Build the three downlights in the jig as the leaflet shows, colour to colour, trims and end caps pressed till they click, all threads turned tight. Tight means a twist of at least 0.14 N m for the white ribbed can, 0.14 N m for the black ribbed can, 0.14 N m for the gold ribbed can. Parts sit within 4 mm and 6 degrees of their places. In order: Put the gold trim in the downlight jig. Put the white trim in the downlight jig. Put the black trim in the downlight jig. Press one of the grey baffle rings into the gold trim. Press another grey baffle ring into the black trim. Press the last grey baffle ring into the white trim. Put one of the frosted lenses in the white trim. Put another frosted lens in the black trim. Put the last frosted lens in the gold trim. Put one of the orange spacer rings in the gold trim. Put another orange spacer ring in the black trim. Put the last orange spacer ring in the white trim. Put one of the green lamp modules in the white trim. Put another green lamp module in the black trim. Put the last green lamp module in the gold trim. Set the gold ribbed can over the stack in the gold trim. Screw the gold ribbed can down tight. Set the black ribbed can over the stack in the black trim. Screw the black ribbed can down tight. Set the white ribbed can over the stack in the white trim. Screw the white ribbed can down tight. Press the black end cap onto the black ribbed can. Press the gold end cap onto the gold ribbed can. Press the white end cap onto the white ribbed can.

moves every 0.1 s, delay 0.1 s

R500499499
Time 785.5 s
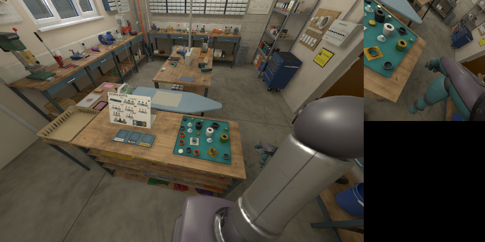C547 R609659332500600500520500598096t515488623i521606624m504606625r487607622l472604602e561536282

B501503500
B503511500
B506523500
B510536500
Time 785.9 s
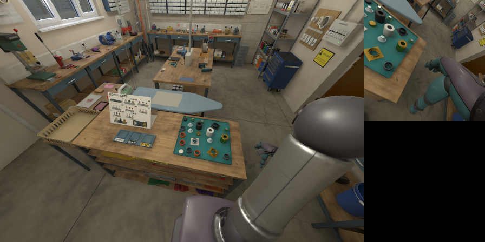C547 R609659333500600500520500598096t515488623i521606624m504606625r487607622l472604602e561536282

B513547500
B515555500
B517561500
R500500499 B518565499
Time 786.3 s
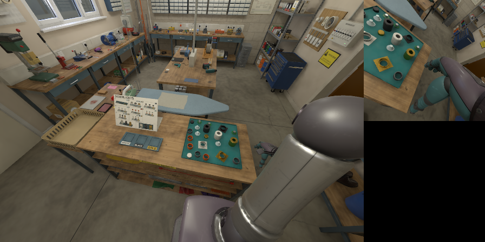C547 R609659332500600500520500598096t515488623i521606624m504606625r487607622l472604602e564536280

B518567499
B518567500
B517564500
B516560500
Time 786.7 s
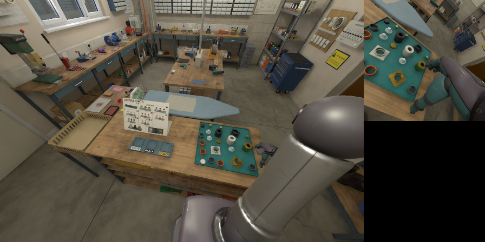C547 R609659332500600500520500598096t515488623i521606624m504606625r487607622l472604602e565536280

B514552500
B512544500
B510533500
B506522500
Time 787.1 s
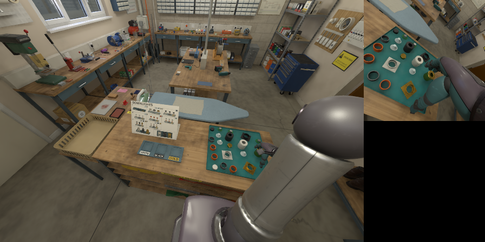C547 R610659332500600500520500598096t515488623i521606624m504606625r487607622l472604602e564536281

B503510500
hold
hold
hold
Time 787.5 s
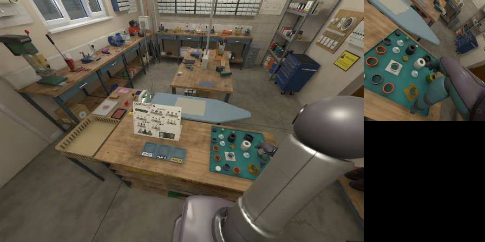C547 R610659332500600500520500598096t515488623i521606624m504606625r487607622l472604602e562536282

hold
hold
hold
hold
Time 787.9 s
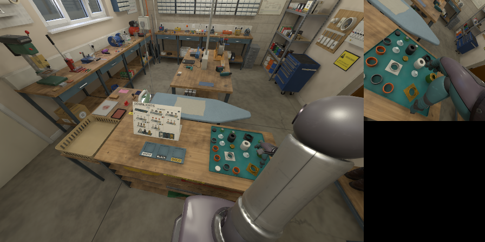C547 R609659332500600500520500598096t515488623i521606624m504606625r487607622l472604602e561536282

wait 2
Ri501500500r500494501l500499500
Ri502500500m501500500r500467498l502482507
Rm502500500r502439474l505451500
Ri502500500m502500500r502446453l507438474
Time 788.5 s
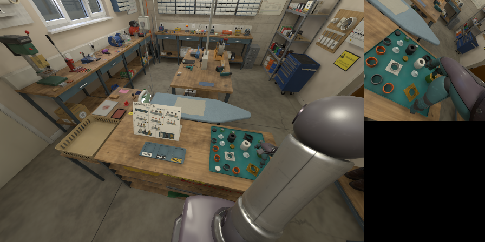C547 R609659332500600500520500598096t515488623i522605624m505606625r487583622l473593607e561536282

Rr504471452l505458454
Rr502493474
Rr500499492l501500481
Rr500500495l501501493
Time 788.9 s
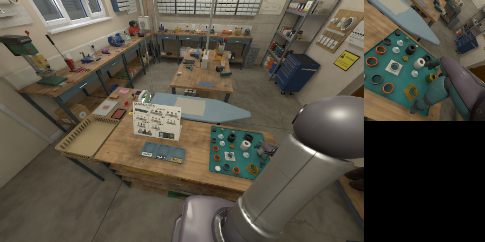C547 R609659332500600500520500598096t515488623i524605624m506606625r490540571l478539565e561536282

hold
R503498501501501499500r500501497l500500498
R508496504502503497500
R516492508504506495500r500500499
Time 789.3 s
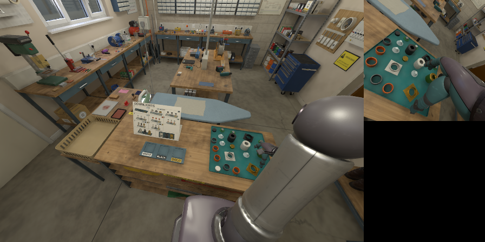C547 R610659333500600500520500598096t515488623i524605624m506606625r490540567l479539559e561536282

R524488511505510493500e502499496
R530485513506513491500e503498494
R535482512505516490500e503498492
R537481510505519491500e503498492
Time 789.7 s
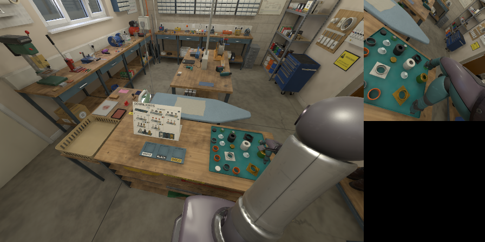C547 R618655337509600505531492595096t515488623i524605624m506606625r490540566l479539559e562536281

R537480507504521492500e502498491
R534481503503522495500e502498491
R529483499501522498500e502497491
R522485496500522501500e501497491
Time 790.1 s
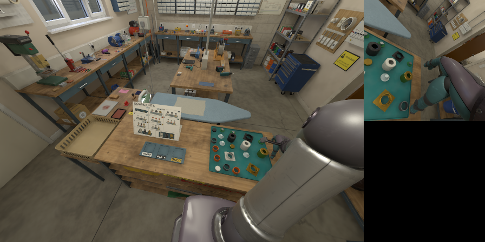C547 R630649340518598506551485585096t515488623i524605624m506606625r490540566l479539559e563535278

R514488495499521504500
R505491495499518507500
R499494496499515509500e501498492
R494495498499512510500e501498493
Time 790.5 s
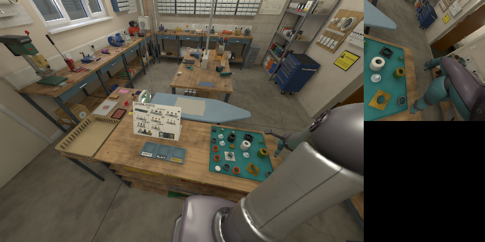C547 R634645338514599501569489571096t515488623i524605624m506606625r490540566l479539559e563534275

R491497499500509511500e500499496
R490497501500506510500e500499496
R491498501500504507500e500499497
R494498501500502504500e500499498
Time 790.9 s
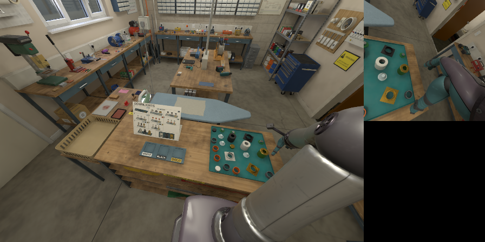C547 R631645338503600500577498564096t515488623i524605624m506606625r490540566l479539559e564534273

hold
R499499499501501501500
hold
hold
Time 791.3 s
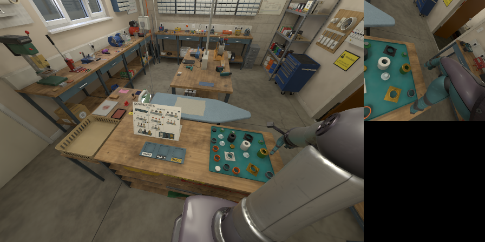C547 R630644339500600500578500563096t515488623i524605624m506606625r490540566l479539559e564534273

R500499499500500500500
hold
R500501499
R500506499e500506500
R499512499e500513500
R499518499e499520499
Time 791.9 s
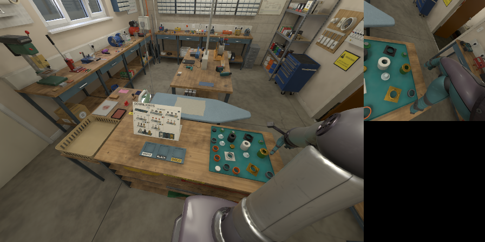C547 R630645339500600500578500562096t515488623i524605624m506606625r490540566l479539559e564534273

R499524499e499525500
R500529499e501528502
R500533499e502530504
R500532499e502529503
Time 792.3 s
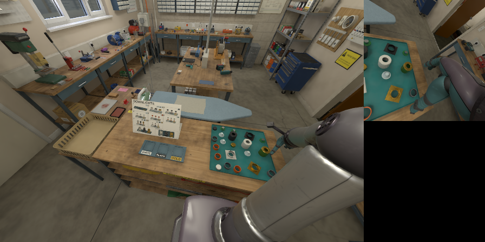C547 R630645339500600500578500562096t515488623i524605624m506606625r490540566l479539559e564534273

R500529499e501528502
R500527499e500527501
R500526498e500527500
R500527498e500527500
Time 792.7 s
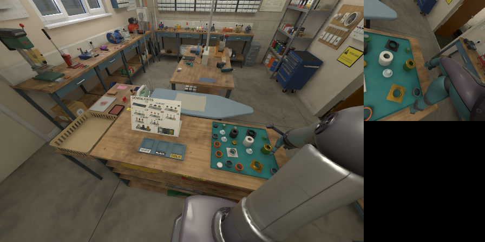C547 R630646339500600500578500562096t515488623i524605624m506606625r490540566l479539559e564534274

R500526498e500527499
R499526499e500527500
R499525499e500527499
R499526499e500527500
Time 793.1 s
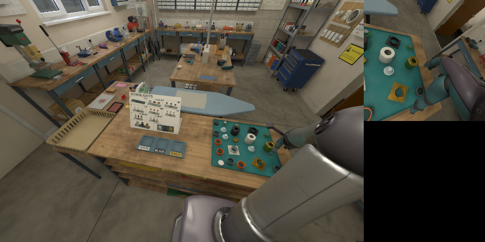C547 R630646338500600500578500562096t515488623i524605624m506606625r490540566l479539559e564534274

R500526499e500527500
R500527499e500527500
R500526499e500527500
R500526499e500527500
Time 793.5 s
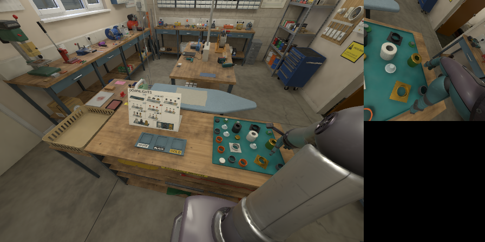C547 R630646339500600500578500562096t515488623i524605624m506606625r490540566l479539559e564534274

R500525499e500527499
R500527499e500528500
R500527499e500528500
R499527499e500528500
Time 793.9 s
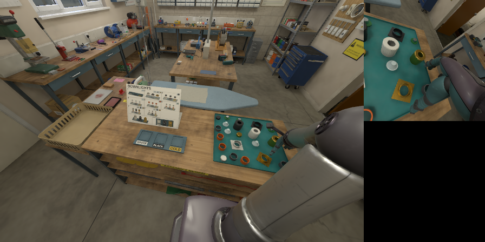C547 R630646339500600500578500562096t515488623i524605624m506606625r490540566l479539559e564534274

R499526499e499527500
R499523499e498526498
R500518499e498524496
R500511499e498516496
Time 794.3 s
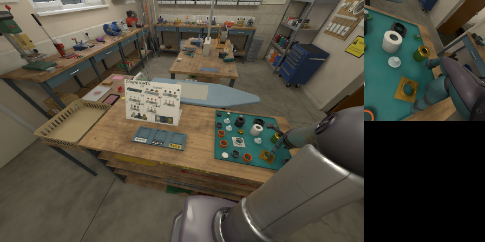C547 R630646339500600500578500562096t515488623i524605624m506606625r490540566l479539559e564534274

hold
hold
hold
R500507499t500504501i500494501m500495500
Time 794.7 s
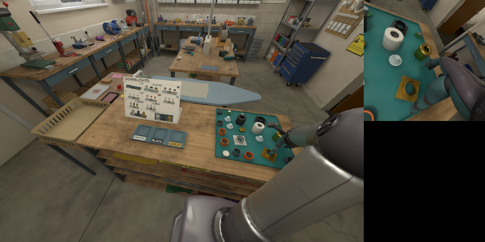C547 R630644339500600500578500562096t515488623i524605624m506606625r490540566l479539559e564533273

R499515498t500512501i500485501m500488500
R499524497i500486501m500488500
R499528498t500513500i500489500m500488500
R500523498t500510500i500496500m500490500
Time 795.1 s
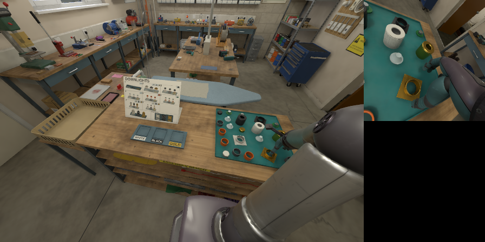C547 R630649338500600500578500562079t515499624i524591626m506594625r490540566l479539559e565534275

R500513499t500506500i500496500m500495500
Ri500501500m501500500
Rt500506500i500498500m500498500r500500499
Rt500501500i500501500m500499500r500501500
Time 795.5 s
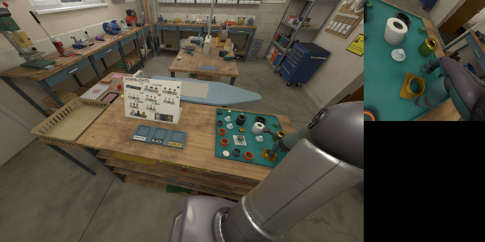C547 R630654338500600500578500562066t515507624i524587626m507588625r490540566l479539559e567536279

Rt500504500i500498500m500497500r500500499
Rt500499500r500500501
Rm500499500
R500499498
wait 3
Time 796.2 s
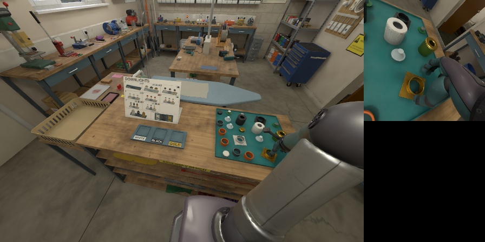C547 R630654338500600500578500562062t515509624i524585626m506585625r490540566l479539559e567536279

hold
R500509499
R500517499
R500525499
R500524499
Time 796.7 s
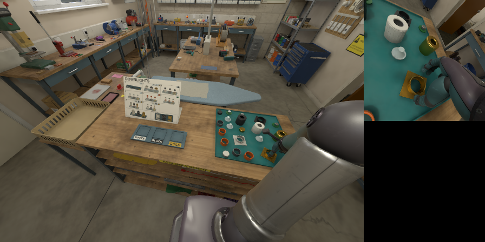C547 R630657338500600500578500562062t515509624i524585626m506585625r490540566l479539559e568537281

R499517499
hold
R499502499
hold
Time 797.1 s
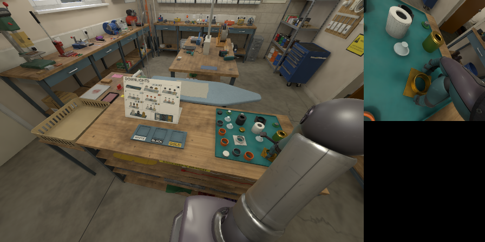C547 R630662338500600500578500562062t515509624i524585626m506585625r490540566l479539559e570540285

hold
Rt500512500i500489500m500488500
hold
Rt500511500i500489500m500488500
Rt500503499i499500499m500499499r500500499
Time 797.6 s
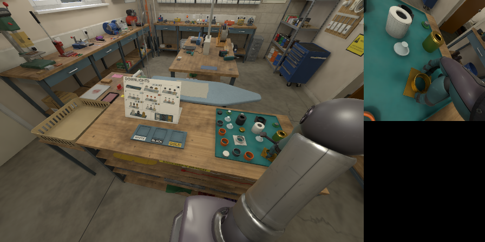C547 R630662338500600500578500562048t515515625i524578626m506578626r490540566l479539559e570540285

Rt501514498i499496499m500495498r500500497l500500498
Rt502524495i499492498m500491496
R499492499t502525495i499489498m500489497r500500497l501500497
R497478500t501526494i499486498m499486496r500500497
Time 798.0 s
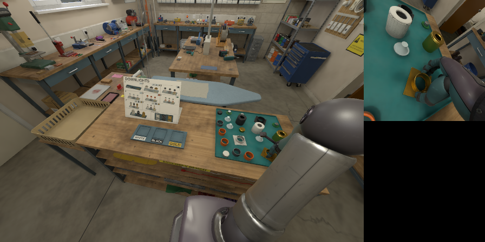C547 R630662338500600500578500562045t516517624i524578625m506577625r490540564l479539557e570540285

R488463502500499500500r500500497l501501498
R473453505500497500500r500500497l500501498
R456454509500495500500t502526494r500500497l500500498
R443463512500493500500l500500498
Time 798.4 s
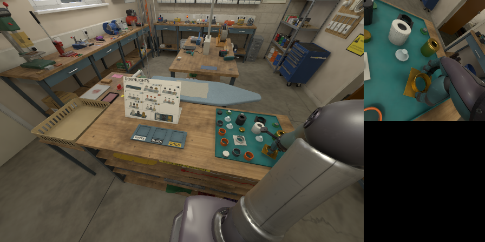C547 R625651339500600500577500564045t515517624i524577625m505577625r490540560l479540554e564536279

R434475514500492500500r500501497l500501498
R430486515500492500500
R428493516500492501500
R427498516500492501500r499501499l500501499
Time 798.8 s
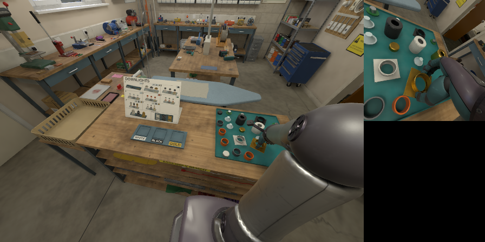C547 R605643344501600500571500570045t515517624i524577625m505577625r490541557l479541552e550531271

R427499516500492500500
R426500516500492500500
R426500516500492500500r500501499l500500499
R426499516500492501500e490499493
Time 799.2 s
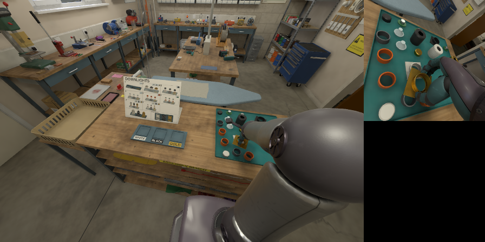C547 R581643349500600500565500576045t515517624i524577625m505577625r490542557l478542551e541530268

R427500515500492501500
R427499515500492501500
R427500515500492500500
R427500516500492500500
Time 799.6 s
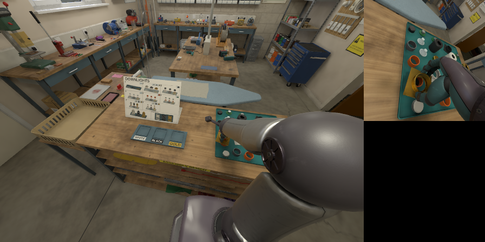C547 R557643354500600500558500582045t515517624i524577625m505577625r490542556l478542551e537530266

R427500516500492500500
R428499516500492501500
R428499515500492501500
R428499515500492501500
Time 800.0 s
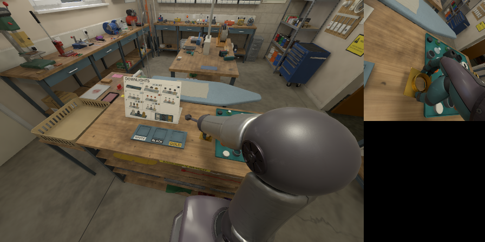C547 R533643360500600500550500586045t515517624i524577625m505577625r490542556l478542551e532531269

R428500515500492500500
R428502515500493500500
R430508515500493500500
R432516514501492501500
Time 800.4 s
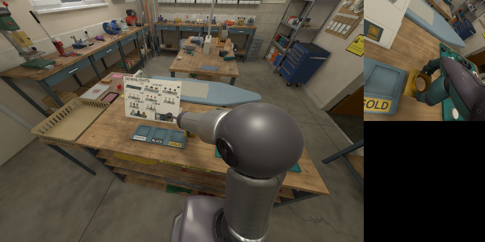C547 R510643365501600499543500590045t515517624i524577625m505577625r490542556l478542551e525533275

R445525511501493501500
R464531507
R483529503
R494518500500499500500
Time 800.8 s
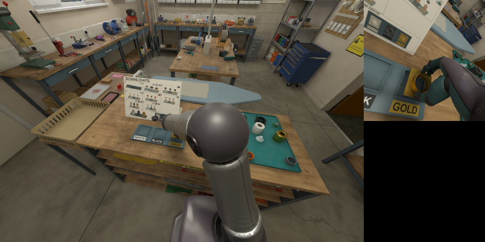C547 R493651368500600500537500593045t515517624i524577625m505577625r490542556l478542551e515539282

hold
R501501499
hold
hold
R501499499
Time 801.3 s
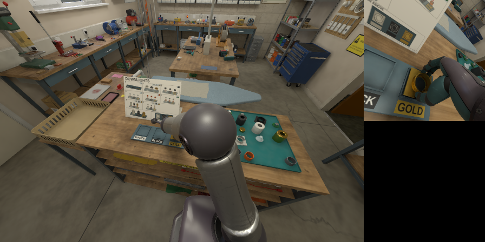C547 R492655369500600500536500593045t515517624i524577625m505577625r490542556l478542551e511541284

hold
hold
R502498499
hold
Ri498486498m501487497r500501500
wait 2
R501503498502501498500
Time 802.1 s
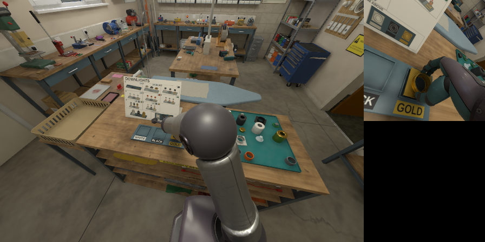C547 R492655369500600500536500593045t515517624i524577626m506577625r490543556l478542551e512541284

R501506498503501496500
R500508498505501493500
R498507498505500493500
R496505496504500495500
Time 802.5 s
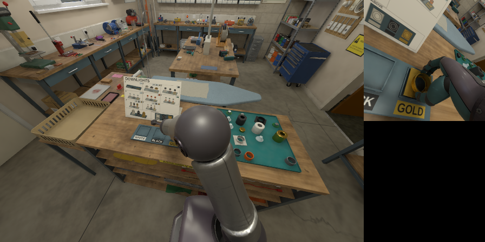C547 R492656369504600502537496593045t515517624i524577626m507577625r490543556l478542551e508543284

R495503495
R497502496499500502500
R499503498496500506500
R502504500495500508500
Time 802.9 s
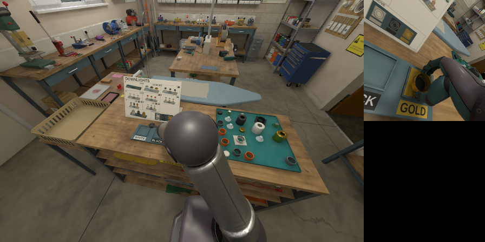C547 R491658368508600505537492593045t515517624i524577626m507577626r490543556l478542551e504544283

R503505501496500507500
R502508500
R501512499
R501517499499500501500
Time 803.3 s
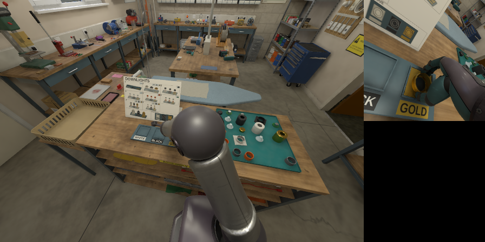C547 R491659368501600501537499593045t514517624i524577626m507577625r490543556l478542551e507544285

R501521499
R500521499
R500521498
hold
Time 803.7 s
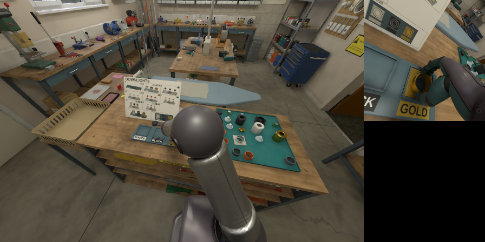C547 R491660370499600501538499593045t514516624i524576625m506576625r490543556l478542551e507544287

hold
R500510498
R500500498
R500496498
R500495498
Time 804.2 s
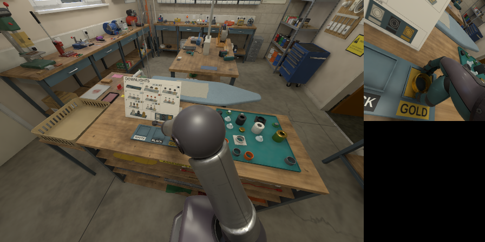C547 R491659369500600500538500593045t514517624i524576625m506576625r490543556l478542551e508544286

hold
R500496499
Rm499486496
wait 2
Rt501513498i499493499m500493498
Rt501500500i501500500m501500500
R501496499t500498500i500502500m501502500
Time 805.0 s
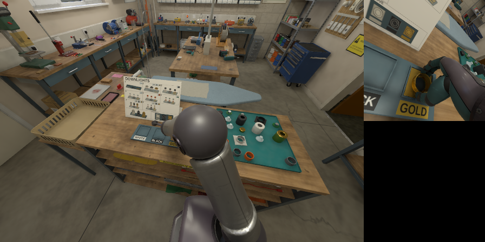C547 R492659368500600500537500593045t514517624i524577626m505577626r490543556l478542551e508543285

R501493499t500496500i500504500m501504500
R505485498t500490500i499510500m500510500r500499502l500499501
R511475498t501490500i500510500m500511500r500500504l501497503
R526468497500501500500t501494500i500506500m500506500r500499503l501498505
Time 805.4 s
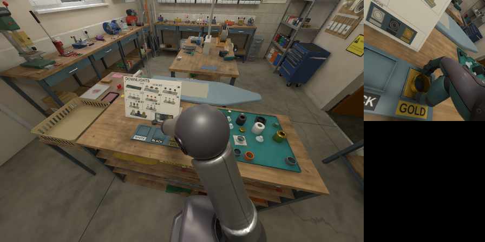C547 R492657369500600500537500593056t514512624i524582626m506583626r490543556l478541551e510542285

R542467496500502500500r500498506
R557473496500503500500l500500502
R565481496500503500500m500499500r500500503l500501503
R569489496500503500500r500500502
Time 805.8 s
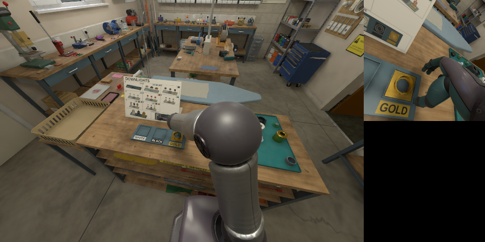C547 R503647368500600500539500592068t515505624i524588626m506589626r490540563l479539556e519537279

R570494495500503500500r500500502l500500502
R571498495500503500500l500500501
R570499495500503500500r500500501l500500501
R571499495500503500500l501500501
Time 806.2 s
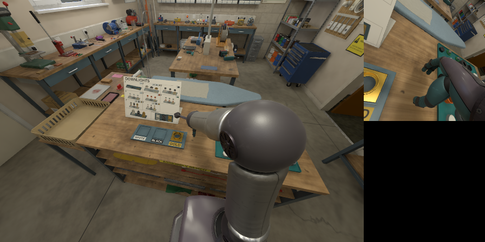C547 R525644367500600500542500591068t515505624i524588626m506588626r490540565l478540558e528533276

R570499495500503500500
R571499495500503500500
R571500495500504500500l500499501
R571499496
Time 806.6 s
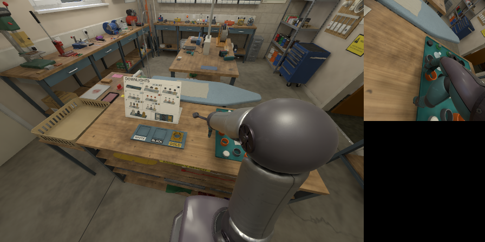C547 R547644366500600500545500589068t515505624i524588626m506588626r490541566l479540559e535532275

R570499496500503499500
R571500496500503499500
R570502495500503499500
R569508495501503500500
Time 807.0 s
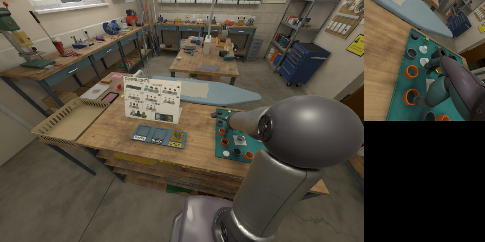C547 R570644365500600500548500588068t515505624i524588626m506588626r490541566l479539560e543532277

R564514495501504500500
R549521496
R531524497
R514519498
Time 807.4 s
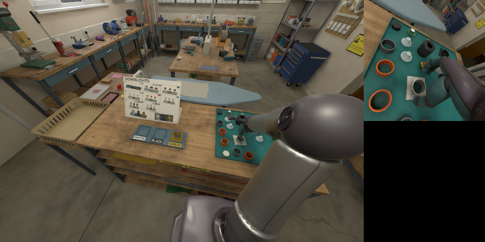C547 R591648364500600500551500586068t515505624i524588626m506588626r490541566l479539560e554534282

hold
hold
hold
hold
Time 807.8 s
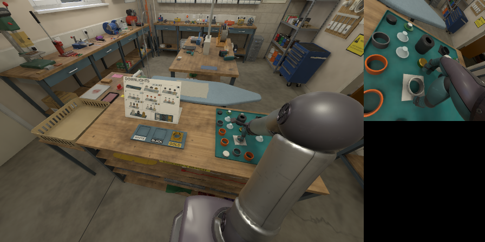C547 R594653364500600500552500586068t515505624i524588626m506588626r490541566l479539560e556536285

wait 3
R500500499
hold
hold
R500509499t500503500i500497499m500497499
R500518499
R500525499t500502500i500501500m500499500
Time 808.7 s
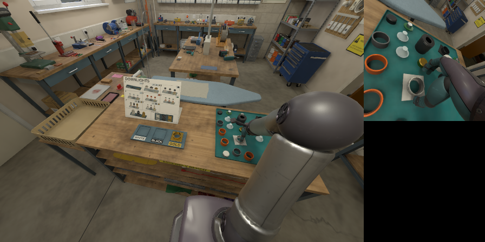C547 R594654364500600500552500585067t515506624i524587626m506587626r490541566l479539560e556536286

R501524499t500507500i500499500m500497500r500500499l500500499
R501516499t500501500i500499500m500499500r500500501
Rt500499500
Rm500501500r500500501
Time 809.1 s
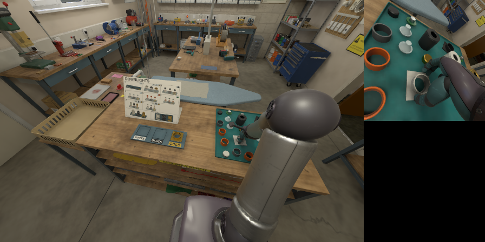C547 R594662364500600500552500585059t515511624i524585625m506584625r490540565l478539559e556540293

hold
R500500499
hold
Rt500512500i500488500m500488500
hold
Rt500511500i500488500m500488500
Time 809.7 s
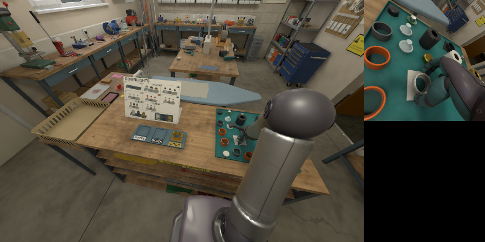C547 R594662364500600500552500585057t515511625i524582625m506582625r490540566l478539559e555540293

Rt500503500i500499500m500499500
Rt501514498i499496499m500495498r500500498l501501499
Rt502524495i499492498m500491497r500500497l501501497
R499492499t502527494i499488498m500488496
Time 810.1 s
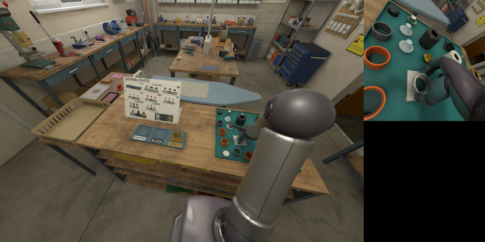C547 R594662364500600500552500585047t515515625i524576626m506577626r490540566l479539559e555540293

R497478499t502527494i499485498m500485496r500500497l500500498
R489464500500498500500r500500497l500500498
R476454501500494500500m499485496l500500498
R459455504500489500500i498486497r500500497l501501498
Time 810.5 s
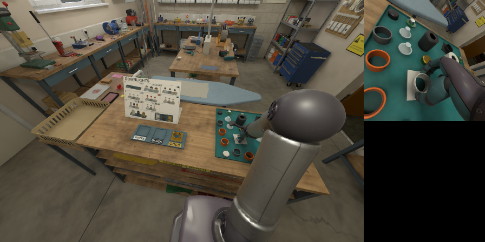C547 R593657364500600500552500586045t515516625i525576626m507577625r490540562l479540556e555538289

R445463505500484500500
R435475506500482500500r500500497l500501498
R430485506499481500500
R427492507500481500500
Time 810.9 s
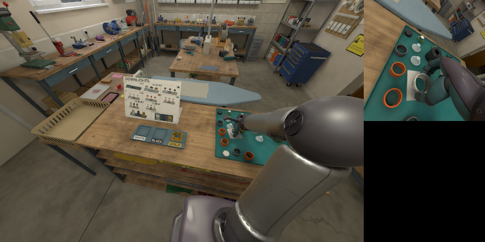C547 R578645366500600500539500592045t515516625i524575626m506576625r491540559l479541553e553533277

R427496507500481501500m500486496r499501498l500501498
R427498507500481501500
R427499507500481501500e495501505
R426500507500481500500r500502499e494502508
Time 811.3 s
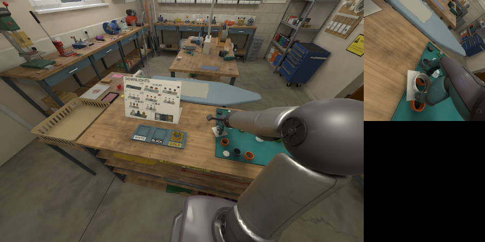C547 R555643368500600500518500598045t515516625i524575626m506576625r490541557l478542551e549532275

R427500507500481500500
R427499507500481500500
R427499506500481501500
R427499506500481501500
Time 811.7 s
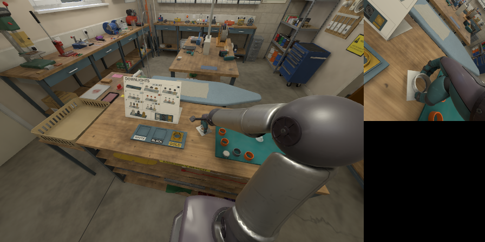C547 R531643371501600500496500600045t515516625i524575626m506576625r490543556l478542551e547532278

R427499506500481501500
R427499507500481501500
R427499507500481501500
R427499507501481501500
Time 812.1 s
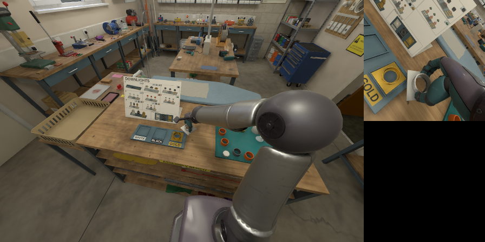C547 R507643373500600499475501597045t515516625i524575626m506576625r490543556l478542551e544535285

R428499506501481500500
R428499506501481500500
R427499506500481500500
R427499506500481501500
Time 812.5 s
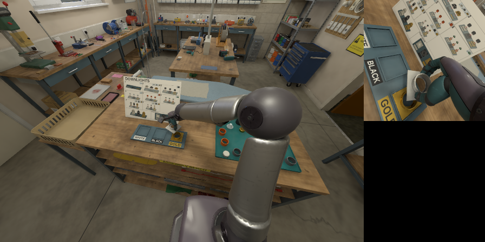C547 R483643375501600500455500589045t515516625i524575626m506576625r490543556l478542551e540539294

R428499507500481501500
R428500507500482501500
R428501507501483501500
R430507506501483501500e475539537
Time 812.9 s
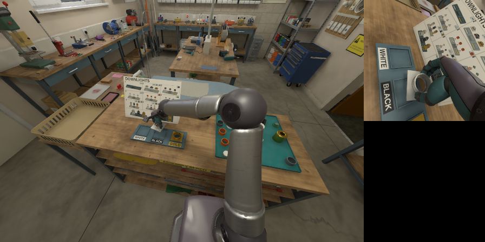C547 R459643378500600499437501577045t515516625i524575626m506576625r490543556l478542551e534547305

R435516505501482501500e475544538
R449525504500484500500
R467531503
R484528501
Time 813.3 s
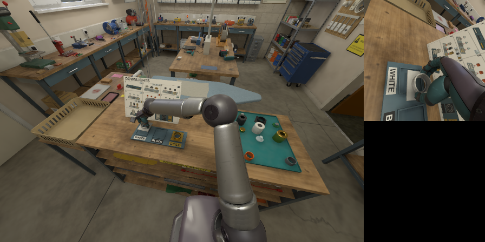C547 R437647380500600500423501564045t515516625i524575626m506576625r490543556l478542551e526560317

R495518499
hold
hold
hold
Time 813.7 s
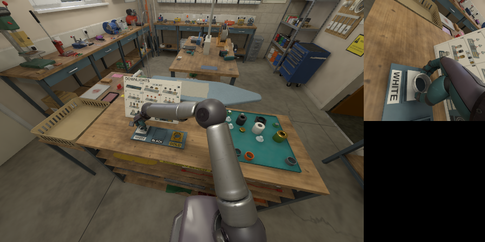C547 R433655380501600500420501560045t515516625i524575626m506576625r490543556l478542551e523566320

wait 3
R501498499
hold
hold
R501501499503500502500
R501504499505500504500
R501507499507500505500
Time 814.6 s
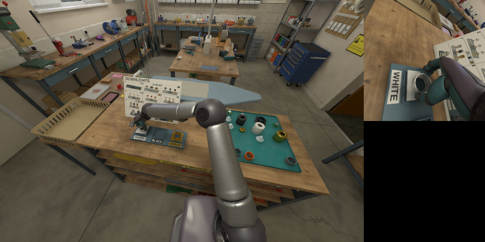C547 R433655380500600501420499561045t515516625i524575626m506576625r490543556l478542551e523566320

R502507497507500505500
R503504494
R505502493
R504502495498500498500
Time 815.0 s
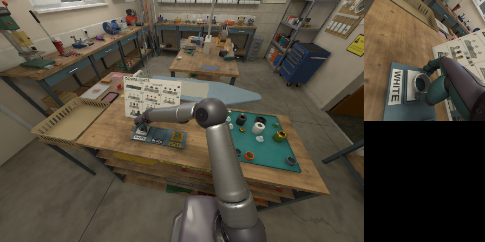C547 R433657380495600508421491560045t515516625i524575626m506576625r490543556l478542551e522563318

R502504498494500496500
R500505500492500495500
R499506501493500496500
R499508500
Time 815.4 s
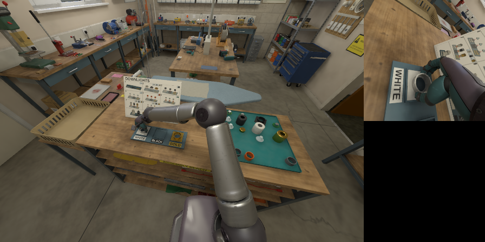C547 R433658380498600503421497561045t515517625i524576626m506577625r490543556l478542551e523565319

R500513499
R501517499
R501521499
R501522498
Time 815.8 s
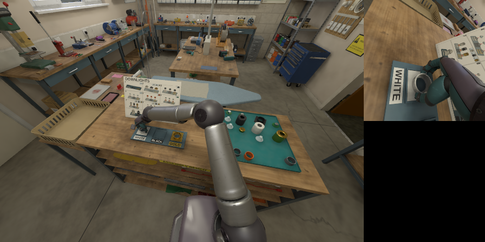C547 R432660381499600501421499561045t515515624i524575625m506575625r490543556l478542551e521567322

hold
hold
hold
R502509498
R502499498
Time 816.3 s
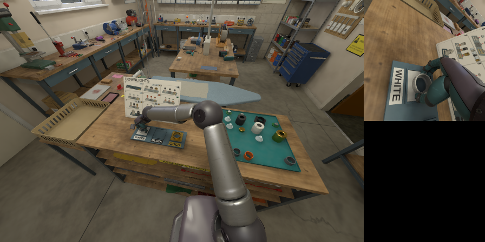C547 R432660381500600500421500561045t515515624i524574625m506575625r490543556l478542551e520569323

R502495498
R502494498
hold
R501495498
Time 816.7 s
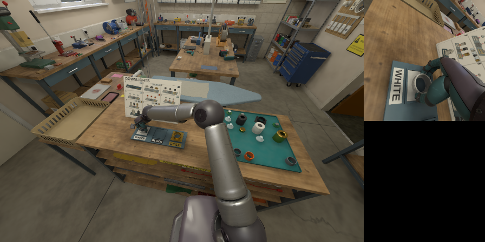C547 R433659380500600500420500561045t515515624i524575625m506575625r490543556l478542551e522567321

hold
hold
Rt501514498i499493499m500493498
Rt500499500i500499500m500499500
R501495499t500498500i500502500m500502500
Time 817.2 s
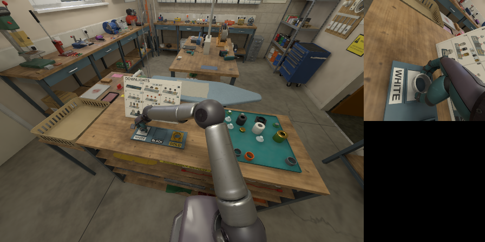C547 R433659380500600500420500561046t515515625i524576625m506576625r490543556l478542551e522567321

R501492499t500496500i500504500m500504500
R505484499t500491500i500511500m500510500r500499502l500499501
R512474500500501499500t500491500i500511500m500510500r500497503l501497503
R529467502500505499500t500495500i500507500r500498506l501498505
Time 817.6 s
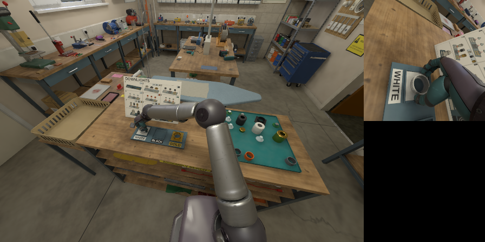C547 R433656380499600500420500561061t515508625i524584626m506584626r490542557l478541551e523566320

R546466504500510500500m500502500r500499504
R561473507500513500500i499500500r500500503l500500502
R569482507500513500500r500500502l500500503e538474482
R573491508500512500500r500500502e539479484
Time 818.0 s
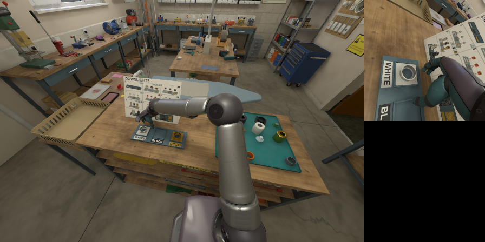C547 R447646382500600500427500568068t515505625i524588626m506588626r490540562l479539556e530557315

R574495508499511500500r500500502l500500503
R573497508500512500500r500500502
R573498507500512500500r500500502
R573500507500513500500r500500502
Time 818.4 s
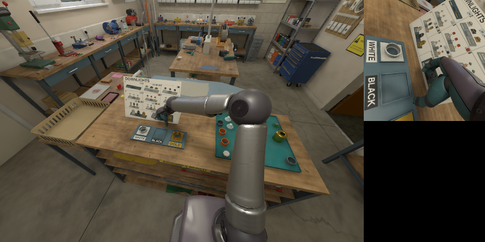C547 R471644385500600500437500578068t515505625i523588626m506588626r490540565l478539559e543550310

R574500508500513500500
R574499508500513500500
R574499508500513499500
R573499508500513499500
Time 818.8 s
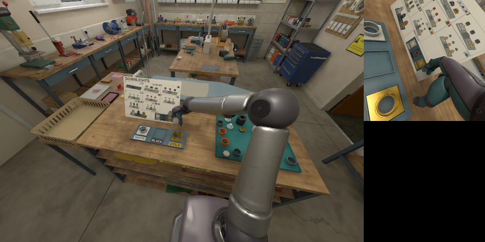C547 R495644388499600500449499586068t515505625i523588626m506588626r490540566l478539559e552546304

R573500508499513499500
R573499508500513500500
R574499508500512500500
R574499507500512500500
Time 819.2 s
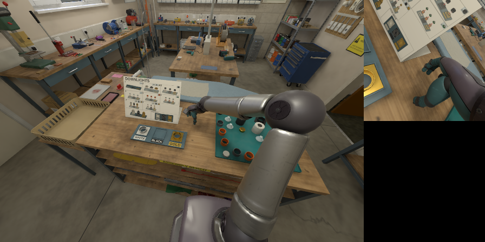C547 R518644392500600500462500593068t515505625i523588626m506588626r490540566l478539559e561545299

R573499507500513500500
R573499508500513500500e527505492
R573499508500513500500
R574499508500513500500
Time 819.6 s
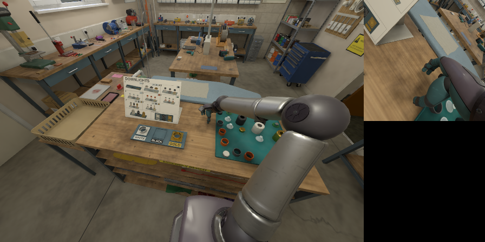C547 R542644394500600500476500597068t515505625i523588626m506588626r490540566l478539559e569545296

R574499508500513500500
R573500507500513499500
R573500508500513499500
R573500508500513500500
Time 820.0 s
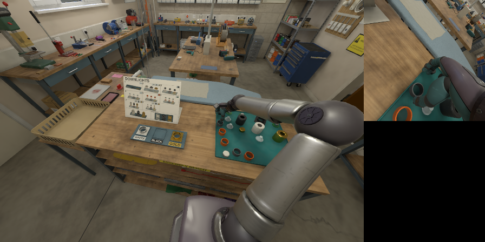C547 R566644398500600500490500600068t515505625i523588626m506588626r490540566l478539559e577547294

R573499508500513500500
R573499508500513500500
R573499508500513499500
R573499508500513499500
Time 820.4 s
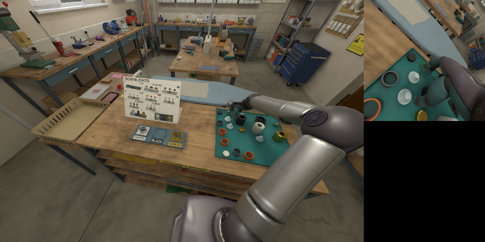C547 R590644401500600499505501600068t515505625i523588626m506588626r490540566l478539559e584551294

R573499508501513500500e523521506
R573499508501513500500e524523507
R572500507501513500500
R572500507500512499500
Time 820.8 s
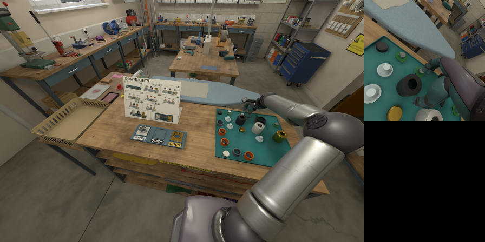C547 R613644404499600500519500598068t515505625i523588626m506588626r490540566l478539559e591558296

R572502508500511499500
R571507508500512499500
R566513507500513500500
R550521505500510500500
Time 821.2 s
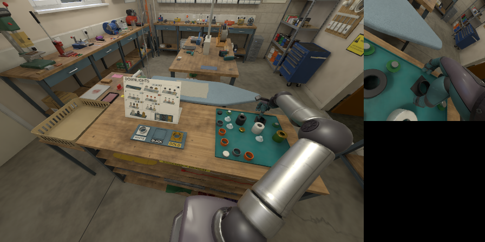C547 R637646407500600500532500595068t515505625i523588626m506588626r490540566l478539559e597568300

R531525503
R514520501501503499500
hold
hold
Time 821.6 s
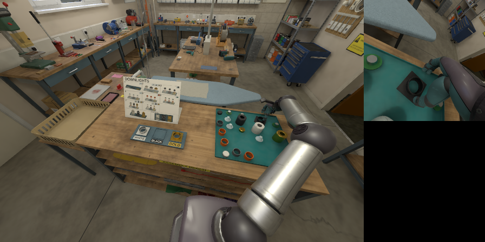C547 R648653408499600500539501592068t515505625i523588626m506588626r490540566l478539559e601578305

hold
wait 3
R498499499
R497499500
hold
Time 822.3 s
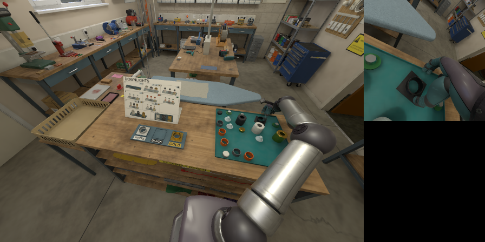C547 R648653408500600500540500592068t515505625i523588626m506588626r490540566l478539559e601578305

hold
hold
hold
R500509498t500501500m500499500
R500518498t500506500i500498500m500497499r500500498l501500499
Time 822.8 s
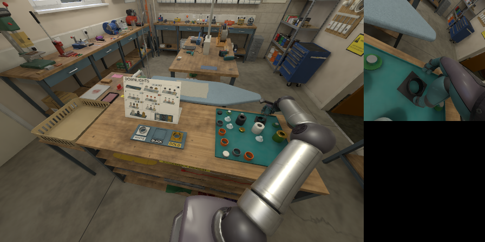C547 R647653408500600500540500592068t515505625i523588626m506588626r490540566l478539559e601578305

R500525498t500501500i501500500m500499500r499500500l501500500
R500524499t500505500i500497500m500497500r500500499
R499516499t500501500i500499500m500499500r500500501l500500501
R499509499t500505500i500498500m500497500r500500499l500500499
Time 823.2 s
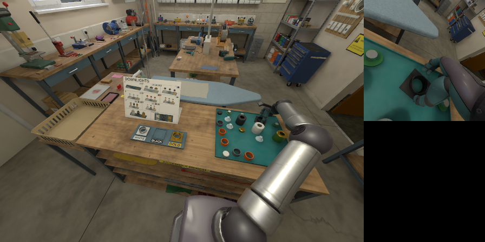C547 R647660408500600500540500592063t515508625i524587626m506586625r490540565l479539559e602580306

Rt500498500m500501500r500500501l500500501
Rt500498500m500501500
Rl500500501
hold
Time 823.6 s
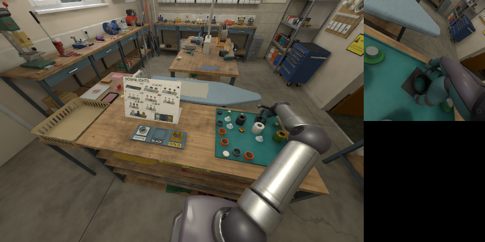C547 R647662408500600500540500592061t515509625i524585626m506585625r490540566l479539560e602581306

Rt500511500i500489500m500488500
hold
Rt500511500i500488500m500488500
Rt500502499i500498499m500499499
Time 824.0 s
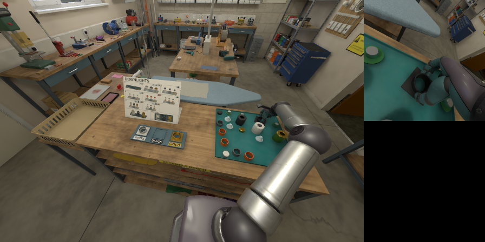C547 R647662408500600500540500592047t515515625i524577626m506577626r490540566l478539560e602581306

Rt501513498i499495499m500495498r500500497l500500498
Rt502524495i498491498m500491497l501500497
R500491499t502527494i498488498m500489497r500500497
R500477499t502527494i499485497m500486496r500500497l501501497
R494460498500499500500r500500497
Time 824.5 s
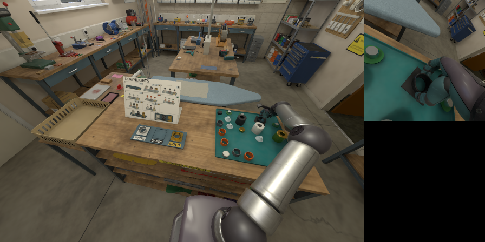C547 R647662408500600500540500592045t515516624i524576625m506576625r490540564l479539557e602581306

R483447496r500500497l500500498
R465449493500498500500r500500497l500500498
R448461490500497500500e478455483
R435478488500496500500r500501497l500501498e475457483
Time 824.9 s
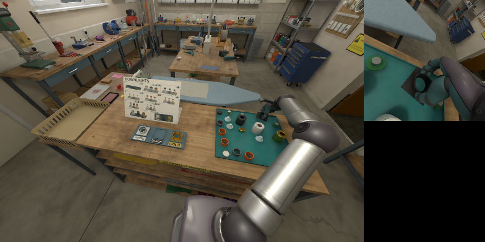C547 R643648407500600500539500592045t515516624i525576625m507576625r490540560l479540554e598572303

R428490487500495500500
R426496486500495500500
R425498486499495500500r500501499l500501498
R425499485499495501500
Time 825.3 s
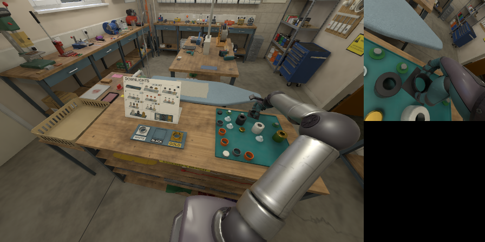C547 R622642404500600501534499594045t515516624i525575625m507576625r490541557l478541552e590558298

R426499486499495501500
R426500486500495500500t503527494r499501499
R426500486500495500500
R425499486500495500500
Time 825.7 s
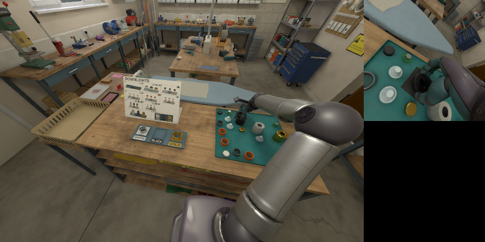C547 R598642399500600500529500596045t515516624i525575625m507576625r490542556l478542551e578548295

R426499486500496501500
R427499486500496500500
R427499485500495500500
R426499486500495500500
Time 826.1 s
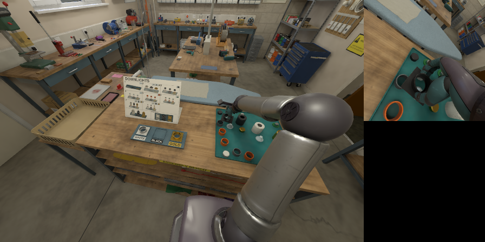C547 R574643395500600500524500597045t515516624i525575625m507576625r490542556l478542551e564542293

R426499486500495500500
R426499486499495500500e465492495
R427499486500495500500e466494494
R427499485500496501500e468496495
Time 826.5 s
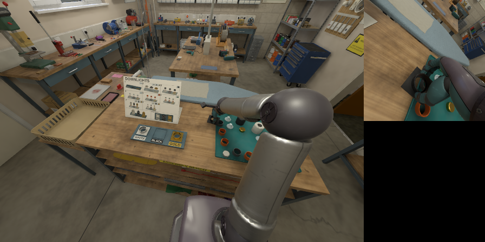C547 R549642390500600500519500598045t515516624i525575625m507576625r490542556l478542551e550538291

R427499486500496501500
R426499486500495500500
R427499486500495500500
R427499486500495500500
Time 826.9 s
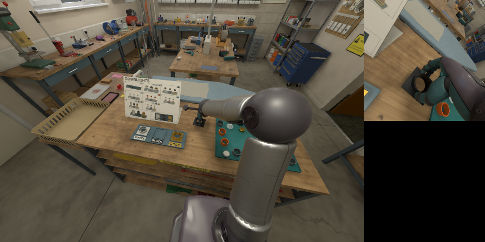C547 R526643386500600500514500599045t515516624i525575625m507576625r490542556l478542551e540537289

R427499485500495500500
R427499486500495500500
R427499485500495500500
R427500486500496501500
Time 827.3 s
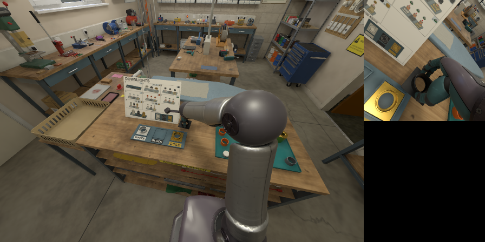C547 R501643382500600500508500600045t515516624i525575625m507576625r490542556l478542551e530538289

R427501486500496501500
R429507486500496500500
R431516486500495500500e467517511
R444525488500496500500e468519513
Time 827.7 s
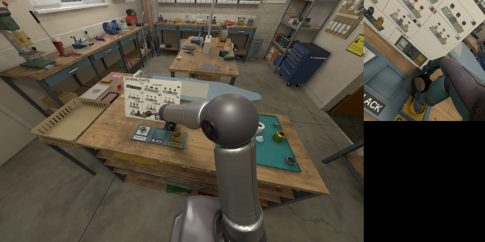C547 R477643377500600500503500600045t515516624i525575625m507576625r490542556l478542551e520540290

R463532492e472519513
R482529495e479515510
hold
hold
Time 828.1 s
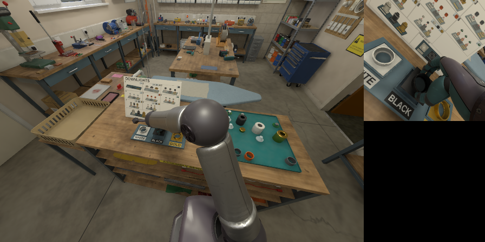C547 R463652374500600499500501600045t515516624i525575625m507576625r490542556l478542551e511546293

R501501499
hold
hold
hold
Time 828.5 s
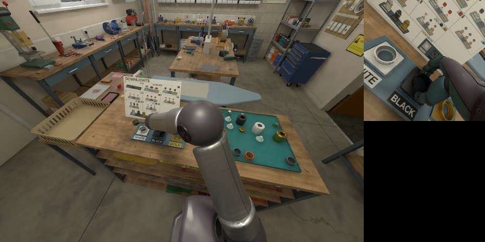C547 R462655374500600500500500600045t515516624i525575625m507576625r490542556l478542551e510547294

hold
hold
R502498499
hold
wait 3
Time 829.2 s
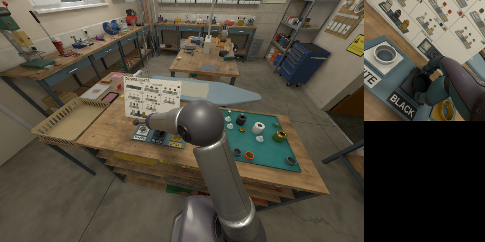C547 R463655374500600500500500600045t515516624i525575625m507576625r490542556l478542551e510547294

R501503500503500502500
R500506500505501503500
R500508499507501504500
R501507497507500505500
R504504494506500504500
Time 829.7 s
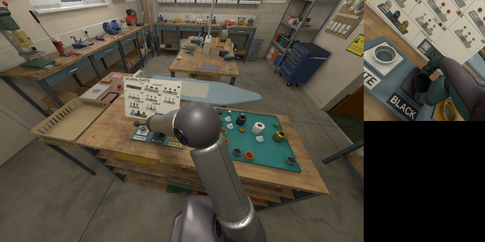C547 R462656375498600504501496600045t515516624i525575625m507576625r490542556l478542551e508547292

R506503492503500502500
R504502494498500498500
R501504498494500495500
R499505500492500495500
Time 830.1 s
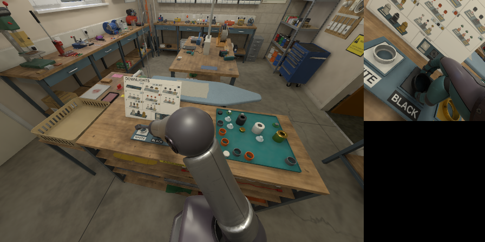C547 R463658374495600508501492600045t516517624i525576625m507576625r490542556l478542551e504547289

R499505501493500496500
R499508501
R500512500
R501517499
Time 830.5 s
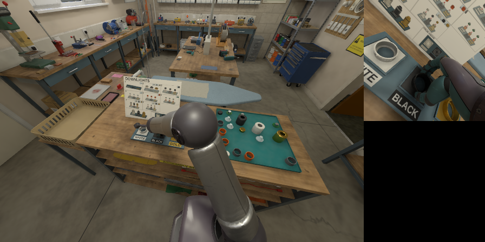C547 R463659374499600501500499600045t516517624i525576625m507576625r490542556l478542551e507549294

R501522498
R501522498499500499500
hold
hold
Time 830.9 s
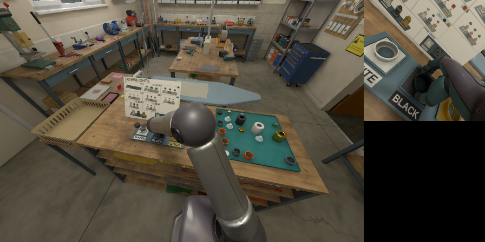C547 R462660376499600501500499600045t515516624i525575625m506575624r490542556l478542551e506550296

hold
R501509497
R501500498
R501496498
R501495498
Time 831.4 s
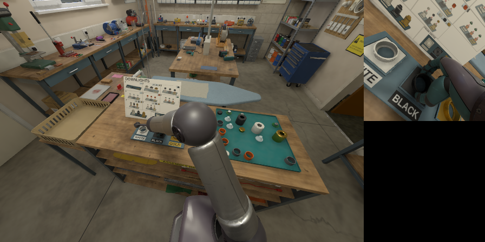C547 R462660375499600500501500600045t515516624i525575625m506575624r490542556l478542551e507549296

R501495498
hold
hold
Rt501520496i498489498m499490497r500501500
Rt500507499i499496499m500496499r500501500
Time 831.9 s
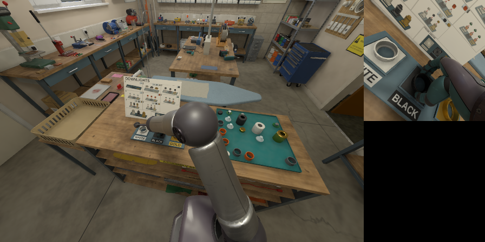C547 R463659374500600500500500600045t516516624i525576625m506576625r490542556l478542551e508549294

R501495499t500499500i500501500m500501500r500499500
R502492498t500497500i500503500m500503500r500499500
R505482498t500495500i500505500m500505500
R512473496500501500500t500489500i500512500m500512500r500499504l500499504
R529466493500503500500t500492500i499509500m500509500l500499503
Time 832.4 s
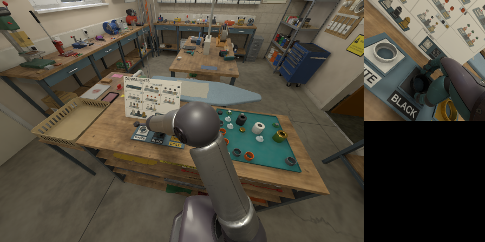C547 R463657374500600500500500600052t516513624i525579625m506579625r490542556l478542551e509548294

R547466490500506500500i499505500m500505500r500499507l501498505
R561473486500508500500t499500500l500500503
R569483485500508500500r500500504l500500503
R572491484499508500500r500500502l500500502
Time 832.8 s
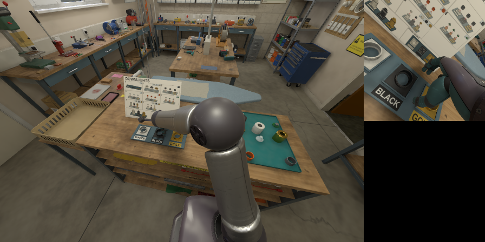C547 R475646372500600500505500600068t515505624i524588625m506588625r490540563l478540556e518540287

R573496484499508500500r500500502
R574498484500508500500l501500501
R573499483500508500500l501500501
R574499483500508500500
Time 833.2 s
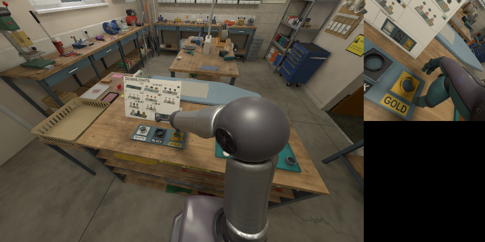C547 R498644367500600500514500599068t515505624i524588625m506588625r490540566l478540558e527535279

R574499483500508499500l500499501
R573500483500508499500
R573500483500507499500
R573500483500508500500
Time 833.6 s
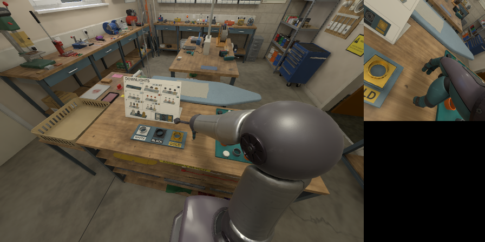C547 R522644363500600500523500597068t515505624i524588625m506588625r490540566l478539559e534531273

R573499483500508500500
R573499482500508500500
R573499482500508500500
R573499481500508500500
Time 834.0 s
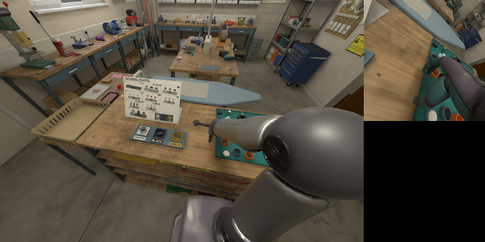C547 R545644358500600500532500595068t515505624i524588625m506588625r490540566l478539559e539530268

R573499481500508500500
R573499480500508500500
R573499480500508499500
R574499480500508499500
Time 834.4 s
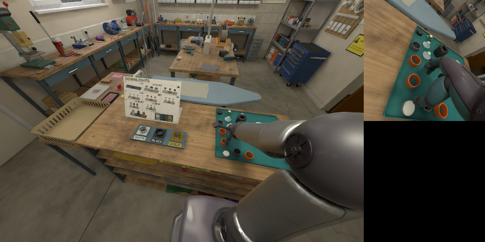C547 R569644352499600500540500592068t515505624i524588625m506588625r490540566l478539559e545530266

R573499479500508499500e525502499
R574499478500509500500e528503498
R573500477500509500500
R573500477500509500500
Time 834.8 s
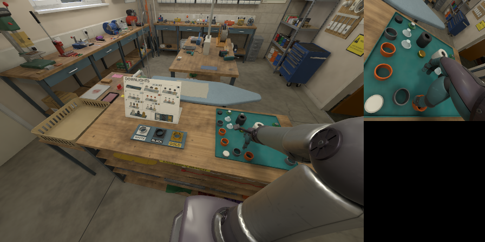C547 R592644346500600500548500588068t515505624i524588625m506588625r490540566l478539559e554530265

R573500476500508500500
R573499476500508499500
R572499476500508499500
R571500476500508499500
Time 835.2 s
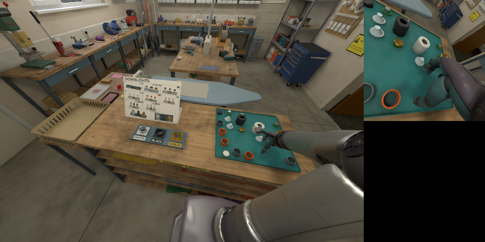C547 R616644339499600500556500583068t515505624i524588625m506588625r490540566l478539559e565532263

R571501476500508500500
R570504476500508500500
R567508477500508500500
R553515482500506499500
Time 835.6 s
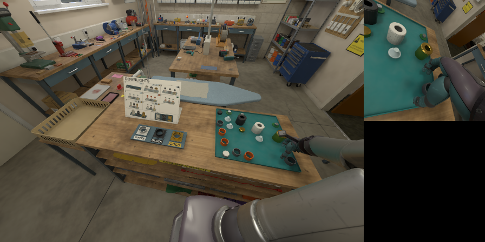C547 R639645332499600500564500577068t515505624i524588625m506588625r490540566l478539559e577536261

R536520487500505499500
R518517493
hold
hold
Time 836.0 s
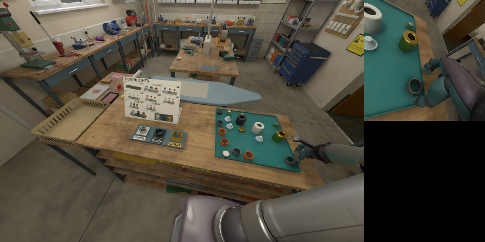C547 R653650327500600500568500573068t515505624i524588625m506588625r490540566l478539559e586541261

hold
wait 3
R498499500
hold
hold
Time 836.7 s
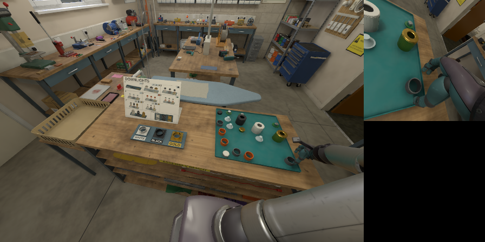C547 R654651327500600500569500573068t515505624i524588625m506588625r490540566l478539559e587541261

hold
hold
R499509499t500505500i500495500m500495500
R499518499
R499525499i500495500
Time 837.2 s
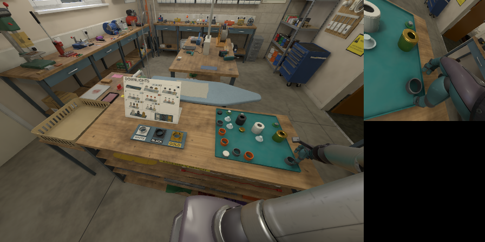C547 R654651327500600500569500573066t515506624i524587625m506587625r490540566l478539559e587541262

R499524500t500502500i500498500
R499517500t500507500i500496500m500496500r500500498l501500499
Rt500502500i500499500m500499500r500499500l501500500
Rt500499500i500501500r500500501
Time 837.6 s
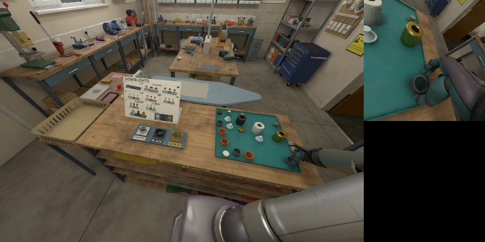C547 R654659327500600500569500573055t515512625i524582625m506582625r490540566l479539559e592544263

Rr500500501l500500501
Ri500501500
hold
Rt500512500i500488500m500488500
hold
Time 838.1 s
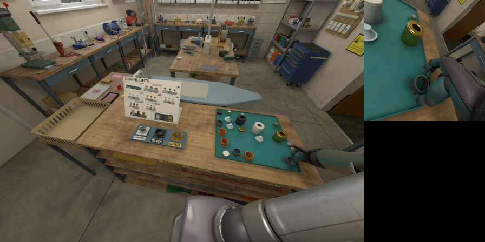C547 R654660327500600500569500573056t515511624i524582625m506582625r490540566l479539559e592545263

Rt500511500i500490500m500493500
Rt501503499i499500499m500500499
Rt501510498i499498499m500497498r500500497l500500498
Rt501515497i499494499m500494498l501500497
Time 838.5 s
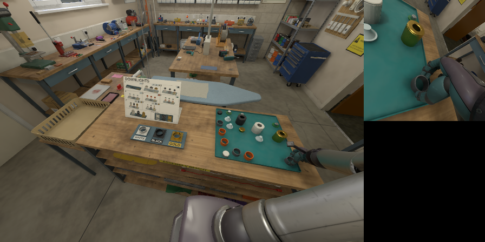C547 R654660327500600500569500573040t515519625i524574626m506574626r490540566l479539559e592545263

R498492499i499493499r500500497
R497478500t501515497i499490498m500491498r500500497l501501497
R488463503500499500500r500500497
R474453508500496500500r500500497l500500498
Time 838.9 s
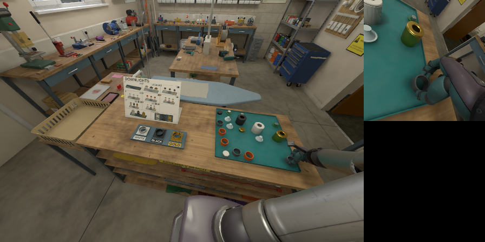C547 R653658327500600500569500573039t515520624i523574625m506573625r490540562l479539556e591544263

R457455513500492500500r500500497l500500498
R444463517500489500500
R436476519500487500500t501516497i499492499r500501497l500501498
R432486521500487501500
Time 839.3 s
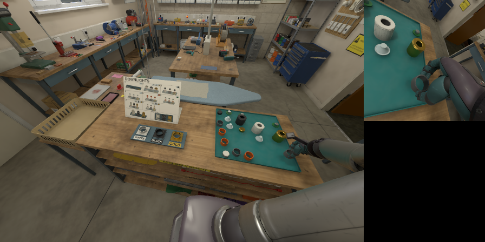C547 R642644331500600500564500577038t515520624i524573625m506573625r490540559l479540553e578536260

R430493522500488501500
R429497522500488501500r500501499l500501499
R429499522500488500500
R429500522500487500500
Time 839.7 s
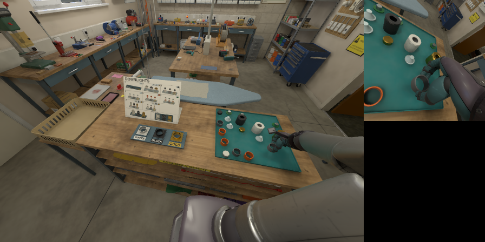C547 R620641338500600500552500585038t515520624i524573625m506573625r490541557l478541552e567532259

R429500522500487500500r499501499
R429500521500488501500
R429500520500488501500
R429499520500488501500
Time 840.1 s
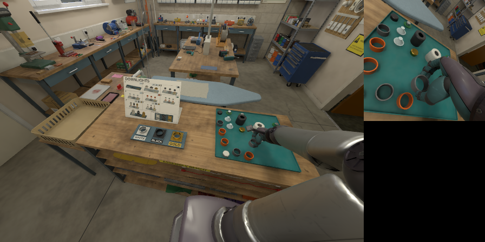C547 R597641345500600500539500592038t515520624i524573625m506573625r490542556l478541551e559530260

R428499519500487500500
R428499519500487500500
R428500518501487500500
R428500518501487501500
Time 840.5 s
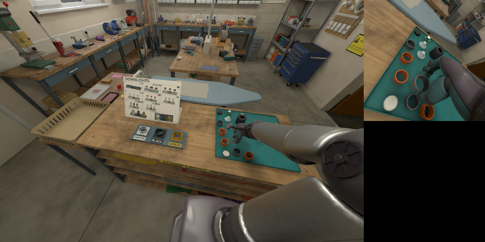C547 R574641351500600499526501597038t515520624i524573625m506573625r490542556l478542551e552529261

R428500517500487501500
R428500516500487501500
R428500515500487500500
R427500515500487500500
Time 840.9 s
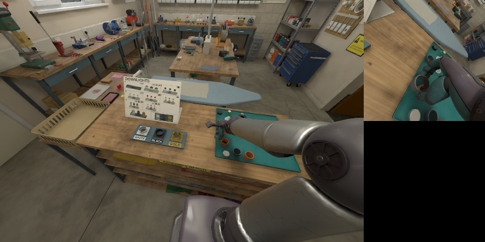C547 R550641357500600500512500599038t515520624i524573625m506573625r490542556l478542551e548529264

R427499514501487500500
R427499514500487500500
R428500513500488501500
R428500513500488501500
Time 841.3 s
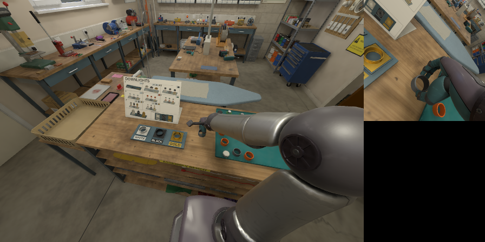C547 R527641362501600500497500600038t515520624i524573625m506573625r490542556l478542551e544530270

R428503513501488501500e484508528
R429507513501488500500
R439514510500489500500
R457522507500491500500
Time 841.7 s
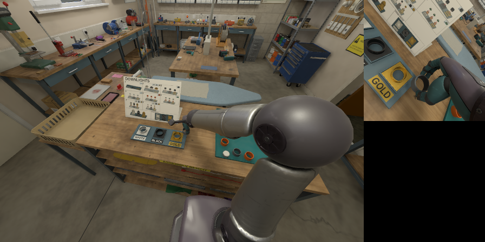C547 R503642367500600500483500599038t515520624i524573625m506573625r490542556l478542551e539533278

R476522503
R490515501
hold
hold
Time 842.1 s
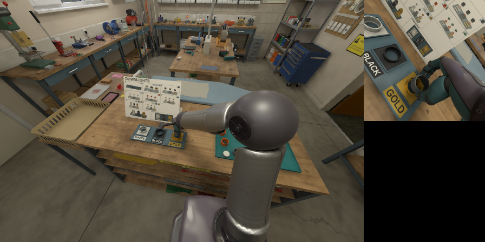C547 R492648368501600500476501597038t515520624i524573625m506573625r490542556l478542551e533536286

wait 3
R502499498
hold
hold
R502499499
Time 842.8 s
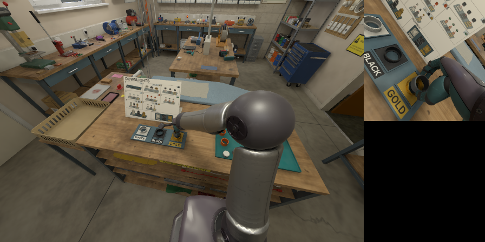C547 R491649369500600500476500597038t515520624i524573625m506573625r490542556l478542551e532536286

hold
Rt500516497i500492499r500501500
hold
hold
R500504498
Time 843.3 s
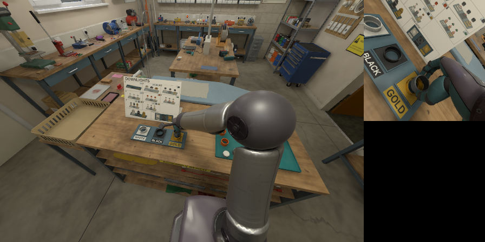C547 R492649369500600500476500597038t514520624i524573626m507573625r490543556l478542551e532536286

R500508497
R500512497
R501513498
R501513499
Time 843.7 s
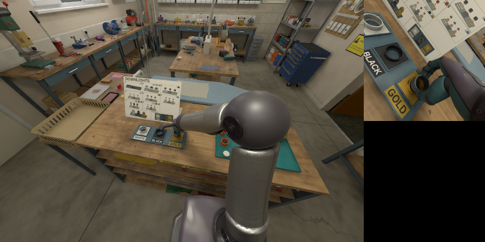C547 R492651368500600500476500597038t514520624i524573626m507573625r490543556l478542551e530537287

R501512499
R500510498
Rt503516497m499492498
hold
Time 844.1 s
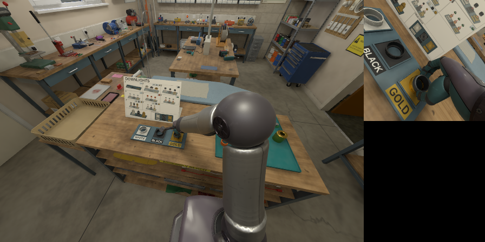C547 R492655368500600500476500597038t513520624i525573626m507573625r490543556l478542551e527538288

hold
Rt502512498i499494499m500494499
Rt501504500i500498500m500498500
R501499499t500499500i500501500m500501500
R502497499t500497500i500503500m500503500
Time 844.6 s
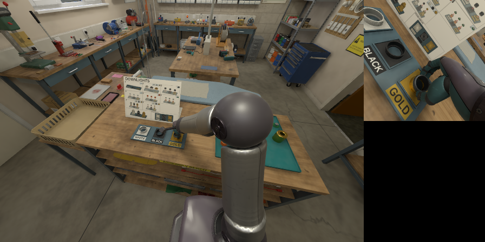C547 R492655368500600500476500597039t514520624i524573626m506573625r490543556l478542551e526538288

R506487498t500495500i500505500m500505500
R514477497500502500500t501489500i500512500m500513500r500499502l500499501
R532471494500505500500t501491500i500510500m500510500r500498506l501498505
R548473491500508500500i499505500m500506500r500499504l500499504
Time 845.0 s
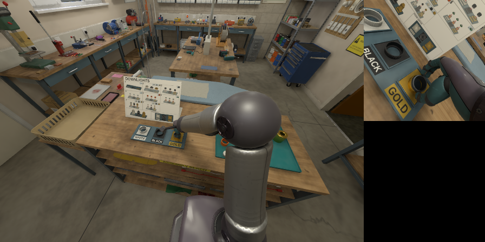C547 R493652368500600500476500597052t514514625i525580626m506580625r490543557l478541551e530537287

R561480489500509500500l500499503
R567487488500509500500r500500502l500500502
R569493488500508500500
R570497488500507500500r500500502l501500502
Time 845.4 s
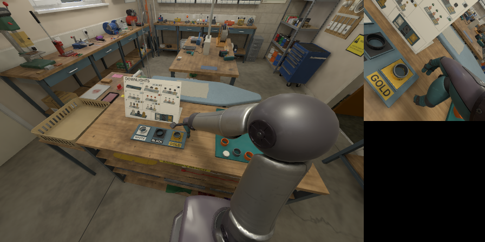C547 R510645365500600500485500599063t515508624i524585626m506586625r490541561l478540556e540533278

R570499487500507500500r500500502
R570499486500508500500r500500502l500500502
R570499484500508500500r500500502l500500502
R570499482500509500500
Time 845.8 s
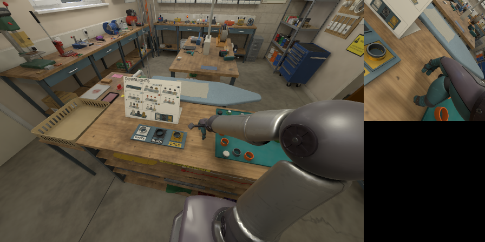C547 R532645362500600500493500600063t515508624i524585626m506586625r490541564l478539558e549531272

R569500479500509500500r500499501
R568499477500510500500r500499501
R565499472500510500500
R563499468500511500500
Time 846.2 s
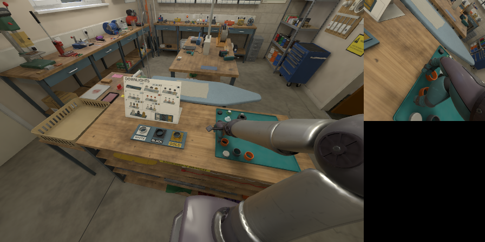C547 R554645356500600500503500600063t515508624i524585626m506586625r490540566l478539560e557531266

R560503463500511500500
R557507462500510500500
R544515468500508500500
R530520478
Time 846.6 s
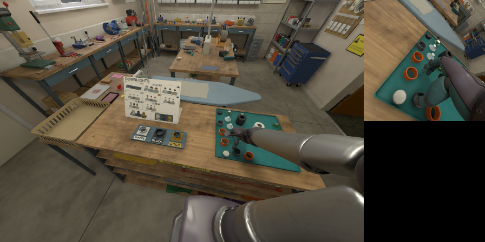C547 R574645346500600500515500599063t515508624i524585626m506586625r490540566l478539560e563531257

R515518488500503499500
hold
R502504498
hold
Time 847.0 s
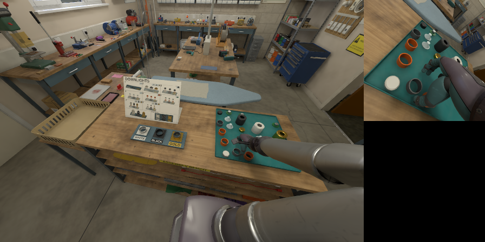C547 R581651340500600500519500598063t515508624i524585626m506586625r490540566l478539560e568532256

hold
hold
R500508500t501502500i500501500m500499500
R500517500t501506500i500499500m500497500r500500499l501500499
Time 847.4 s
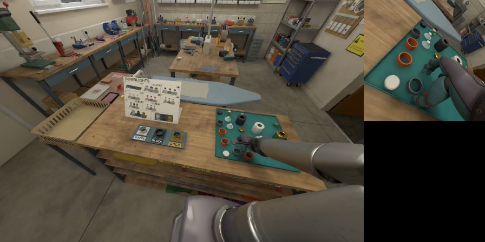C547 R582651340500600500520500598063t515508624i524585626m506586625r490540566l478539560e568532257

R500524500t500501500i500501500m500499500r501500500l501500500
R500524500t500505500i500498500m500497500r500500499l500500499
R500517500t500501500i500501500m500499500r500500501l500500501
R500509499t500505500i500499500m500497500r500500499l500500499
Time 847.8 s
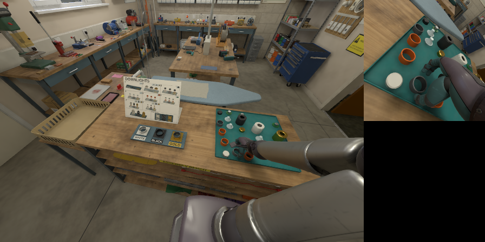C547 R582658340500600500520500598057t515512625i524585626m506583625r490540565l479539559e571534263

Rt500499500i500498500m500499500r500500501l500500501
R500500499500500500500t500502500i500499500m500498500r499500500l501500500
Rt500497500i500498500m500501500r500500501l500500501
Rt500498500
Rt500511500i500490500m500488500
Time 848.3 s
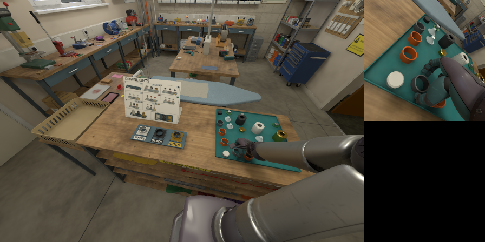C547 R582660340500600500520500598054t515513625i524584626m506581625r490540566l479539560e572534266

Rt500512500i500489500m500488500
Ri500489500m500493500
Rt500502499i500499499m500500499r500500499l500500499
Rt501509498i499498499m500497498r500500497l500500497
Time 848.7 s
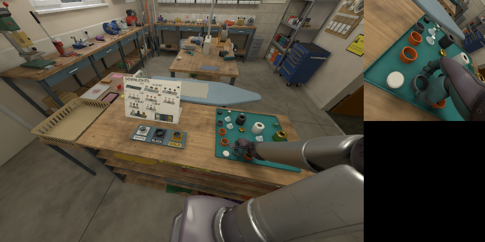C547 R581660341500600500520500598040t515519625i524574626m506574626r490540566l478539560e572534266

Rt501515496i499495498m500494497l501500497
R500492500t501514497m500494498r500500497
R499479501t501515497i500491498m500492498r500500497l501501498
R493464506500499500500l501500498
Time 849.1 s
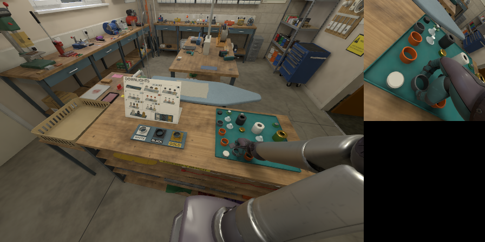C547 R581660340500600500520500598039t516521624i523575625m506574625r490540563l479539557e572534265

R483453514500498500500i499491499r500500497l500500498
R470453524500495500500i499492499r500500497l500500498
R458462534500492500500e478495498
R450475540500490500500r500501497l500501498
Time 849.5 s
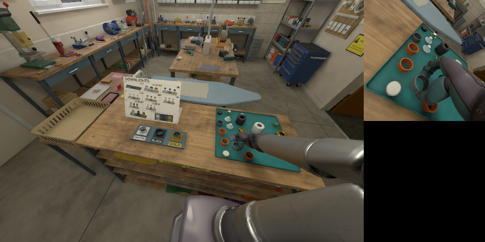C547 R577647345500600500518500598038t515521624i524574625m506573625r491540560l479540554e564531257

R447487543500489501500
R444494541500489501500
R440498537500489501500r499501499l500501498
R436500532500489500500
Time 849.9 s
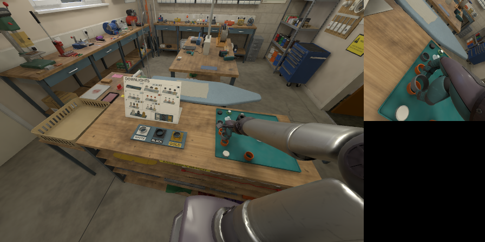C547 R561640358500600500506500600038t515521624i524574625m506573625r491541557l479541552e560531263

R432500527501489500500
R430500522501489500500r500502499
R429499517501489500500
R428499513500490500500
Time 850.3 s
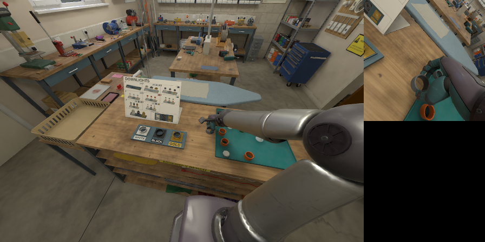C547 R539640368500600500494500600038t515521624i524574625m506573625r490542556l478542551e556532273

R428499510500491500500e479505522
R427499508500491500500
R428499506501491500500
R428499504501491500500
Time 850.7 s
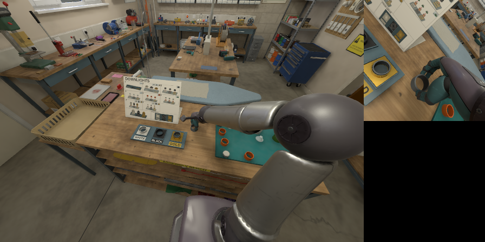C547 R516640372500600499483501599038t515521624i524574625m506573625r490543556l478542551e549533281

R427499503501491501500
R427499502500491501500
R428500503500491501500
R429502502500491500500
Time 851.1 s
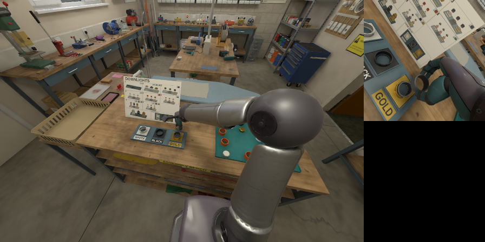C547 R492640373500600500473500596038t515521624i524574625m506573625r490543556l478542551e541536287

R430507502501491500500e472517527
R438513501501491500500e473519527
R455521501e476518523
R474521500500496501500e481514516
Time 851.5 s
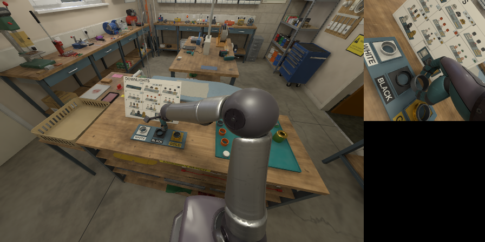C547 R469643374501600500463500593038t515521624i524574625m506573625r490543556l478542551e532541296

R489515500500498501500
hold
R500501499
hold
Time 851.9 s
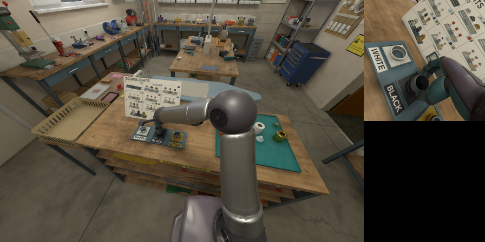C547 R462648374500600500460500592038t515521624i524574625m506573625r490543556l478542551e528545300

hold
R502504498
R503508497
R502513497
R502514497
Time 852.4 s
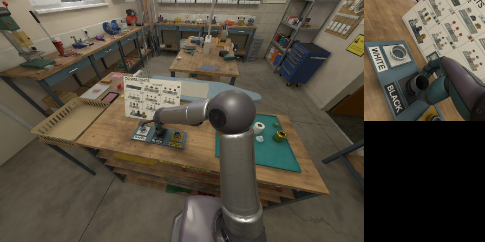C547 R462649374500600500460500592038t515521624i524574625m506573625r490543556l478542551e527545300

R501514499
R501512499
R500510498
R499507497
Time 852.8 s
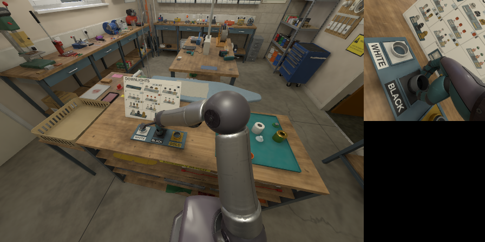C547 R463654374500600500460500592038t513521624i524574625m506574625r490543556l478542551e524546301

hold
hold
hold
R499495497t505515497
R499486497
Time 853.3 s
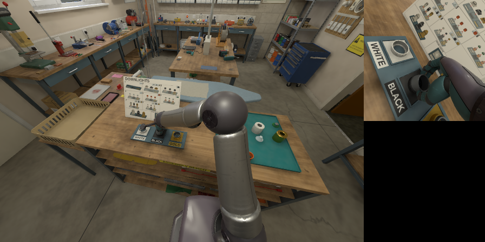C547 R463654375500600500460500592038t513521624i524574625m506574625r490543556l478542551e524546301

R499479497
R499476497
R501482499
R501490499
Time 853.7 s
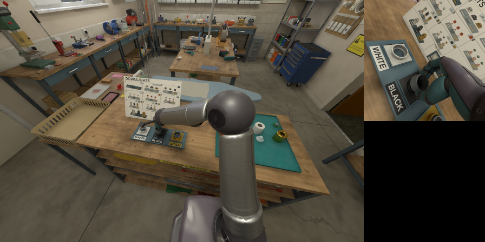C547 R462649374500600500460500592038t517521624i524574625m506573625r490543556l478542551e527545299

hold
hold
hold
R509498497500504498500
R519498496500508496500
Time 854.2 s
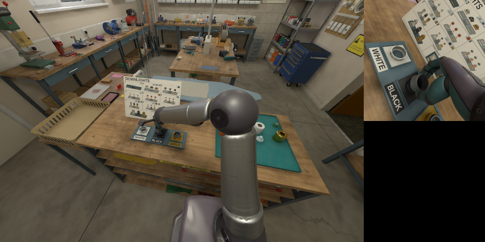C547 R463647374500600500460500592038t517521624i524574625m506573625r490543556l478542551e528544299

R535497493501511494500t500515497i498491499m500493499
R549497490501512494500
R560498488501511494500
R566499487501510495500
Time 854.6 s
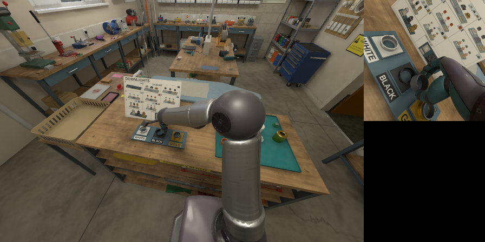C547 R474647372506600500471502596038t516521624i523574626m506573625r490543556l478542551e527541294

R568499487501510495500
R568499487501510494500
R567499487501511494500e513489479
R567500487501512493500e511491481
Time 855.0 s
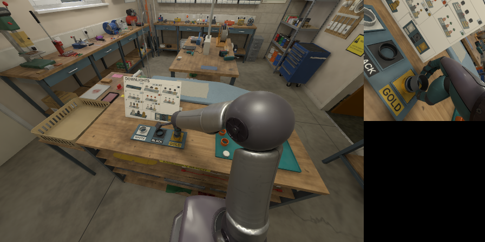C547 R496647368512599500482502598038t516521624i523574626m506573625r490543556l478542551e531536285

R567502487502512493500e509492482
R565505487502512493500
R555517488502510494500
R543528491502509495500
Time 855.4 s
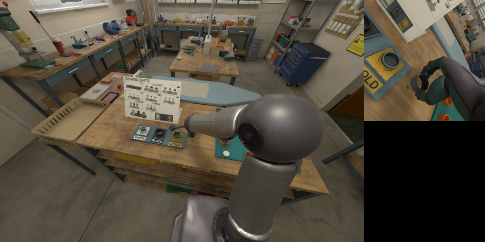C547 R518648365519598500495501600038t516521624i523574626m506573625r490543556l478542551e534533279

R526534494
R513531497
R504524498
R501517498
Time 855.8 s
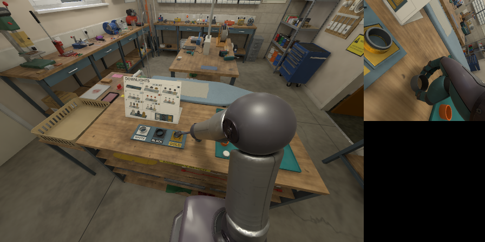C547 R526658363522597500502499600038t516521624i523574626m506573625r490543556l478542551e530535283

R501510498
hold
hold
hold
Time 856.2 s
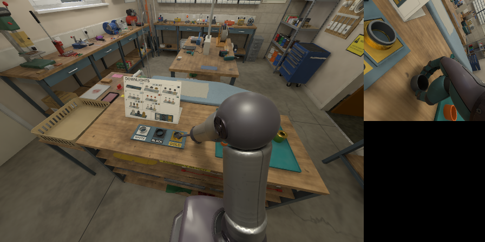C547 R526661363522597500502499600038t516521624i523574626m506573625r490543556l478542551e527537287

Rt499515497i499492498
hold
Rt500508499i500496499m500496499
Rt501500500i500500501m500499500
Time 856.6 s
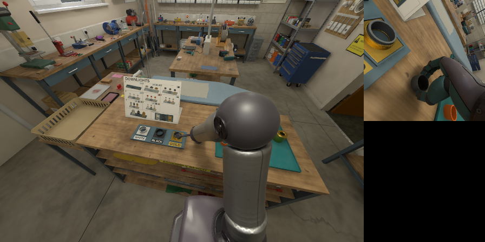C547 R526662363522597500502499600038t514521624i523574625m506573625r490543556l478542551e527537287

Rt502498500i500503500m500502500
R501498499t501496500i500504500m500504500
R501491499t500490500i500510500m500511500r500499502l500499501
R500479499t500490500i500509500m500510500r500496504l500498505
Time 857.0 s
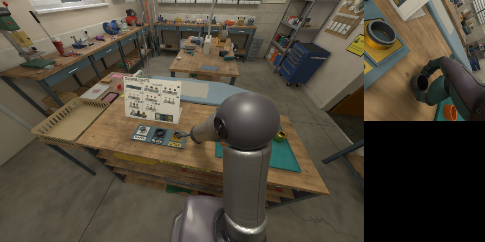C547 R526661363522597500502499600045t516517624i524578626m506577625r490543556l478542551e527537287

R500472499500500501500t500493500r500499505l500499504
R500471500500500502500r500499503l501498504
R501479500499498506500r500500502l501499504
R502488500499495511500r500500502l501499504
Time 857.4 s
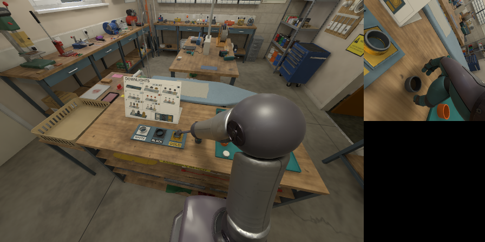C547 R526653363521598500502499600062t516508624i524586626m506585625r490541561l478539556e531534281

R503495499499493516500r500500502
R503499499499492517500i500499500r500500502
R503500500500494514500r500500502
R502500500500496509500t499500500r500500502
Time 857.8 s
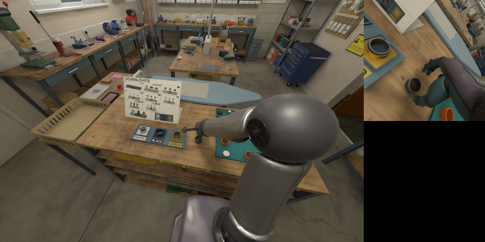C547 R526652363505600500494501600062t516508624i524585626m506585625r490541564l479539559e538533279

R501500500r500500502
hold
hold
hold
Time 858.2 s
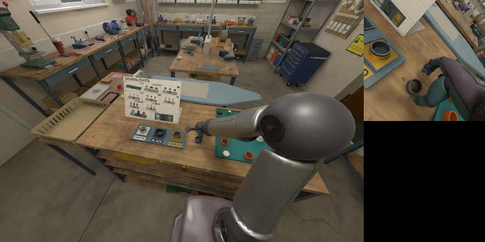C547 R526652364500600500492500600062t515508624i524585626m506585625r490541566l479539559e544533280

R501509498t500501500
R501518497t500505500i500498500m500497500
R501525497t500503500i500497500
R500523498t500504500i500498500
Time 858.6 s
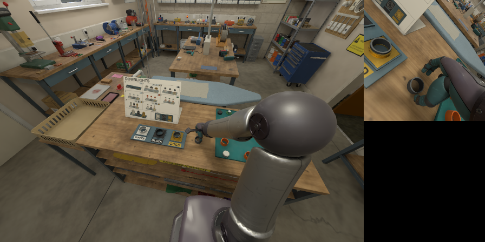C547 R526656363500600499492501600059t515511624i524584626m506584625r490541566l479539559e540534282

R501515499t501500500i500500499
Rt500499500i500499500
Rt500499500
hold
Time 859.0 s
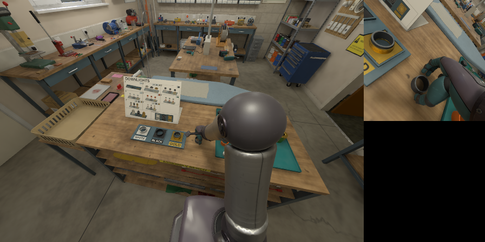C547 R526661363500600500492500600056t515511624i524582625m506583625r490541566l479539559e529537286

hold
Rt500506500i500494500m500494500
Rt500512500i500488500m500488500
Rt500512500i500489500m500488500
Rt500503500i500498500m500498500
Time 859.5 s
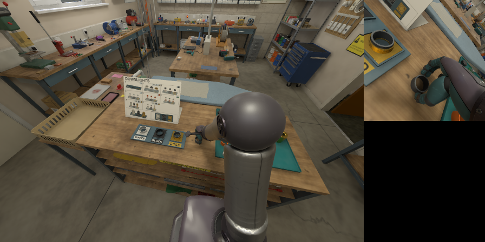C547 R526661363500600500492500600045t515516624i524576626m506577626r490541566l479539559e528537286

Rt501508499i499498499m500499499r500500498l500501499
Rt501515497i499495498m500496498r500500497l501500497
R500498499t501515497i499493499m500494498l501500497
R499491499t501516497i499490499m500491498r500500497l501500497
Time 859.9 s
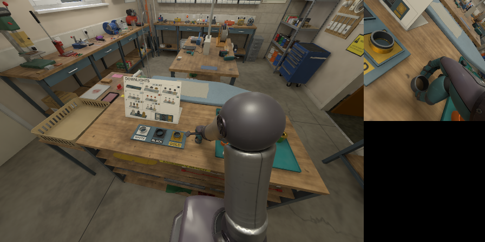C547 R526661363500600500492500600039t515520624i524574625m506574625r490541564l479539558e528537286

R499483499t501515497i499489498r500500497
R498475500l500500498
R491469502501499500500i499490498m500492498r500500497l500500498
R483464503501498500500
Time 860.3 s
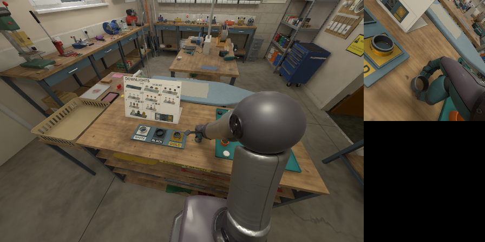C547 R526657363500600499492500600038t515520624i524573625m506573625r490540561l479539555e535535283

R473463504500496500500i499492499m500493498r500501497l500501498e527494483
R460466505500493500500e515497491
R447471507499490500500e504500501
R437480509500489501500i499491498r499501499l500501499e496504512
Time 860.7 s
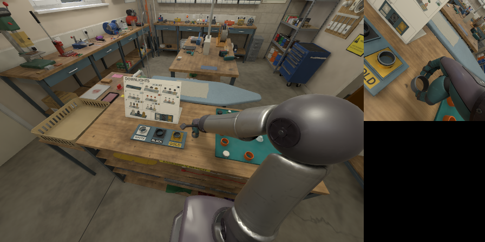C547 R518646365500600500489500599038t515520624i524573626m506573625r491541557l479540552e546532278

R433487511500489501500e490507521
R432494511500490501500e485510526
R432497511500490500500r500501499l500501499e482512530
R432500511500491500500e479514531
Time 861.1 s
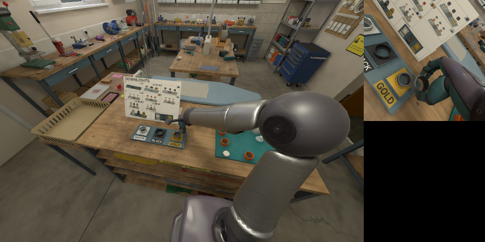C547 R497640368500600500477500597038t515520624i524573625m506573625r490542557l478541551e544534283

R432501511501491500500e476517532
R433506511501491501500
R438511510501491501500
R454519507500492501500
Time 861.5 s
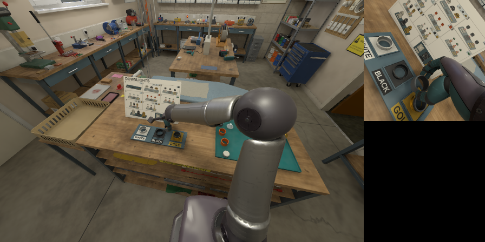C547 R475641372500600500467500594038t515520624i524573625m506573625r490543556l478542551e537539293

R472522504500495500500
R488517501
hold
hold
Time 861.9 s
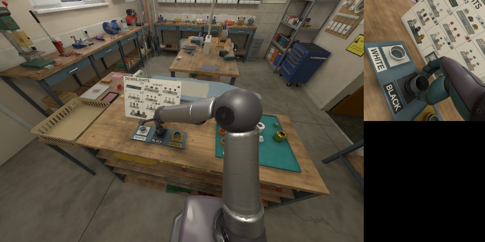C547 R463647374500600499460501592038t515520624i524573625m506573625r490543556l478542551e530545301

hold
R501504499
R501509499
R501514499
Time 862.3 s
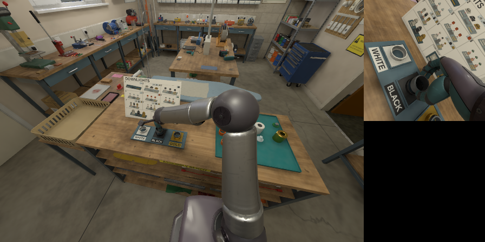C547 R462648374500600500460500592038t515520624i524573625m506573625r490543556l478542551e529545301

R501514499
R501514499
R501512499
R501509499
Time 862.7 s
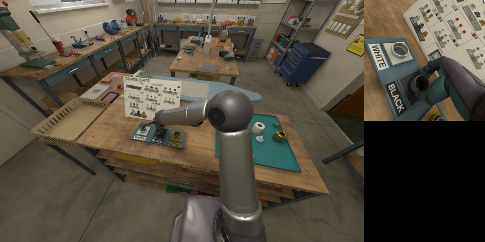C547 R462653374500600500460500592038t515520624i524573625m506573625r490543556l478542551e527546302

hold
hold
hold
R501500498500499500500t501512498i499494499m500495499
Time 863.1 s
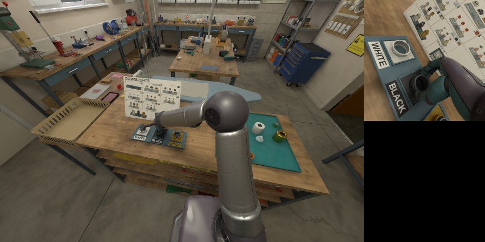C547 R462655375500600500460500592038t515520624i524573625m506572625r490543556l478542551e525547303

Rt500504500i500498500m500498500
R501499498t500499500i500501500m500501500
R502496499t500497500i500503500m500503500
R506487500500501500500t500495500i500505500m500505500
R514476502500503500500t500489500i500512500m500513500r500500503l500498504
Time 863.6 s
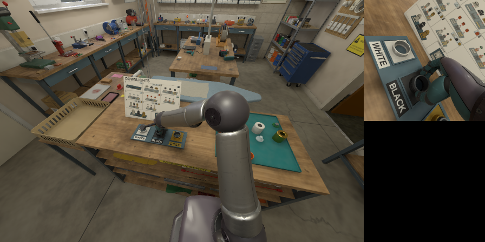C547 R462655374500600500459500591042t515518625i524575626m506574625r490543556l478542551e526547303

R531471506500507500500t500491500i500509500m500510500r500499504l500499503
R548473509500511500500t500495500r500498507l501498505
R562480512500513500500m500501500r500499504
R568487513500512500500r500501503l500500502e529489488
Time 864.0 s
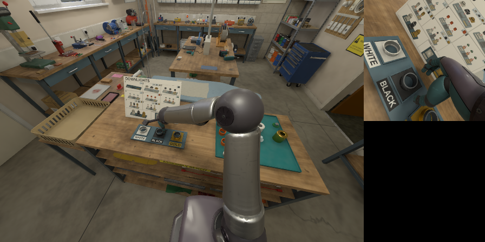C547 R470647376500600500465500594062t515508625i524585626m506585625r490541560l478540554e532543299

R570493514500511500500r500500502l500500502e529493492
R570497515500511500500r500500502l501499502
R570498515500512500500l501499503
R570499514500512500500r500500502
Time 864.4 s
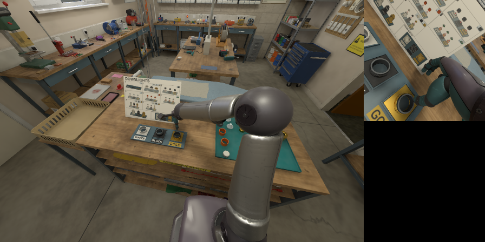C547 R492644381500600500478500598063t515508625i524585626m506585625r490541564l479539558e541540295

R571499514500513500500r500499501
R571499514500513500500r500499501
R571499514500513500500
R570499514500513500500
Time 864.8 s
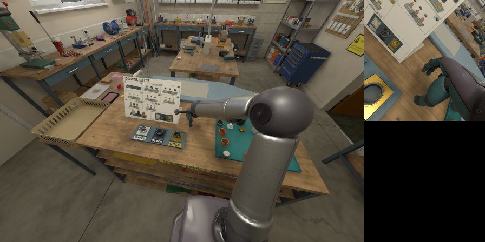C547 R515644386500600500492500600063t515508625i524585626m506585625r490540566l479539560e548539294

R570499514500513500500
R570499514500513499500e524505503
R571500514500512499500
R571501514500511500500
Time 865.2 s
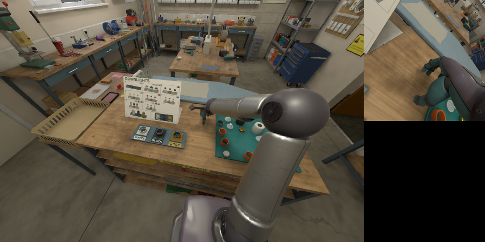C547 R537644392500600500507500600063t515508625i524585626m506585625r490540566l479539560e555540294

R570504515501511500500
R566508513500512500500
R551515510500510500500
R535519506500508500500
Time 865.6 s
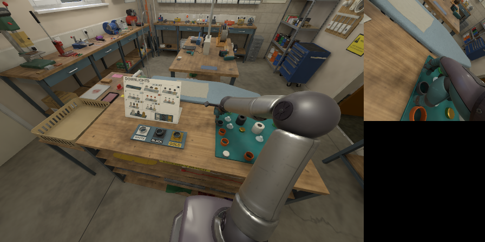C547 R560646397500600500519500598063t515508625i524585626m506585625r490540566l479539560e563543296

R517516503
R508509501
hold
hold
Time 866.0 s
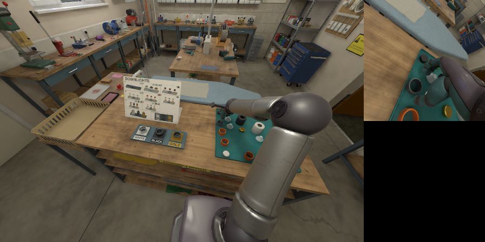C547 R569651398499600500526501597063t515508625i524585626m506585625r490540566l479539560e565546300

hold
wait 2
R500508499t500501500m500499500
R500517499t500506500i499497500m500497500r500500499l500501499
R500524498t500501500i499500500m500499500r499500500l500501500
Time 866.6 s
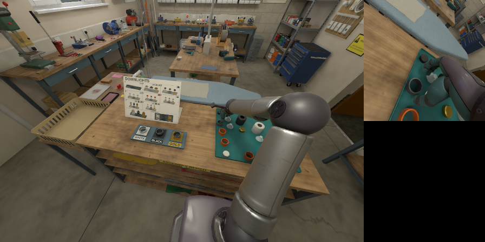C547 R569651399500600500526500596062t515508625i524585626m506585625r490540566l479539560e565546300

R500524499t500505500i500497500m500497500r500500499l500500499
R500516499t500501500i500499500m500499500r500500501l500500501
R500508499t500506500i500497500m500497500r500500499l500500499
Rt500499500i500499500m500499500r500500501l500500501
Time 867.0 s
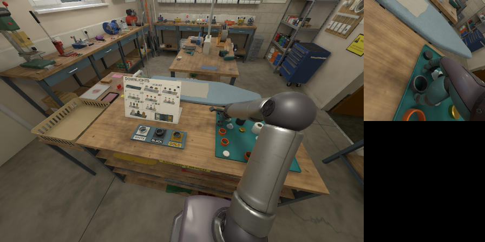C547 R569659398500600500526501597055t515513625i524583626m506582625r490540565l479539559e563549304

Rm500501500
Rm500501500
hold
Rt500512500i500488500m500488500
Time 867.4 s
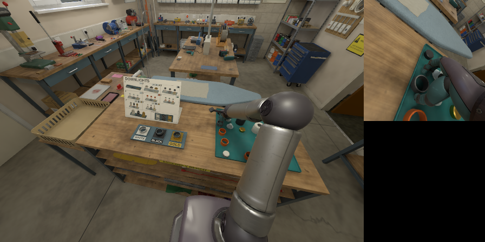C547 R569660398500600500526500597055t515512625i524582626m506582625r490540566l478539560e562549305

hold
Rt500503500i500496500m500496500
Rt500505499i500498499m500499499r500500499l501500499
Rt501512497i499496498m500496498r500500497l501500497
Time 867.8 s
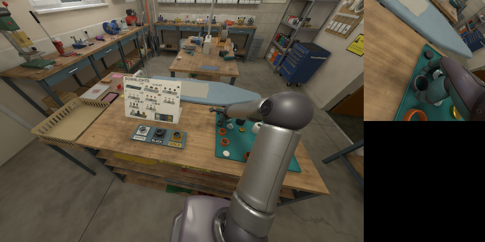C547 R569660398500600500526500597042t515518625i524574626m506575626r490540566l478539560e562549305

Rt501517496i499493498m500493498
R500492499t501515497i499493499r500500497l501500497
R500479499t501515497i499491499m500491498r500500497l501500497
R493464498500499500500r500500497
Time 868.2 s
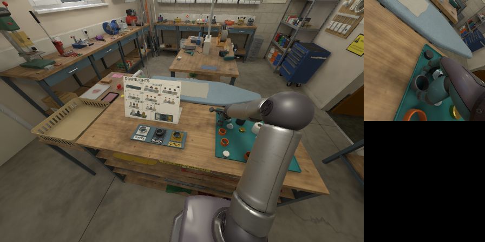C547 R569659398500600500526500597039t515521624i524574625m506575625r490540563l479539556e563549305

R481452497501497500500r500500497l500500498
R464452494500494500500r500500497l500500498
R449461492500491500500e491485480
R438475491500489500500r500501498l500501498e487489487
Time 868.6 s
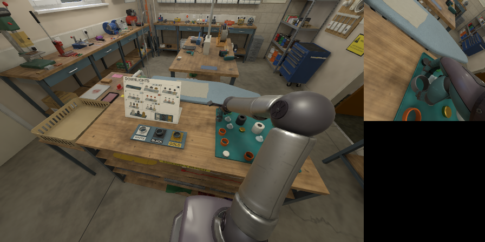C547 R562645398500600500523500597038t515520624i524573625m506574625r490540559l479539553e563544298

R432487490500488500500
R429494490500488500500
R428498490500488500500r499501499l500501499
R429499490500488500500
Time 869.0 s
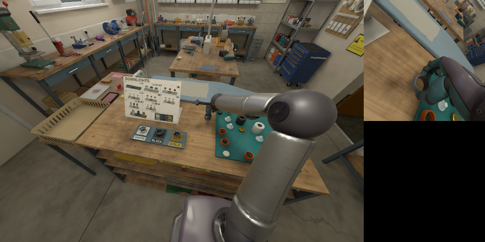C547 R540640395500600500510500600038t515520624i524573625m506574625r490541558l479540552e557541294

R429499489500488500500
R429499489500488501500r500501499l500501499
R429499489500487501500
R429499490500487501500e483505510
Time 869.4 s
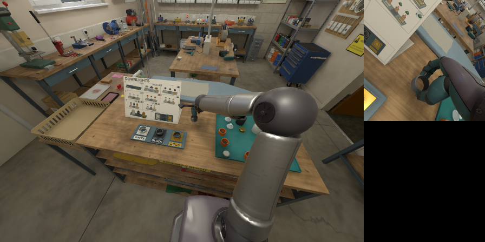C547 R517640392500600500496500600038t515520624i524573625m506574625r490542556l478542551e550540295

R429499490500487500500e482506512
R429499490500488500500e480508513
R429499489500488500500e478509513
R429500489500488501500e477510514
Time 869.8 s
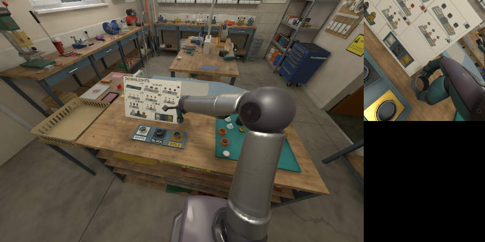C547 R493640389500600500482500598038t515520624i524573625m506574625r490542556l478542551e544542298

R430499490500488501500e476512515
R430499490500488501500e475513516
R430499490501488500500e474515517
R429499489501488500500
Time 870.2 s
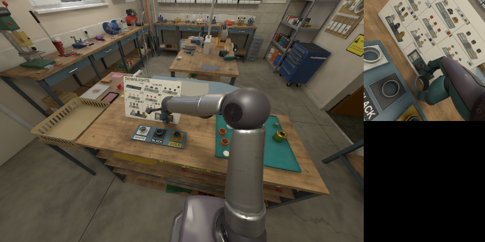C547 R470640385500600499468501595038t515520624i524573625m506574625r490542556l478542551e536545303

R429500489500489500500
R430503489500489501500
R431508490500489501500
R442514491501489500500
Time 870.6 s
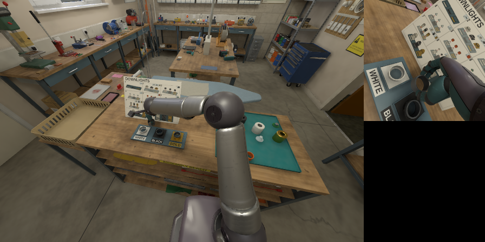C547 R447641382500600500457500590038t515520624i524573625m506574625r490542556l478542551e527551308

R458521493501492500500
R477521495
R491514497500498501500
hold
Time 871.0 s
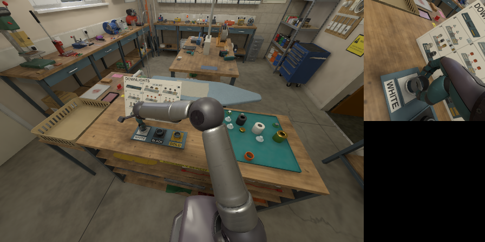C547 R433648380500600500449500586038t515520624i524573625m506574625r490542556l478542551e518558312

hold
hold
R501504498
R501509498
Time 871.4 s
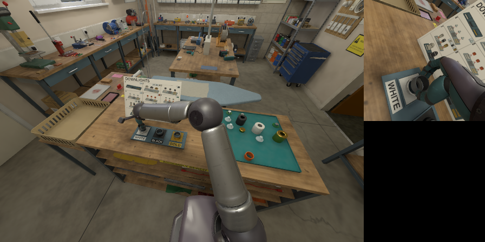C547 R433648380500600500448500586038t515520624i524573625m506574625r490542556l478542551e517559313

R502513498
R501514498
R501514498
R501513499
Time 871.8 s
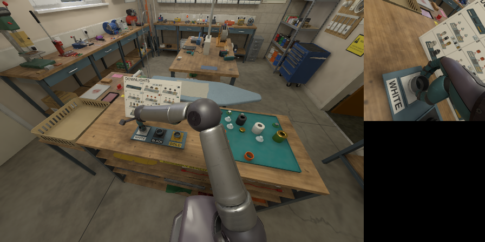C547 R433653380500600500449500586038t515520624i524573625m506574625r490542556l478542551e516560313

R501509499
hold
hold
Rt500511498i500494499m500494499r500501500
Rt500504500i500498500m500498500
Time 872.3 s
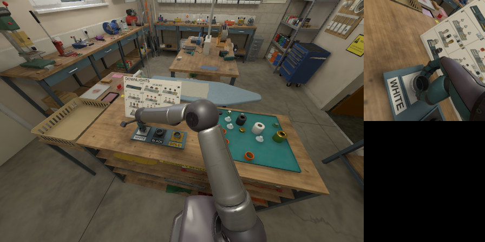C547 R433655380500600500448500586038t515520624i524573625m506574625r490542556l478542551e515561314

R501499499t500499500i500501500m500501500r500499500
R502496499t500497500i500503500m500503500r500499500
R506487500t500496500i500505500m500506500
R514476502500502500500t500489500i500512500m500512500r500499504l500498504e515490497
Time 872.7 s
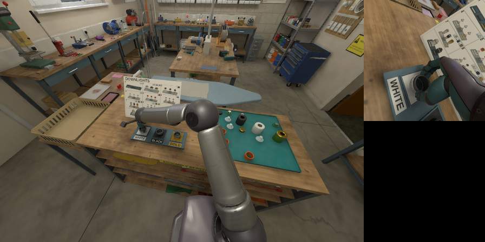C547 R433655380500600500448500586042t515518624i524575625m506575625r490542556l478542551e515561314

R532470505500505500500t500491500i500509500m500509500l500499503e523482493
R549472508500509500500m500505500r500499507l501498505e529478489
R562480510500510500500e532477487
R568487511500510500500r500500504l500500502e533479488
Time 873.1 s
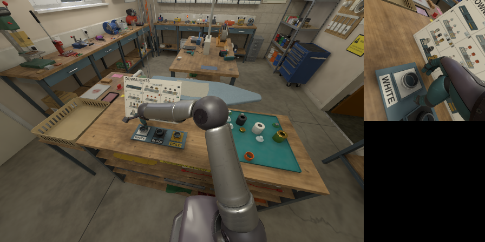C547 R441648382500600500452500588062t515509625i524585625m507586625r490540561l478540554e521556311

R570493512500510499500r500500502l500500502e532482489
R571496513500510499500r500500502
R571498513500510500500l500500502
R571499513500510500500l500500502
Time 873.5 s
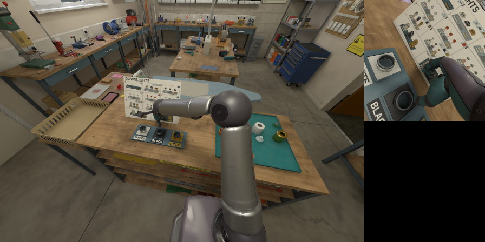C547 R463645386500600500463500593063t515508624i524585625m507586625r490540565l478539557e532549307

R571499512500510500500
R571499512500511500500
R571499512500511500500
R571499512500511500500
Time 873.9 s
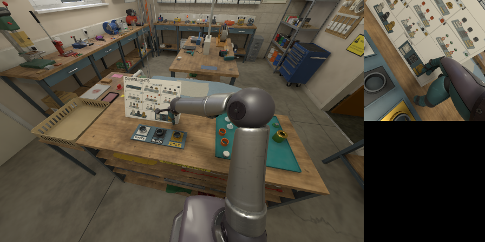C547 R486644391500600500474500596063t515508624i524585625m507586625r490540566l478539559e541546304

R571499513500510499500e528498495
R571499512500510500500
R571500512500510500500
R571500512500511500500
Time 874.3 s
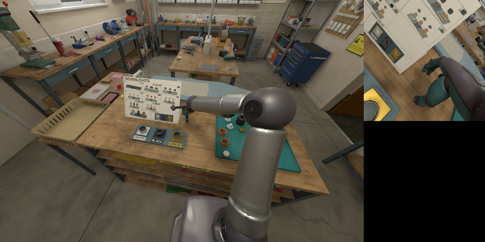C547 R509644395500600500485500599063t515508624i524585625m507586625r490540566l478539559e549544302

R570499513500511500500
R570499513500511500500
R571499512500511500500
R571499512500511500500
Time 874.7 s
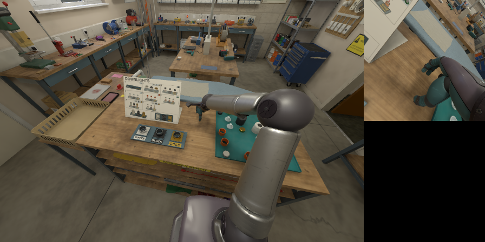C547 R531644400500600500498500600063t515508624i524585625m507586625r490540566l478539559e558545301

R571499512500511499500e529509501
R571499512500510499500e530511503
R571499513500510500500
R571500513500509500500
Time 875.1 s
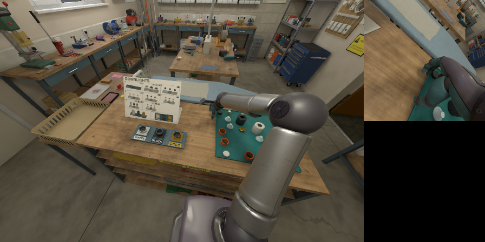C547 R554644404500600500510500600063t515508624i524585625m507586625r490540566l478539559e567548301

R570503512501509500500
R567507511501509500500
R553513508501509500500
R537517506500507500500
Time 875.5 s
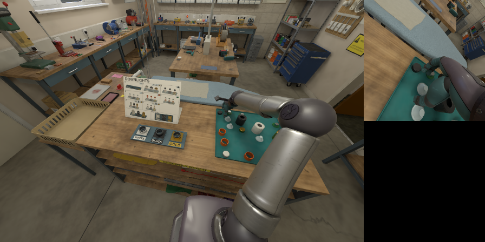C547 R577646409500600500520500598063t515508624i524585625m507586625r490540566l478539559e576553302

R519515503
R508508501500502499500
hold
hold
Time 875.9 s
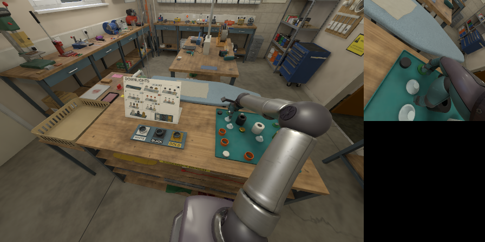C547 R586650411500600500526501597063t515508624i524585625m507586625r490540566l478539559e579556305

hold
hold
R500509499t500512500i500488500m500488500
R500517498
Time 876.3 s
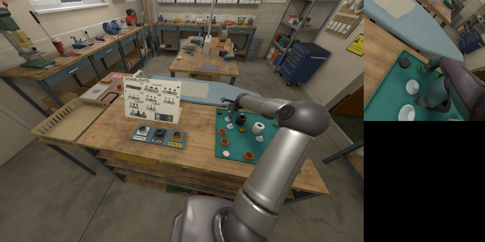C547 R586650411500600500526500596062t515508624i524585625m507585625r490540566l478539559e578556305

R500525498t500511500i500488500m500488500
R500524499t500508500m500495500
R500517499t500503500i500496500m500496500
Rt500503500
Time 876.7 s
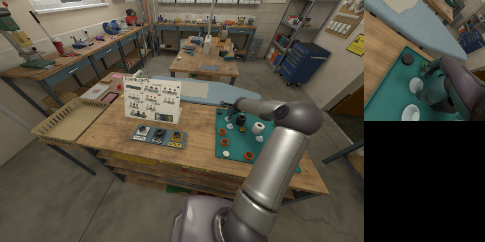C547 R586658411500600500526500596035t515522625i524571626m507572625r490540566l478539559e578558308

Rt500502499i499497499l501500500
Rt501507498i499496499m500496499r500500498l501500498
Rt500501500i500501500m500499500r500500501l501500500
Ri500502501r500500501
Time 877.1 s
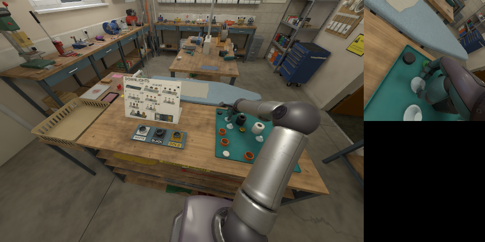C547 R586659411500600500526500596026t515527623i523567625m506568625r490540565l479539558e578559309

Rt500501501i500497501m500496501r500500501
Rt500504500i500495500
Rt500505500i500494500m500495500
Rt500504500i500494500m500494500
Rt500504500i500494500m500494500
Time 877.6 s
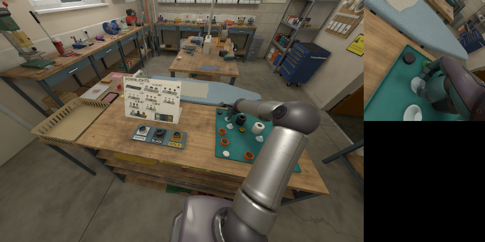C547 R586659411500600500526500596021t515529624i523564626m506564626r490540566l479539559e578559309

Rt500504500i500494500m500495500
Rt500504500i500494500m500494500
Rt500501499i500498499m500498499
Rt500506498i499497498m500497498r500500499l500500499
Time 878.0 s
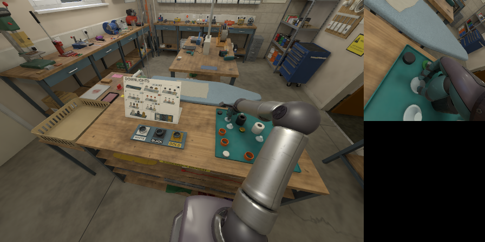C547 R586659411500600500526500596012t515531625i524558626m507558626r490540566l479539559e578559309

Rt501512496i499496498m499496497r500500497l500500497
Rt501515496i499495498m499494497
Rt501513496i499494498r500500497l500500497
R499492499r500500497
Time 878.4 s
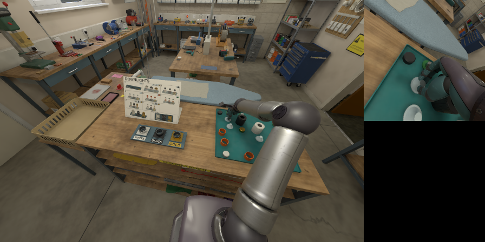C547 R586659411500600500526500596011t515532624i524558625m506558625r490540564l479539557e578559309

R498479498r500500497l501501498
R489464497500499500500r500500497l501501498e500486485
R474453494500496500500e495480480
R457453491500493500500r500501497l500500498
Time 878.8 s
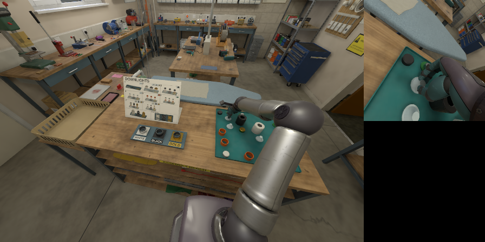C547 R586654410500600500526500596010t515533624i524558625m506558625r490540560l479540554e577557306

R444462488500490500500
R435474487500489500500
R430485486500489501500r499501498l500501499
R428492486500490500500
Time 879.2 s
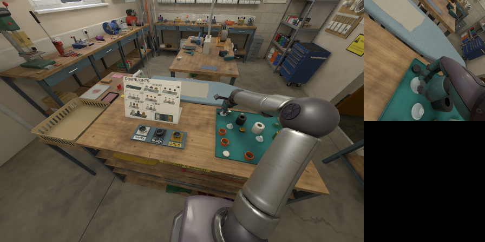C547 R570641407500600500517500598010t515533624i524558625m506558625r491541558l479540552e573549300

R427497485500490500500
R427499485500489500500r500502499l500501499
R427500484500489501500e477494500
R428499485500489501500e478496501
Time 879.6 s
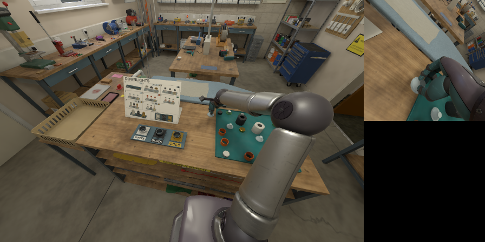C547 R546640403501600500506500600010t515533624i524558625m506558625r490542556l478542551e563545299

R428499485500489501500e478497503
R428499485500489500500e476498504
R428499485500489500500
R428499485500489500500
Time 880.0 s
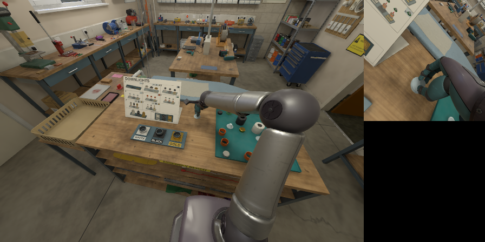C547 R523639398500600500493500600010t515533624i524558625m506558625r490543556l478542551e556543299

R428499485500489500500
R428499484500489500500
R428499484500489501500
R428499484500489501500
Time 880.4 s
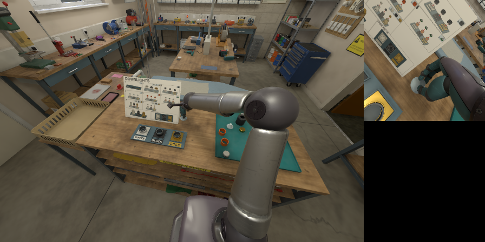C547 R499639394500600500481500598010t516533624i524558625m506558625r490543556l478542551e547544301

R428499485500489501500e475510513
R428499485500489500500e474512514
R428499485500489500500e473513514
R428499485500490500500e470515514
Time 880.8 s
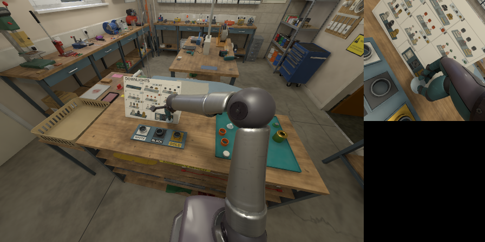C547 R475639389500600500469500595010t515533624i524558625m506558625r490543556l478542551e539546304

R428499485501490501500
R429501485501491500500
R430504485501490501500
R438509486500491500500
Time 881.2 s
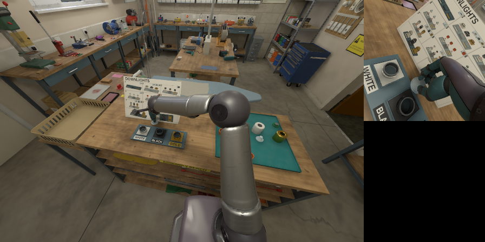C547 R452640384500600500458500591010t515533624i524558625m506558625r490543556l478542551e528551309

R454516489500492501500t500511497i499493498
R472517493500494500500
hold
R496504498
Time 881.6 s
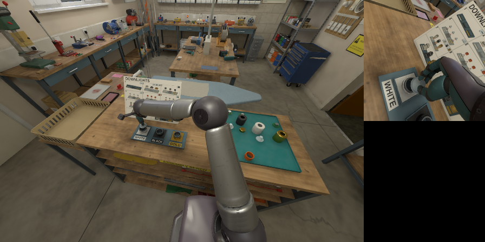C547 R434644381500600500450500586010t515532624i524557625m506558625r490543556l478542551e519558312

hold
hold
R500504499
R500509499
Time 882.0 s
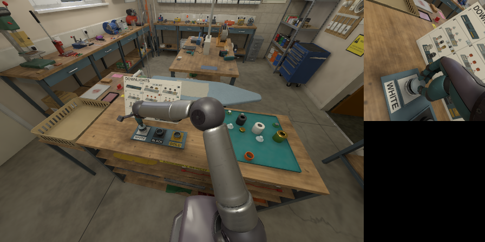C547 R433645380500600500448500586010t515532624i524557625m506558625r490543556l478542551e518559313

R500512498
R501511498
R501507498
R501503499
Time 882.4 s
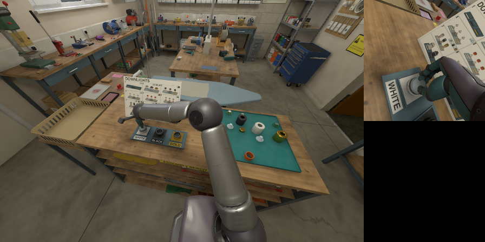C547 R433649380500600500449500586010t515532624i524557625m506558625r490543556l478542551e517560313

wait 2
Rt501506498i499497499m500497499
Rt500501500i500501500m500500501
R501499499t500498500i500502500m500502500
R502496499t500496500i500504500m500504500
R510489500500502500500t500490500i501513500m500512499r500499502l500499501
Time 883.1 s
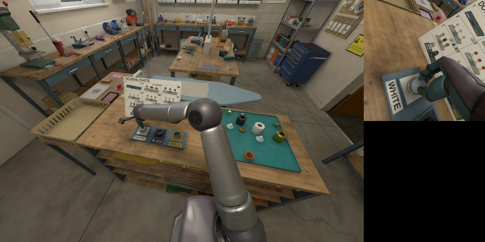C547 R433650380500600500448500586013t515531624i524558625m506559626r490543556l478542551e517560313

R521482500500505500500t500485500i500518500m500517500r500496503l501497503
R541482502500508500500t500490500r500499505l500498504e523480490
R558488503500510500500i499507500m500507500r500499504l500500505e530477487
R570494504500511500500r500501505l500499505
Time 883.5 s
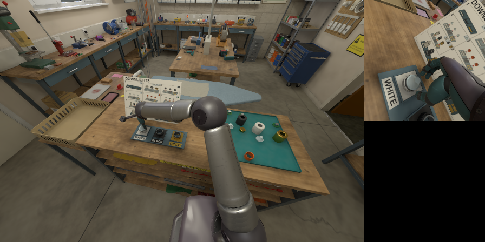C547 R438646381500600500452500588042t514518624i524575625m506575625r490540559l478540553e520556311

R574497504500512500500l501499504
R575498504500513500500r500500503
R574499504500513500500
R575499504500513500500r500500502l500500501
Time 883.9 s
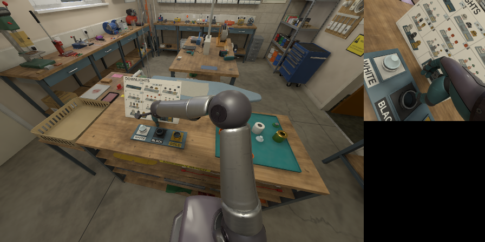C547 R461644383500600500464500593045t514517624i524576626m506577625r490541564l479539559e530548305

R575500504500513500500r500499501
R575499504500513500500e525488485
R575499505500513500500
R575499505500513499500
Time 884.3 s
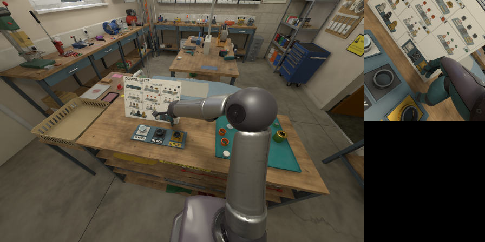C547 R485644385499600500478500598045t514517624i524576626m506577625r490540566l478539560e538543299

R575499504500513499500
R575500504500513499500
R575499504500514500500
R575499504500514500500
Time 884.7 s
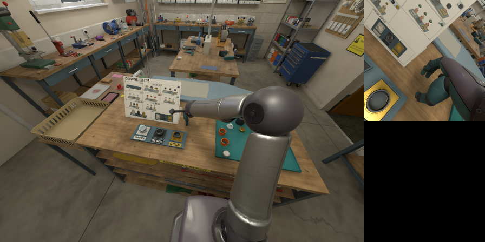C547 R509644387500600500493500600045t514517624i524576626m506577625r490540566l478539560e545540295

R575499504500514500500
R575499504500513500500
R575499505500513500500e526502498
R575499505500513500500
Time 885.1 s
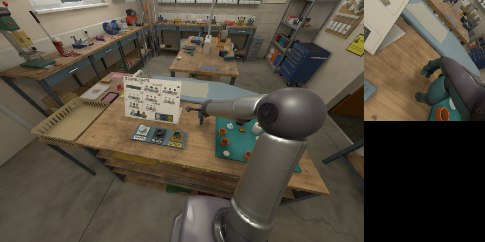C547 R533644389500600500508500600045t514517624i524576626m506577625r490540566l478539560e551539292

R575499505500513500500
R574500504500512500500
R575500504500512500500
R574503504500512500500
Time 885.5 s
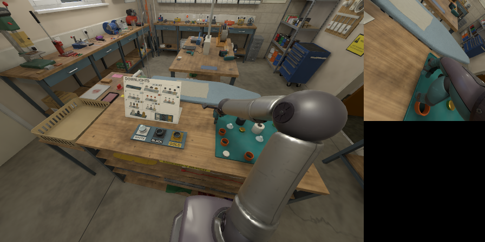C547 R557644391500600500523500597045t514517624i524576626m506577625r490540566l478539560e560540292

R571506504500512500500
R557513503500510499500
R540517502500508499500
R521515500
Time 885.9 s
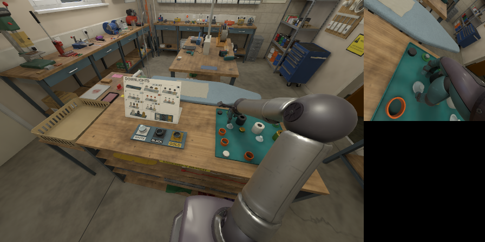C547 R580646392499600500536501593045t514517624i524576626m506577625r490540566l478539560e568543294

hold
R503503499501501500500
R500500499
hold
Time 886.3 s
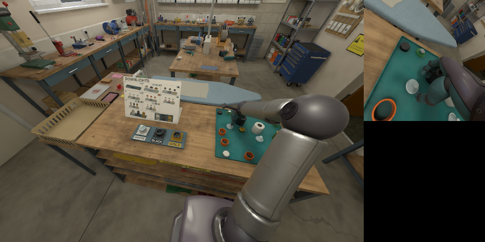C547 R586650393500600500539500592045t514517624i524576626m506577625r490540566l478539560e568545296

hold
R500508499t501505500i500495500m500495500
R500517499
R500524499t500505500i500495500m500495500
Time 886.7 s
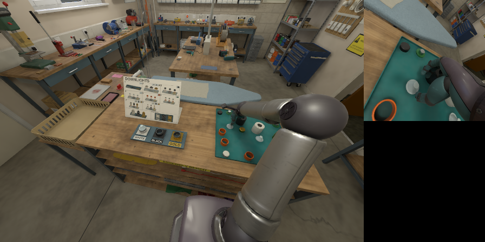C547 R586651393500600500539500592043t515518624i524575626m506576625r490540566l478539560e568545296

R500524500t500504500i500497500m500496500
R500517499t500502500m500499500
R500508499500500500500t501507499i500496499m500497499r500501498l500500498
Rt500501500i500498500m500499500r500500501l501500500
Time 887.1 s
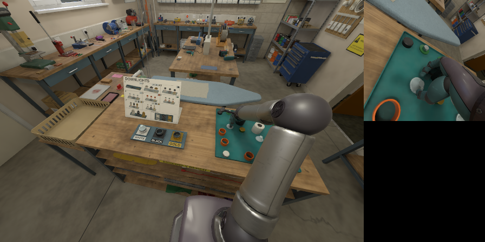C547 R586658393500600500539500592032t515523624i524570626m506570625r490540566l478539560e567547301

Rt500505499i500497499m500497499r500500499l501500499
Rt499498501i500501501m500501501r500500501l500500501
Ri500502500
Rt500503501i500496501m500496501
Rt500506500i500495500
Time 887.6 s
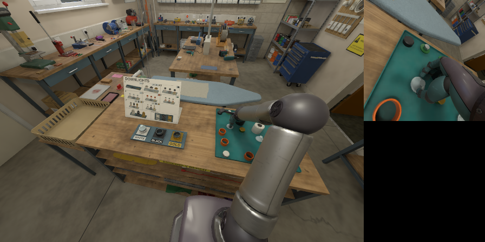C547 R586659393500600500539500592029t515525625i524569625m506569625r490540566l478539559e566548301

Rt500507500i500494500m500494500
Rt500506500i500493500m500494500
Rt500505500i500494500m500494500
Rt500505500i500494500m500494500
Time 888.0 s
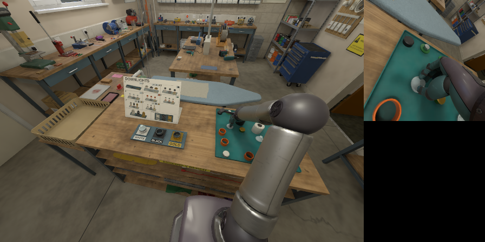C547 R586659393500600500539500592014t515533625i524561626m506561626r490540566l478539560e566548301

Rt500502499i500497499m500499499
Rt501508497i499496498m500498498l501500499
Rt501513495i499494497m500496497r500500497l501500497
Rt502515495i498493497m500494497
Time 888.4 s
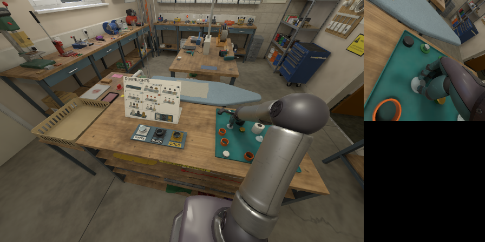C547 R586659393500600500539500592011t515533624i524559626m506560625r490540566l479539559e566548301

R499492499r500500497l501500497
R498480499r500500497l501500497e506494488
R490466498500499500500i499492498e505488479
R477455496500496500500r500500497l500500498
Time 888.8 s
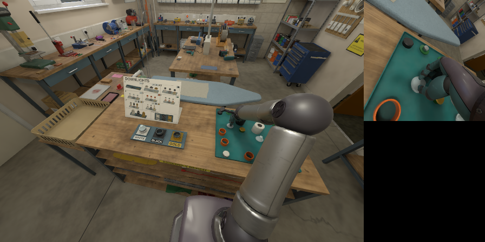C547 R585656393500600500539500592010t515535624i524559625m506560625r491540561l480539555e567547300

R461454493500493500500t501513496r500500497l500500498
R447462491500489500500
R439474490500487500500
R433484490500486500500t502513496r499501498l500501499
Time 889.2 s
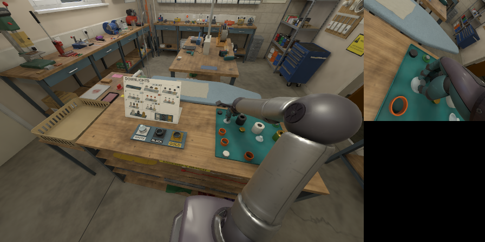C547 R573642391500600500532500595010t515535624i524559626m506560625r491540558l479539553e565541291

R432491489500487500500
R430496489500487500500
R430499488500487500500r500502499l500501499
R430499489500487500500e484497500
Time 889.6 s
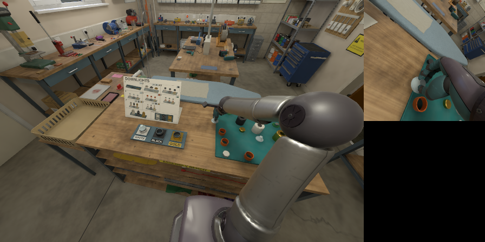C547 R551639388500600500517500599010t515535624i524559626m506560625r490541557l479540552e559538287

R431499489500487501500
R431499489500487501500
R431499488500487501500
R430499488500487500500
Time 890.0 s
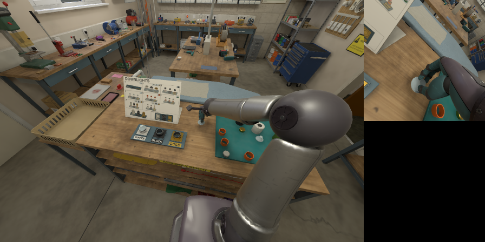C547 R528639384500600500503500600010t515535624i524559626m506560625r490542556l478541551e553537287

R431499489500486500500
R431499489500486500500
R431499489500487501500
R431500488500487501500
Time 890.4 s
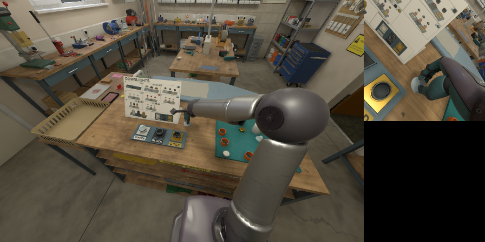C547 R505639381500600500487500599010t515535624i524559626m506560625r490542556l478541551e548537289

R431500488500487501500
R431500489500488500500e481509517
R431501489500489500500e479511519
R432504489500488500500
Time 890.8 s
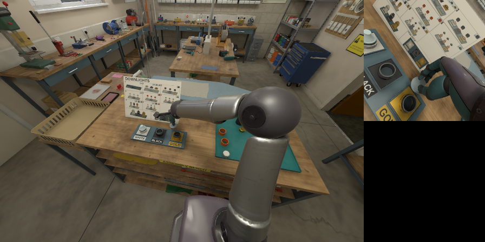C547 R482640377500600500473500596010t515535624i524559626m506560625r490542556l478541551e541539294

R441510490500489501500
R457516492500490501500
R475516495
R489511497501496500500
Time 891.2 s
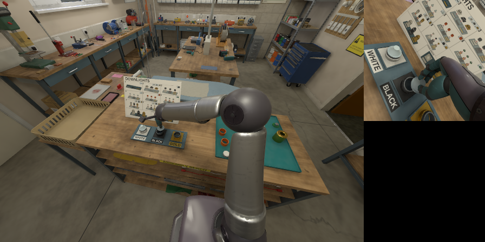C547 R464643375500600499462501592010t515535624i524559626m506560625r490542556l478541551e534543300

hold
hold
Rt503513496i498492497m500494498l500501500
hold
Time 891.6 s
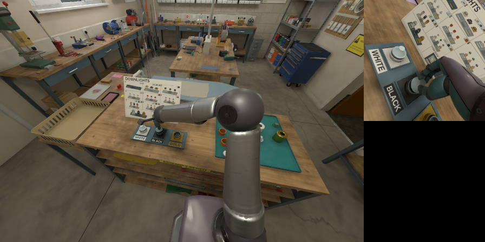C547 R462646374500600500460500591010t515535624i524559626m506560625r490542556l478541551e532545301

R501500499
R501504498
R500508498
R500511498
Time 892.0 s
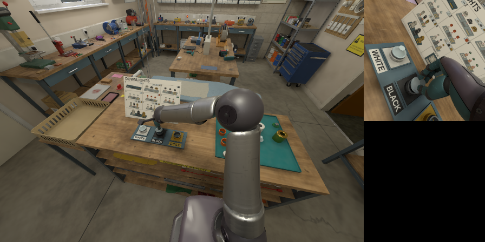C547 R462646374500600500460500591010t516534624i524559626m506559625r490542556l478542551e532545301

R501511498
hold
hold
R500501498
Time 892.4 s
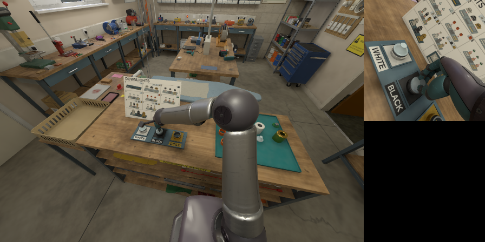C547 R462650374500600500460500592010t516534624i524559626m506559625r490542556l478542551e530546302

hold
hold
Rt501510497i499494498m500496498
Rt500503499i499498499m500499499
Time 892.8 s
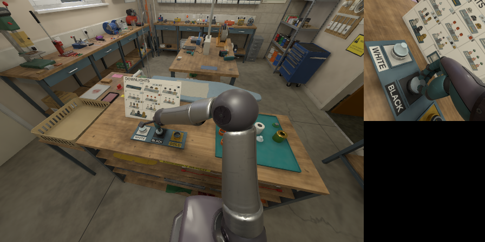C547 R462650374500600500460500592010t516534624i524559626m506559625r490542556l478542551e530546302

R500499499t500499500i500501500m500501500
R502496499t500497500i500503500m500503500
R507488499500503500500t500495500i500505500m500505500
R517481498500506500500t500483500i500518500m500517500r500499502l501498502
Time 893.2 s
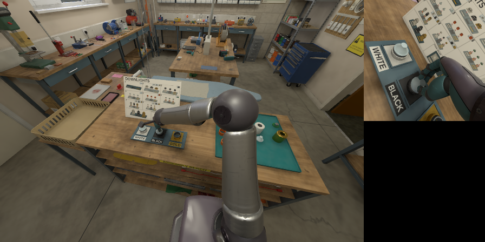C547 R462649374500600500460500592015t515531624i524561626m506561625r490542556l478542551e530546302

R533477497500512500500t500486500i500515500m500515500r500498506l500499503
R550479496500516500500t500491500m500510500r500500505l501498506
R563485496500518500500m500502500r500499503l500500504
R569491495500518500500r500500502l500500502e520484473
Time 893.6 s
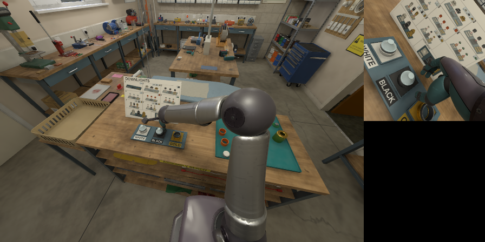C547 R473643373500600500472500596044t515517624i524576626m506577625r490541561l479540556e533541296

R572495496500517500500r500500502l500500502e520486475
R572498495500517500500r500500502
R572498495500518500500r500500502
R572499495500519500500r500500502l500500501
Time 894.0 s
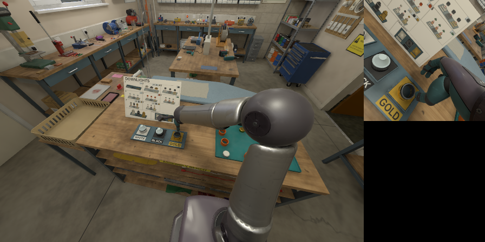C547 R496641373500600500491500600045t515517625i524577626m506576625r490541564l478540558e539536287

R572499495500519500500r500500502
R573499495500520499500
R573499495499520499500r500499501l501499501
R572499495499520500500
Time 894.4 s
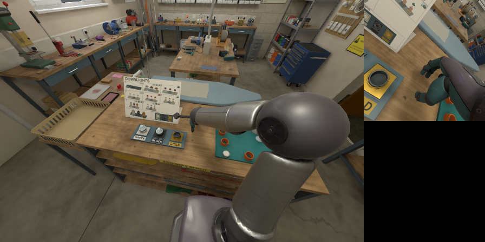C547 R519641371500600500513500599045t515517625i524577626m506576625r490541566l478540559e543533280

R572499495500520500500
R573499494500519500500
R572499494500519499500
R572499495500519500500
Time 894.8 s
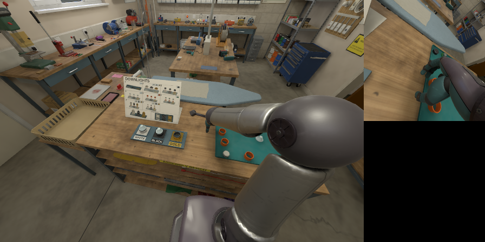C547 R542641370499600500535500594045t515517625i524577626m506576625r490540566l479539560e545532277

R572499495500520499500
R572499495500520500500
R572499495500520499500e513503506
R572500495500520500500
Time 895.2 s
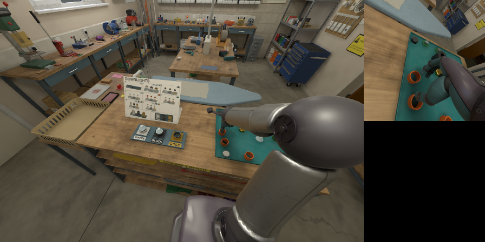C547 R566641369500600500555500584045t515517625i524577626m506576625r490540566l479539560e548532277

R572500495500520500500
R572499495500520500500
R572499495500520499500
R572499494500519499500
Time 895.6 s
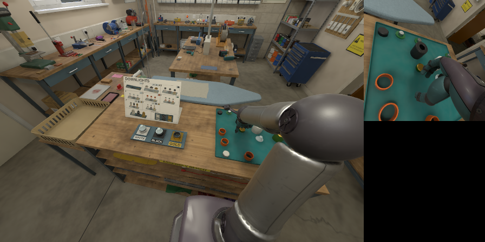C547 R589641368499600500572501569045t515517625i524577626m506576625r490540566l479539560e553534280

R572500494500518499500
R571502495501517500500
R568508495501518500500
R563514495500519500500e523517525
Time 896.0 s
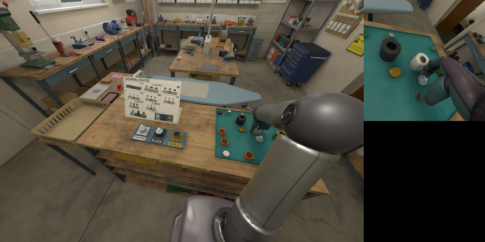C547 R612642367499600500585501553045t515517625i524577626m506576625r490540566l479539560e558536285

R546521496500515499500e519517525
R529524498500509499500e513515522
R513519498
hold
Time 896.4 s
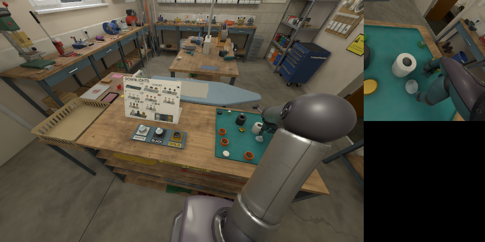C547 R627649366500600500592501539045t515517625i524577626m506576625r490540566l479539560e565542293

R501503499
hold
hold
hold
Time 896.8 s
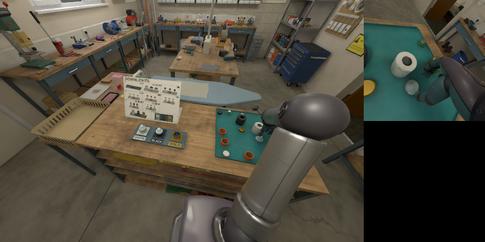C547 R628650366500600500592500539045t515517625i524577626m506576625r490540566l479539560e565543295

hold
hold
R499499499
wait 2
R499509499t500505500i499494500m500495500
R499518499
R499525499t500505500i500494500m500495500
R500524499t500502500i500499500m500499500
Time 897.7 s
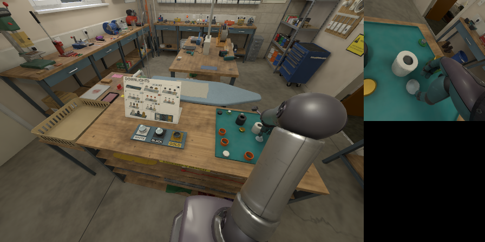C547 R627653366500600500592500539037t515521625i524572626m506573625r490540566l479539560e565544296

R499517499t500506499i500497499m500498499r500500498l500500499
Rt500502500i500498500m500499500r500500499l500501500
Rt500505499i500496500m500497500r500500499l500500499
Rt500501500i500500501m500500501r500500501l500500501
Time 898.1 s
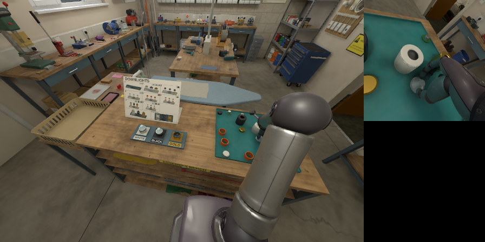C547 R627659366500600500592500539029t515525624i524569625m506570625r490540565l479539559e565547300

Rt500499500i500501500
hold
Rt500503501i500494500m500495500
Rt500504500i500495500
Rt500505500i500494500m500494500
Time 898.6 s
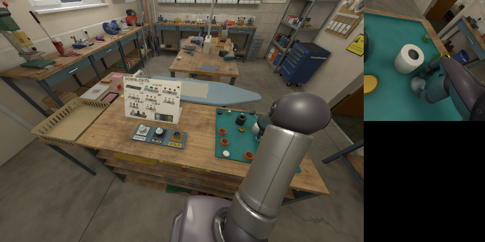C547 R627659366500600500592500539028t515526624i524568626m506569626r490540566l479539560e565547300

Rt499505500i500494500m500494500
Ri500494500m500494500
Rt500504500i500494500m500494500
Rt500501500i500498500m500494500
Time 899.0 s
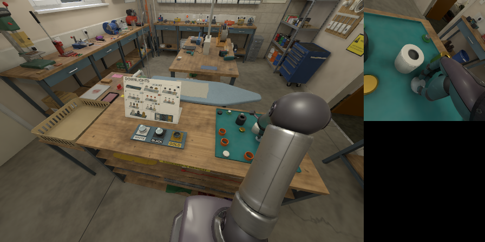C547 R627659366500600500592500539014t515531625i524560626m506561626r490540566l479539560e565547300

Rt501504499i499497499m500498499l500500499
Rt501510497i499496498m500498498r500501498l500500498
Rt501514496i499494498m500496497r500500497l501500497
R499492499i499494498r500500497
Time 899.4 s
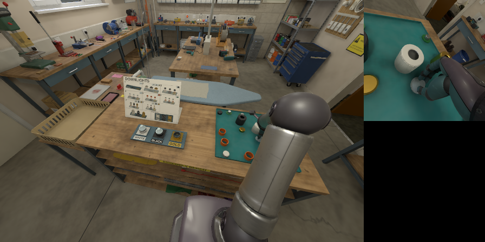C547 R627659366500600500592500539012t515532625i524558626m506559626r490540566l479539559e565547300

R498479499i499493498m499494498r500500497l501501497
R490466499500499500500m499494497r500500497
R479457499500496500500t501512496r500500497l500500498
R465457500500490500500m500494497r500500497l500500498
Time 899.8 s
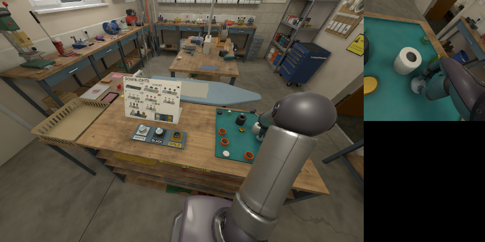C547 R626654366500600500592500539010t515533624i524557626m506559625r490540562l479540556e564544297

R452464500500484500500t502513496l500500498
R442474500500480500500i498493497r500501497l500501498
R434483501500479500500l500501498
R430490501500479501500e484487473
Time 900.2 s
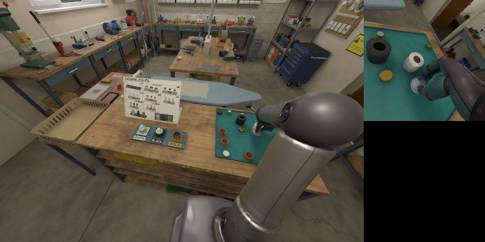C547 R613642366500600500586500552010t515533624i524557626m506559625r491540559l479540553e559537286

R428495501500479501500r499501499l500501499e486490477
R428498501500479501500
R428499500500478500500
R428500501500478500500t501513496r500501499
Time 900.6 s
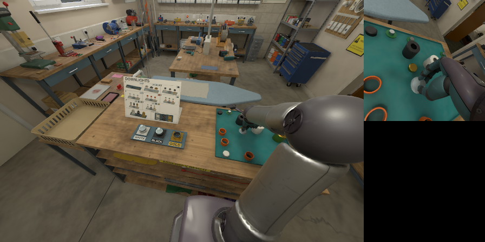C547 R590640367500600500571500570010t515533624i524557625m506559625r490542557l478541552e553533278

R428500500500478500500
R429500500500479500500
R429499500500479501500
R429499501500479501500
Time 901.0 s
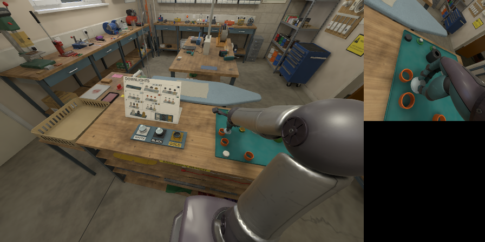C547 R567640367501600500551500586010t515533624i524557625m506559625r490542556l478542551e549531274

R429500501500478501500
R428499501500478500500
R429500500500478500500
R429499500500479500500
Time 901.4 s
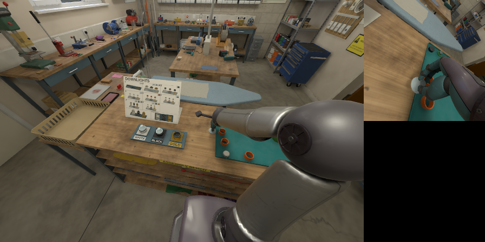C547 R543640368500600500529500596010t515533624i524557625m506559625r490542556l478542551e546531273

R429499500500479501500
R429499501500479501500e497504514
R429500500500481501500e496505518
R430503500500481501500
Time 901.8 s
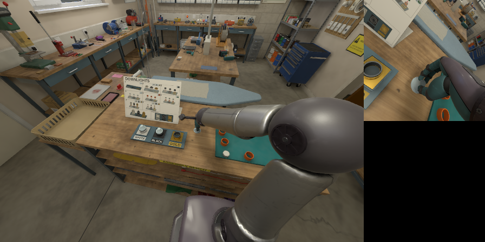C547 R520639368501600500506500600010t515533624i524557625m506559625r490542556l478542551e545532276

R432506500500481501500
R442510500500482501500
R458516500500485500500
R476515499500490500500
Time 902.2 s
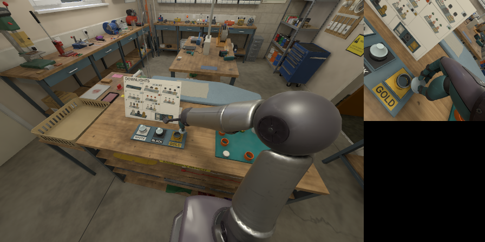C547 R498641368500600500484501599010t515533624i524557625m506559625r490542556l478542551e542534283

R490511499
hold
hold
hold
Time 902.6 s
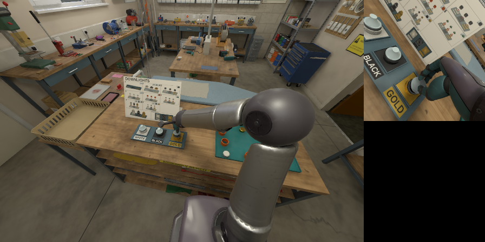C547 R491646368500600499475501597010t515533624i524557625m506559625r490542556l478542551e540536288

hold
hold
hold
R502499499
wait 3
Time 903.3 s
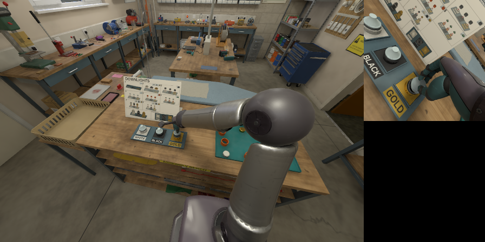C547 R492646368500600499476501597010t515533624i524557625m506559625r490542556l478542551e540536288

R500503499
R500508498
R500511498
R500511498
R500507499
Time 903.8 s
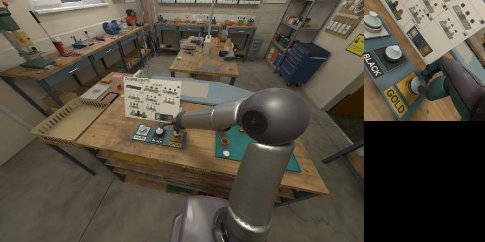C547 R491648368500600499476501597010t515533624i524557625m506559625r490542556l478542551e539537289

hold
hold
hold
Rt501510497i499494498m500495498
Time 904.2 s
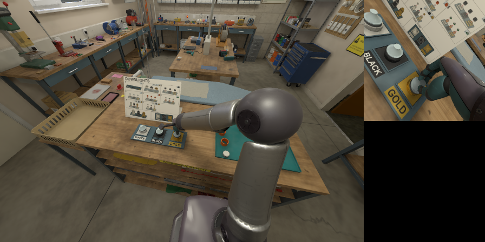C547 R491650368500600500476500597010t515533624i524557625m506559625r490542556l478542551e538537290

R501500499t500503499i500498499m500498499
R501499499t500499500i500501500m500501500
R502497499t500497500i500504500m500504500
R508490498501504500500t500496500i500505500m500505500
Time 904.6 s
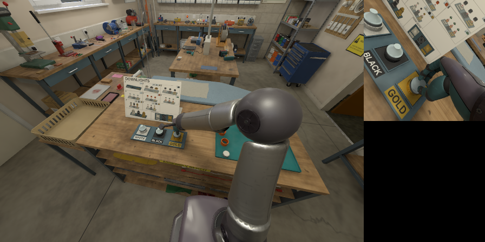C547 R491650368500600499476501597013t514532624i525558625m506560625r490542556l478542551e538537290

R518485496501509500500t501483500i501519500m500518500r500500503l500499502
R536483494501515500500t501481500i499522500m500521500r500499504l501498506
R553487491500518500500i499517500m500516500r500500505
R567491490500520500500r500500504l500499502
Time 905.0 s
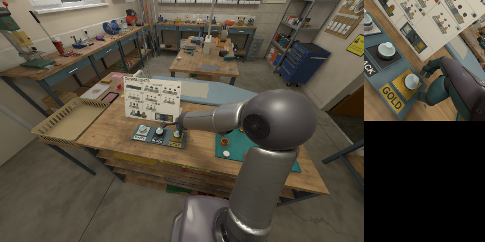C547 R498646368500600500486500599049t515515625i524579626m506579625r490542560l479540555e539535285

R573496488500520500500t500498500r500500503l500500502
R575498488500521500500
R574499488500522500500r500500502
R575499488500524500500l500500502
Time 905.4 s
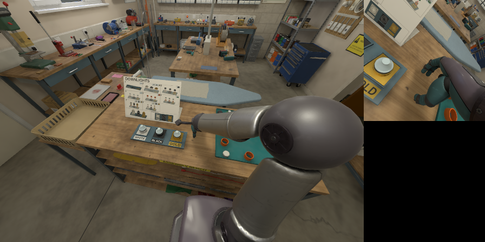C547 R521644364500600500509500600056t515511624i524582625m506582625r490542563l478539558e542532276

R575499488500524500500
R575500488500523500500r500499501e510498490
R574502488500521500500
R571505489500521500500r500499501
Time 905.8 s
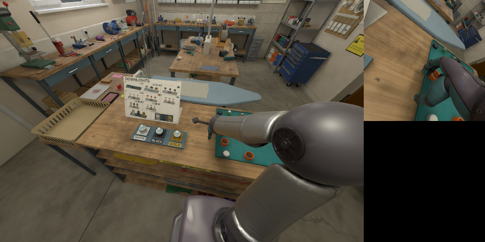C547 R545644361499600500535500594056t515511624i524582625m506582625r490541565l478539560e544531272

R565510489500522499500r500499501
R549516492500518499500
R532520494500513499500
R515516497
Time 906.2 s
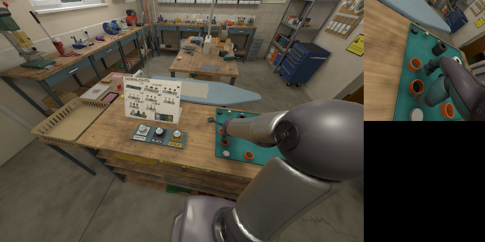C547 R565648358500600500555500584056t515511624i524582625m506582625r490540566l478539560e546531273

R506509498
hold
hold
hold
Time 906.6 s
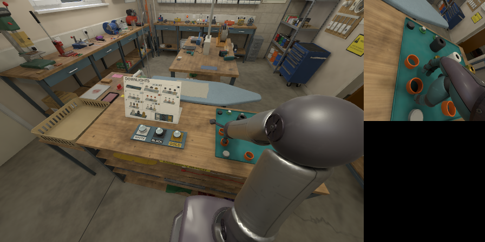C547 R567651358500600500558500582056t515511624i524582625m506582625r490540566l478539560e545532277

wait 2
R501509499
R501518500
R501525499
R501524499
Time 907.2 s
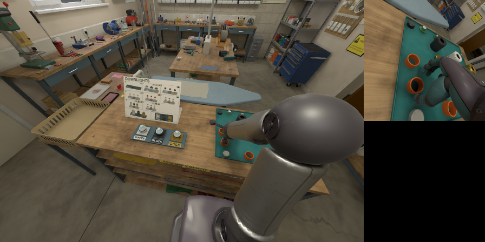C547 R568654358500600500558500582056t515511624i524582625m506582625r490540566l478539560e544533280

R501517498
hold
hold
R500500499
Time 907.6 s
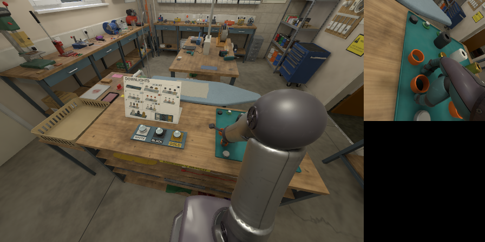C547 R568660358500600500558500582056t515511624i524582625m506582625r490540566l478539560e542535286

hold
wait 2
Rt500506500i500494500m500494500
Rt500512500i500488500m500488500
Rt500512500i500488500m500488500
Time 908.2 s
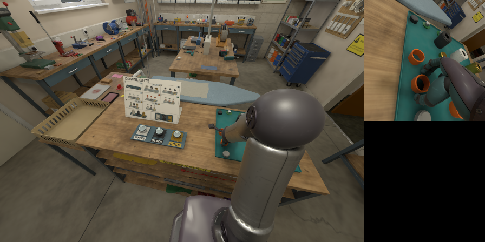C547 R568660358500600500558500582054t515512624i524581625m506581625r490540566l478539560e542535286

Rt500503500i500499500m500499500
Rt501508498i499498499m500499499r500500498l501500498
Rt501516497i499495499m500496498r500500497
R500497499t501516497i499492499m500493498r500500497l501500497
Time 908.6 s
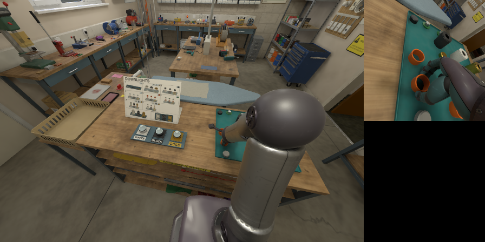C547 R568660358500600500558500582041t515519625i524575626m506575625r490540566l478539559e542535286

R499486499t501516497i499489498m500491498r500500497
R496473500500499500500m500490498r500500497l501500498
R487461501500497500500t501516497i499489498r500500497l500500498
R476457502500494500500t501517496r500500497l500500498
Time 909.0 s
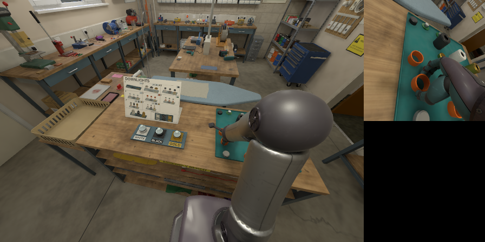C547 R567657358500600500558500582038t515521624i524574625m506573625r490540562l479539556e542534283

R463461504500488500500
R452468506499482500500r500501497l500501498
R443478507499478500500
R436485508500477501500
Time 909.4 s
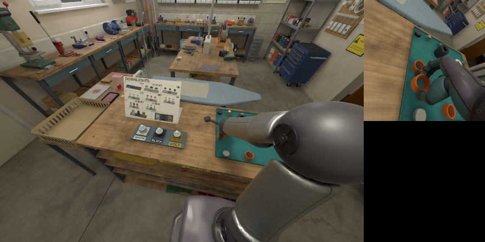C547 R557644360500600500549499587038t515520624i524573625m506573625r490540559l479540554e544531271

R432492509500477501500r499501499l500501498
R430496509500478501500
R430499509500478500500
R430500509500478500500r500502499
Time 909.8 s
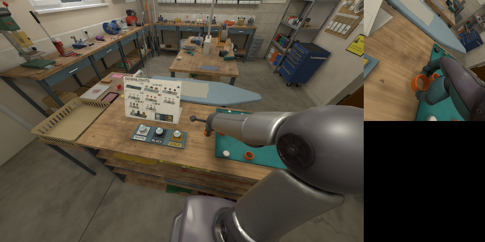C547 R536641363500600500525500597038t515520624i524573625m506573625r490541557l478541551e544530270

R430499509500479500500
R431499509500481501500
R432500508500482501500
R436500508500483501500e494509526
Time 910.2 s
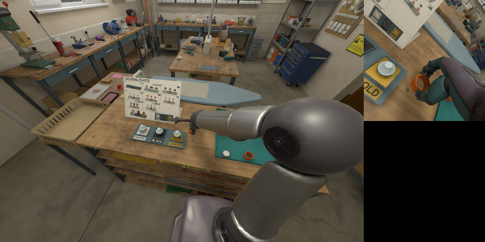C547 R513641366501600500501500600038t515520624i524573625m506573625r490543556l478541551e541532276

R447501506501482501500
R463500504501483501500
R480500502501488501500
hold
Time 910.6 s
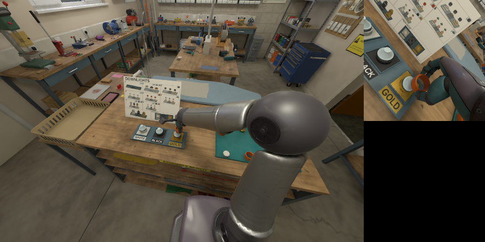C547 R494641368500600500481500598038t515520624i524573625m506573625r490543556l478541551e540534283

hold
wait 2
R501499499500500500500
hold
R501502498
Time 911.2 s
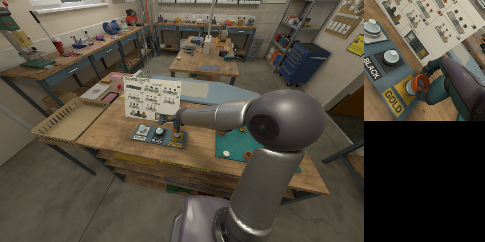C547 R492641369500600500476500597038t515520624i524573625m506573625r490543556l478541551e541535285

R501508497
R502514497
R501516498500499500500
R501516499
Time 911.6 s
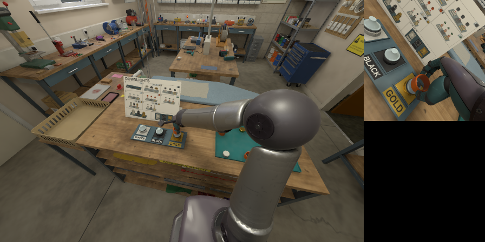C547 R492644368500600500476500597038t515520624i524573625m506573625r490543556l478541551e540535285

R501515499
R501512498
R501508498
hold
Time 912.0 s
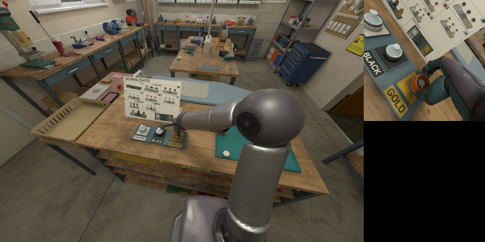C547 R492649368500600500475500597038t515520624i524573625m506573625r490543556l478541551e537536288

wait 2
Rt500513498i499493499m500494498
R501500499t500505500i500498500m500498500
R501499499t500499500i500501500m500501500
R501496499t500497500i500503500m500503500
R502485498t500495500i500505500m500505500
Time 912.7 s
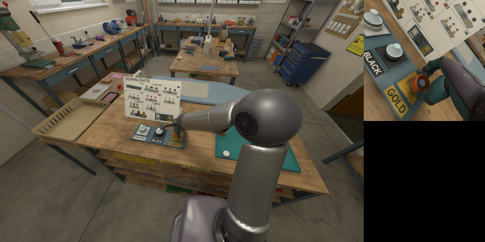C547 R492649368500600500475500597041t515518625i524575626m506574625r490543556l478541551e536537288

R506473498500502500500t500488500i500512500m500513500r500498504l500500503
R519468494500507500500t500491500i500509500m500510500r500499503l500499503
R534472490500514500500r500498507l501498506
R549482486500519500500t500499500m500501500l500499504
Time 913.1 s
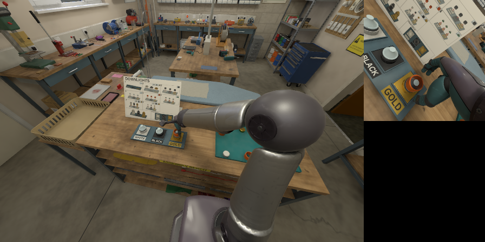C547 R495642367500600500479500598062t515508625i524585626m506585625r490542559l478541554e540535284

R560489484500523500500r500500504l500500503
R566495482500524500500r500500502l500500502
R568498482500525500500r500500502
R568499481500524500500
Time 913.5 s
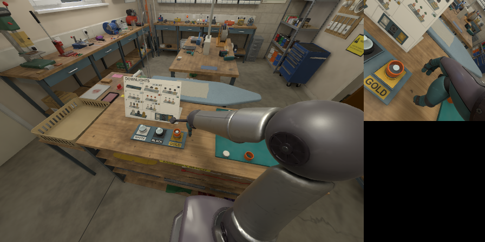C547 R514638363500600500504500600063t515508625i524585626m506586625r490541564l478540558e542531273

R568500481500524500500l501500501
R569500480500523500500r500500501
R571500480499522499500
R571499479499522499500
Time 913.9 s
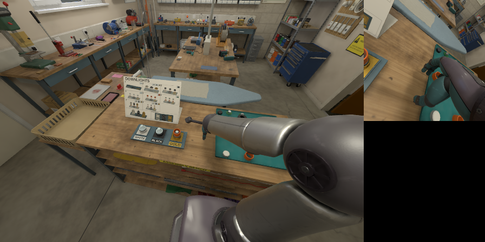C547 R536638357499600500530500595063t515508625i524585626m506586625r490541566l479540559e543529264

R571499479500523499500
R569499478500524500500
R566499478500524500500
R562499478500525500500
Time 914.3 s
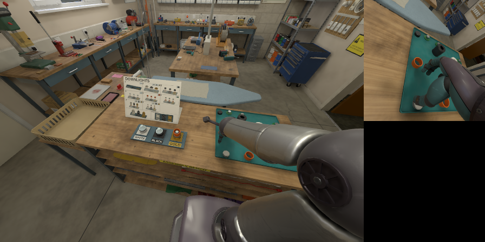C547 R558638351500600500554500584063t515508625i524585626m506586625r490541566l479540559e544529259

R557500478500525499500
R552499479500525499500
R548500479500524499500
R548502478500524500500
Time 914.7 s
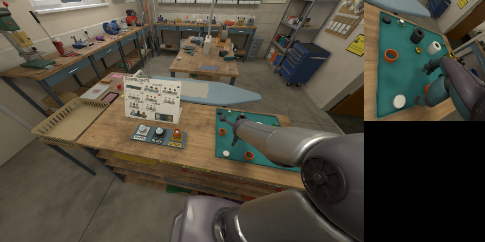C547 R577638344500600500575500566063t515508625i524585626m506586625r490541566l479540559e544529258

R549507476500523500500
R546516476500521500500
R540525479500517500500
R527532486500511499500
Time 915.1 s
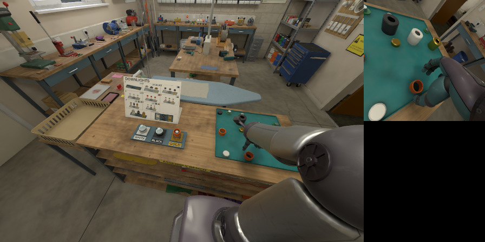C547 R592641337500600500589500545063t515508625i524585626m506586625r490541566l479540559e545529261

R515533492e510506533
R506525496
hold
R500504499500500500500
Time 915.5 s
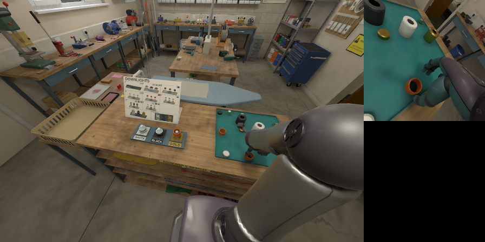C547 R598651334500600500592500538063t515508625i524585626m506586625r490541566l479540559e548531270

hold
hold
hold
R500508500t500501500i500499500m500499500
R500517500t500506500i499497500m500497500r500500499l500500499
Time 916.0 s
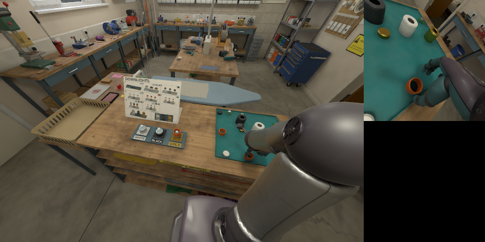C547 R598652334500600500592500538063t515508625i524585626m506586625r490541566l479540559e548531272

R500524500t500501500i500499500m500499500r500499500l500499500
R500524499t500505500i500497500m500497500r500500499
R500517499t500501500i500499500m500499500r500500501l500500501
Rt500506500i500497500m500497500r500500499l500500499
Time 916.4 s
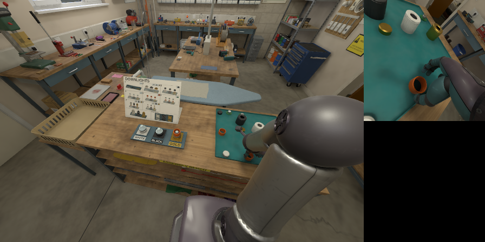C547 R598658334500600500592500539058t515511625i524583626m506584625r490540566l479539559e549533279

R500503499t500499500i500500499m500499500r500500501l500500501
Ri500500499
Ri500501500m500501500l500500501
hold
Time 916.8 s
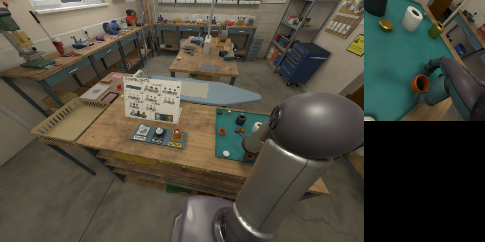C547 R597660334500600500592500539055t515512625i524582625m506582625r490540566l478539560e549534281

hold
Rt500506500i500494500m500494500
Rt500511500i500488500m500488500
Rt500512500i500488500m500488500
Rt500504499i500498500m500498499r500500499l501500499
Rt501510498i499498499m500498498r500500497l501501498
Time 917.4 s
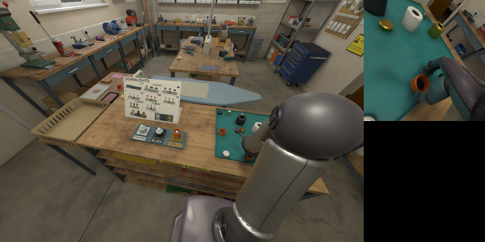C547 R597660334500600500592500539040t515518625i524573626m506573626r490540567l478539560e549534281

Rt501517496i499495498m500495497l501500497
R500497499i499493499m500493498r500500497l501500497
R499485500t501516497i499491499m500491498r500500497
R498471502r500500497l500500497
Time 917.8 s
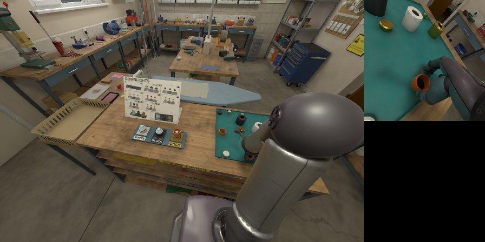C547 R597660334500600500592500539039t515521624i524574625m506575625r490540563l479539557e549534281

R492455509500499500500r500500497
R484448516500496500500r500500497l500500498
R474452527500490501500r500500497l500501498
R466462535500483501500
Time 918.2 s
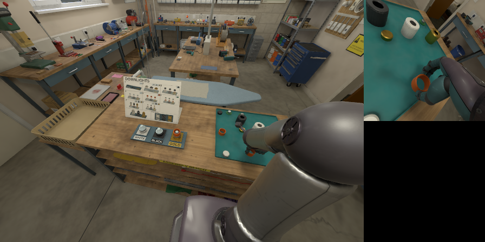C547 R595649337501600500592499539038t515520624i524573625m506574625r490540560l479539554e547530270

R459475543500479501500
R455484547500477500500r499501499l500501499
R453492546500476500500
R452496543500475500500
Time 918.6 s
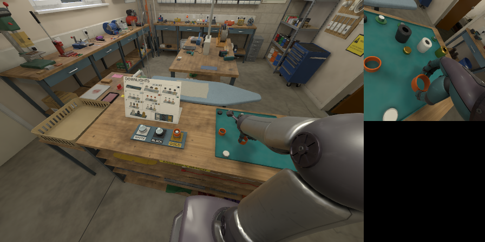C547 R583638350500600500582500557038t515520624i524573625m506574625r490540558l479540552e546530266

R449499538500475500500r500501499l500501499
R445499534501475500500
R439500529501475500500
R434499525501475501500r500502499
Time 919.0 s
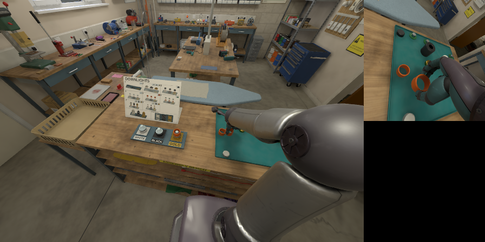C547 R567638363501600499563500578038t515520624i524573625m506574625r490541557l478542551e546531271

R431499520500476501500
R429499516500477501500
R428499513500479500500
R427500509500480500500
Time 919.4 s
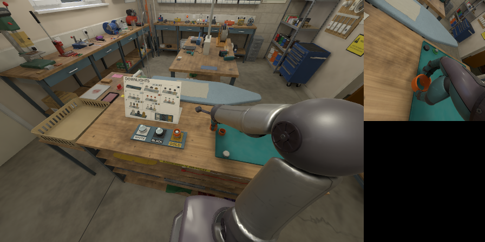C547 R545638371500600500539500592038t515520624i524573625m506574625r490543556l478542551e545531275

R427499507501481500500e494505514
R427499504501481501500
R427499502500480501500
R427499501500480501500
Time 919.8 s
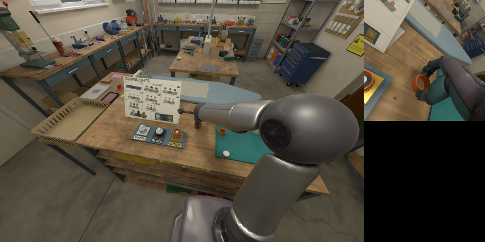C547 R521638374501600500518500598038t515520624i524573625m506574625r490543556l478542551e543533279

R427499500500479500500
R427499500500479500500
R427499499500479501500
R427500499500481501500
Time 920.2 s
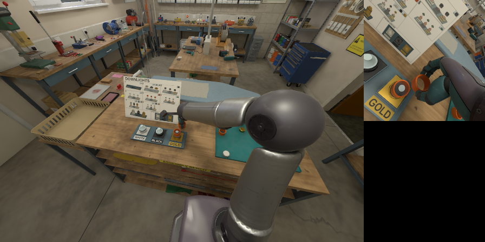C547 R497637374501600500495500600038t515520624i524573625m506574625r490543556l478542551e540535285

R428501500501481501500
R431503500501482501500
R444507499500483501500e488517528
R461510499500485501500e494515524
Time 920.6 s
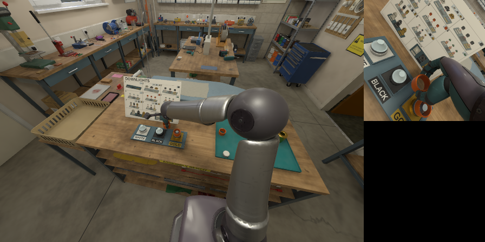C547 R473638374500600500473500596038t515520624i524573625m506574625r490543556l478542551e534539293

R479508499500490500500e498510517
hold
hold
hold
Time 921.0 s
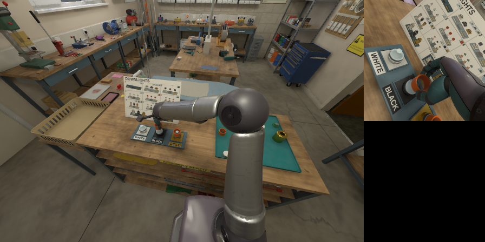C547 R462641374500600500460501592038t515520624i524573625m506574625r490543556l478542551e533543299

hold
R501505498
R501511497500499501500
R500516497
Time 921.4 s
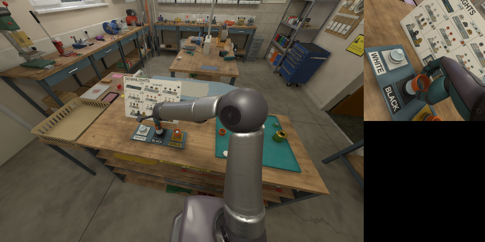C547 R462642374500600500460500592038t515520624i524573625m506574625r490543556l478542551e533544300

R500517497
R501516498
R501515498
R502510499
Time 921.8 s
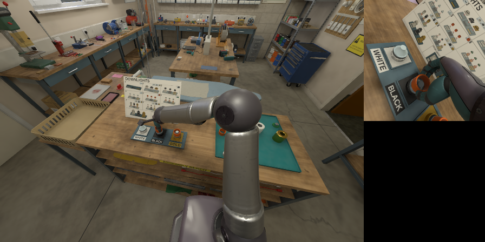C547 R462648374500600500459500591038t515520624i524573625m506574625r490543556l478542551e531545301

hold
hold
R501500499
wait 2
Rt500508498i500496499m500496499
Rt500501500i500500501m500499500
R501499499t500498500i500502500m500502500
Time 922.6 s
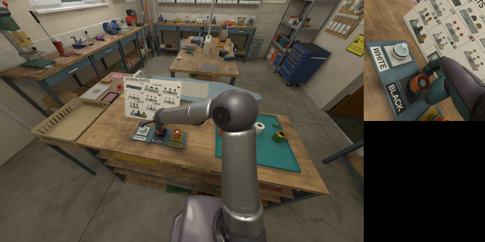C547 R462649374499600500459500591039t515520624i524573625m506574625r490543556l478542551e529545302

R502496499t500496500i500504500m500504500
R505485499t500490500i500511499m500511500r500499502l500499501
R512473499501502500500t500489500i500511500m500511500r500500504l500500503
R529468500501506500500t500493500i500507500m500507500r500499504l500499504
R548472500500511500500m500502500r500498506l501497504
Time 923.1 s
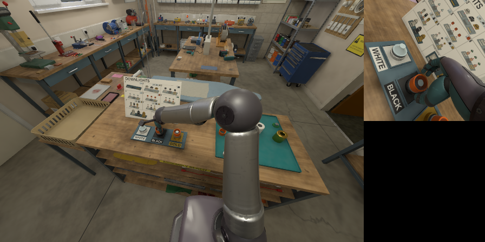C547 R463646374500600500460500592059t515510624i524584625m506584625r490542558l478541552e532544300

R563481501500513500500r500498505l501498505
R570489502500513500500r500500503
R572495502500512500500r500500502
R573498502500513500500r500500502l500500501e523491481
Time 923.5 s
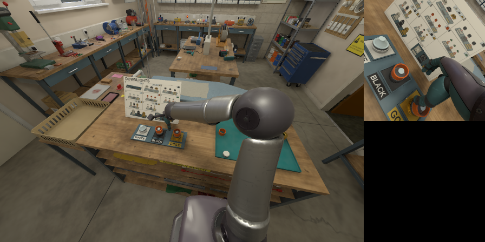C547 R480639375500600500471500596063t515508624i524586625m507586625r490541564l479539558e539538292

R573499501500513500500
R574499501500513499500
R574499501500513499500
R574499502500513499500
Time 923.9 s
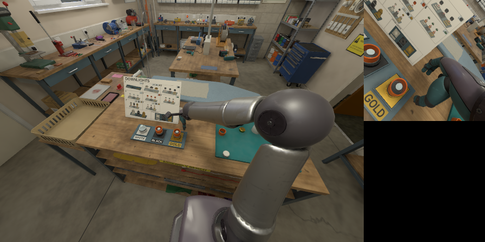C547 R504638376500600500486500599063t515508624i524586625m507586625r490541566l478539559e546535285

R573499502500514500500
R573499502500514500500
R573500501500514500500
R574500501500513500500
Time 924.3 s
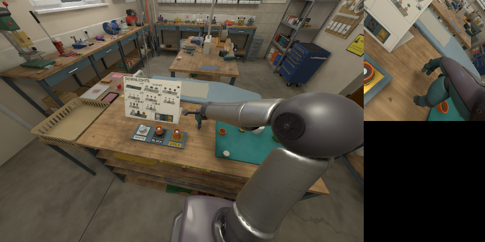C547 R528638377500600500501500600063t515508624i524586625m507586625r490541566l478539559e551534281

R573501501500512500500
R572505501500512500500
R568515501500513500500
R561525501500512500500
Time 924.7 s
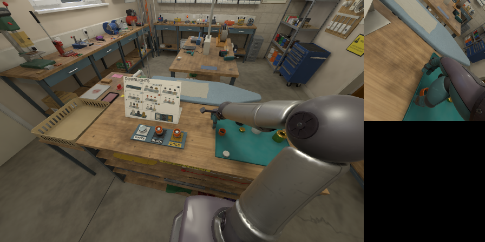C547 R551639378500600500515500599063t515508624i524586625m507586625r490541566l478539559e556534280

R543533500500509500500
R524533499
R509524499
hold
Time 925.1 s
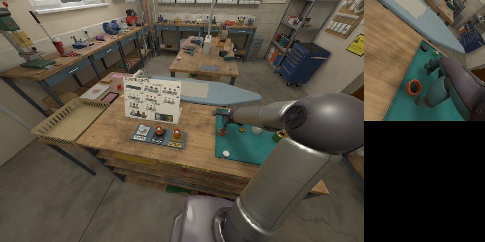C547 R567648379499600500526500597063t515508624i524586625m507586625r490541566l478539559e559537286

hold
hold
hold
R501508499t500503500i500499500m500499500
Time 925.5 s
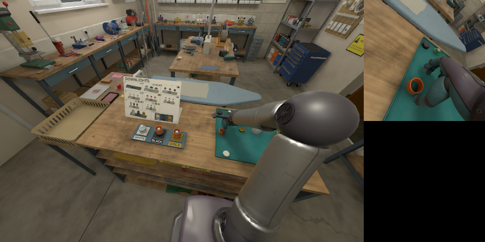C547 R568652379500600500527500596063t515508624i524586625m507586625r490541566l478539559e558538288

R501517499t500507500i500497500m500497500r500500499l501500499
R501525498t500502500i500499500m500499500r500499500l501500501
R500524499t500506500i500497500m500497500r500500499l501500500
R500517498t500499500i500498500m500498500r500500501l500500501
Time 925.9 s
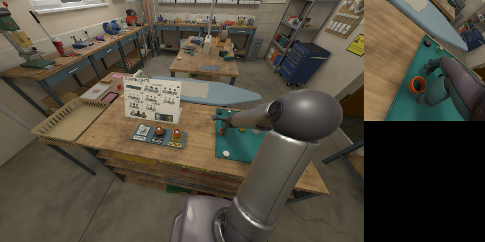C547 R568657378499600500527500596057t515512624i524584625m506584625r490540566l479539559e556539292

hold
hold
hold
hold
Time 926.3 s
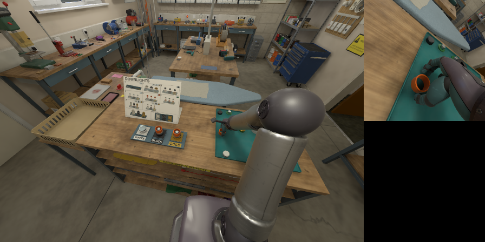C547 R568660378500600500526500596056t515512624i524582625m506582625r490541566l479539560e554541295

hold
hold
R500500499
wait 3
Rt500506500i500494500m500494500
Rt500512500i500488500m500488500
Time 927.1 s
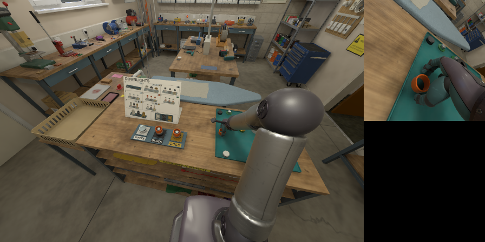C547 R568661378500600500527500596055t515512624i524582625m506582625r490541566l479539560e553541295

Ri500489500m500488500
Rt500503500i500498500m500499500
Rt501508498i499498499m500498499r500500498l500500498
Rt501516497i499495499m500495498r500500497l501500497
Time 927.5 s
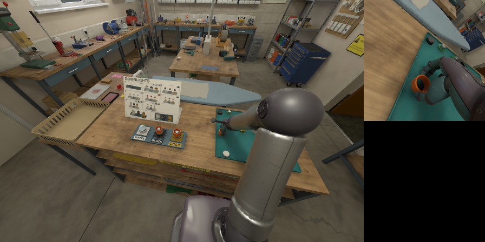C547 R568660378500600500526500596041t515518625i524574626m507574626r490541566l479539560e553541295

R500497499t501516497i499493499m499493498
R499486499t501517496i499490498m499490497r500500497l501501497
R497472499t501516497r500500497e515491478
R488457500500499500500r500500497l500500498e515486468
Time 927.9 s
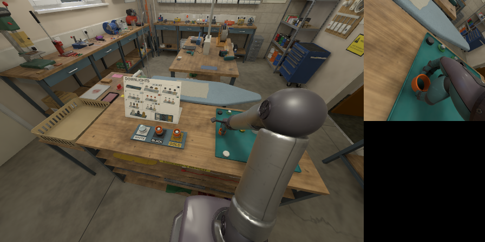C547 R568659378500600500527500596038t515521624i524573625m506574625r490540562l479540556e554540295

R476449500500498500500t501517497r500500497l500500498e509485464
R460452500500494500500e501487468
R447460500500490500500r500501497l500501498e496490476
R438473500500487500500e492494487
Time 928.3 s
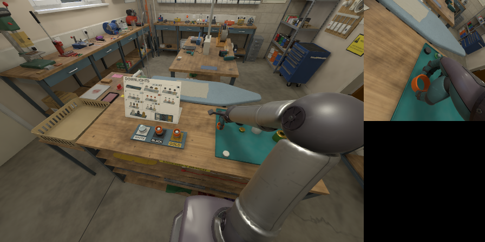C547 R559644379500600500523500597038t515520624i524573625m506574625r490540559l479540554e557536284

R433483500500487500500e489496495
R431491500500487500500r499501498l500501499
R430496500500488500500
R430498500500488500500
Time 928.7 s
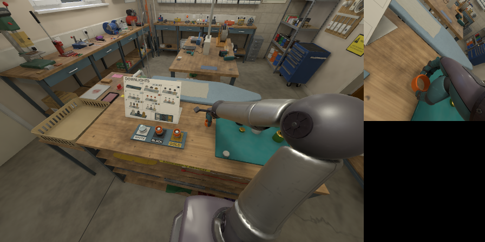C547 R538638379500600500509500600038t515520624i524573625m506574625r490542557l478541552e554534281

R430500500500488500500
R430499500500488501500
R430499500500488501500
R430499500500488501500
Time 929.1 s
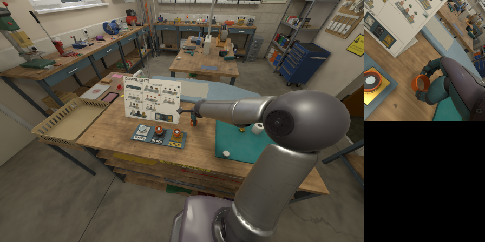C547 R515638379500600500495500600038t515520624i524573625m506574625r490542556l478541552e548535284

R430500500500488500500t500517496r500501499l500501499
R430499500500488500500
R430499500500488501500e482512523
R431499500501488501500e482514524
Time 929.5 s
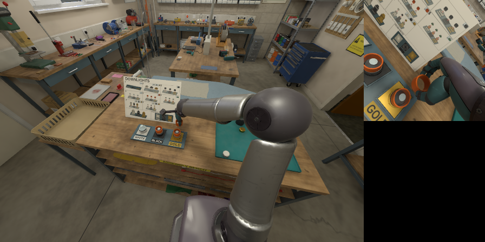C547 R492638380500600499482501598038t514520624i524573625m506574625r490543556l478542551e542537290

R431499500501488501500
R431499500501488500500
R430499500500488500500
R430499500500489500500
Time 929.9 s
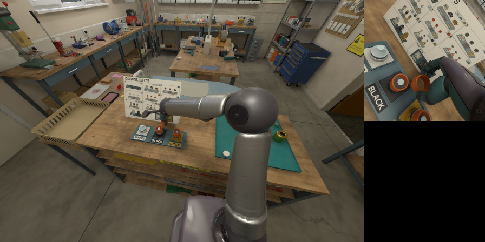C547 R469638380500600500468500595038t514520624i524573625m506574625r490543555l478542551e536542298

R431500500500490500500
R431501500501490501500
R434503500501490501500
R445507500501490501500
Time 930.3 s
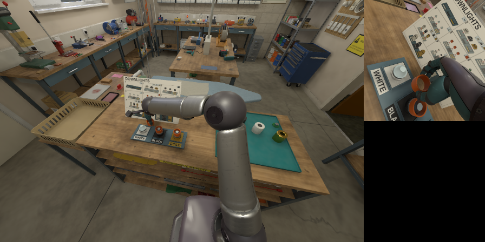C547 R446638380500600500457500590038t514520624i524573625m506574625r490543555l478542551e526549306

R460510499500491500500e481524518
R478508499
hold
hold
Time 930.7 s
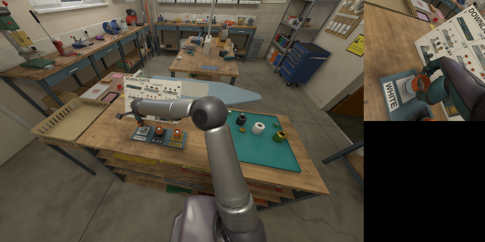C547 R433641380500600500449500586038t514520624i524573625m506574625r490543555l478542551e519557311

hold
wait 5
R501504498
R502510497500499500500
R501515497
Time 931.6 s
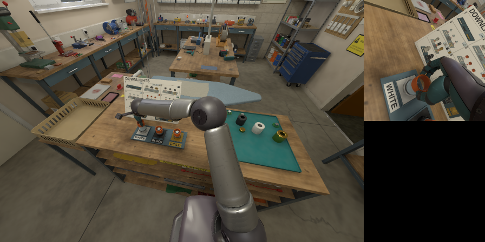C547 R433642380500600500449500586038t514520624i524573625m506574625r490543555l478542551e519557312

R501516498
R501515499
R501514499
R501510499
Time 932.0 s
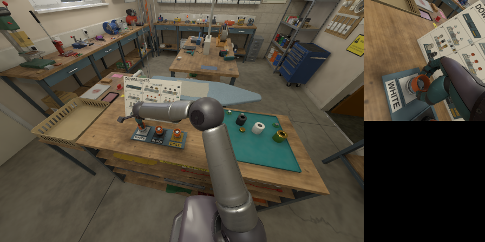C547 R433647380500600500448500586038t514520624i524573625m506574625r490543555l478542551e518559312

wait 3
Rt500509498i500496499m500496499
Rt500499500i500499500m500499500
R501498499t500498500i500502500m500502500
R502495499t500496500i500504500m500504500
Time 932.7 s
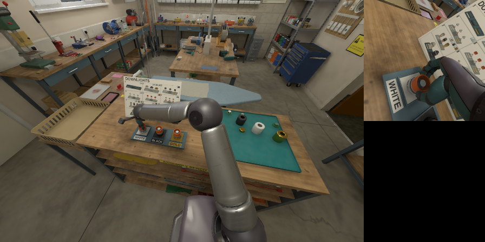C547 R433649380500600500448500586040t514519624i524573625m506574625r490543555l478542551e517560313

R506485500500501500500t500490500i500511500m500511500r500499502l500499501
R513476503500502500500t501489500i500511500m500510500r500498506l501497503
R531474508500505500500t501493500r500499504l501498506
R549480513500507500500r500499503l501499504
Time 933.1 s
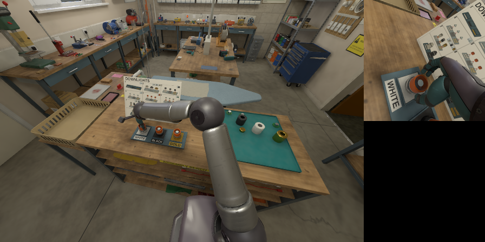C547 R434646380500600500449500586058t514510624i524583625m506583625r490541558l478541552e518558312

R563489517500509500500r500499505l500500502
R569494519500510500500l500500502e535485494
R570498520500510500500r500500504
R570499519500510500500
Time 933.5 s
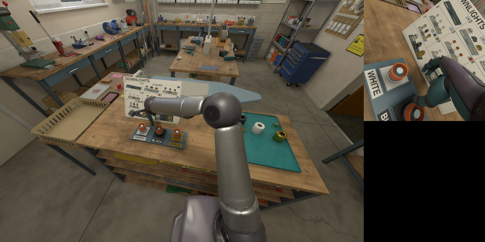C547 R452641386500600500457500590063t515507624i524586625m506586625r490540564l478540556e528552309

R570499519500510500500l500500502
R571499519500510500500r500500501
R571499520500510500500
R571499520500510500500l501499501
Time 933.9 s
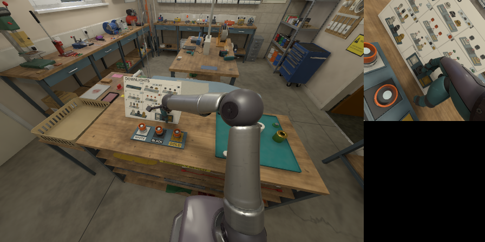C547 R474641392500600500467500595063t515507624i524586625m506586625r490540566l478540559e538549308

R570499520501510500500
R570499519501510500500e529500498
R571499519500510500500
R571499519500510500500
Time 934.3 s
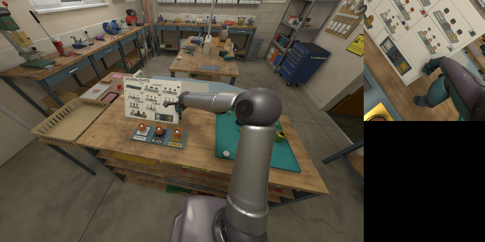C547 R497641399500600500478500598063t515507624i524586625m506586625r490540566l479539560e547547306

R571499520500510500500
R570499519500510500500
R570499520500510500500
R570499520500510500500
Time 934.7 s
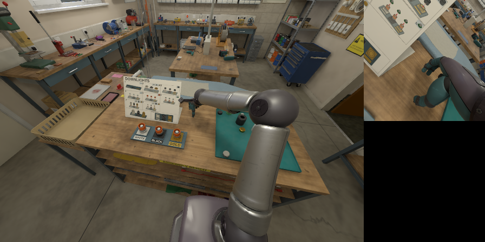C547 R520641406500600500489500599063t515507624i524586625m506586625r490540566l479539560e556549306

R571499519500510499500
R571499519500510499500
R571499519501510500500e528515506
R570500519500510500500e528518507
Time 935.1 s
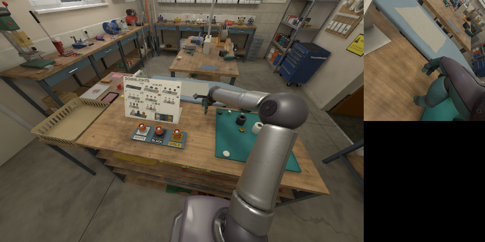C547 R542641413500600500501500600063t515507624i524586625m506586625r490540566l479539560e564552307

R570499520500510500500e527520508
R570499520500510500500e525522510
R570500520501510500500e524524511
R570503519501510500500e523527512
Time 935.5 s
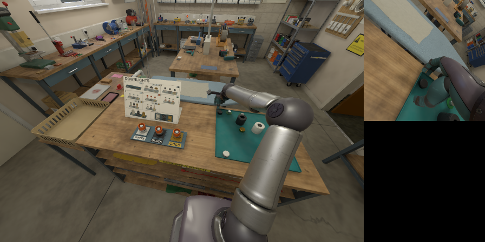C547 R565641420500600499512501599063t515507624i524586625m506586625r490540566l479539560e573558310

R567511518501510499500e521530515
R562519516500510499500e518533517
R545528512e513530516
R527530507500504500500
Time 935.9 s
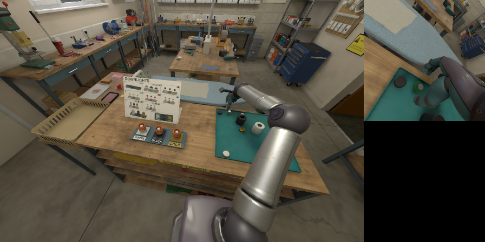C547 R587644427500600500523500597063t515507624i524586625m506586625r490540566l479539560e580567314

R511523502
hold
hold
hold
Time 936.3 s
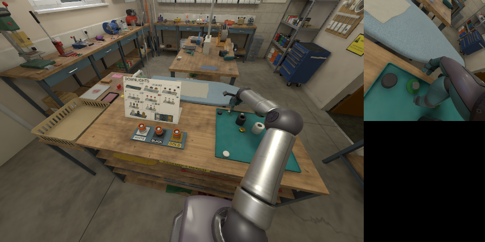C547 R594652429500600500526500596063t515507624i524586625m506586625r490540566l479539560e582573317

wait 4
R499499499
hold
hold
Rt500512500i500487500m501488500
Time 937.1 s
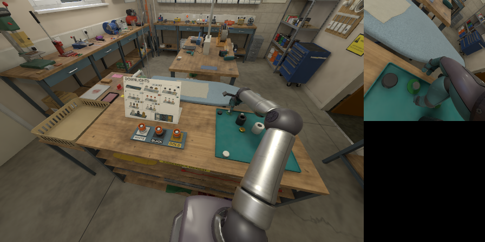C547 R593653429500600500526500596063t515507624i524586625m506586625r490540566l479539560e582573317

hold
Rt500512500i500488500m500488500
Rt500503500m500495500
Rt500502500m500497500
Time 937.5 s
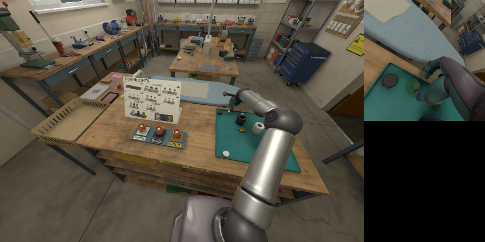C547 R593653429500600500526500596038t515520624i524572625m506573625r490540566l479539560e582573317

Rt500503500
Ri500498500m500498500r500500499l500500499
Ri499500500m500500501r500500499l500501500
R500504499i500501500r500501500l500501500
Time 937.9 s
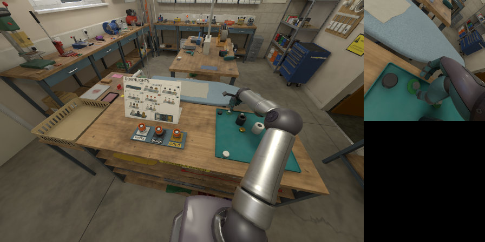C547 R593653429500600500526500596033t515522624i524570625m506570625r490540566l479539559e582573317

R500513499i500501500m500501500r500500501l500500501
R500520498
R500524499
R499519497
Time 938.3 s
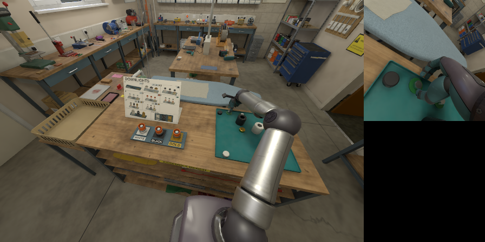C547 R593657429500600500526500596034t515523624i524571625m507571625r490540567l478539560e582574318

R499512495r500500499
R498505493
R498500491
R498500491
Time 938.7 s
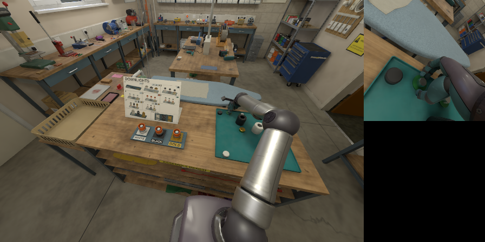C547 R593661427500600500526500596034t515523624i524571625m507571625r490540566l478539560e582575318

R498499491
R498499492
hold
R500499499
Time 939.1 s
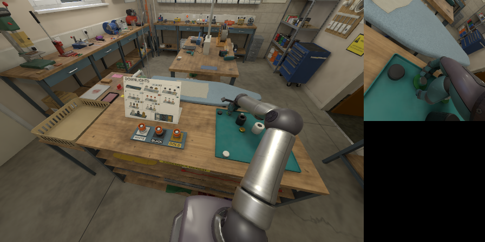C547 R592661425500600500526500596034t515523624i524571625m507571625r490540566l478539560e582573317

R502500504
R502501506
R501501505
hold
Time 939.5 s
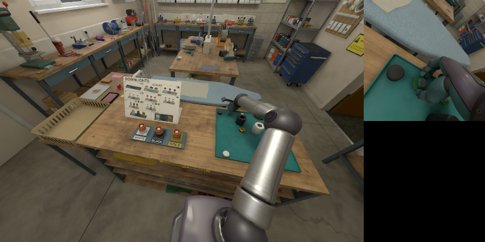C547 R593662426500600500526500596034t515523624i524571625m507571625r490540566l478539560e582574317

hold
hold
Rt500506500i500494500m500494500
Rt500512500i500488500m500488500
Rt500512500i500488500m500488500
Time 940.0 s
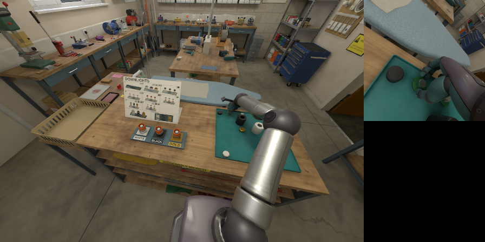C547 R593662427500600500526500596027t515526624i524568625m507568625r490540566l478539560e582574318

Rt500503499i500499499m500498499l500500499
Rt501508497i499499498m499498498r500500499l500500498
Rt501515495i499496498m499496497r500500497l501500497
R500497499t501516495i499493498m500493497
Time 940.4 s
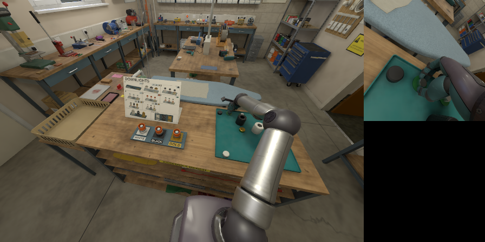C547 R593662427500600500526500596018t515531624i524564625m506564625r490540565l478539559e582574318

R499485498i499491498m500492497r500500497l501501497
R495470497r500500497
R485455495500499500500l501500498
R472448491500497500500r500500497l500500498
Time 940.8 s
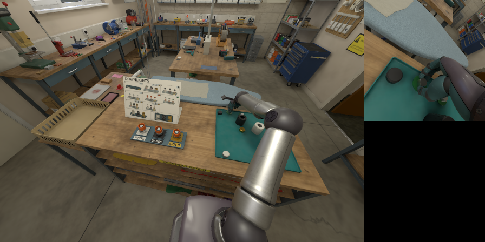C547 R592656426500600500526500596017t515532624i524563625m506563625r490540561l479540555e582573317

R456453487500493500500
R444462483500491500500t501515495r500501497l500500498e485470482
R435476481500489500500
R432486480500490500500l500501498
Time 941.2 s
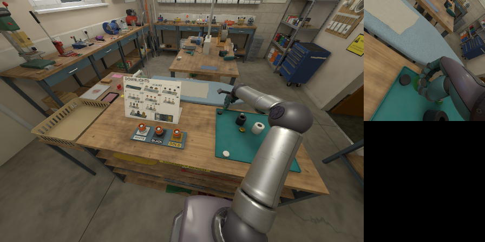C547 R578642422500600500520500598017t515532624i524563625m506563625r490540558l479540553e577562311

R430493479500490500500r499501499
R430497479500490500500
R430498479500490500500
R430499479500490500500i498491497r500501499l500501499
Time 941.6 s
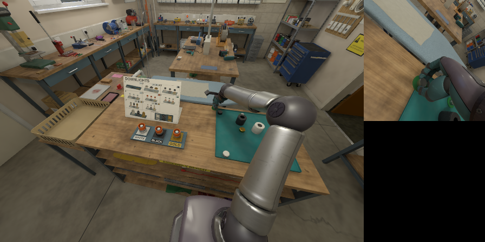C547 R556640416500600500508500600017t515532624i524563625m506563625r490541557l478541552e570554307

R430499479500490501500
R430499478500489501500e478491497
R430499478500489501500e479493498
R430499478500490500500e477494500
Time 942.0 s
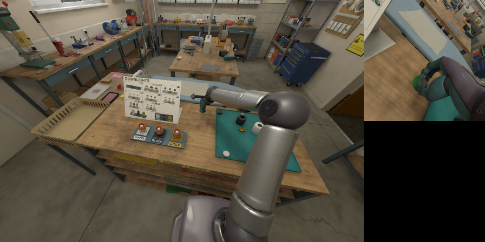C547 R533639409500600500496500600017t515532624i524563625m506563625r490542556l478542551e561549305

R430499479500490500500e475495501
R430499479500490500500
R431500479500490500500
R431499479500490500500
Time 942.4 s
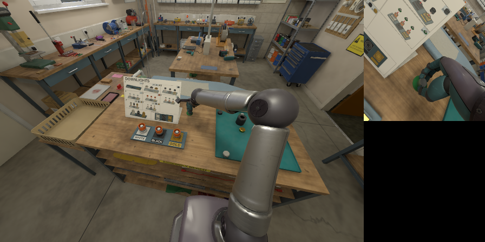C547 R510640403500600500485500599017t515532624i524563625m506563625r490542556l478542551e554547305

R431499479500490500500
R430498479500490501500
R431499479500490501500
R431499478500489501500
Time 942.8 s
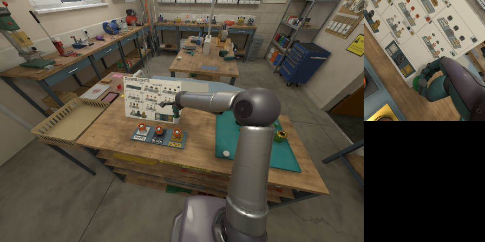C547 R487640396500600500474500597017t515532624i524563625m506563625r490542556l478542551e544547306

R431499478500489500500e473509508
R430499478500490500500e472511509
R430499479500491500500
R430499479500491501500
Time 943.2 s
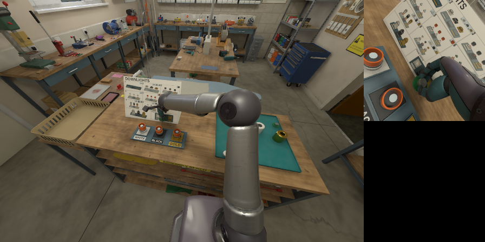C547 R464640389500600500463500593017t515532624i524563625m506563625r490542556l478542551e535549308

R431499479500492500500
R434499479500492500500
R444500482501492500500
R457501486500492501500
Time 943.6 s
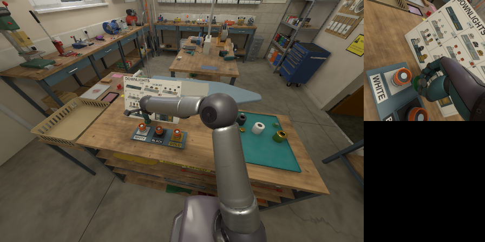C547 R442640383500600500454501589017t515532624i524563625m506563625r490542556l478542551e524554310

R475500492500494501500
hold
hold
R500499498
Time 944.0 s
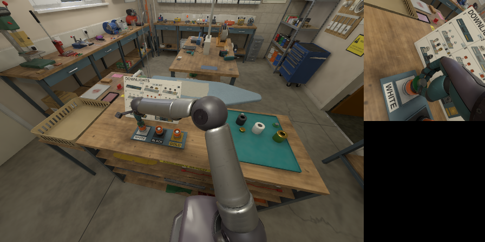C547 R433640380500600499449500586017t515532624i524563625m506563625r490542556l478542551e519557311

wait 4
R502499499
hold
hold
hold
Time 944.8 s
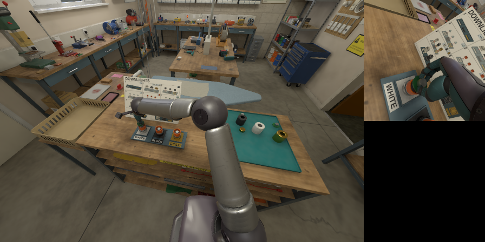C547 R433640380500600499449500586017t515532624i524563625m506563625r490542556l478542551e519557311

hold
R501503497
R502507496
R502511496
R502511497
hold
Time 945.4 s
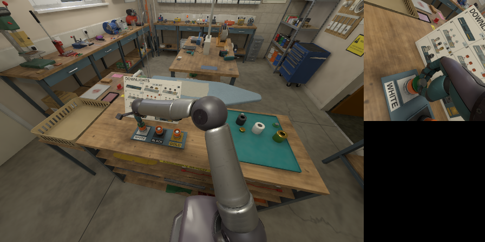C547 R433642380500600500449500586017t515532624i524563625m506563625r490542556l478542551e519557311

R501503499
hold
hold
Rt500508498i499496499m500496499
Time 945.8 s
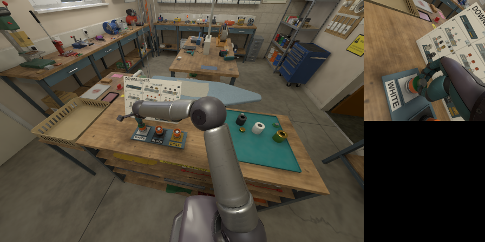C547 R433644380500600500449500586017t515532624i524563625m506563625r490542556l478542551e518557312

Rt500501500i500500501m500500501
R501498499t500498500i500502500m500502500
R502496499t500496500i500504500m500504500
R506487500500501500500t500490500i500511499m500511499r500499502l500499501
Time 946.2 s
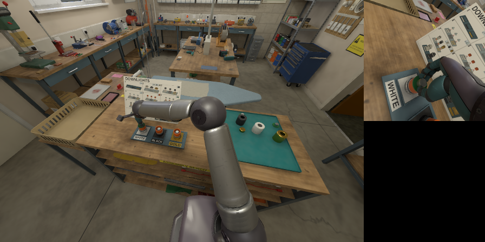C547 R433644380500600500449500586021t515529624i524565626m506565626r490542556l478542551e518557312

R513477502501503500500t500488500i500512500m500512500r500497503l501497503
R532477506501507500500t500491500i500508500m500508500r500499506l500499504e519485492
R550483509500511500500r500500504l500499503
R565492513500514500500r500499503l500501504
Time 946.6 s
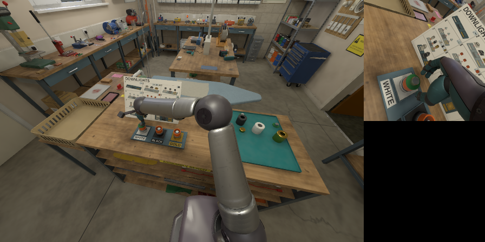C547 R439638381500600500452500588043t515518624i524576625m506576625r490540561l478540554e521555310

R570496514500515500500r500500502l501499504
R571498514500516499500r500500502l501499504
R571499514500516499500r500500502
R572499515500516500500r500500502
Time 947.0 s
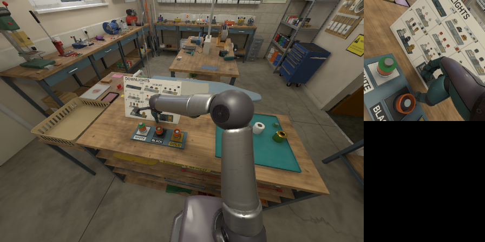C547 R461637386500600500468500595044t515517624i524576625m506576625r490540564l479539559e530548305

R572499515500516500500r500500502
R572499515500516500500e522492492
R572499514500516500500
R572500514500516500500
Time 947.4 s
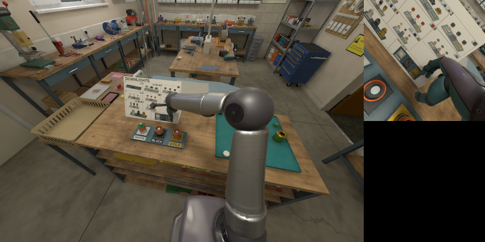C547 R484637391500600500486500599044t515517624i524576625m506576625r490540566l479539560e537544301

R571499514500516500500
R571499514500516499500
R571499514500516499500
R572499515500516500500
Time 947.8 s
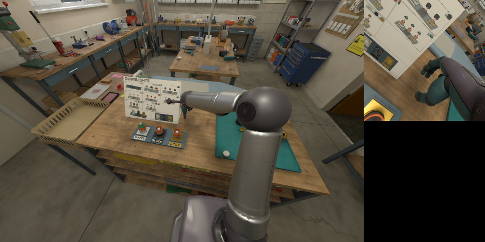C547 R507637396500600500504500600044t515517624i524576625m506576625r490540566l479539560e543542299

R572499515500516500500
R571498515500516500500
R571499514500516500500e519505505
R571499514500516500500
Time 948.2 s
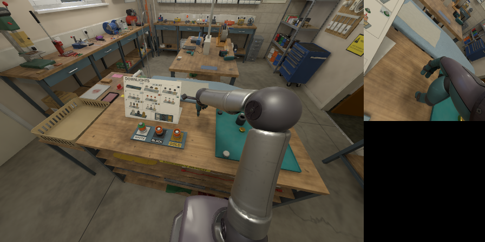C547 R530637402500600500522500598044t515517624i524576625m506576625r490540566l479539560e548542299

R572499514500516500500
R572499514500516499500
R571499514500515499500
R571500514500516500500
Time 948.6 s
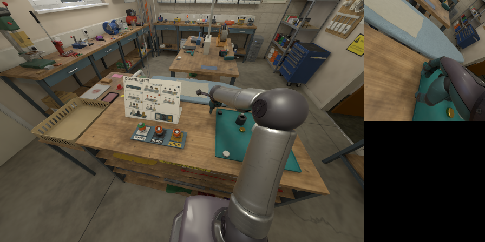C547 R553637407500600500539500592044t515517624i524576625m506576625r490540566l479539560e554545301

R571499515501516500500
R572499515501516500500
R572499515501516499500e522519516
R572499514500516500500
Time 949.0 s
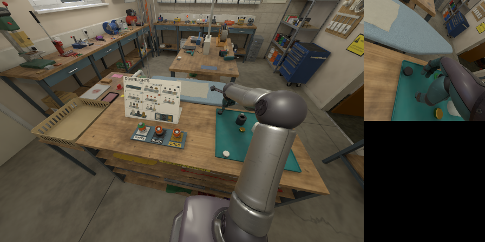C547 R576637412500600500555500584044t515517624i524576625m506576625r490540566l479539560e559549305

R571500514500515500500
R570503514500515500500
R569508514500515499500
R563520513500514499500
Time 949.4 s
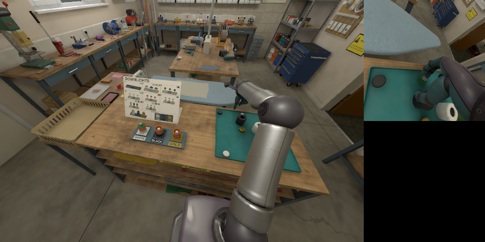C547 R599638417499600500568501573044t515517624i524576625m506576625r490540566l479539560e567556311

R555531511501513499500
R537538506501509500500
R520536503
R507525500
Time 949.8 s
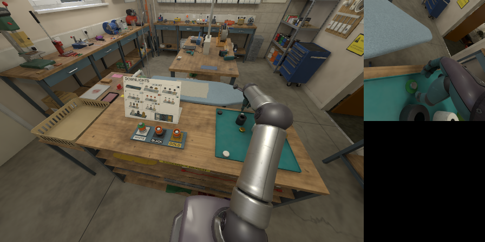C547 R616648421500600500578500563044t515517624i524576625m506576625r490540566l479539560e572568319

hold
hold
hold
hold
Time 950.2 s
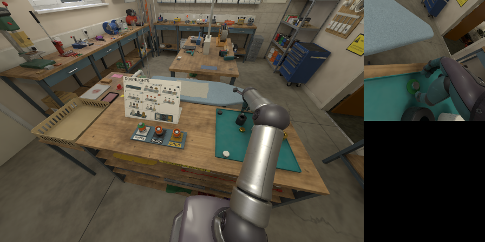C547 R617652421500600500578500562044t515517624i524576625m506576625r490540566l479539560e573572321

hold
hold
R499499499
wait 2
R499509499t500505500i500495500m500495500
R499518499
R499525499
R500524499t500503500
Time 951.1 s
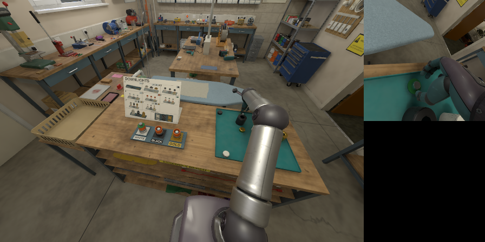C547 R616655421500600500578500562037t515520624i524573625m506573625r490540566l479539560e573572321

R500517499t500501500i500499500m500499500
Rt500503500i500498500m500498500
Rt500499500i499500500m501500500
Rt500500501i500501500m500501500
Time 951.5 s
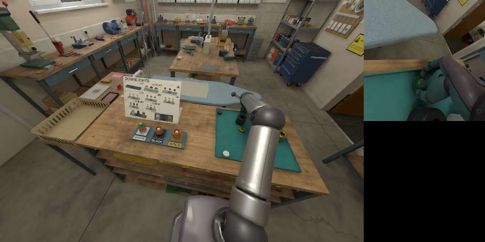C547 R616661421500600500578500562033t515523624i524571625m506571625r490540566l479539560e573575323

Rt500499500i500501500m500501500
hold
Rt500512500i500488500m500488500
hold
Rt500512500i500488500m500488500
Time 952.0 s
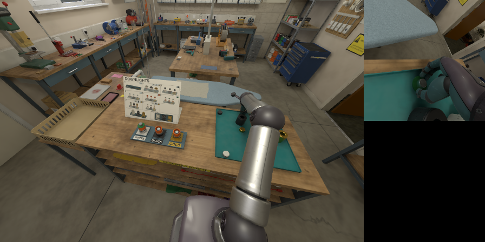C547 R616661421500600500578500562022t515528625i524565626m506565626r490540566l479539560e573575323

Rt501505498i500499499m500499499
Rt501512496i499497498m499497497r500501498l500501498
Rt502519493i498494497m499494496r500500497l501500497
R500492499t501516494r500500497l501500497
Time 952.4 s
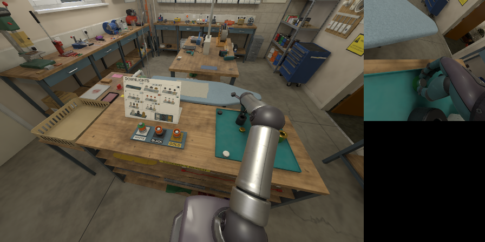C547 R616661421500600500578500562017t515531625i524563625m506563625r490540565l479539558e573575323

R500479498t501517494i499490497m500490496r500500497l501501497
R494462497500499500500t501516495i499490497r500500497l501500498e500483490
R485448494r500500497l500500498e496473485
R470447490500495500500r500500497l500500498
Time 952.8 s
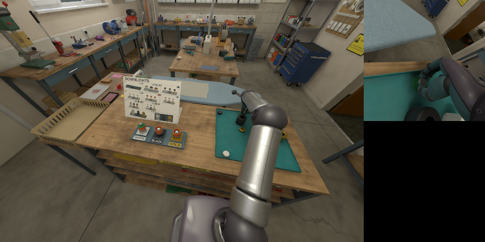C547 R616654421500600500578500563016t515532624i524563625m506563625r490540561l479540555e573573321

R455454486500489500500
R443469482500484500500r500501498l500501498
R435482480500482500500
R432492479500482500500
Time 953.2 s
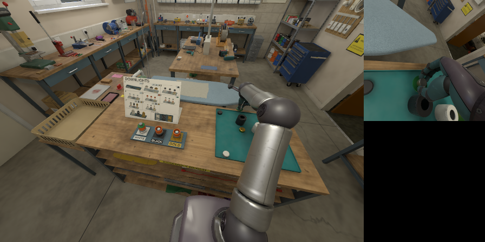C547 R601641417500600500570500571016t515531624i524562625m506563625r490540558l479540553e569560314

R431497478500483500500m500491497r499501499l500501499
R431499478500483500500
R431499478499483500500
R431499478499483500500r500501499e485483482
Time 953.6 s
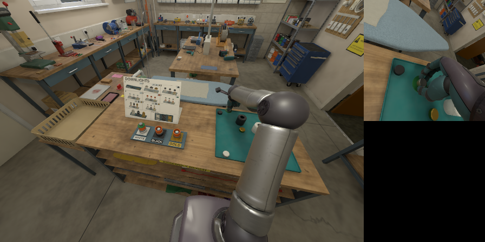C547 R579640410500600501555499584016t515531624i524562625m507563626r490541557l478541552e562550306

R431499478499483501500
R431499478500484501500
R431499478500483501500
R431499478500483500500
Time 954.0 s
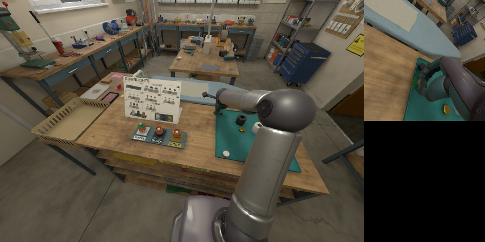C547 R556639403500600500538500593016t515531624i524562625m507563626r490542556l478541551e556544300

R431499478500483500500
R432499478500483500500
R432499478500484501500
R432499478500483501500
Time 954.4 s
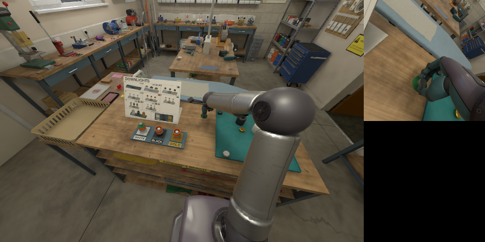C547 R534639396501600500519500598016t515531624i524562625m507563626r490542556l478541551e550541296

R431499478500483501500e488498497
R431500478500483500500e489499499
R432499478500483500500
R432499478500484500500
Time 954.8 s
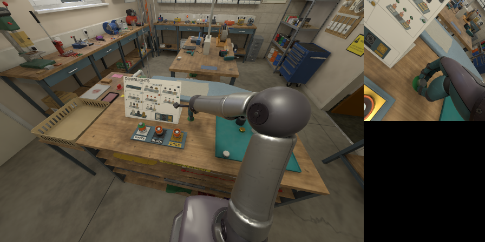C547 R511640389500600500500500600016t515531624i524562625m507563626r490542556l478541551e546539294

R432499478500483500500
R431499478500484501500
R431499478500485501500
R432499478500487501500
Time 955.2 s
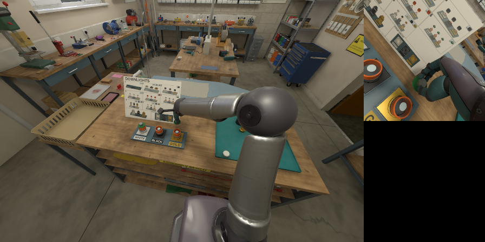C547 R489639383500600500482500598016t515531624i524562625m507563626r490542556l478541551e541540295

R433500478500487500500
R441500481500487500500
R454500485500487500500
R471500490500489501500
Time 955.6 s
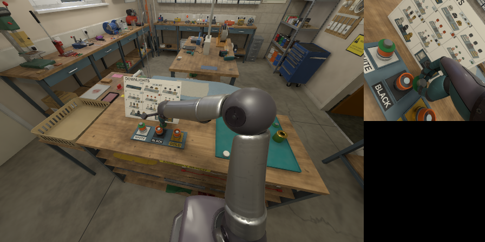C547 R468640376500600500467500595016t515531624i524562625m507563626r490542556l478541551e534542297

R485499494500493501500
hold
hold
hold
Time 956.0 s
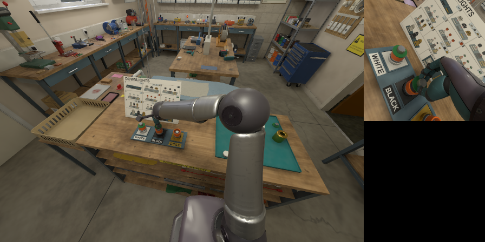C547 R462640374500600500460500592016t515531624i524562625m507563626r490542556l478541551e533543299

hold
hold
hold
R502499499
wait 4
R501504498
R501509497
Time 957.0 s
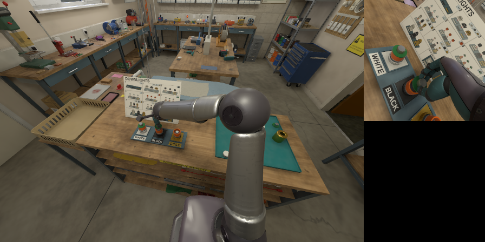C547 R462640374500600500460500592016t515531624i524562625m507563626r490542556l478541551e533543299

R501512496
R501511497
R501507498
hold
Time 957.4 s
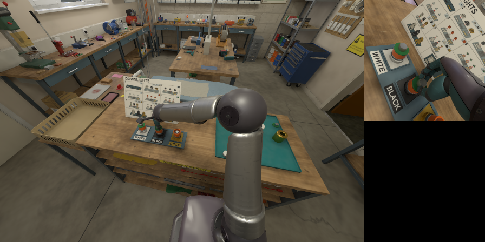C547 R462643374500600500460500592016t515531624i524562625m507563626r490542556l478541551e532544299

hold
R501500499
hold
hold
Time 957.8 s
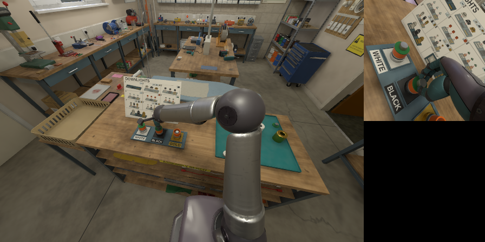C547 R462644374500600500460500592016t515531624i524562625m507563625r490542556l478541551e531544300

R501500499500499500500t501509498i499496499m500495498
Rt500501500i500501500m500500501
R501499499t500498500i500502500m500502500
R502496499t500496500i500504500m500504500
R507487499500501500500t500490500i500510500m500511500r500499502l500499502e509497497
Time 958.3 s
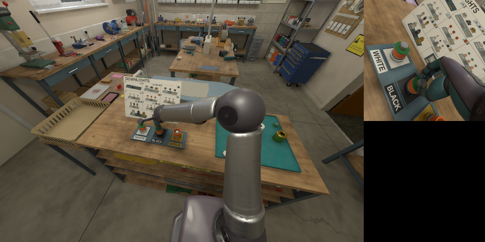C547 R462644374500600500459500591019t515529625i524564625m507563626r490542556l478541551e532544300

R515477500500503500500t500487500i500513500m500514500r500499504l500499504e516493492
R535476502500505500500t500491500i500509500m500509500l500499503
R555483504500506500500t500496500r500499506l501498503
R569492506500507500500l501498503
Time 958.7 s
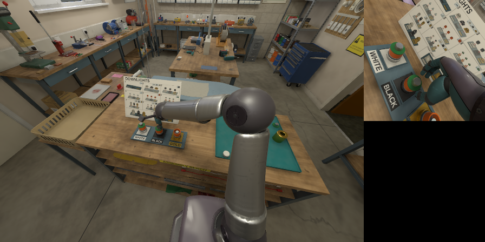C547 R466639374500600500461500592044t515518625i524576625m507577626r490541560l478540555e536542298

R574497507500508500500r500500504
R576499507500508500500r500500502l500500502
R576499506500509500500r500500502
R576499506500509500500l500500501
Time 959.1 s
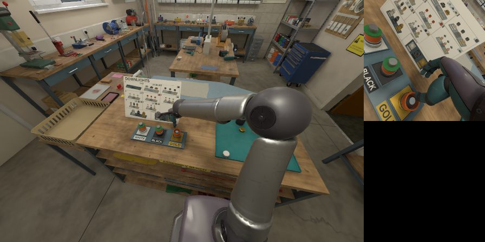C547 R489637377500600500469500595045t515517625i524576625m507577626r490540565l479538558e545538291

R575499506500509500500l500500501
R575499506500508499500
R576499507500508499500e531500490
R576499506500508500500
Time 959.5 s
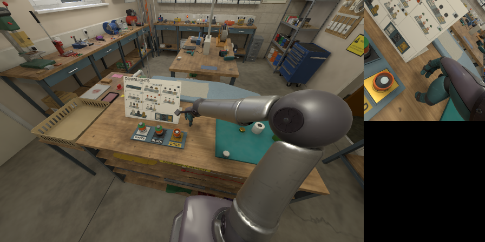C547 R513637379500600500479500598045t515517625i524576625m507577626r490540566l478539559e554536286

R576499506500509500500
R576499506500509500500
R576499507500509500500
R576500507500509500500
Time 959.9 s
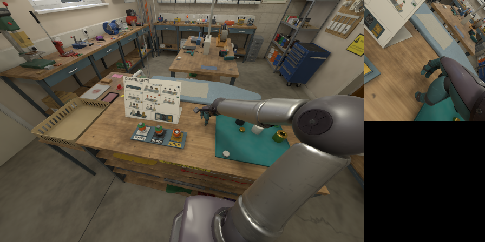C547 R538637382500600500488500599045t515517625i524576625m507577626r490540566l478539559e564537283

R576500506500508500500
R576499506500508500500
R575499506500508500500e534513496
R576499506501509500500e534515497
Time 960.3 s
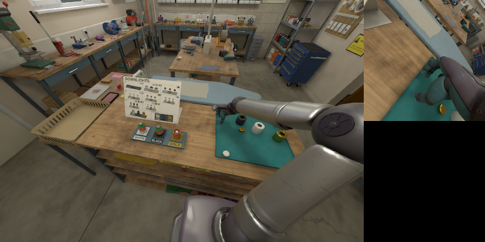C547 R562637385500600500498500600045t515517625i524576625m507577626r490540566l478539559e574540282

R575499507501509499500e533516498
R575500506500509499500e531517499
R575499507500509499500
R575500506500509500500
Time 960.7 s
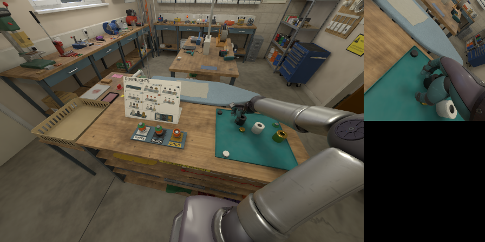C547 R587637387500600500508500600045t515517625i524576625m507577626r490540566l478539559e585545281

R576499506500509500500
R576500506500508500500
R575499506500508500500
R575500506501508500500
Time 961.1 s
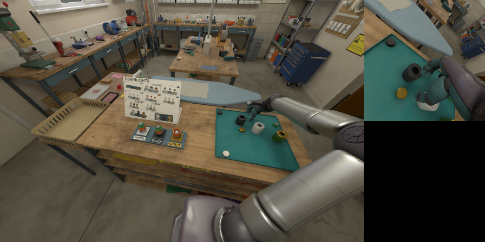C547 R611637390500600500517501598045t515517625i524576625m507577626r490540566l478539559e594552282

R574499507501509499500
R574499507500509499500
R574500507500509499500
R574502506500508500500e523543519
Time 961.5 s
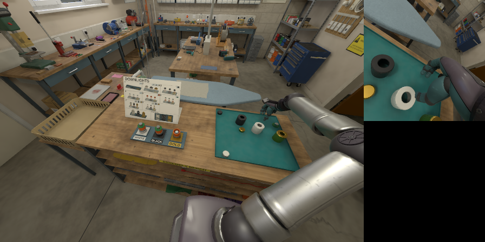C547 R636637392500600500527500596045t515517625i524576625m507577626r490540566l478539559e602561285

R573507506501508500500e522549522
R568519505500508499500e519554525
R559531505500507499500
R540538503500505499500
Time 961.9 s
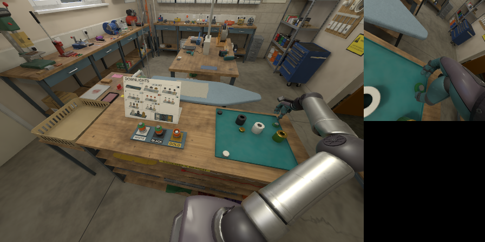C547 R660639395499600500535500594045t515517625i524576625m507577626r490540566l478539559e609576292

R521537502
R507526500
hold
hold
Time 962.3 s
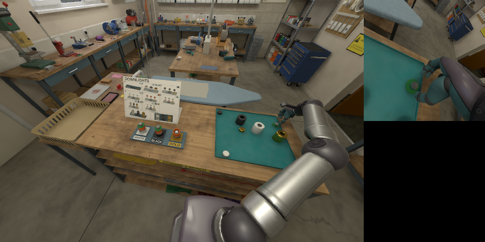C547 R670651396499600500539501592045t515517625i524576625m507577626r490540566l478539559e612588297

hold
hold
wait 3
R497498499
hold
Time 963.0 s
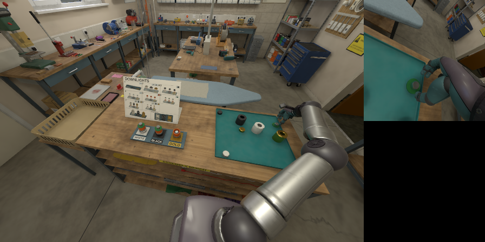C547 R670653396500600500539500592045t515517625i524576625m507577626r490540566l478539559e612589297

hold
hold
hold
R499508499t500506500i499495500m500494500
R499517499
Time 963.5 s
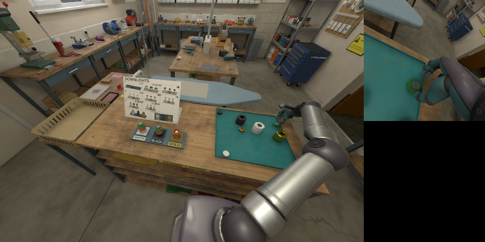C547 R670652396500600500540500592045t515517625i524576625m507577626r490540566l478539559e612588297

R499525499t500502499i500499500m500499499
R499524500t500506499i500497500m500497499r500500499
R499517499t500501500i500498500m500499500r500501500
Ri500498500r500501500
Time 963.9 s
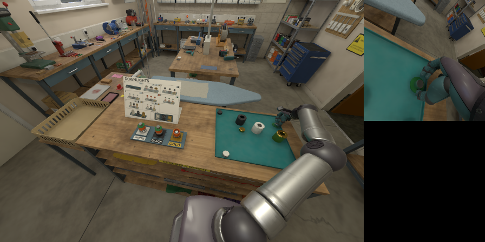C547 R670659396500600500539500592036t515522624i524573625m507572625r490540566l478539559e613591297

Rr500500501
Rr500499500
hold
hold
Rt500512500i500488500m500488500
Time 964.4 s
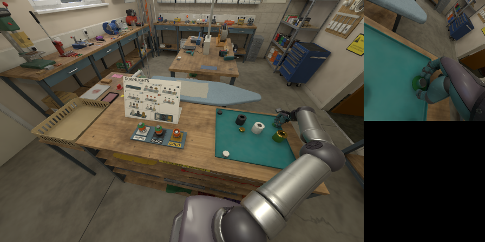C547 R670661396500600500539500592033t515523625i524571625m507571626r490540566l478539559e613592297

hold
Rt500512500i500489500m500488500
Rt501505498i499498498m499499498
Rt501512496i499496498m499498497r500500497l501501498
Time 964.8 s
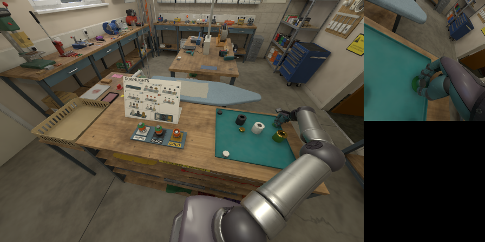C547 R670661396500600500539500592018t515529626i525562627m507562627r490540566l478539559e613592297

Rt502518493i498494497m499495496l501501497
R498491499t502516494i498492497r500500497
R496478499t502516495i498489497m500491497r500500497l501501498
R489462498r500500497l501501498
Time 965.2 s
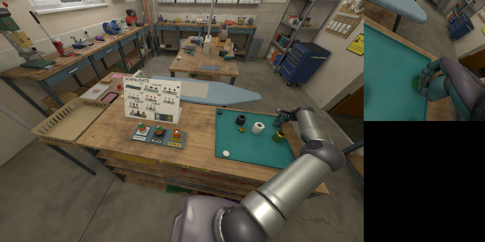C547 R670661396500600500539500592017t515532624i524564625m506563625r490540563l479540556e613592297

R476450496500498500500m500492497r500500497l500500498
R461449494500496500500t502517495r500500497l500500498
R446456491500494500500
R436470489500493500500r500501498l500501498e484450474
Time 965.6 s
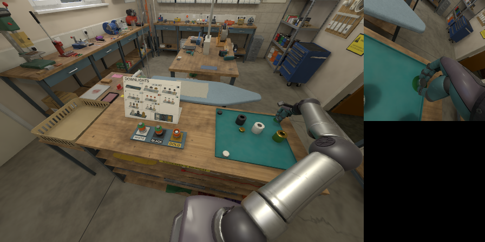C547 R662646395500600500537500593016t515531624i524562626m506562625r490540559l479540554e611581294

R430482489500492500500
R428490488500492500500
R426495488500492501500r499501498l500501499
R426498488500492501500
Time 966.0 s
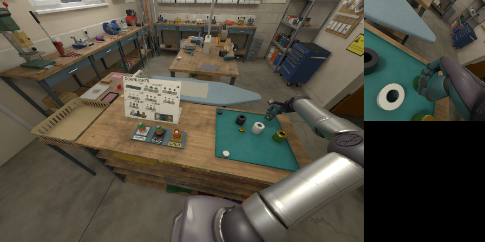C547 R640640392501600500529500596016t515531624i524563626m506562625r490541558l478541552e605564286

R426499488500492501500
R426499488500492500500r500502499
R426499488500493500500
R427499488499493500500
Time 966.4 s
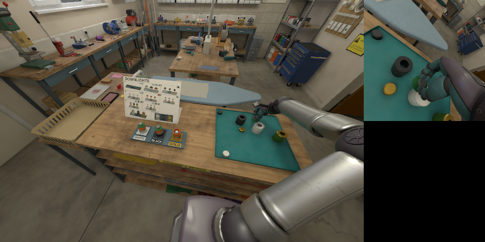C547 R616640388500600500521500598016t515531624i524563626m506562625r490542556l478542551e596553281

R427500488499493501500e473478496
R427500488500492501500e473481496
R427500488500492501500e472482497
R427499488500492500500e468483498
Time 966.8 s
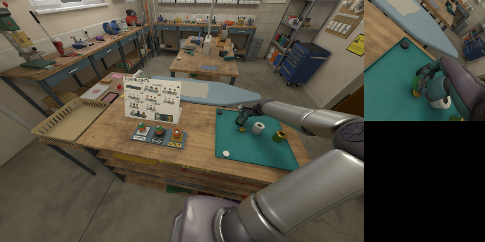C547 R592640384500600500512500599016t515531624i524563626m506562625r490543556l478542551e587545280

R427499488500492500500e467483500
R427499488500492500500e467485500
R427499488500492500500
R427499488500492500500
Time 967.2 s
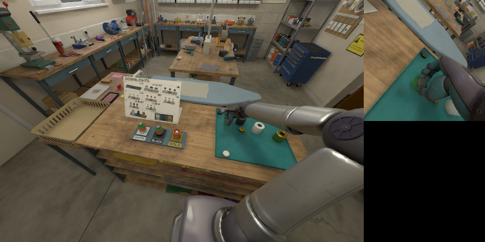C547 R569640380500600500504500600016t515531624i524563626m506562625r490543556l478542551e576539279

R427499488500492500500
R427500488500493500500
R427499488500493501500
R427499488500492501500
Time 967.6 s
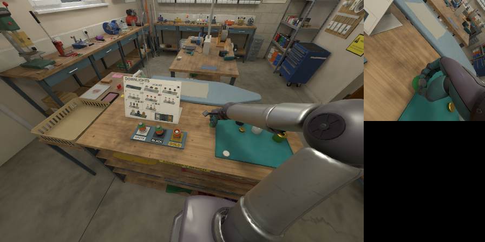C547 R545640377501600500495500600016t515531624i524563626m506562625r490543556l478542551e564536279

R428499488500492501500t501517495m500494498
R428499488500492500500
R428499488500493500500e473499507
R428499488500494500500
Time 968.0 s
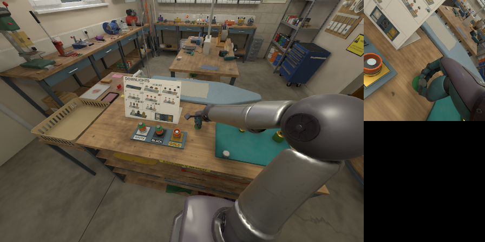C547 R521640373500600500486500599016t514531624i524563626m506562625r490543556l478542551e554534280

R428499488500494500500
R435500489500494500500
R445501490500493500500
R463501492
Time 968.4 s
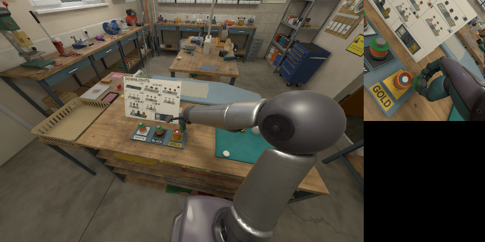C547 R499640370500600500479500598016t514531624i524562626m506562625r490543556l478542551e545534283

R480500495500496501500
hold
hold
hold
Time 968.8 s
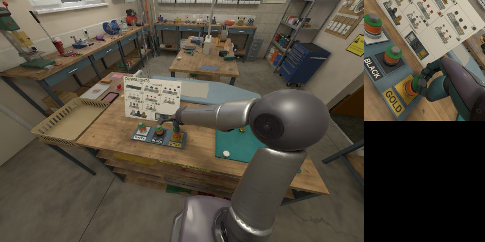C547 R491640368500600500475500597016t514531624i524562626m506562625r490543556l478542551e542535285

hold
hold
hold
R503500499t503517494i498489496
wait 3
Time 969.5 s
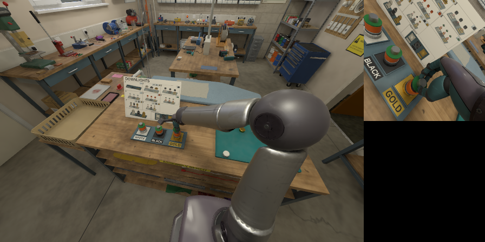C547 R492640368500600500475500597016t514531624i524562625m506562625r490543556l478542551e542535285

hold
R501503498
R501508497
R501511497
R500511498
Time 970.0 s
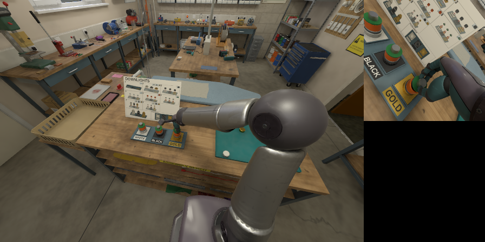C547 R492642368500600500475500597016t514531624i524562625m506562625r490543556l478542551e542535285

R501507499
hold
hold
hold
Rt502509498i499495499m500497499
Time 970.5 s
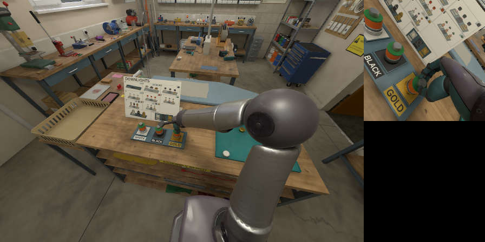C547 R492644368500600500475500597017t514530624i524562626m506562625r490543556l478542551e540536286

Rt500499500i500499500m500499500
R501499499t500498500i500502500m500502500
R502496499t500496500i500504500m500504500
R507487499500502500500t500491500i500511500m500512500r500499502l500499501
R516477499501504500500t501479500i500524499m500524499r500497503l501498505
R535477498501507500500t501480500i500522500m500522500r500498506l500499503
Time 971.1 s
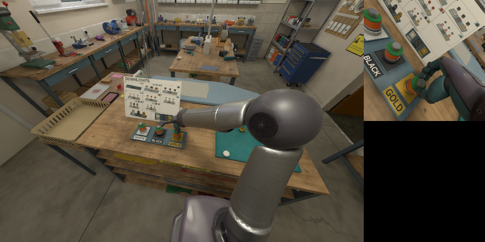C547 R493643368500600500476500597033t514523624i524570626m506571625r490542557l478541552e541535286

R555484498500510500500i500513500m500513500r500499504l501498503
R569493498500513500500l501498503
R575497498500514500500r500500502
R576499497500515500500r500500502l500500502
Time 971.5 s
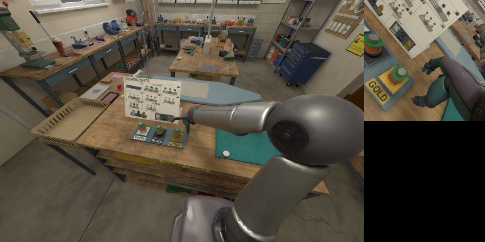C547 R509638368500600500487500599068t515506624i524588626m506588625r490540562l479539557e546532278

R576499497500515500500r500500502
R577499498500515500500r500500502l500500501
R577499498500515499500r500500502l500500502
R577499498500515499500r500500502
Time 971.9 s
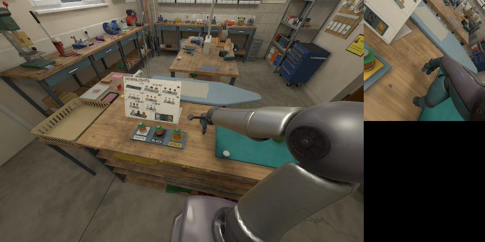C547 R534638368499600500504500600068t515505624i524588626m506588625r490540564l479539558e550531272

R577499498500515499500e516501495
R577499497500515500500
R576499498500515500500
R576499498500515500500
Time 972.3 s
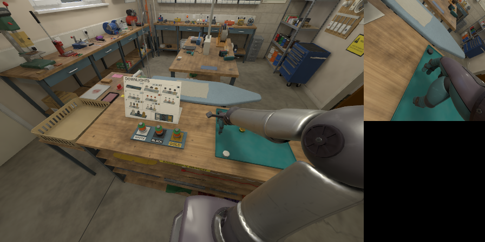C547 R559638368500600500521500598068t515505624i524588626m506588625r490540566l478539560e554531270

R576499498500515500500
R576500497500515500500
R576499497500515500500
R576499497500515499500
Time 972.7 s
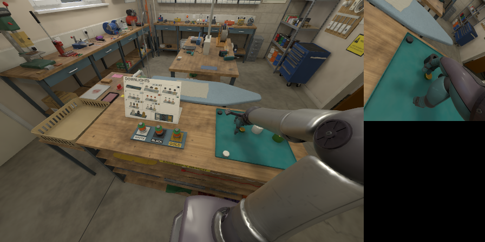C547 R583637368499600500537500593068t515505624i524588626m506588625r490540566l478539560e560532271

R576499498500515499500
R576500498500515499500
R576500498500516500500
R576499497500516500500e528513511
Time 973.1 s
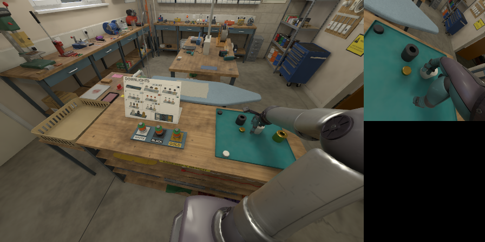C547 R608638367500600500552500585068t515505624i524588626m506588625r490540566l478539560e568535274

R576499497500515500500e530515511
R576499497500514499500e531517511
R576501498500513499500
R574504498501514499500
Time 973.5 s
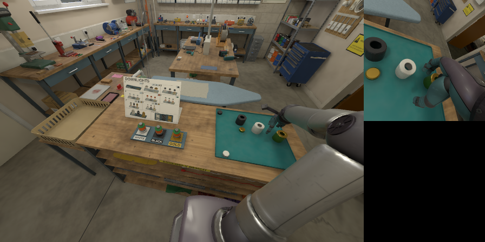C547 R633638367499600499566501575068t515505624i524588626m506588625r490540566l478539560e577540278

R571509498501514499500
R556517498501512499500
R537522499500509499500
R518519499
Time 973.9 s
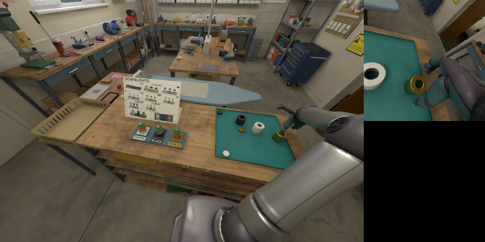C547 R655641367500600500576500565068t515505624i524588626m506588625r490540566l478539560e587547284

hold
hold
hold
hold
hold
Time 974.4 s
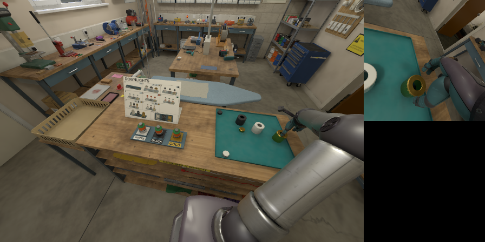C547 R658645367500600500578500562068t515505624i524588626m506588625r490540566l478539560e589550287

hold
R498499500
hold
hold
R498499499
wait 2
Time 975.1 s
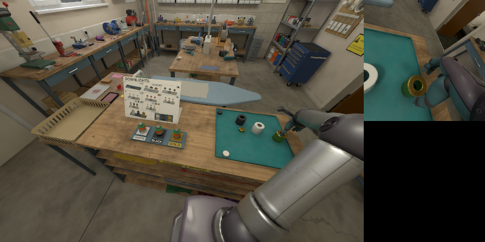C547 R657645367500600500578500563068t515505624i524588626m506588625r490540566l478539560e589550287

hold
R500508499
R500517499
R500524498
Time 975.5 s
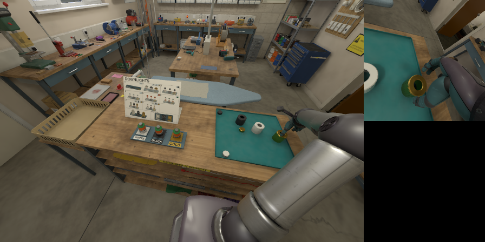C547 R657646367500600500578500563068t515505624i524588626m506588625r490540566l478539560e589550287

R499524499
R499517498
hold
hold
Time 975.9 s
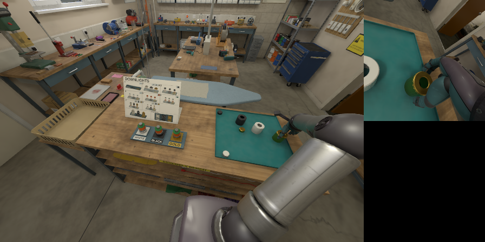C547 R657653367500600500578500563068t515505624i524588626m506588625r490540566l478539560e590553290

hold
hold
Rt500512500i500489500m500488500
hold
Rt500510500i500490500m500493500
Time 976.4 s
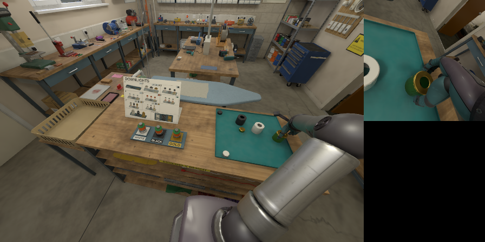C547 R657654367500600500578500563057t515511625i524582626m506582626r490540566l478539560e590553290

Ri499500500m500499499r500500499l501500499
Rt501518498i499495499m500494498r500500497l501500497
Rt502529494i498490498m500488496
R499491500i499488498m499487496r500500497l501500497
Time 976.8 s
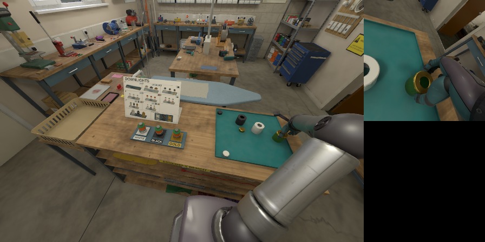C547 R657654367500600500578500563053t515513625i524581626m506582625r490540564l479539558e590553290

R498477500t502529494i499484498m499483496r500500497l501501497
R492460500
R483446499r500500497l500500498
R469442499500490501500l500500498
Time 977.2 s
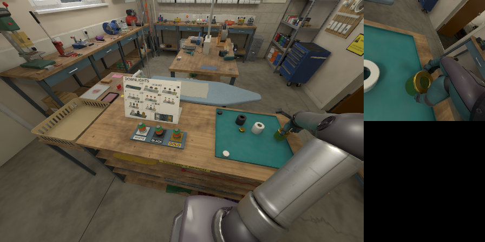C547 R656647367500600500578500562052t515514625i524581625m506581625r490540561l479540555e589551288

R454447500500473501500r500501497l500500498e497478453
R442459500500458501500
R434471500500450500500l500501498
R429482500501449500500r499501498
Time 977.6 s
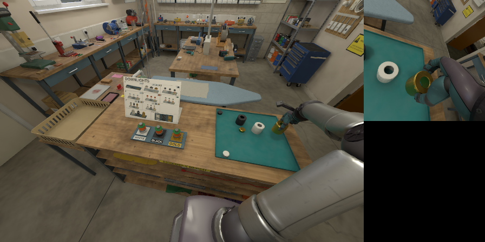C547 R642631367499600499557501582052t515514625i524581625m506581625r490541558l479540553e586544276

R425490501501450500500
R424496500501451500500
R424498500500452501500t501529493r500502499l500501500
R424498500500453501500e528520487
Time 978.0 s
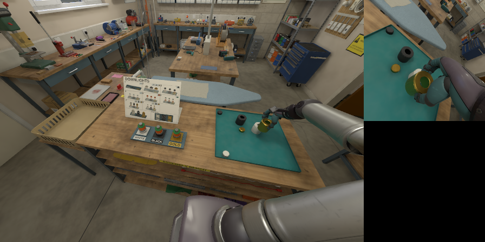C547 R618628367501600500505500600052t515514625i524581625m506581625r490542556l478541551e592544263

R424499500500453501500e529523495
R424499500501453501500e528524504
R424499500501452501500
R423499500500452501500
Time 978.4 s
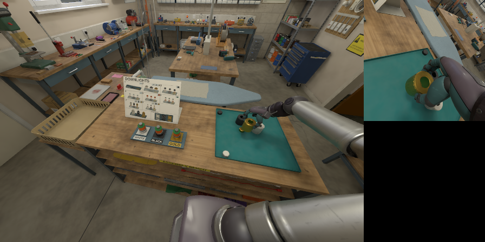C547 R594627368501600500454501589052t515514624i524580625m506581625r490543556l478541551e600550260

R423500501500453501500
R424500501500453501500
R424500500500453501500
R425499500500453501500
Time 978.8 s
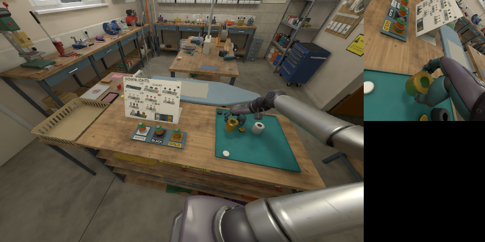C547 R569628368501600500415500553052t515514624i524580625m506581625r490543556l478541551e605557269

R424499500500453500500
R425499500500454500500
R424499500500454500500e479525566
R425499500500454501500
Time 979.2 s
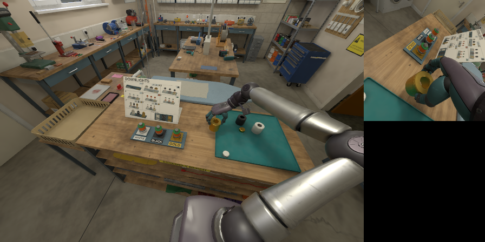C547 R545628368500600500400500503052t515514624i524580625m506581625r490543556l478541551e604564287

R425499500500453501500
R425499500500455500500
R425499499500459500500
R425499499500462500500
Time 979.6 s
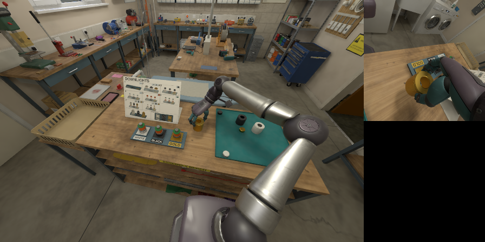C547 R520627368500600500412500452052t515514624i524580625m506581625r490543556l478541551e593572308

R427500499500465500500
R435500500500465500500
R449501500500464500500
R466501499500469500500
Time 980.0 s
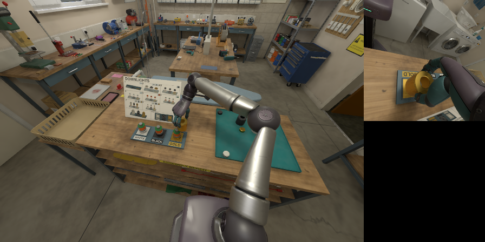C547 R498627368500600500439500421052t515514624i524580625m506581625r490543556l478541551e572577325

R483500498500480500500
hold
hold
hold
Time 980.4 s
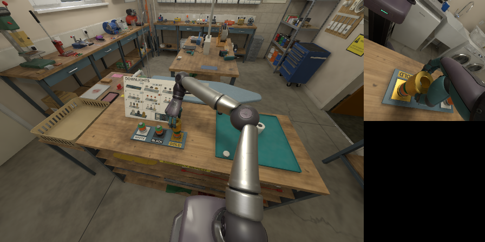C547 R491628368500600500458500409052t515514624i524580625m506581625r490543556l478541551e559581330

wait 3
R502499499
hold
Ri498485498m501485497
R502499498
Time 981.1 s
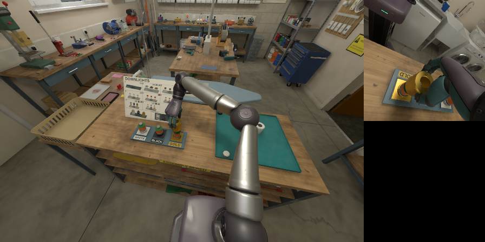C547 R491628368500600500458500409052t515514624i524580625m506581625r490543556l478541551e559581330

hold
hold
hold
R500507499
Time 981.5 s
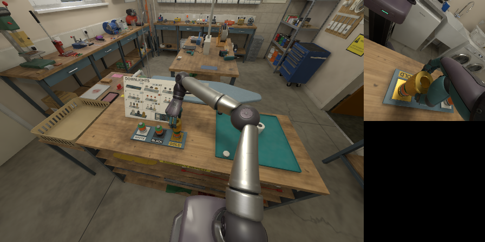C547 R492628368500600500458500409052t514514624i524580625m507581625r490543556l478541551e559581330

R500516499e503511504
R501525499
R501529499
R501530499t503530494
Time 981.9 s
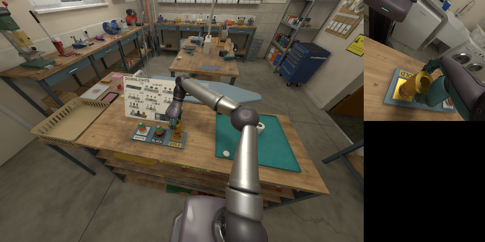C547 R492632368500600500458500409052t514514624i524580625m507581625r490543556l478541551e560583331

R501530499
R500525499
R501520499
R501515499
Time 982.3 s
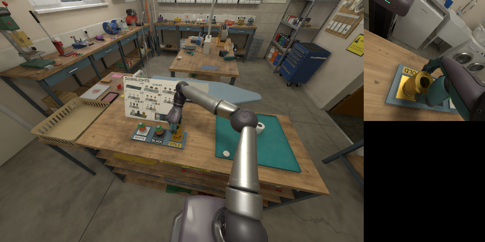C547 R492642368500600500458500409052t515514624i524580625m507581625r490543556l478541551e561587332

R501513498
hold
R500504499
hold
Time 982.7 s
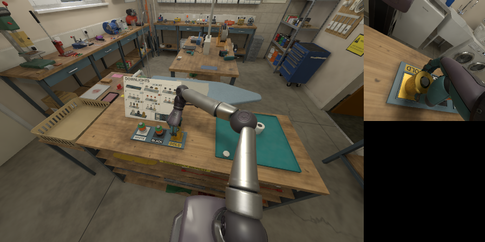C547 R492647368500600500458500409052t515513624i524580625m507581625r490543556l478541551e561589333

hold
R501500499500522500500
R501500498500544500500e541487483
R502500498500563500500
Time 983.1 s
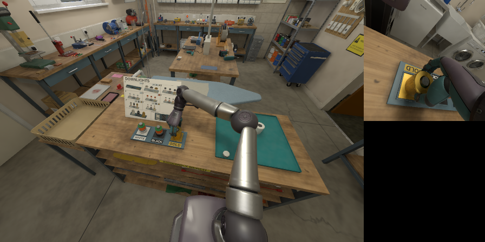C547 R492647368501600500449500414052t516513624i524580625m507581625r490543556l478541551e562589333

R502500498500570501500
R501500498500572501500
R501500498500573501500t504530493i498486498m499485497
R501500497500573501500
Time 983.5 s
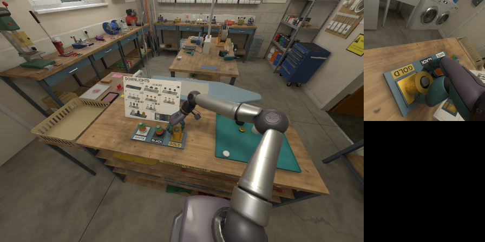C547 R491647368501600500404501473052t515513624i524580625m507581625r490543556l478541551e578579323

R501501497500572501500
R501501497501567500500
R501501497501560500500
R501501497501553500500e418441455
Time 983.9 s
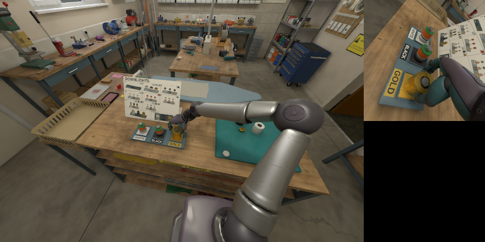C547 R491647368501600499412501548052t515514624i524580625m506581625r490543556l478541551e575555306

R501501498501546501500
R501500498500541501500e424471465
R501500497500537500500e429481468
R501500497500536500500
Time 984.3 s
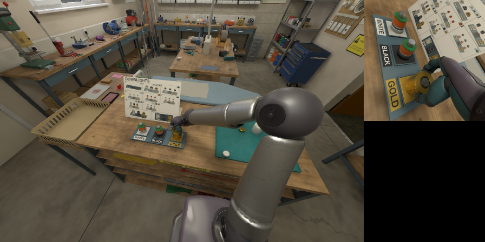C547 R491648368500600500448500585052t515514624i524580625m506581625r490543556l478541551e550539293

R501500497500535500500e438493473
R500500497500535500500
R500500498500535500500
R500500498501537499500e457505486
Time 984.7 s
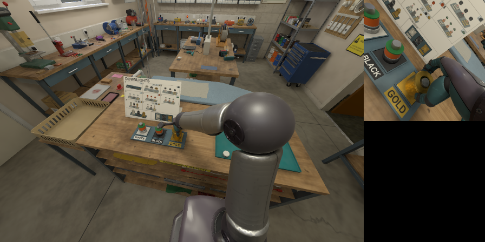C547 R492647368499600499484501599052t515514624i524581625m506581625r490543556l478541551e530536284

R500500498500546499500
R500500498500558499500
R500500499500567499500
R500500499500571499500
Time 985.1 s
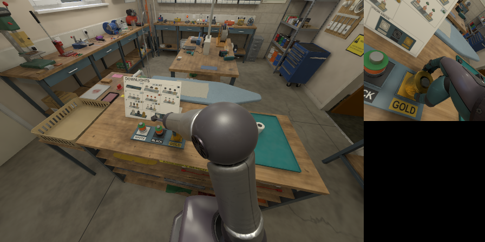C547 R492647368499600499536501593052t516514624i524581625m506581625r490543556l478541551e517538281

R500500499500572499500
R500500499500572500500t501529493m500484496
R500500499500573500500
R500500499500573500500
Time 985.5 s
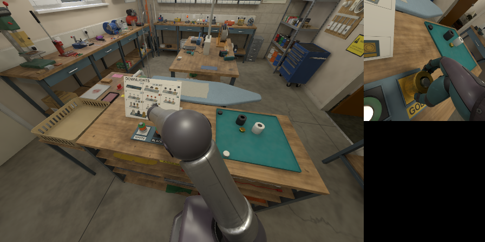C547 R492647369500600500592500539052t516514624i524581625m506581625r490543556l478541551e503547286

R500500499500573500500
R500500498499570500500
R500500498499552500500
hold
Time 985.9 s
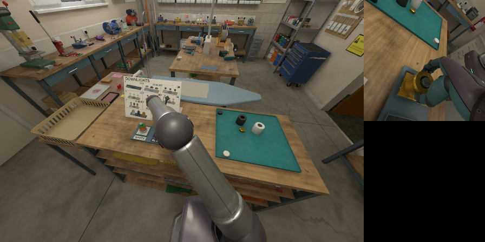C547 R492648368500600501592500461052t515514624i524581625m506581625r490543556l478541551e495560299

hold
R500499498
hold
hold
Rt501517497i499492499m500491498
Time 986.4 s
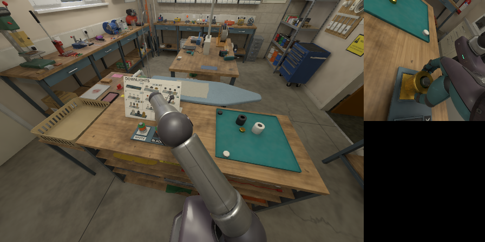C547 R491648368500600500584500446053t516513624i524581625m507581625r490543556l478541551e495565303

Rt500502500i500499500m500499500
R500500498t500498500i500502500m500502500
R501500498500496500500t500496500i500504500m500504500
R501500498500478500500t500492500i500507500m500507500r500499502l500499502
R501499499500456500500t499494500r500498504l500499503
R501498498500439500500t499498500i500501500m500501500r500497505
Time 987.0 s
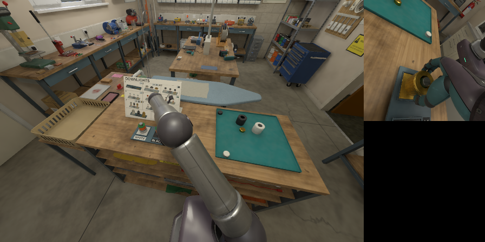C547 R492648368500600500590500456065t516507624i524587625m507587626r490543557l478541552e495564302

R501498498500431500500r500499506l501499506
R501499498501428500500r500500504e523458461
R500499499501427500500t500501500r500501503
R500499499501427500500r500500502
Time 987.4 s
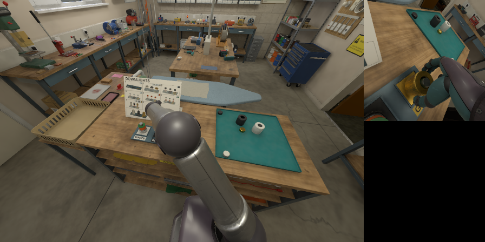C547 R492648368500600500595500530065t515506624i524587625m507587626r490541563l479539558e498552290

R500499498500427500500l500500501
R500499498500428500500r500499501
R500499497500429500500r500499501
R500499498501438500500
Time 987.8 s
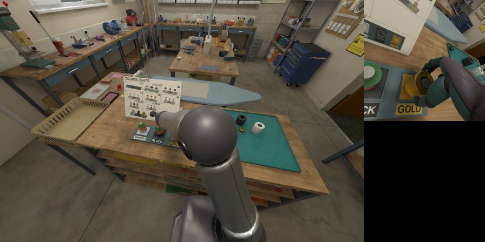C547 R492648369500600499544501590065t515507624i524587625m507587626r490540565l478539559e511541282

R501499498501447501500
R501499499501454501500
R501499499500459501500e552497519
R501498500501462501500
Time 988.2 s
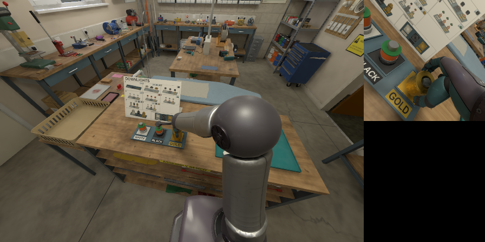C547 R491648368501600499484501599065t515507624i524587625m507587626r490540566l478539559e525536283

R501498500501465501500e560506526
R501498500501466501500
R501498500500465501500e567518530
R501498500500460501500
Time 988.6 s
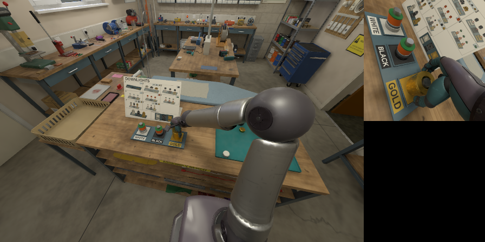C547 R491648368501600500447501585065t515507624i524587625m507587626r490540566l478539559e543537290

R501498499500454501500e580542539
R501497499500446501500
R501496500500438502500
R502497500500432502500
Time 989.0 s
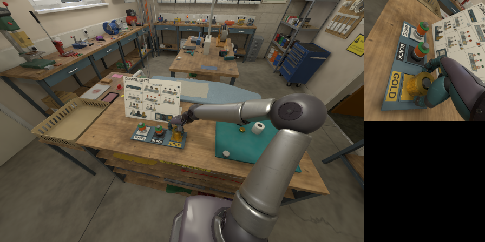C547 R491648368501600500411501547065t515507624i524587625m507587626r490540566l478539559e567549303

R502498501500429501500
R502500500500428501500
R501501499499428500500
R501502498499428500500
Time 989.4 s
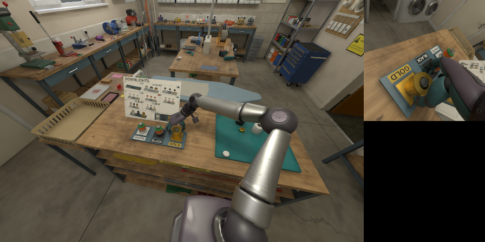C547 R491647368500600501405500470065t515507624i524587625m507587626r490540566l478539559e580573319

R501501498499428499500
R500501498499440499500
R500500498499461499500
hold
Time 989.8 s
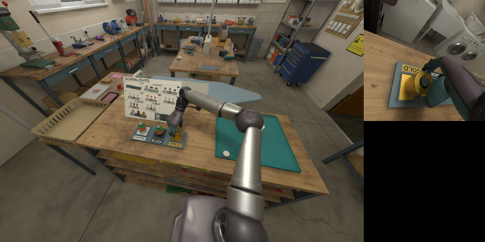C547 R491648368499600500450500413065t515507624i524587625m507587626r490540566l478539559e566586331

hold
hold
hold
hold
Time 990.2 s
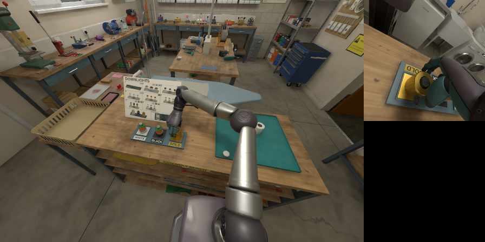C547 R491648368499600500459499409065t515507624i524587625m507587626r490540566l478539559e561588333

hold
Rt500511500i500489500m500489500
Rt500506500i499498500m500498499
Rt500501500i500497500m500497500
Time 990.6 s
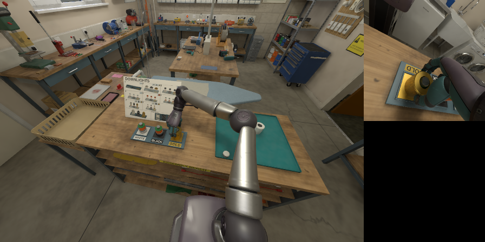C547 R491648368500600500459499409056t515510624i524581626m507581626r490540566l478539559e561588333

Rt500503500i500498500m500498500
Rt500511499i500493499m499493499r500501498l501500499
Rt501519498i499490499m499490498r500500497l501500497
R501499499501512500500t501522497i499490499m500490498r500500497
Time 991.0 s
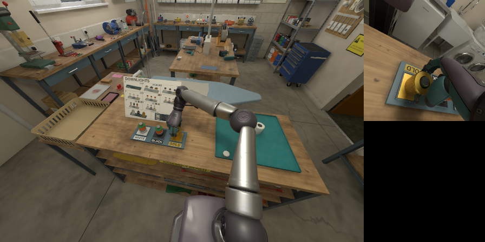C547 R491648368500600500459499409054t515511624i524580625m506579625r490540565l479539559e561588333

R501499499501533500500t501522497i499489499m500490498r500500497l500500497
R501499499501554500500r500500497
R501499498500566500500r500500497l500500498e552471469
R501499498500571500500t502522497r500500497l501501498
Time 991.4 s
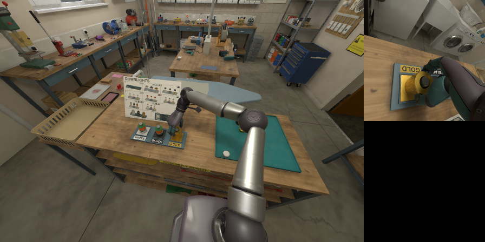C547 R491648368500600501428501430052t514512624i524579625m506579625r490540561l479540555e568584329

R501499498500572501500
R501499498500572501500r500501498l500501498
R501499498500572501500
R501500498500569500500
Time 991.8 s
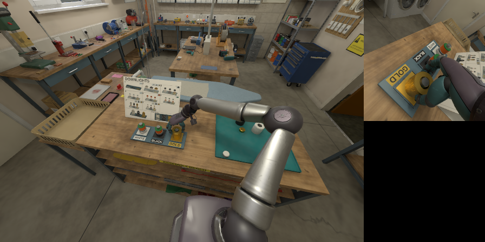C547 R491648368501600500400501503052t513512624i524579625m506579625r490541558l479541553e580570316

R501500497501563500500t505522497r499501498l500501498
R501500497501558500500
R501500497501550500500e417451456
R501499497501542500500t506522497r500502499
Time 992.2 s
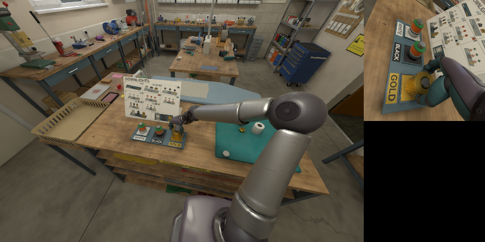C547 R491648368500600499426501567052t513512624i524579625m506579625r490541556l478542551e564546301

R501499497501536500500e430479467
R500499497500533500500
R500499497500534500500e437492472
R500499497500536499500e441497475
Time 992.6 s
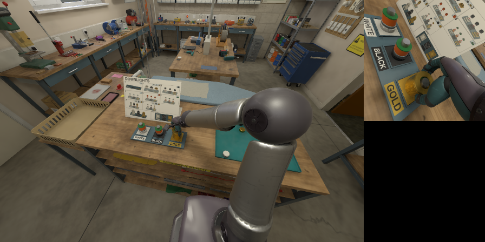C547 R491648368499600500460500592052t514513624i524580625m506579625r490543555l478542551e541537289

R500499497500538499500
R499499498500540499500
R499499498500548499500
R499499498500558499500t504520497i498487498m500488497
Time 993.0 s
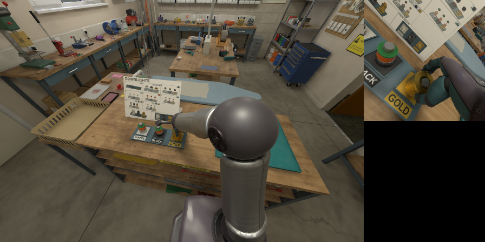C547 R492648368499600499502501600052t515513624i524581626m506580625r490543555l478542551e523536282

R499499498501566498500
R499499498500570498500
R499499498500572499500
R499499498500572499500
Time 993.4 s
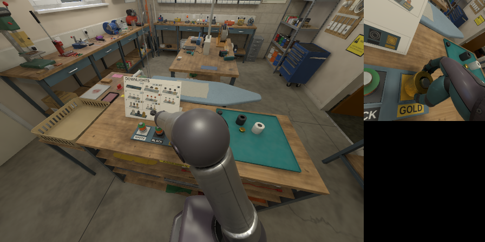C547 R492648369499600500568500574052t516512624i523580625m506579625r490543555l478542551e508542281

R498499498500572499500
R498499498499572499500
R499499499499572500500
R499499499499570500500t501521497i499488499m500490498
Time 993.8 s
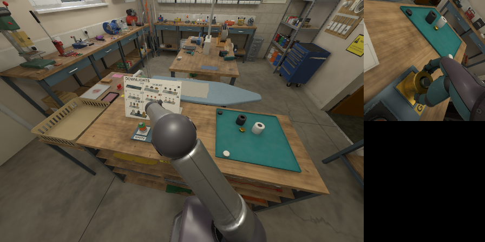C547 R492648368500600501600500501052t516512624i523580625m506579625r490543555l478542551e496554291

R499499499499553500500
R499499499499532500500
hold
hold
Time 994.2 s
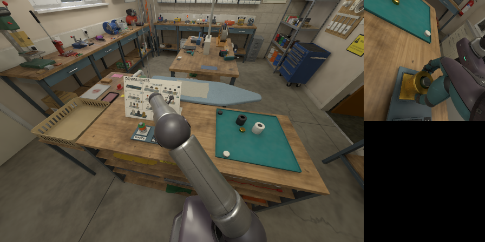C547 R492648368500600500585500448052t515513624i523580626m506579625r490543555l478542551e494565302

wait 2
Rt501512499i499493499m500493499
R500499499500499500500t500502500i500499500m500499500
Rt500498500i500502500m500502500
R500499499500495500500t500496500i500504500m500504500
R500499498500477500500t500494500i500505500m500505500r500499501l500499501
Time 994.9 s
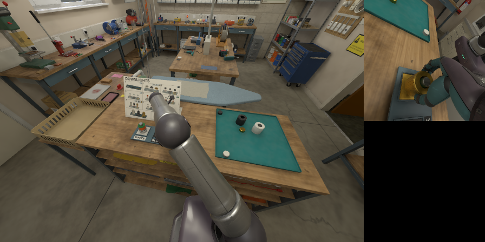C547 R492648368500600500585500447055t515511624i524582626m506581625r490543555l478542551e494565303

R501499498500456500500t500496500i500505500m500505500r500499502
R501498498500439500500i500502500m500503500r500499505l501498505e506464463
R501498498500431500500r500499504l501499504
R501498499500428500500t500501500i500499500r500499506l501498504
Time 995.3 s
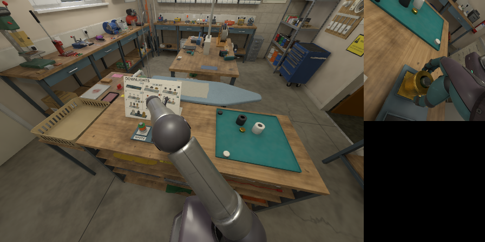C547 R492648368500600500598500481065t515507624i524587626m506587625r490542558l478540553e494559296

R500499498501427500500r500499505l500499504
R500499498501428500500r500499505l500500504
R500499498501428500500r500500502
R500499498500428500500r500500501
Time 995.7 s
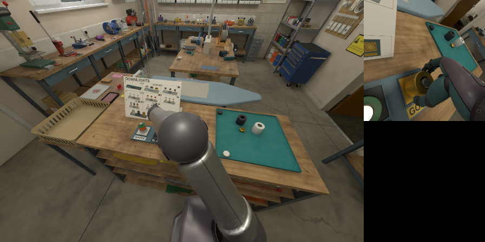C547 R492648369500600500582500558065t515507624i524587626m506587625r490540565l478539558e502546284

R501499498500429500500
R500499497501438500500
R501499498501449501500
R501499498501457501500
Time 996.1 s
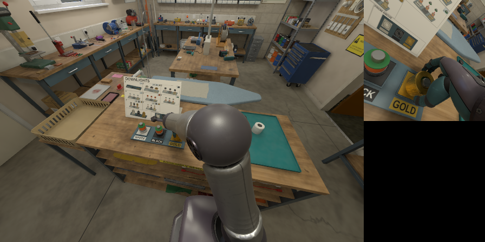C547 R491648368500600499517501599064t515507624i524586626m506587625r490540566l478539559e516538280

R501499499500462501500e549497519
R502498500501464501500
R502498500501466501500e558505525
R502498500501467501500
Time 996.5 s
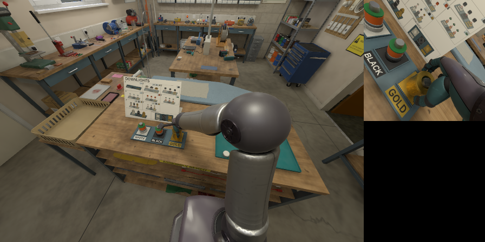C547 R491648368500600499471501596064t515507624i524586626m506587625r490540566l478539559e531536285

R501498499500467500500e563515528
R501499499500462500500e572525533
R500499499500456501500
R500498499500449501500
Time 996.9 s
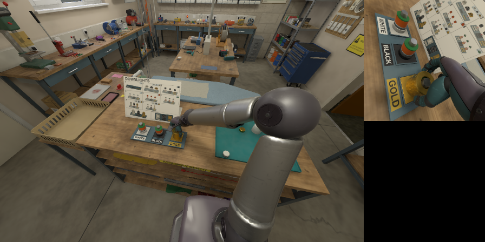C547 R491648368501600499437501578064t515507624i524586626m506587625r490540566l478539559e551540294

R501496500500441502500
R502496500500435501500
R502498500500430501500
R502499500500428501500
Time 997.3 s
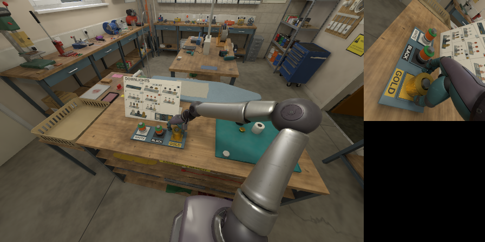C547 R491648368501600500404501527064t515507624i524586626m506587625r490540566l478539559e576559309

R501501499499428501500
R501501499499428500500
R500502498499428499500
R500501498499432499500
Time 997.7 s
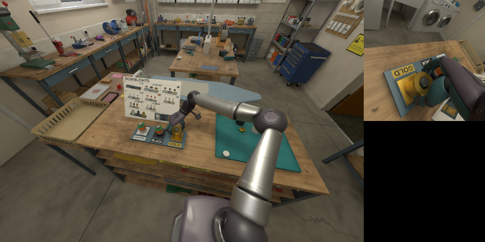C547 R491647368499600501413500450064t515507624i524586626m506587625r490540566l478539559e576580324

R500501497499452499500
R500500498499474499500
R501500498
hold
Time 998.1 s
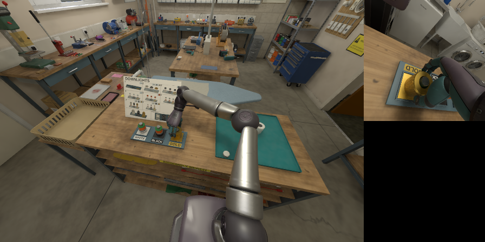C547 R491648368499600500457499410064t515507624i524586626m506587625r490540566l478539559e562587332

R500500498500499499500
hold
Rt500501500m500499500
Rt500511500i500489500m500489500
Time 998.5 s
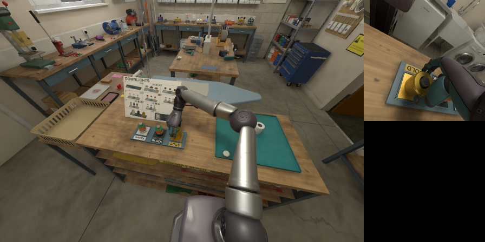C547 R491648368500600500459500409064t515507624i524586626m506587625r490540566l478539559e560588333

R501499499t500505500i500498500m500497500
Rt501512499i500496500m500496499r500500498l501500498
Rt501518498i499496499m500495498r500500497
R500499498500514500500t501519497i499494499l501500497
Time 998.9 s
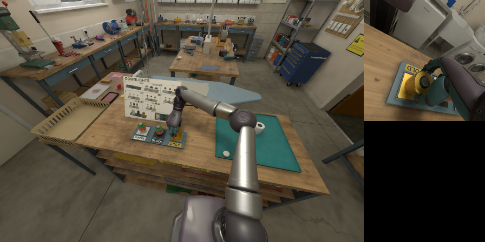C547 R491648368500600500459500409056t515511625i524582626m506582625r490540565l479539559e560587332

R500499498500536500500t501522497i499490499m500490499r500500497
R500499498500556500500m500490499r500500497l500500498
R500499497500568500500r500500497l500500498e554469467
R500499498500571501500m500491498r500500497l500500498
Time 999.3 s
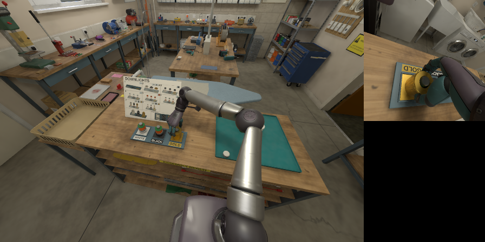C547 R491648368501600500435501424053t515513624i524580625m506580625r490540561l479539556e567584329

R500499498500572501500l500501498
R500499498501572501500t503523496r500501497l500501498
R500500497501573501500
R500500497501569501500l500501498
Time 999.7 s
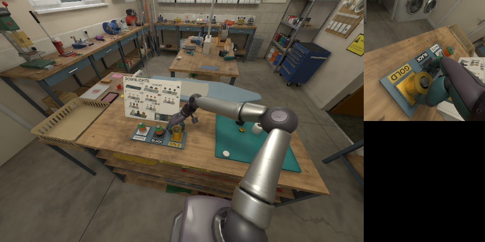C547 R491648368501600500400501494053t514512624i524580625m506580625r490540558l479540553e579570316

R500500497500563501500r499501499
R500500497500557500500
R500500498501550500500e416452457
R500499498501542500500t506522497r500502499
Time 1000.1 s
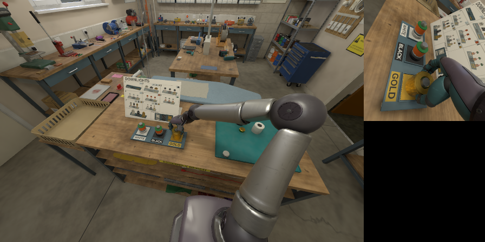C547 R491649368500600499421501562052t512513624i524580625m506580625r490542557l478541551e563546301

R500499498501537500500e429478467
R500499498500534500500
R500499498500534500500e436492472
R499499498500535500500e442497474
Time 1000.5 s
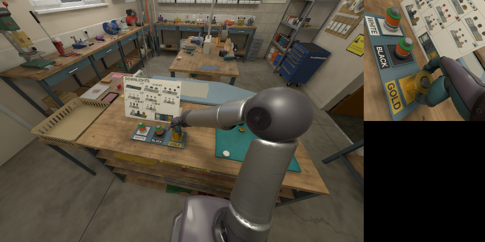C547 R491648368500600499456501590052t513513624i524580625m506581625r490543556l478541551e540537289

R499499498501537500500e448501478
R499499498501538500500
R499499498501546499500
R499499499500556499500
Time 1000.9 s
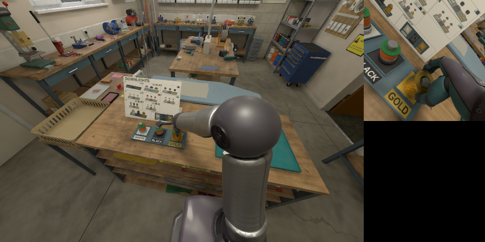C547 R491648368499600499495501600052t514514624i524581625m506581625r490543556l478541551e523536282

R499499499500566499500
R499499499501570499500
R500499499501572499500
R500499499501572499500
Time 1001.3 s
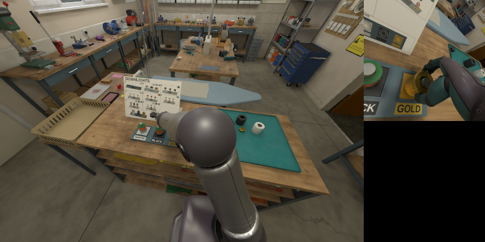C547 R492648369500600499558501582053t515514624i524581625m506581625r490543556l478541551e508542281

R500499499500572500500
R500499499500572500500
R500499499499573500500
R500499499499572500500
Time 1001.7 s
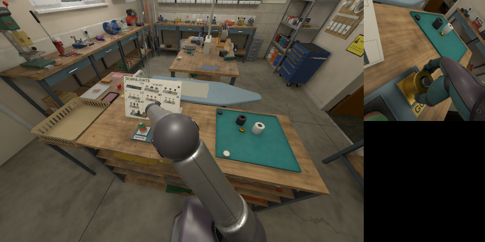C547 R492648368500600501599500515053t515514624i524581625m506581625r490543556l478541551e496553290

R500499499499556500500
R500499498499534500500
hold
hold
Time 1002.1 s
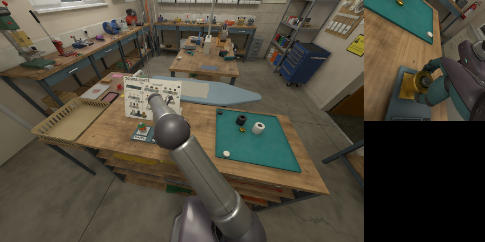C547 R492648368500600500587500450053t516514624i524581626m506581625r490543556l478541551e494565302

R501499499500501500500
hold
Rt501514498i499493499m500493499
Rt500503500i500498500m500498500
Rt500498500i500502500m500501500
Rt500497500i500504500m500504500
R501499499500493500500t500494500i500506500m500506500r500499501l500500501
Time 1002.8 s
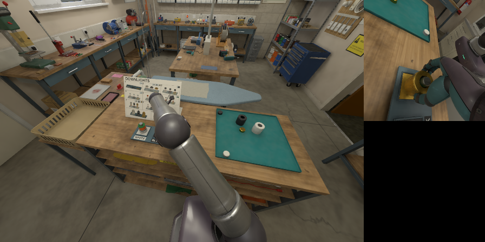C547 R492648368500600500585500447055t516512625i524582626m506582625r490543556l478541551e494565303

R501499499500473500500t499495500i500504500r500498503l500500503
R501499498500451500500t499497500i500501500m500502500r500497504l500499503
R501498498501436500500r500498506l501498505
R501498498500430500500m501499500r500499504l500499503
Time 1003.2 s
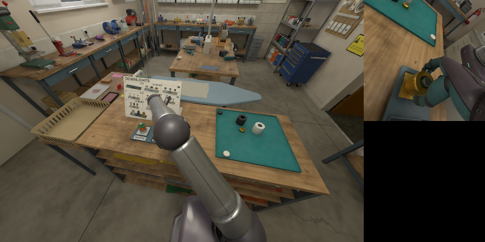C547 R492648368500600500595500468066t516507625i524587626m506587625r490541559l478541554e493562298

R501498499500428500500l500500503
R500499499500428500500t499501500r500500502l500500502
R500499498501427500500r500500502
R499499497501428500500r500500502l501500501
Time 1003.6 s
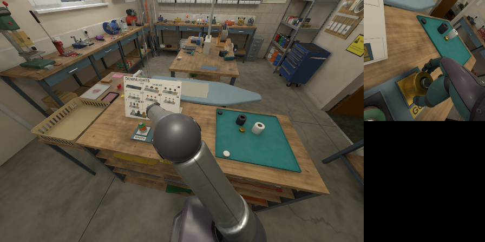C547 R492648369500600499590500544065t515507625i524587626m507586625r490540563l478540558e499549286

R500499497501427500500r500500502l501500501
R500499497500431500500
R501499498500441501500l500499501
R500499498501451501500
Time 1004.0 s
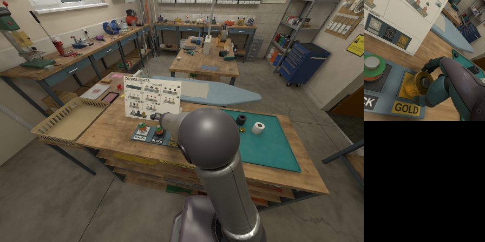C547 R492648368500600499530501595064t515507625i524587626m507586625r490540566l479540559e513539280

R500499499501459501500
R501499499501463501500e549497519
R502498500500465501500
R502498500500467501500e558505525
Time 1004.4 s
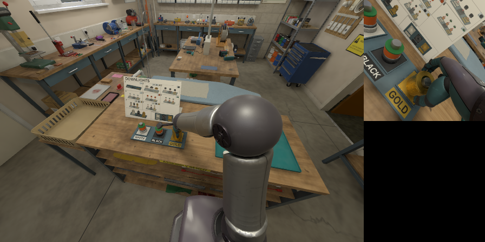C547 R491649368501600499479501598064t515507625i524587626m507586625r490540566l478539560e528536284

R501498500500468501500
R501498499501468501500
R500499499500463501500e571524533
R501498499500456501500
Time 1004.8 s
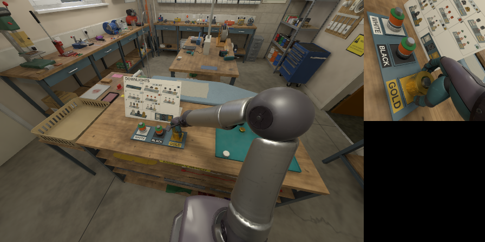C547 R491649368501600499445501583064t515507625i524587626m507586625r490540566l478539560e547538292

R500498500500449501500
R501497500500441501500
R501497500500435502500
R502497500500430501500
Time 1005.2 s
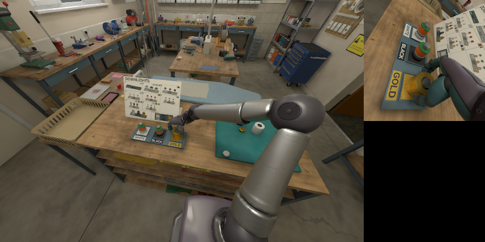C547 R491649368501600499410501544064t515507625i524587626m507586625r490540566l478539560e571552305

R502499500500428501500
R501500499500428501500
R501501498499428500500
R500501498499428500500
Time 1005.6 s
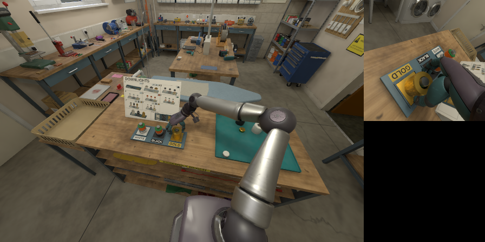C547 R491648368500600501405500467064t515507625i524587626m507586625r490540566l478539560e578576321

R500501498499432499500
R499501498499452499500
hold
hold
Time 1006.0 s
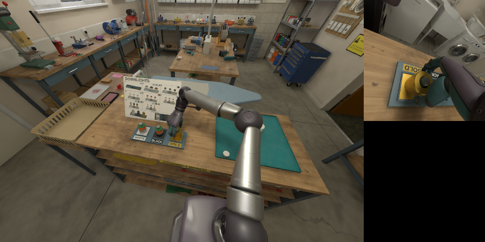C547 R491648368499600500452500412064t515507625i524587626m507586625r490540566l478539560e563587332

R501500498500497499500
hold
hold
Ri500499500m500499500
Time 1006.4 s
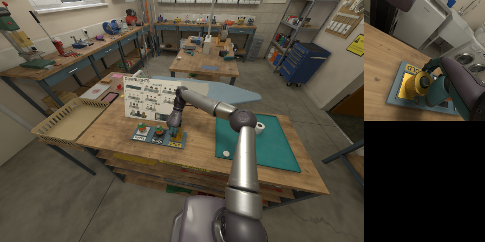C547 R491648368500600500460500408064t515507625i524587626m507586625r490540566l478539560e560587333

R501499498t500511500i500489500m500489500
Rt500505500i500498500m500497500
Rt500499500i500496500m500496500
Rt501503500i499498500m500498500
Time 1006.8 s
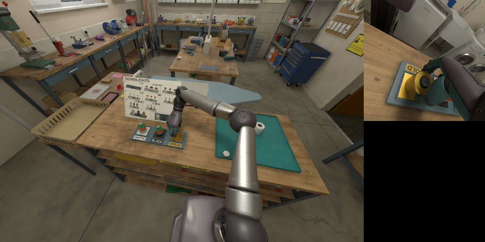C547 R491648368500600500460500408055t514511625i524581626m507581626r490540566l478539560e560587332

Rt501512499i499493499m499493499r500501498l501501498
Rt502520498i499490499m499491498r500500497
R501499499500514500500t502521497m500491497r500500497l501500497
R501499499500536500500t502522497i499489499m500489498r500500497l501500497e532490488
R501499499500556500500r500500497
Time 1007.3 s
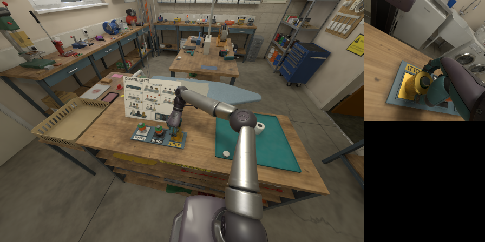C547 R491648368500600500458500409053t515511625i524579625m506579625r490540563l479540557e561587332

R501499499500568500500r500500497l500500498
R501499498500571500500t501521497r500500497l500500498
R501499498500572500500
R501499498501572501500r500501497l500501498
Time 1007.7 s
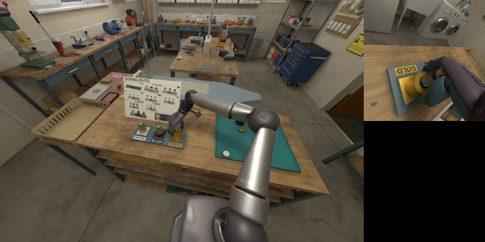C547 R491649368501600500411501455053t514512625i524579626m506579625r490540560l479540554e575578324

R501500498501573501500
R501500498501569500500
R501500497500563500500t503522497r499501499l500501499
R501500498500557500500
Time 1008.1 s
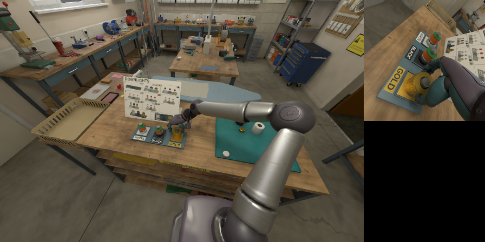C547 R491649368501600499406501533052t512512624i523579626m506579625r490541557l479541552e575557308

R502500498501549500500e421454458
R501499498501542500500t506521497m500489497r500502499l500501499
R501500497501536500500e431479467
R501499497500533500500
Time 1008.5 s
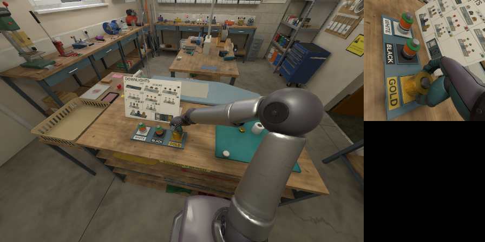C547 R491649369500600499439500580052t513512624i523579626m506579625r490542556l478542551e551540295

R500499497500533500500e438492472
R500499497500534499500e441496474
R500499497500535499500
R500499498501536499500
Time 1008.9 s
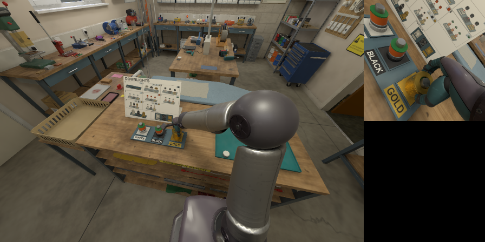C547 R491649368499600499473501596052t514512624i523580626m506580625r490543556l478542551e531536285

R500499498500543499500
R500499498500554499500
R500499498500564499500
R499499498501570499500t501520497i499488498
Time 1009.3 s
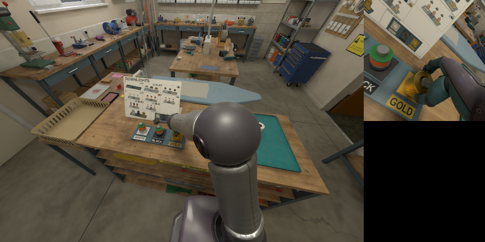C547 R492649369499600499519501598052t515512624i524580626m506579625r490543556l478542551e515538280

R499499498500571499500
R499499498500572499500
R499499498499572499500
R499499498499572499500
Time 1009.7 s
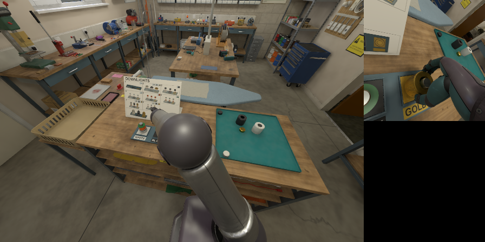C547 R492649369499600500583500556052t514512624i524579625m506579625r490543556l478542551e500547283

R499499498499572500500
R499499498500572500500
R499499497499560500500t507521498
R499498498499539500500t512521498
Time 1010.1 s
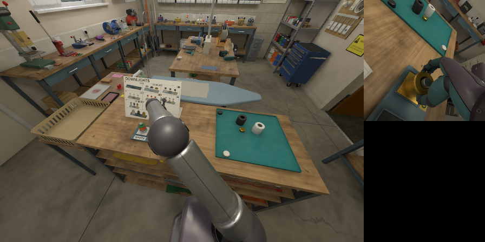C547 R492649368500600501598500479052t507512624i525579625m507580625r490543556l478542551e492561295

hold
Rt514520498m499488498
hold
Rt516519497i497487498
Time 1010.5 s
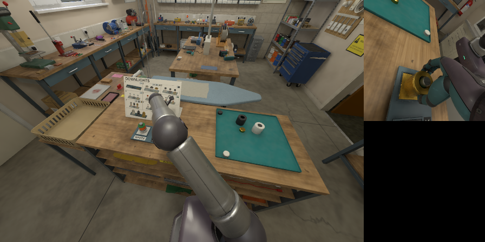C547 R492649368500600500586500448050t507514624i525579625m506579625r490543556l478542551e492566302

Rt513515499i497490499m500491498
Rt504505500i499497500m500497499
Rt499499500i500501500m500501500
R501498500t499497500i500503500m500503500
R501495500t500495500i500505500m500505500
R502483499t505488500i499512500m500512500r500498504l501498503
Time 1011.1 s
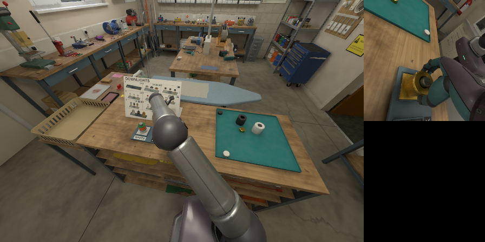C547 R492649368500600500585500448055t507512624i526582625m506581625r490543556l478542551e492566302

R506472500501499500500t506491500i499509500r500499503l501497504
R521469504501493500500t506495501i499504500m500505500r500498507l500499504
R539474510500487500500i499500500r500500504l500499502
R556484515500481500500t502500500r500500504l500500502e523477496
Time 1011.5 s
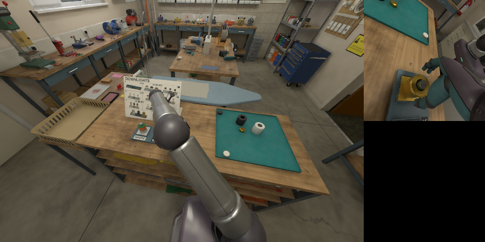C547 R493642369500600500586500449075t512502624i525592625m506592625r490541560l478540555e494563300

R566492518500478500500r500500502
R571497519500476500500t501500500r500500502l500500502
R572498519500476500500
R572499520500475500500r500500502l500500502
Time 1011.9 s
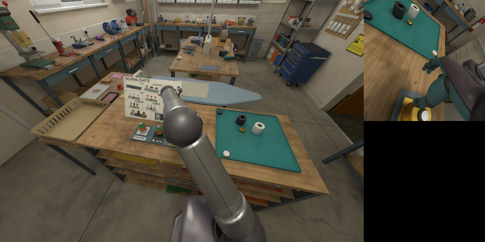C547 R513638375500600500595500470075t514502624i524591626m506591625r490541564l478540557e502555299

R572499520500476500500r500499501l501500502
R573499520501475499500r500499501
R573499520501476499500
R573499520501476499500
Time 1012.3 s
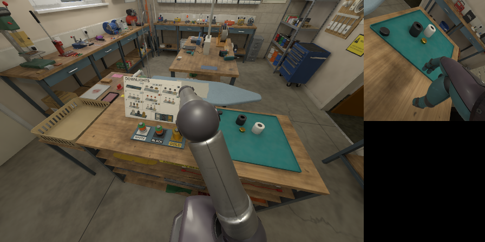C547 R536638382499600499600501497075t515502625i524591626m506591625r490541566l479540559e510550299

R573499520501476500500
R573499520501475500500
R573499520501475500500
R572500520501476500500
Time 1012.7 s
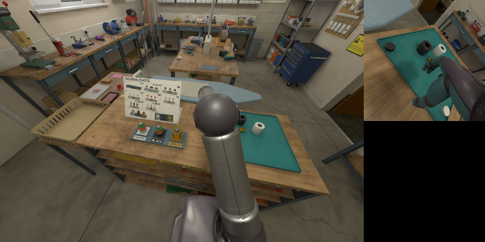C547 R559638389500600499597500524075t515502625i524591626m506591625r490540566l479540559e521547300

R572499520501476500500
R573500520501478500500
R573501520501479500500
R570505519501479500500
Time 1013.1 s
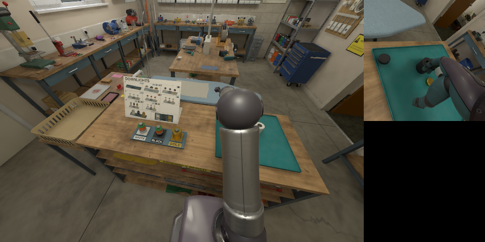C547 R582638395500600499587501549075t515502625i524591626m506591625r490540566l479540559e535546304

R565508518501478500500
R549515513501482500500
R533518509501487500500
R516516504501493500500
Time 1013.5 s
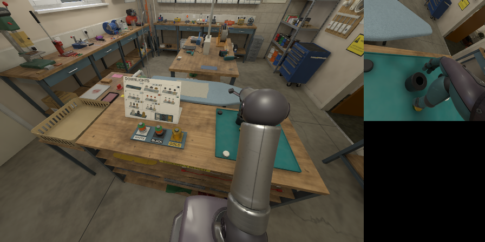C547 R603641402500600499573501568075t515502625i524591626m506591625r490540566l479540559e552550308

hold
hold
hold
hold
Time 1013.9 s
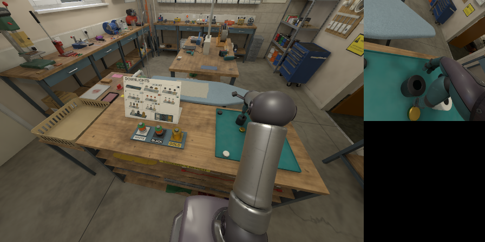C547 R607645403500600500569500573075t515502625i524591626m506591625r490540566l479540559e557552309

hold
hold
R499500499
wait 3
R500499499
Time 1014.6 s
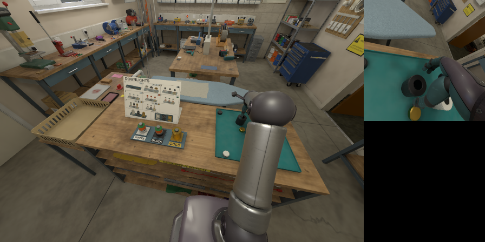C547 R607645403500600500569500573075t515502625i524591626m506591625r490540566l479540559e557552309

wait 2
R500508499t500501500m500499500
R501517499t501506500i500497500m500497499r500500499l500500499
R501525499t501500500i500499500m500499500r499500500l500499500
R501524499t500505500i500497500m500497500r500500499
R500517499t500501500i500499500m500499500r500500501l500500501
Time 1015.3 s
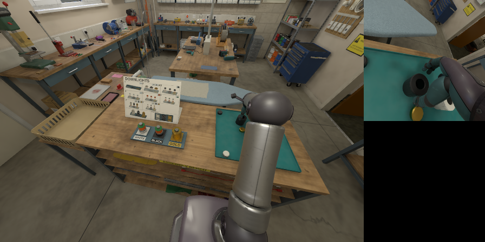C547 R607649403500600500569500573070t515505625i524590626m506589625r490540566l479539559e557553311

Rt500506500i500497500m500497500r500500499l500500499
Rt500499500i500499500m501500500r500500501l501500500
hold
Ri500501500m500501500l500500501
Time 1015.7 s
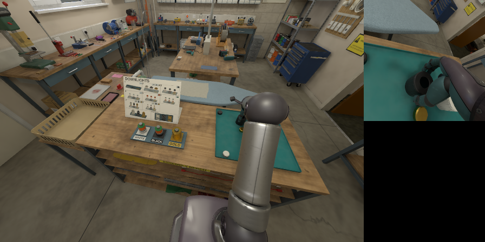C547 R607654403500600500569500573065t515508625i524588625m506588625r490540566l479539559e557555313

hold
Rt500510500i500488500m500488500
Ri500489500m500488500
Rt500510500i500490500m500490500
Rt500504499i500499499m500499499r500500499
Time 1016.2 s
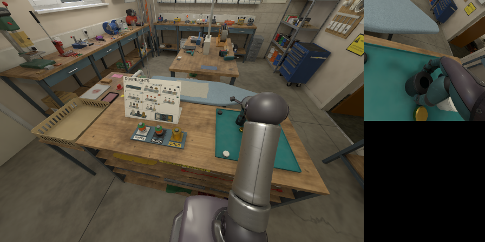C547 R607654403500600500569500573055t515511625i524580626m506580626r490540566l478539560e557555313

Rt501515498i499495499m500495498r500500497l501501498
Rt502527495i498489498m500489497
R500492499t502528495i498487499m499487497r500500497l501500497
R499479498t502529494i499484498m499484496r500500497l501500497
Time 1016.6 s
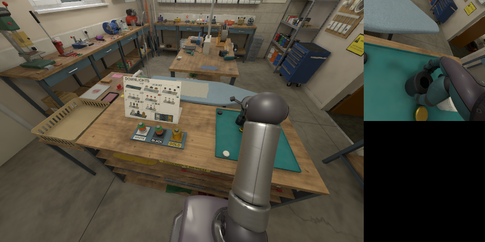C547 R607654403500600500569500573053t515513624i524580625m506580625r490540564l479540558e557555313

R495463497i499483498r500500497
R488448495t501529494r500500497l500500498
R479444492500493500500t501530494r500500497l500500498
R471449490500480500500
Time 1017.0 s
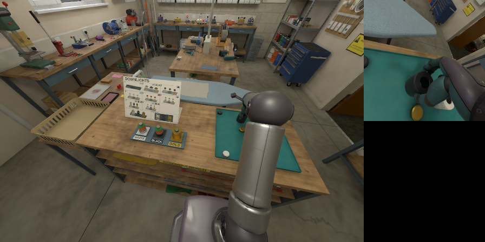C547 R605645402500600500569500572052t515513624i524579626m506579625r490540561l479540555e556551309

R464461486500465501500i498485498r500501497l500501498
R458471484500453501500
R452478482500445500500
R444484481500441500500r500501499l500501498
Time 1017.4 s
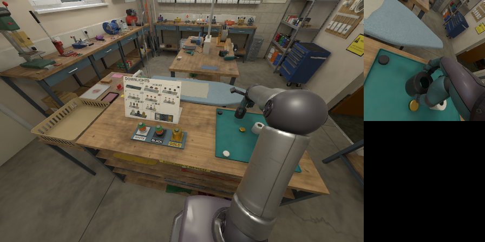C547 R595631399500600499544501590052t515513624i524579626m505579625r490541558l479540553e561542296

R439489480501439500500e552504470
R435493478501438501500
R434496477501438501500r499501499
R433497477501438502500
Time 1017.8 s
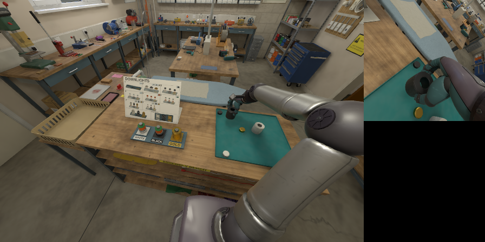C547 R576627393501600499479501598052t515513624i524579626m505579625r490542557l478541551e576542285

R433498477500439502500
R433499477500439502500
R433499477500439501500
R433500477500439501500
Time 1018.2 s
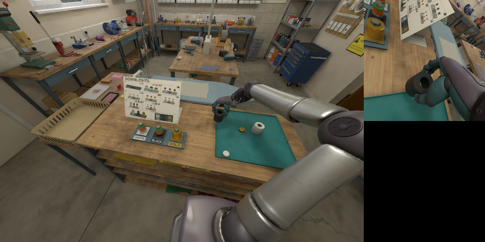C547 R554627385501600500422501562052t515513624i524579626m505579625r490542556l478542551e586548287

R433500477499439501500
R433500477499439501500
R433499477499442501500
R433499476500448501500
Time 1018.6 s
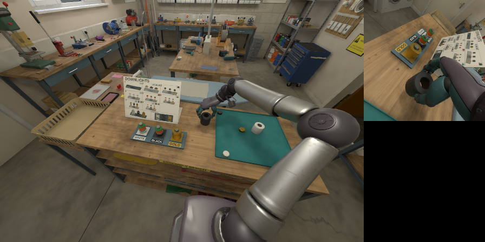C547 R532627378501600500400501498052t515513624i524579626m505579625r490542556l478542551e587557300

R433499476500452500500
R435500477500454500500
R443500480500453500500
R457501484499453500500
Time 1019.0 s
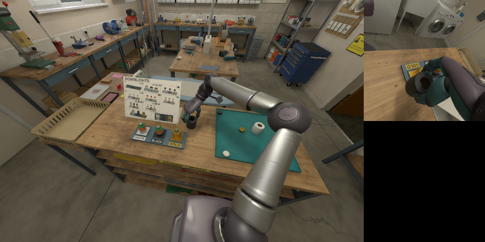C547 R511626371500600501417500444052t515513624i524579626m505579625r490542556l478542551e576564314

R473501489499461500500
R487500494500475500500
R496500497500489500500
R500499498
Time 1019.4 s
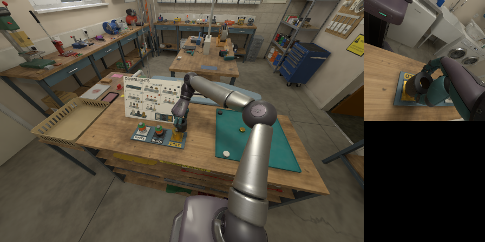C547 R499627367500600500451500413052t515513624i524579626m505579625r490542556l478542551e564570323

hold
hold
B500504500
B500515500
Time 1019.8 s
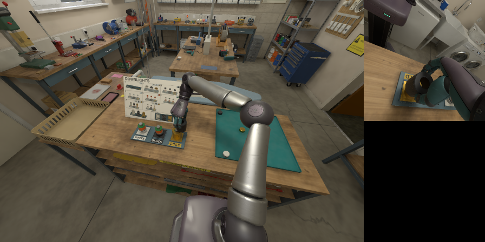C547 R499627366500600500453500411052t515513624i524579626m505579625r490542556l478542551e562570324

B500531500
B500546500
B500556500
B500559500
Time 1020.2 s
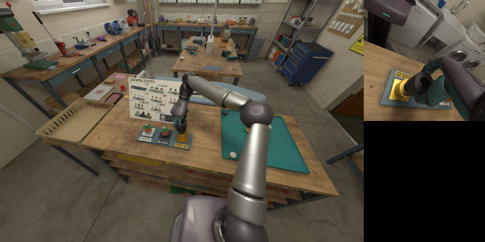C547 R498627367500600500453500412052t515513624i524579626m505579625r490542556l478542551e565570323

B500556500
B500547500
B500534500
B500517500
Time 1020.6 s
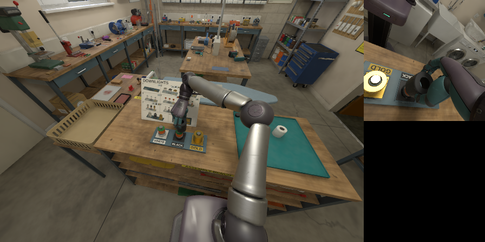C547 R499627366500600500453500412052t515513624i524579626m505579625r490542556l478542551e565570323

Ri498484497m501485497r500501500
hold
hold
hold
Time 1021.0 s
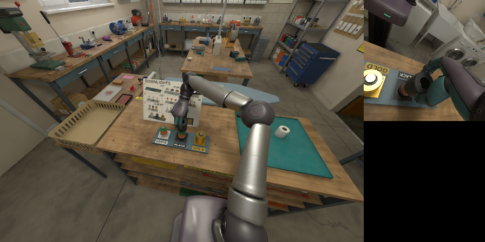C547 R499627367500600500453500412052t515512624i524579626m506579625r490543556l478542551e563570324

hold
hold
hold
R501507498
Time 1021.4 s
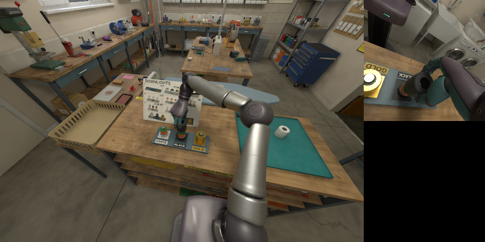C547 R499627367500600500453500412052t515512624i524579626m506579625r490543556l478542551e562570324

R501516498
R501525498
R501530498
R501531499
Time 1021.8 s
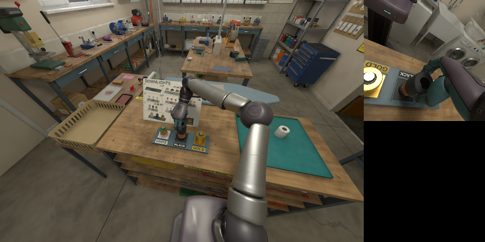C547 R499633366500600500453500412052t515512624i524579626m506579625r490543556l478542551e563572324

R501531498
R501526499
R501521499
R501517499
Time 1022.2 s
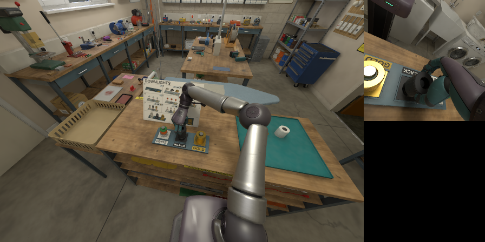C547 R499643366500600500453500412052t515512624i524579626m506579625r490543556l478542551e564575326

R501514498
hold
hold
R500500498
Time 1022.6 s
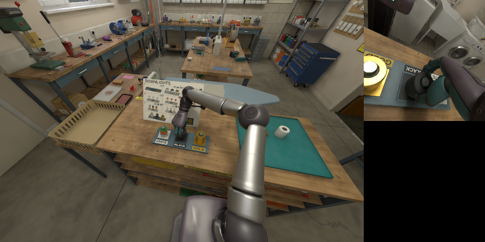C547 R499647366500600500453500412052t515512624i524579625m506579625r490543556l478542551e564577327

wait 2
R500500499501522500500
R500500499501545500500
R500500499501564500500
R500500499500570501500
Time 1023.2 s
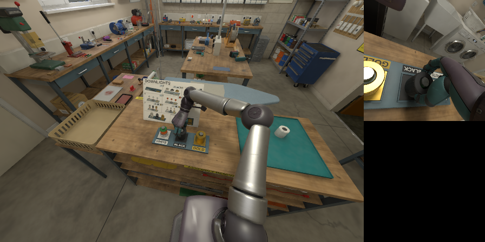C547 R499647366501600501438501421052t515512625i524579625m507579625r490543556l478542551e568574325

R500500499500572501500
R500500499500572501500
R500500499500573501500
R500501499500571500500
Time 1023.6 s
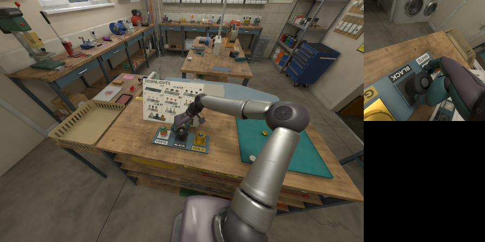C547 R498647367501600500401501489052t514512625i524578625m507579625r490543556l478542551e576560311

R501501499501565500500
R501501499501558500500t505531494i498486498
R501501499501552500500e431463464
R501500498501543500500
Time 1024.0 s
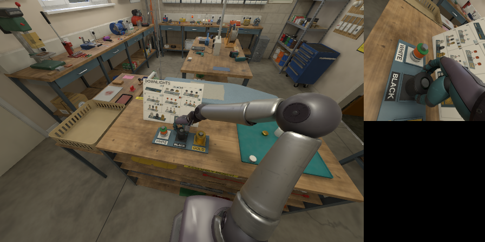C547 R498647367500600500420501559052t513512624i524578625m506579625r490543556l478542551e564543296

R501500498500535500500
R501500498500530500500e443488477
R501501498500528500500
R501501498500527499500e445497479
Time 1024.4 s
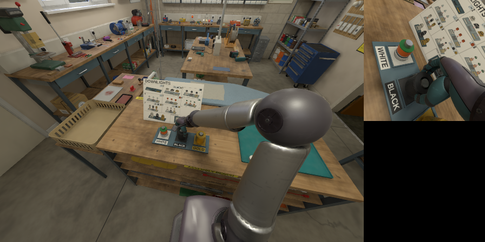C547 R499647367500600500453500588052t514512625i524579625m506579625r490543556l478542551e544536287

R501501498500528499500
R501500498500529499500e446503479
R500500498500531499500e449506481
R501500498500531499500
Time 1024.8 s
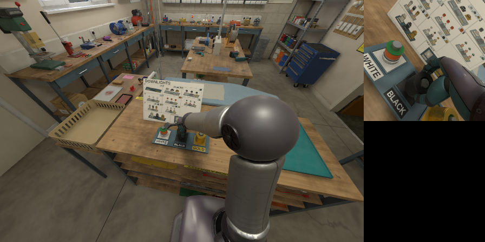C547 R499647367499600500483500598052t515512625i524579625m506579625r490543556l478542551e526535280

R501500498500535499500
R501500498500546499500
R501500498500559499500
R501500498500568499500
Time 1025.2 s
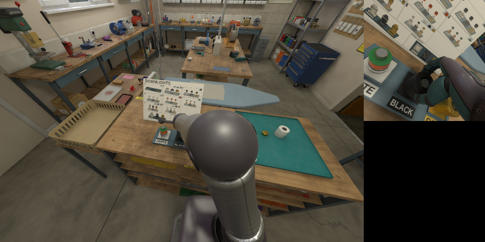C547 R499647367499600499522501598052t516512625i524579626m506579625r490543556l478542551e512538274

R500500498500571499500e445537512
R500500498500572499500
R500500498499572499500
R500500498499572499500
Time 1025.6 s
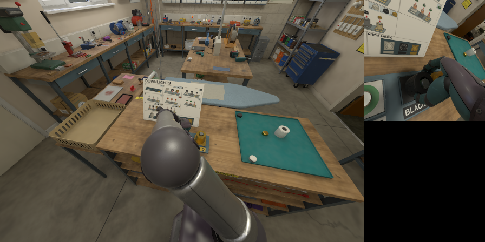C547 R500647367499600500583501555052t516512625i524579626m506579625r490543556l478542551e494548276

R500500498499572500500
R500500498499572500500
R500500498499565500500
R500500498498545500500
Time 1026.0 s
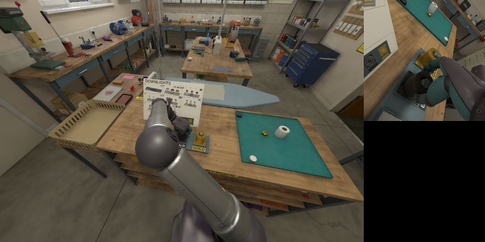C547 R500647367500600501597501477052t516512625i524579626m506579625r490543556l478542551e486562289

hold
hold
R500500498500502500500
hold
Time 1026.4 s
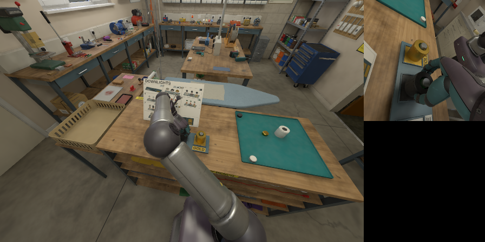C547 R500648367500600500581500442052t516512625i524579626m506579625r490543556l478542551e487568297

hold
Rt501528495i498486498m500487497
Rt500513499i499494500m500494499
R500500499t500499500i500501500m500501500
R500500499500496500500t500497500i500503500m500503500
R499500499500477500500t500496500i500504500m500504500
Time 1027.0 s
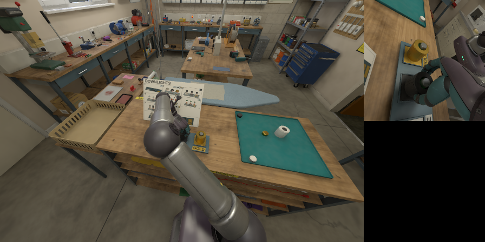C547 R499648367500600500581500441055t516510625i524580626m506580626r490543556l478542551e487568298

R500500499500456500500t500494500i500507500m500507500r500499502l500499501
R500499498500438500500t499497500i500505500r500500504l501498505
R501498498500431500500t499499500i500502500m500503500r500499504l500499504
R500498498500428500500t499501500r500498506l501498504
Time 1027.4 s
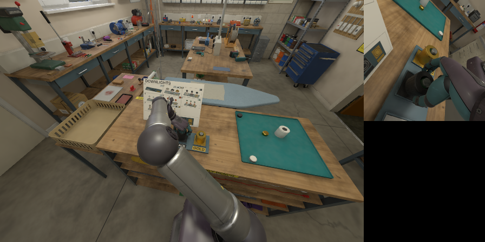C547 R499648367500600500599500484067t515506625i524587626m506587626r490542559l478540554e486563290

R500498499500428500500m500499500r500498505l500499504
R500499499500427499500t500501500r500499504l501500504
R500499499501427499500
R500499498501427500500r500500502
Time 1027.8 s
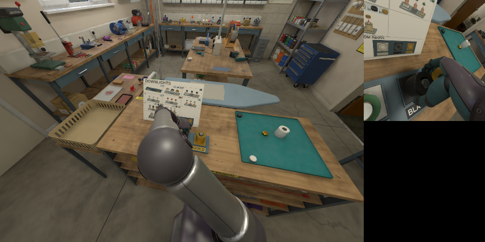C547 R500648367500600499580501561065t515507625i524586626m506587626r490540565l479539559e493549277

R500499497501430500500r500500501l500500501
R500499497500441501500
R500499498501453501500
R500498499501463501500
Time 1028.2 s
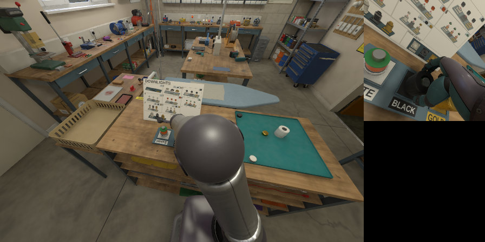C547 R499648367500600499517501598065t515507625i524586626m506587626r490540566l479539560e510538274

R501498500501468500500e546492515
R501498499501470500500
R502498500500471500500e550497519
R501498499500472501500
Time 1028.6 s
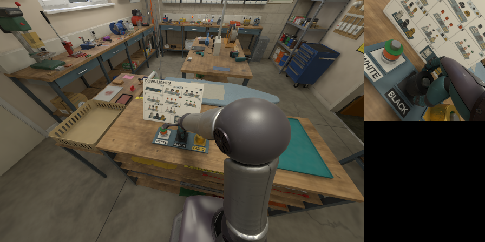C547 R499648367501600499480501598065t515507625i524586626m506587626r490540566l479539560e525535279

R501498500500473501500
R501498499501473501500e555507521
R501498499501472501500
R501499499500465500500e560517525
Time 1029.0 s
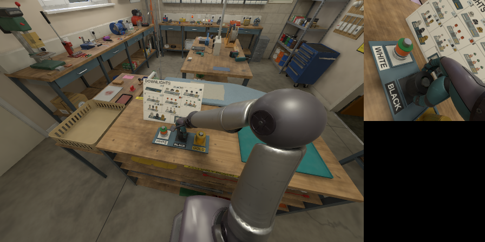C547 R499648367501600499452501587065t515507625i524586626m506587626r490540566l479539560e542535286

R500499499500457500500
R500498500500450501500
R501497500500442502500e569548541
R502497500500435502500
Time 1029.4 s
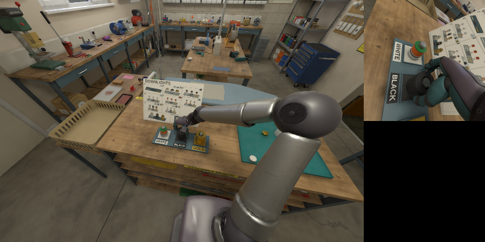C547 R498648367501600499417502556065t515507625i524586626m506587626r490540566l479539560e563542295

R502498499500430501500
R501500499500428501500
R501501499500428500500
R501501499500428500500
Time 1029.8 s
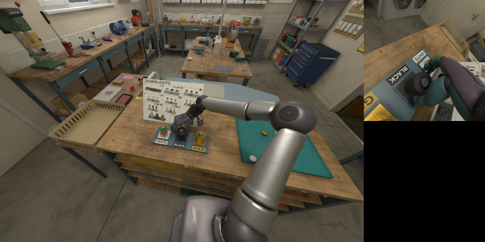C547 R498647367500600501402500482065t515507625i524586626m506587626r490540566l479539560e577560310

R501501498499428499500
R501501498499434499500
R501501498499454499500
hold
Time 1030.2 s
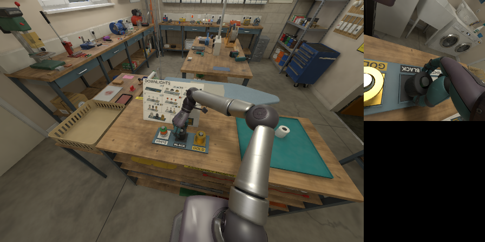C547 R499647367499600501442500418065t515507625i524586626m506587626r490540566l479539560e570575324

hold
hold
hold
hold
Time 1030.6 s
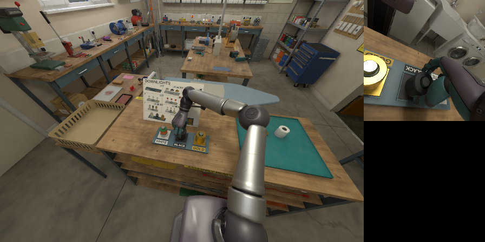C547 R499647367499600500453500412065t515507625i524586626m506587626r490540566l479539560e565578327

hold
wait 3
Rt500507500i500493500m500492500
Rt500511500i500490500m500489500
Ri500491500m500495500
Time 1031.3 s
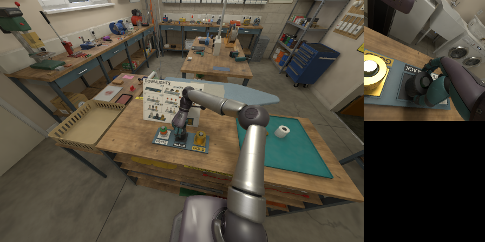C547 R499648366500600500453500412058t515510625i524582626m506582626r490540566l479539560e565578327

Rt500499500i500500499
Rt500507499i499497499m500495498r500500499l500500499
Rt501515498i499493499m500491498r500500497l501500497
R501499499500506500500t501521497i499490499m500489497
R501499499500526500500r500500497l501501497
R501499499500548500500t501521497i499489499m499488498r500500497l501500498
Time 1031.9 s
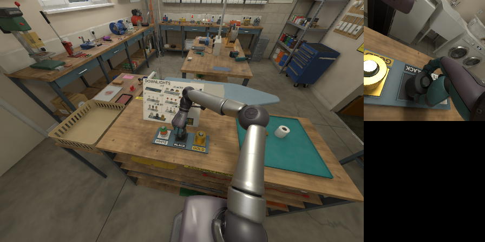C547 R499648366500600500452500412053t515512624i524579625m506580625r490540564l479539557e565578327

R501499498500564500500l500500498
R501499498500570500500r500500497l500500498
R501499499500572500500
R501499499501572500500r500501497l500501498
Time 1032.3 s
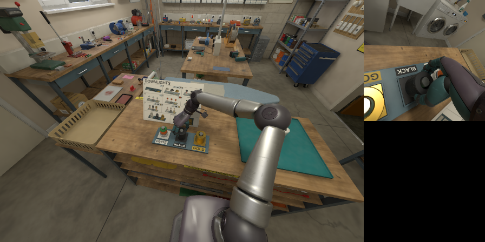C547 R499648366501600500411500454052t515512624i524579625m506579625r490540560l479540555e575569318

R502499499501573500500
R502500498501571500500
R502500498501565500500t502522497r500501498l500501498
R502500498501558500500
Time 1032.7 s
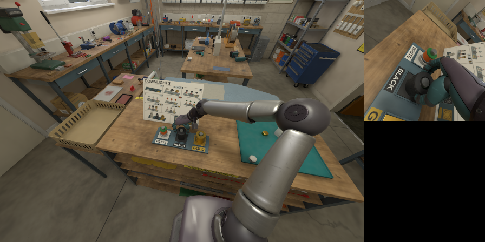C547 R498648367501600499405501532052t514512624i524579625m506579626r490541558l479541553e573551302

R502500498501550500500e429464464
R502499498501541500500t503521497r499502499
R502499498500534500500e440483474
R502500497500529500500
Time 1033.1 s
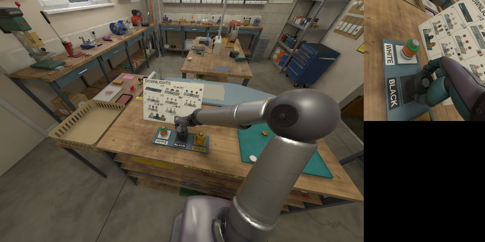C547 R499648367500600500440500580052t514512624i524579625m506580626r490542556l478542551e552538290

R502500497500527499500e444493478
R502500497500527499500
R501500497500528499500e445500479
R501499497500529499500
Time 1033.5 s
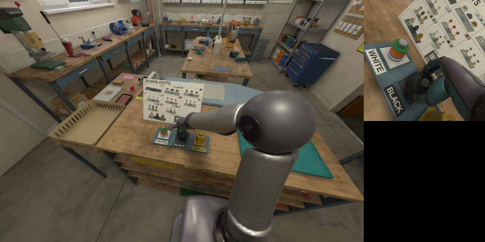C547 R499648367500600500469500595052t516512624i524579626m506580626r490543556l478542551e534535283

R501499497500530499500
R501499498500530499500e456508485
R501500498499536499500t500520497m500487497
R501500498499548499500
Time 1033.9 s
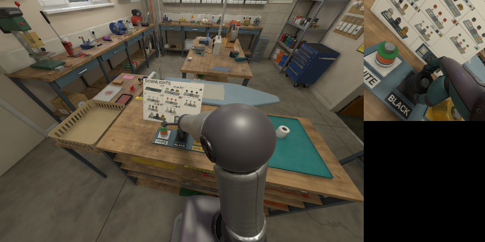C547 R499648367499600500501500600052t516513624i524580626m506580626r490543556l478542551e518536276

R501499498500560499500
R501499498500568499500e445530503
R501499497500571499500
R501499498500571499500
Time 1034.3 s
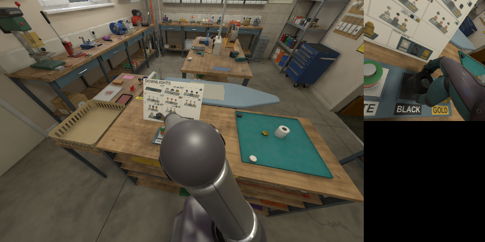C547 R499648367499600500557500582052t516512624i524579626m506580626r490543556l478542551e502542274

R501499498499571499500
R501499498499571500500
R500499497499572500500
R500499498499572500500
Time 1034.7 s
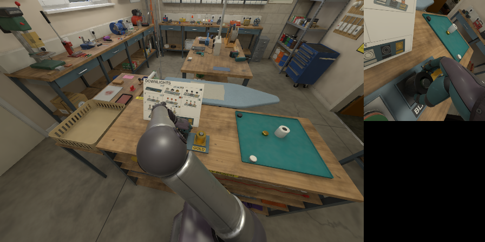C547 R500648367500600500599500515052t515512624i524579626m506579626r490543556l478542551e490555283

R500499498499563500500
R500499498499542500500
hold
hold
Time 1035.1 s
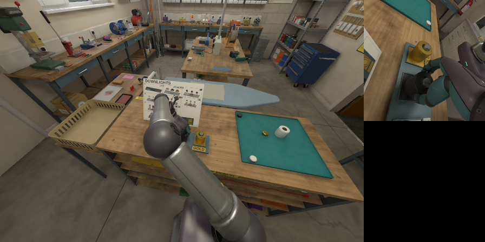C547 R499648367501600500584500446052t515512624i524579626m506579626r490543556l478542551e487567297

R500499498500501501500
hold
Rt499518498i499491499m500490498
Rt499508499i499496499m500496499
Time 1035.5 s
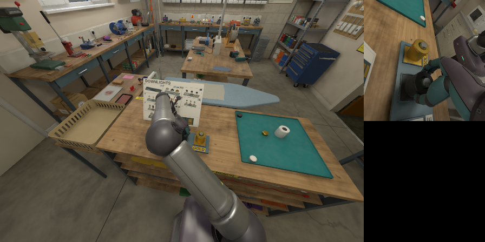C547 R499648367500600500581500441052t516512624i524579626m506579626r490543556l478542551e488567298

Rt500499500i500501500m500501500
Rt500497500i500503500m500503500
R500499499500498500500t500495500i500504500m500504500
R501499499500481500500t499495500i500507500m500506500r500498504l500499503
R501499499500460500500t499498500i500505500r500499503
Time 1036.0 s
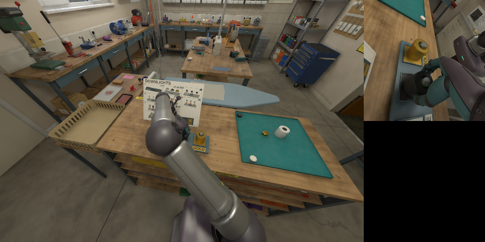C547 R499648367500600500582500442061t516508624i524583625m506583626r490543556l478542551e488567298

R501499498501441500500i500502500m500502500r500498507l501498506
R501498498501431500500t500501500r500500504
R501499499500428500500r500500504l500500503
R501499499500427500500r500500502l500500502
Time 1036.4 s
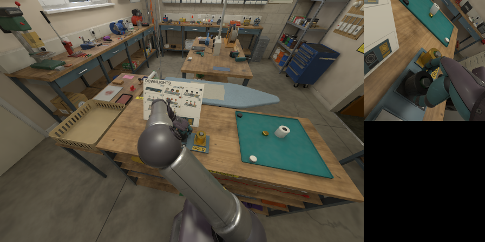C547 R500648367499600500600501500065t515507624i524587626m506587626r490541563l478539557e488559288

R500499499500427500500r500500502
R500499498501427500500
R499499498501427500500r500499501l501500501
R500500497501429500500r500499501
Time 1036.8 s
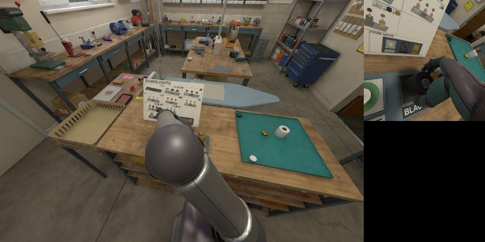C547 R499648367500600499568501573065t515507624i524587626m506587626r490541565l478539559e497546276

R500499497501438500500
R500499498501451500500r500500501
R500498499501461500500
R501499499501467501500
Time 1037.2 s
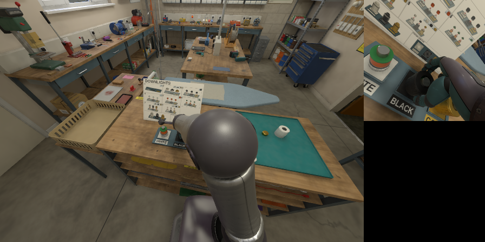C547 R499648367501600499508501600065t515507624i524587626m506587626r490540566l479539559e514537276

R501498499500469501500e548494518
R502498499500471501500
R501498499501472500500
R501498499501473500500
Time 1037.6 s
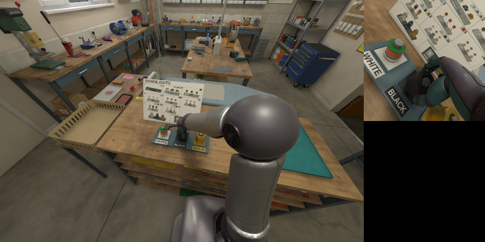C547 R499648367501600499474501596065t515507624i524587626m506587626r490541566l479539559e529535281

R501498499501473501500e556507521
R501498499500472501500
R501499499500466501500e561517525
R500499499500459500500
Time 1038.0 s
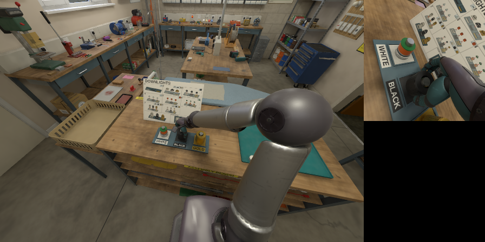C547 R499648367501600500446501584065t515507624i524587626m506587626r490541566l479539559e547536288

R500498500500452501500
R500497500500443501500
R501497500500436502500
R502498500500431501500
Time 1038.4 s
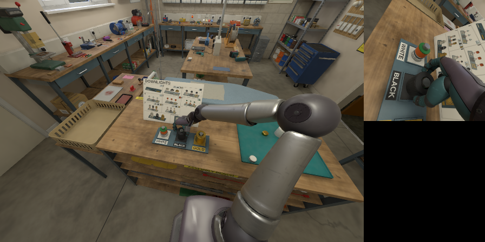C547 R498648367501600500410501543065t515507624i524586626m506587626r490541566l479539559e568546298

R502499499500429501500
R502500499500428501500
R501501499500428500500
R501502499500428500500
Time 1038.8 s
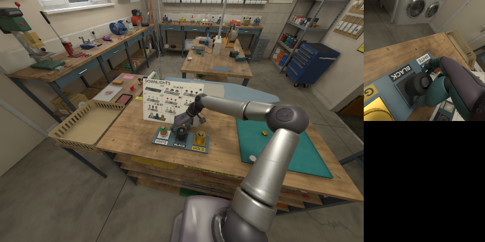C547 R499647367500600501406500466065t515507624i524586626m506587626r490541566l479539559e579566314

R500501498500431499500
R500501498499450499500
R500500498499472498500
hold
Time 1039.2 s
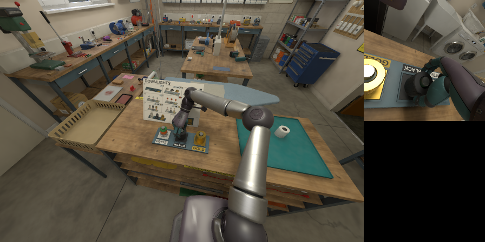C547 R499648366498600500449500414065t515507624i524586626m506587626r490541566l479539559e569579327

hold
hold
hold
Rt500511500i500489500m500489500
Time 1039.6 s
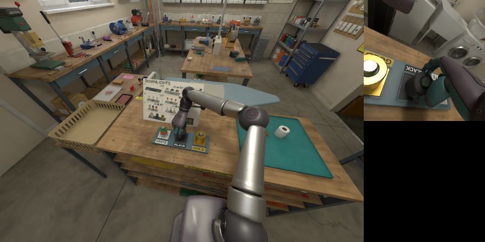C547 R499648366500600500453500411065t515507624i524586626m506587626r490541566l479539559e566580328

Rt500505500i499498500m500497499
Ri499497500m500496500
Rt500503500i499498500m500497500
Rt501511499i500493499m500493499r500500498l500500498
Rt501519498i500490499m500490498r500500497
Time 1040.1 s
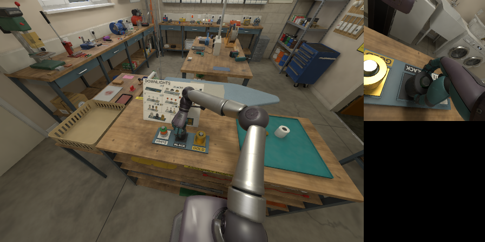C547 R499648366500600500453500412055t515510625i523581626m506580626r490541566l479539559e566580328

R501500499500512500500t501521497i499490499m500490497l501500497
R501499499500533500500t501522497i499489499m500489498r500500497
R501499499501554500500r500500497l501501498
R501499498501566500500l500500498
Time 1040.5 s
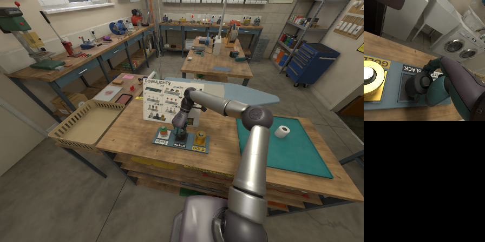C547 R499648366501600500438500422053t515512624i524579625m507579625r490540562l479539556e568578327

R501499498500571501500r500500497l500500498
R501499498500572501500
R501499499500572501500t503522497r500501497l500501498
R501500498501572500500
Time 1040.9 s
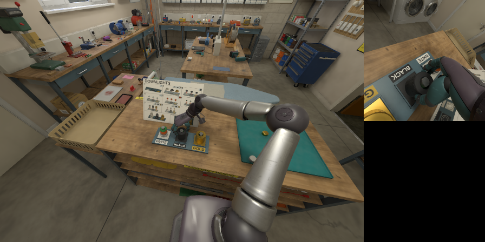C547 R498648367501600500401501488053t514512624i524579626m507579626r490540559l479540554e579565314

R501500498501569500500
R501500498501563500500t504522497m499489497r500501498l500501498
R502500498501557500500
R502500498501548500500e428465465
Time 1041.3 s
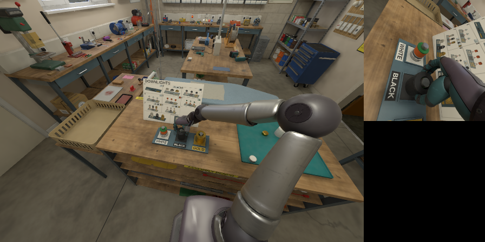C547 R498648367501600499420501560053t514512624i524579626m506579625r490542557l478541552e568546298

R501499498501539500500r500502499
R501500497500532500500
R501500497500528500500e442489477
R501500497500527500500
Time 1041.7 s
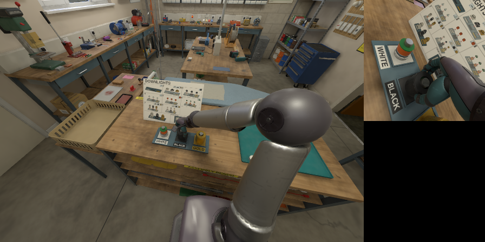C547 R499648367500600500454500589053t515512624i524580626m506579625r490543556l478542551e546536288

R501500497500527499500e445497478
R501500497500528499500
R500499497500530499500e448504480
R500499498500531499500
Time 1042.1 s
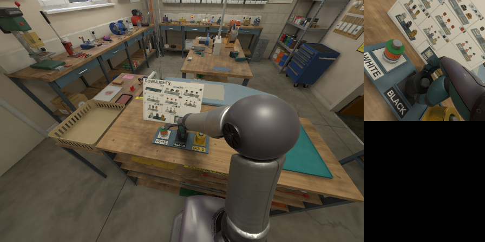C547 R499648367499600499483500599052t515513624i524580626m506580625r490543556l478542551e529535281

R500499498500531499500
R501500498500540499500
R501500498500552499500e446519490
R500499498500564499500
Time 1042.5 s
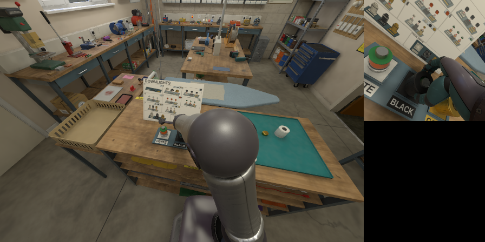C547 R499648367499600499521501598052t516513625i524580626m506580625r490544556l478542551e514537276

R500499498500570498500
R500499498500572498500
R500499498500572499500
R500499498500571499500
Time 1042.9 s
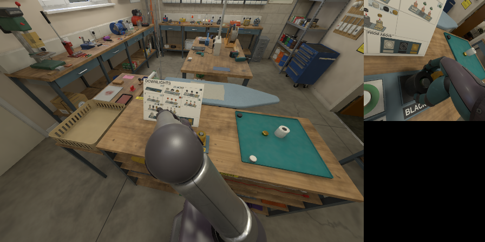C547 R500648367500600500584500555052t516512625i524580626m506579625r490544556l478542551e497546276

R500499498500571500500t500521497i499488498m500489498
R500499498499571500500
R500499498499571500500
R500499499499556500500
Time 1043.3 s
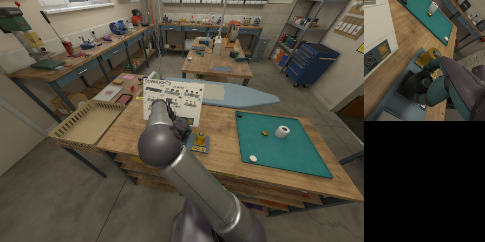C547 R500648367500600501598500478052t516512625i524580625m506579625r490544556l478542551e488559288

R500499499499534500500
hold
hold
hold
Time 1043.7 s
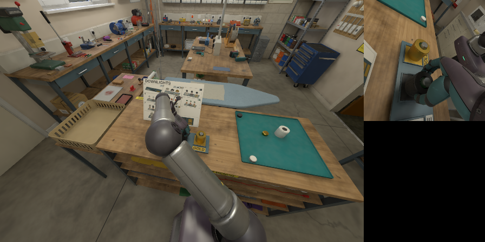C547 R499648367500600500581500442052t515512625i524579625m506579626r490544556l478542551e488567298

Rt501519497i499490499m500490498
Rt500509499i499495499m500495499
Rt500499500i500501500m500501500
R500499498500496500500t500498500i500503500m500503500
R500499498500477500500t500496500i500504500m500504500
R500499498500456500500t500495500i500505500m500506500r500499502l500499501
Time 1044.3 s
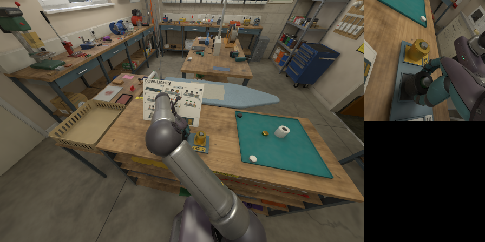C547 R499648367500600500583500444057t515510625i524582625m506582626r490544556l478542551e488567298

R501499498500438500500t500497500r500498506l501498505
R501499499500431500500t500499500m500502500r500498504l500499504
R501499499500428500500r500497504l500499503
R501499499500428500500t500501500r500498504l500500502
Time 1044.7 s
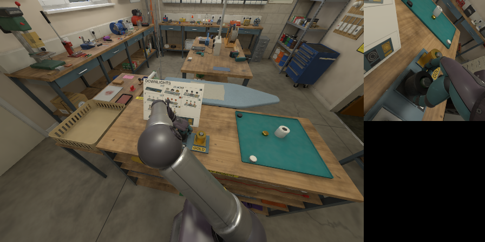C547 R499648367499600500600501505065t515507625i524586625m506587626r490541560l478540555e488558287

R500499498501427500500
R500499498501428500500l501500502
R500499498501427500500r500500502
R500499498501430500500l500500502
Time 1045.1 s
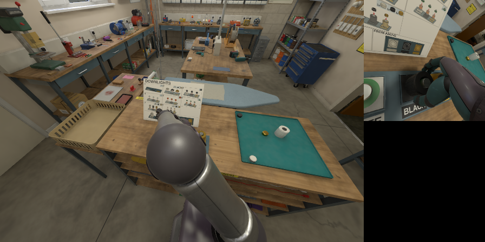C547 R499648367500600499565501576064t515507625i524586625m506586626r490539564l479540557e498545276

R501499498501440500500r500501501l500500502
R501499498501453500500r500501501
R501498499501463500500
R500499499501468501500e545492516
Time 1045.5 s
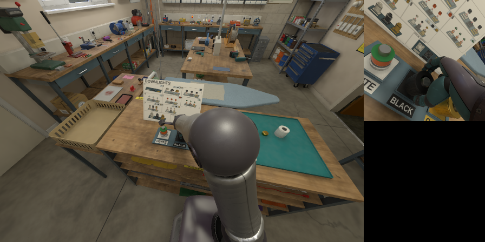C547 R499649367501600499505501600064t515507625i524586625m506586626r490540566l479539559e515537276

R501498499500470501500
R501498499500471501500
R502498500500472500500e554501520
R501498500501473501500
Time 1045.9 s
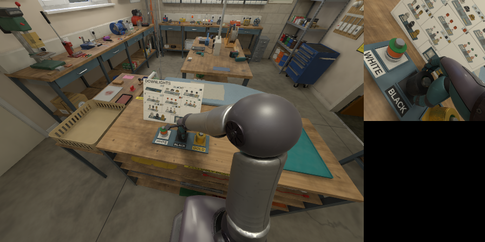C547 R499649366501600499472501596064t515507625i524586625m506586626r490540566l479539559e531535282

R501499499501473501500
R501499499500472501500e556512522
R501498499500465500500
R500498499500458500500e570528531
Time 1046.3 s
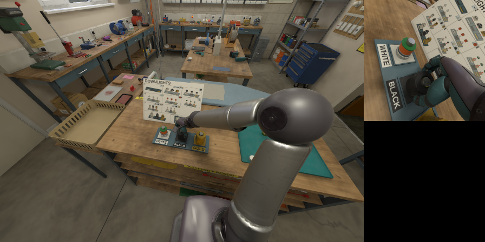C547 R499649367501600499444501583064t515507625i524586625m506586626r490540566l479539559e548537289

R500498499500450501500
R501497500500442502500e572553541
R502497500500434502500
R502498500501430501500
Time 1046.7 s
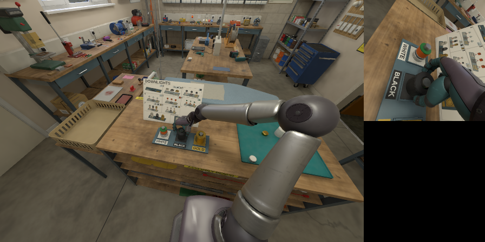C547 R498648367501600499408501540064t515507625i524586625m506586626r490540566l479539559e570548300

R502499499501428501500
R501501499500428500500
R501501498499428500500
R500501499499428499500
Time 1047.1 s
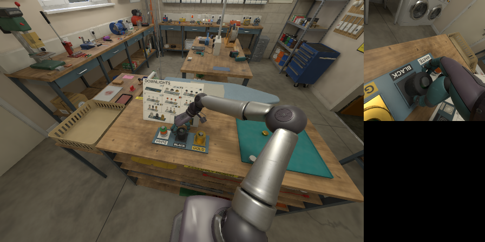C547 R499648367500600501407500462064t515507625i524586625m506586626r490540566l479539559e579567315

R501501498499434499500
R500501498499454499500
hold
hold
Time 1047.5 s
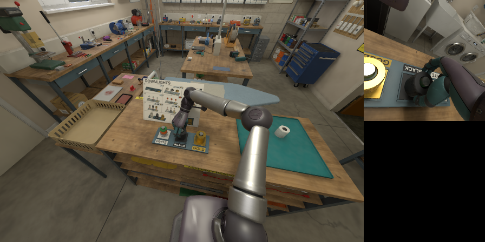C547 R499648366499600500451499413064t515507625i524586625m506586626r490540566l479539559e568579327

hold
hold
Rt500502500i500497500m500497500
Rt500506500i500493500m500492500
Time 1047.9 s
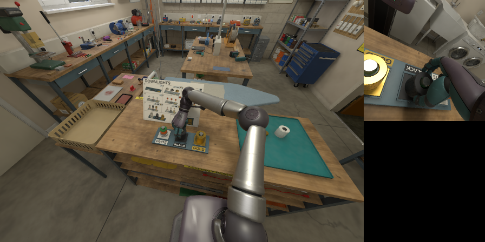C547 R499648366500600500454500411064t515507625i524586625m506586626r490540566l479539559e566580328

Ri500497500m500497499r500500499
Rt500499500i500495500m500495500r499500500
Ri500495500m500499500
Rt500499500m501500500
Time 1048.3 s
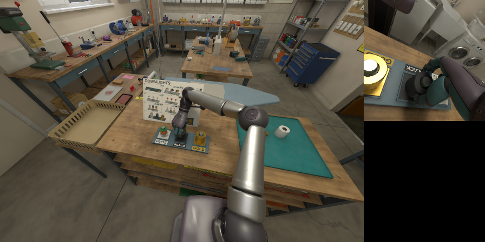C547 R499648366500600500454500411057t515509625i524581625m506581625r490540566l479539559e566580328

Rt500505500i499498500m500498500
Rt501513499i499495499m500494498r500500498l500500498
Rt501520498i499491499m499490498r500500497
R501499499501516500500t501520498i499490499l501500497
R501499499501538500500t501521497i499488498m500489498r500500497
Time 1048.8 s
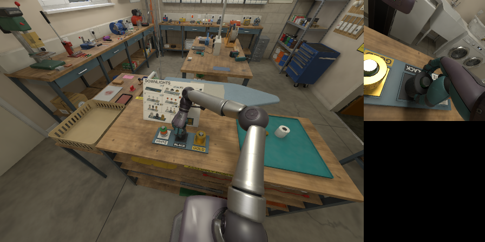C547 R499648366500600500454500411053t515511624i524579625m506579625r490540564l478540558e566580328

R501499499501558500500r500500497l501501498
R501499499500568500500l501501498
R501499499500571501500t501521497r500501497l500500498
R501499499500572501500l500500498
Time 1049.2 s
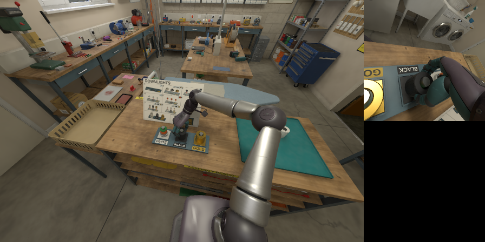C547 R499648366501600501417501445052t515511624i524578625m506579625r490540561l479540555e575573321

R501499499500572501500
R501499498500572500500r500501497l500501498
R501500498500568500500
R502500498501562500500
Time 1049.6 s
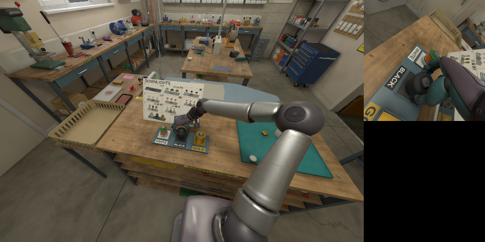C547 R498648367501600499402501522052t514511624i524578625m506579625r490541558l478541553e577555305

R502500498501555500500e426454460
R502499498501546500500t505521497r500501499l500501499
R502499498501537500500e433476471
R502499497500531500500e439484475
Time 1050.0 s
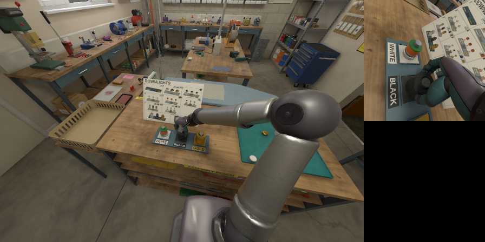C547 R499648367500600500436501577052t513512624i524578625m506579625r490542556l478542552e556539292

R501499497500528499500e442490477
R501499497500528499500
R501499497500528499500e442498477
R501499497500529500500
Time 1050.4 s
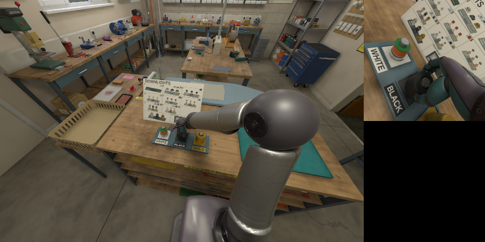C547 R499649367500600500465500594052t515512624i524579625m506580625r490542556l478542551e537535284

R501499497500530500500e450504481
R500499497500531499500
R500499497500532499500
R500499498500542499500e451514487
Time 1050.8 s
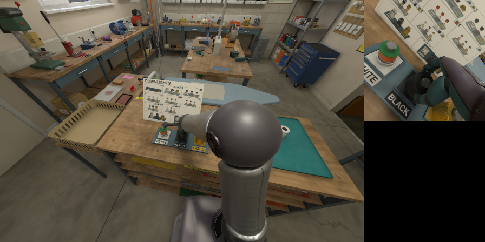C547 R499649367499600500497500600052t515513624i524579625m506580625r490542556l478542551e521536278

R500499498500555499500
R500499498500566499500
R500499498500571499500
R500499498500572499500t501520497m500488497r500501500
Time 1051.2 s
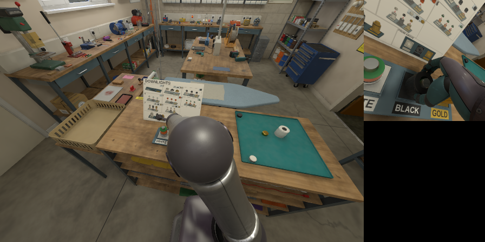C547 R499649367499600500550501587052t516512624i524579625m506580625r490542556l478542551e504541275

R500499497500572499500
R499499497499572499500
R499499498499572500500
R499499498499572500500
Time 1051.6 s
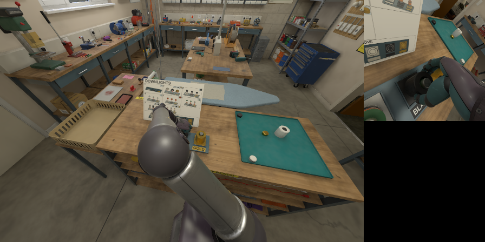C547 R500649367500600501597500524052t515512624i524579625m506579625r490543556l478542551e490553282

R499499497499569500500
R499498497499551500500
R500498499499530500500t512520498i497487499
Rt517519498i496486498
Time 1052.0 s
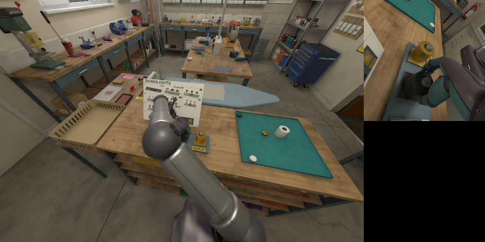C547 R499649366500600500587500451050t505514623i526579625m507578625r490543556l478542551e487566296

hold
R501498502501501501500t519519498m499490498
Rt520519498
hold
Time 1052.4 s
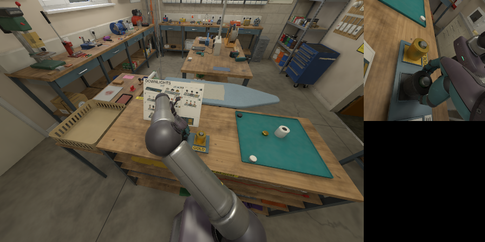C547 R499649366500600499582499442049t505514623i524579625m507578625r490543556l478542551e488568298

hold
R502499502t511511500i498492499m500495499
Rt500501500i500499500m500499500
R502497502t499498500i500502500m500502500
R502494502t500496500i500504500m500504500
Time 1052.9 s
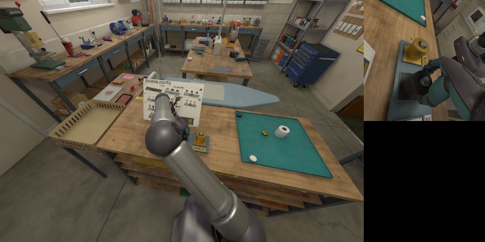C547 R499649366500600499582500443051t506514624i524580625m506578625r490543556l478542551e488567298

R502483501t503491500i500508500m500509500r500499502l500499501
R506471500500499500500t507489501i500511500m500513500r500497503l500499502
R522463500500495500500t507492501i500507500m500509500r500498506l501498505
R542465500500491500500t506497501m500503500r500499505l501499503
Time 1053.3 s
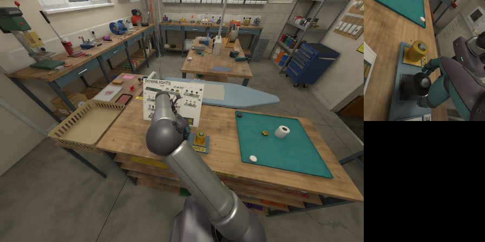C547 R500645367500600500581500442068t508505624i524589626m506588625r490542558l478541552e489566297

R560475501500488500500l501498504
R569486502500486500500t502501500r500500502l501498503
R573494502500485500500r500500502
R574498503500484500500r500500502l500500502
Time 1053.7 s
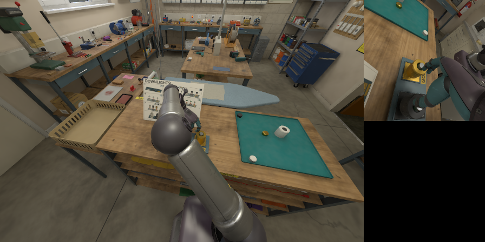C547 R515636368500600500588500452075t514502625i524591626m506591625r490541563l479539557e495557294

R575499502500484500500t501500500r500500502
R574499502501484499500r500500502
R574499502501485499500
R574499502501485499500l500500501
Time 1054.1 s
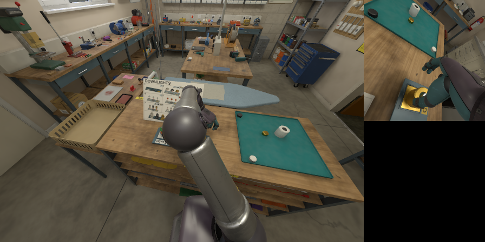C547 R539635369499600499595501468074t515502625i524591626m506591625r490540565l479539559e502551293

R574499502500485500500
R574500502500485500500
R574499502500485500500
R574499503501485499500
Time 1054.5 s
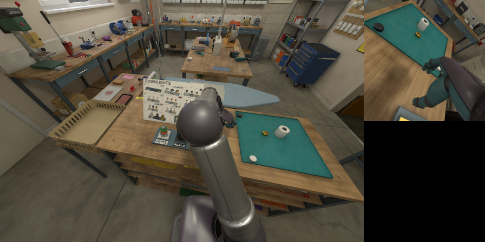C547 R563635370499600499599501485074t515502625i524591626m506591625r490540566l478539560e511547295

R574499503501484499500
R574499503501484499500
R574500502501484500500
R575499502501485500500
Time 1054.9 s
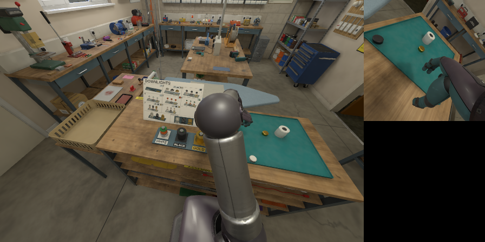C547 R587635372500600499600500502074t515502625i524591626m506591625r490540566l478539560e521545298

R575499503501485500500
R575499503500485500500
R574499503500485500500
R574499502501485500500
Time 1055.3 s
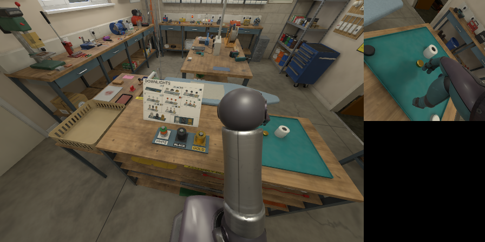C547 R611635373499600499598501520074t515502625i524591626m506591625r490540566l478539560e535545302

R574499502501485499500
R574499502501485499500
R574500503501485499500
R574502503501486500500
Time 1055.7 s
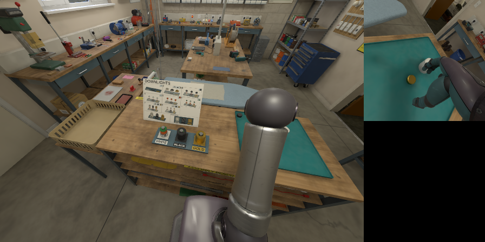C547 R635635374500600499593500536074t515502625i524591626m506591625r490540566l478539560e553547304

R572508502501485500500
R567515502501485500500
R551523501501488500500
R531527501
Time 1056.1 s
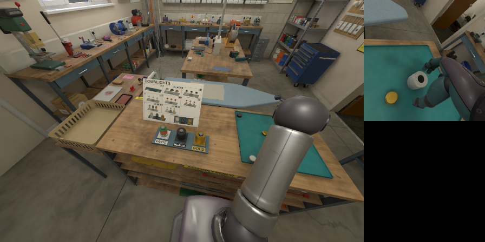C547 R658637376500600499586501551074t515502625i524591626m506591625r490540566l478539560e575553304

R513522500
R503512500
hold
hold
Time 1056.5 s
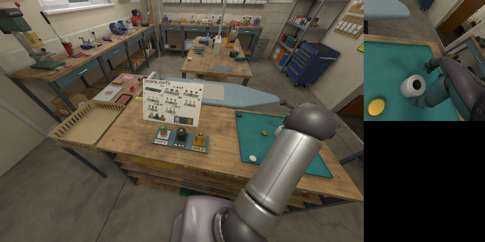C547 R666645376500600500583500556074t515502625i524591626m506591625r490540566l478539560e583559304

hold
hold
hold
R498499500
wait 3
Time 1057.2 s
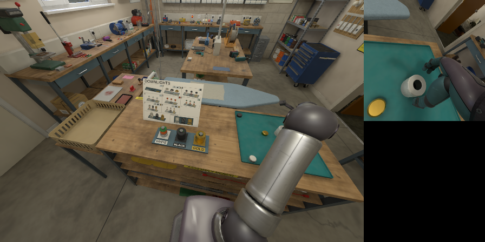C547 R666645376500600500583500556074t515502625i524591626m506591625r490540566l478539560e583559304

hold
R499508499t500501500i499499500m500499500
R499518499t500506500i499497500m500497500r500500498l501501499
R499525498t500501500i500499500m500499500r500499500l501500500
R500525499t500505500i500497500m500497500r500500499l500500499
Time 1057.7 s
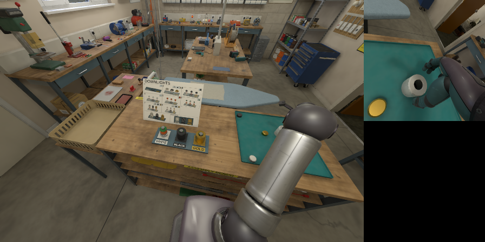C547 R666647376500600500583500556071t515504625i524590626m506590625r490541566l479539560e584560305

R500516499t500501500i500499500m500499500r500500501l500500501
Rt500506500i500497500m500497500r500500499l500500499
R499502499t500498500i500500499m500501500r500500501l500500501
Ri500501500m500501500
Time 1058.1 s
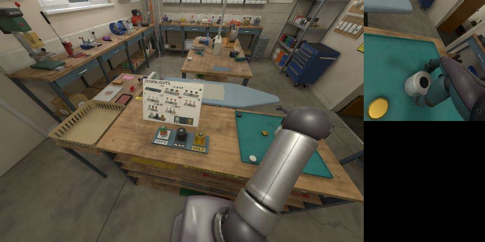C547 R666654376500600500583500556065t515508625i524588625m506588625r490540566l479539560e585562306

Ri500501500m500501500
hold
Rt500511500i500488500m500488500l500500499
Ri500488500
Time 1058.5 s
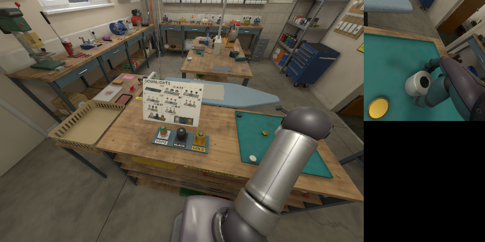C547 R666654376500600500583500556068t515506625i524588625m506588625r490540566l479539560e585562306

Rt500510500i500490500m500490500
Rt500503500i500499500m500499500
Rt501515498i499494499m500494498r500500498l501500498
Rt502526495i499489498m500489496r500500497
R499492499t502529494i499486498m500487496l501501497
R498478499t502530494i499483498m500484496r500500497
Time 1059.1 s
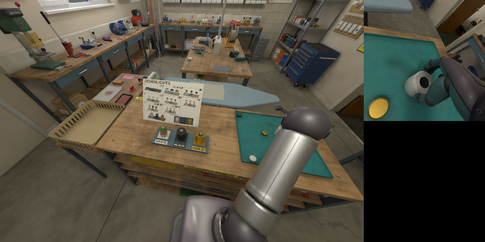C547 R666654376500600500583500556052t515513624i524580625m506580625r490540564l479539558e585562306

R493461499r500500497l500500498
R484447499r500500497l500500498
R471443499500491500500r500500497l500500498
R457447499500477500500
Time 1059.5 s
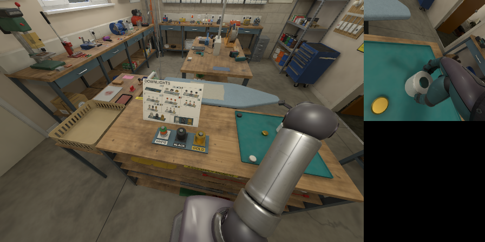C547 R663642376500600500583500556052t515513625i524579626m506579625r490540561l479540555e582558304

R445458498500464500500t502530493r500501497l500501498
R436470498500457500500
R430481498500456500500
R427490499500457500500r499501498l500501498
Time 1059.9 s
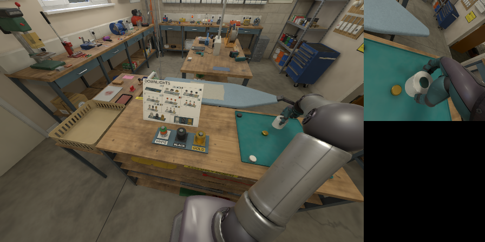C547 R646629376500600500556500583052t515513624i525579626m506579625r491541558l479541552e579546291

R426496499500458500500
R426498499500459501500
R426499498500459501500t503530494r500502499
R426499498500459501500
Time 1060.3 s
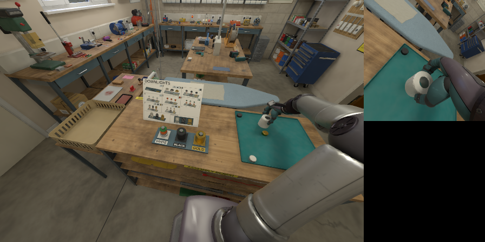C547 R622627376501600499513500599052t515513624i525579626m506579625r490542556l478542551e580541279

R426500498500459501500
R426500498500459501500
R426500498500459501500
R427499498500459501500
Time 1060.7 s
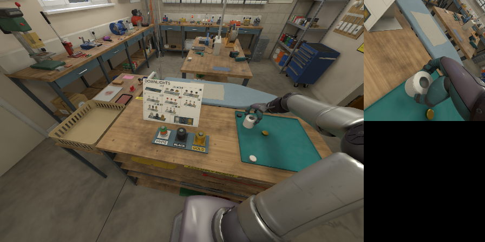C547 R599628375501600499468501595052t515512624i525579626m506579625r490543555l478542551e582541274

R426499498500459501500
R426499498500459501500
R427499498500459501500
R427499498500460501500
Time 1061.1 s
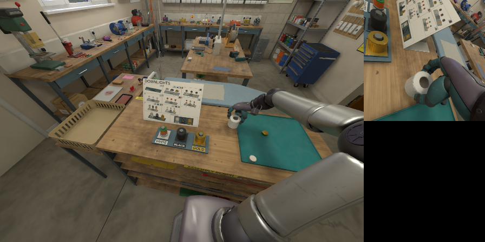C547 R575627375501600500429501570052t515512624i525579626m506579625r490543555l478542551e584542276

R427500498500460501500
R427499498500460501500
R427499498500460501500
R427499498500460500500
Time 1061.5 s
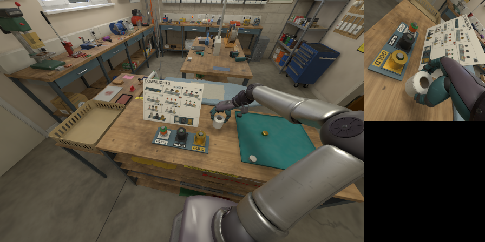C547 R551628374500600500405500531052t515512624i525579626m506579625r490543555l478542551e584546285

R427499498500460500500
R428499498500460500500
R428499498500460501500
R428499498500460501500
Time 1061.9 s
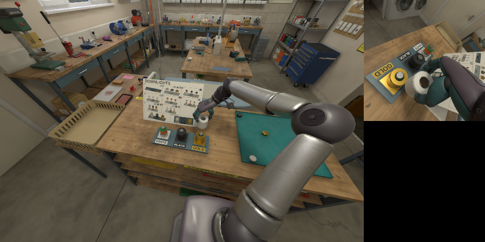C547 R527627374501600500401501486052t515512624i525579626m506579625r490543555l478542551e581552298

R427499498500460501500
R427499498500460500500
R427500498500461500500
R428500497500464500500
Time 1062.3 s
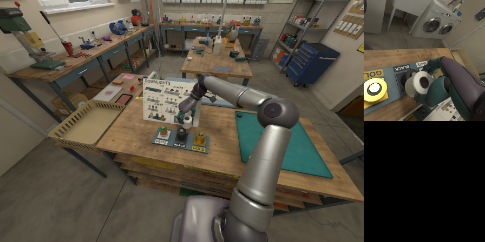C547 R503627373500600500417500444052t515512624i525579626m506579625r490543555l478542551e569561314

R429500497500467500500
R430499497500470500500
R438500497501470500500
R451500498501469500500
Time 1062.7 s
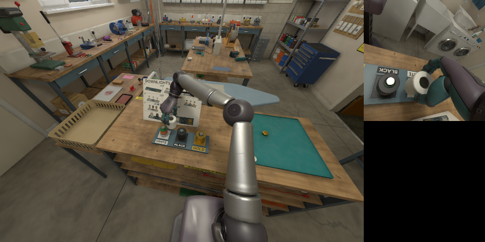C547 R480628373500600500444500417052t515512624i525579626m506579625r490543555l478542551e548571327

R468501498501473500500
R484500498500482500500t504531494i497484497m499486497
hold
hold
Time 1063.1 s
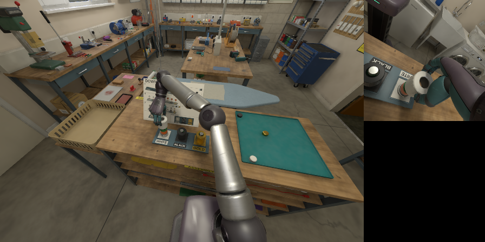C547 R470628373500600500469500405052t516512624i524580625m506579625r490543555l478542551e529581330

hold
hold
Rt501531493i499484497
hold
hold
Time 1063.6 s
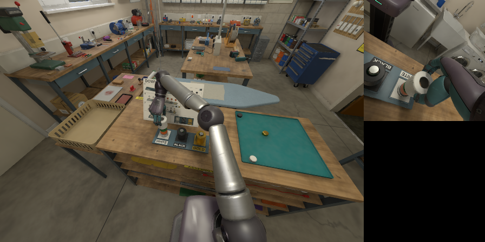C547 R469628373500600500470500405052t517512625i523580625m505578625r490543555l478542551e527581330

R502498498
hold
Rt500530494m501486497
R502499498
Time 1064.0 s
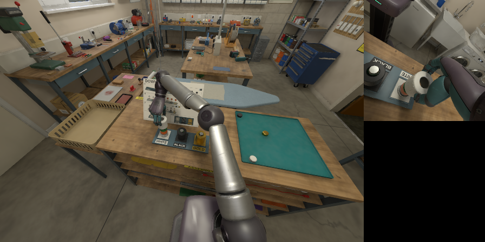C547 R470628373500600500470500405052t516512624i523580625m505579625r490543555l478542551e527581330

hold
hold
R501507498
R500515498
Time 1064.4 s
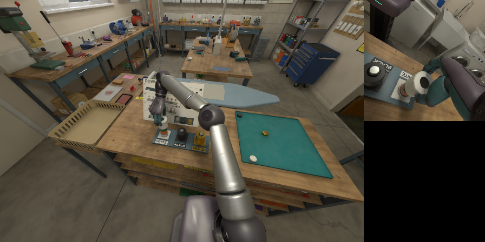C547 R470628372500600500470500405052t514513624i524579625m506579626r490543555l478542551e528581330

R500525498
R500529499
R501531499
R501530499
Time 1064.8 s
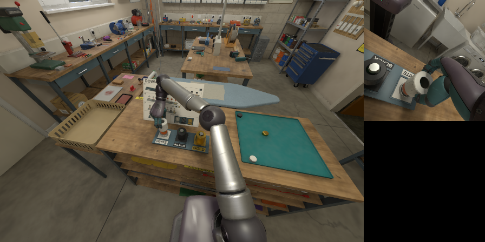C547 R470635372500600500470500405052t514512624i524579625m506579626r490543555l478542551e529582331

R501525498
R501520498
R501515498
R501513499t503530493
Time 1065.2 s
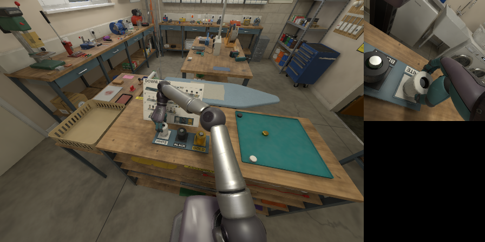C547 R470644372500600500470500405052t514512624i524579625m506579626r490543555l478542551e530585332

R501508499
hold
hold
hold
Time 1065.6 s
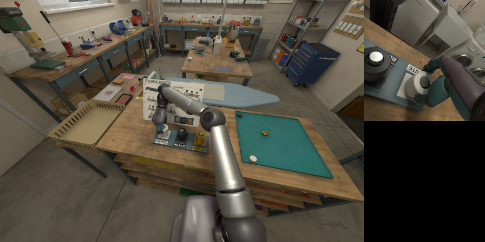C547 R470647372500600500470500405052t514512624i523579625m506579626r490543555l478542551e530586333

R501500499500522500500
R501500499500545500500e547477495
R501500499500564500500
R501500499500571500500
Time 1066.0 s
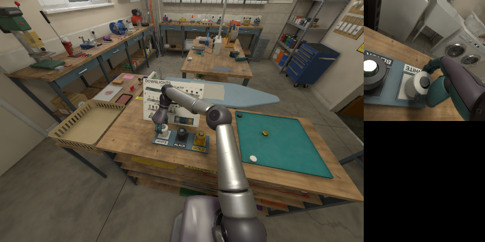C547 R470647373500600500446500416052t515512624i524579625m507578626r490543555l478542551e536584332

R501500499500573500500
R502500499500573501500
R502500498501573501500
R502500498501572500500
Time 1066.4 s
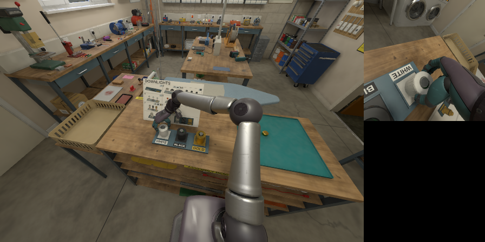C547 R469647373501600500402501481052t514512624i524579625m507578626r490543555l478542551e553568324

R502501498500568500500
R502501498500562500500t505531494i499485498m499486496
R503501498501557500500
R503501498501551500500e432470450
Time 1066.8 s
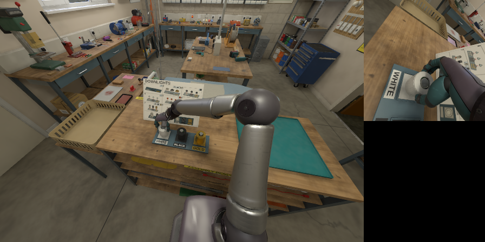C547 R469648373501600499415501552052t513512624i524579625m506579625r490543555l478542551e547549309

R503500497501547500500
R503501497500544500500e432490456
R502500497500544500500e432497458
R502500497500545500500e435504462
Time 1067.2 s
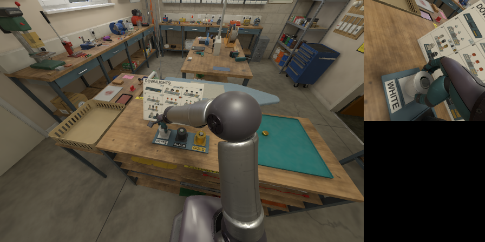C547 R470647373500600499453500588052t515513624i524580625m506579625r490543555l478542551e525541293

R502500497500547499500
R502500497500554499500e433519467
R501500497500562499500
R501500497501569499500
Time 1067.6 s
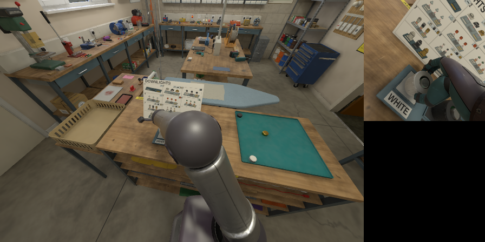C547 R470648373499600499505501600052t516513624i524580625m506579625r490543555l478542551e505543281

R501500497501572499500
R501500497500573499500
R500500498500573499500
R500500498499573499500
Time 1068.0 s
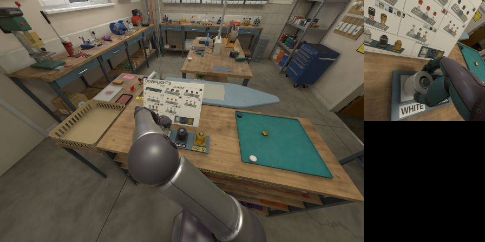C547 R471648373499600500575501566052t517513624i524580625m506579625r490543555l478542551e487555278

R500500498499572499500t501530494i498483497
R500500498499572500500
R500500498499569500500
R501500497499552500500
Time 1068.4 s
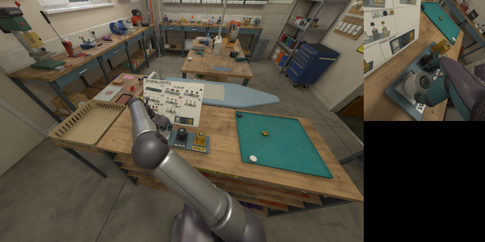C547 R470648373500600501600500491052t516513624i524580625m506579625r490543555l478542551e479573292

hold
hold
hold
hold
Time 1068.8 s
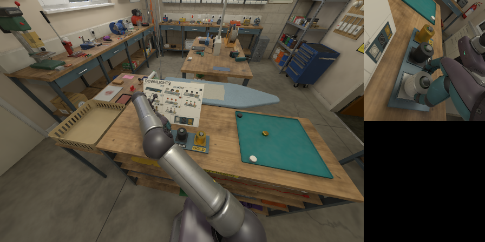C547 R470648372500600500591500458052t516512624i524579625m506578625r490543555l478542551e482582303

Rt500530494
Rt500517498i499491499m500492499
Rt500502500i500499500m500499500
Rt500498500i500502500m500502500
R500500499t500497500i500504500m500504500
R500500500500490500500t500494500i500507500m500508500r500499502l500499501
R501500500500469500500t499496500i500506500m500506500r500498504l500499503
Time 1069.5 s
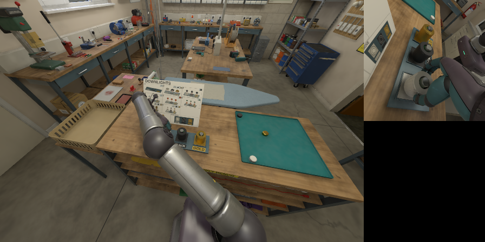C547 R470648372500600500590500457057t516509625i524582625m506580625r490543555l478542551e482582303

R501499499501448500500t499499500i500503500r500497505l501498506
R501498498501434500500r500499506
R501497498501429500500i500499500
R501498499500428499500r500501503l500500502
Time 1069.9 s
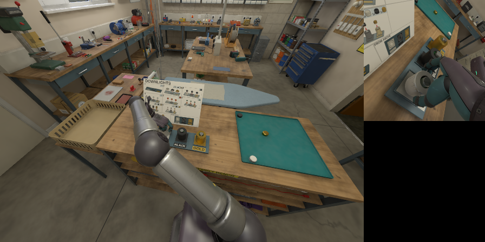C547 R470648373499600500600501500066t516506625i524587625m506586625r490540561l479539556e479573292

R501498499500428499500r500500502l500500502
R500499498501427500500t499501500r500500502
R500499497501427500500l500500502
R500499497501427501500r500499501
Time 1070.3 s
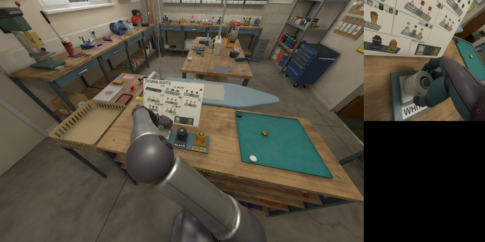C547 R471648373500600499569501572065t515507625i524586625m506586625r490541565l479539558e486557279

R500499498501431500500r500499501
R500498498501439501500
R500498499501446501500
R500497499501451501500e568488537
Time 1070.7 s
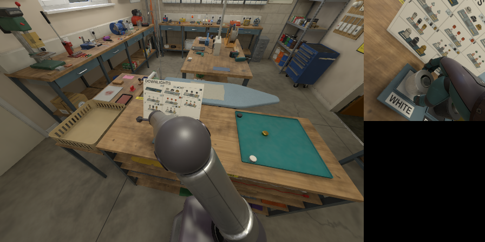C547 R470649373501600499498501600064t515507625i524586625m506586625r490540566l478539560e503544281

R500497500501454501500e568496540
R500496500501456501500e568503540
R501496500501457501500e568510542
R501496500500454502500e570519545
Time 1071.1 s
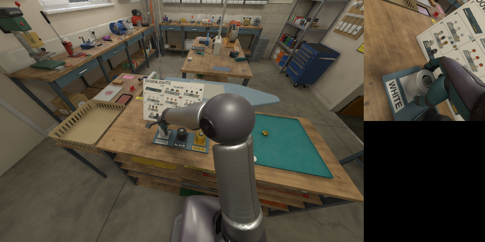C547 R470649372502600499448502585064t515507625i524586625m506586625r490540566l478539560e524541293

R501497500500450502500
R500496500500445502500
R500496501500438502500
R501495501500433502500
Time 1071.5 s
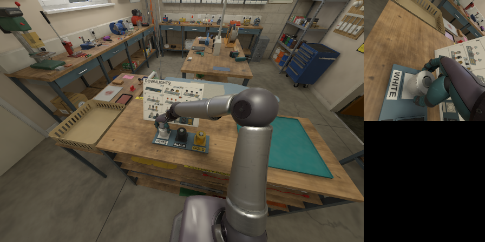C547 R470649372502600500411502546064t515507625i524586625m506586625r490540566l478539560e545549308

R502496501499429502500
R503497501499428502500
R502499500499428501500
R502499499499428501500
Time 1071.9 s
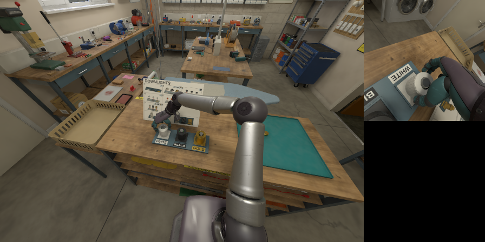C547 R469648372501600501404501472064t515507625i524586625m506586625r490540566l478539560e553567324

R502500499499428500500
R502499499499437500500
R502499498499457499500
hold
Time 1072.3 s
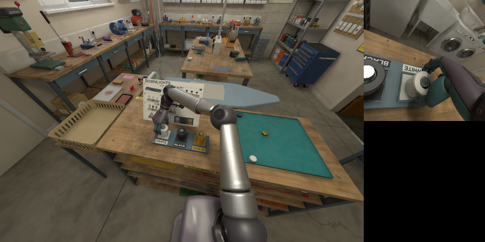C547 R469648372499600501453500412064t515507625i524586625m506586625r490540566l478539560e537584333

hold
hold
hold
Rt500503500i500496500m500496500
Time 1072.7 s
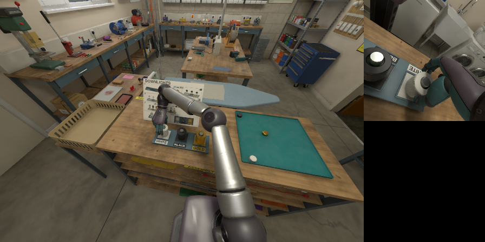C547 R470648372500600500470500405064t515507625i524586625m506586625r490540566l478539560e531587333

Rt500501500i500497500
Rt501506500i500496500r500500499l501500499
Rt500507500i500495500m500495500r500501500l501500500
Rt500499500i500495500m500495500r500500501
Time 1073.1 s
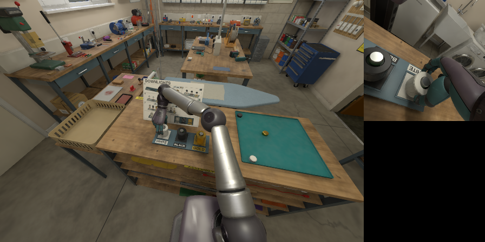C547 R470648372500600500470500405059t515509625i524583625m506583625r490540566l479539560e531587333

Ri500495500m500495500r500500501
Rt500505500i500498500m500498500
Rt501515499i499496500m500496499r500500497l500500498
Rt501523497i499493499m500493498
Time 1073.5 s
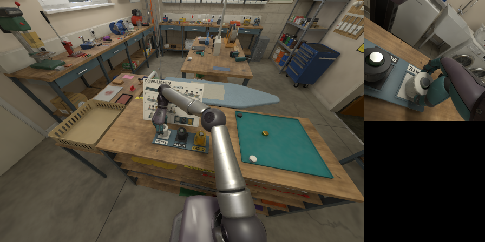C547 R470648372500600500470500405055t515509625i524578625m506579626r490540566l479539560e531587333

Rt501522497i499491499m500491498r500500497l500500497
R500499498500501501500t501522496i499489498m500489497r500500497
R500499498500518501500r500500497l501500498
R500499499500540500500r500500497l501501498
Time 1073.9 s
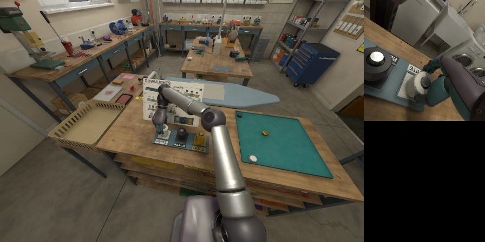C547 R470648372500600500470500405052t515512624i524578625m506580625r490540563l479539557e531587333

R500499499500559500500t501522497i499490499r500500497l500501498
R501499499500568500500
R501499499500571501500r500501497l500500498
R501499499501572501500
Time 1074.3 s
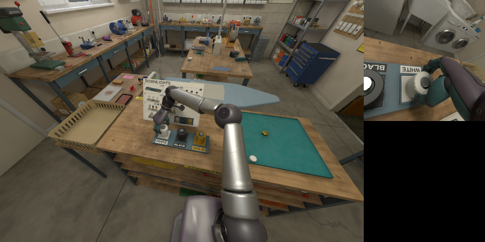C547 R469648372501600500426501433052t515512624i524578625m506579625r491540559l479540554e546578330

R501499499501573501500l500501498
R501499498501572500500
R502500498500568500500t502522497r499501499l500501499
R502500498501563500500
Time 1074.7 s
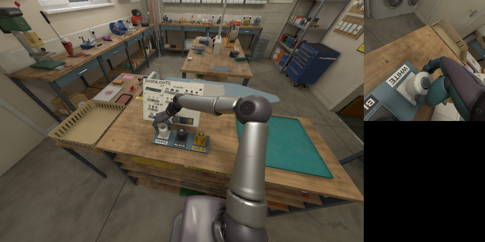C547 R469648372501600500400501507052t514512624i524578625m506579625r491541557l479541552e554559317

R503500498501557500500
R503499498501551500500t505522497r500502499l500500499
R503499498501547500500e430478453
R502499498500544500500
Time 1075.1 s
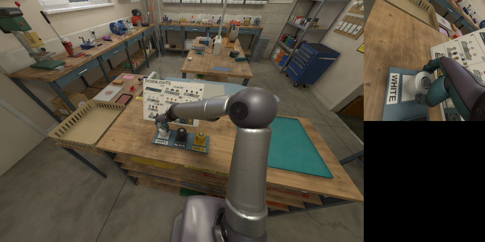C547 R469648373500600499426501568052t513513624i524579625m506581625r490542556l478542551e537544301

R502500498500544499500e430496457
R501499498500544499500t502520497i498487498m500487498e432503460
R501499498500546498500
R501499498501552498500e434518466
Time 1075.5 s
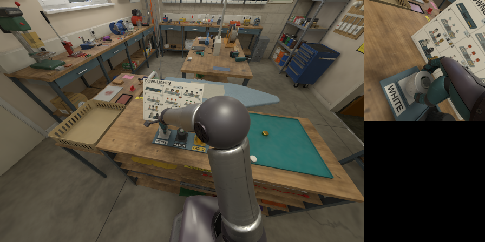C547 R470648373499600499468501595052t516514624i524580625m506581625r490543556l478541551e516541287

R501499498501560498500
R501499498501567498500
R501499498500571498500
R501499497500572498500t499520497
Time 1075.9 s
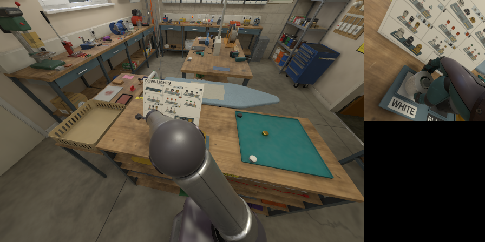C547 R470648373499600499530501595052t517513624i524580625m506580625r490543556l478541551e496548278

R501499497500572499500
R500499497500571499500
R500499497499571500500t497521497
R500499497499571500500
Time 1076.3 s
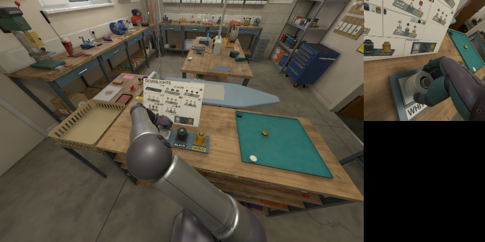C547 R470648373499600501590500544052t517512625i524579625m506580625r490543556l478541551e482563283

R500499497499571500500
R501499497499555499500
R501499497499533500500
R500498496499513500500
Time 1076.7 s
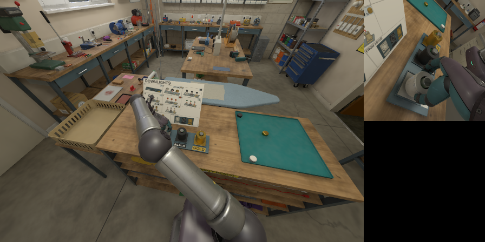C547 R470648373500600501595500468052t515512625i524579625m506580626r490543556l478541551e481580300

hold
R500499497
Ri499489499
Rt499514498i499493499m500493498
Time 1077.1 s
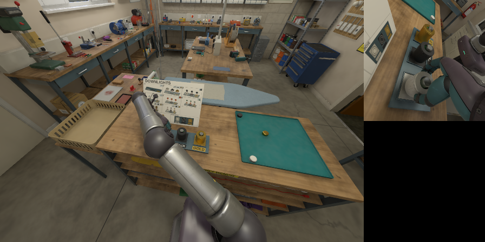C547 R470648373500600500590500457052t516512625i524579625m506580626r490543556l478541551e482582303

Rt500503500i500498500m500498500
Rt500498500i500502500m500501500
Rt500497500i500504500m500504500
R500499498500493500500t499495500i499507500m500507500r500499501l500500501
R500499499500473500500i499506500r500498504l500499504
R501498499500451500500t499498500i499503500m500503500l500499503
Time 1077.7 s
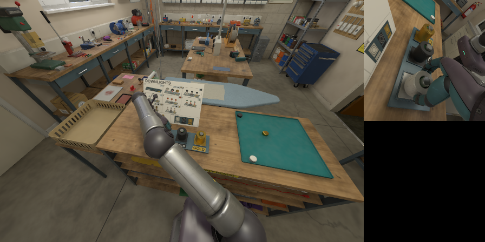C547 R470648372500600500591500458061t516508625i524583625m506584626r490543556l478541551e482582303

R501498498501436500500t499501500r500498506l501498505
R501497498501429500500r500500504l501500503
R502498498501428500500r500500504l500501503
R501498498500427499500r500500502l500500502
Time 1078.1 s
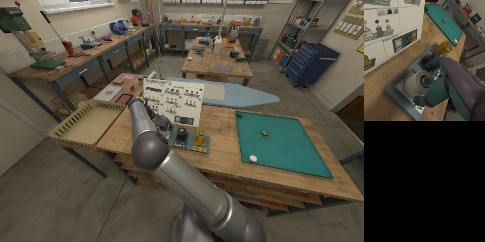C547 R470648373499600500599501516065t515507625i523587625m506587626r490541562l478540556e480570289

R501499498500427499500r500500502
R500499498501427499500r500500502
R500499498501427500500l501500501
R501499497501429501500r500499501
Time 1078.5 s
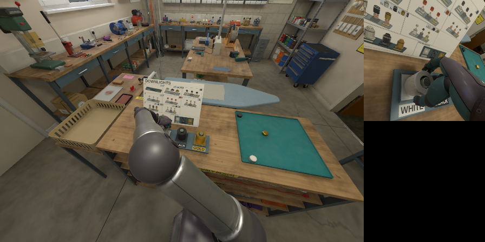C547 R470648373500600499556501583065t515507625i523587625m506587626r490541565l478540558e489553278

R501499497501437501500l500499501
R501498498501444501500
R500498499501450501500e565487535
R500497500501453501500
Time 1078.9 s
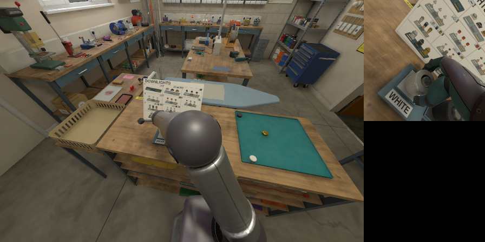C547 R470649372501600498487502599065t515507625i523587625m506587626r490540566l478539559e508543283

R501497500501456501500e567501540
R501496500501457501500e568508542
R501496500501454501500e567517544
R500497499500450501500
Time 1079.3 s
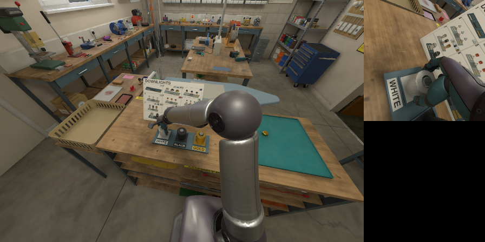C547 R470649372501600499440502580065t515507625i523587625m506587626r490540566l478539560e529542296

R501497500500445502500
R501496500500439502500
R502496500500434502500
R502496500500430502500
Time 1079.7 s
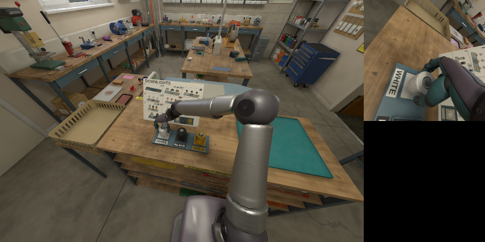C547 R469649372502600499406502534065t515507625i523587625m506587626r490540566l478539560e549552311

R502498500500428502500
R502499500500428502500
R502499500499428501500
R502500499499428500500
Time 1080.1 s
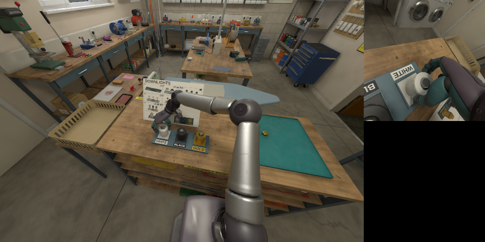C547 R469648372500600501410501457065t515507625i523587625m506587626r490540566l478539560e552572327

R502499499499433499500
R502500498499452499500
R502499498
hold
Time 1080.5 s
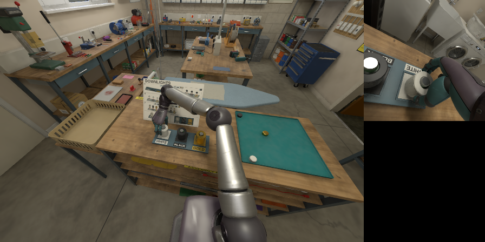C547 R470648372500600500462500407065t515507625i523587625m506587626r490540566l478539560e534586333

R501499499500497500500
hold
hold
R501499498i500499500m500499500
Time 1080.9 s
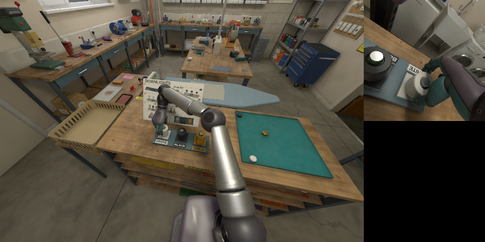C547 R470648372500600500471500404065t515507625i523587625m506587626r490540566l478539560e531588333

Rt500511500i500489500m500488500
Rt500505500i500498500m500497499
Rt501511499i500496500m500496499r500500498l501501498
Rt502518498i500496499m500496498r500500497
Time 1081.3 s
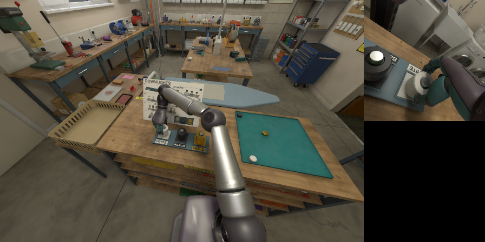C547 R470648372500600500471500404056t515510625i523580626m506580626r490540566l478539560e531588333

R500499498500514500500t501519498i500494500r500500497l501501497
R500499498500536500500t502522497i499490499m500490499r500500497
R500498497500556500500i499490499r500500497l500500498
R501498497500568500500t502522497r500500497l500500498
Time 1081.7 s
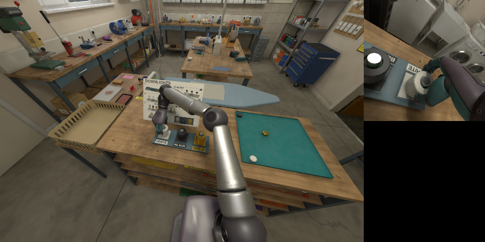C547 R470648372500600500459500409053t515512625i524580625m507580625r490540563l479540556e535586333

R501499498500572500500m499491498r500500497l500500498
R501499498500573501500r500500497l500501498
R501499498501573501500l500501498
R501499497501573501500
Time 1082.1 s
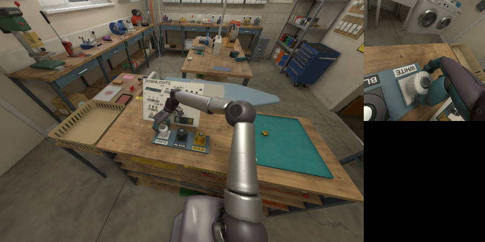C547 R469648372501600500407501463053t514512625i523579625m506579625r490540559l479540554e552571326

R501499497501569500500r500501499l500501498
R501500497500564500500
R501500498500559500500
R502499498501553501500t505522497r499501499
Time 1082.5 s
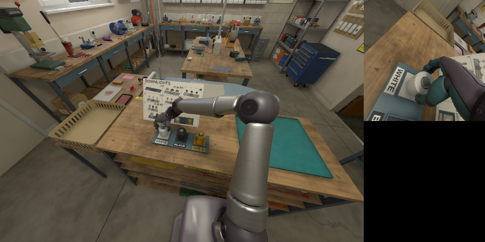C547 R469649372501600500408501538053t513512624i523579625m506580625r491541557l478542552e549551311

R502499498501549500500e429474451
R502499497501545500500
R501499497500544500500r500502499e430494455
R501499497500545500500e432501458
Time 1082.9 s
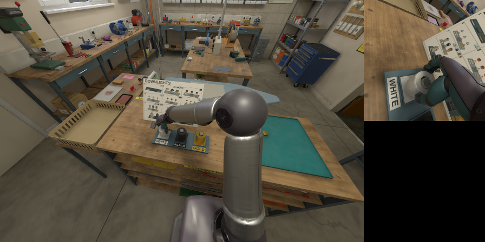C547 R470649373500600499443501582053t514513625i523581625m506581625r490541557l478542551e527542295

R501499498500546500500
R501499498501551499500e434516465
R501499498501559499500
R500499498501566499500
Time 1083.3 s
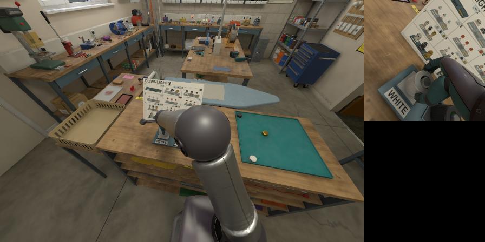C547 R470649373499600499490501600053t515514625i524581625m506581625r490543556l478542551e507543282

R500498498501571499500t501519497i499488499m500489498
R500498498501572499500
R500498498500573499500
R501499498500572499500
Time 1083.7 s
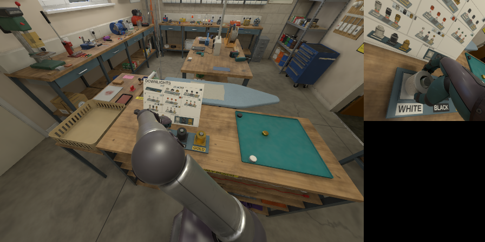C547 R470648373499600500562501579053t516513625i524581625m506581625r490543556l478542551e488554278

R501499498499572500500t500520497
R501499498499571500500
R501499498499571500500
R501499497499559500500
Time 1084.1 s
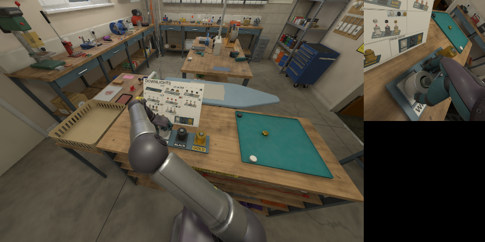C547 R470649373499600501600501509053t516513625i524581625m506580625r490543556l478542551e479571290

R501498497499538500500
hold
Rt499521497m500490498
hold
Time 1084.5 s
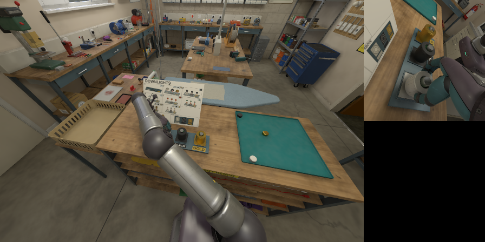C547 R470649372500600500591500458053t516513625i524581625m506580625r490543556l478542551e482582303

hold
Rt499516498i499492499m500493499
Rt499505500i500497500m500498500
Rt500499500i500501500m500501500
R502499498500496500500t500497500i500503500m500503500
R501499498500477500500t500496500i500505500m500505500
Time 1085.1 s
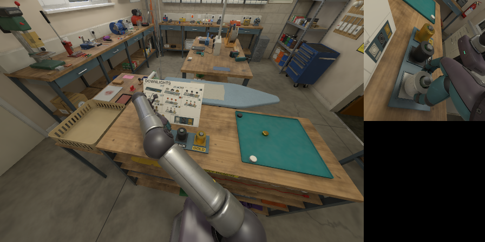C547 R470648372500600500590500457055t516511625i524581626m507581625r490543556l478542551e482582303

R502499499500455500500t499495500i500505500m500505500r500498504l501498502
R501499499500438500500t499497500i500503500r500499503l501497503
R501498498501430500500t499499500r500498507l500498505
R501498499501428500500
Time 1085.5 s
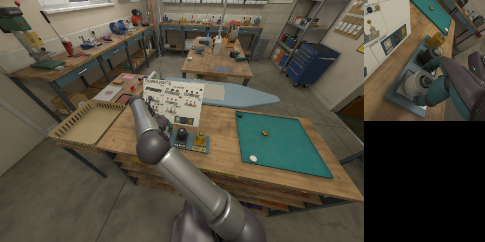C547 R470649372499600499600501493065t516506625i524587626m507586625r490541559l479540553e479575294

R501498498501427499500r500500504l500500502
R501499498501427499500r500500502l501500502
R501499498501427499500r500500502
R501499498500427500500l500500502
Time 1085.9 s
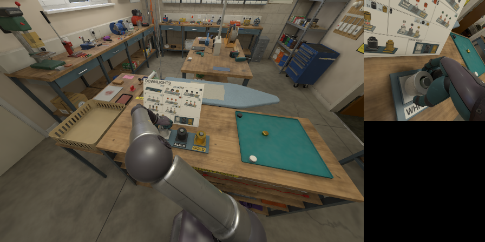C547 R470649373500600499575501567065t515507625i524587626m507586625r490541564l478539557e484558279

R500499498500428500500t500501499l500500502
R500499498501435501500r500500501
R500499498501442501500
R500498498501449501500e567485535
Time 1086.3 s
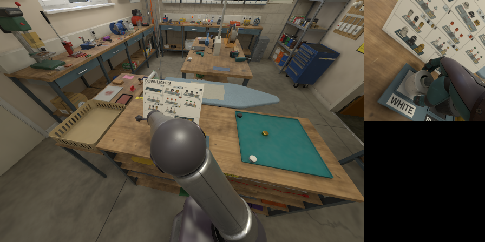C547 R470649373501600498505502600064t515508624i524587626m507586625r490540566l479539559e501545280

R501497499501453501500e568492538
R501497499501455501500
R501497499501456501500e569507542
R500497500501455501500e569515544
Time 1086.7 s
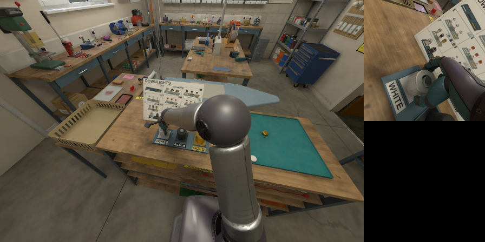C547 R470649372502600498452502588064t515508624i524587626m507587625r490541566l479539559e522541292

R500496500501451502500
R500496500500447502500e568536549
R501496500500440502500
R501496500500434502500
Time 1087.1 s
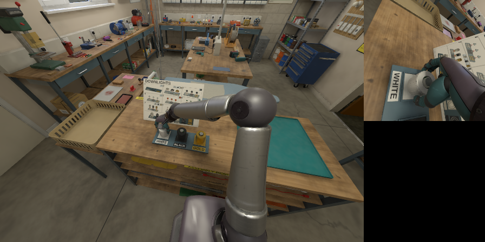C547 R470649372502600499414502552064t515508624i524587626m507587625r490541566l479539559e544548307

R501497500500430502500
R502497501500429502500
R503498500500428502500
R502499499499428501500
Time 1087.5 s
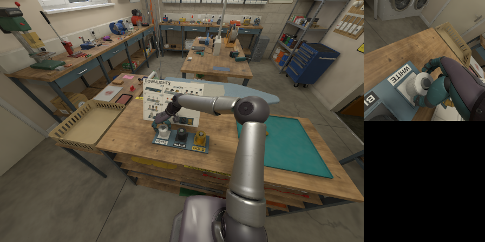C547 R469649372501600500402501480064t515508624i524587626m507587625r490541566l479539559e554566323

R502500499499427500500
R501500499499430500500
R502500498499448500500
R502499498499470500500
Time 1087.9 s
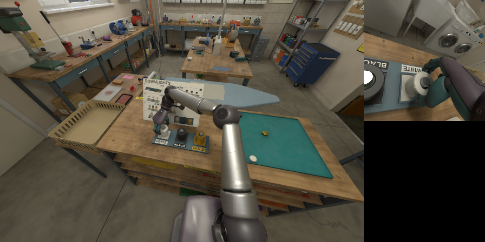C547 R470648372500600501447500415064t515508624i524587626m507587625r490541566l479539559e539583333

hold
hold
hold
hold
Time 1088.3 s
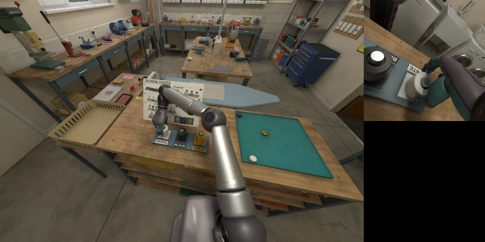C547 R470648372499600500470500404064t515508624i524587626m507587625r490541566l479539559e532588333

Rt500506500i500490500m500489500
Ri500489500
Ri499495500m500495500
Ri499499500
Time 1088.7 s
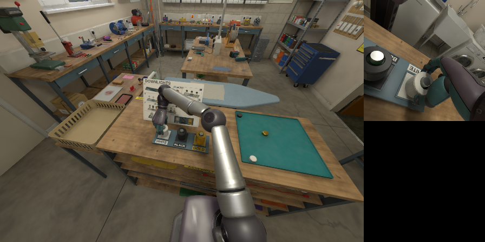C547 R470648372500600500471500404055t515510624i524579626m507580626r490541566l479539559e531588333

Rt500511500i499496500m499495499r500500498l500500499
Rt501519499i499492499m499491498r500500497l501500497
R500499498501510500500t501522497i499490498m499489497
R500499499501531500500t501522497i499489498m500488497r500500497l501501497
R500499498501552500500r500500497
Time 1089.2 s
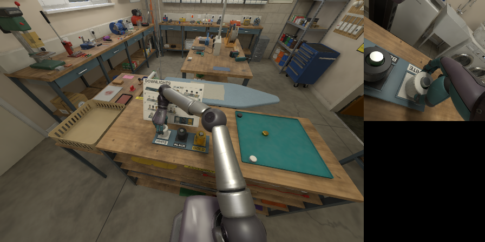C547 R470648372500600500466500406053t515511624i524578625m506579625r490540563l479539557e532587333

R501499499500566500500r500500497l500500498
R501499499500571501500r500500497l500500498
R501499499500572501500
R501499499500572501500r500501497l500501498
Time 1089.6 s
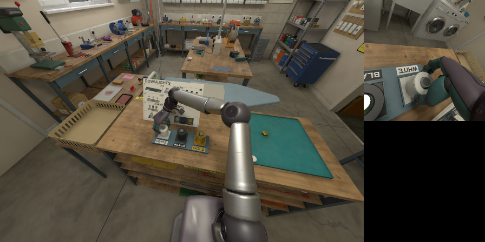C547 R469649372501600500413501450052t515511624i524578625m506579625r490540560l479540554e549576329

R501499498500572501500
R502500498500570501500
R502500498501565500500r499501498l500501499
R502500498501560500500
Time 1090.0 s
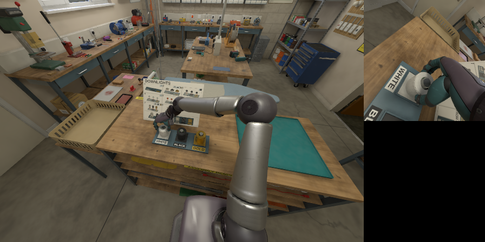C547 R469649372501600499404501527052t513512624i524578625m506580625r490541557l479540552e553557316

R503500498501554500500
R503500498501549500500t505521497r500501499l500501499e430473451
R503500498500545500500
R502500498500543500500e430492456
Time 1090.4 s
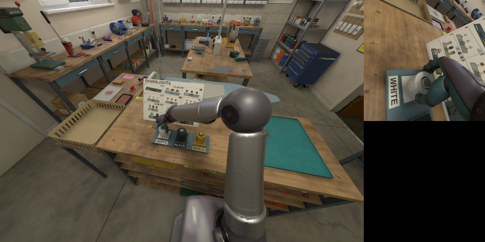C547 R470649373500600499437500577052t514513624i524579625m506581625r490542556l478542551e534543299

R502499497500543499500e431500458
R502499497500544499500e435506462
R502499497500547498500
R502499497501555498500t501519497i498486498m500486497e433523468
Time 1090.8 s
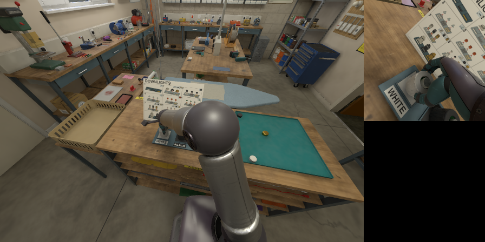C547 R470649373499600499480501598052t516514624i524580625m506581625r490543556l478542551e513541286

R501499498501563498500
R501499497501570498500
R501499497500572498500t498519497
R501499497500572498500
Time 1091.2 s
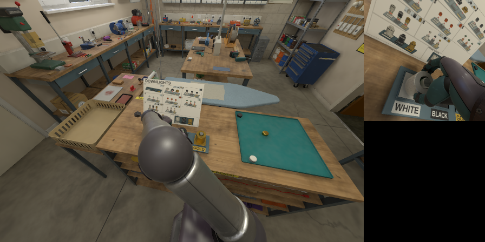C547 R470649373499600500548501588052t518513624i524580625m506580625r490543556l478542551e493549278

R501499497500572499500
R500499497500572499500
R500499497500572500500t498521497i499488499m500488498
R500499496499571500500
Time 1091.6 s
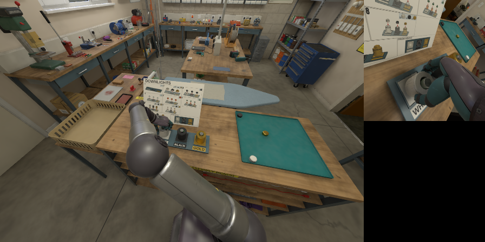C547 R470649373500600501597500525052t514512624i525578625m507580625r490543556l478542551e480566284

R501499495499565500500t504521497
R501499496499545500500t509520497i497488498
Rt514520498
R501498500t517520498i497487498
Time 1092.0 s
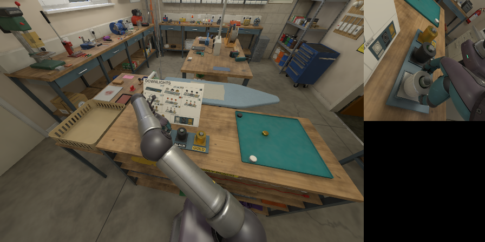C547 R470649372500600500592500461049t505514623i525579626m507578625r490543556l478542551e481581301

hold
Rt519519498i496487498
Rt517517498i497488498m499492498
Rt508508500i499494499m500496499
Rt499500500i501500500m500501500
R502497502t500497500i500502500m501503500
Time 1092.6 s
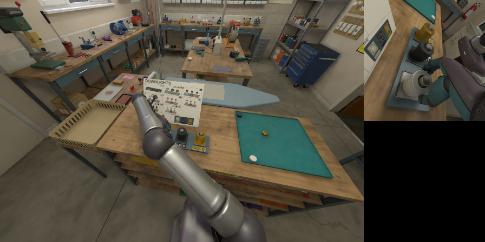C547 R470649372500600500591500458049t505515623i525580626m506578625r490543556l478542551e481582303

R502496502t500495500i500504500m500504500
R502488501t505487501i499512500m500513500r500499502l500499501
R502477499t508488501i499510500m500514500r500498506l501497503
R513470502500496500500t508493501m500508500r500499504l501498506
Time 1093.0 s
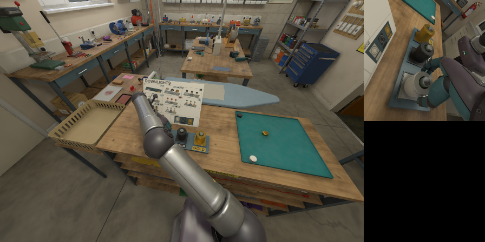C547 R470647372500600500591500458068t507505624i525589626m506588626r490542557l478542551e482582303

R529472507500490500500t506499500i499501499m500501499r500498504l501499504
R548480514500484500500r500499505l500500502
R561489519500479500500t502501500i499499500m500499500l500500502
R568495521500477500500r500501503
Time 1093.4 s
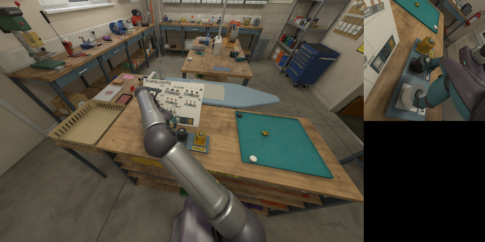C547 R479639376500600500595500468075t514502624i524592625m506592625r490540563l478540556e484575301

R571498522500475500500r500500502
R572499522500475500500r500500501l500500502
R573499523501474499500
R573499523501475499500
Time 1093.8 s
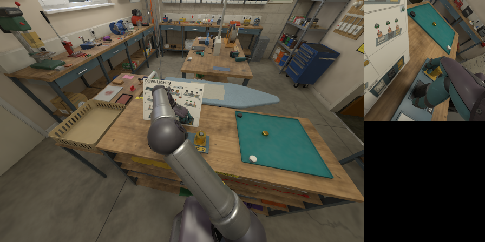C547 R502639383499600499600501495074t515502624i523591625m506592625r490540566l478540559e490565298

R573499523501474499500
R573499522501475500500
R572499522501474500500l501499500
R572499522501475500500
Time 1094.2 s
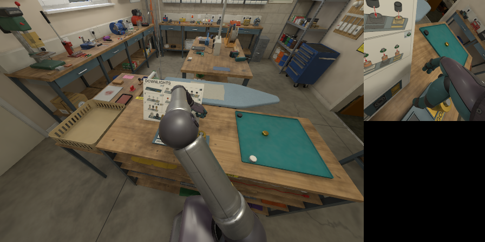C547 R525639391500600499597501523074t515502624i523591625m506591625r490540566l478540559e498558298

R572499523500475500500
R573499523501475500500
R573499523501475500500
R573499523501475499500
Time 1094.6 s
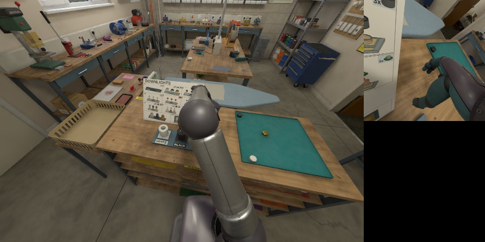C547 R548639399499600499587501549074t515502624i523591625m506591625r490540566l479539559e510553302

R573499523501475499500
R573499523501474500500
R573499523501474500500
R573499523501475501500
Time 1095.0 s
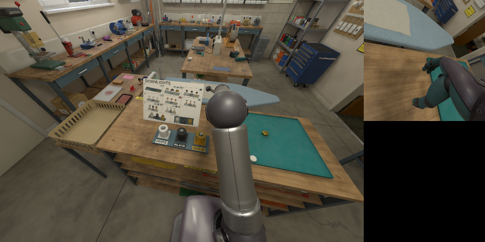C547 R571639407500600499570501572074t515502624i523591625m506591625r490540566l479539559e528550307

R573499524501476500500
R572502523501476500500
R570506523501476500500
R563514519502478501500
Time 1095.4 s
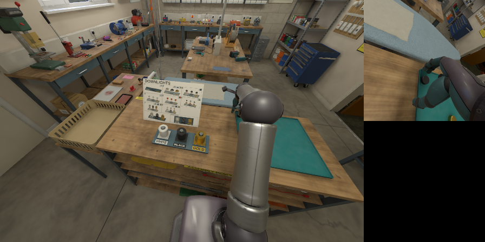C547 R594639415501600498547501588074t515502624i523591625m506591625r490540566l479539559e552553312

R554524516502481501500
R538532511501486501500
R522536506
R509529502
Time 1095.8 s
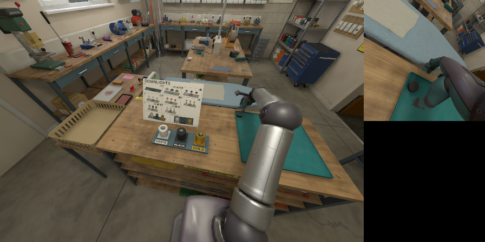C547 R610647420500600499528501596074t515502624i523591625m506591625r490540566l479539559e573564315

R502517500
hold
hold
hold
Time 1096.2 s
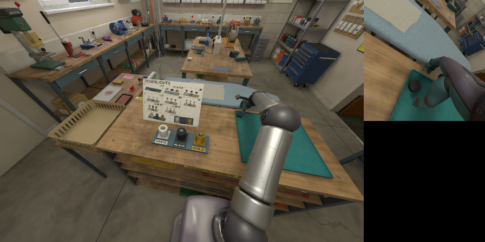C547 R612653421500600499527501596074t515502624i523591625m506591625r490540566l479539559e577569317

hold
hold
hold
R499499500
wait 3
Rt500503500i500498500m500498500
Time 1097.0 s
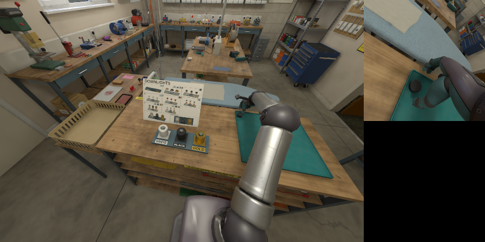C547 R612653421500600499527501596074t515502624i523591625m506591625r490540566l479539559e577569317

Rt500512500i500489500m500488500
Rt500505500i500498500m500498500
Rt500501500i500499500m500499500
Rt500504500i500496500m500495500
Rt500504500i500496500m500495500
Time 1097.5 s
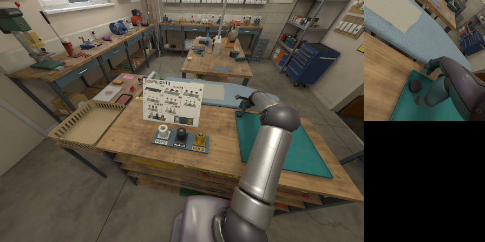C547 R612653421500600499527501596063t515509624i523586626m506587626r490540566l479539559e577569317

Rt500504500i500495500m500495500
Rt500502500i500499500
Rt500501500
Rt500502500i500499500m500498500
Rt500501500m500499500
R500505499t500503500i500498500m500498500
R500513498t500501500m500500499
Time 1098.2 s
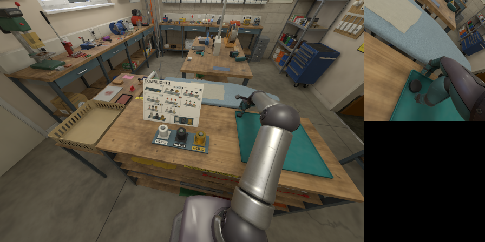C547 R612653421500600499527501596051t515514624i523580626m506579626r490540566l479539559e577569317

R501520498
R501521498t500499500m500501500
R500516497
R499509495
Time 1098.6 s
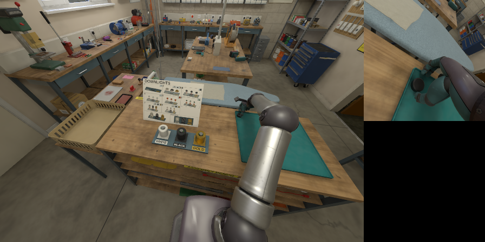C547 R612658421500600499527501596049t515515624i523579626m506579625r490540566l479539559e578571318

R498503493
R497500491
R497499490
R497499491
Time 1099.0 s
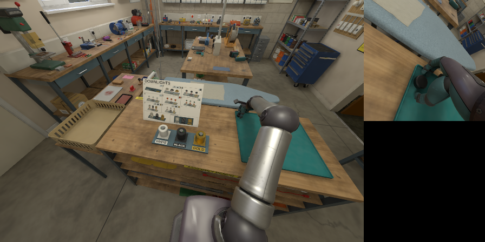C547 R611661419500600499527501596050t515514624i523579626m506580625r490540566l479539559e578570318

R498499493
hold
R501501500
R502503505
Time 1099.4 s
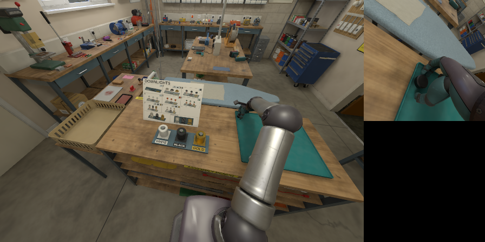C547 R611661417500600499527501596050t515514624i523579626m506580625r490540566l479539559e578568316

R502504506
hold
R500501501
hold
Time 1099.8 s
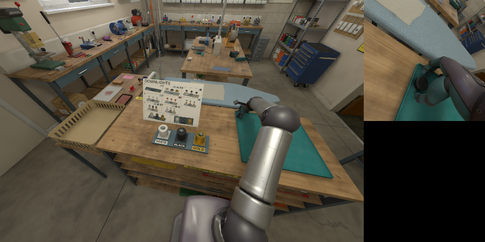C547 R611662419500600499527501596050t515514624i523579626m506580625r490540566l479539559e578570317

hold
Rt500508500i500492500m500492500
Rt500512500i500488500m500488500
Rt500512500i500488500m500488500
Rt500509500i500494500m500495500
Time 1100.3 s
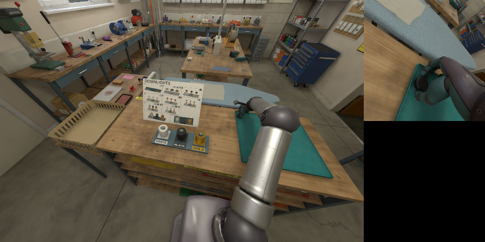C547 R611662419500600499527501596037t515521625i523572626m506573625r490540566l479539559e578571318

Rt500504499i500498499m500499499
Rt501511497i499496498m500496498r500501498l500501498
Rt502517495i499492497m500492496r500500497l501500497
Ri499491498r500500497l501500497
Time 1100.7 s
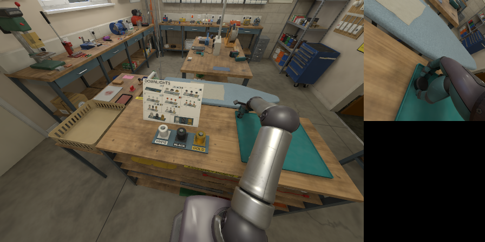C547 R611662419500600499527501596033t515523625i524569625m506570625r490540565l479539559e578571318

R500495499t502517496i499490498m499491497r500500497l501500498
R499483499r500500497l500500498
R496468498r500500497l500500498
R489452495m500492498r500500497l500500498
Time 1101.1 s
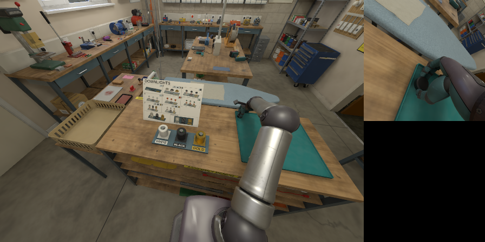C547 R611661419500600499527501596031t515523624i524569625m506570625r490540562l479539555e578570317

R479444490501499500500
R467445484500497500500r500501497l500501498
R456454478500494500500
R446466474500492500500
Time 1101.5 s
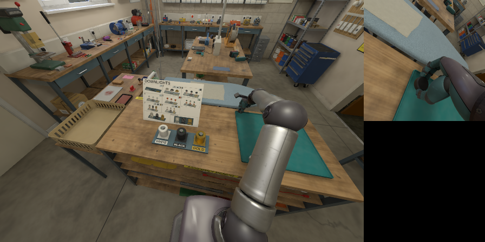C547 R606645416500600500526500597031t515523624i524569625m506570625r490540558l479540553e573560312

R440478471500492500500t501517496r499501499l500501499
R437488470500492500500
R435494469499492500500
R435498469499492500500r500502499l500501499
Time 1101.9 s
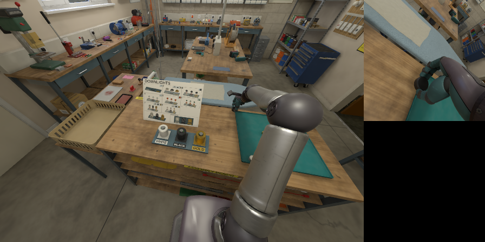C547 R588636408501600500517500598031t515523624i524569625m506570625r490541557l478541551e565548302

R435499469500492501500
R436499469500492501500
R436499469500492501500
R435499469499492500500
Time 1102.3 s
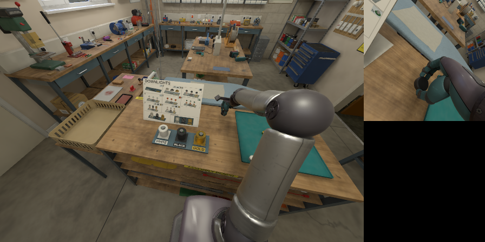C547 R567636398500600500509500600031t515523624i524569625m506570625r490543556l478542551e557540294

R435500470500492500500
R435500469500493500500
R436500469500493500500
R436499469499493500500
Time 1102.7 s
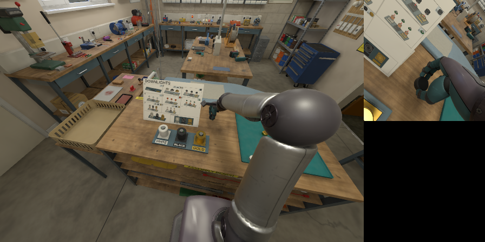C547 R545636389500600500500500600031t515523624i524569625m506570625r490543556l478542551e548536287

R436499469499492500500
R436499470500492501500
R436499469500493501500
R437499469500494501500
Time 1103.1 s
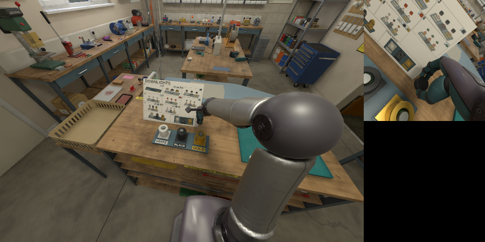C547 R524636379501600500491500600031t515523624i524569625m506570625r490543556l478542551e541533280

R440500471500494500500
R450501475500494500500
R462501481500494500500
R479500488
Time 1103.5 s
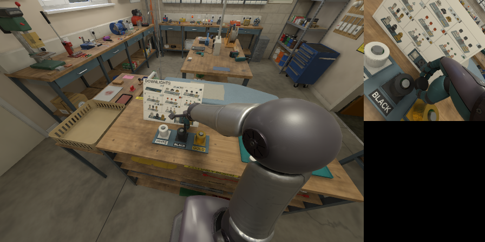C547 R504636370500600500484500599031t515523624i524569625m506570625r490543556l478542551e534532275

R490500494
hold
hold
hold
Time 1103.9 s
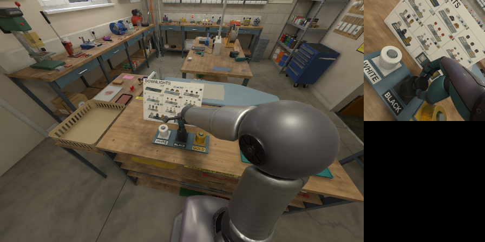C547 R499636367500600500481500598031t515523624i524569625m506570625r490543556l478542551e533532274

hold
hold
hold
R502499499
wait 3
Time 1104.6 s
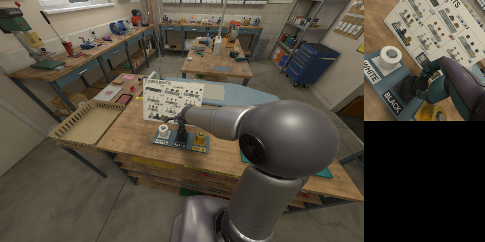C547 R499636367500600500481500598031t515523624i524569625m506570625r490543556l478542551e533532274

R500504497
R499509496t502527491i498486496m500487496r500500501l501500501
R499513496t503537485i497480494m500482493
R500513498t503538485
R501509499i497479493m499481492r500500499
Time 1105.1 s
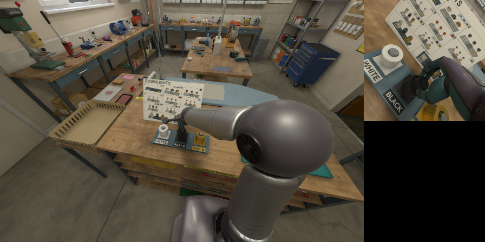C547 R498639366500600500481500598030t515524624i524568625m506570625r490543557l478542551e532532275

R501505499t504538484
Rl500500499
hold
hold
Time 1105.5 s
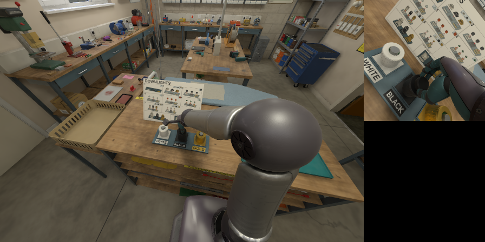C547 R499641366500600500481500598029t514525624i523568625m505570625r490543556l478542551e531533276

hold
R501503498
R501507498
R501510498
R501513498
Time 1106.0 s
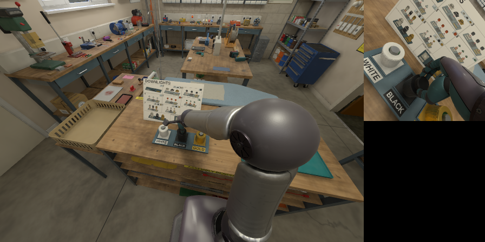C547 R498642367500600500481500598029t514525624i523568625m505570625r490543556l478542551e530533276

R501515498
R501516497
R502516497
R502516497
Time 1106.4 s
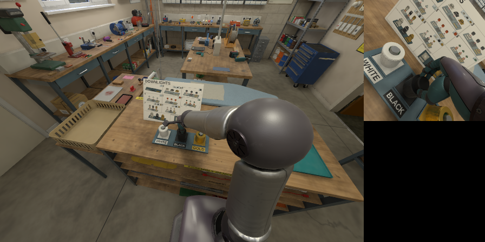C547 R498642368500600501481499598029t513525624i523568625m505569624r490543556l478542551e529533278

hold
hold
hold
R502506497
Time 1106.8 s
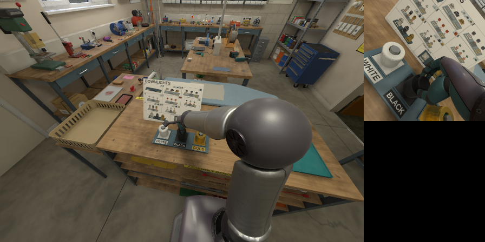C547 R498643368500600501481499598029t513524624i523567625m505569624r490543556l478542551e529533278

R501498498
R501494498
R501493498
hold
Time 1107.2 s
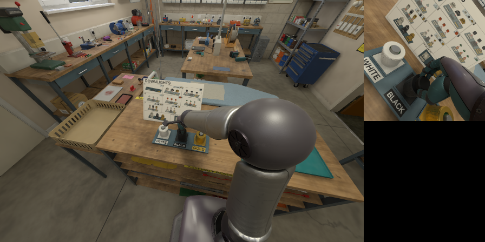C547 R498642366500600500481500598029t513525624i523568625m505570625r490543556l478542551e530533277

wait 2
Rt504529490i498484495m501484494
Rt501510498i499494499m500494499
R501494499t500499500i500501500m500501500
R503492499t500497500i500503500m499503500
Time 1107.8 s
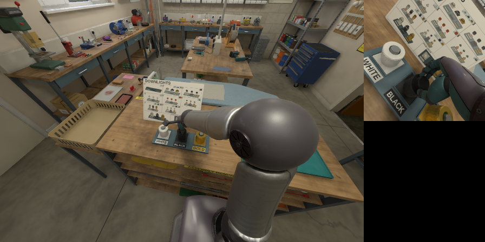C547 R499642366500600500481500598031t513524624i524569626m505571626r490543556l478542551e530533276

R513489500500504500500t500495499i500504499m500504499
R526488501500508500500t501485500i499514499m501514499r500498504l500498504
R545489502500512500500t501488500i499515499m501511499r500499504l500499503
R559491503500513500500t502493501i500509500m501505500r500498507l501498505
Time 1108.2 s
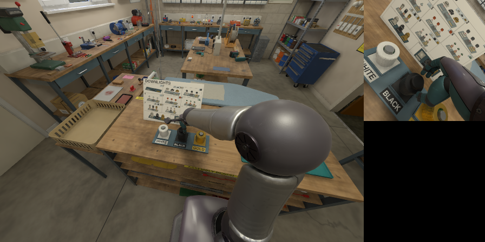C547 R503639367500600500486500599051t513514624i523580625m505581625r490541558l478541553e532532275

R569494503500512500500i501500500l500499503
R572496504500510500500r500500504
R573499503500510500500r500500502l500500502
R573499504500512500500r500500502
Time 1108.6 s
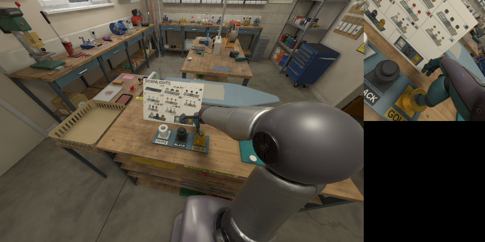C547 R524637369500600500499500600057t515511624i524583625m506583625r490541564l478539556e537531272

R573499504500513500500l501500502
R573499504500514500500r500500501
R573499504500514499500l500500502
R573500503500514499500l500500501
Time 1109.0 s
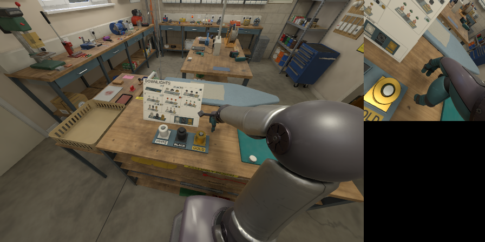C547 R548637370500600499513501599057t515511624i524583625m506583625r490540566l479539558e543531273

R573499503501514499500
R574499503501514500500
R573499504501514500500
R573500503500514500500
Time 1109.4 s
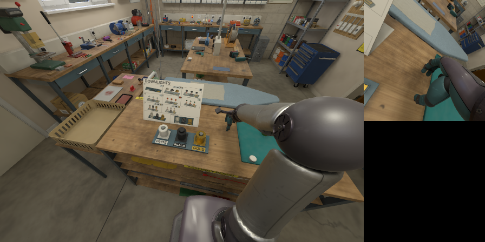C547 R571637372500600500529500596057t515511624i524583625m506583625r490540566l479539559e547532276

R573500503500514500500
R573499503500514499500
R573499504500514499500
R573499504500514499500
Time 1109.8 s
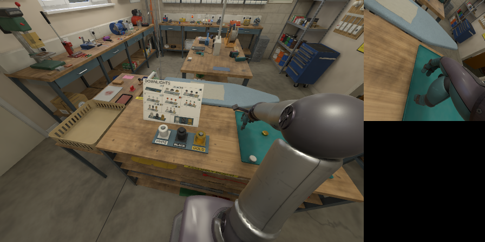C547 R595637374500600500544500590057t515511624i524583625m506583625r490540566l479539559e554534281

R572500504500513500500
R573500503500513500500
R572504503501513500500
R570509503501514499500
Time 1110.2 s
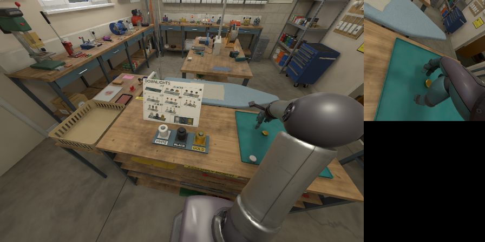C547 R619637375500600499557501582057t515511624i524583625m506583625r490540566l479539559e562538288

R563523503501513499500
R553535503500511499500
R535541501500507500500
R518538500
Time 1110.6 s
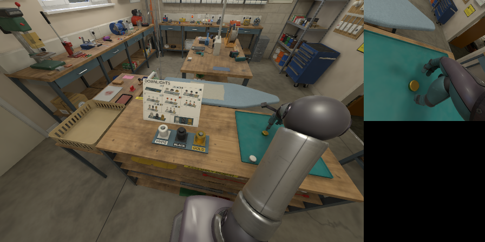C547 R639645377500600499568501574057t515511624i524583625m506583625r490540566l479539559e571546297

R506525499
R501513499
hold
hold
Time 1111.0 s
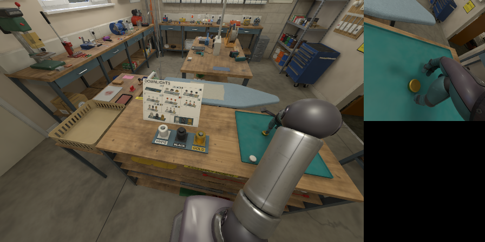C547 R642653377500600500569500572057t515511624i524583625m506583625r490540566l479539559e575551301

hold
hold
R499499499
hold
R498499499
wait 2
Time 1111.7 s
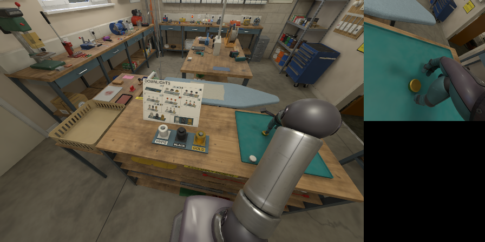C547 R641653377500600500569500573057t515511624i524583625m506583625r490540566l479539559e575551301

hold
hold
R500508499t500502500i500498500m501499500
R500517499t500507500i499496501m500497500r500500499l500500499
R500525499t500502500i500499500m500499500r500500501l501500500
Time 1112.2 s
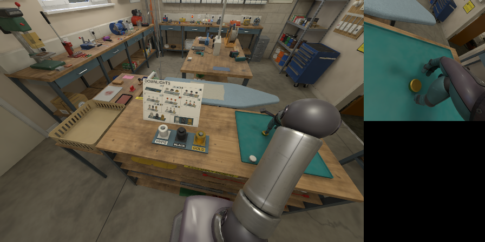C547 R641654377500600500569500573055t515512625i524582625m506582625r490540566l479539559e575551301

R500524500t500505500i500497500m500497500r500500499l500500499
R499517499t500499500i500499500m500499500r500500501l500500501
hold
hold
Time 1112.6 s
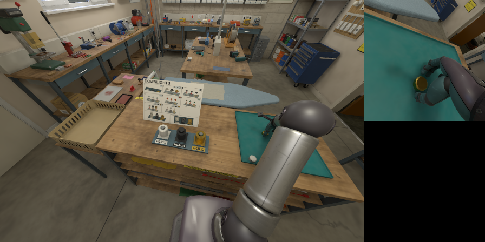C547 R641662377500600500569500573049t515515625i524579625m506580625r490540566l478539559e577555304

hold
hold
Rt500512500i500488500m500488500
hold
Rt500512500i500487500m500488500
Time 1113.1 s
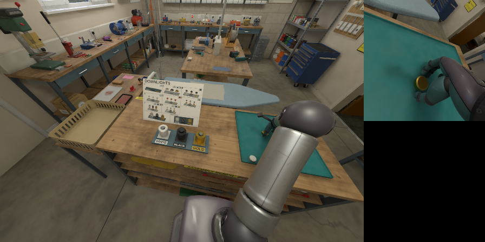C547 R641662377500600500569500573039t515520625i524573626m506573625r490540566l478539560e578555304

Rt500500499i500498500m500499500
Rt501507498i499497499m500498499r500500499l500500499
Rt501515497i499494498m500496498r500500497l501500497
Rt502519495i499491497m500493497
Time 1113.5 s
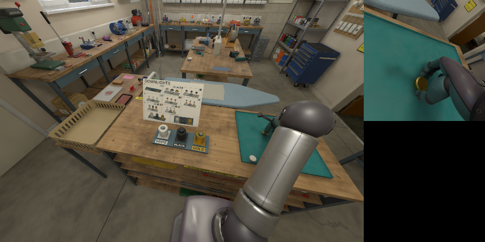C547 R641662377500600500569500573033t515522624i524569626m506570626r490540566l478539559e578555304

Rt502517496r500500497l501501497
R500492499t502518495i499490497m500491497r500500497l501500498
R499478499r500500497l500500498
R493461499r500500497l500500498
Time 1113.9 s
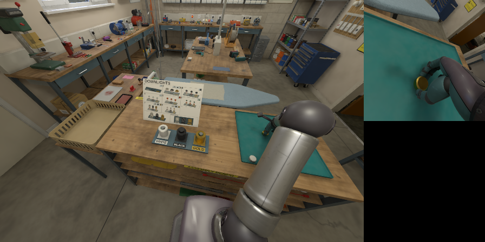C547 R641661377500600500569500573031t515523624i524569625m506569625r490540562l479540556e578555304

R484447498
R471443496500497500500t502518496i498490498r500500497l500501498
R458447493500493500500
R445459491500488500500
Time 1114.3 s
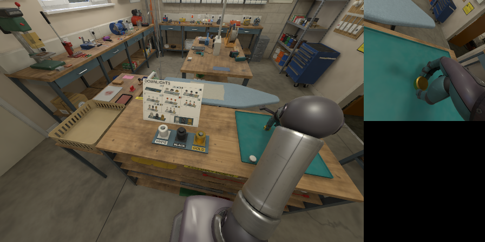C547 R636645376500600500568500573031t515523624i524569625m506569625r491540559l479540553e571548299

R436471490500486500500r499501499l500501498
R431483490499486500500
R428491490500486500500
R427497489500486500500r500501499
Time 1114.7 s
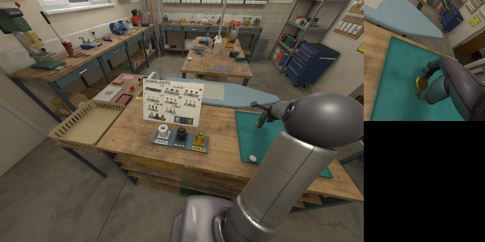C547 R616636373500600500556500583031t515523624i524569626m506569625r490541557l478542551e561538288

R428499489500486500500
R428499489500487501500
R428499489499487501500r500502499
R428499489500487501500
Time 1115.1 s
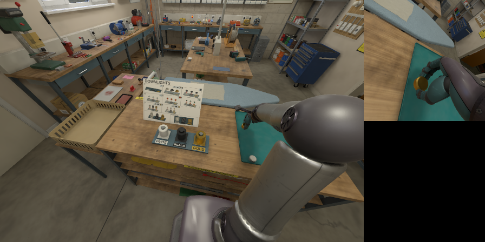C547 R592636370501600500543500590031t515523624i524569626m506569625r490542556l478542551e553533279

R428500489500487500500
R428500489500487500500
R428500489500487500500
R428499489500487501500
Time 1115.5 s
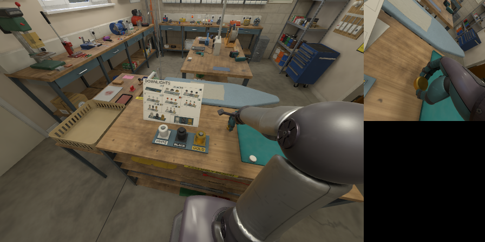C547 R569636367501600500529500596031t515523624i524569626m506569625r490543556l478542551e546531272

R428499489500488501500
R428499489500489501500
R429500489500490500500
R437500490500490500500
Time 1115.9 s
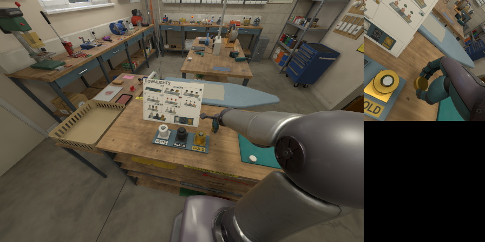C547 R545636364500600500516500599031t515523624i524569626m506569625r490543556l478542551e542530267

R449501492500489500500
R467501494500491501500
R483501496
R494500498
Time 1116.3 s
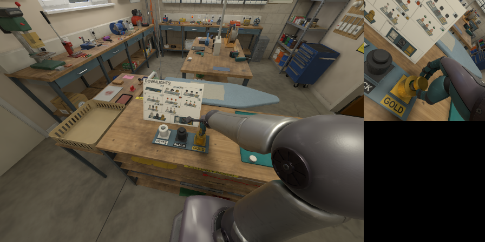C547 R529636361501600500505500600031t515523624i524569626m506569625r490543556l478542551e539529265

R499499499500499500500
hold
hold
R501505498t502522494i499488497m499490497
R502510498t503534488i498482495m499484494r500500501l500500501
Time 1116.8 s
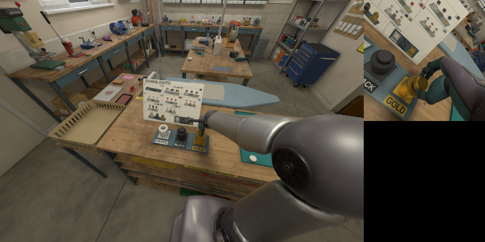C547 R528636361500600500504500600031t515523624i524569626m506569625r490543556l478542551e539529265

R502514498t504539484i497479493m499482492
R501514498
Rt505539484m500482493r500500499l500500499
R500505499
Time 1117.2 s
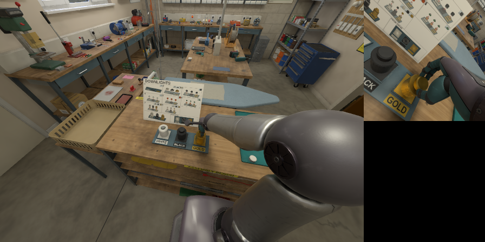C547 R528641361500600500504500600029t515524624i524568625m505568625r490543557l478542552e538530267

hold
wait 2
R501503498
R501507498
R501510498
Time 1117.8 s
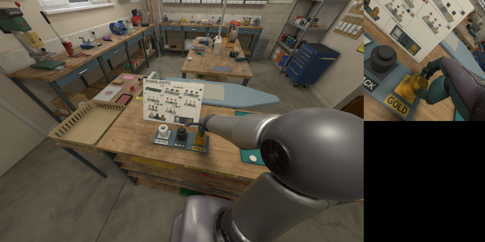C547 R528641361500600500504500600030t515524624i524569626m506569625r490543556l478542551e538530268

R501513498
R501516498
R501517498
R501517498
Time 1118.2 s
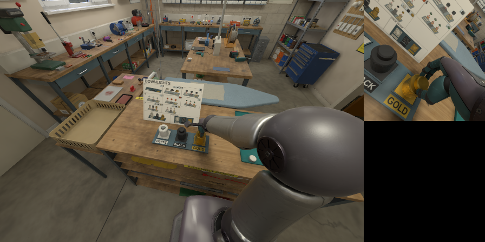C547 R528642362500600501504499600029t515524624i524568625m506569625r490543556l478542551e537530270

hold
hold
hold
R501505498
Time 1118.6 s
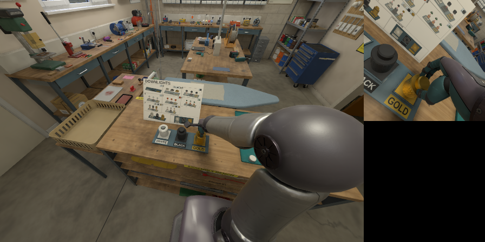C547 R528643362500600501504499600029t515524624i524567625m506568624r490543556l478542551e536531271

R501499498
R501496498
R501495498
hold
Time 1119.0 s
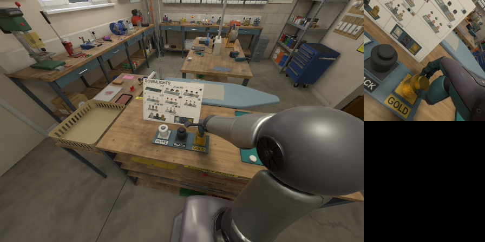C547 R528642361500600500504500600029t515524624i524568625m506569625r490543556l478542551e537530269

hold
Ri497479493m500480492
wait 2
Rt502520494i499489497m500490496
R500496499t499500500i500499500m499500500
R500495499t500498500i500502500m500502500
R501495499500501500500t500496500i499504500m500503500
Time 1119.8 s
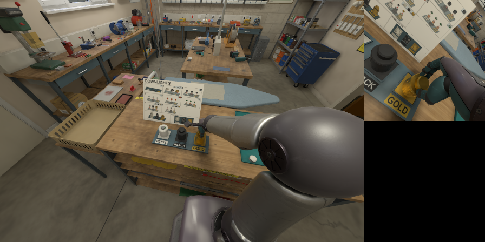C547 R528642361501600500504500600031t516524624i524569626m506570625r490543556l478542551e537530268

R505496498500507500500t500490500i499509500m500509500r500499502l500499501
R511497498500515500500t500487500i500514499m500515499r500497503l501498505
R522498496500521500500t500491500i500509500m500509500r500498506l501499504
R534498495500525500500r500499504l501498504
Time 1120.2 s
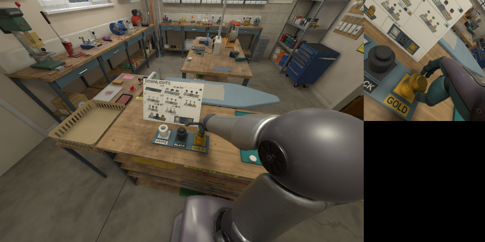C547 R529641361501600500510500600051t515514624i523579626m506580625r490542557l478540552e536530268

R550498493500526500500m500499500l500499504
R561498492500525500500t500501500i500499500r500500502l500499504
R568499490500524500500t500501500r500500502l500501503
R571500489500523500500r500500502l501500502
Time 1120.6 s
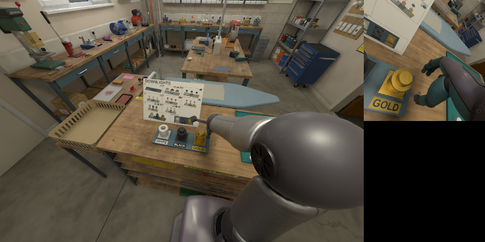C547 R543641359500600500537500593058t515510624i523583626m506583625r490541562l478539558e534530266

R568500488500524500500r500500502
R564499488500525500500r500500502
R559499486500525499500r500500502
R554499484500525499500
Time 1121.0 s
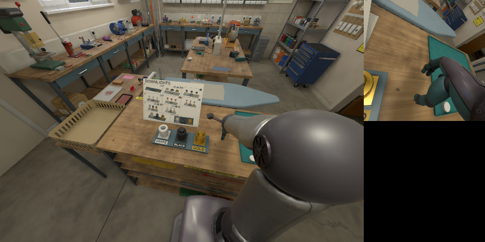C547 R565641356499600500561501580057t515511624i523583626m506583625r490540565l479539560e535530268

R549500482500525499500
R545499481500526500500
R540500479500526500500
R536499477500526500500
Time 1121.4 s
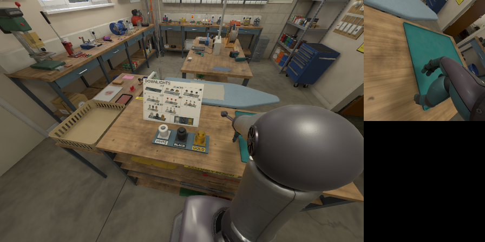C547 R581641351500600500581501559057t515511624i523583626m506583625r490540566l479539560e534531271

R531500474500525499500
R528500472500524499500
R527503468500524499500
R526507466500524500500
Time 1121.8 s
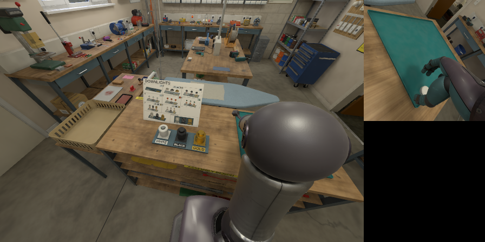C547 R592641343500600500594500534057t515511624i523583626m506583625r490540566l479539560e533532273

R524515468500522500500
R520522473500518500500
R514530481500511500500
R508532488
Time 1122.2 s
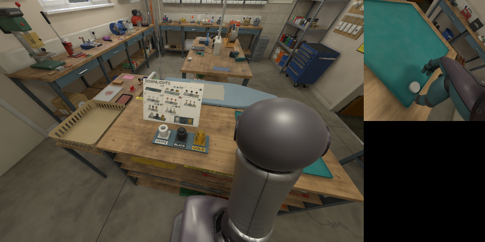C547 R600645333500600500600500509057t515511624i523583626m506583625r490540566l479539560e531533278

R504525494500502500500
hold
hold
hold
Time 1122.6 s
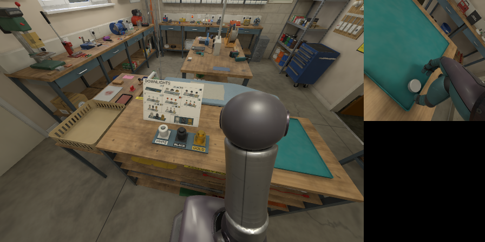C547 R602653330500600500600500504057t515511624i523583626m506583625r490540566l479539560e529537287

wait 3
R501500499
hold
hold
R501500499
hold
hold
R501509499t500503500m500499500
R501517499t500507500i500497500m500497500r500500499l500501498
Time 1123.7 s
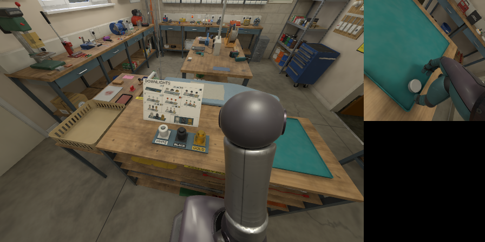C547 R602654331500600500600500504057t515511624i523583626m506583625r490540566l479539560e529537287

R501524499t500502500i500499500m500499500r499500500l500501500
R501524499t500505500i500497500m500497500r500500499l500500499
R500517499t500501500i500499500m500499500r500500501l500500501
Rt500506500i500497500m500497500r500500499l500500499
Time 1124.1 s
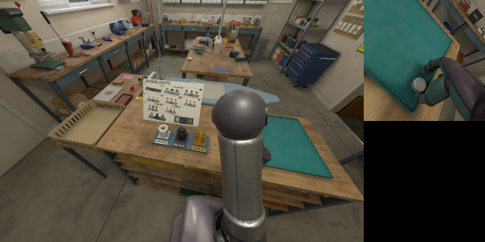C547 R603661331500600500600500504049t515516624i523580626m506580625r490540565l479539559e528541294

Rt500498500i500499500m500499500r500500501l500500501
hold
hold
Rt500511500i500487500m500488500
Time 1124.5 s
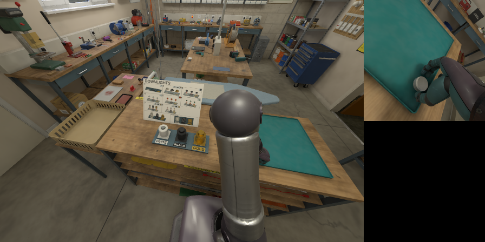C547 R602662331500600500600500504048t515516624i523579626m506579625r490540566l478539560e527542297

hold
Rt500511500i500488499m500488500
Rt500500499i500497499m501500500
Rt500507498i499495498m500498498r500500499l501500499
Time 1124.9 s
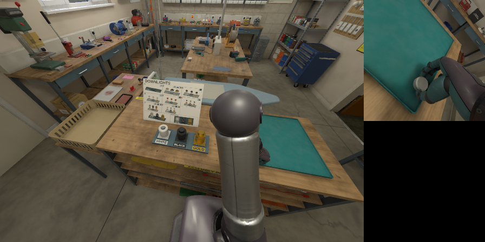C547 R602662331500600500600500504033t515521625i524569626m506569626r490540566l478539560e528542297

Rt501515496i499493498m500496497r500500497l501500497
Rt502519496i499491498m500493498
Rm500493498r500500497l501500497
R500492499i499490498r500500497l501500497
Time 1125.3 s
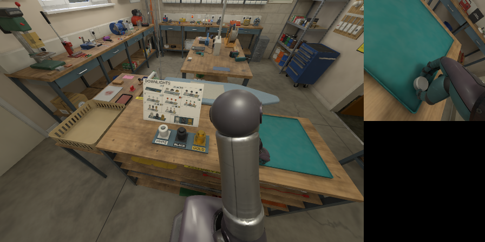C547 R602662331500600500600500504031t515523624i524569626m506569625r490540563l479539557e528542297

R500479499r500500497
R497461502r500500497l500500498
R493446506r500500497l500500498
R487441511500498500500
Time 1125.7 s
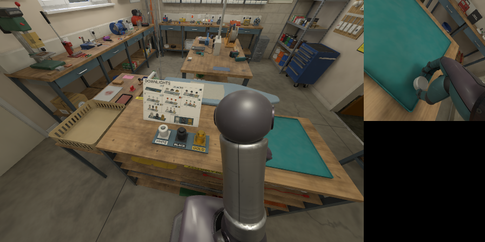C547 R602655331500600500600500504031t515523624i525569626m506569625r490540560l479539554e528539291

R481445516500495500500r500501498l500501498
R476456521500490500500
R472467525500483500500
R468478529500479500500t503517496r499501499l500501499
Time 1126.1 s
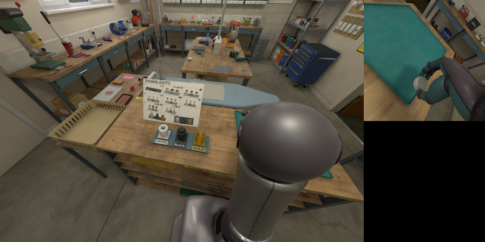C547 R596638337500600500599500511031t515523624i525569626m506569625r491541558l479540552e531532273

R465486532500476500500
R463492532500476500500
R462496531500475500500i498490497r500501499l500501499
R461499528500475500500
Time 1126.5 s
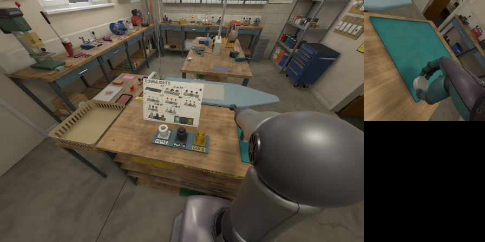C547 R584633347500600500593500536031t516523624i525569626m506569625r490542557l478541551e533530267

R458500526500475500500
R455500524500475501500
R451499522500475501500
R447499521500475501500
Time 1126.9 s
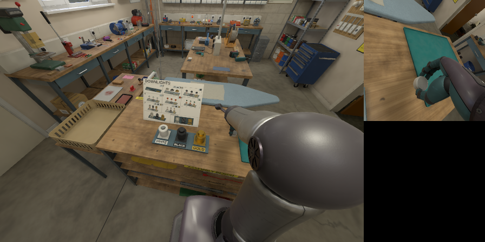C547 R570633356500600499579500561031t516523624i524569625m506569625r490542556l478542551e533530266

R443499519501475500500
R438500518501476500500
R435500516501476500500
R431499514500476501500
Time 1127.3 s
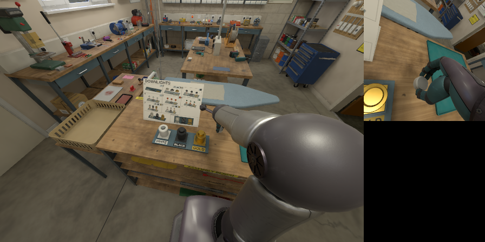C547 R551633362501600500559500580031t516523624i524569625m506569625r490542556l478542551e533530266

R430499513500476501500
R429499511500477501500
R430499509500478501500
R431499508500478500500
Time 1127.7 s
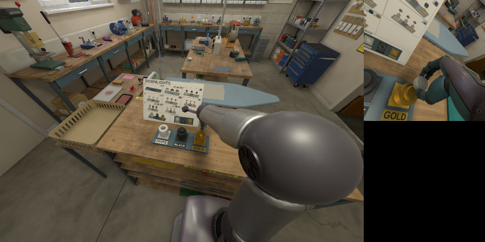C547 R528633367500600500536500593031t516523624i524569625m506569625r490542556l478542551e531531267

R432499507500477500500
R434499506500475500500
R435500506500475501500
R435499506500476501500t501517496r500501500
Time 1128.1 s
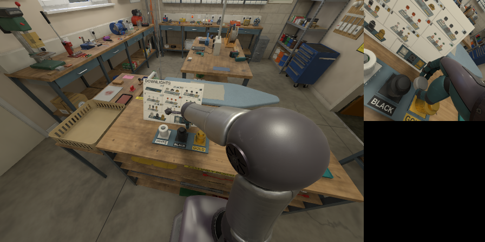C547 R506633369501600499510501599031t516523624i524569625m506569625r490542556l478542551e528532271

R433500506500478501500
R432501506501479501500
R434503506501478501500
R444505505500479501500
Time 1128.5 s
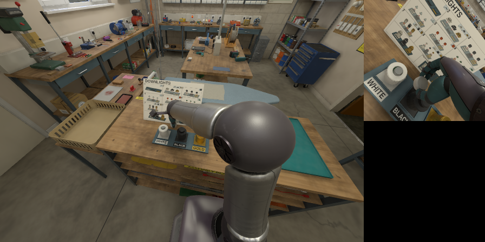C547 R484633372501600500485500599031t516523624i524569625m506569625r490543556l478542551e524534276

R459508504500481501500
R476508502500486501500
R489506500
hold
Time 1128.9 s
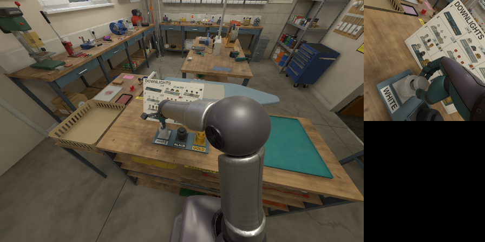C547 R470636373500600500465501594031t516523624i524569625m506569625r490543556l478542551e523537284

hold
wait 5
R502499498
hold
hold
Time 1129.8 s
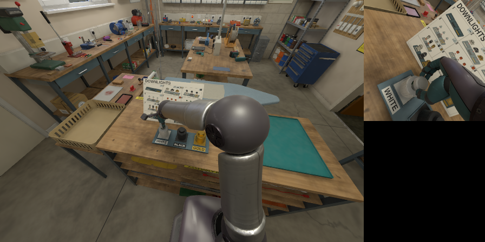C547 R470636373500600500464500593031t516523624i524569625m506569625r490543556l478542551e523538285

R501499499
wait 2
R501504499t502527492i498485496m500489496l500500501
R501509498t503537486i497480494m499483494
R501513498t503538485
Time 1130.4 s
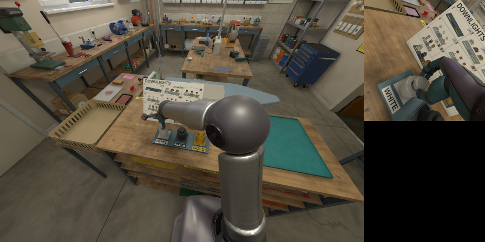C547 R470637373500600500464500593031t516523624i524569625m506569625r490543556l478542551e523538285

R501513498t504538484i497478493m499482493
R501509499
Rl501500500
hold
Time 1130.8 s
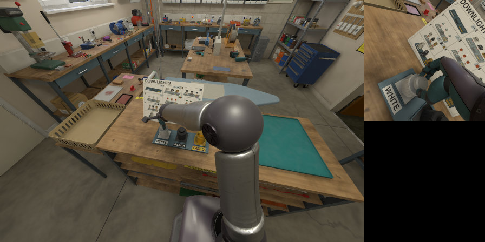C547 R470641373500600500464500593029t515525624i525569626m505569625r490543556l478542551e521539286

hold
R501503498
R501507498
R501510498
R501513498
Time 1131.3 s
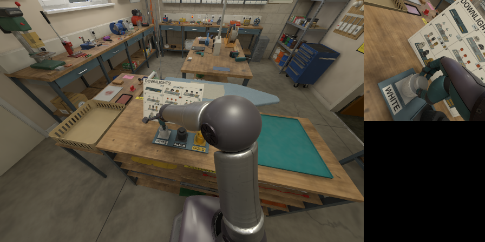C547 R470642373500600500464500593029t515525624i525569626m505569625r490543556l478542551e521539286

R501515498
R502517498
hold
hold
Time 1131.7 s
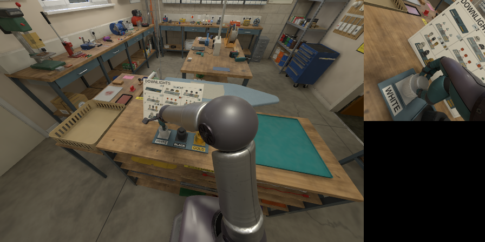C547 R470643374499600501464499593028t515525624i525568625m505568624r490543556l478542551e520539288

hold
R502506498
R501499498
R501496499
R501495499
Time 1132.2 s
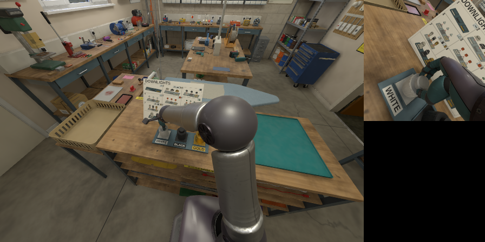C547 R470643373500600501464499593028t515525624i525568625m505568624r490543556l478542551e520539287

hold
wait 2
Rt502520495i498489497m501491497
Rt500500499i500499500m500499500
R501496498t500498500i500502500m500502500
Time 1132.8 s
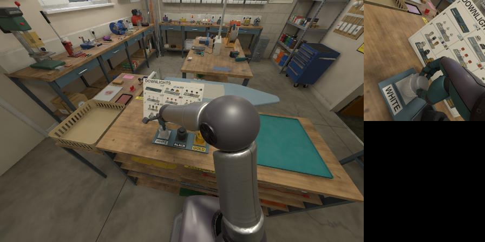C547 R470642373500600500464500593029t515524624i525568626m505568625r490543556l478542551e521539287

R501493498t500497500i500504500m499504500
R501482498t500491500i499510499m500510500r500499502l500499501
R501469497t500481500i500522499m501523500r500500504l500498505
R499455489t500484500i499517499m501516500r500499504l500499503
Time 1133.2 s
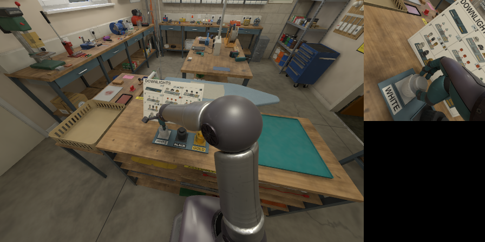C547 R470640373500600500464500593040t515519624i525574626m504574625r490543557l478542551e522538286

R496447478t500491500i499509500m501508500l501498503
R493453460i499500500r500497504l501498503
R490465447r500498504
R490478445r500499504l500500502
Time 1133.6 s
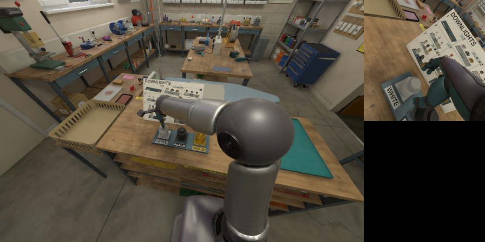C547 R469625367500600500464500593071t515504624i524590625m506589625r490541561l479539556e527534277

R492487454l500500502
R495493471r500500502
R498497485l500500501
hold
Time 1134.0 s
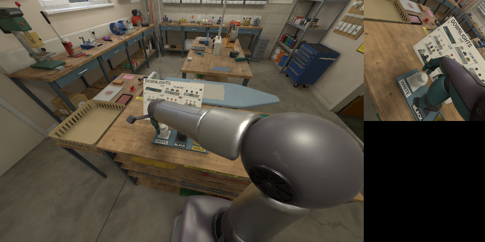C547 R466619352500600500464500593070t515504624i524589625m506589625r490540566l479538559e531530266

hold
hold
hold
hold
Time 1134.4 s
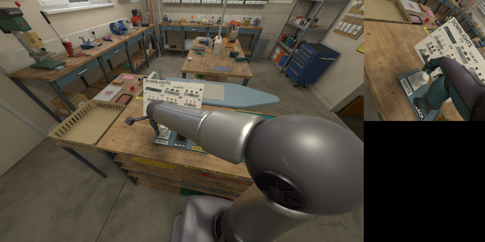C547 R466619351500600500464500593070t515504624i524589625m506589625r490540566l479539559e532530265

hold
hold
hold
hold
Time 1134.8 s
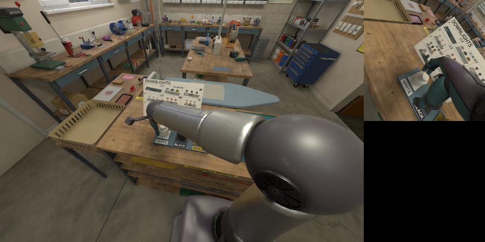C547 R466619351500600500464500593070t515504624i524589625m506589625r490540566l479539559e531530266

done
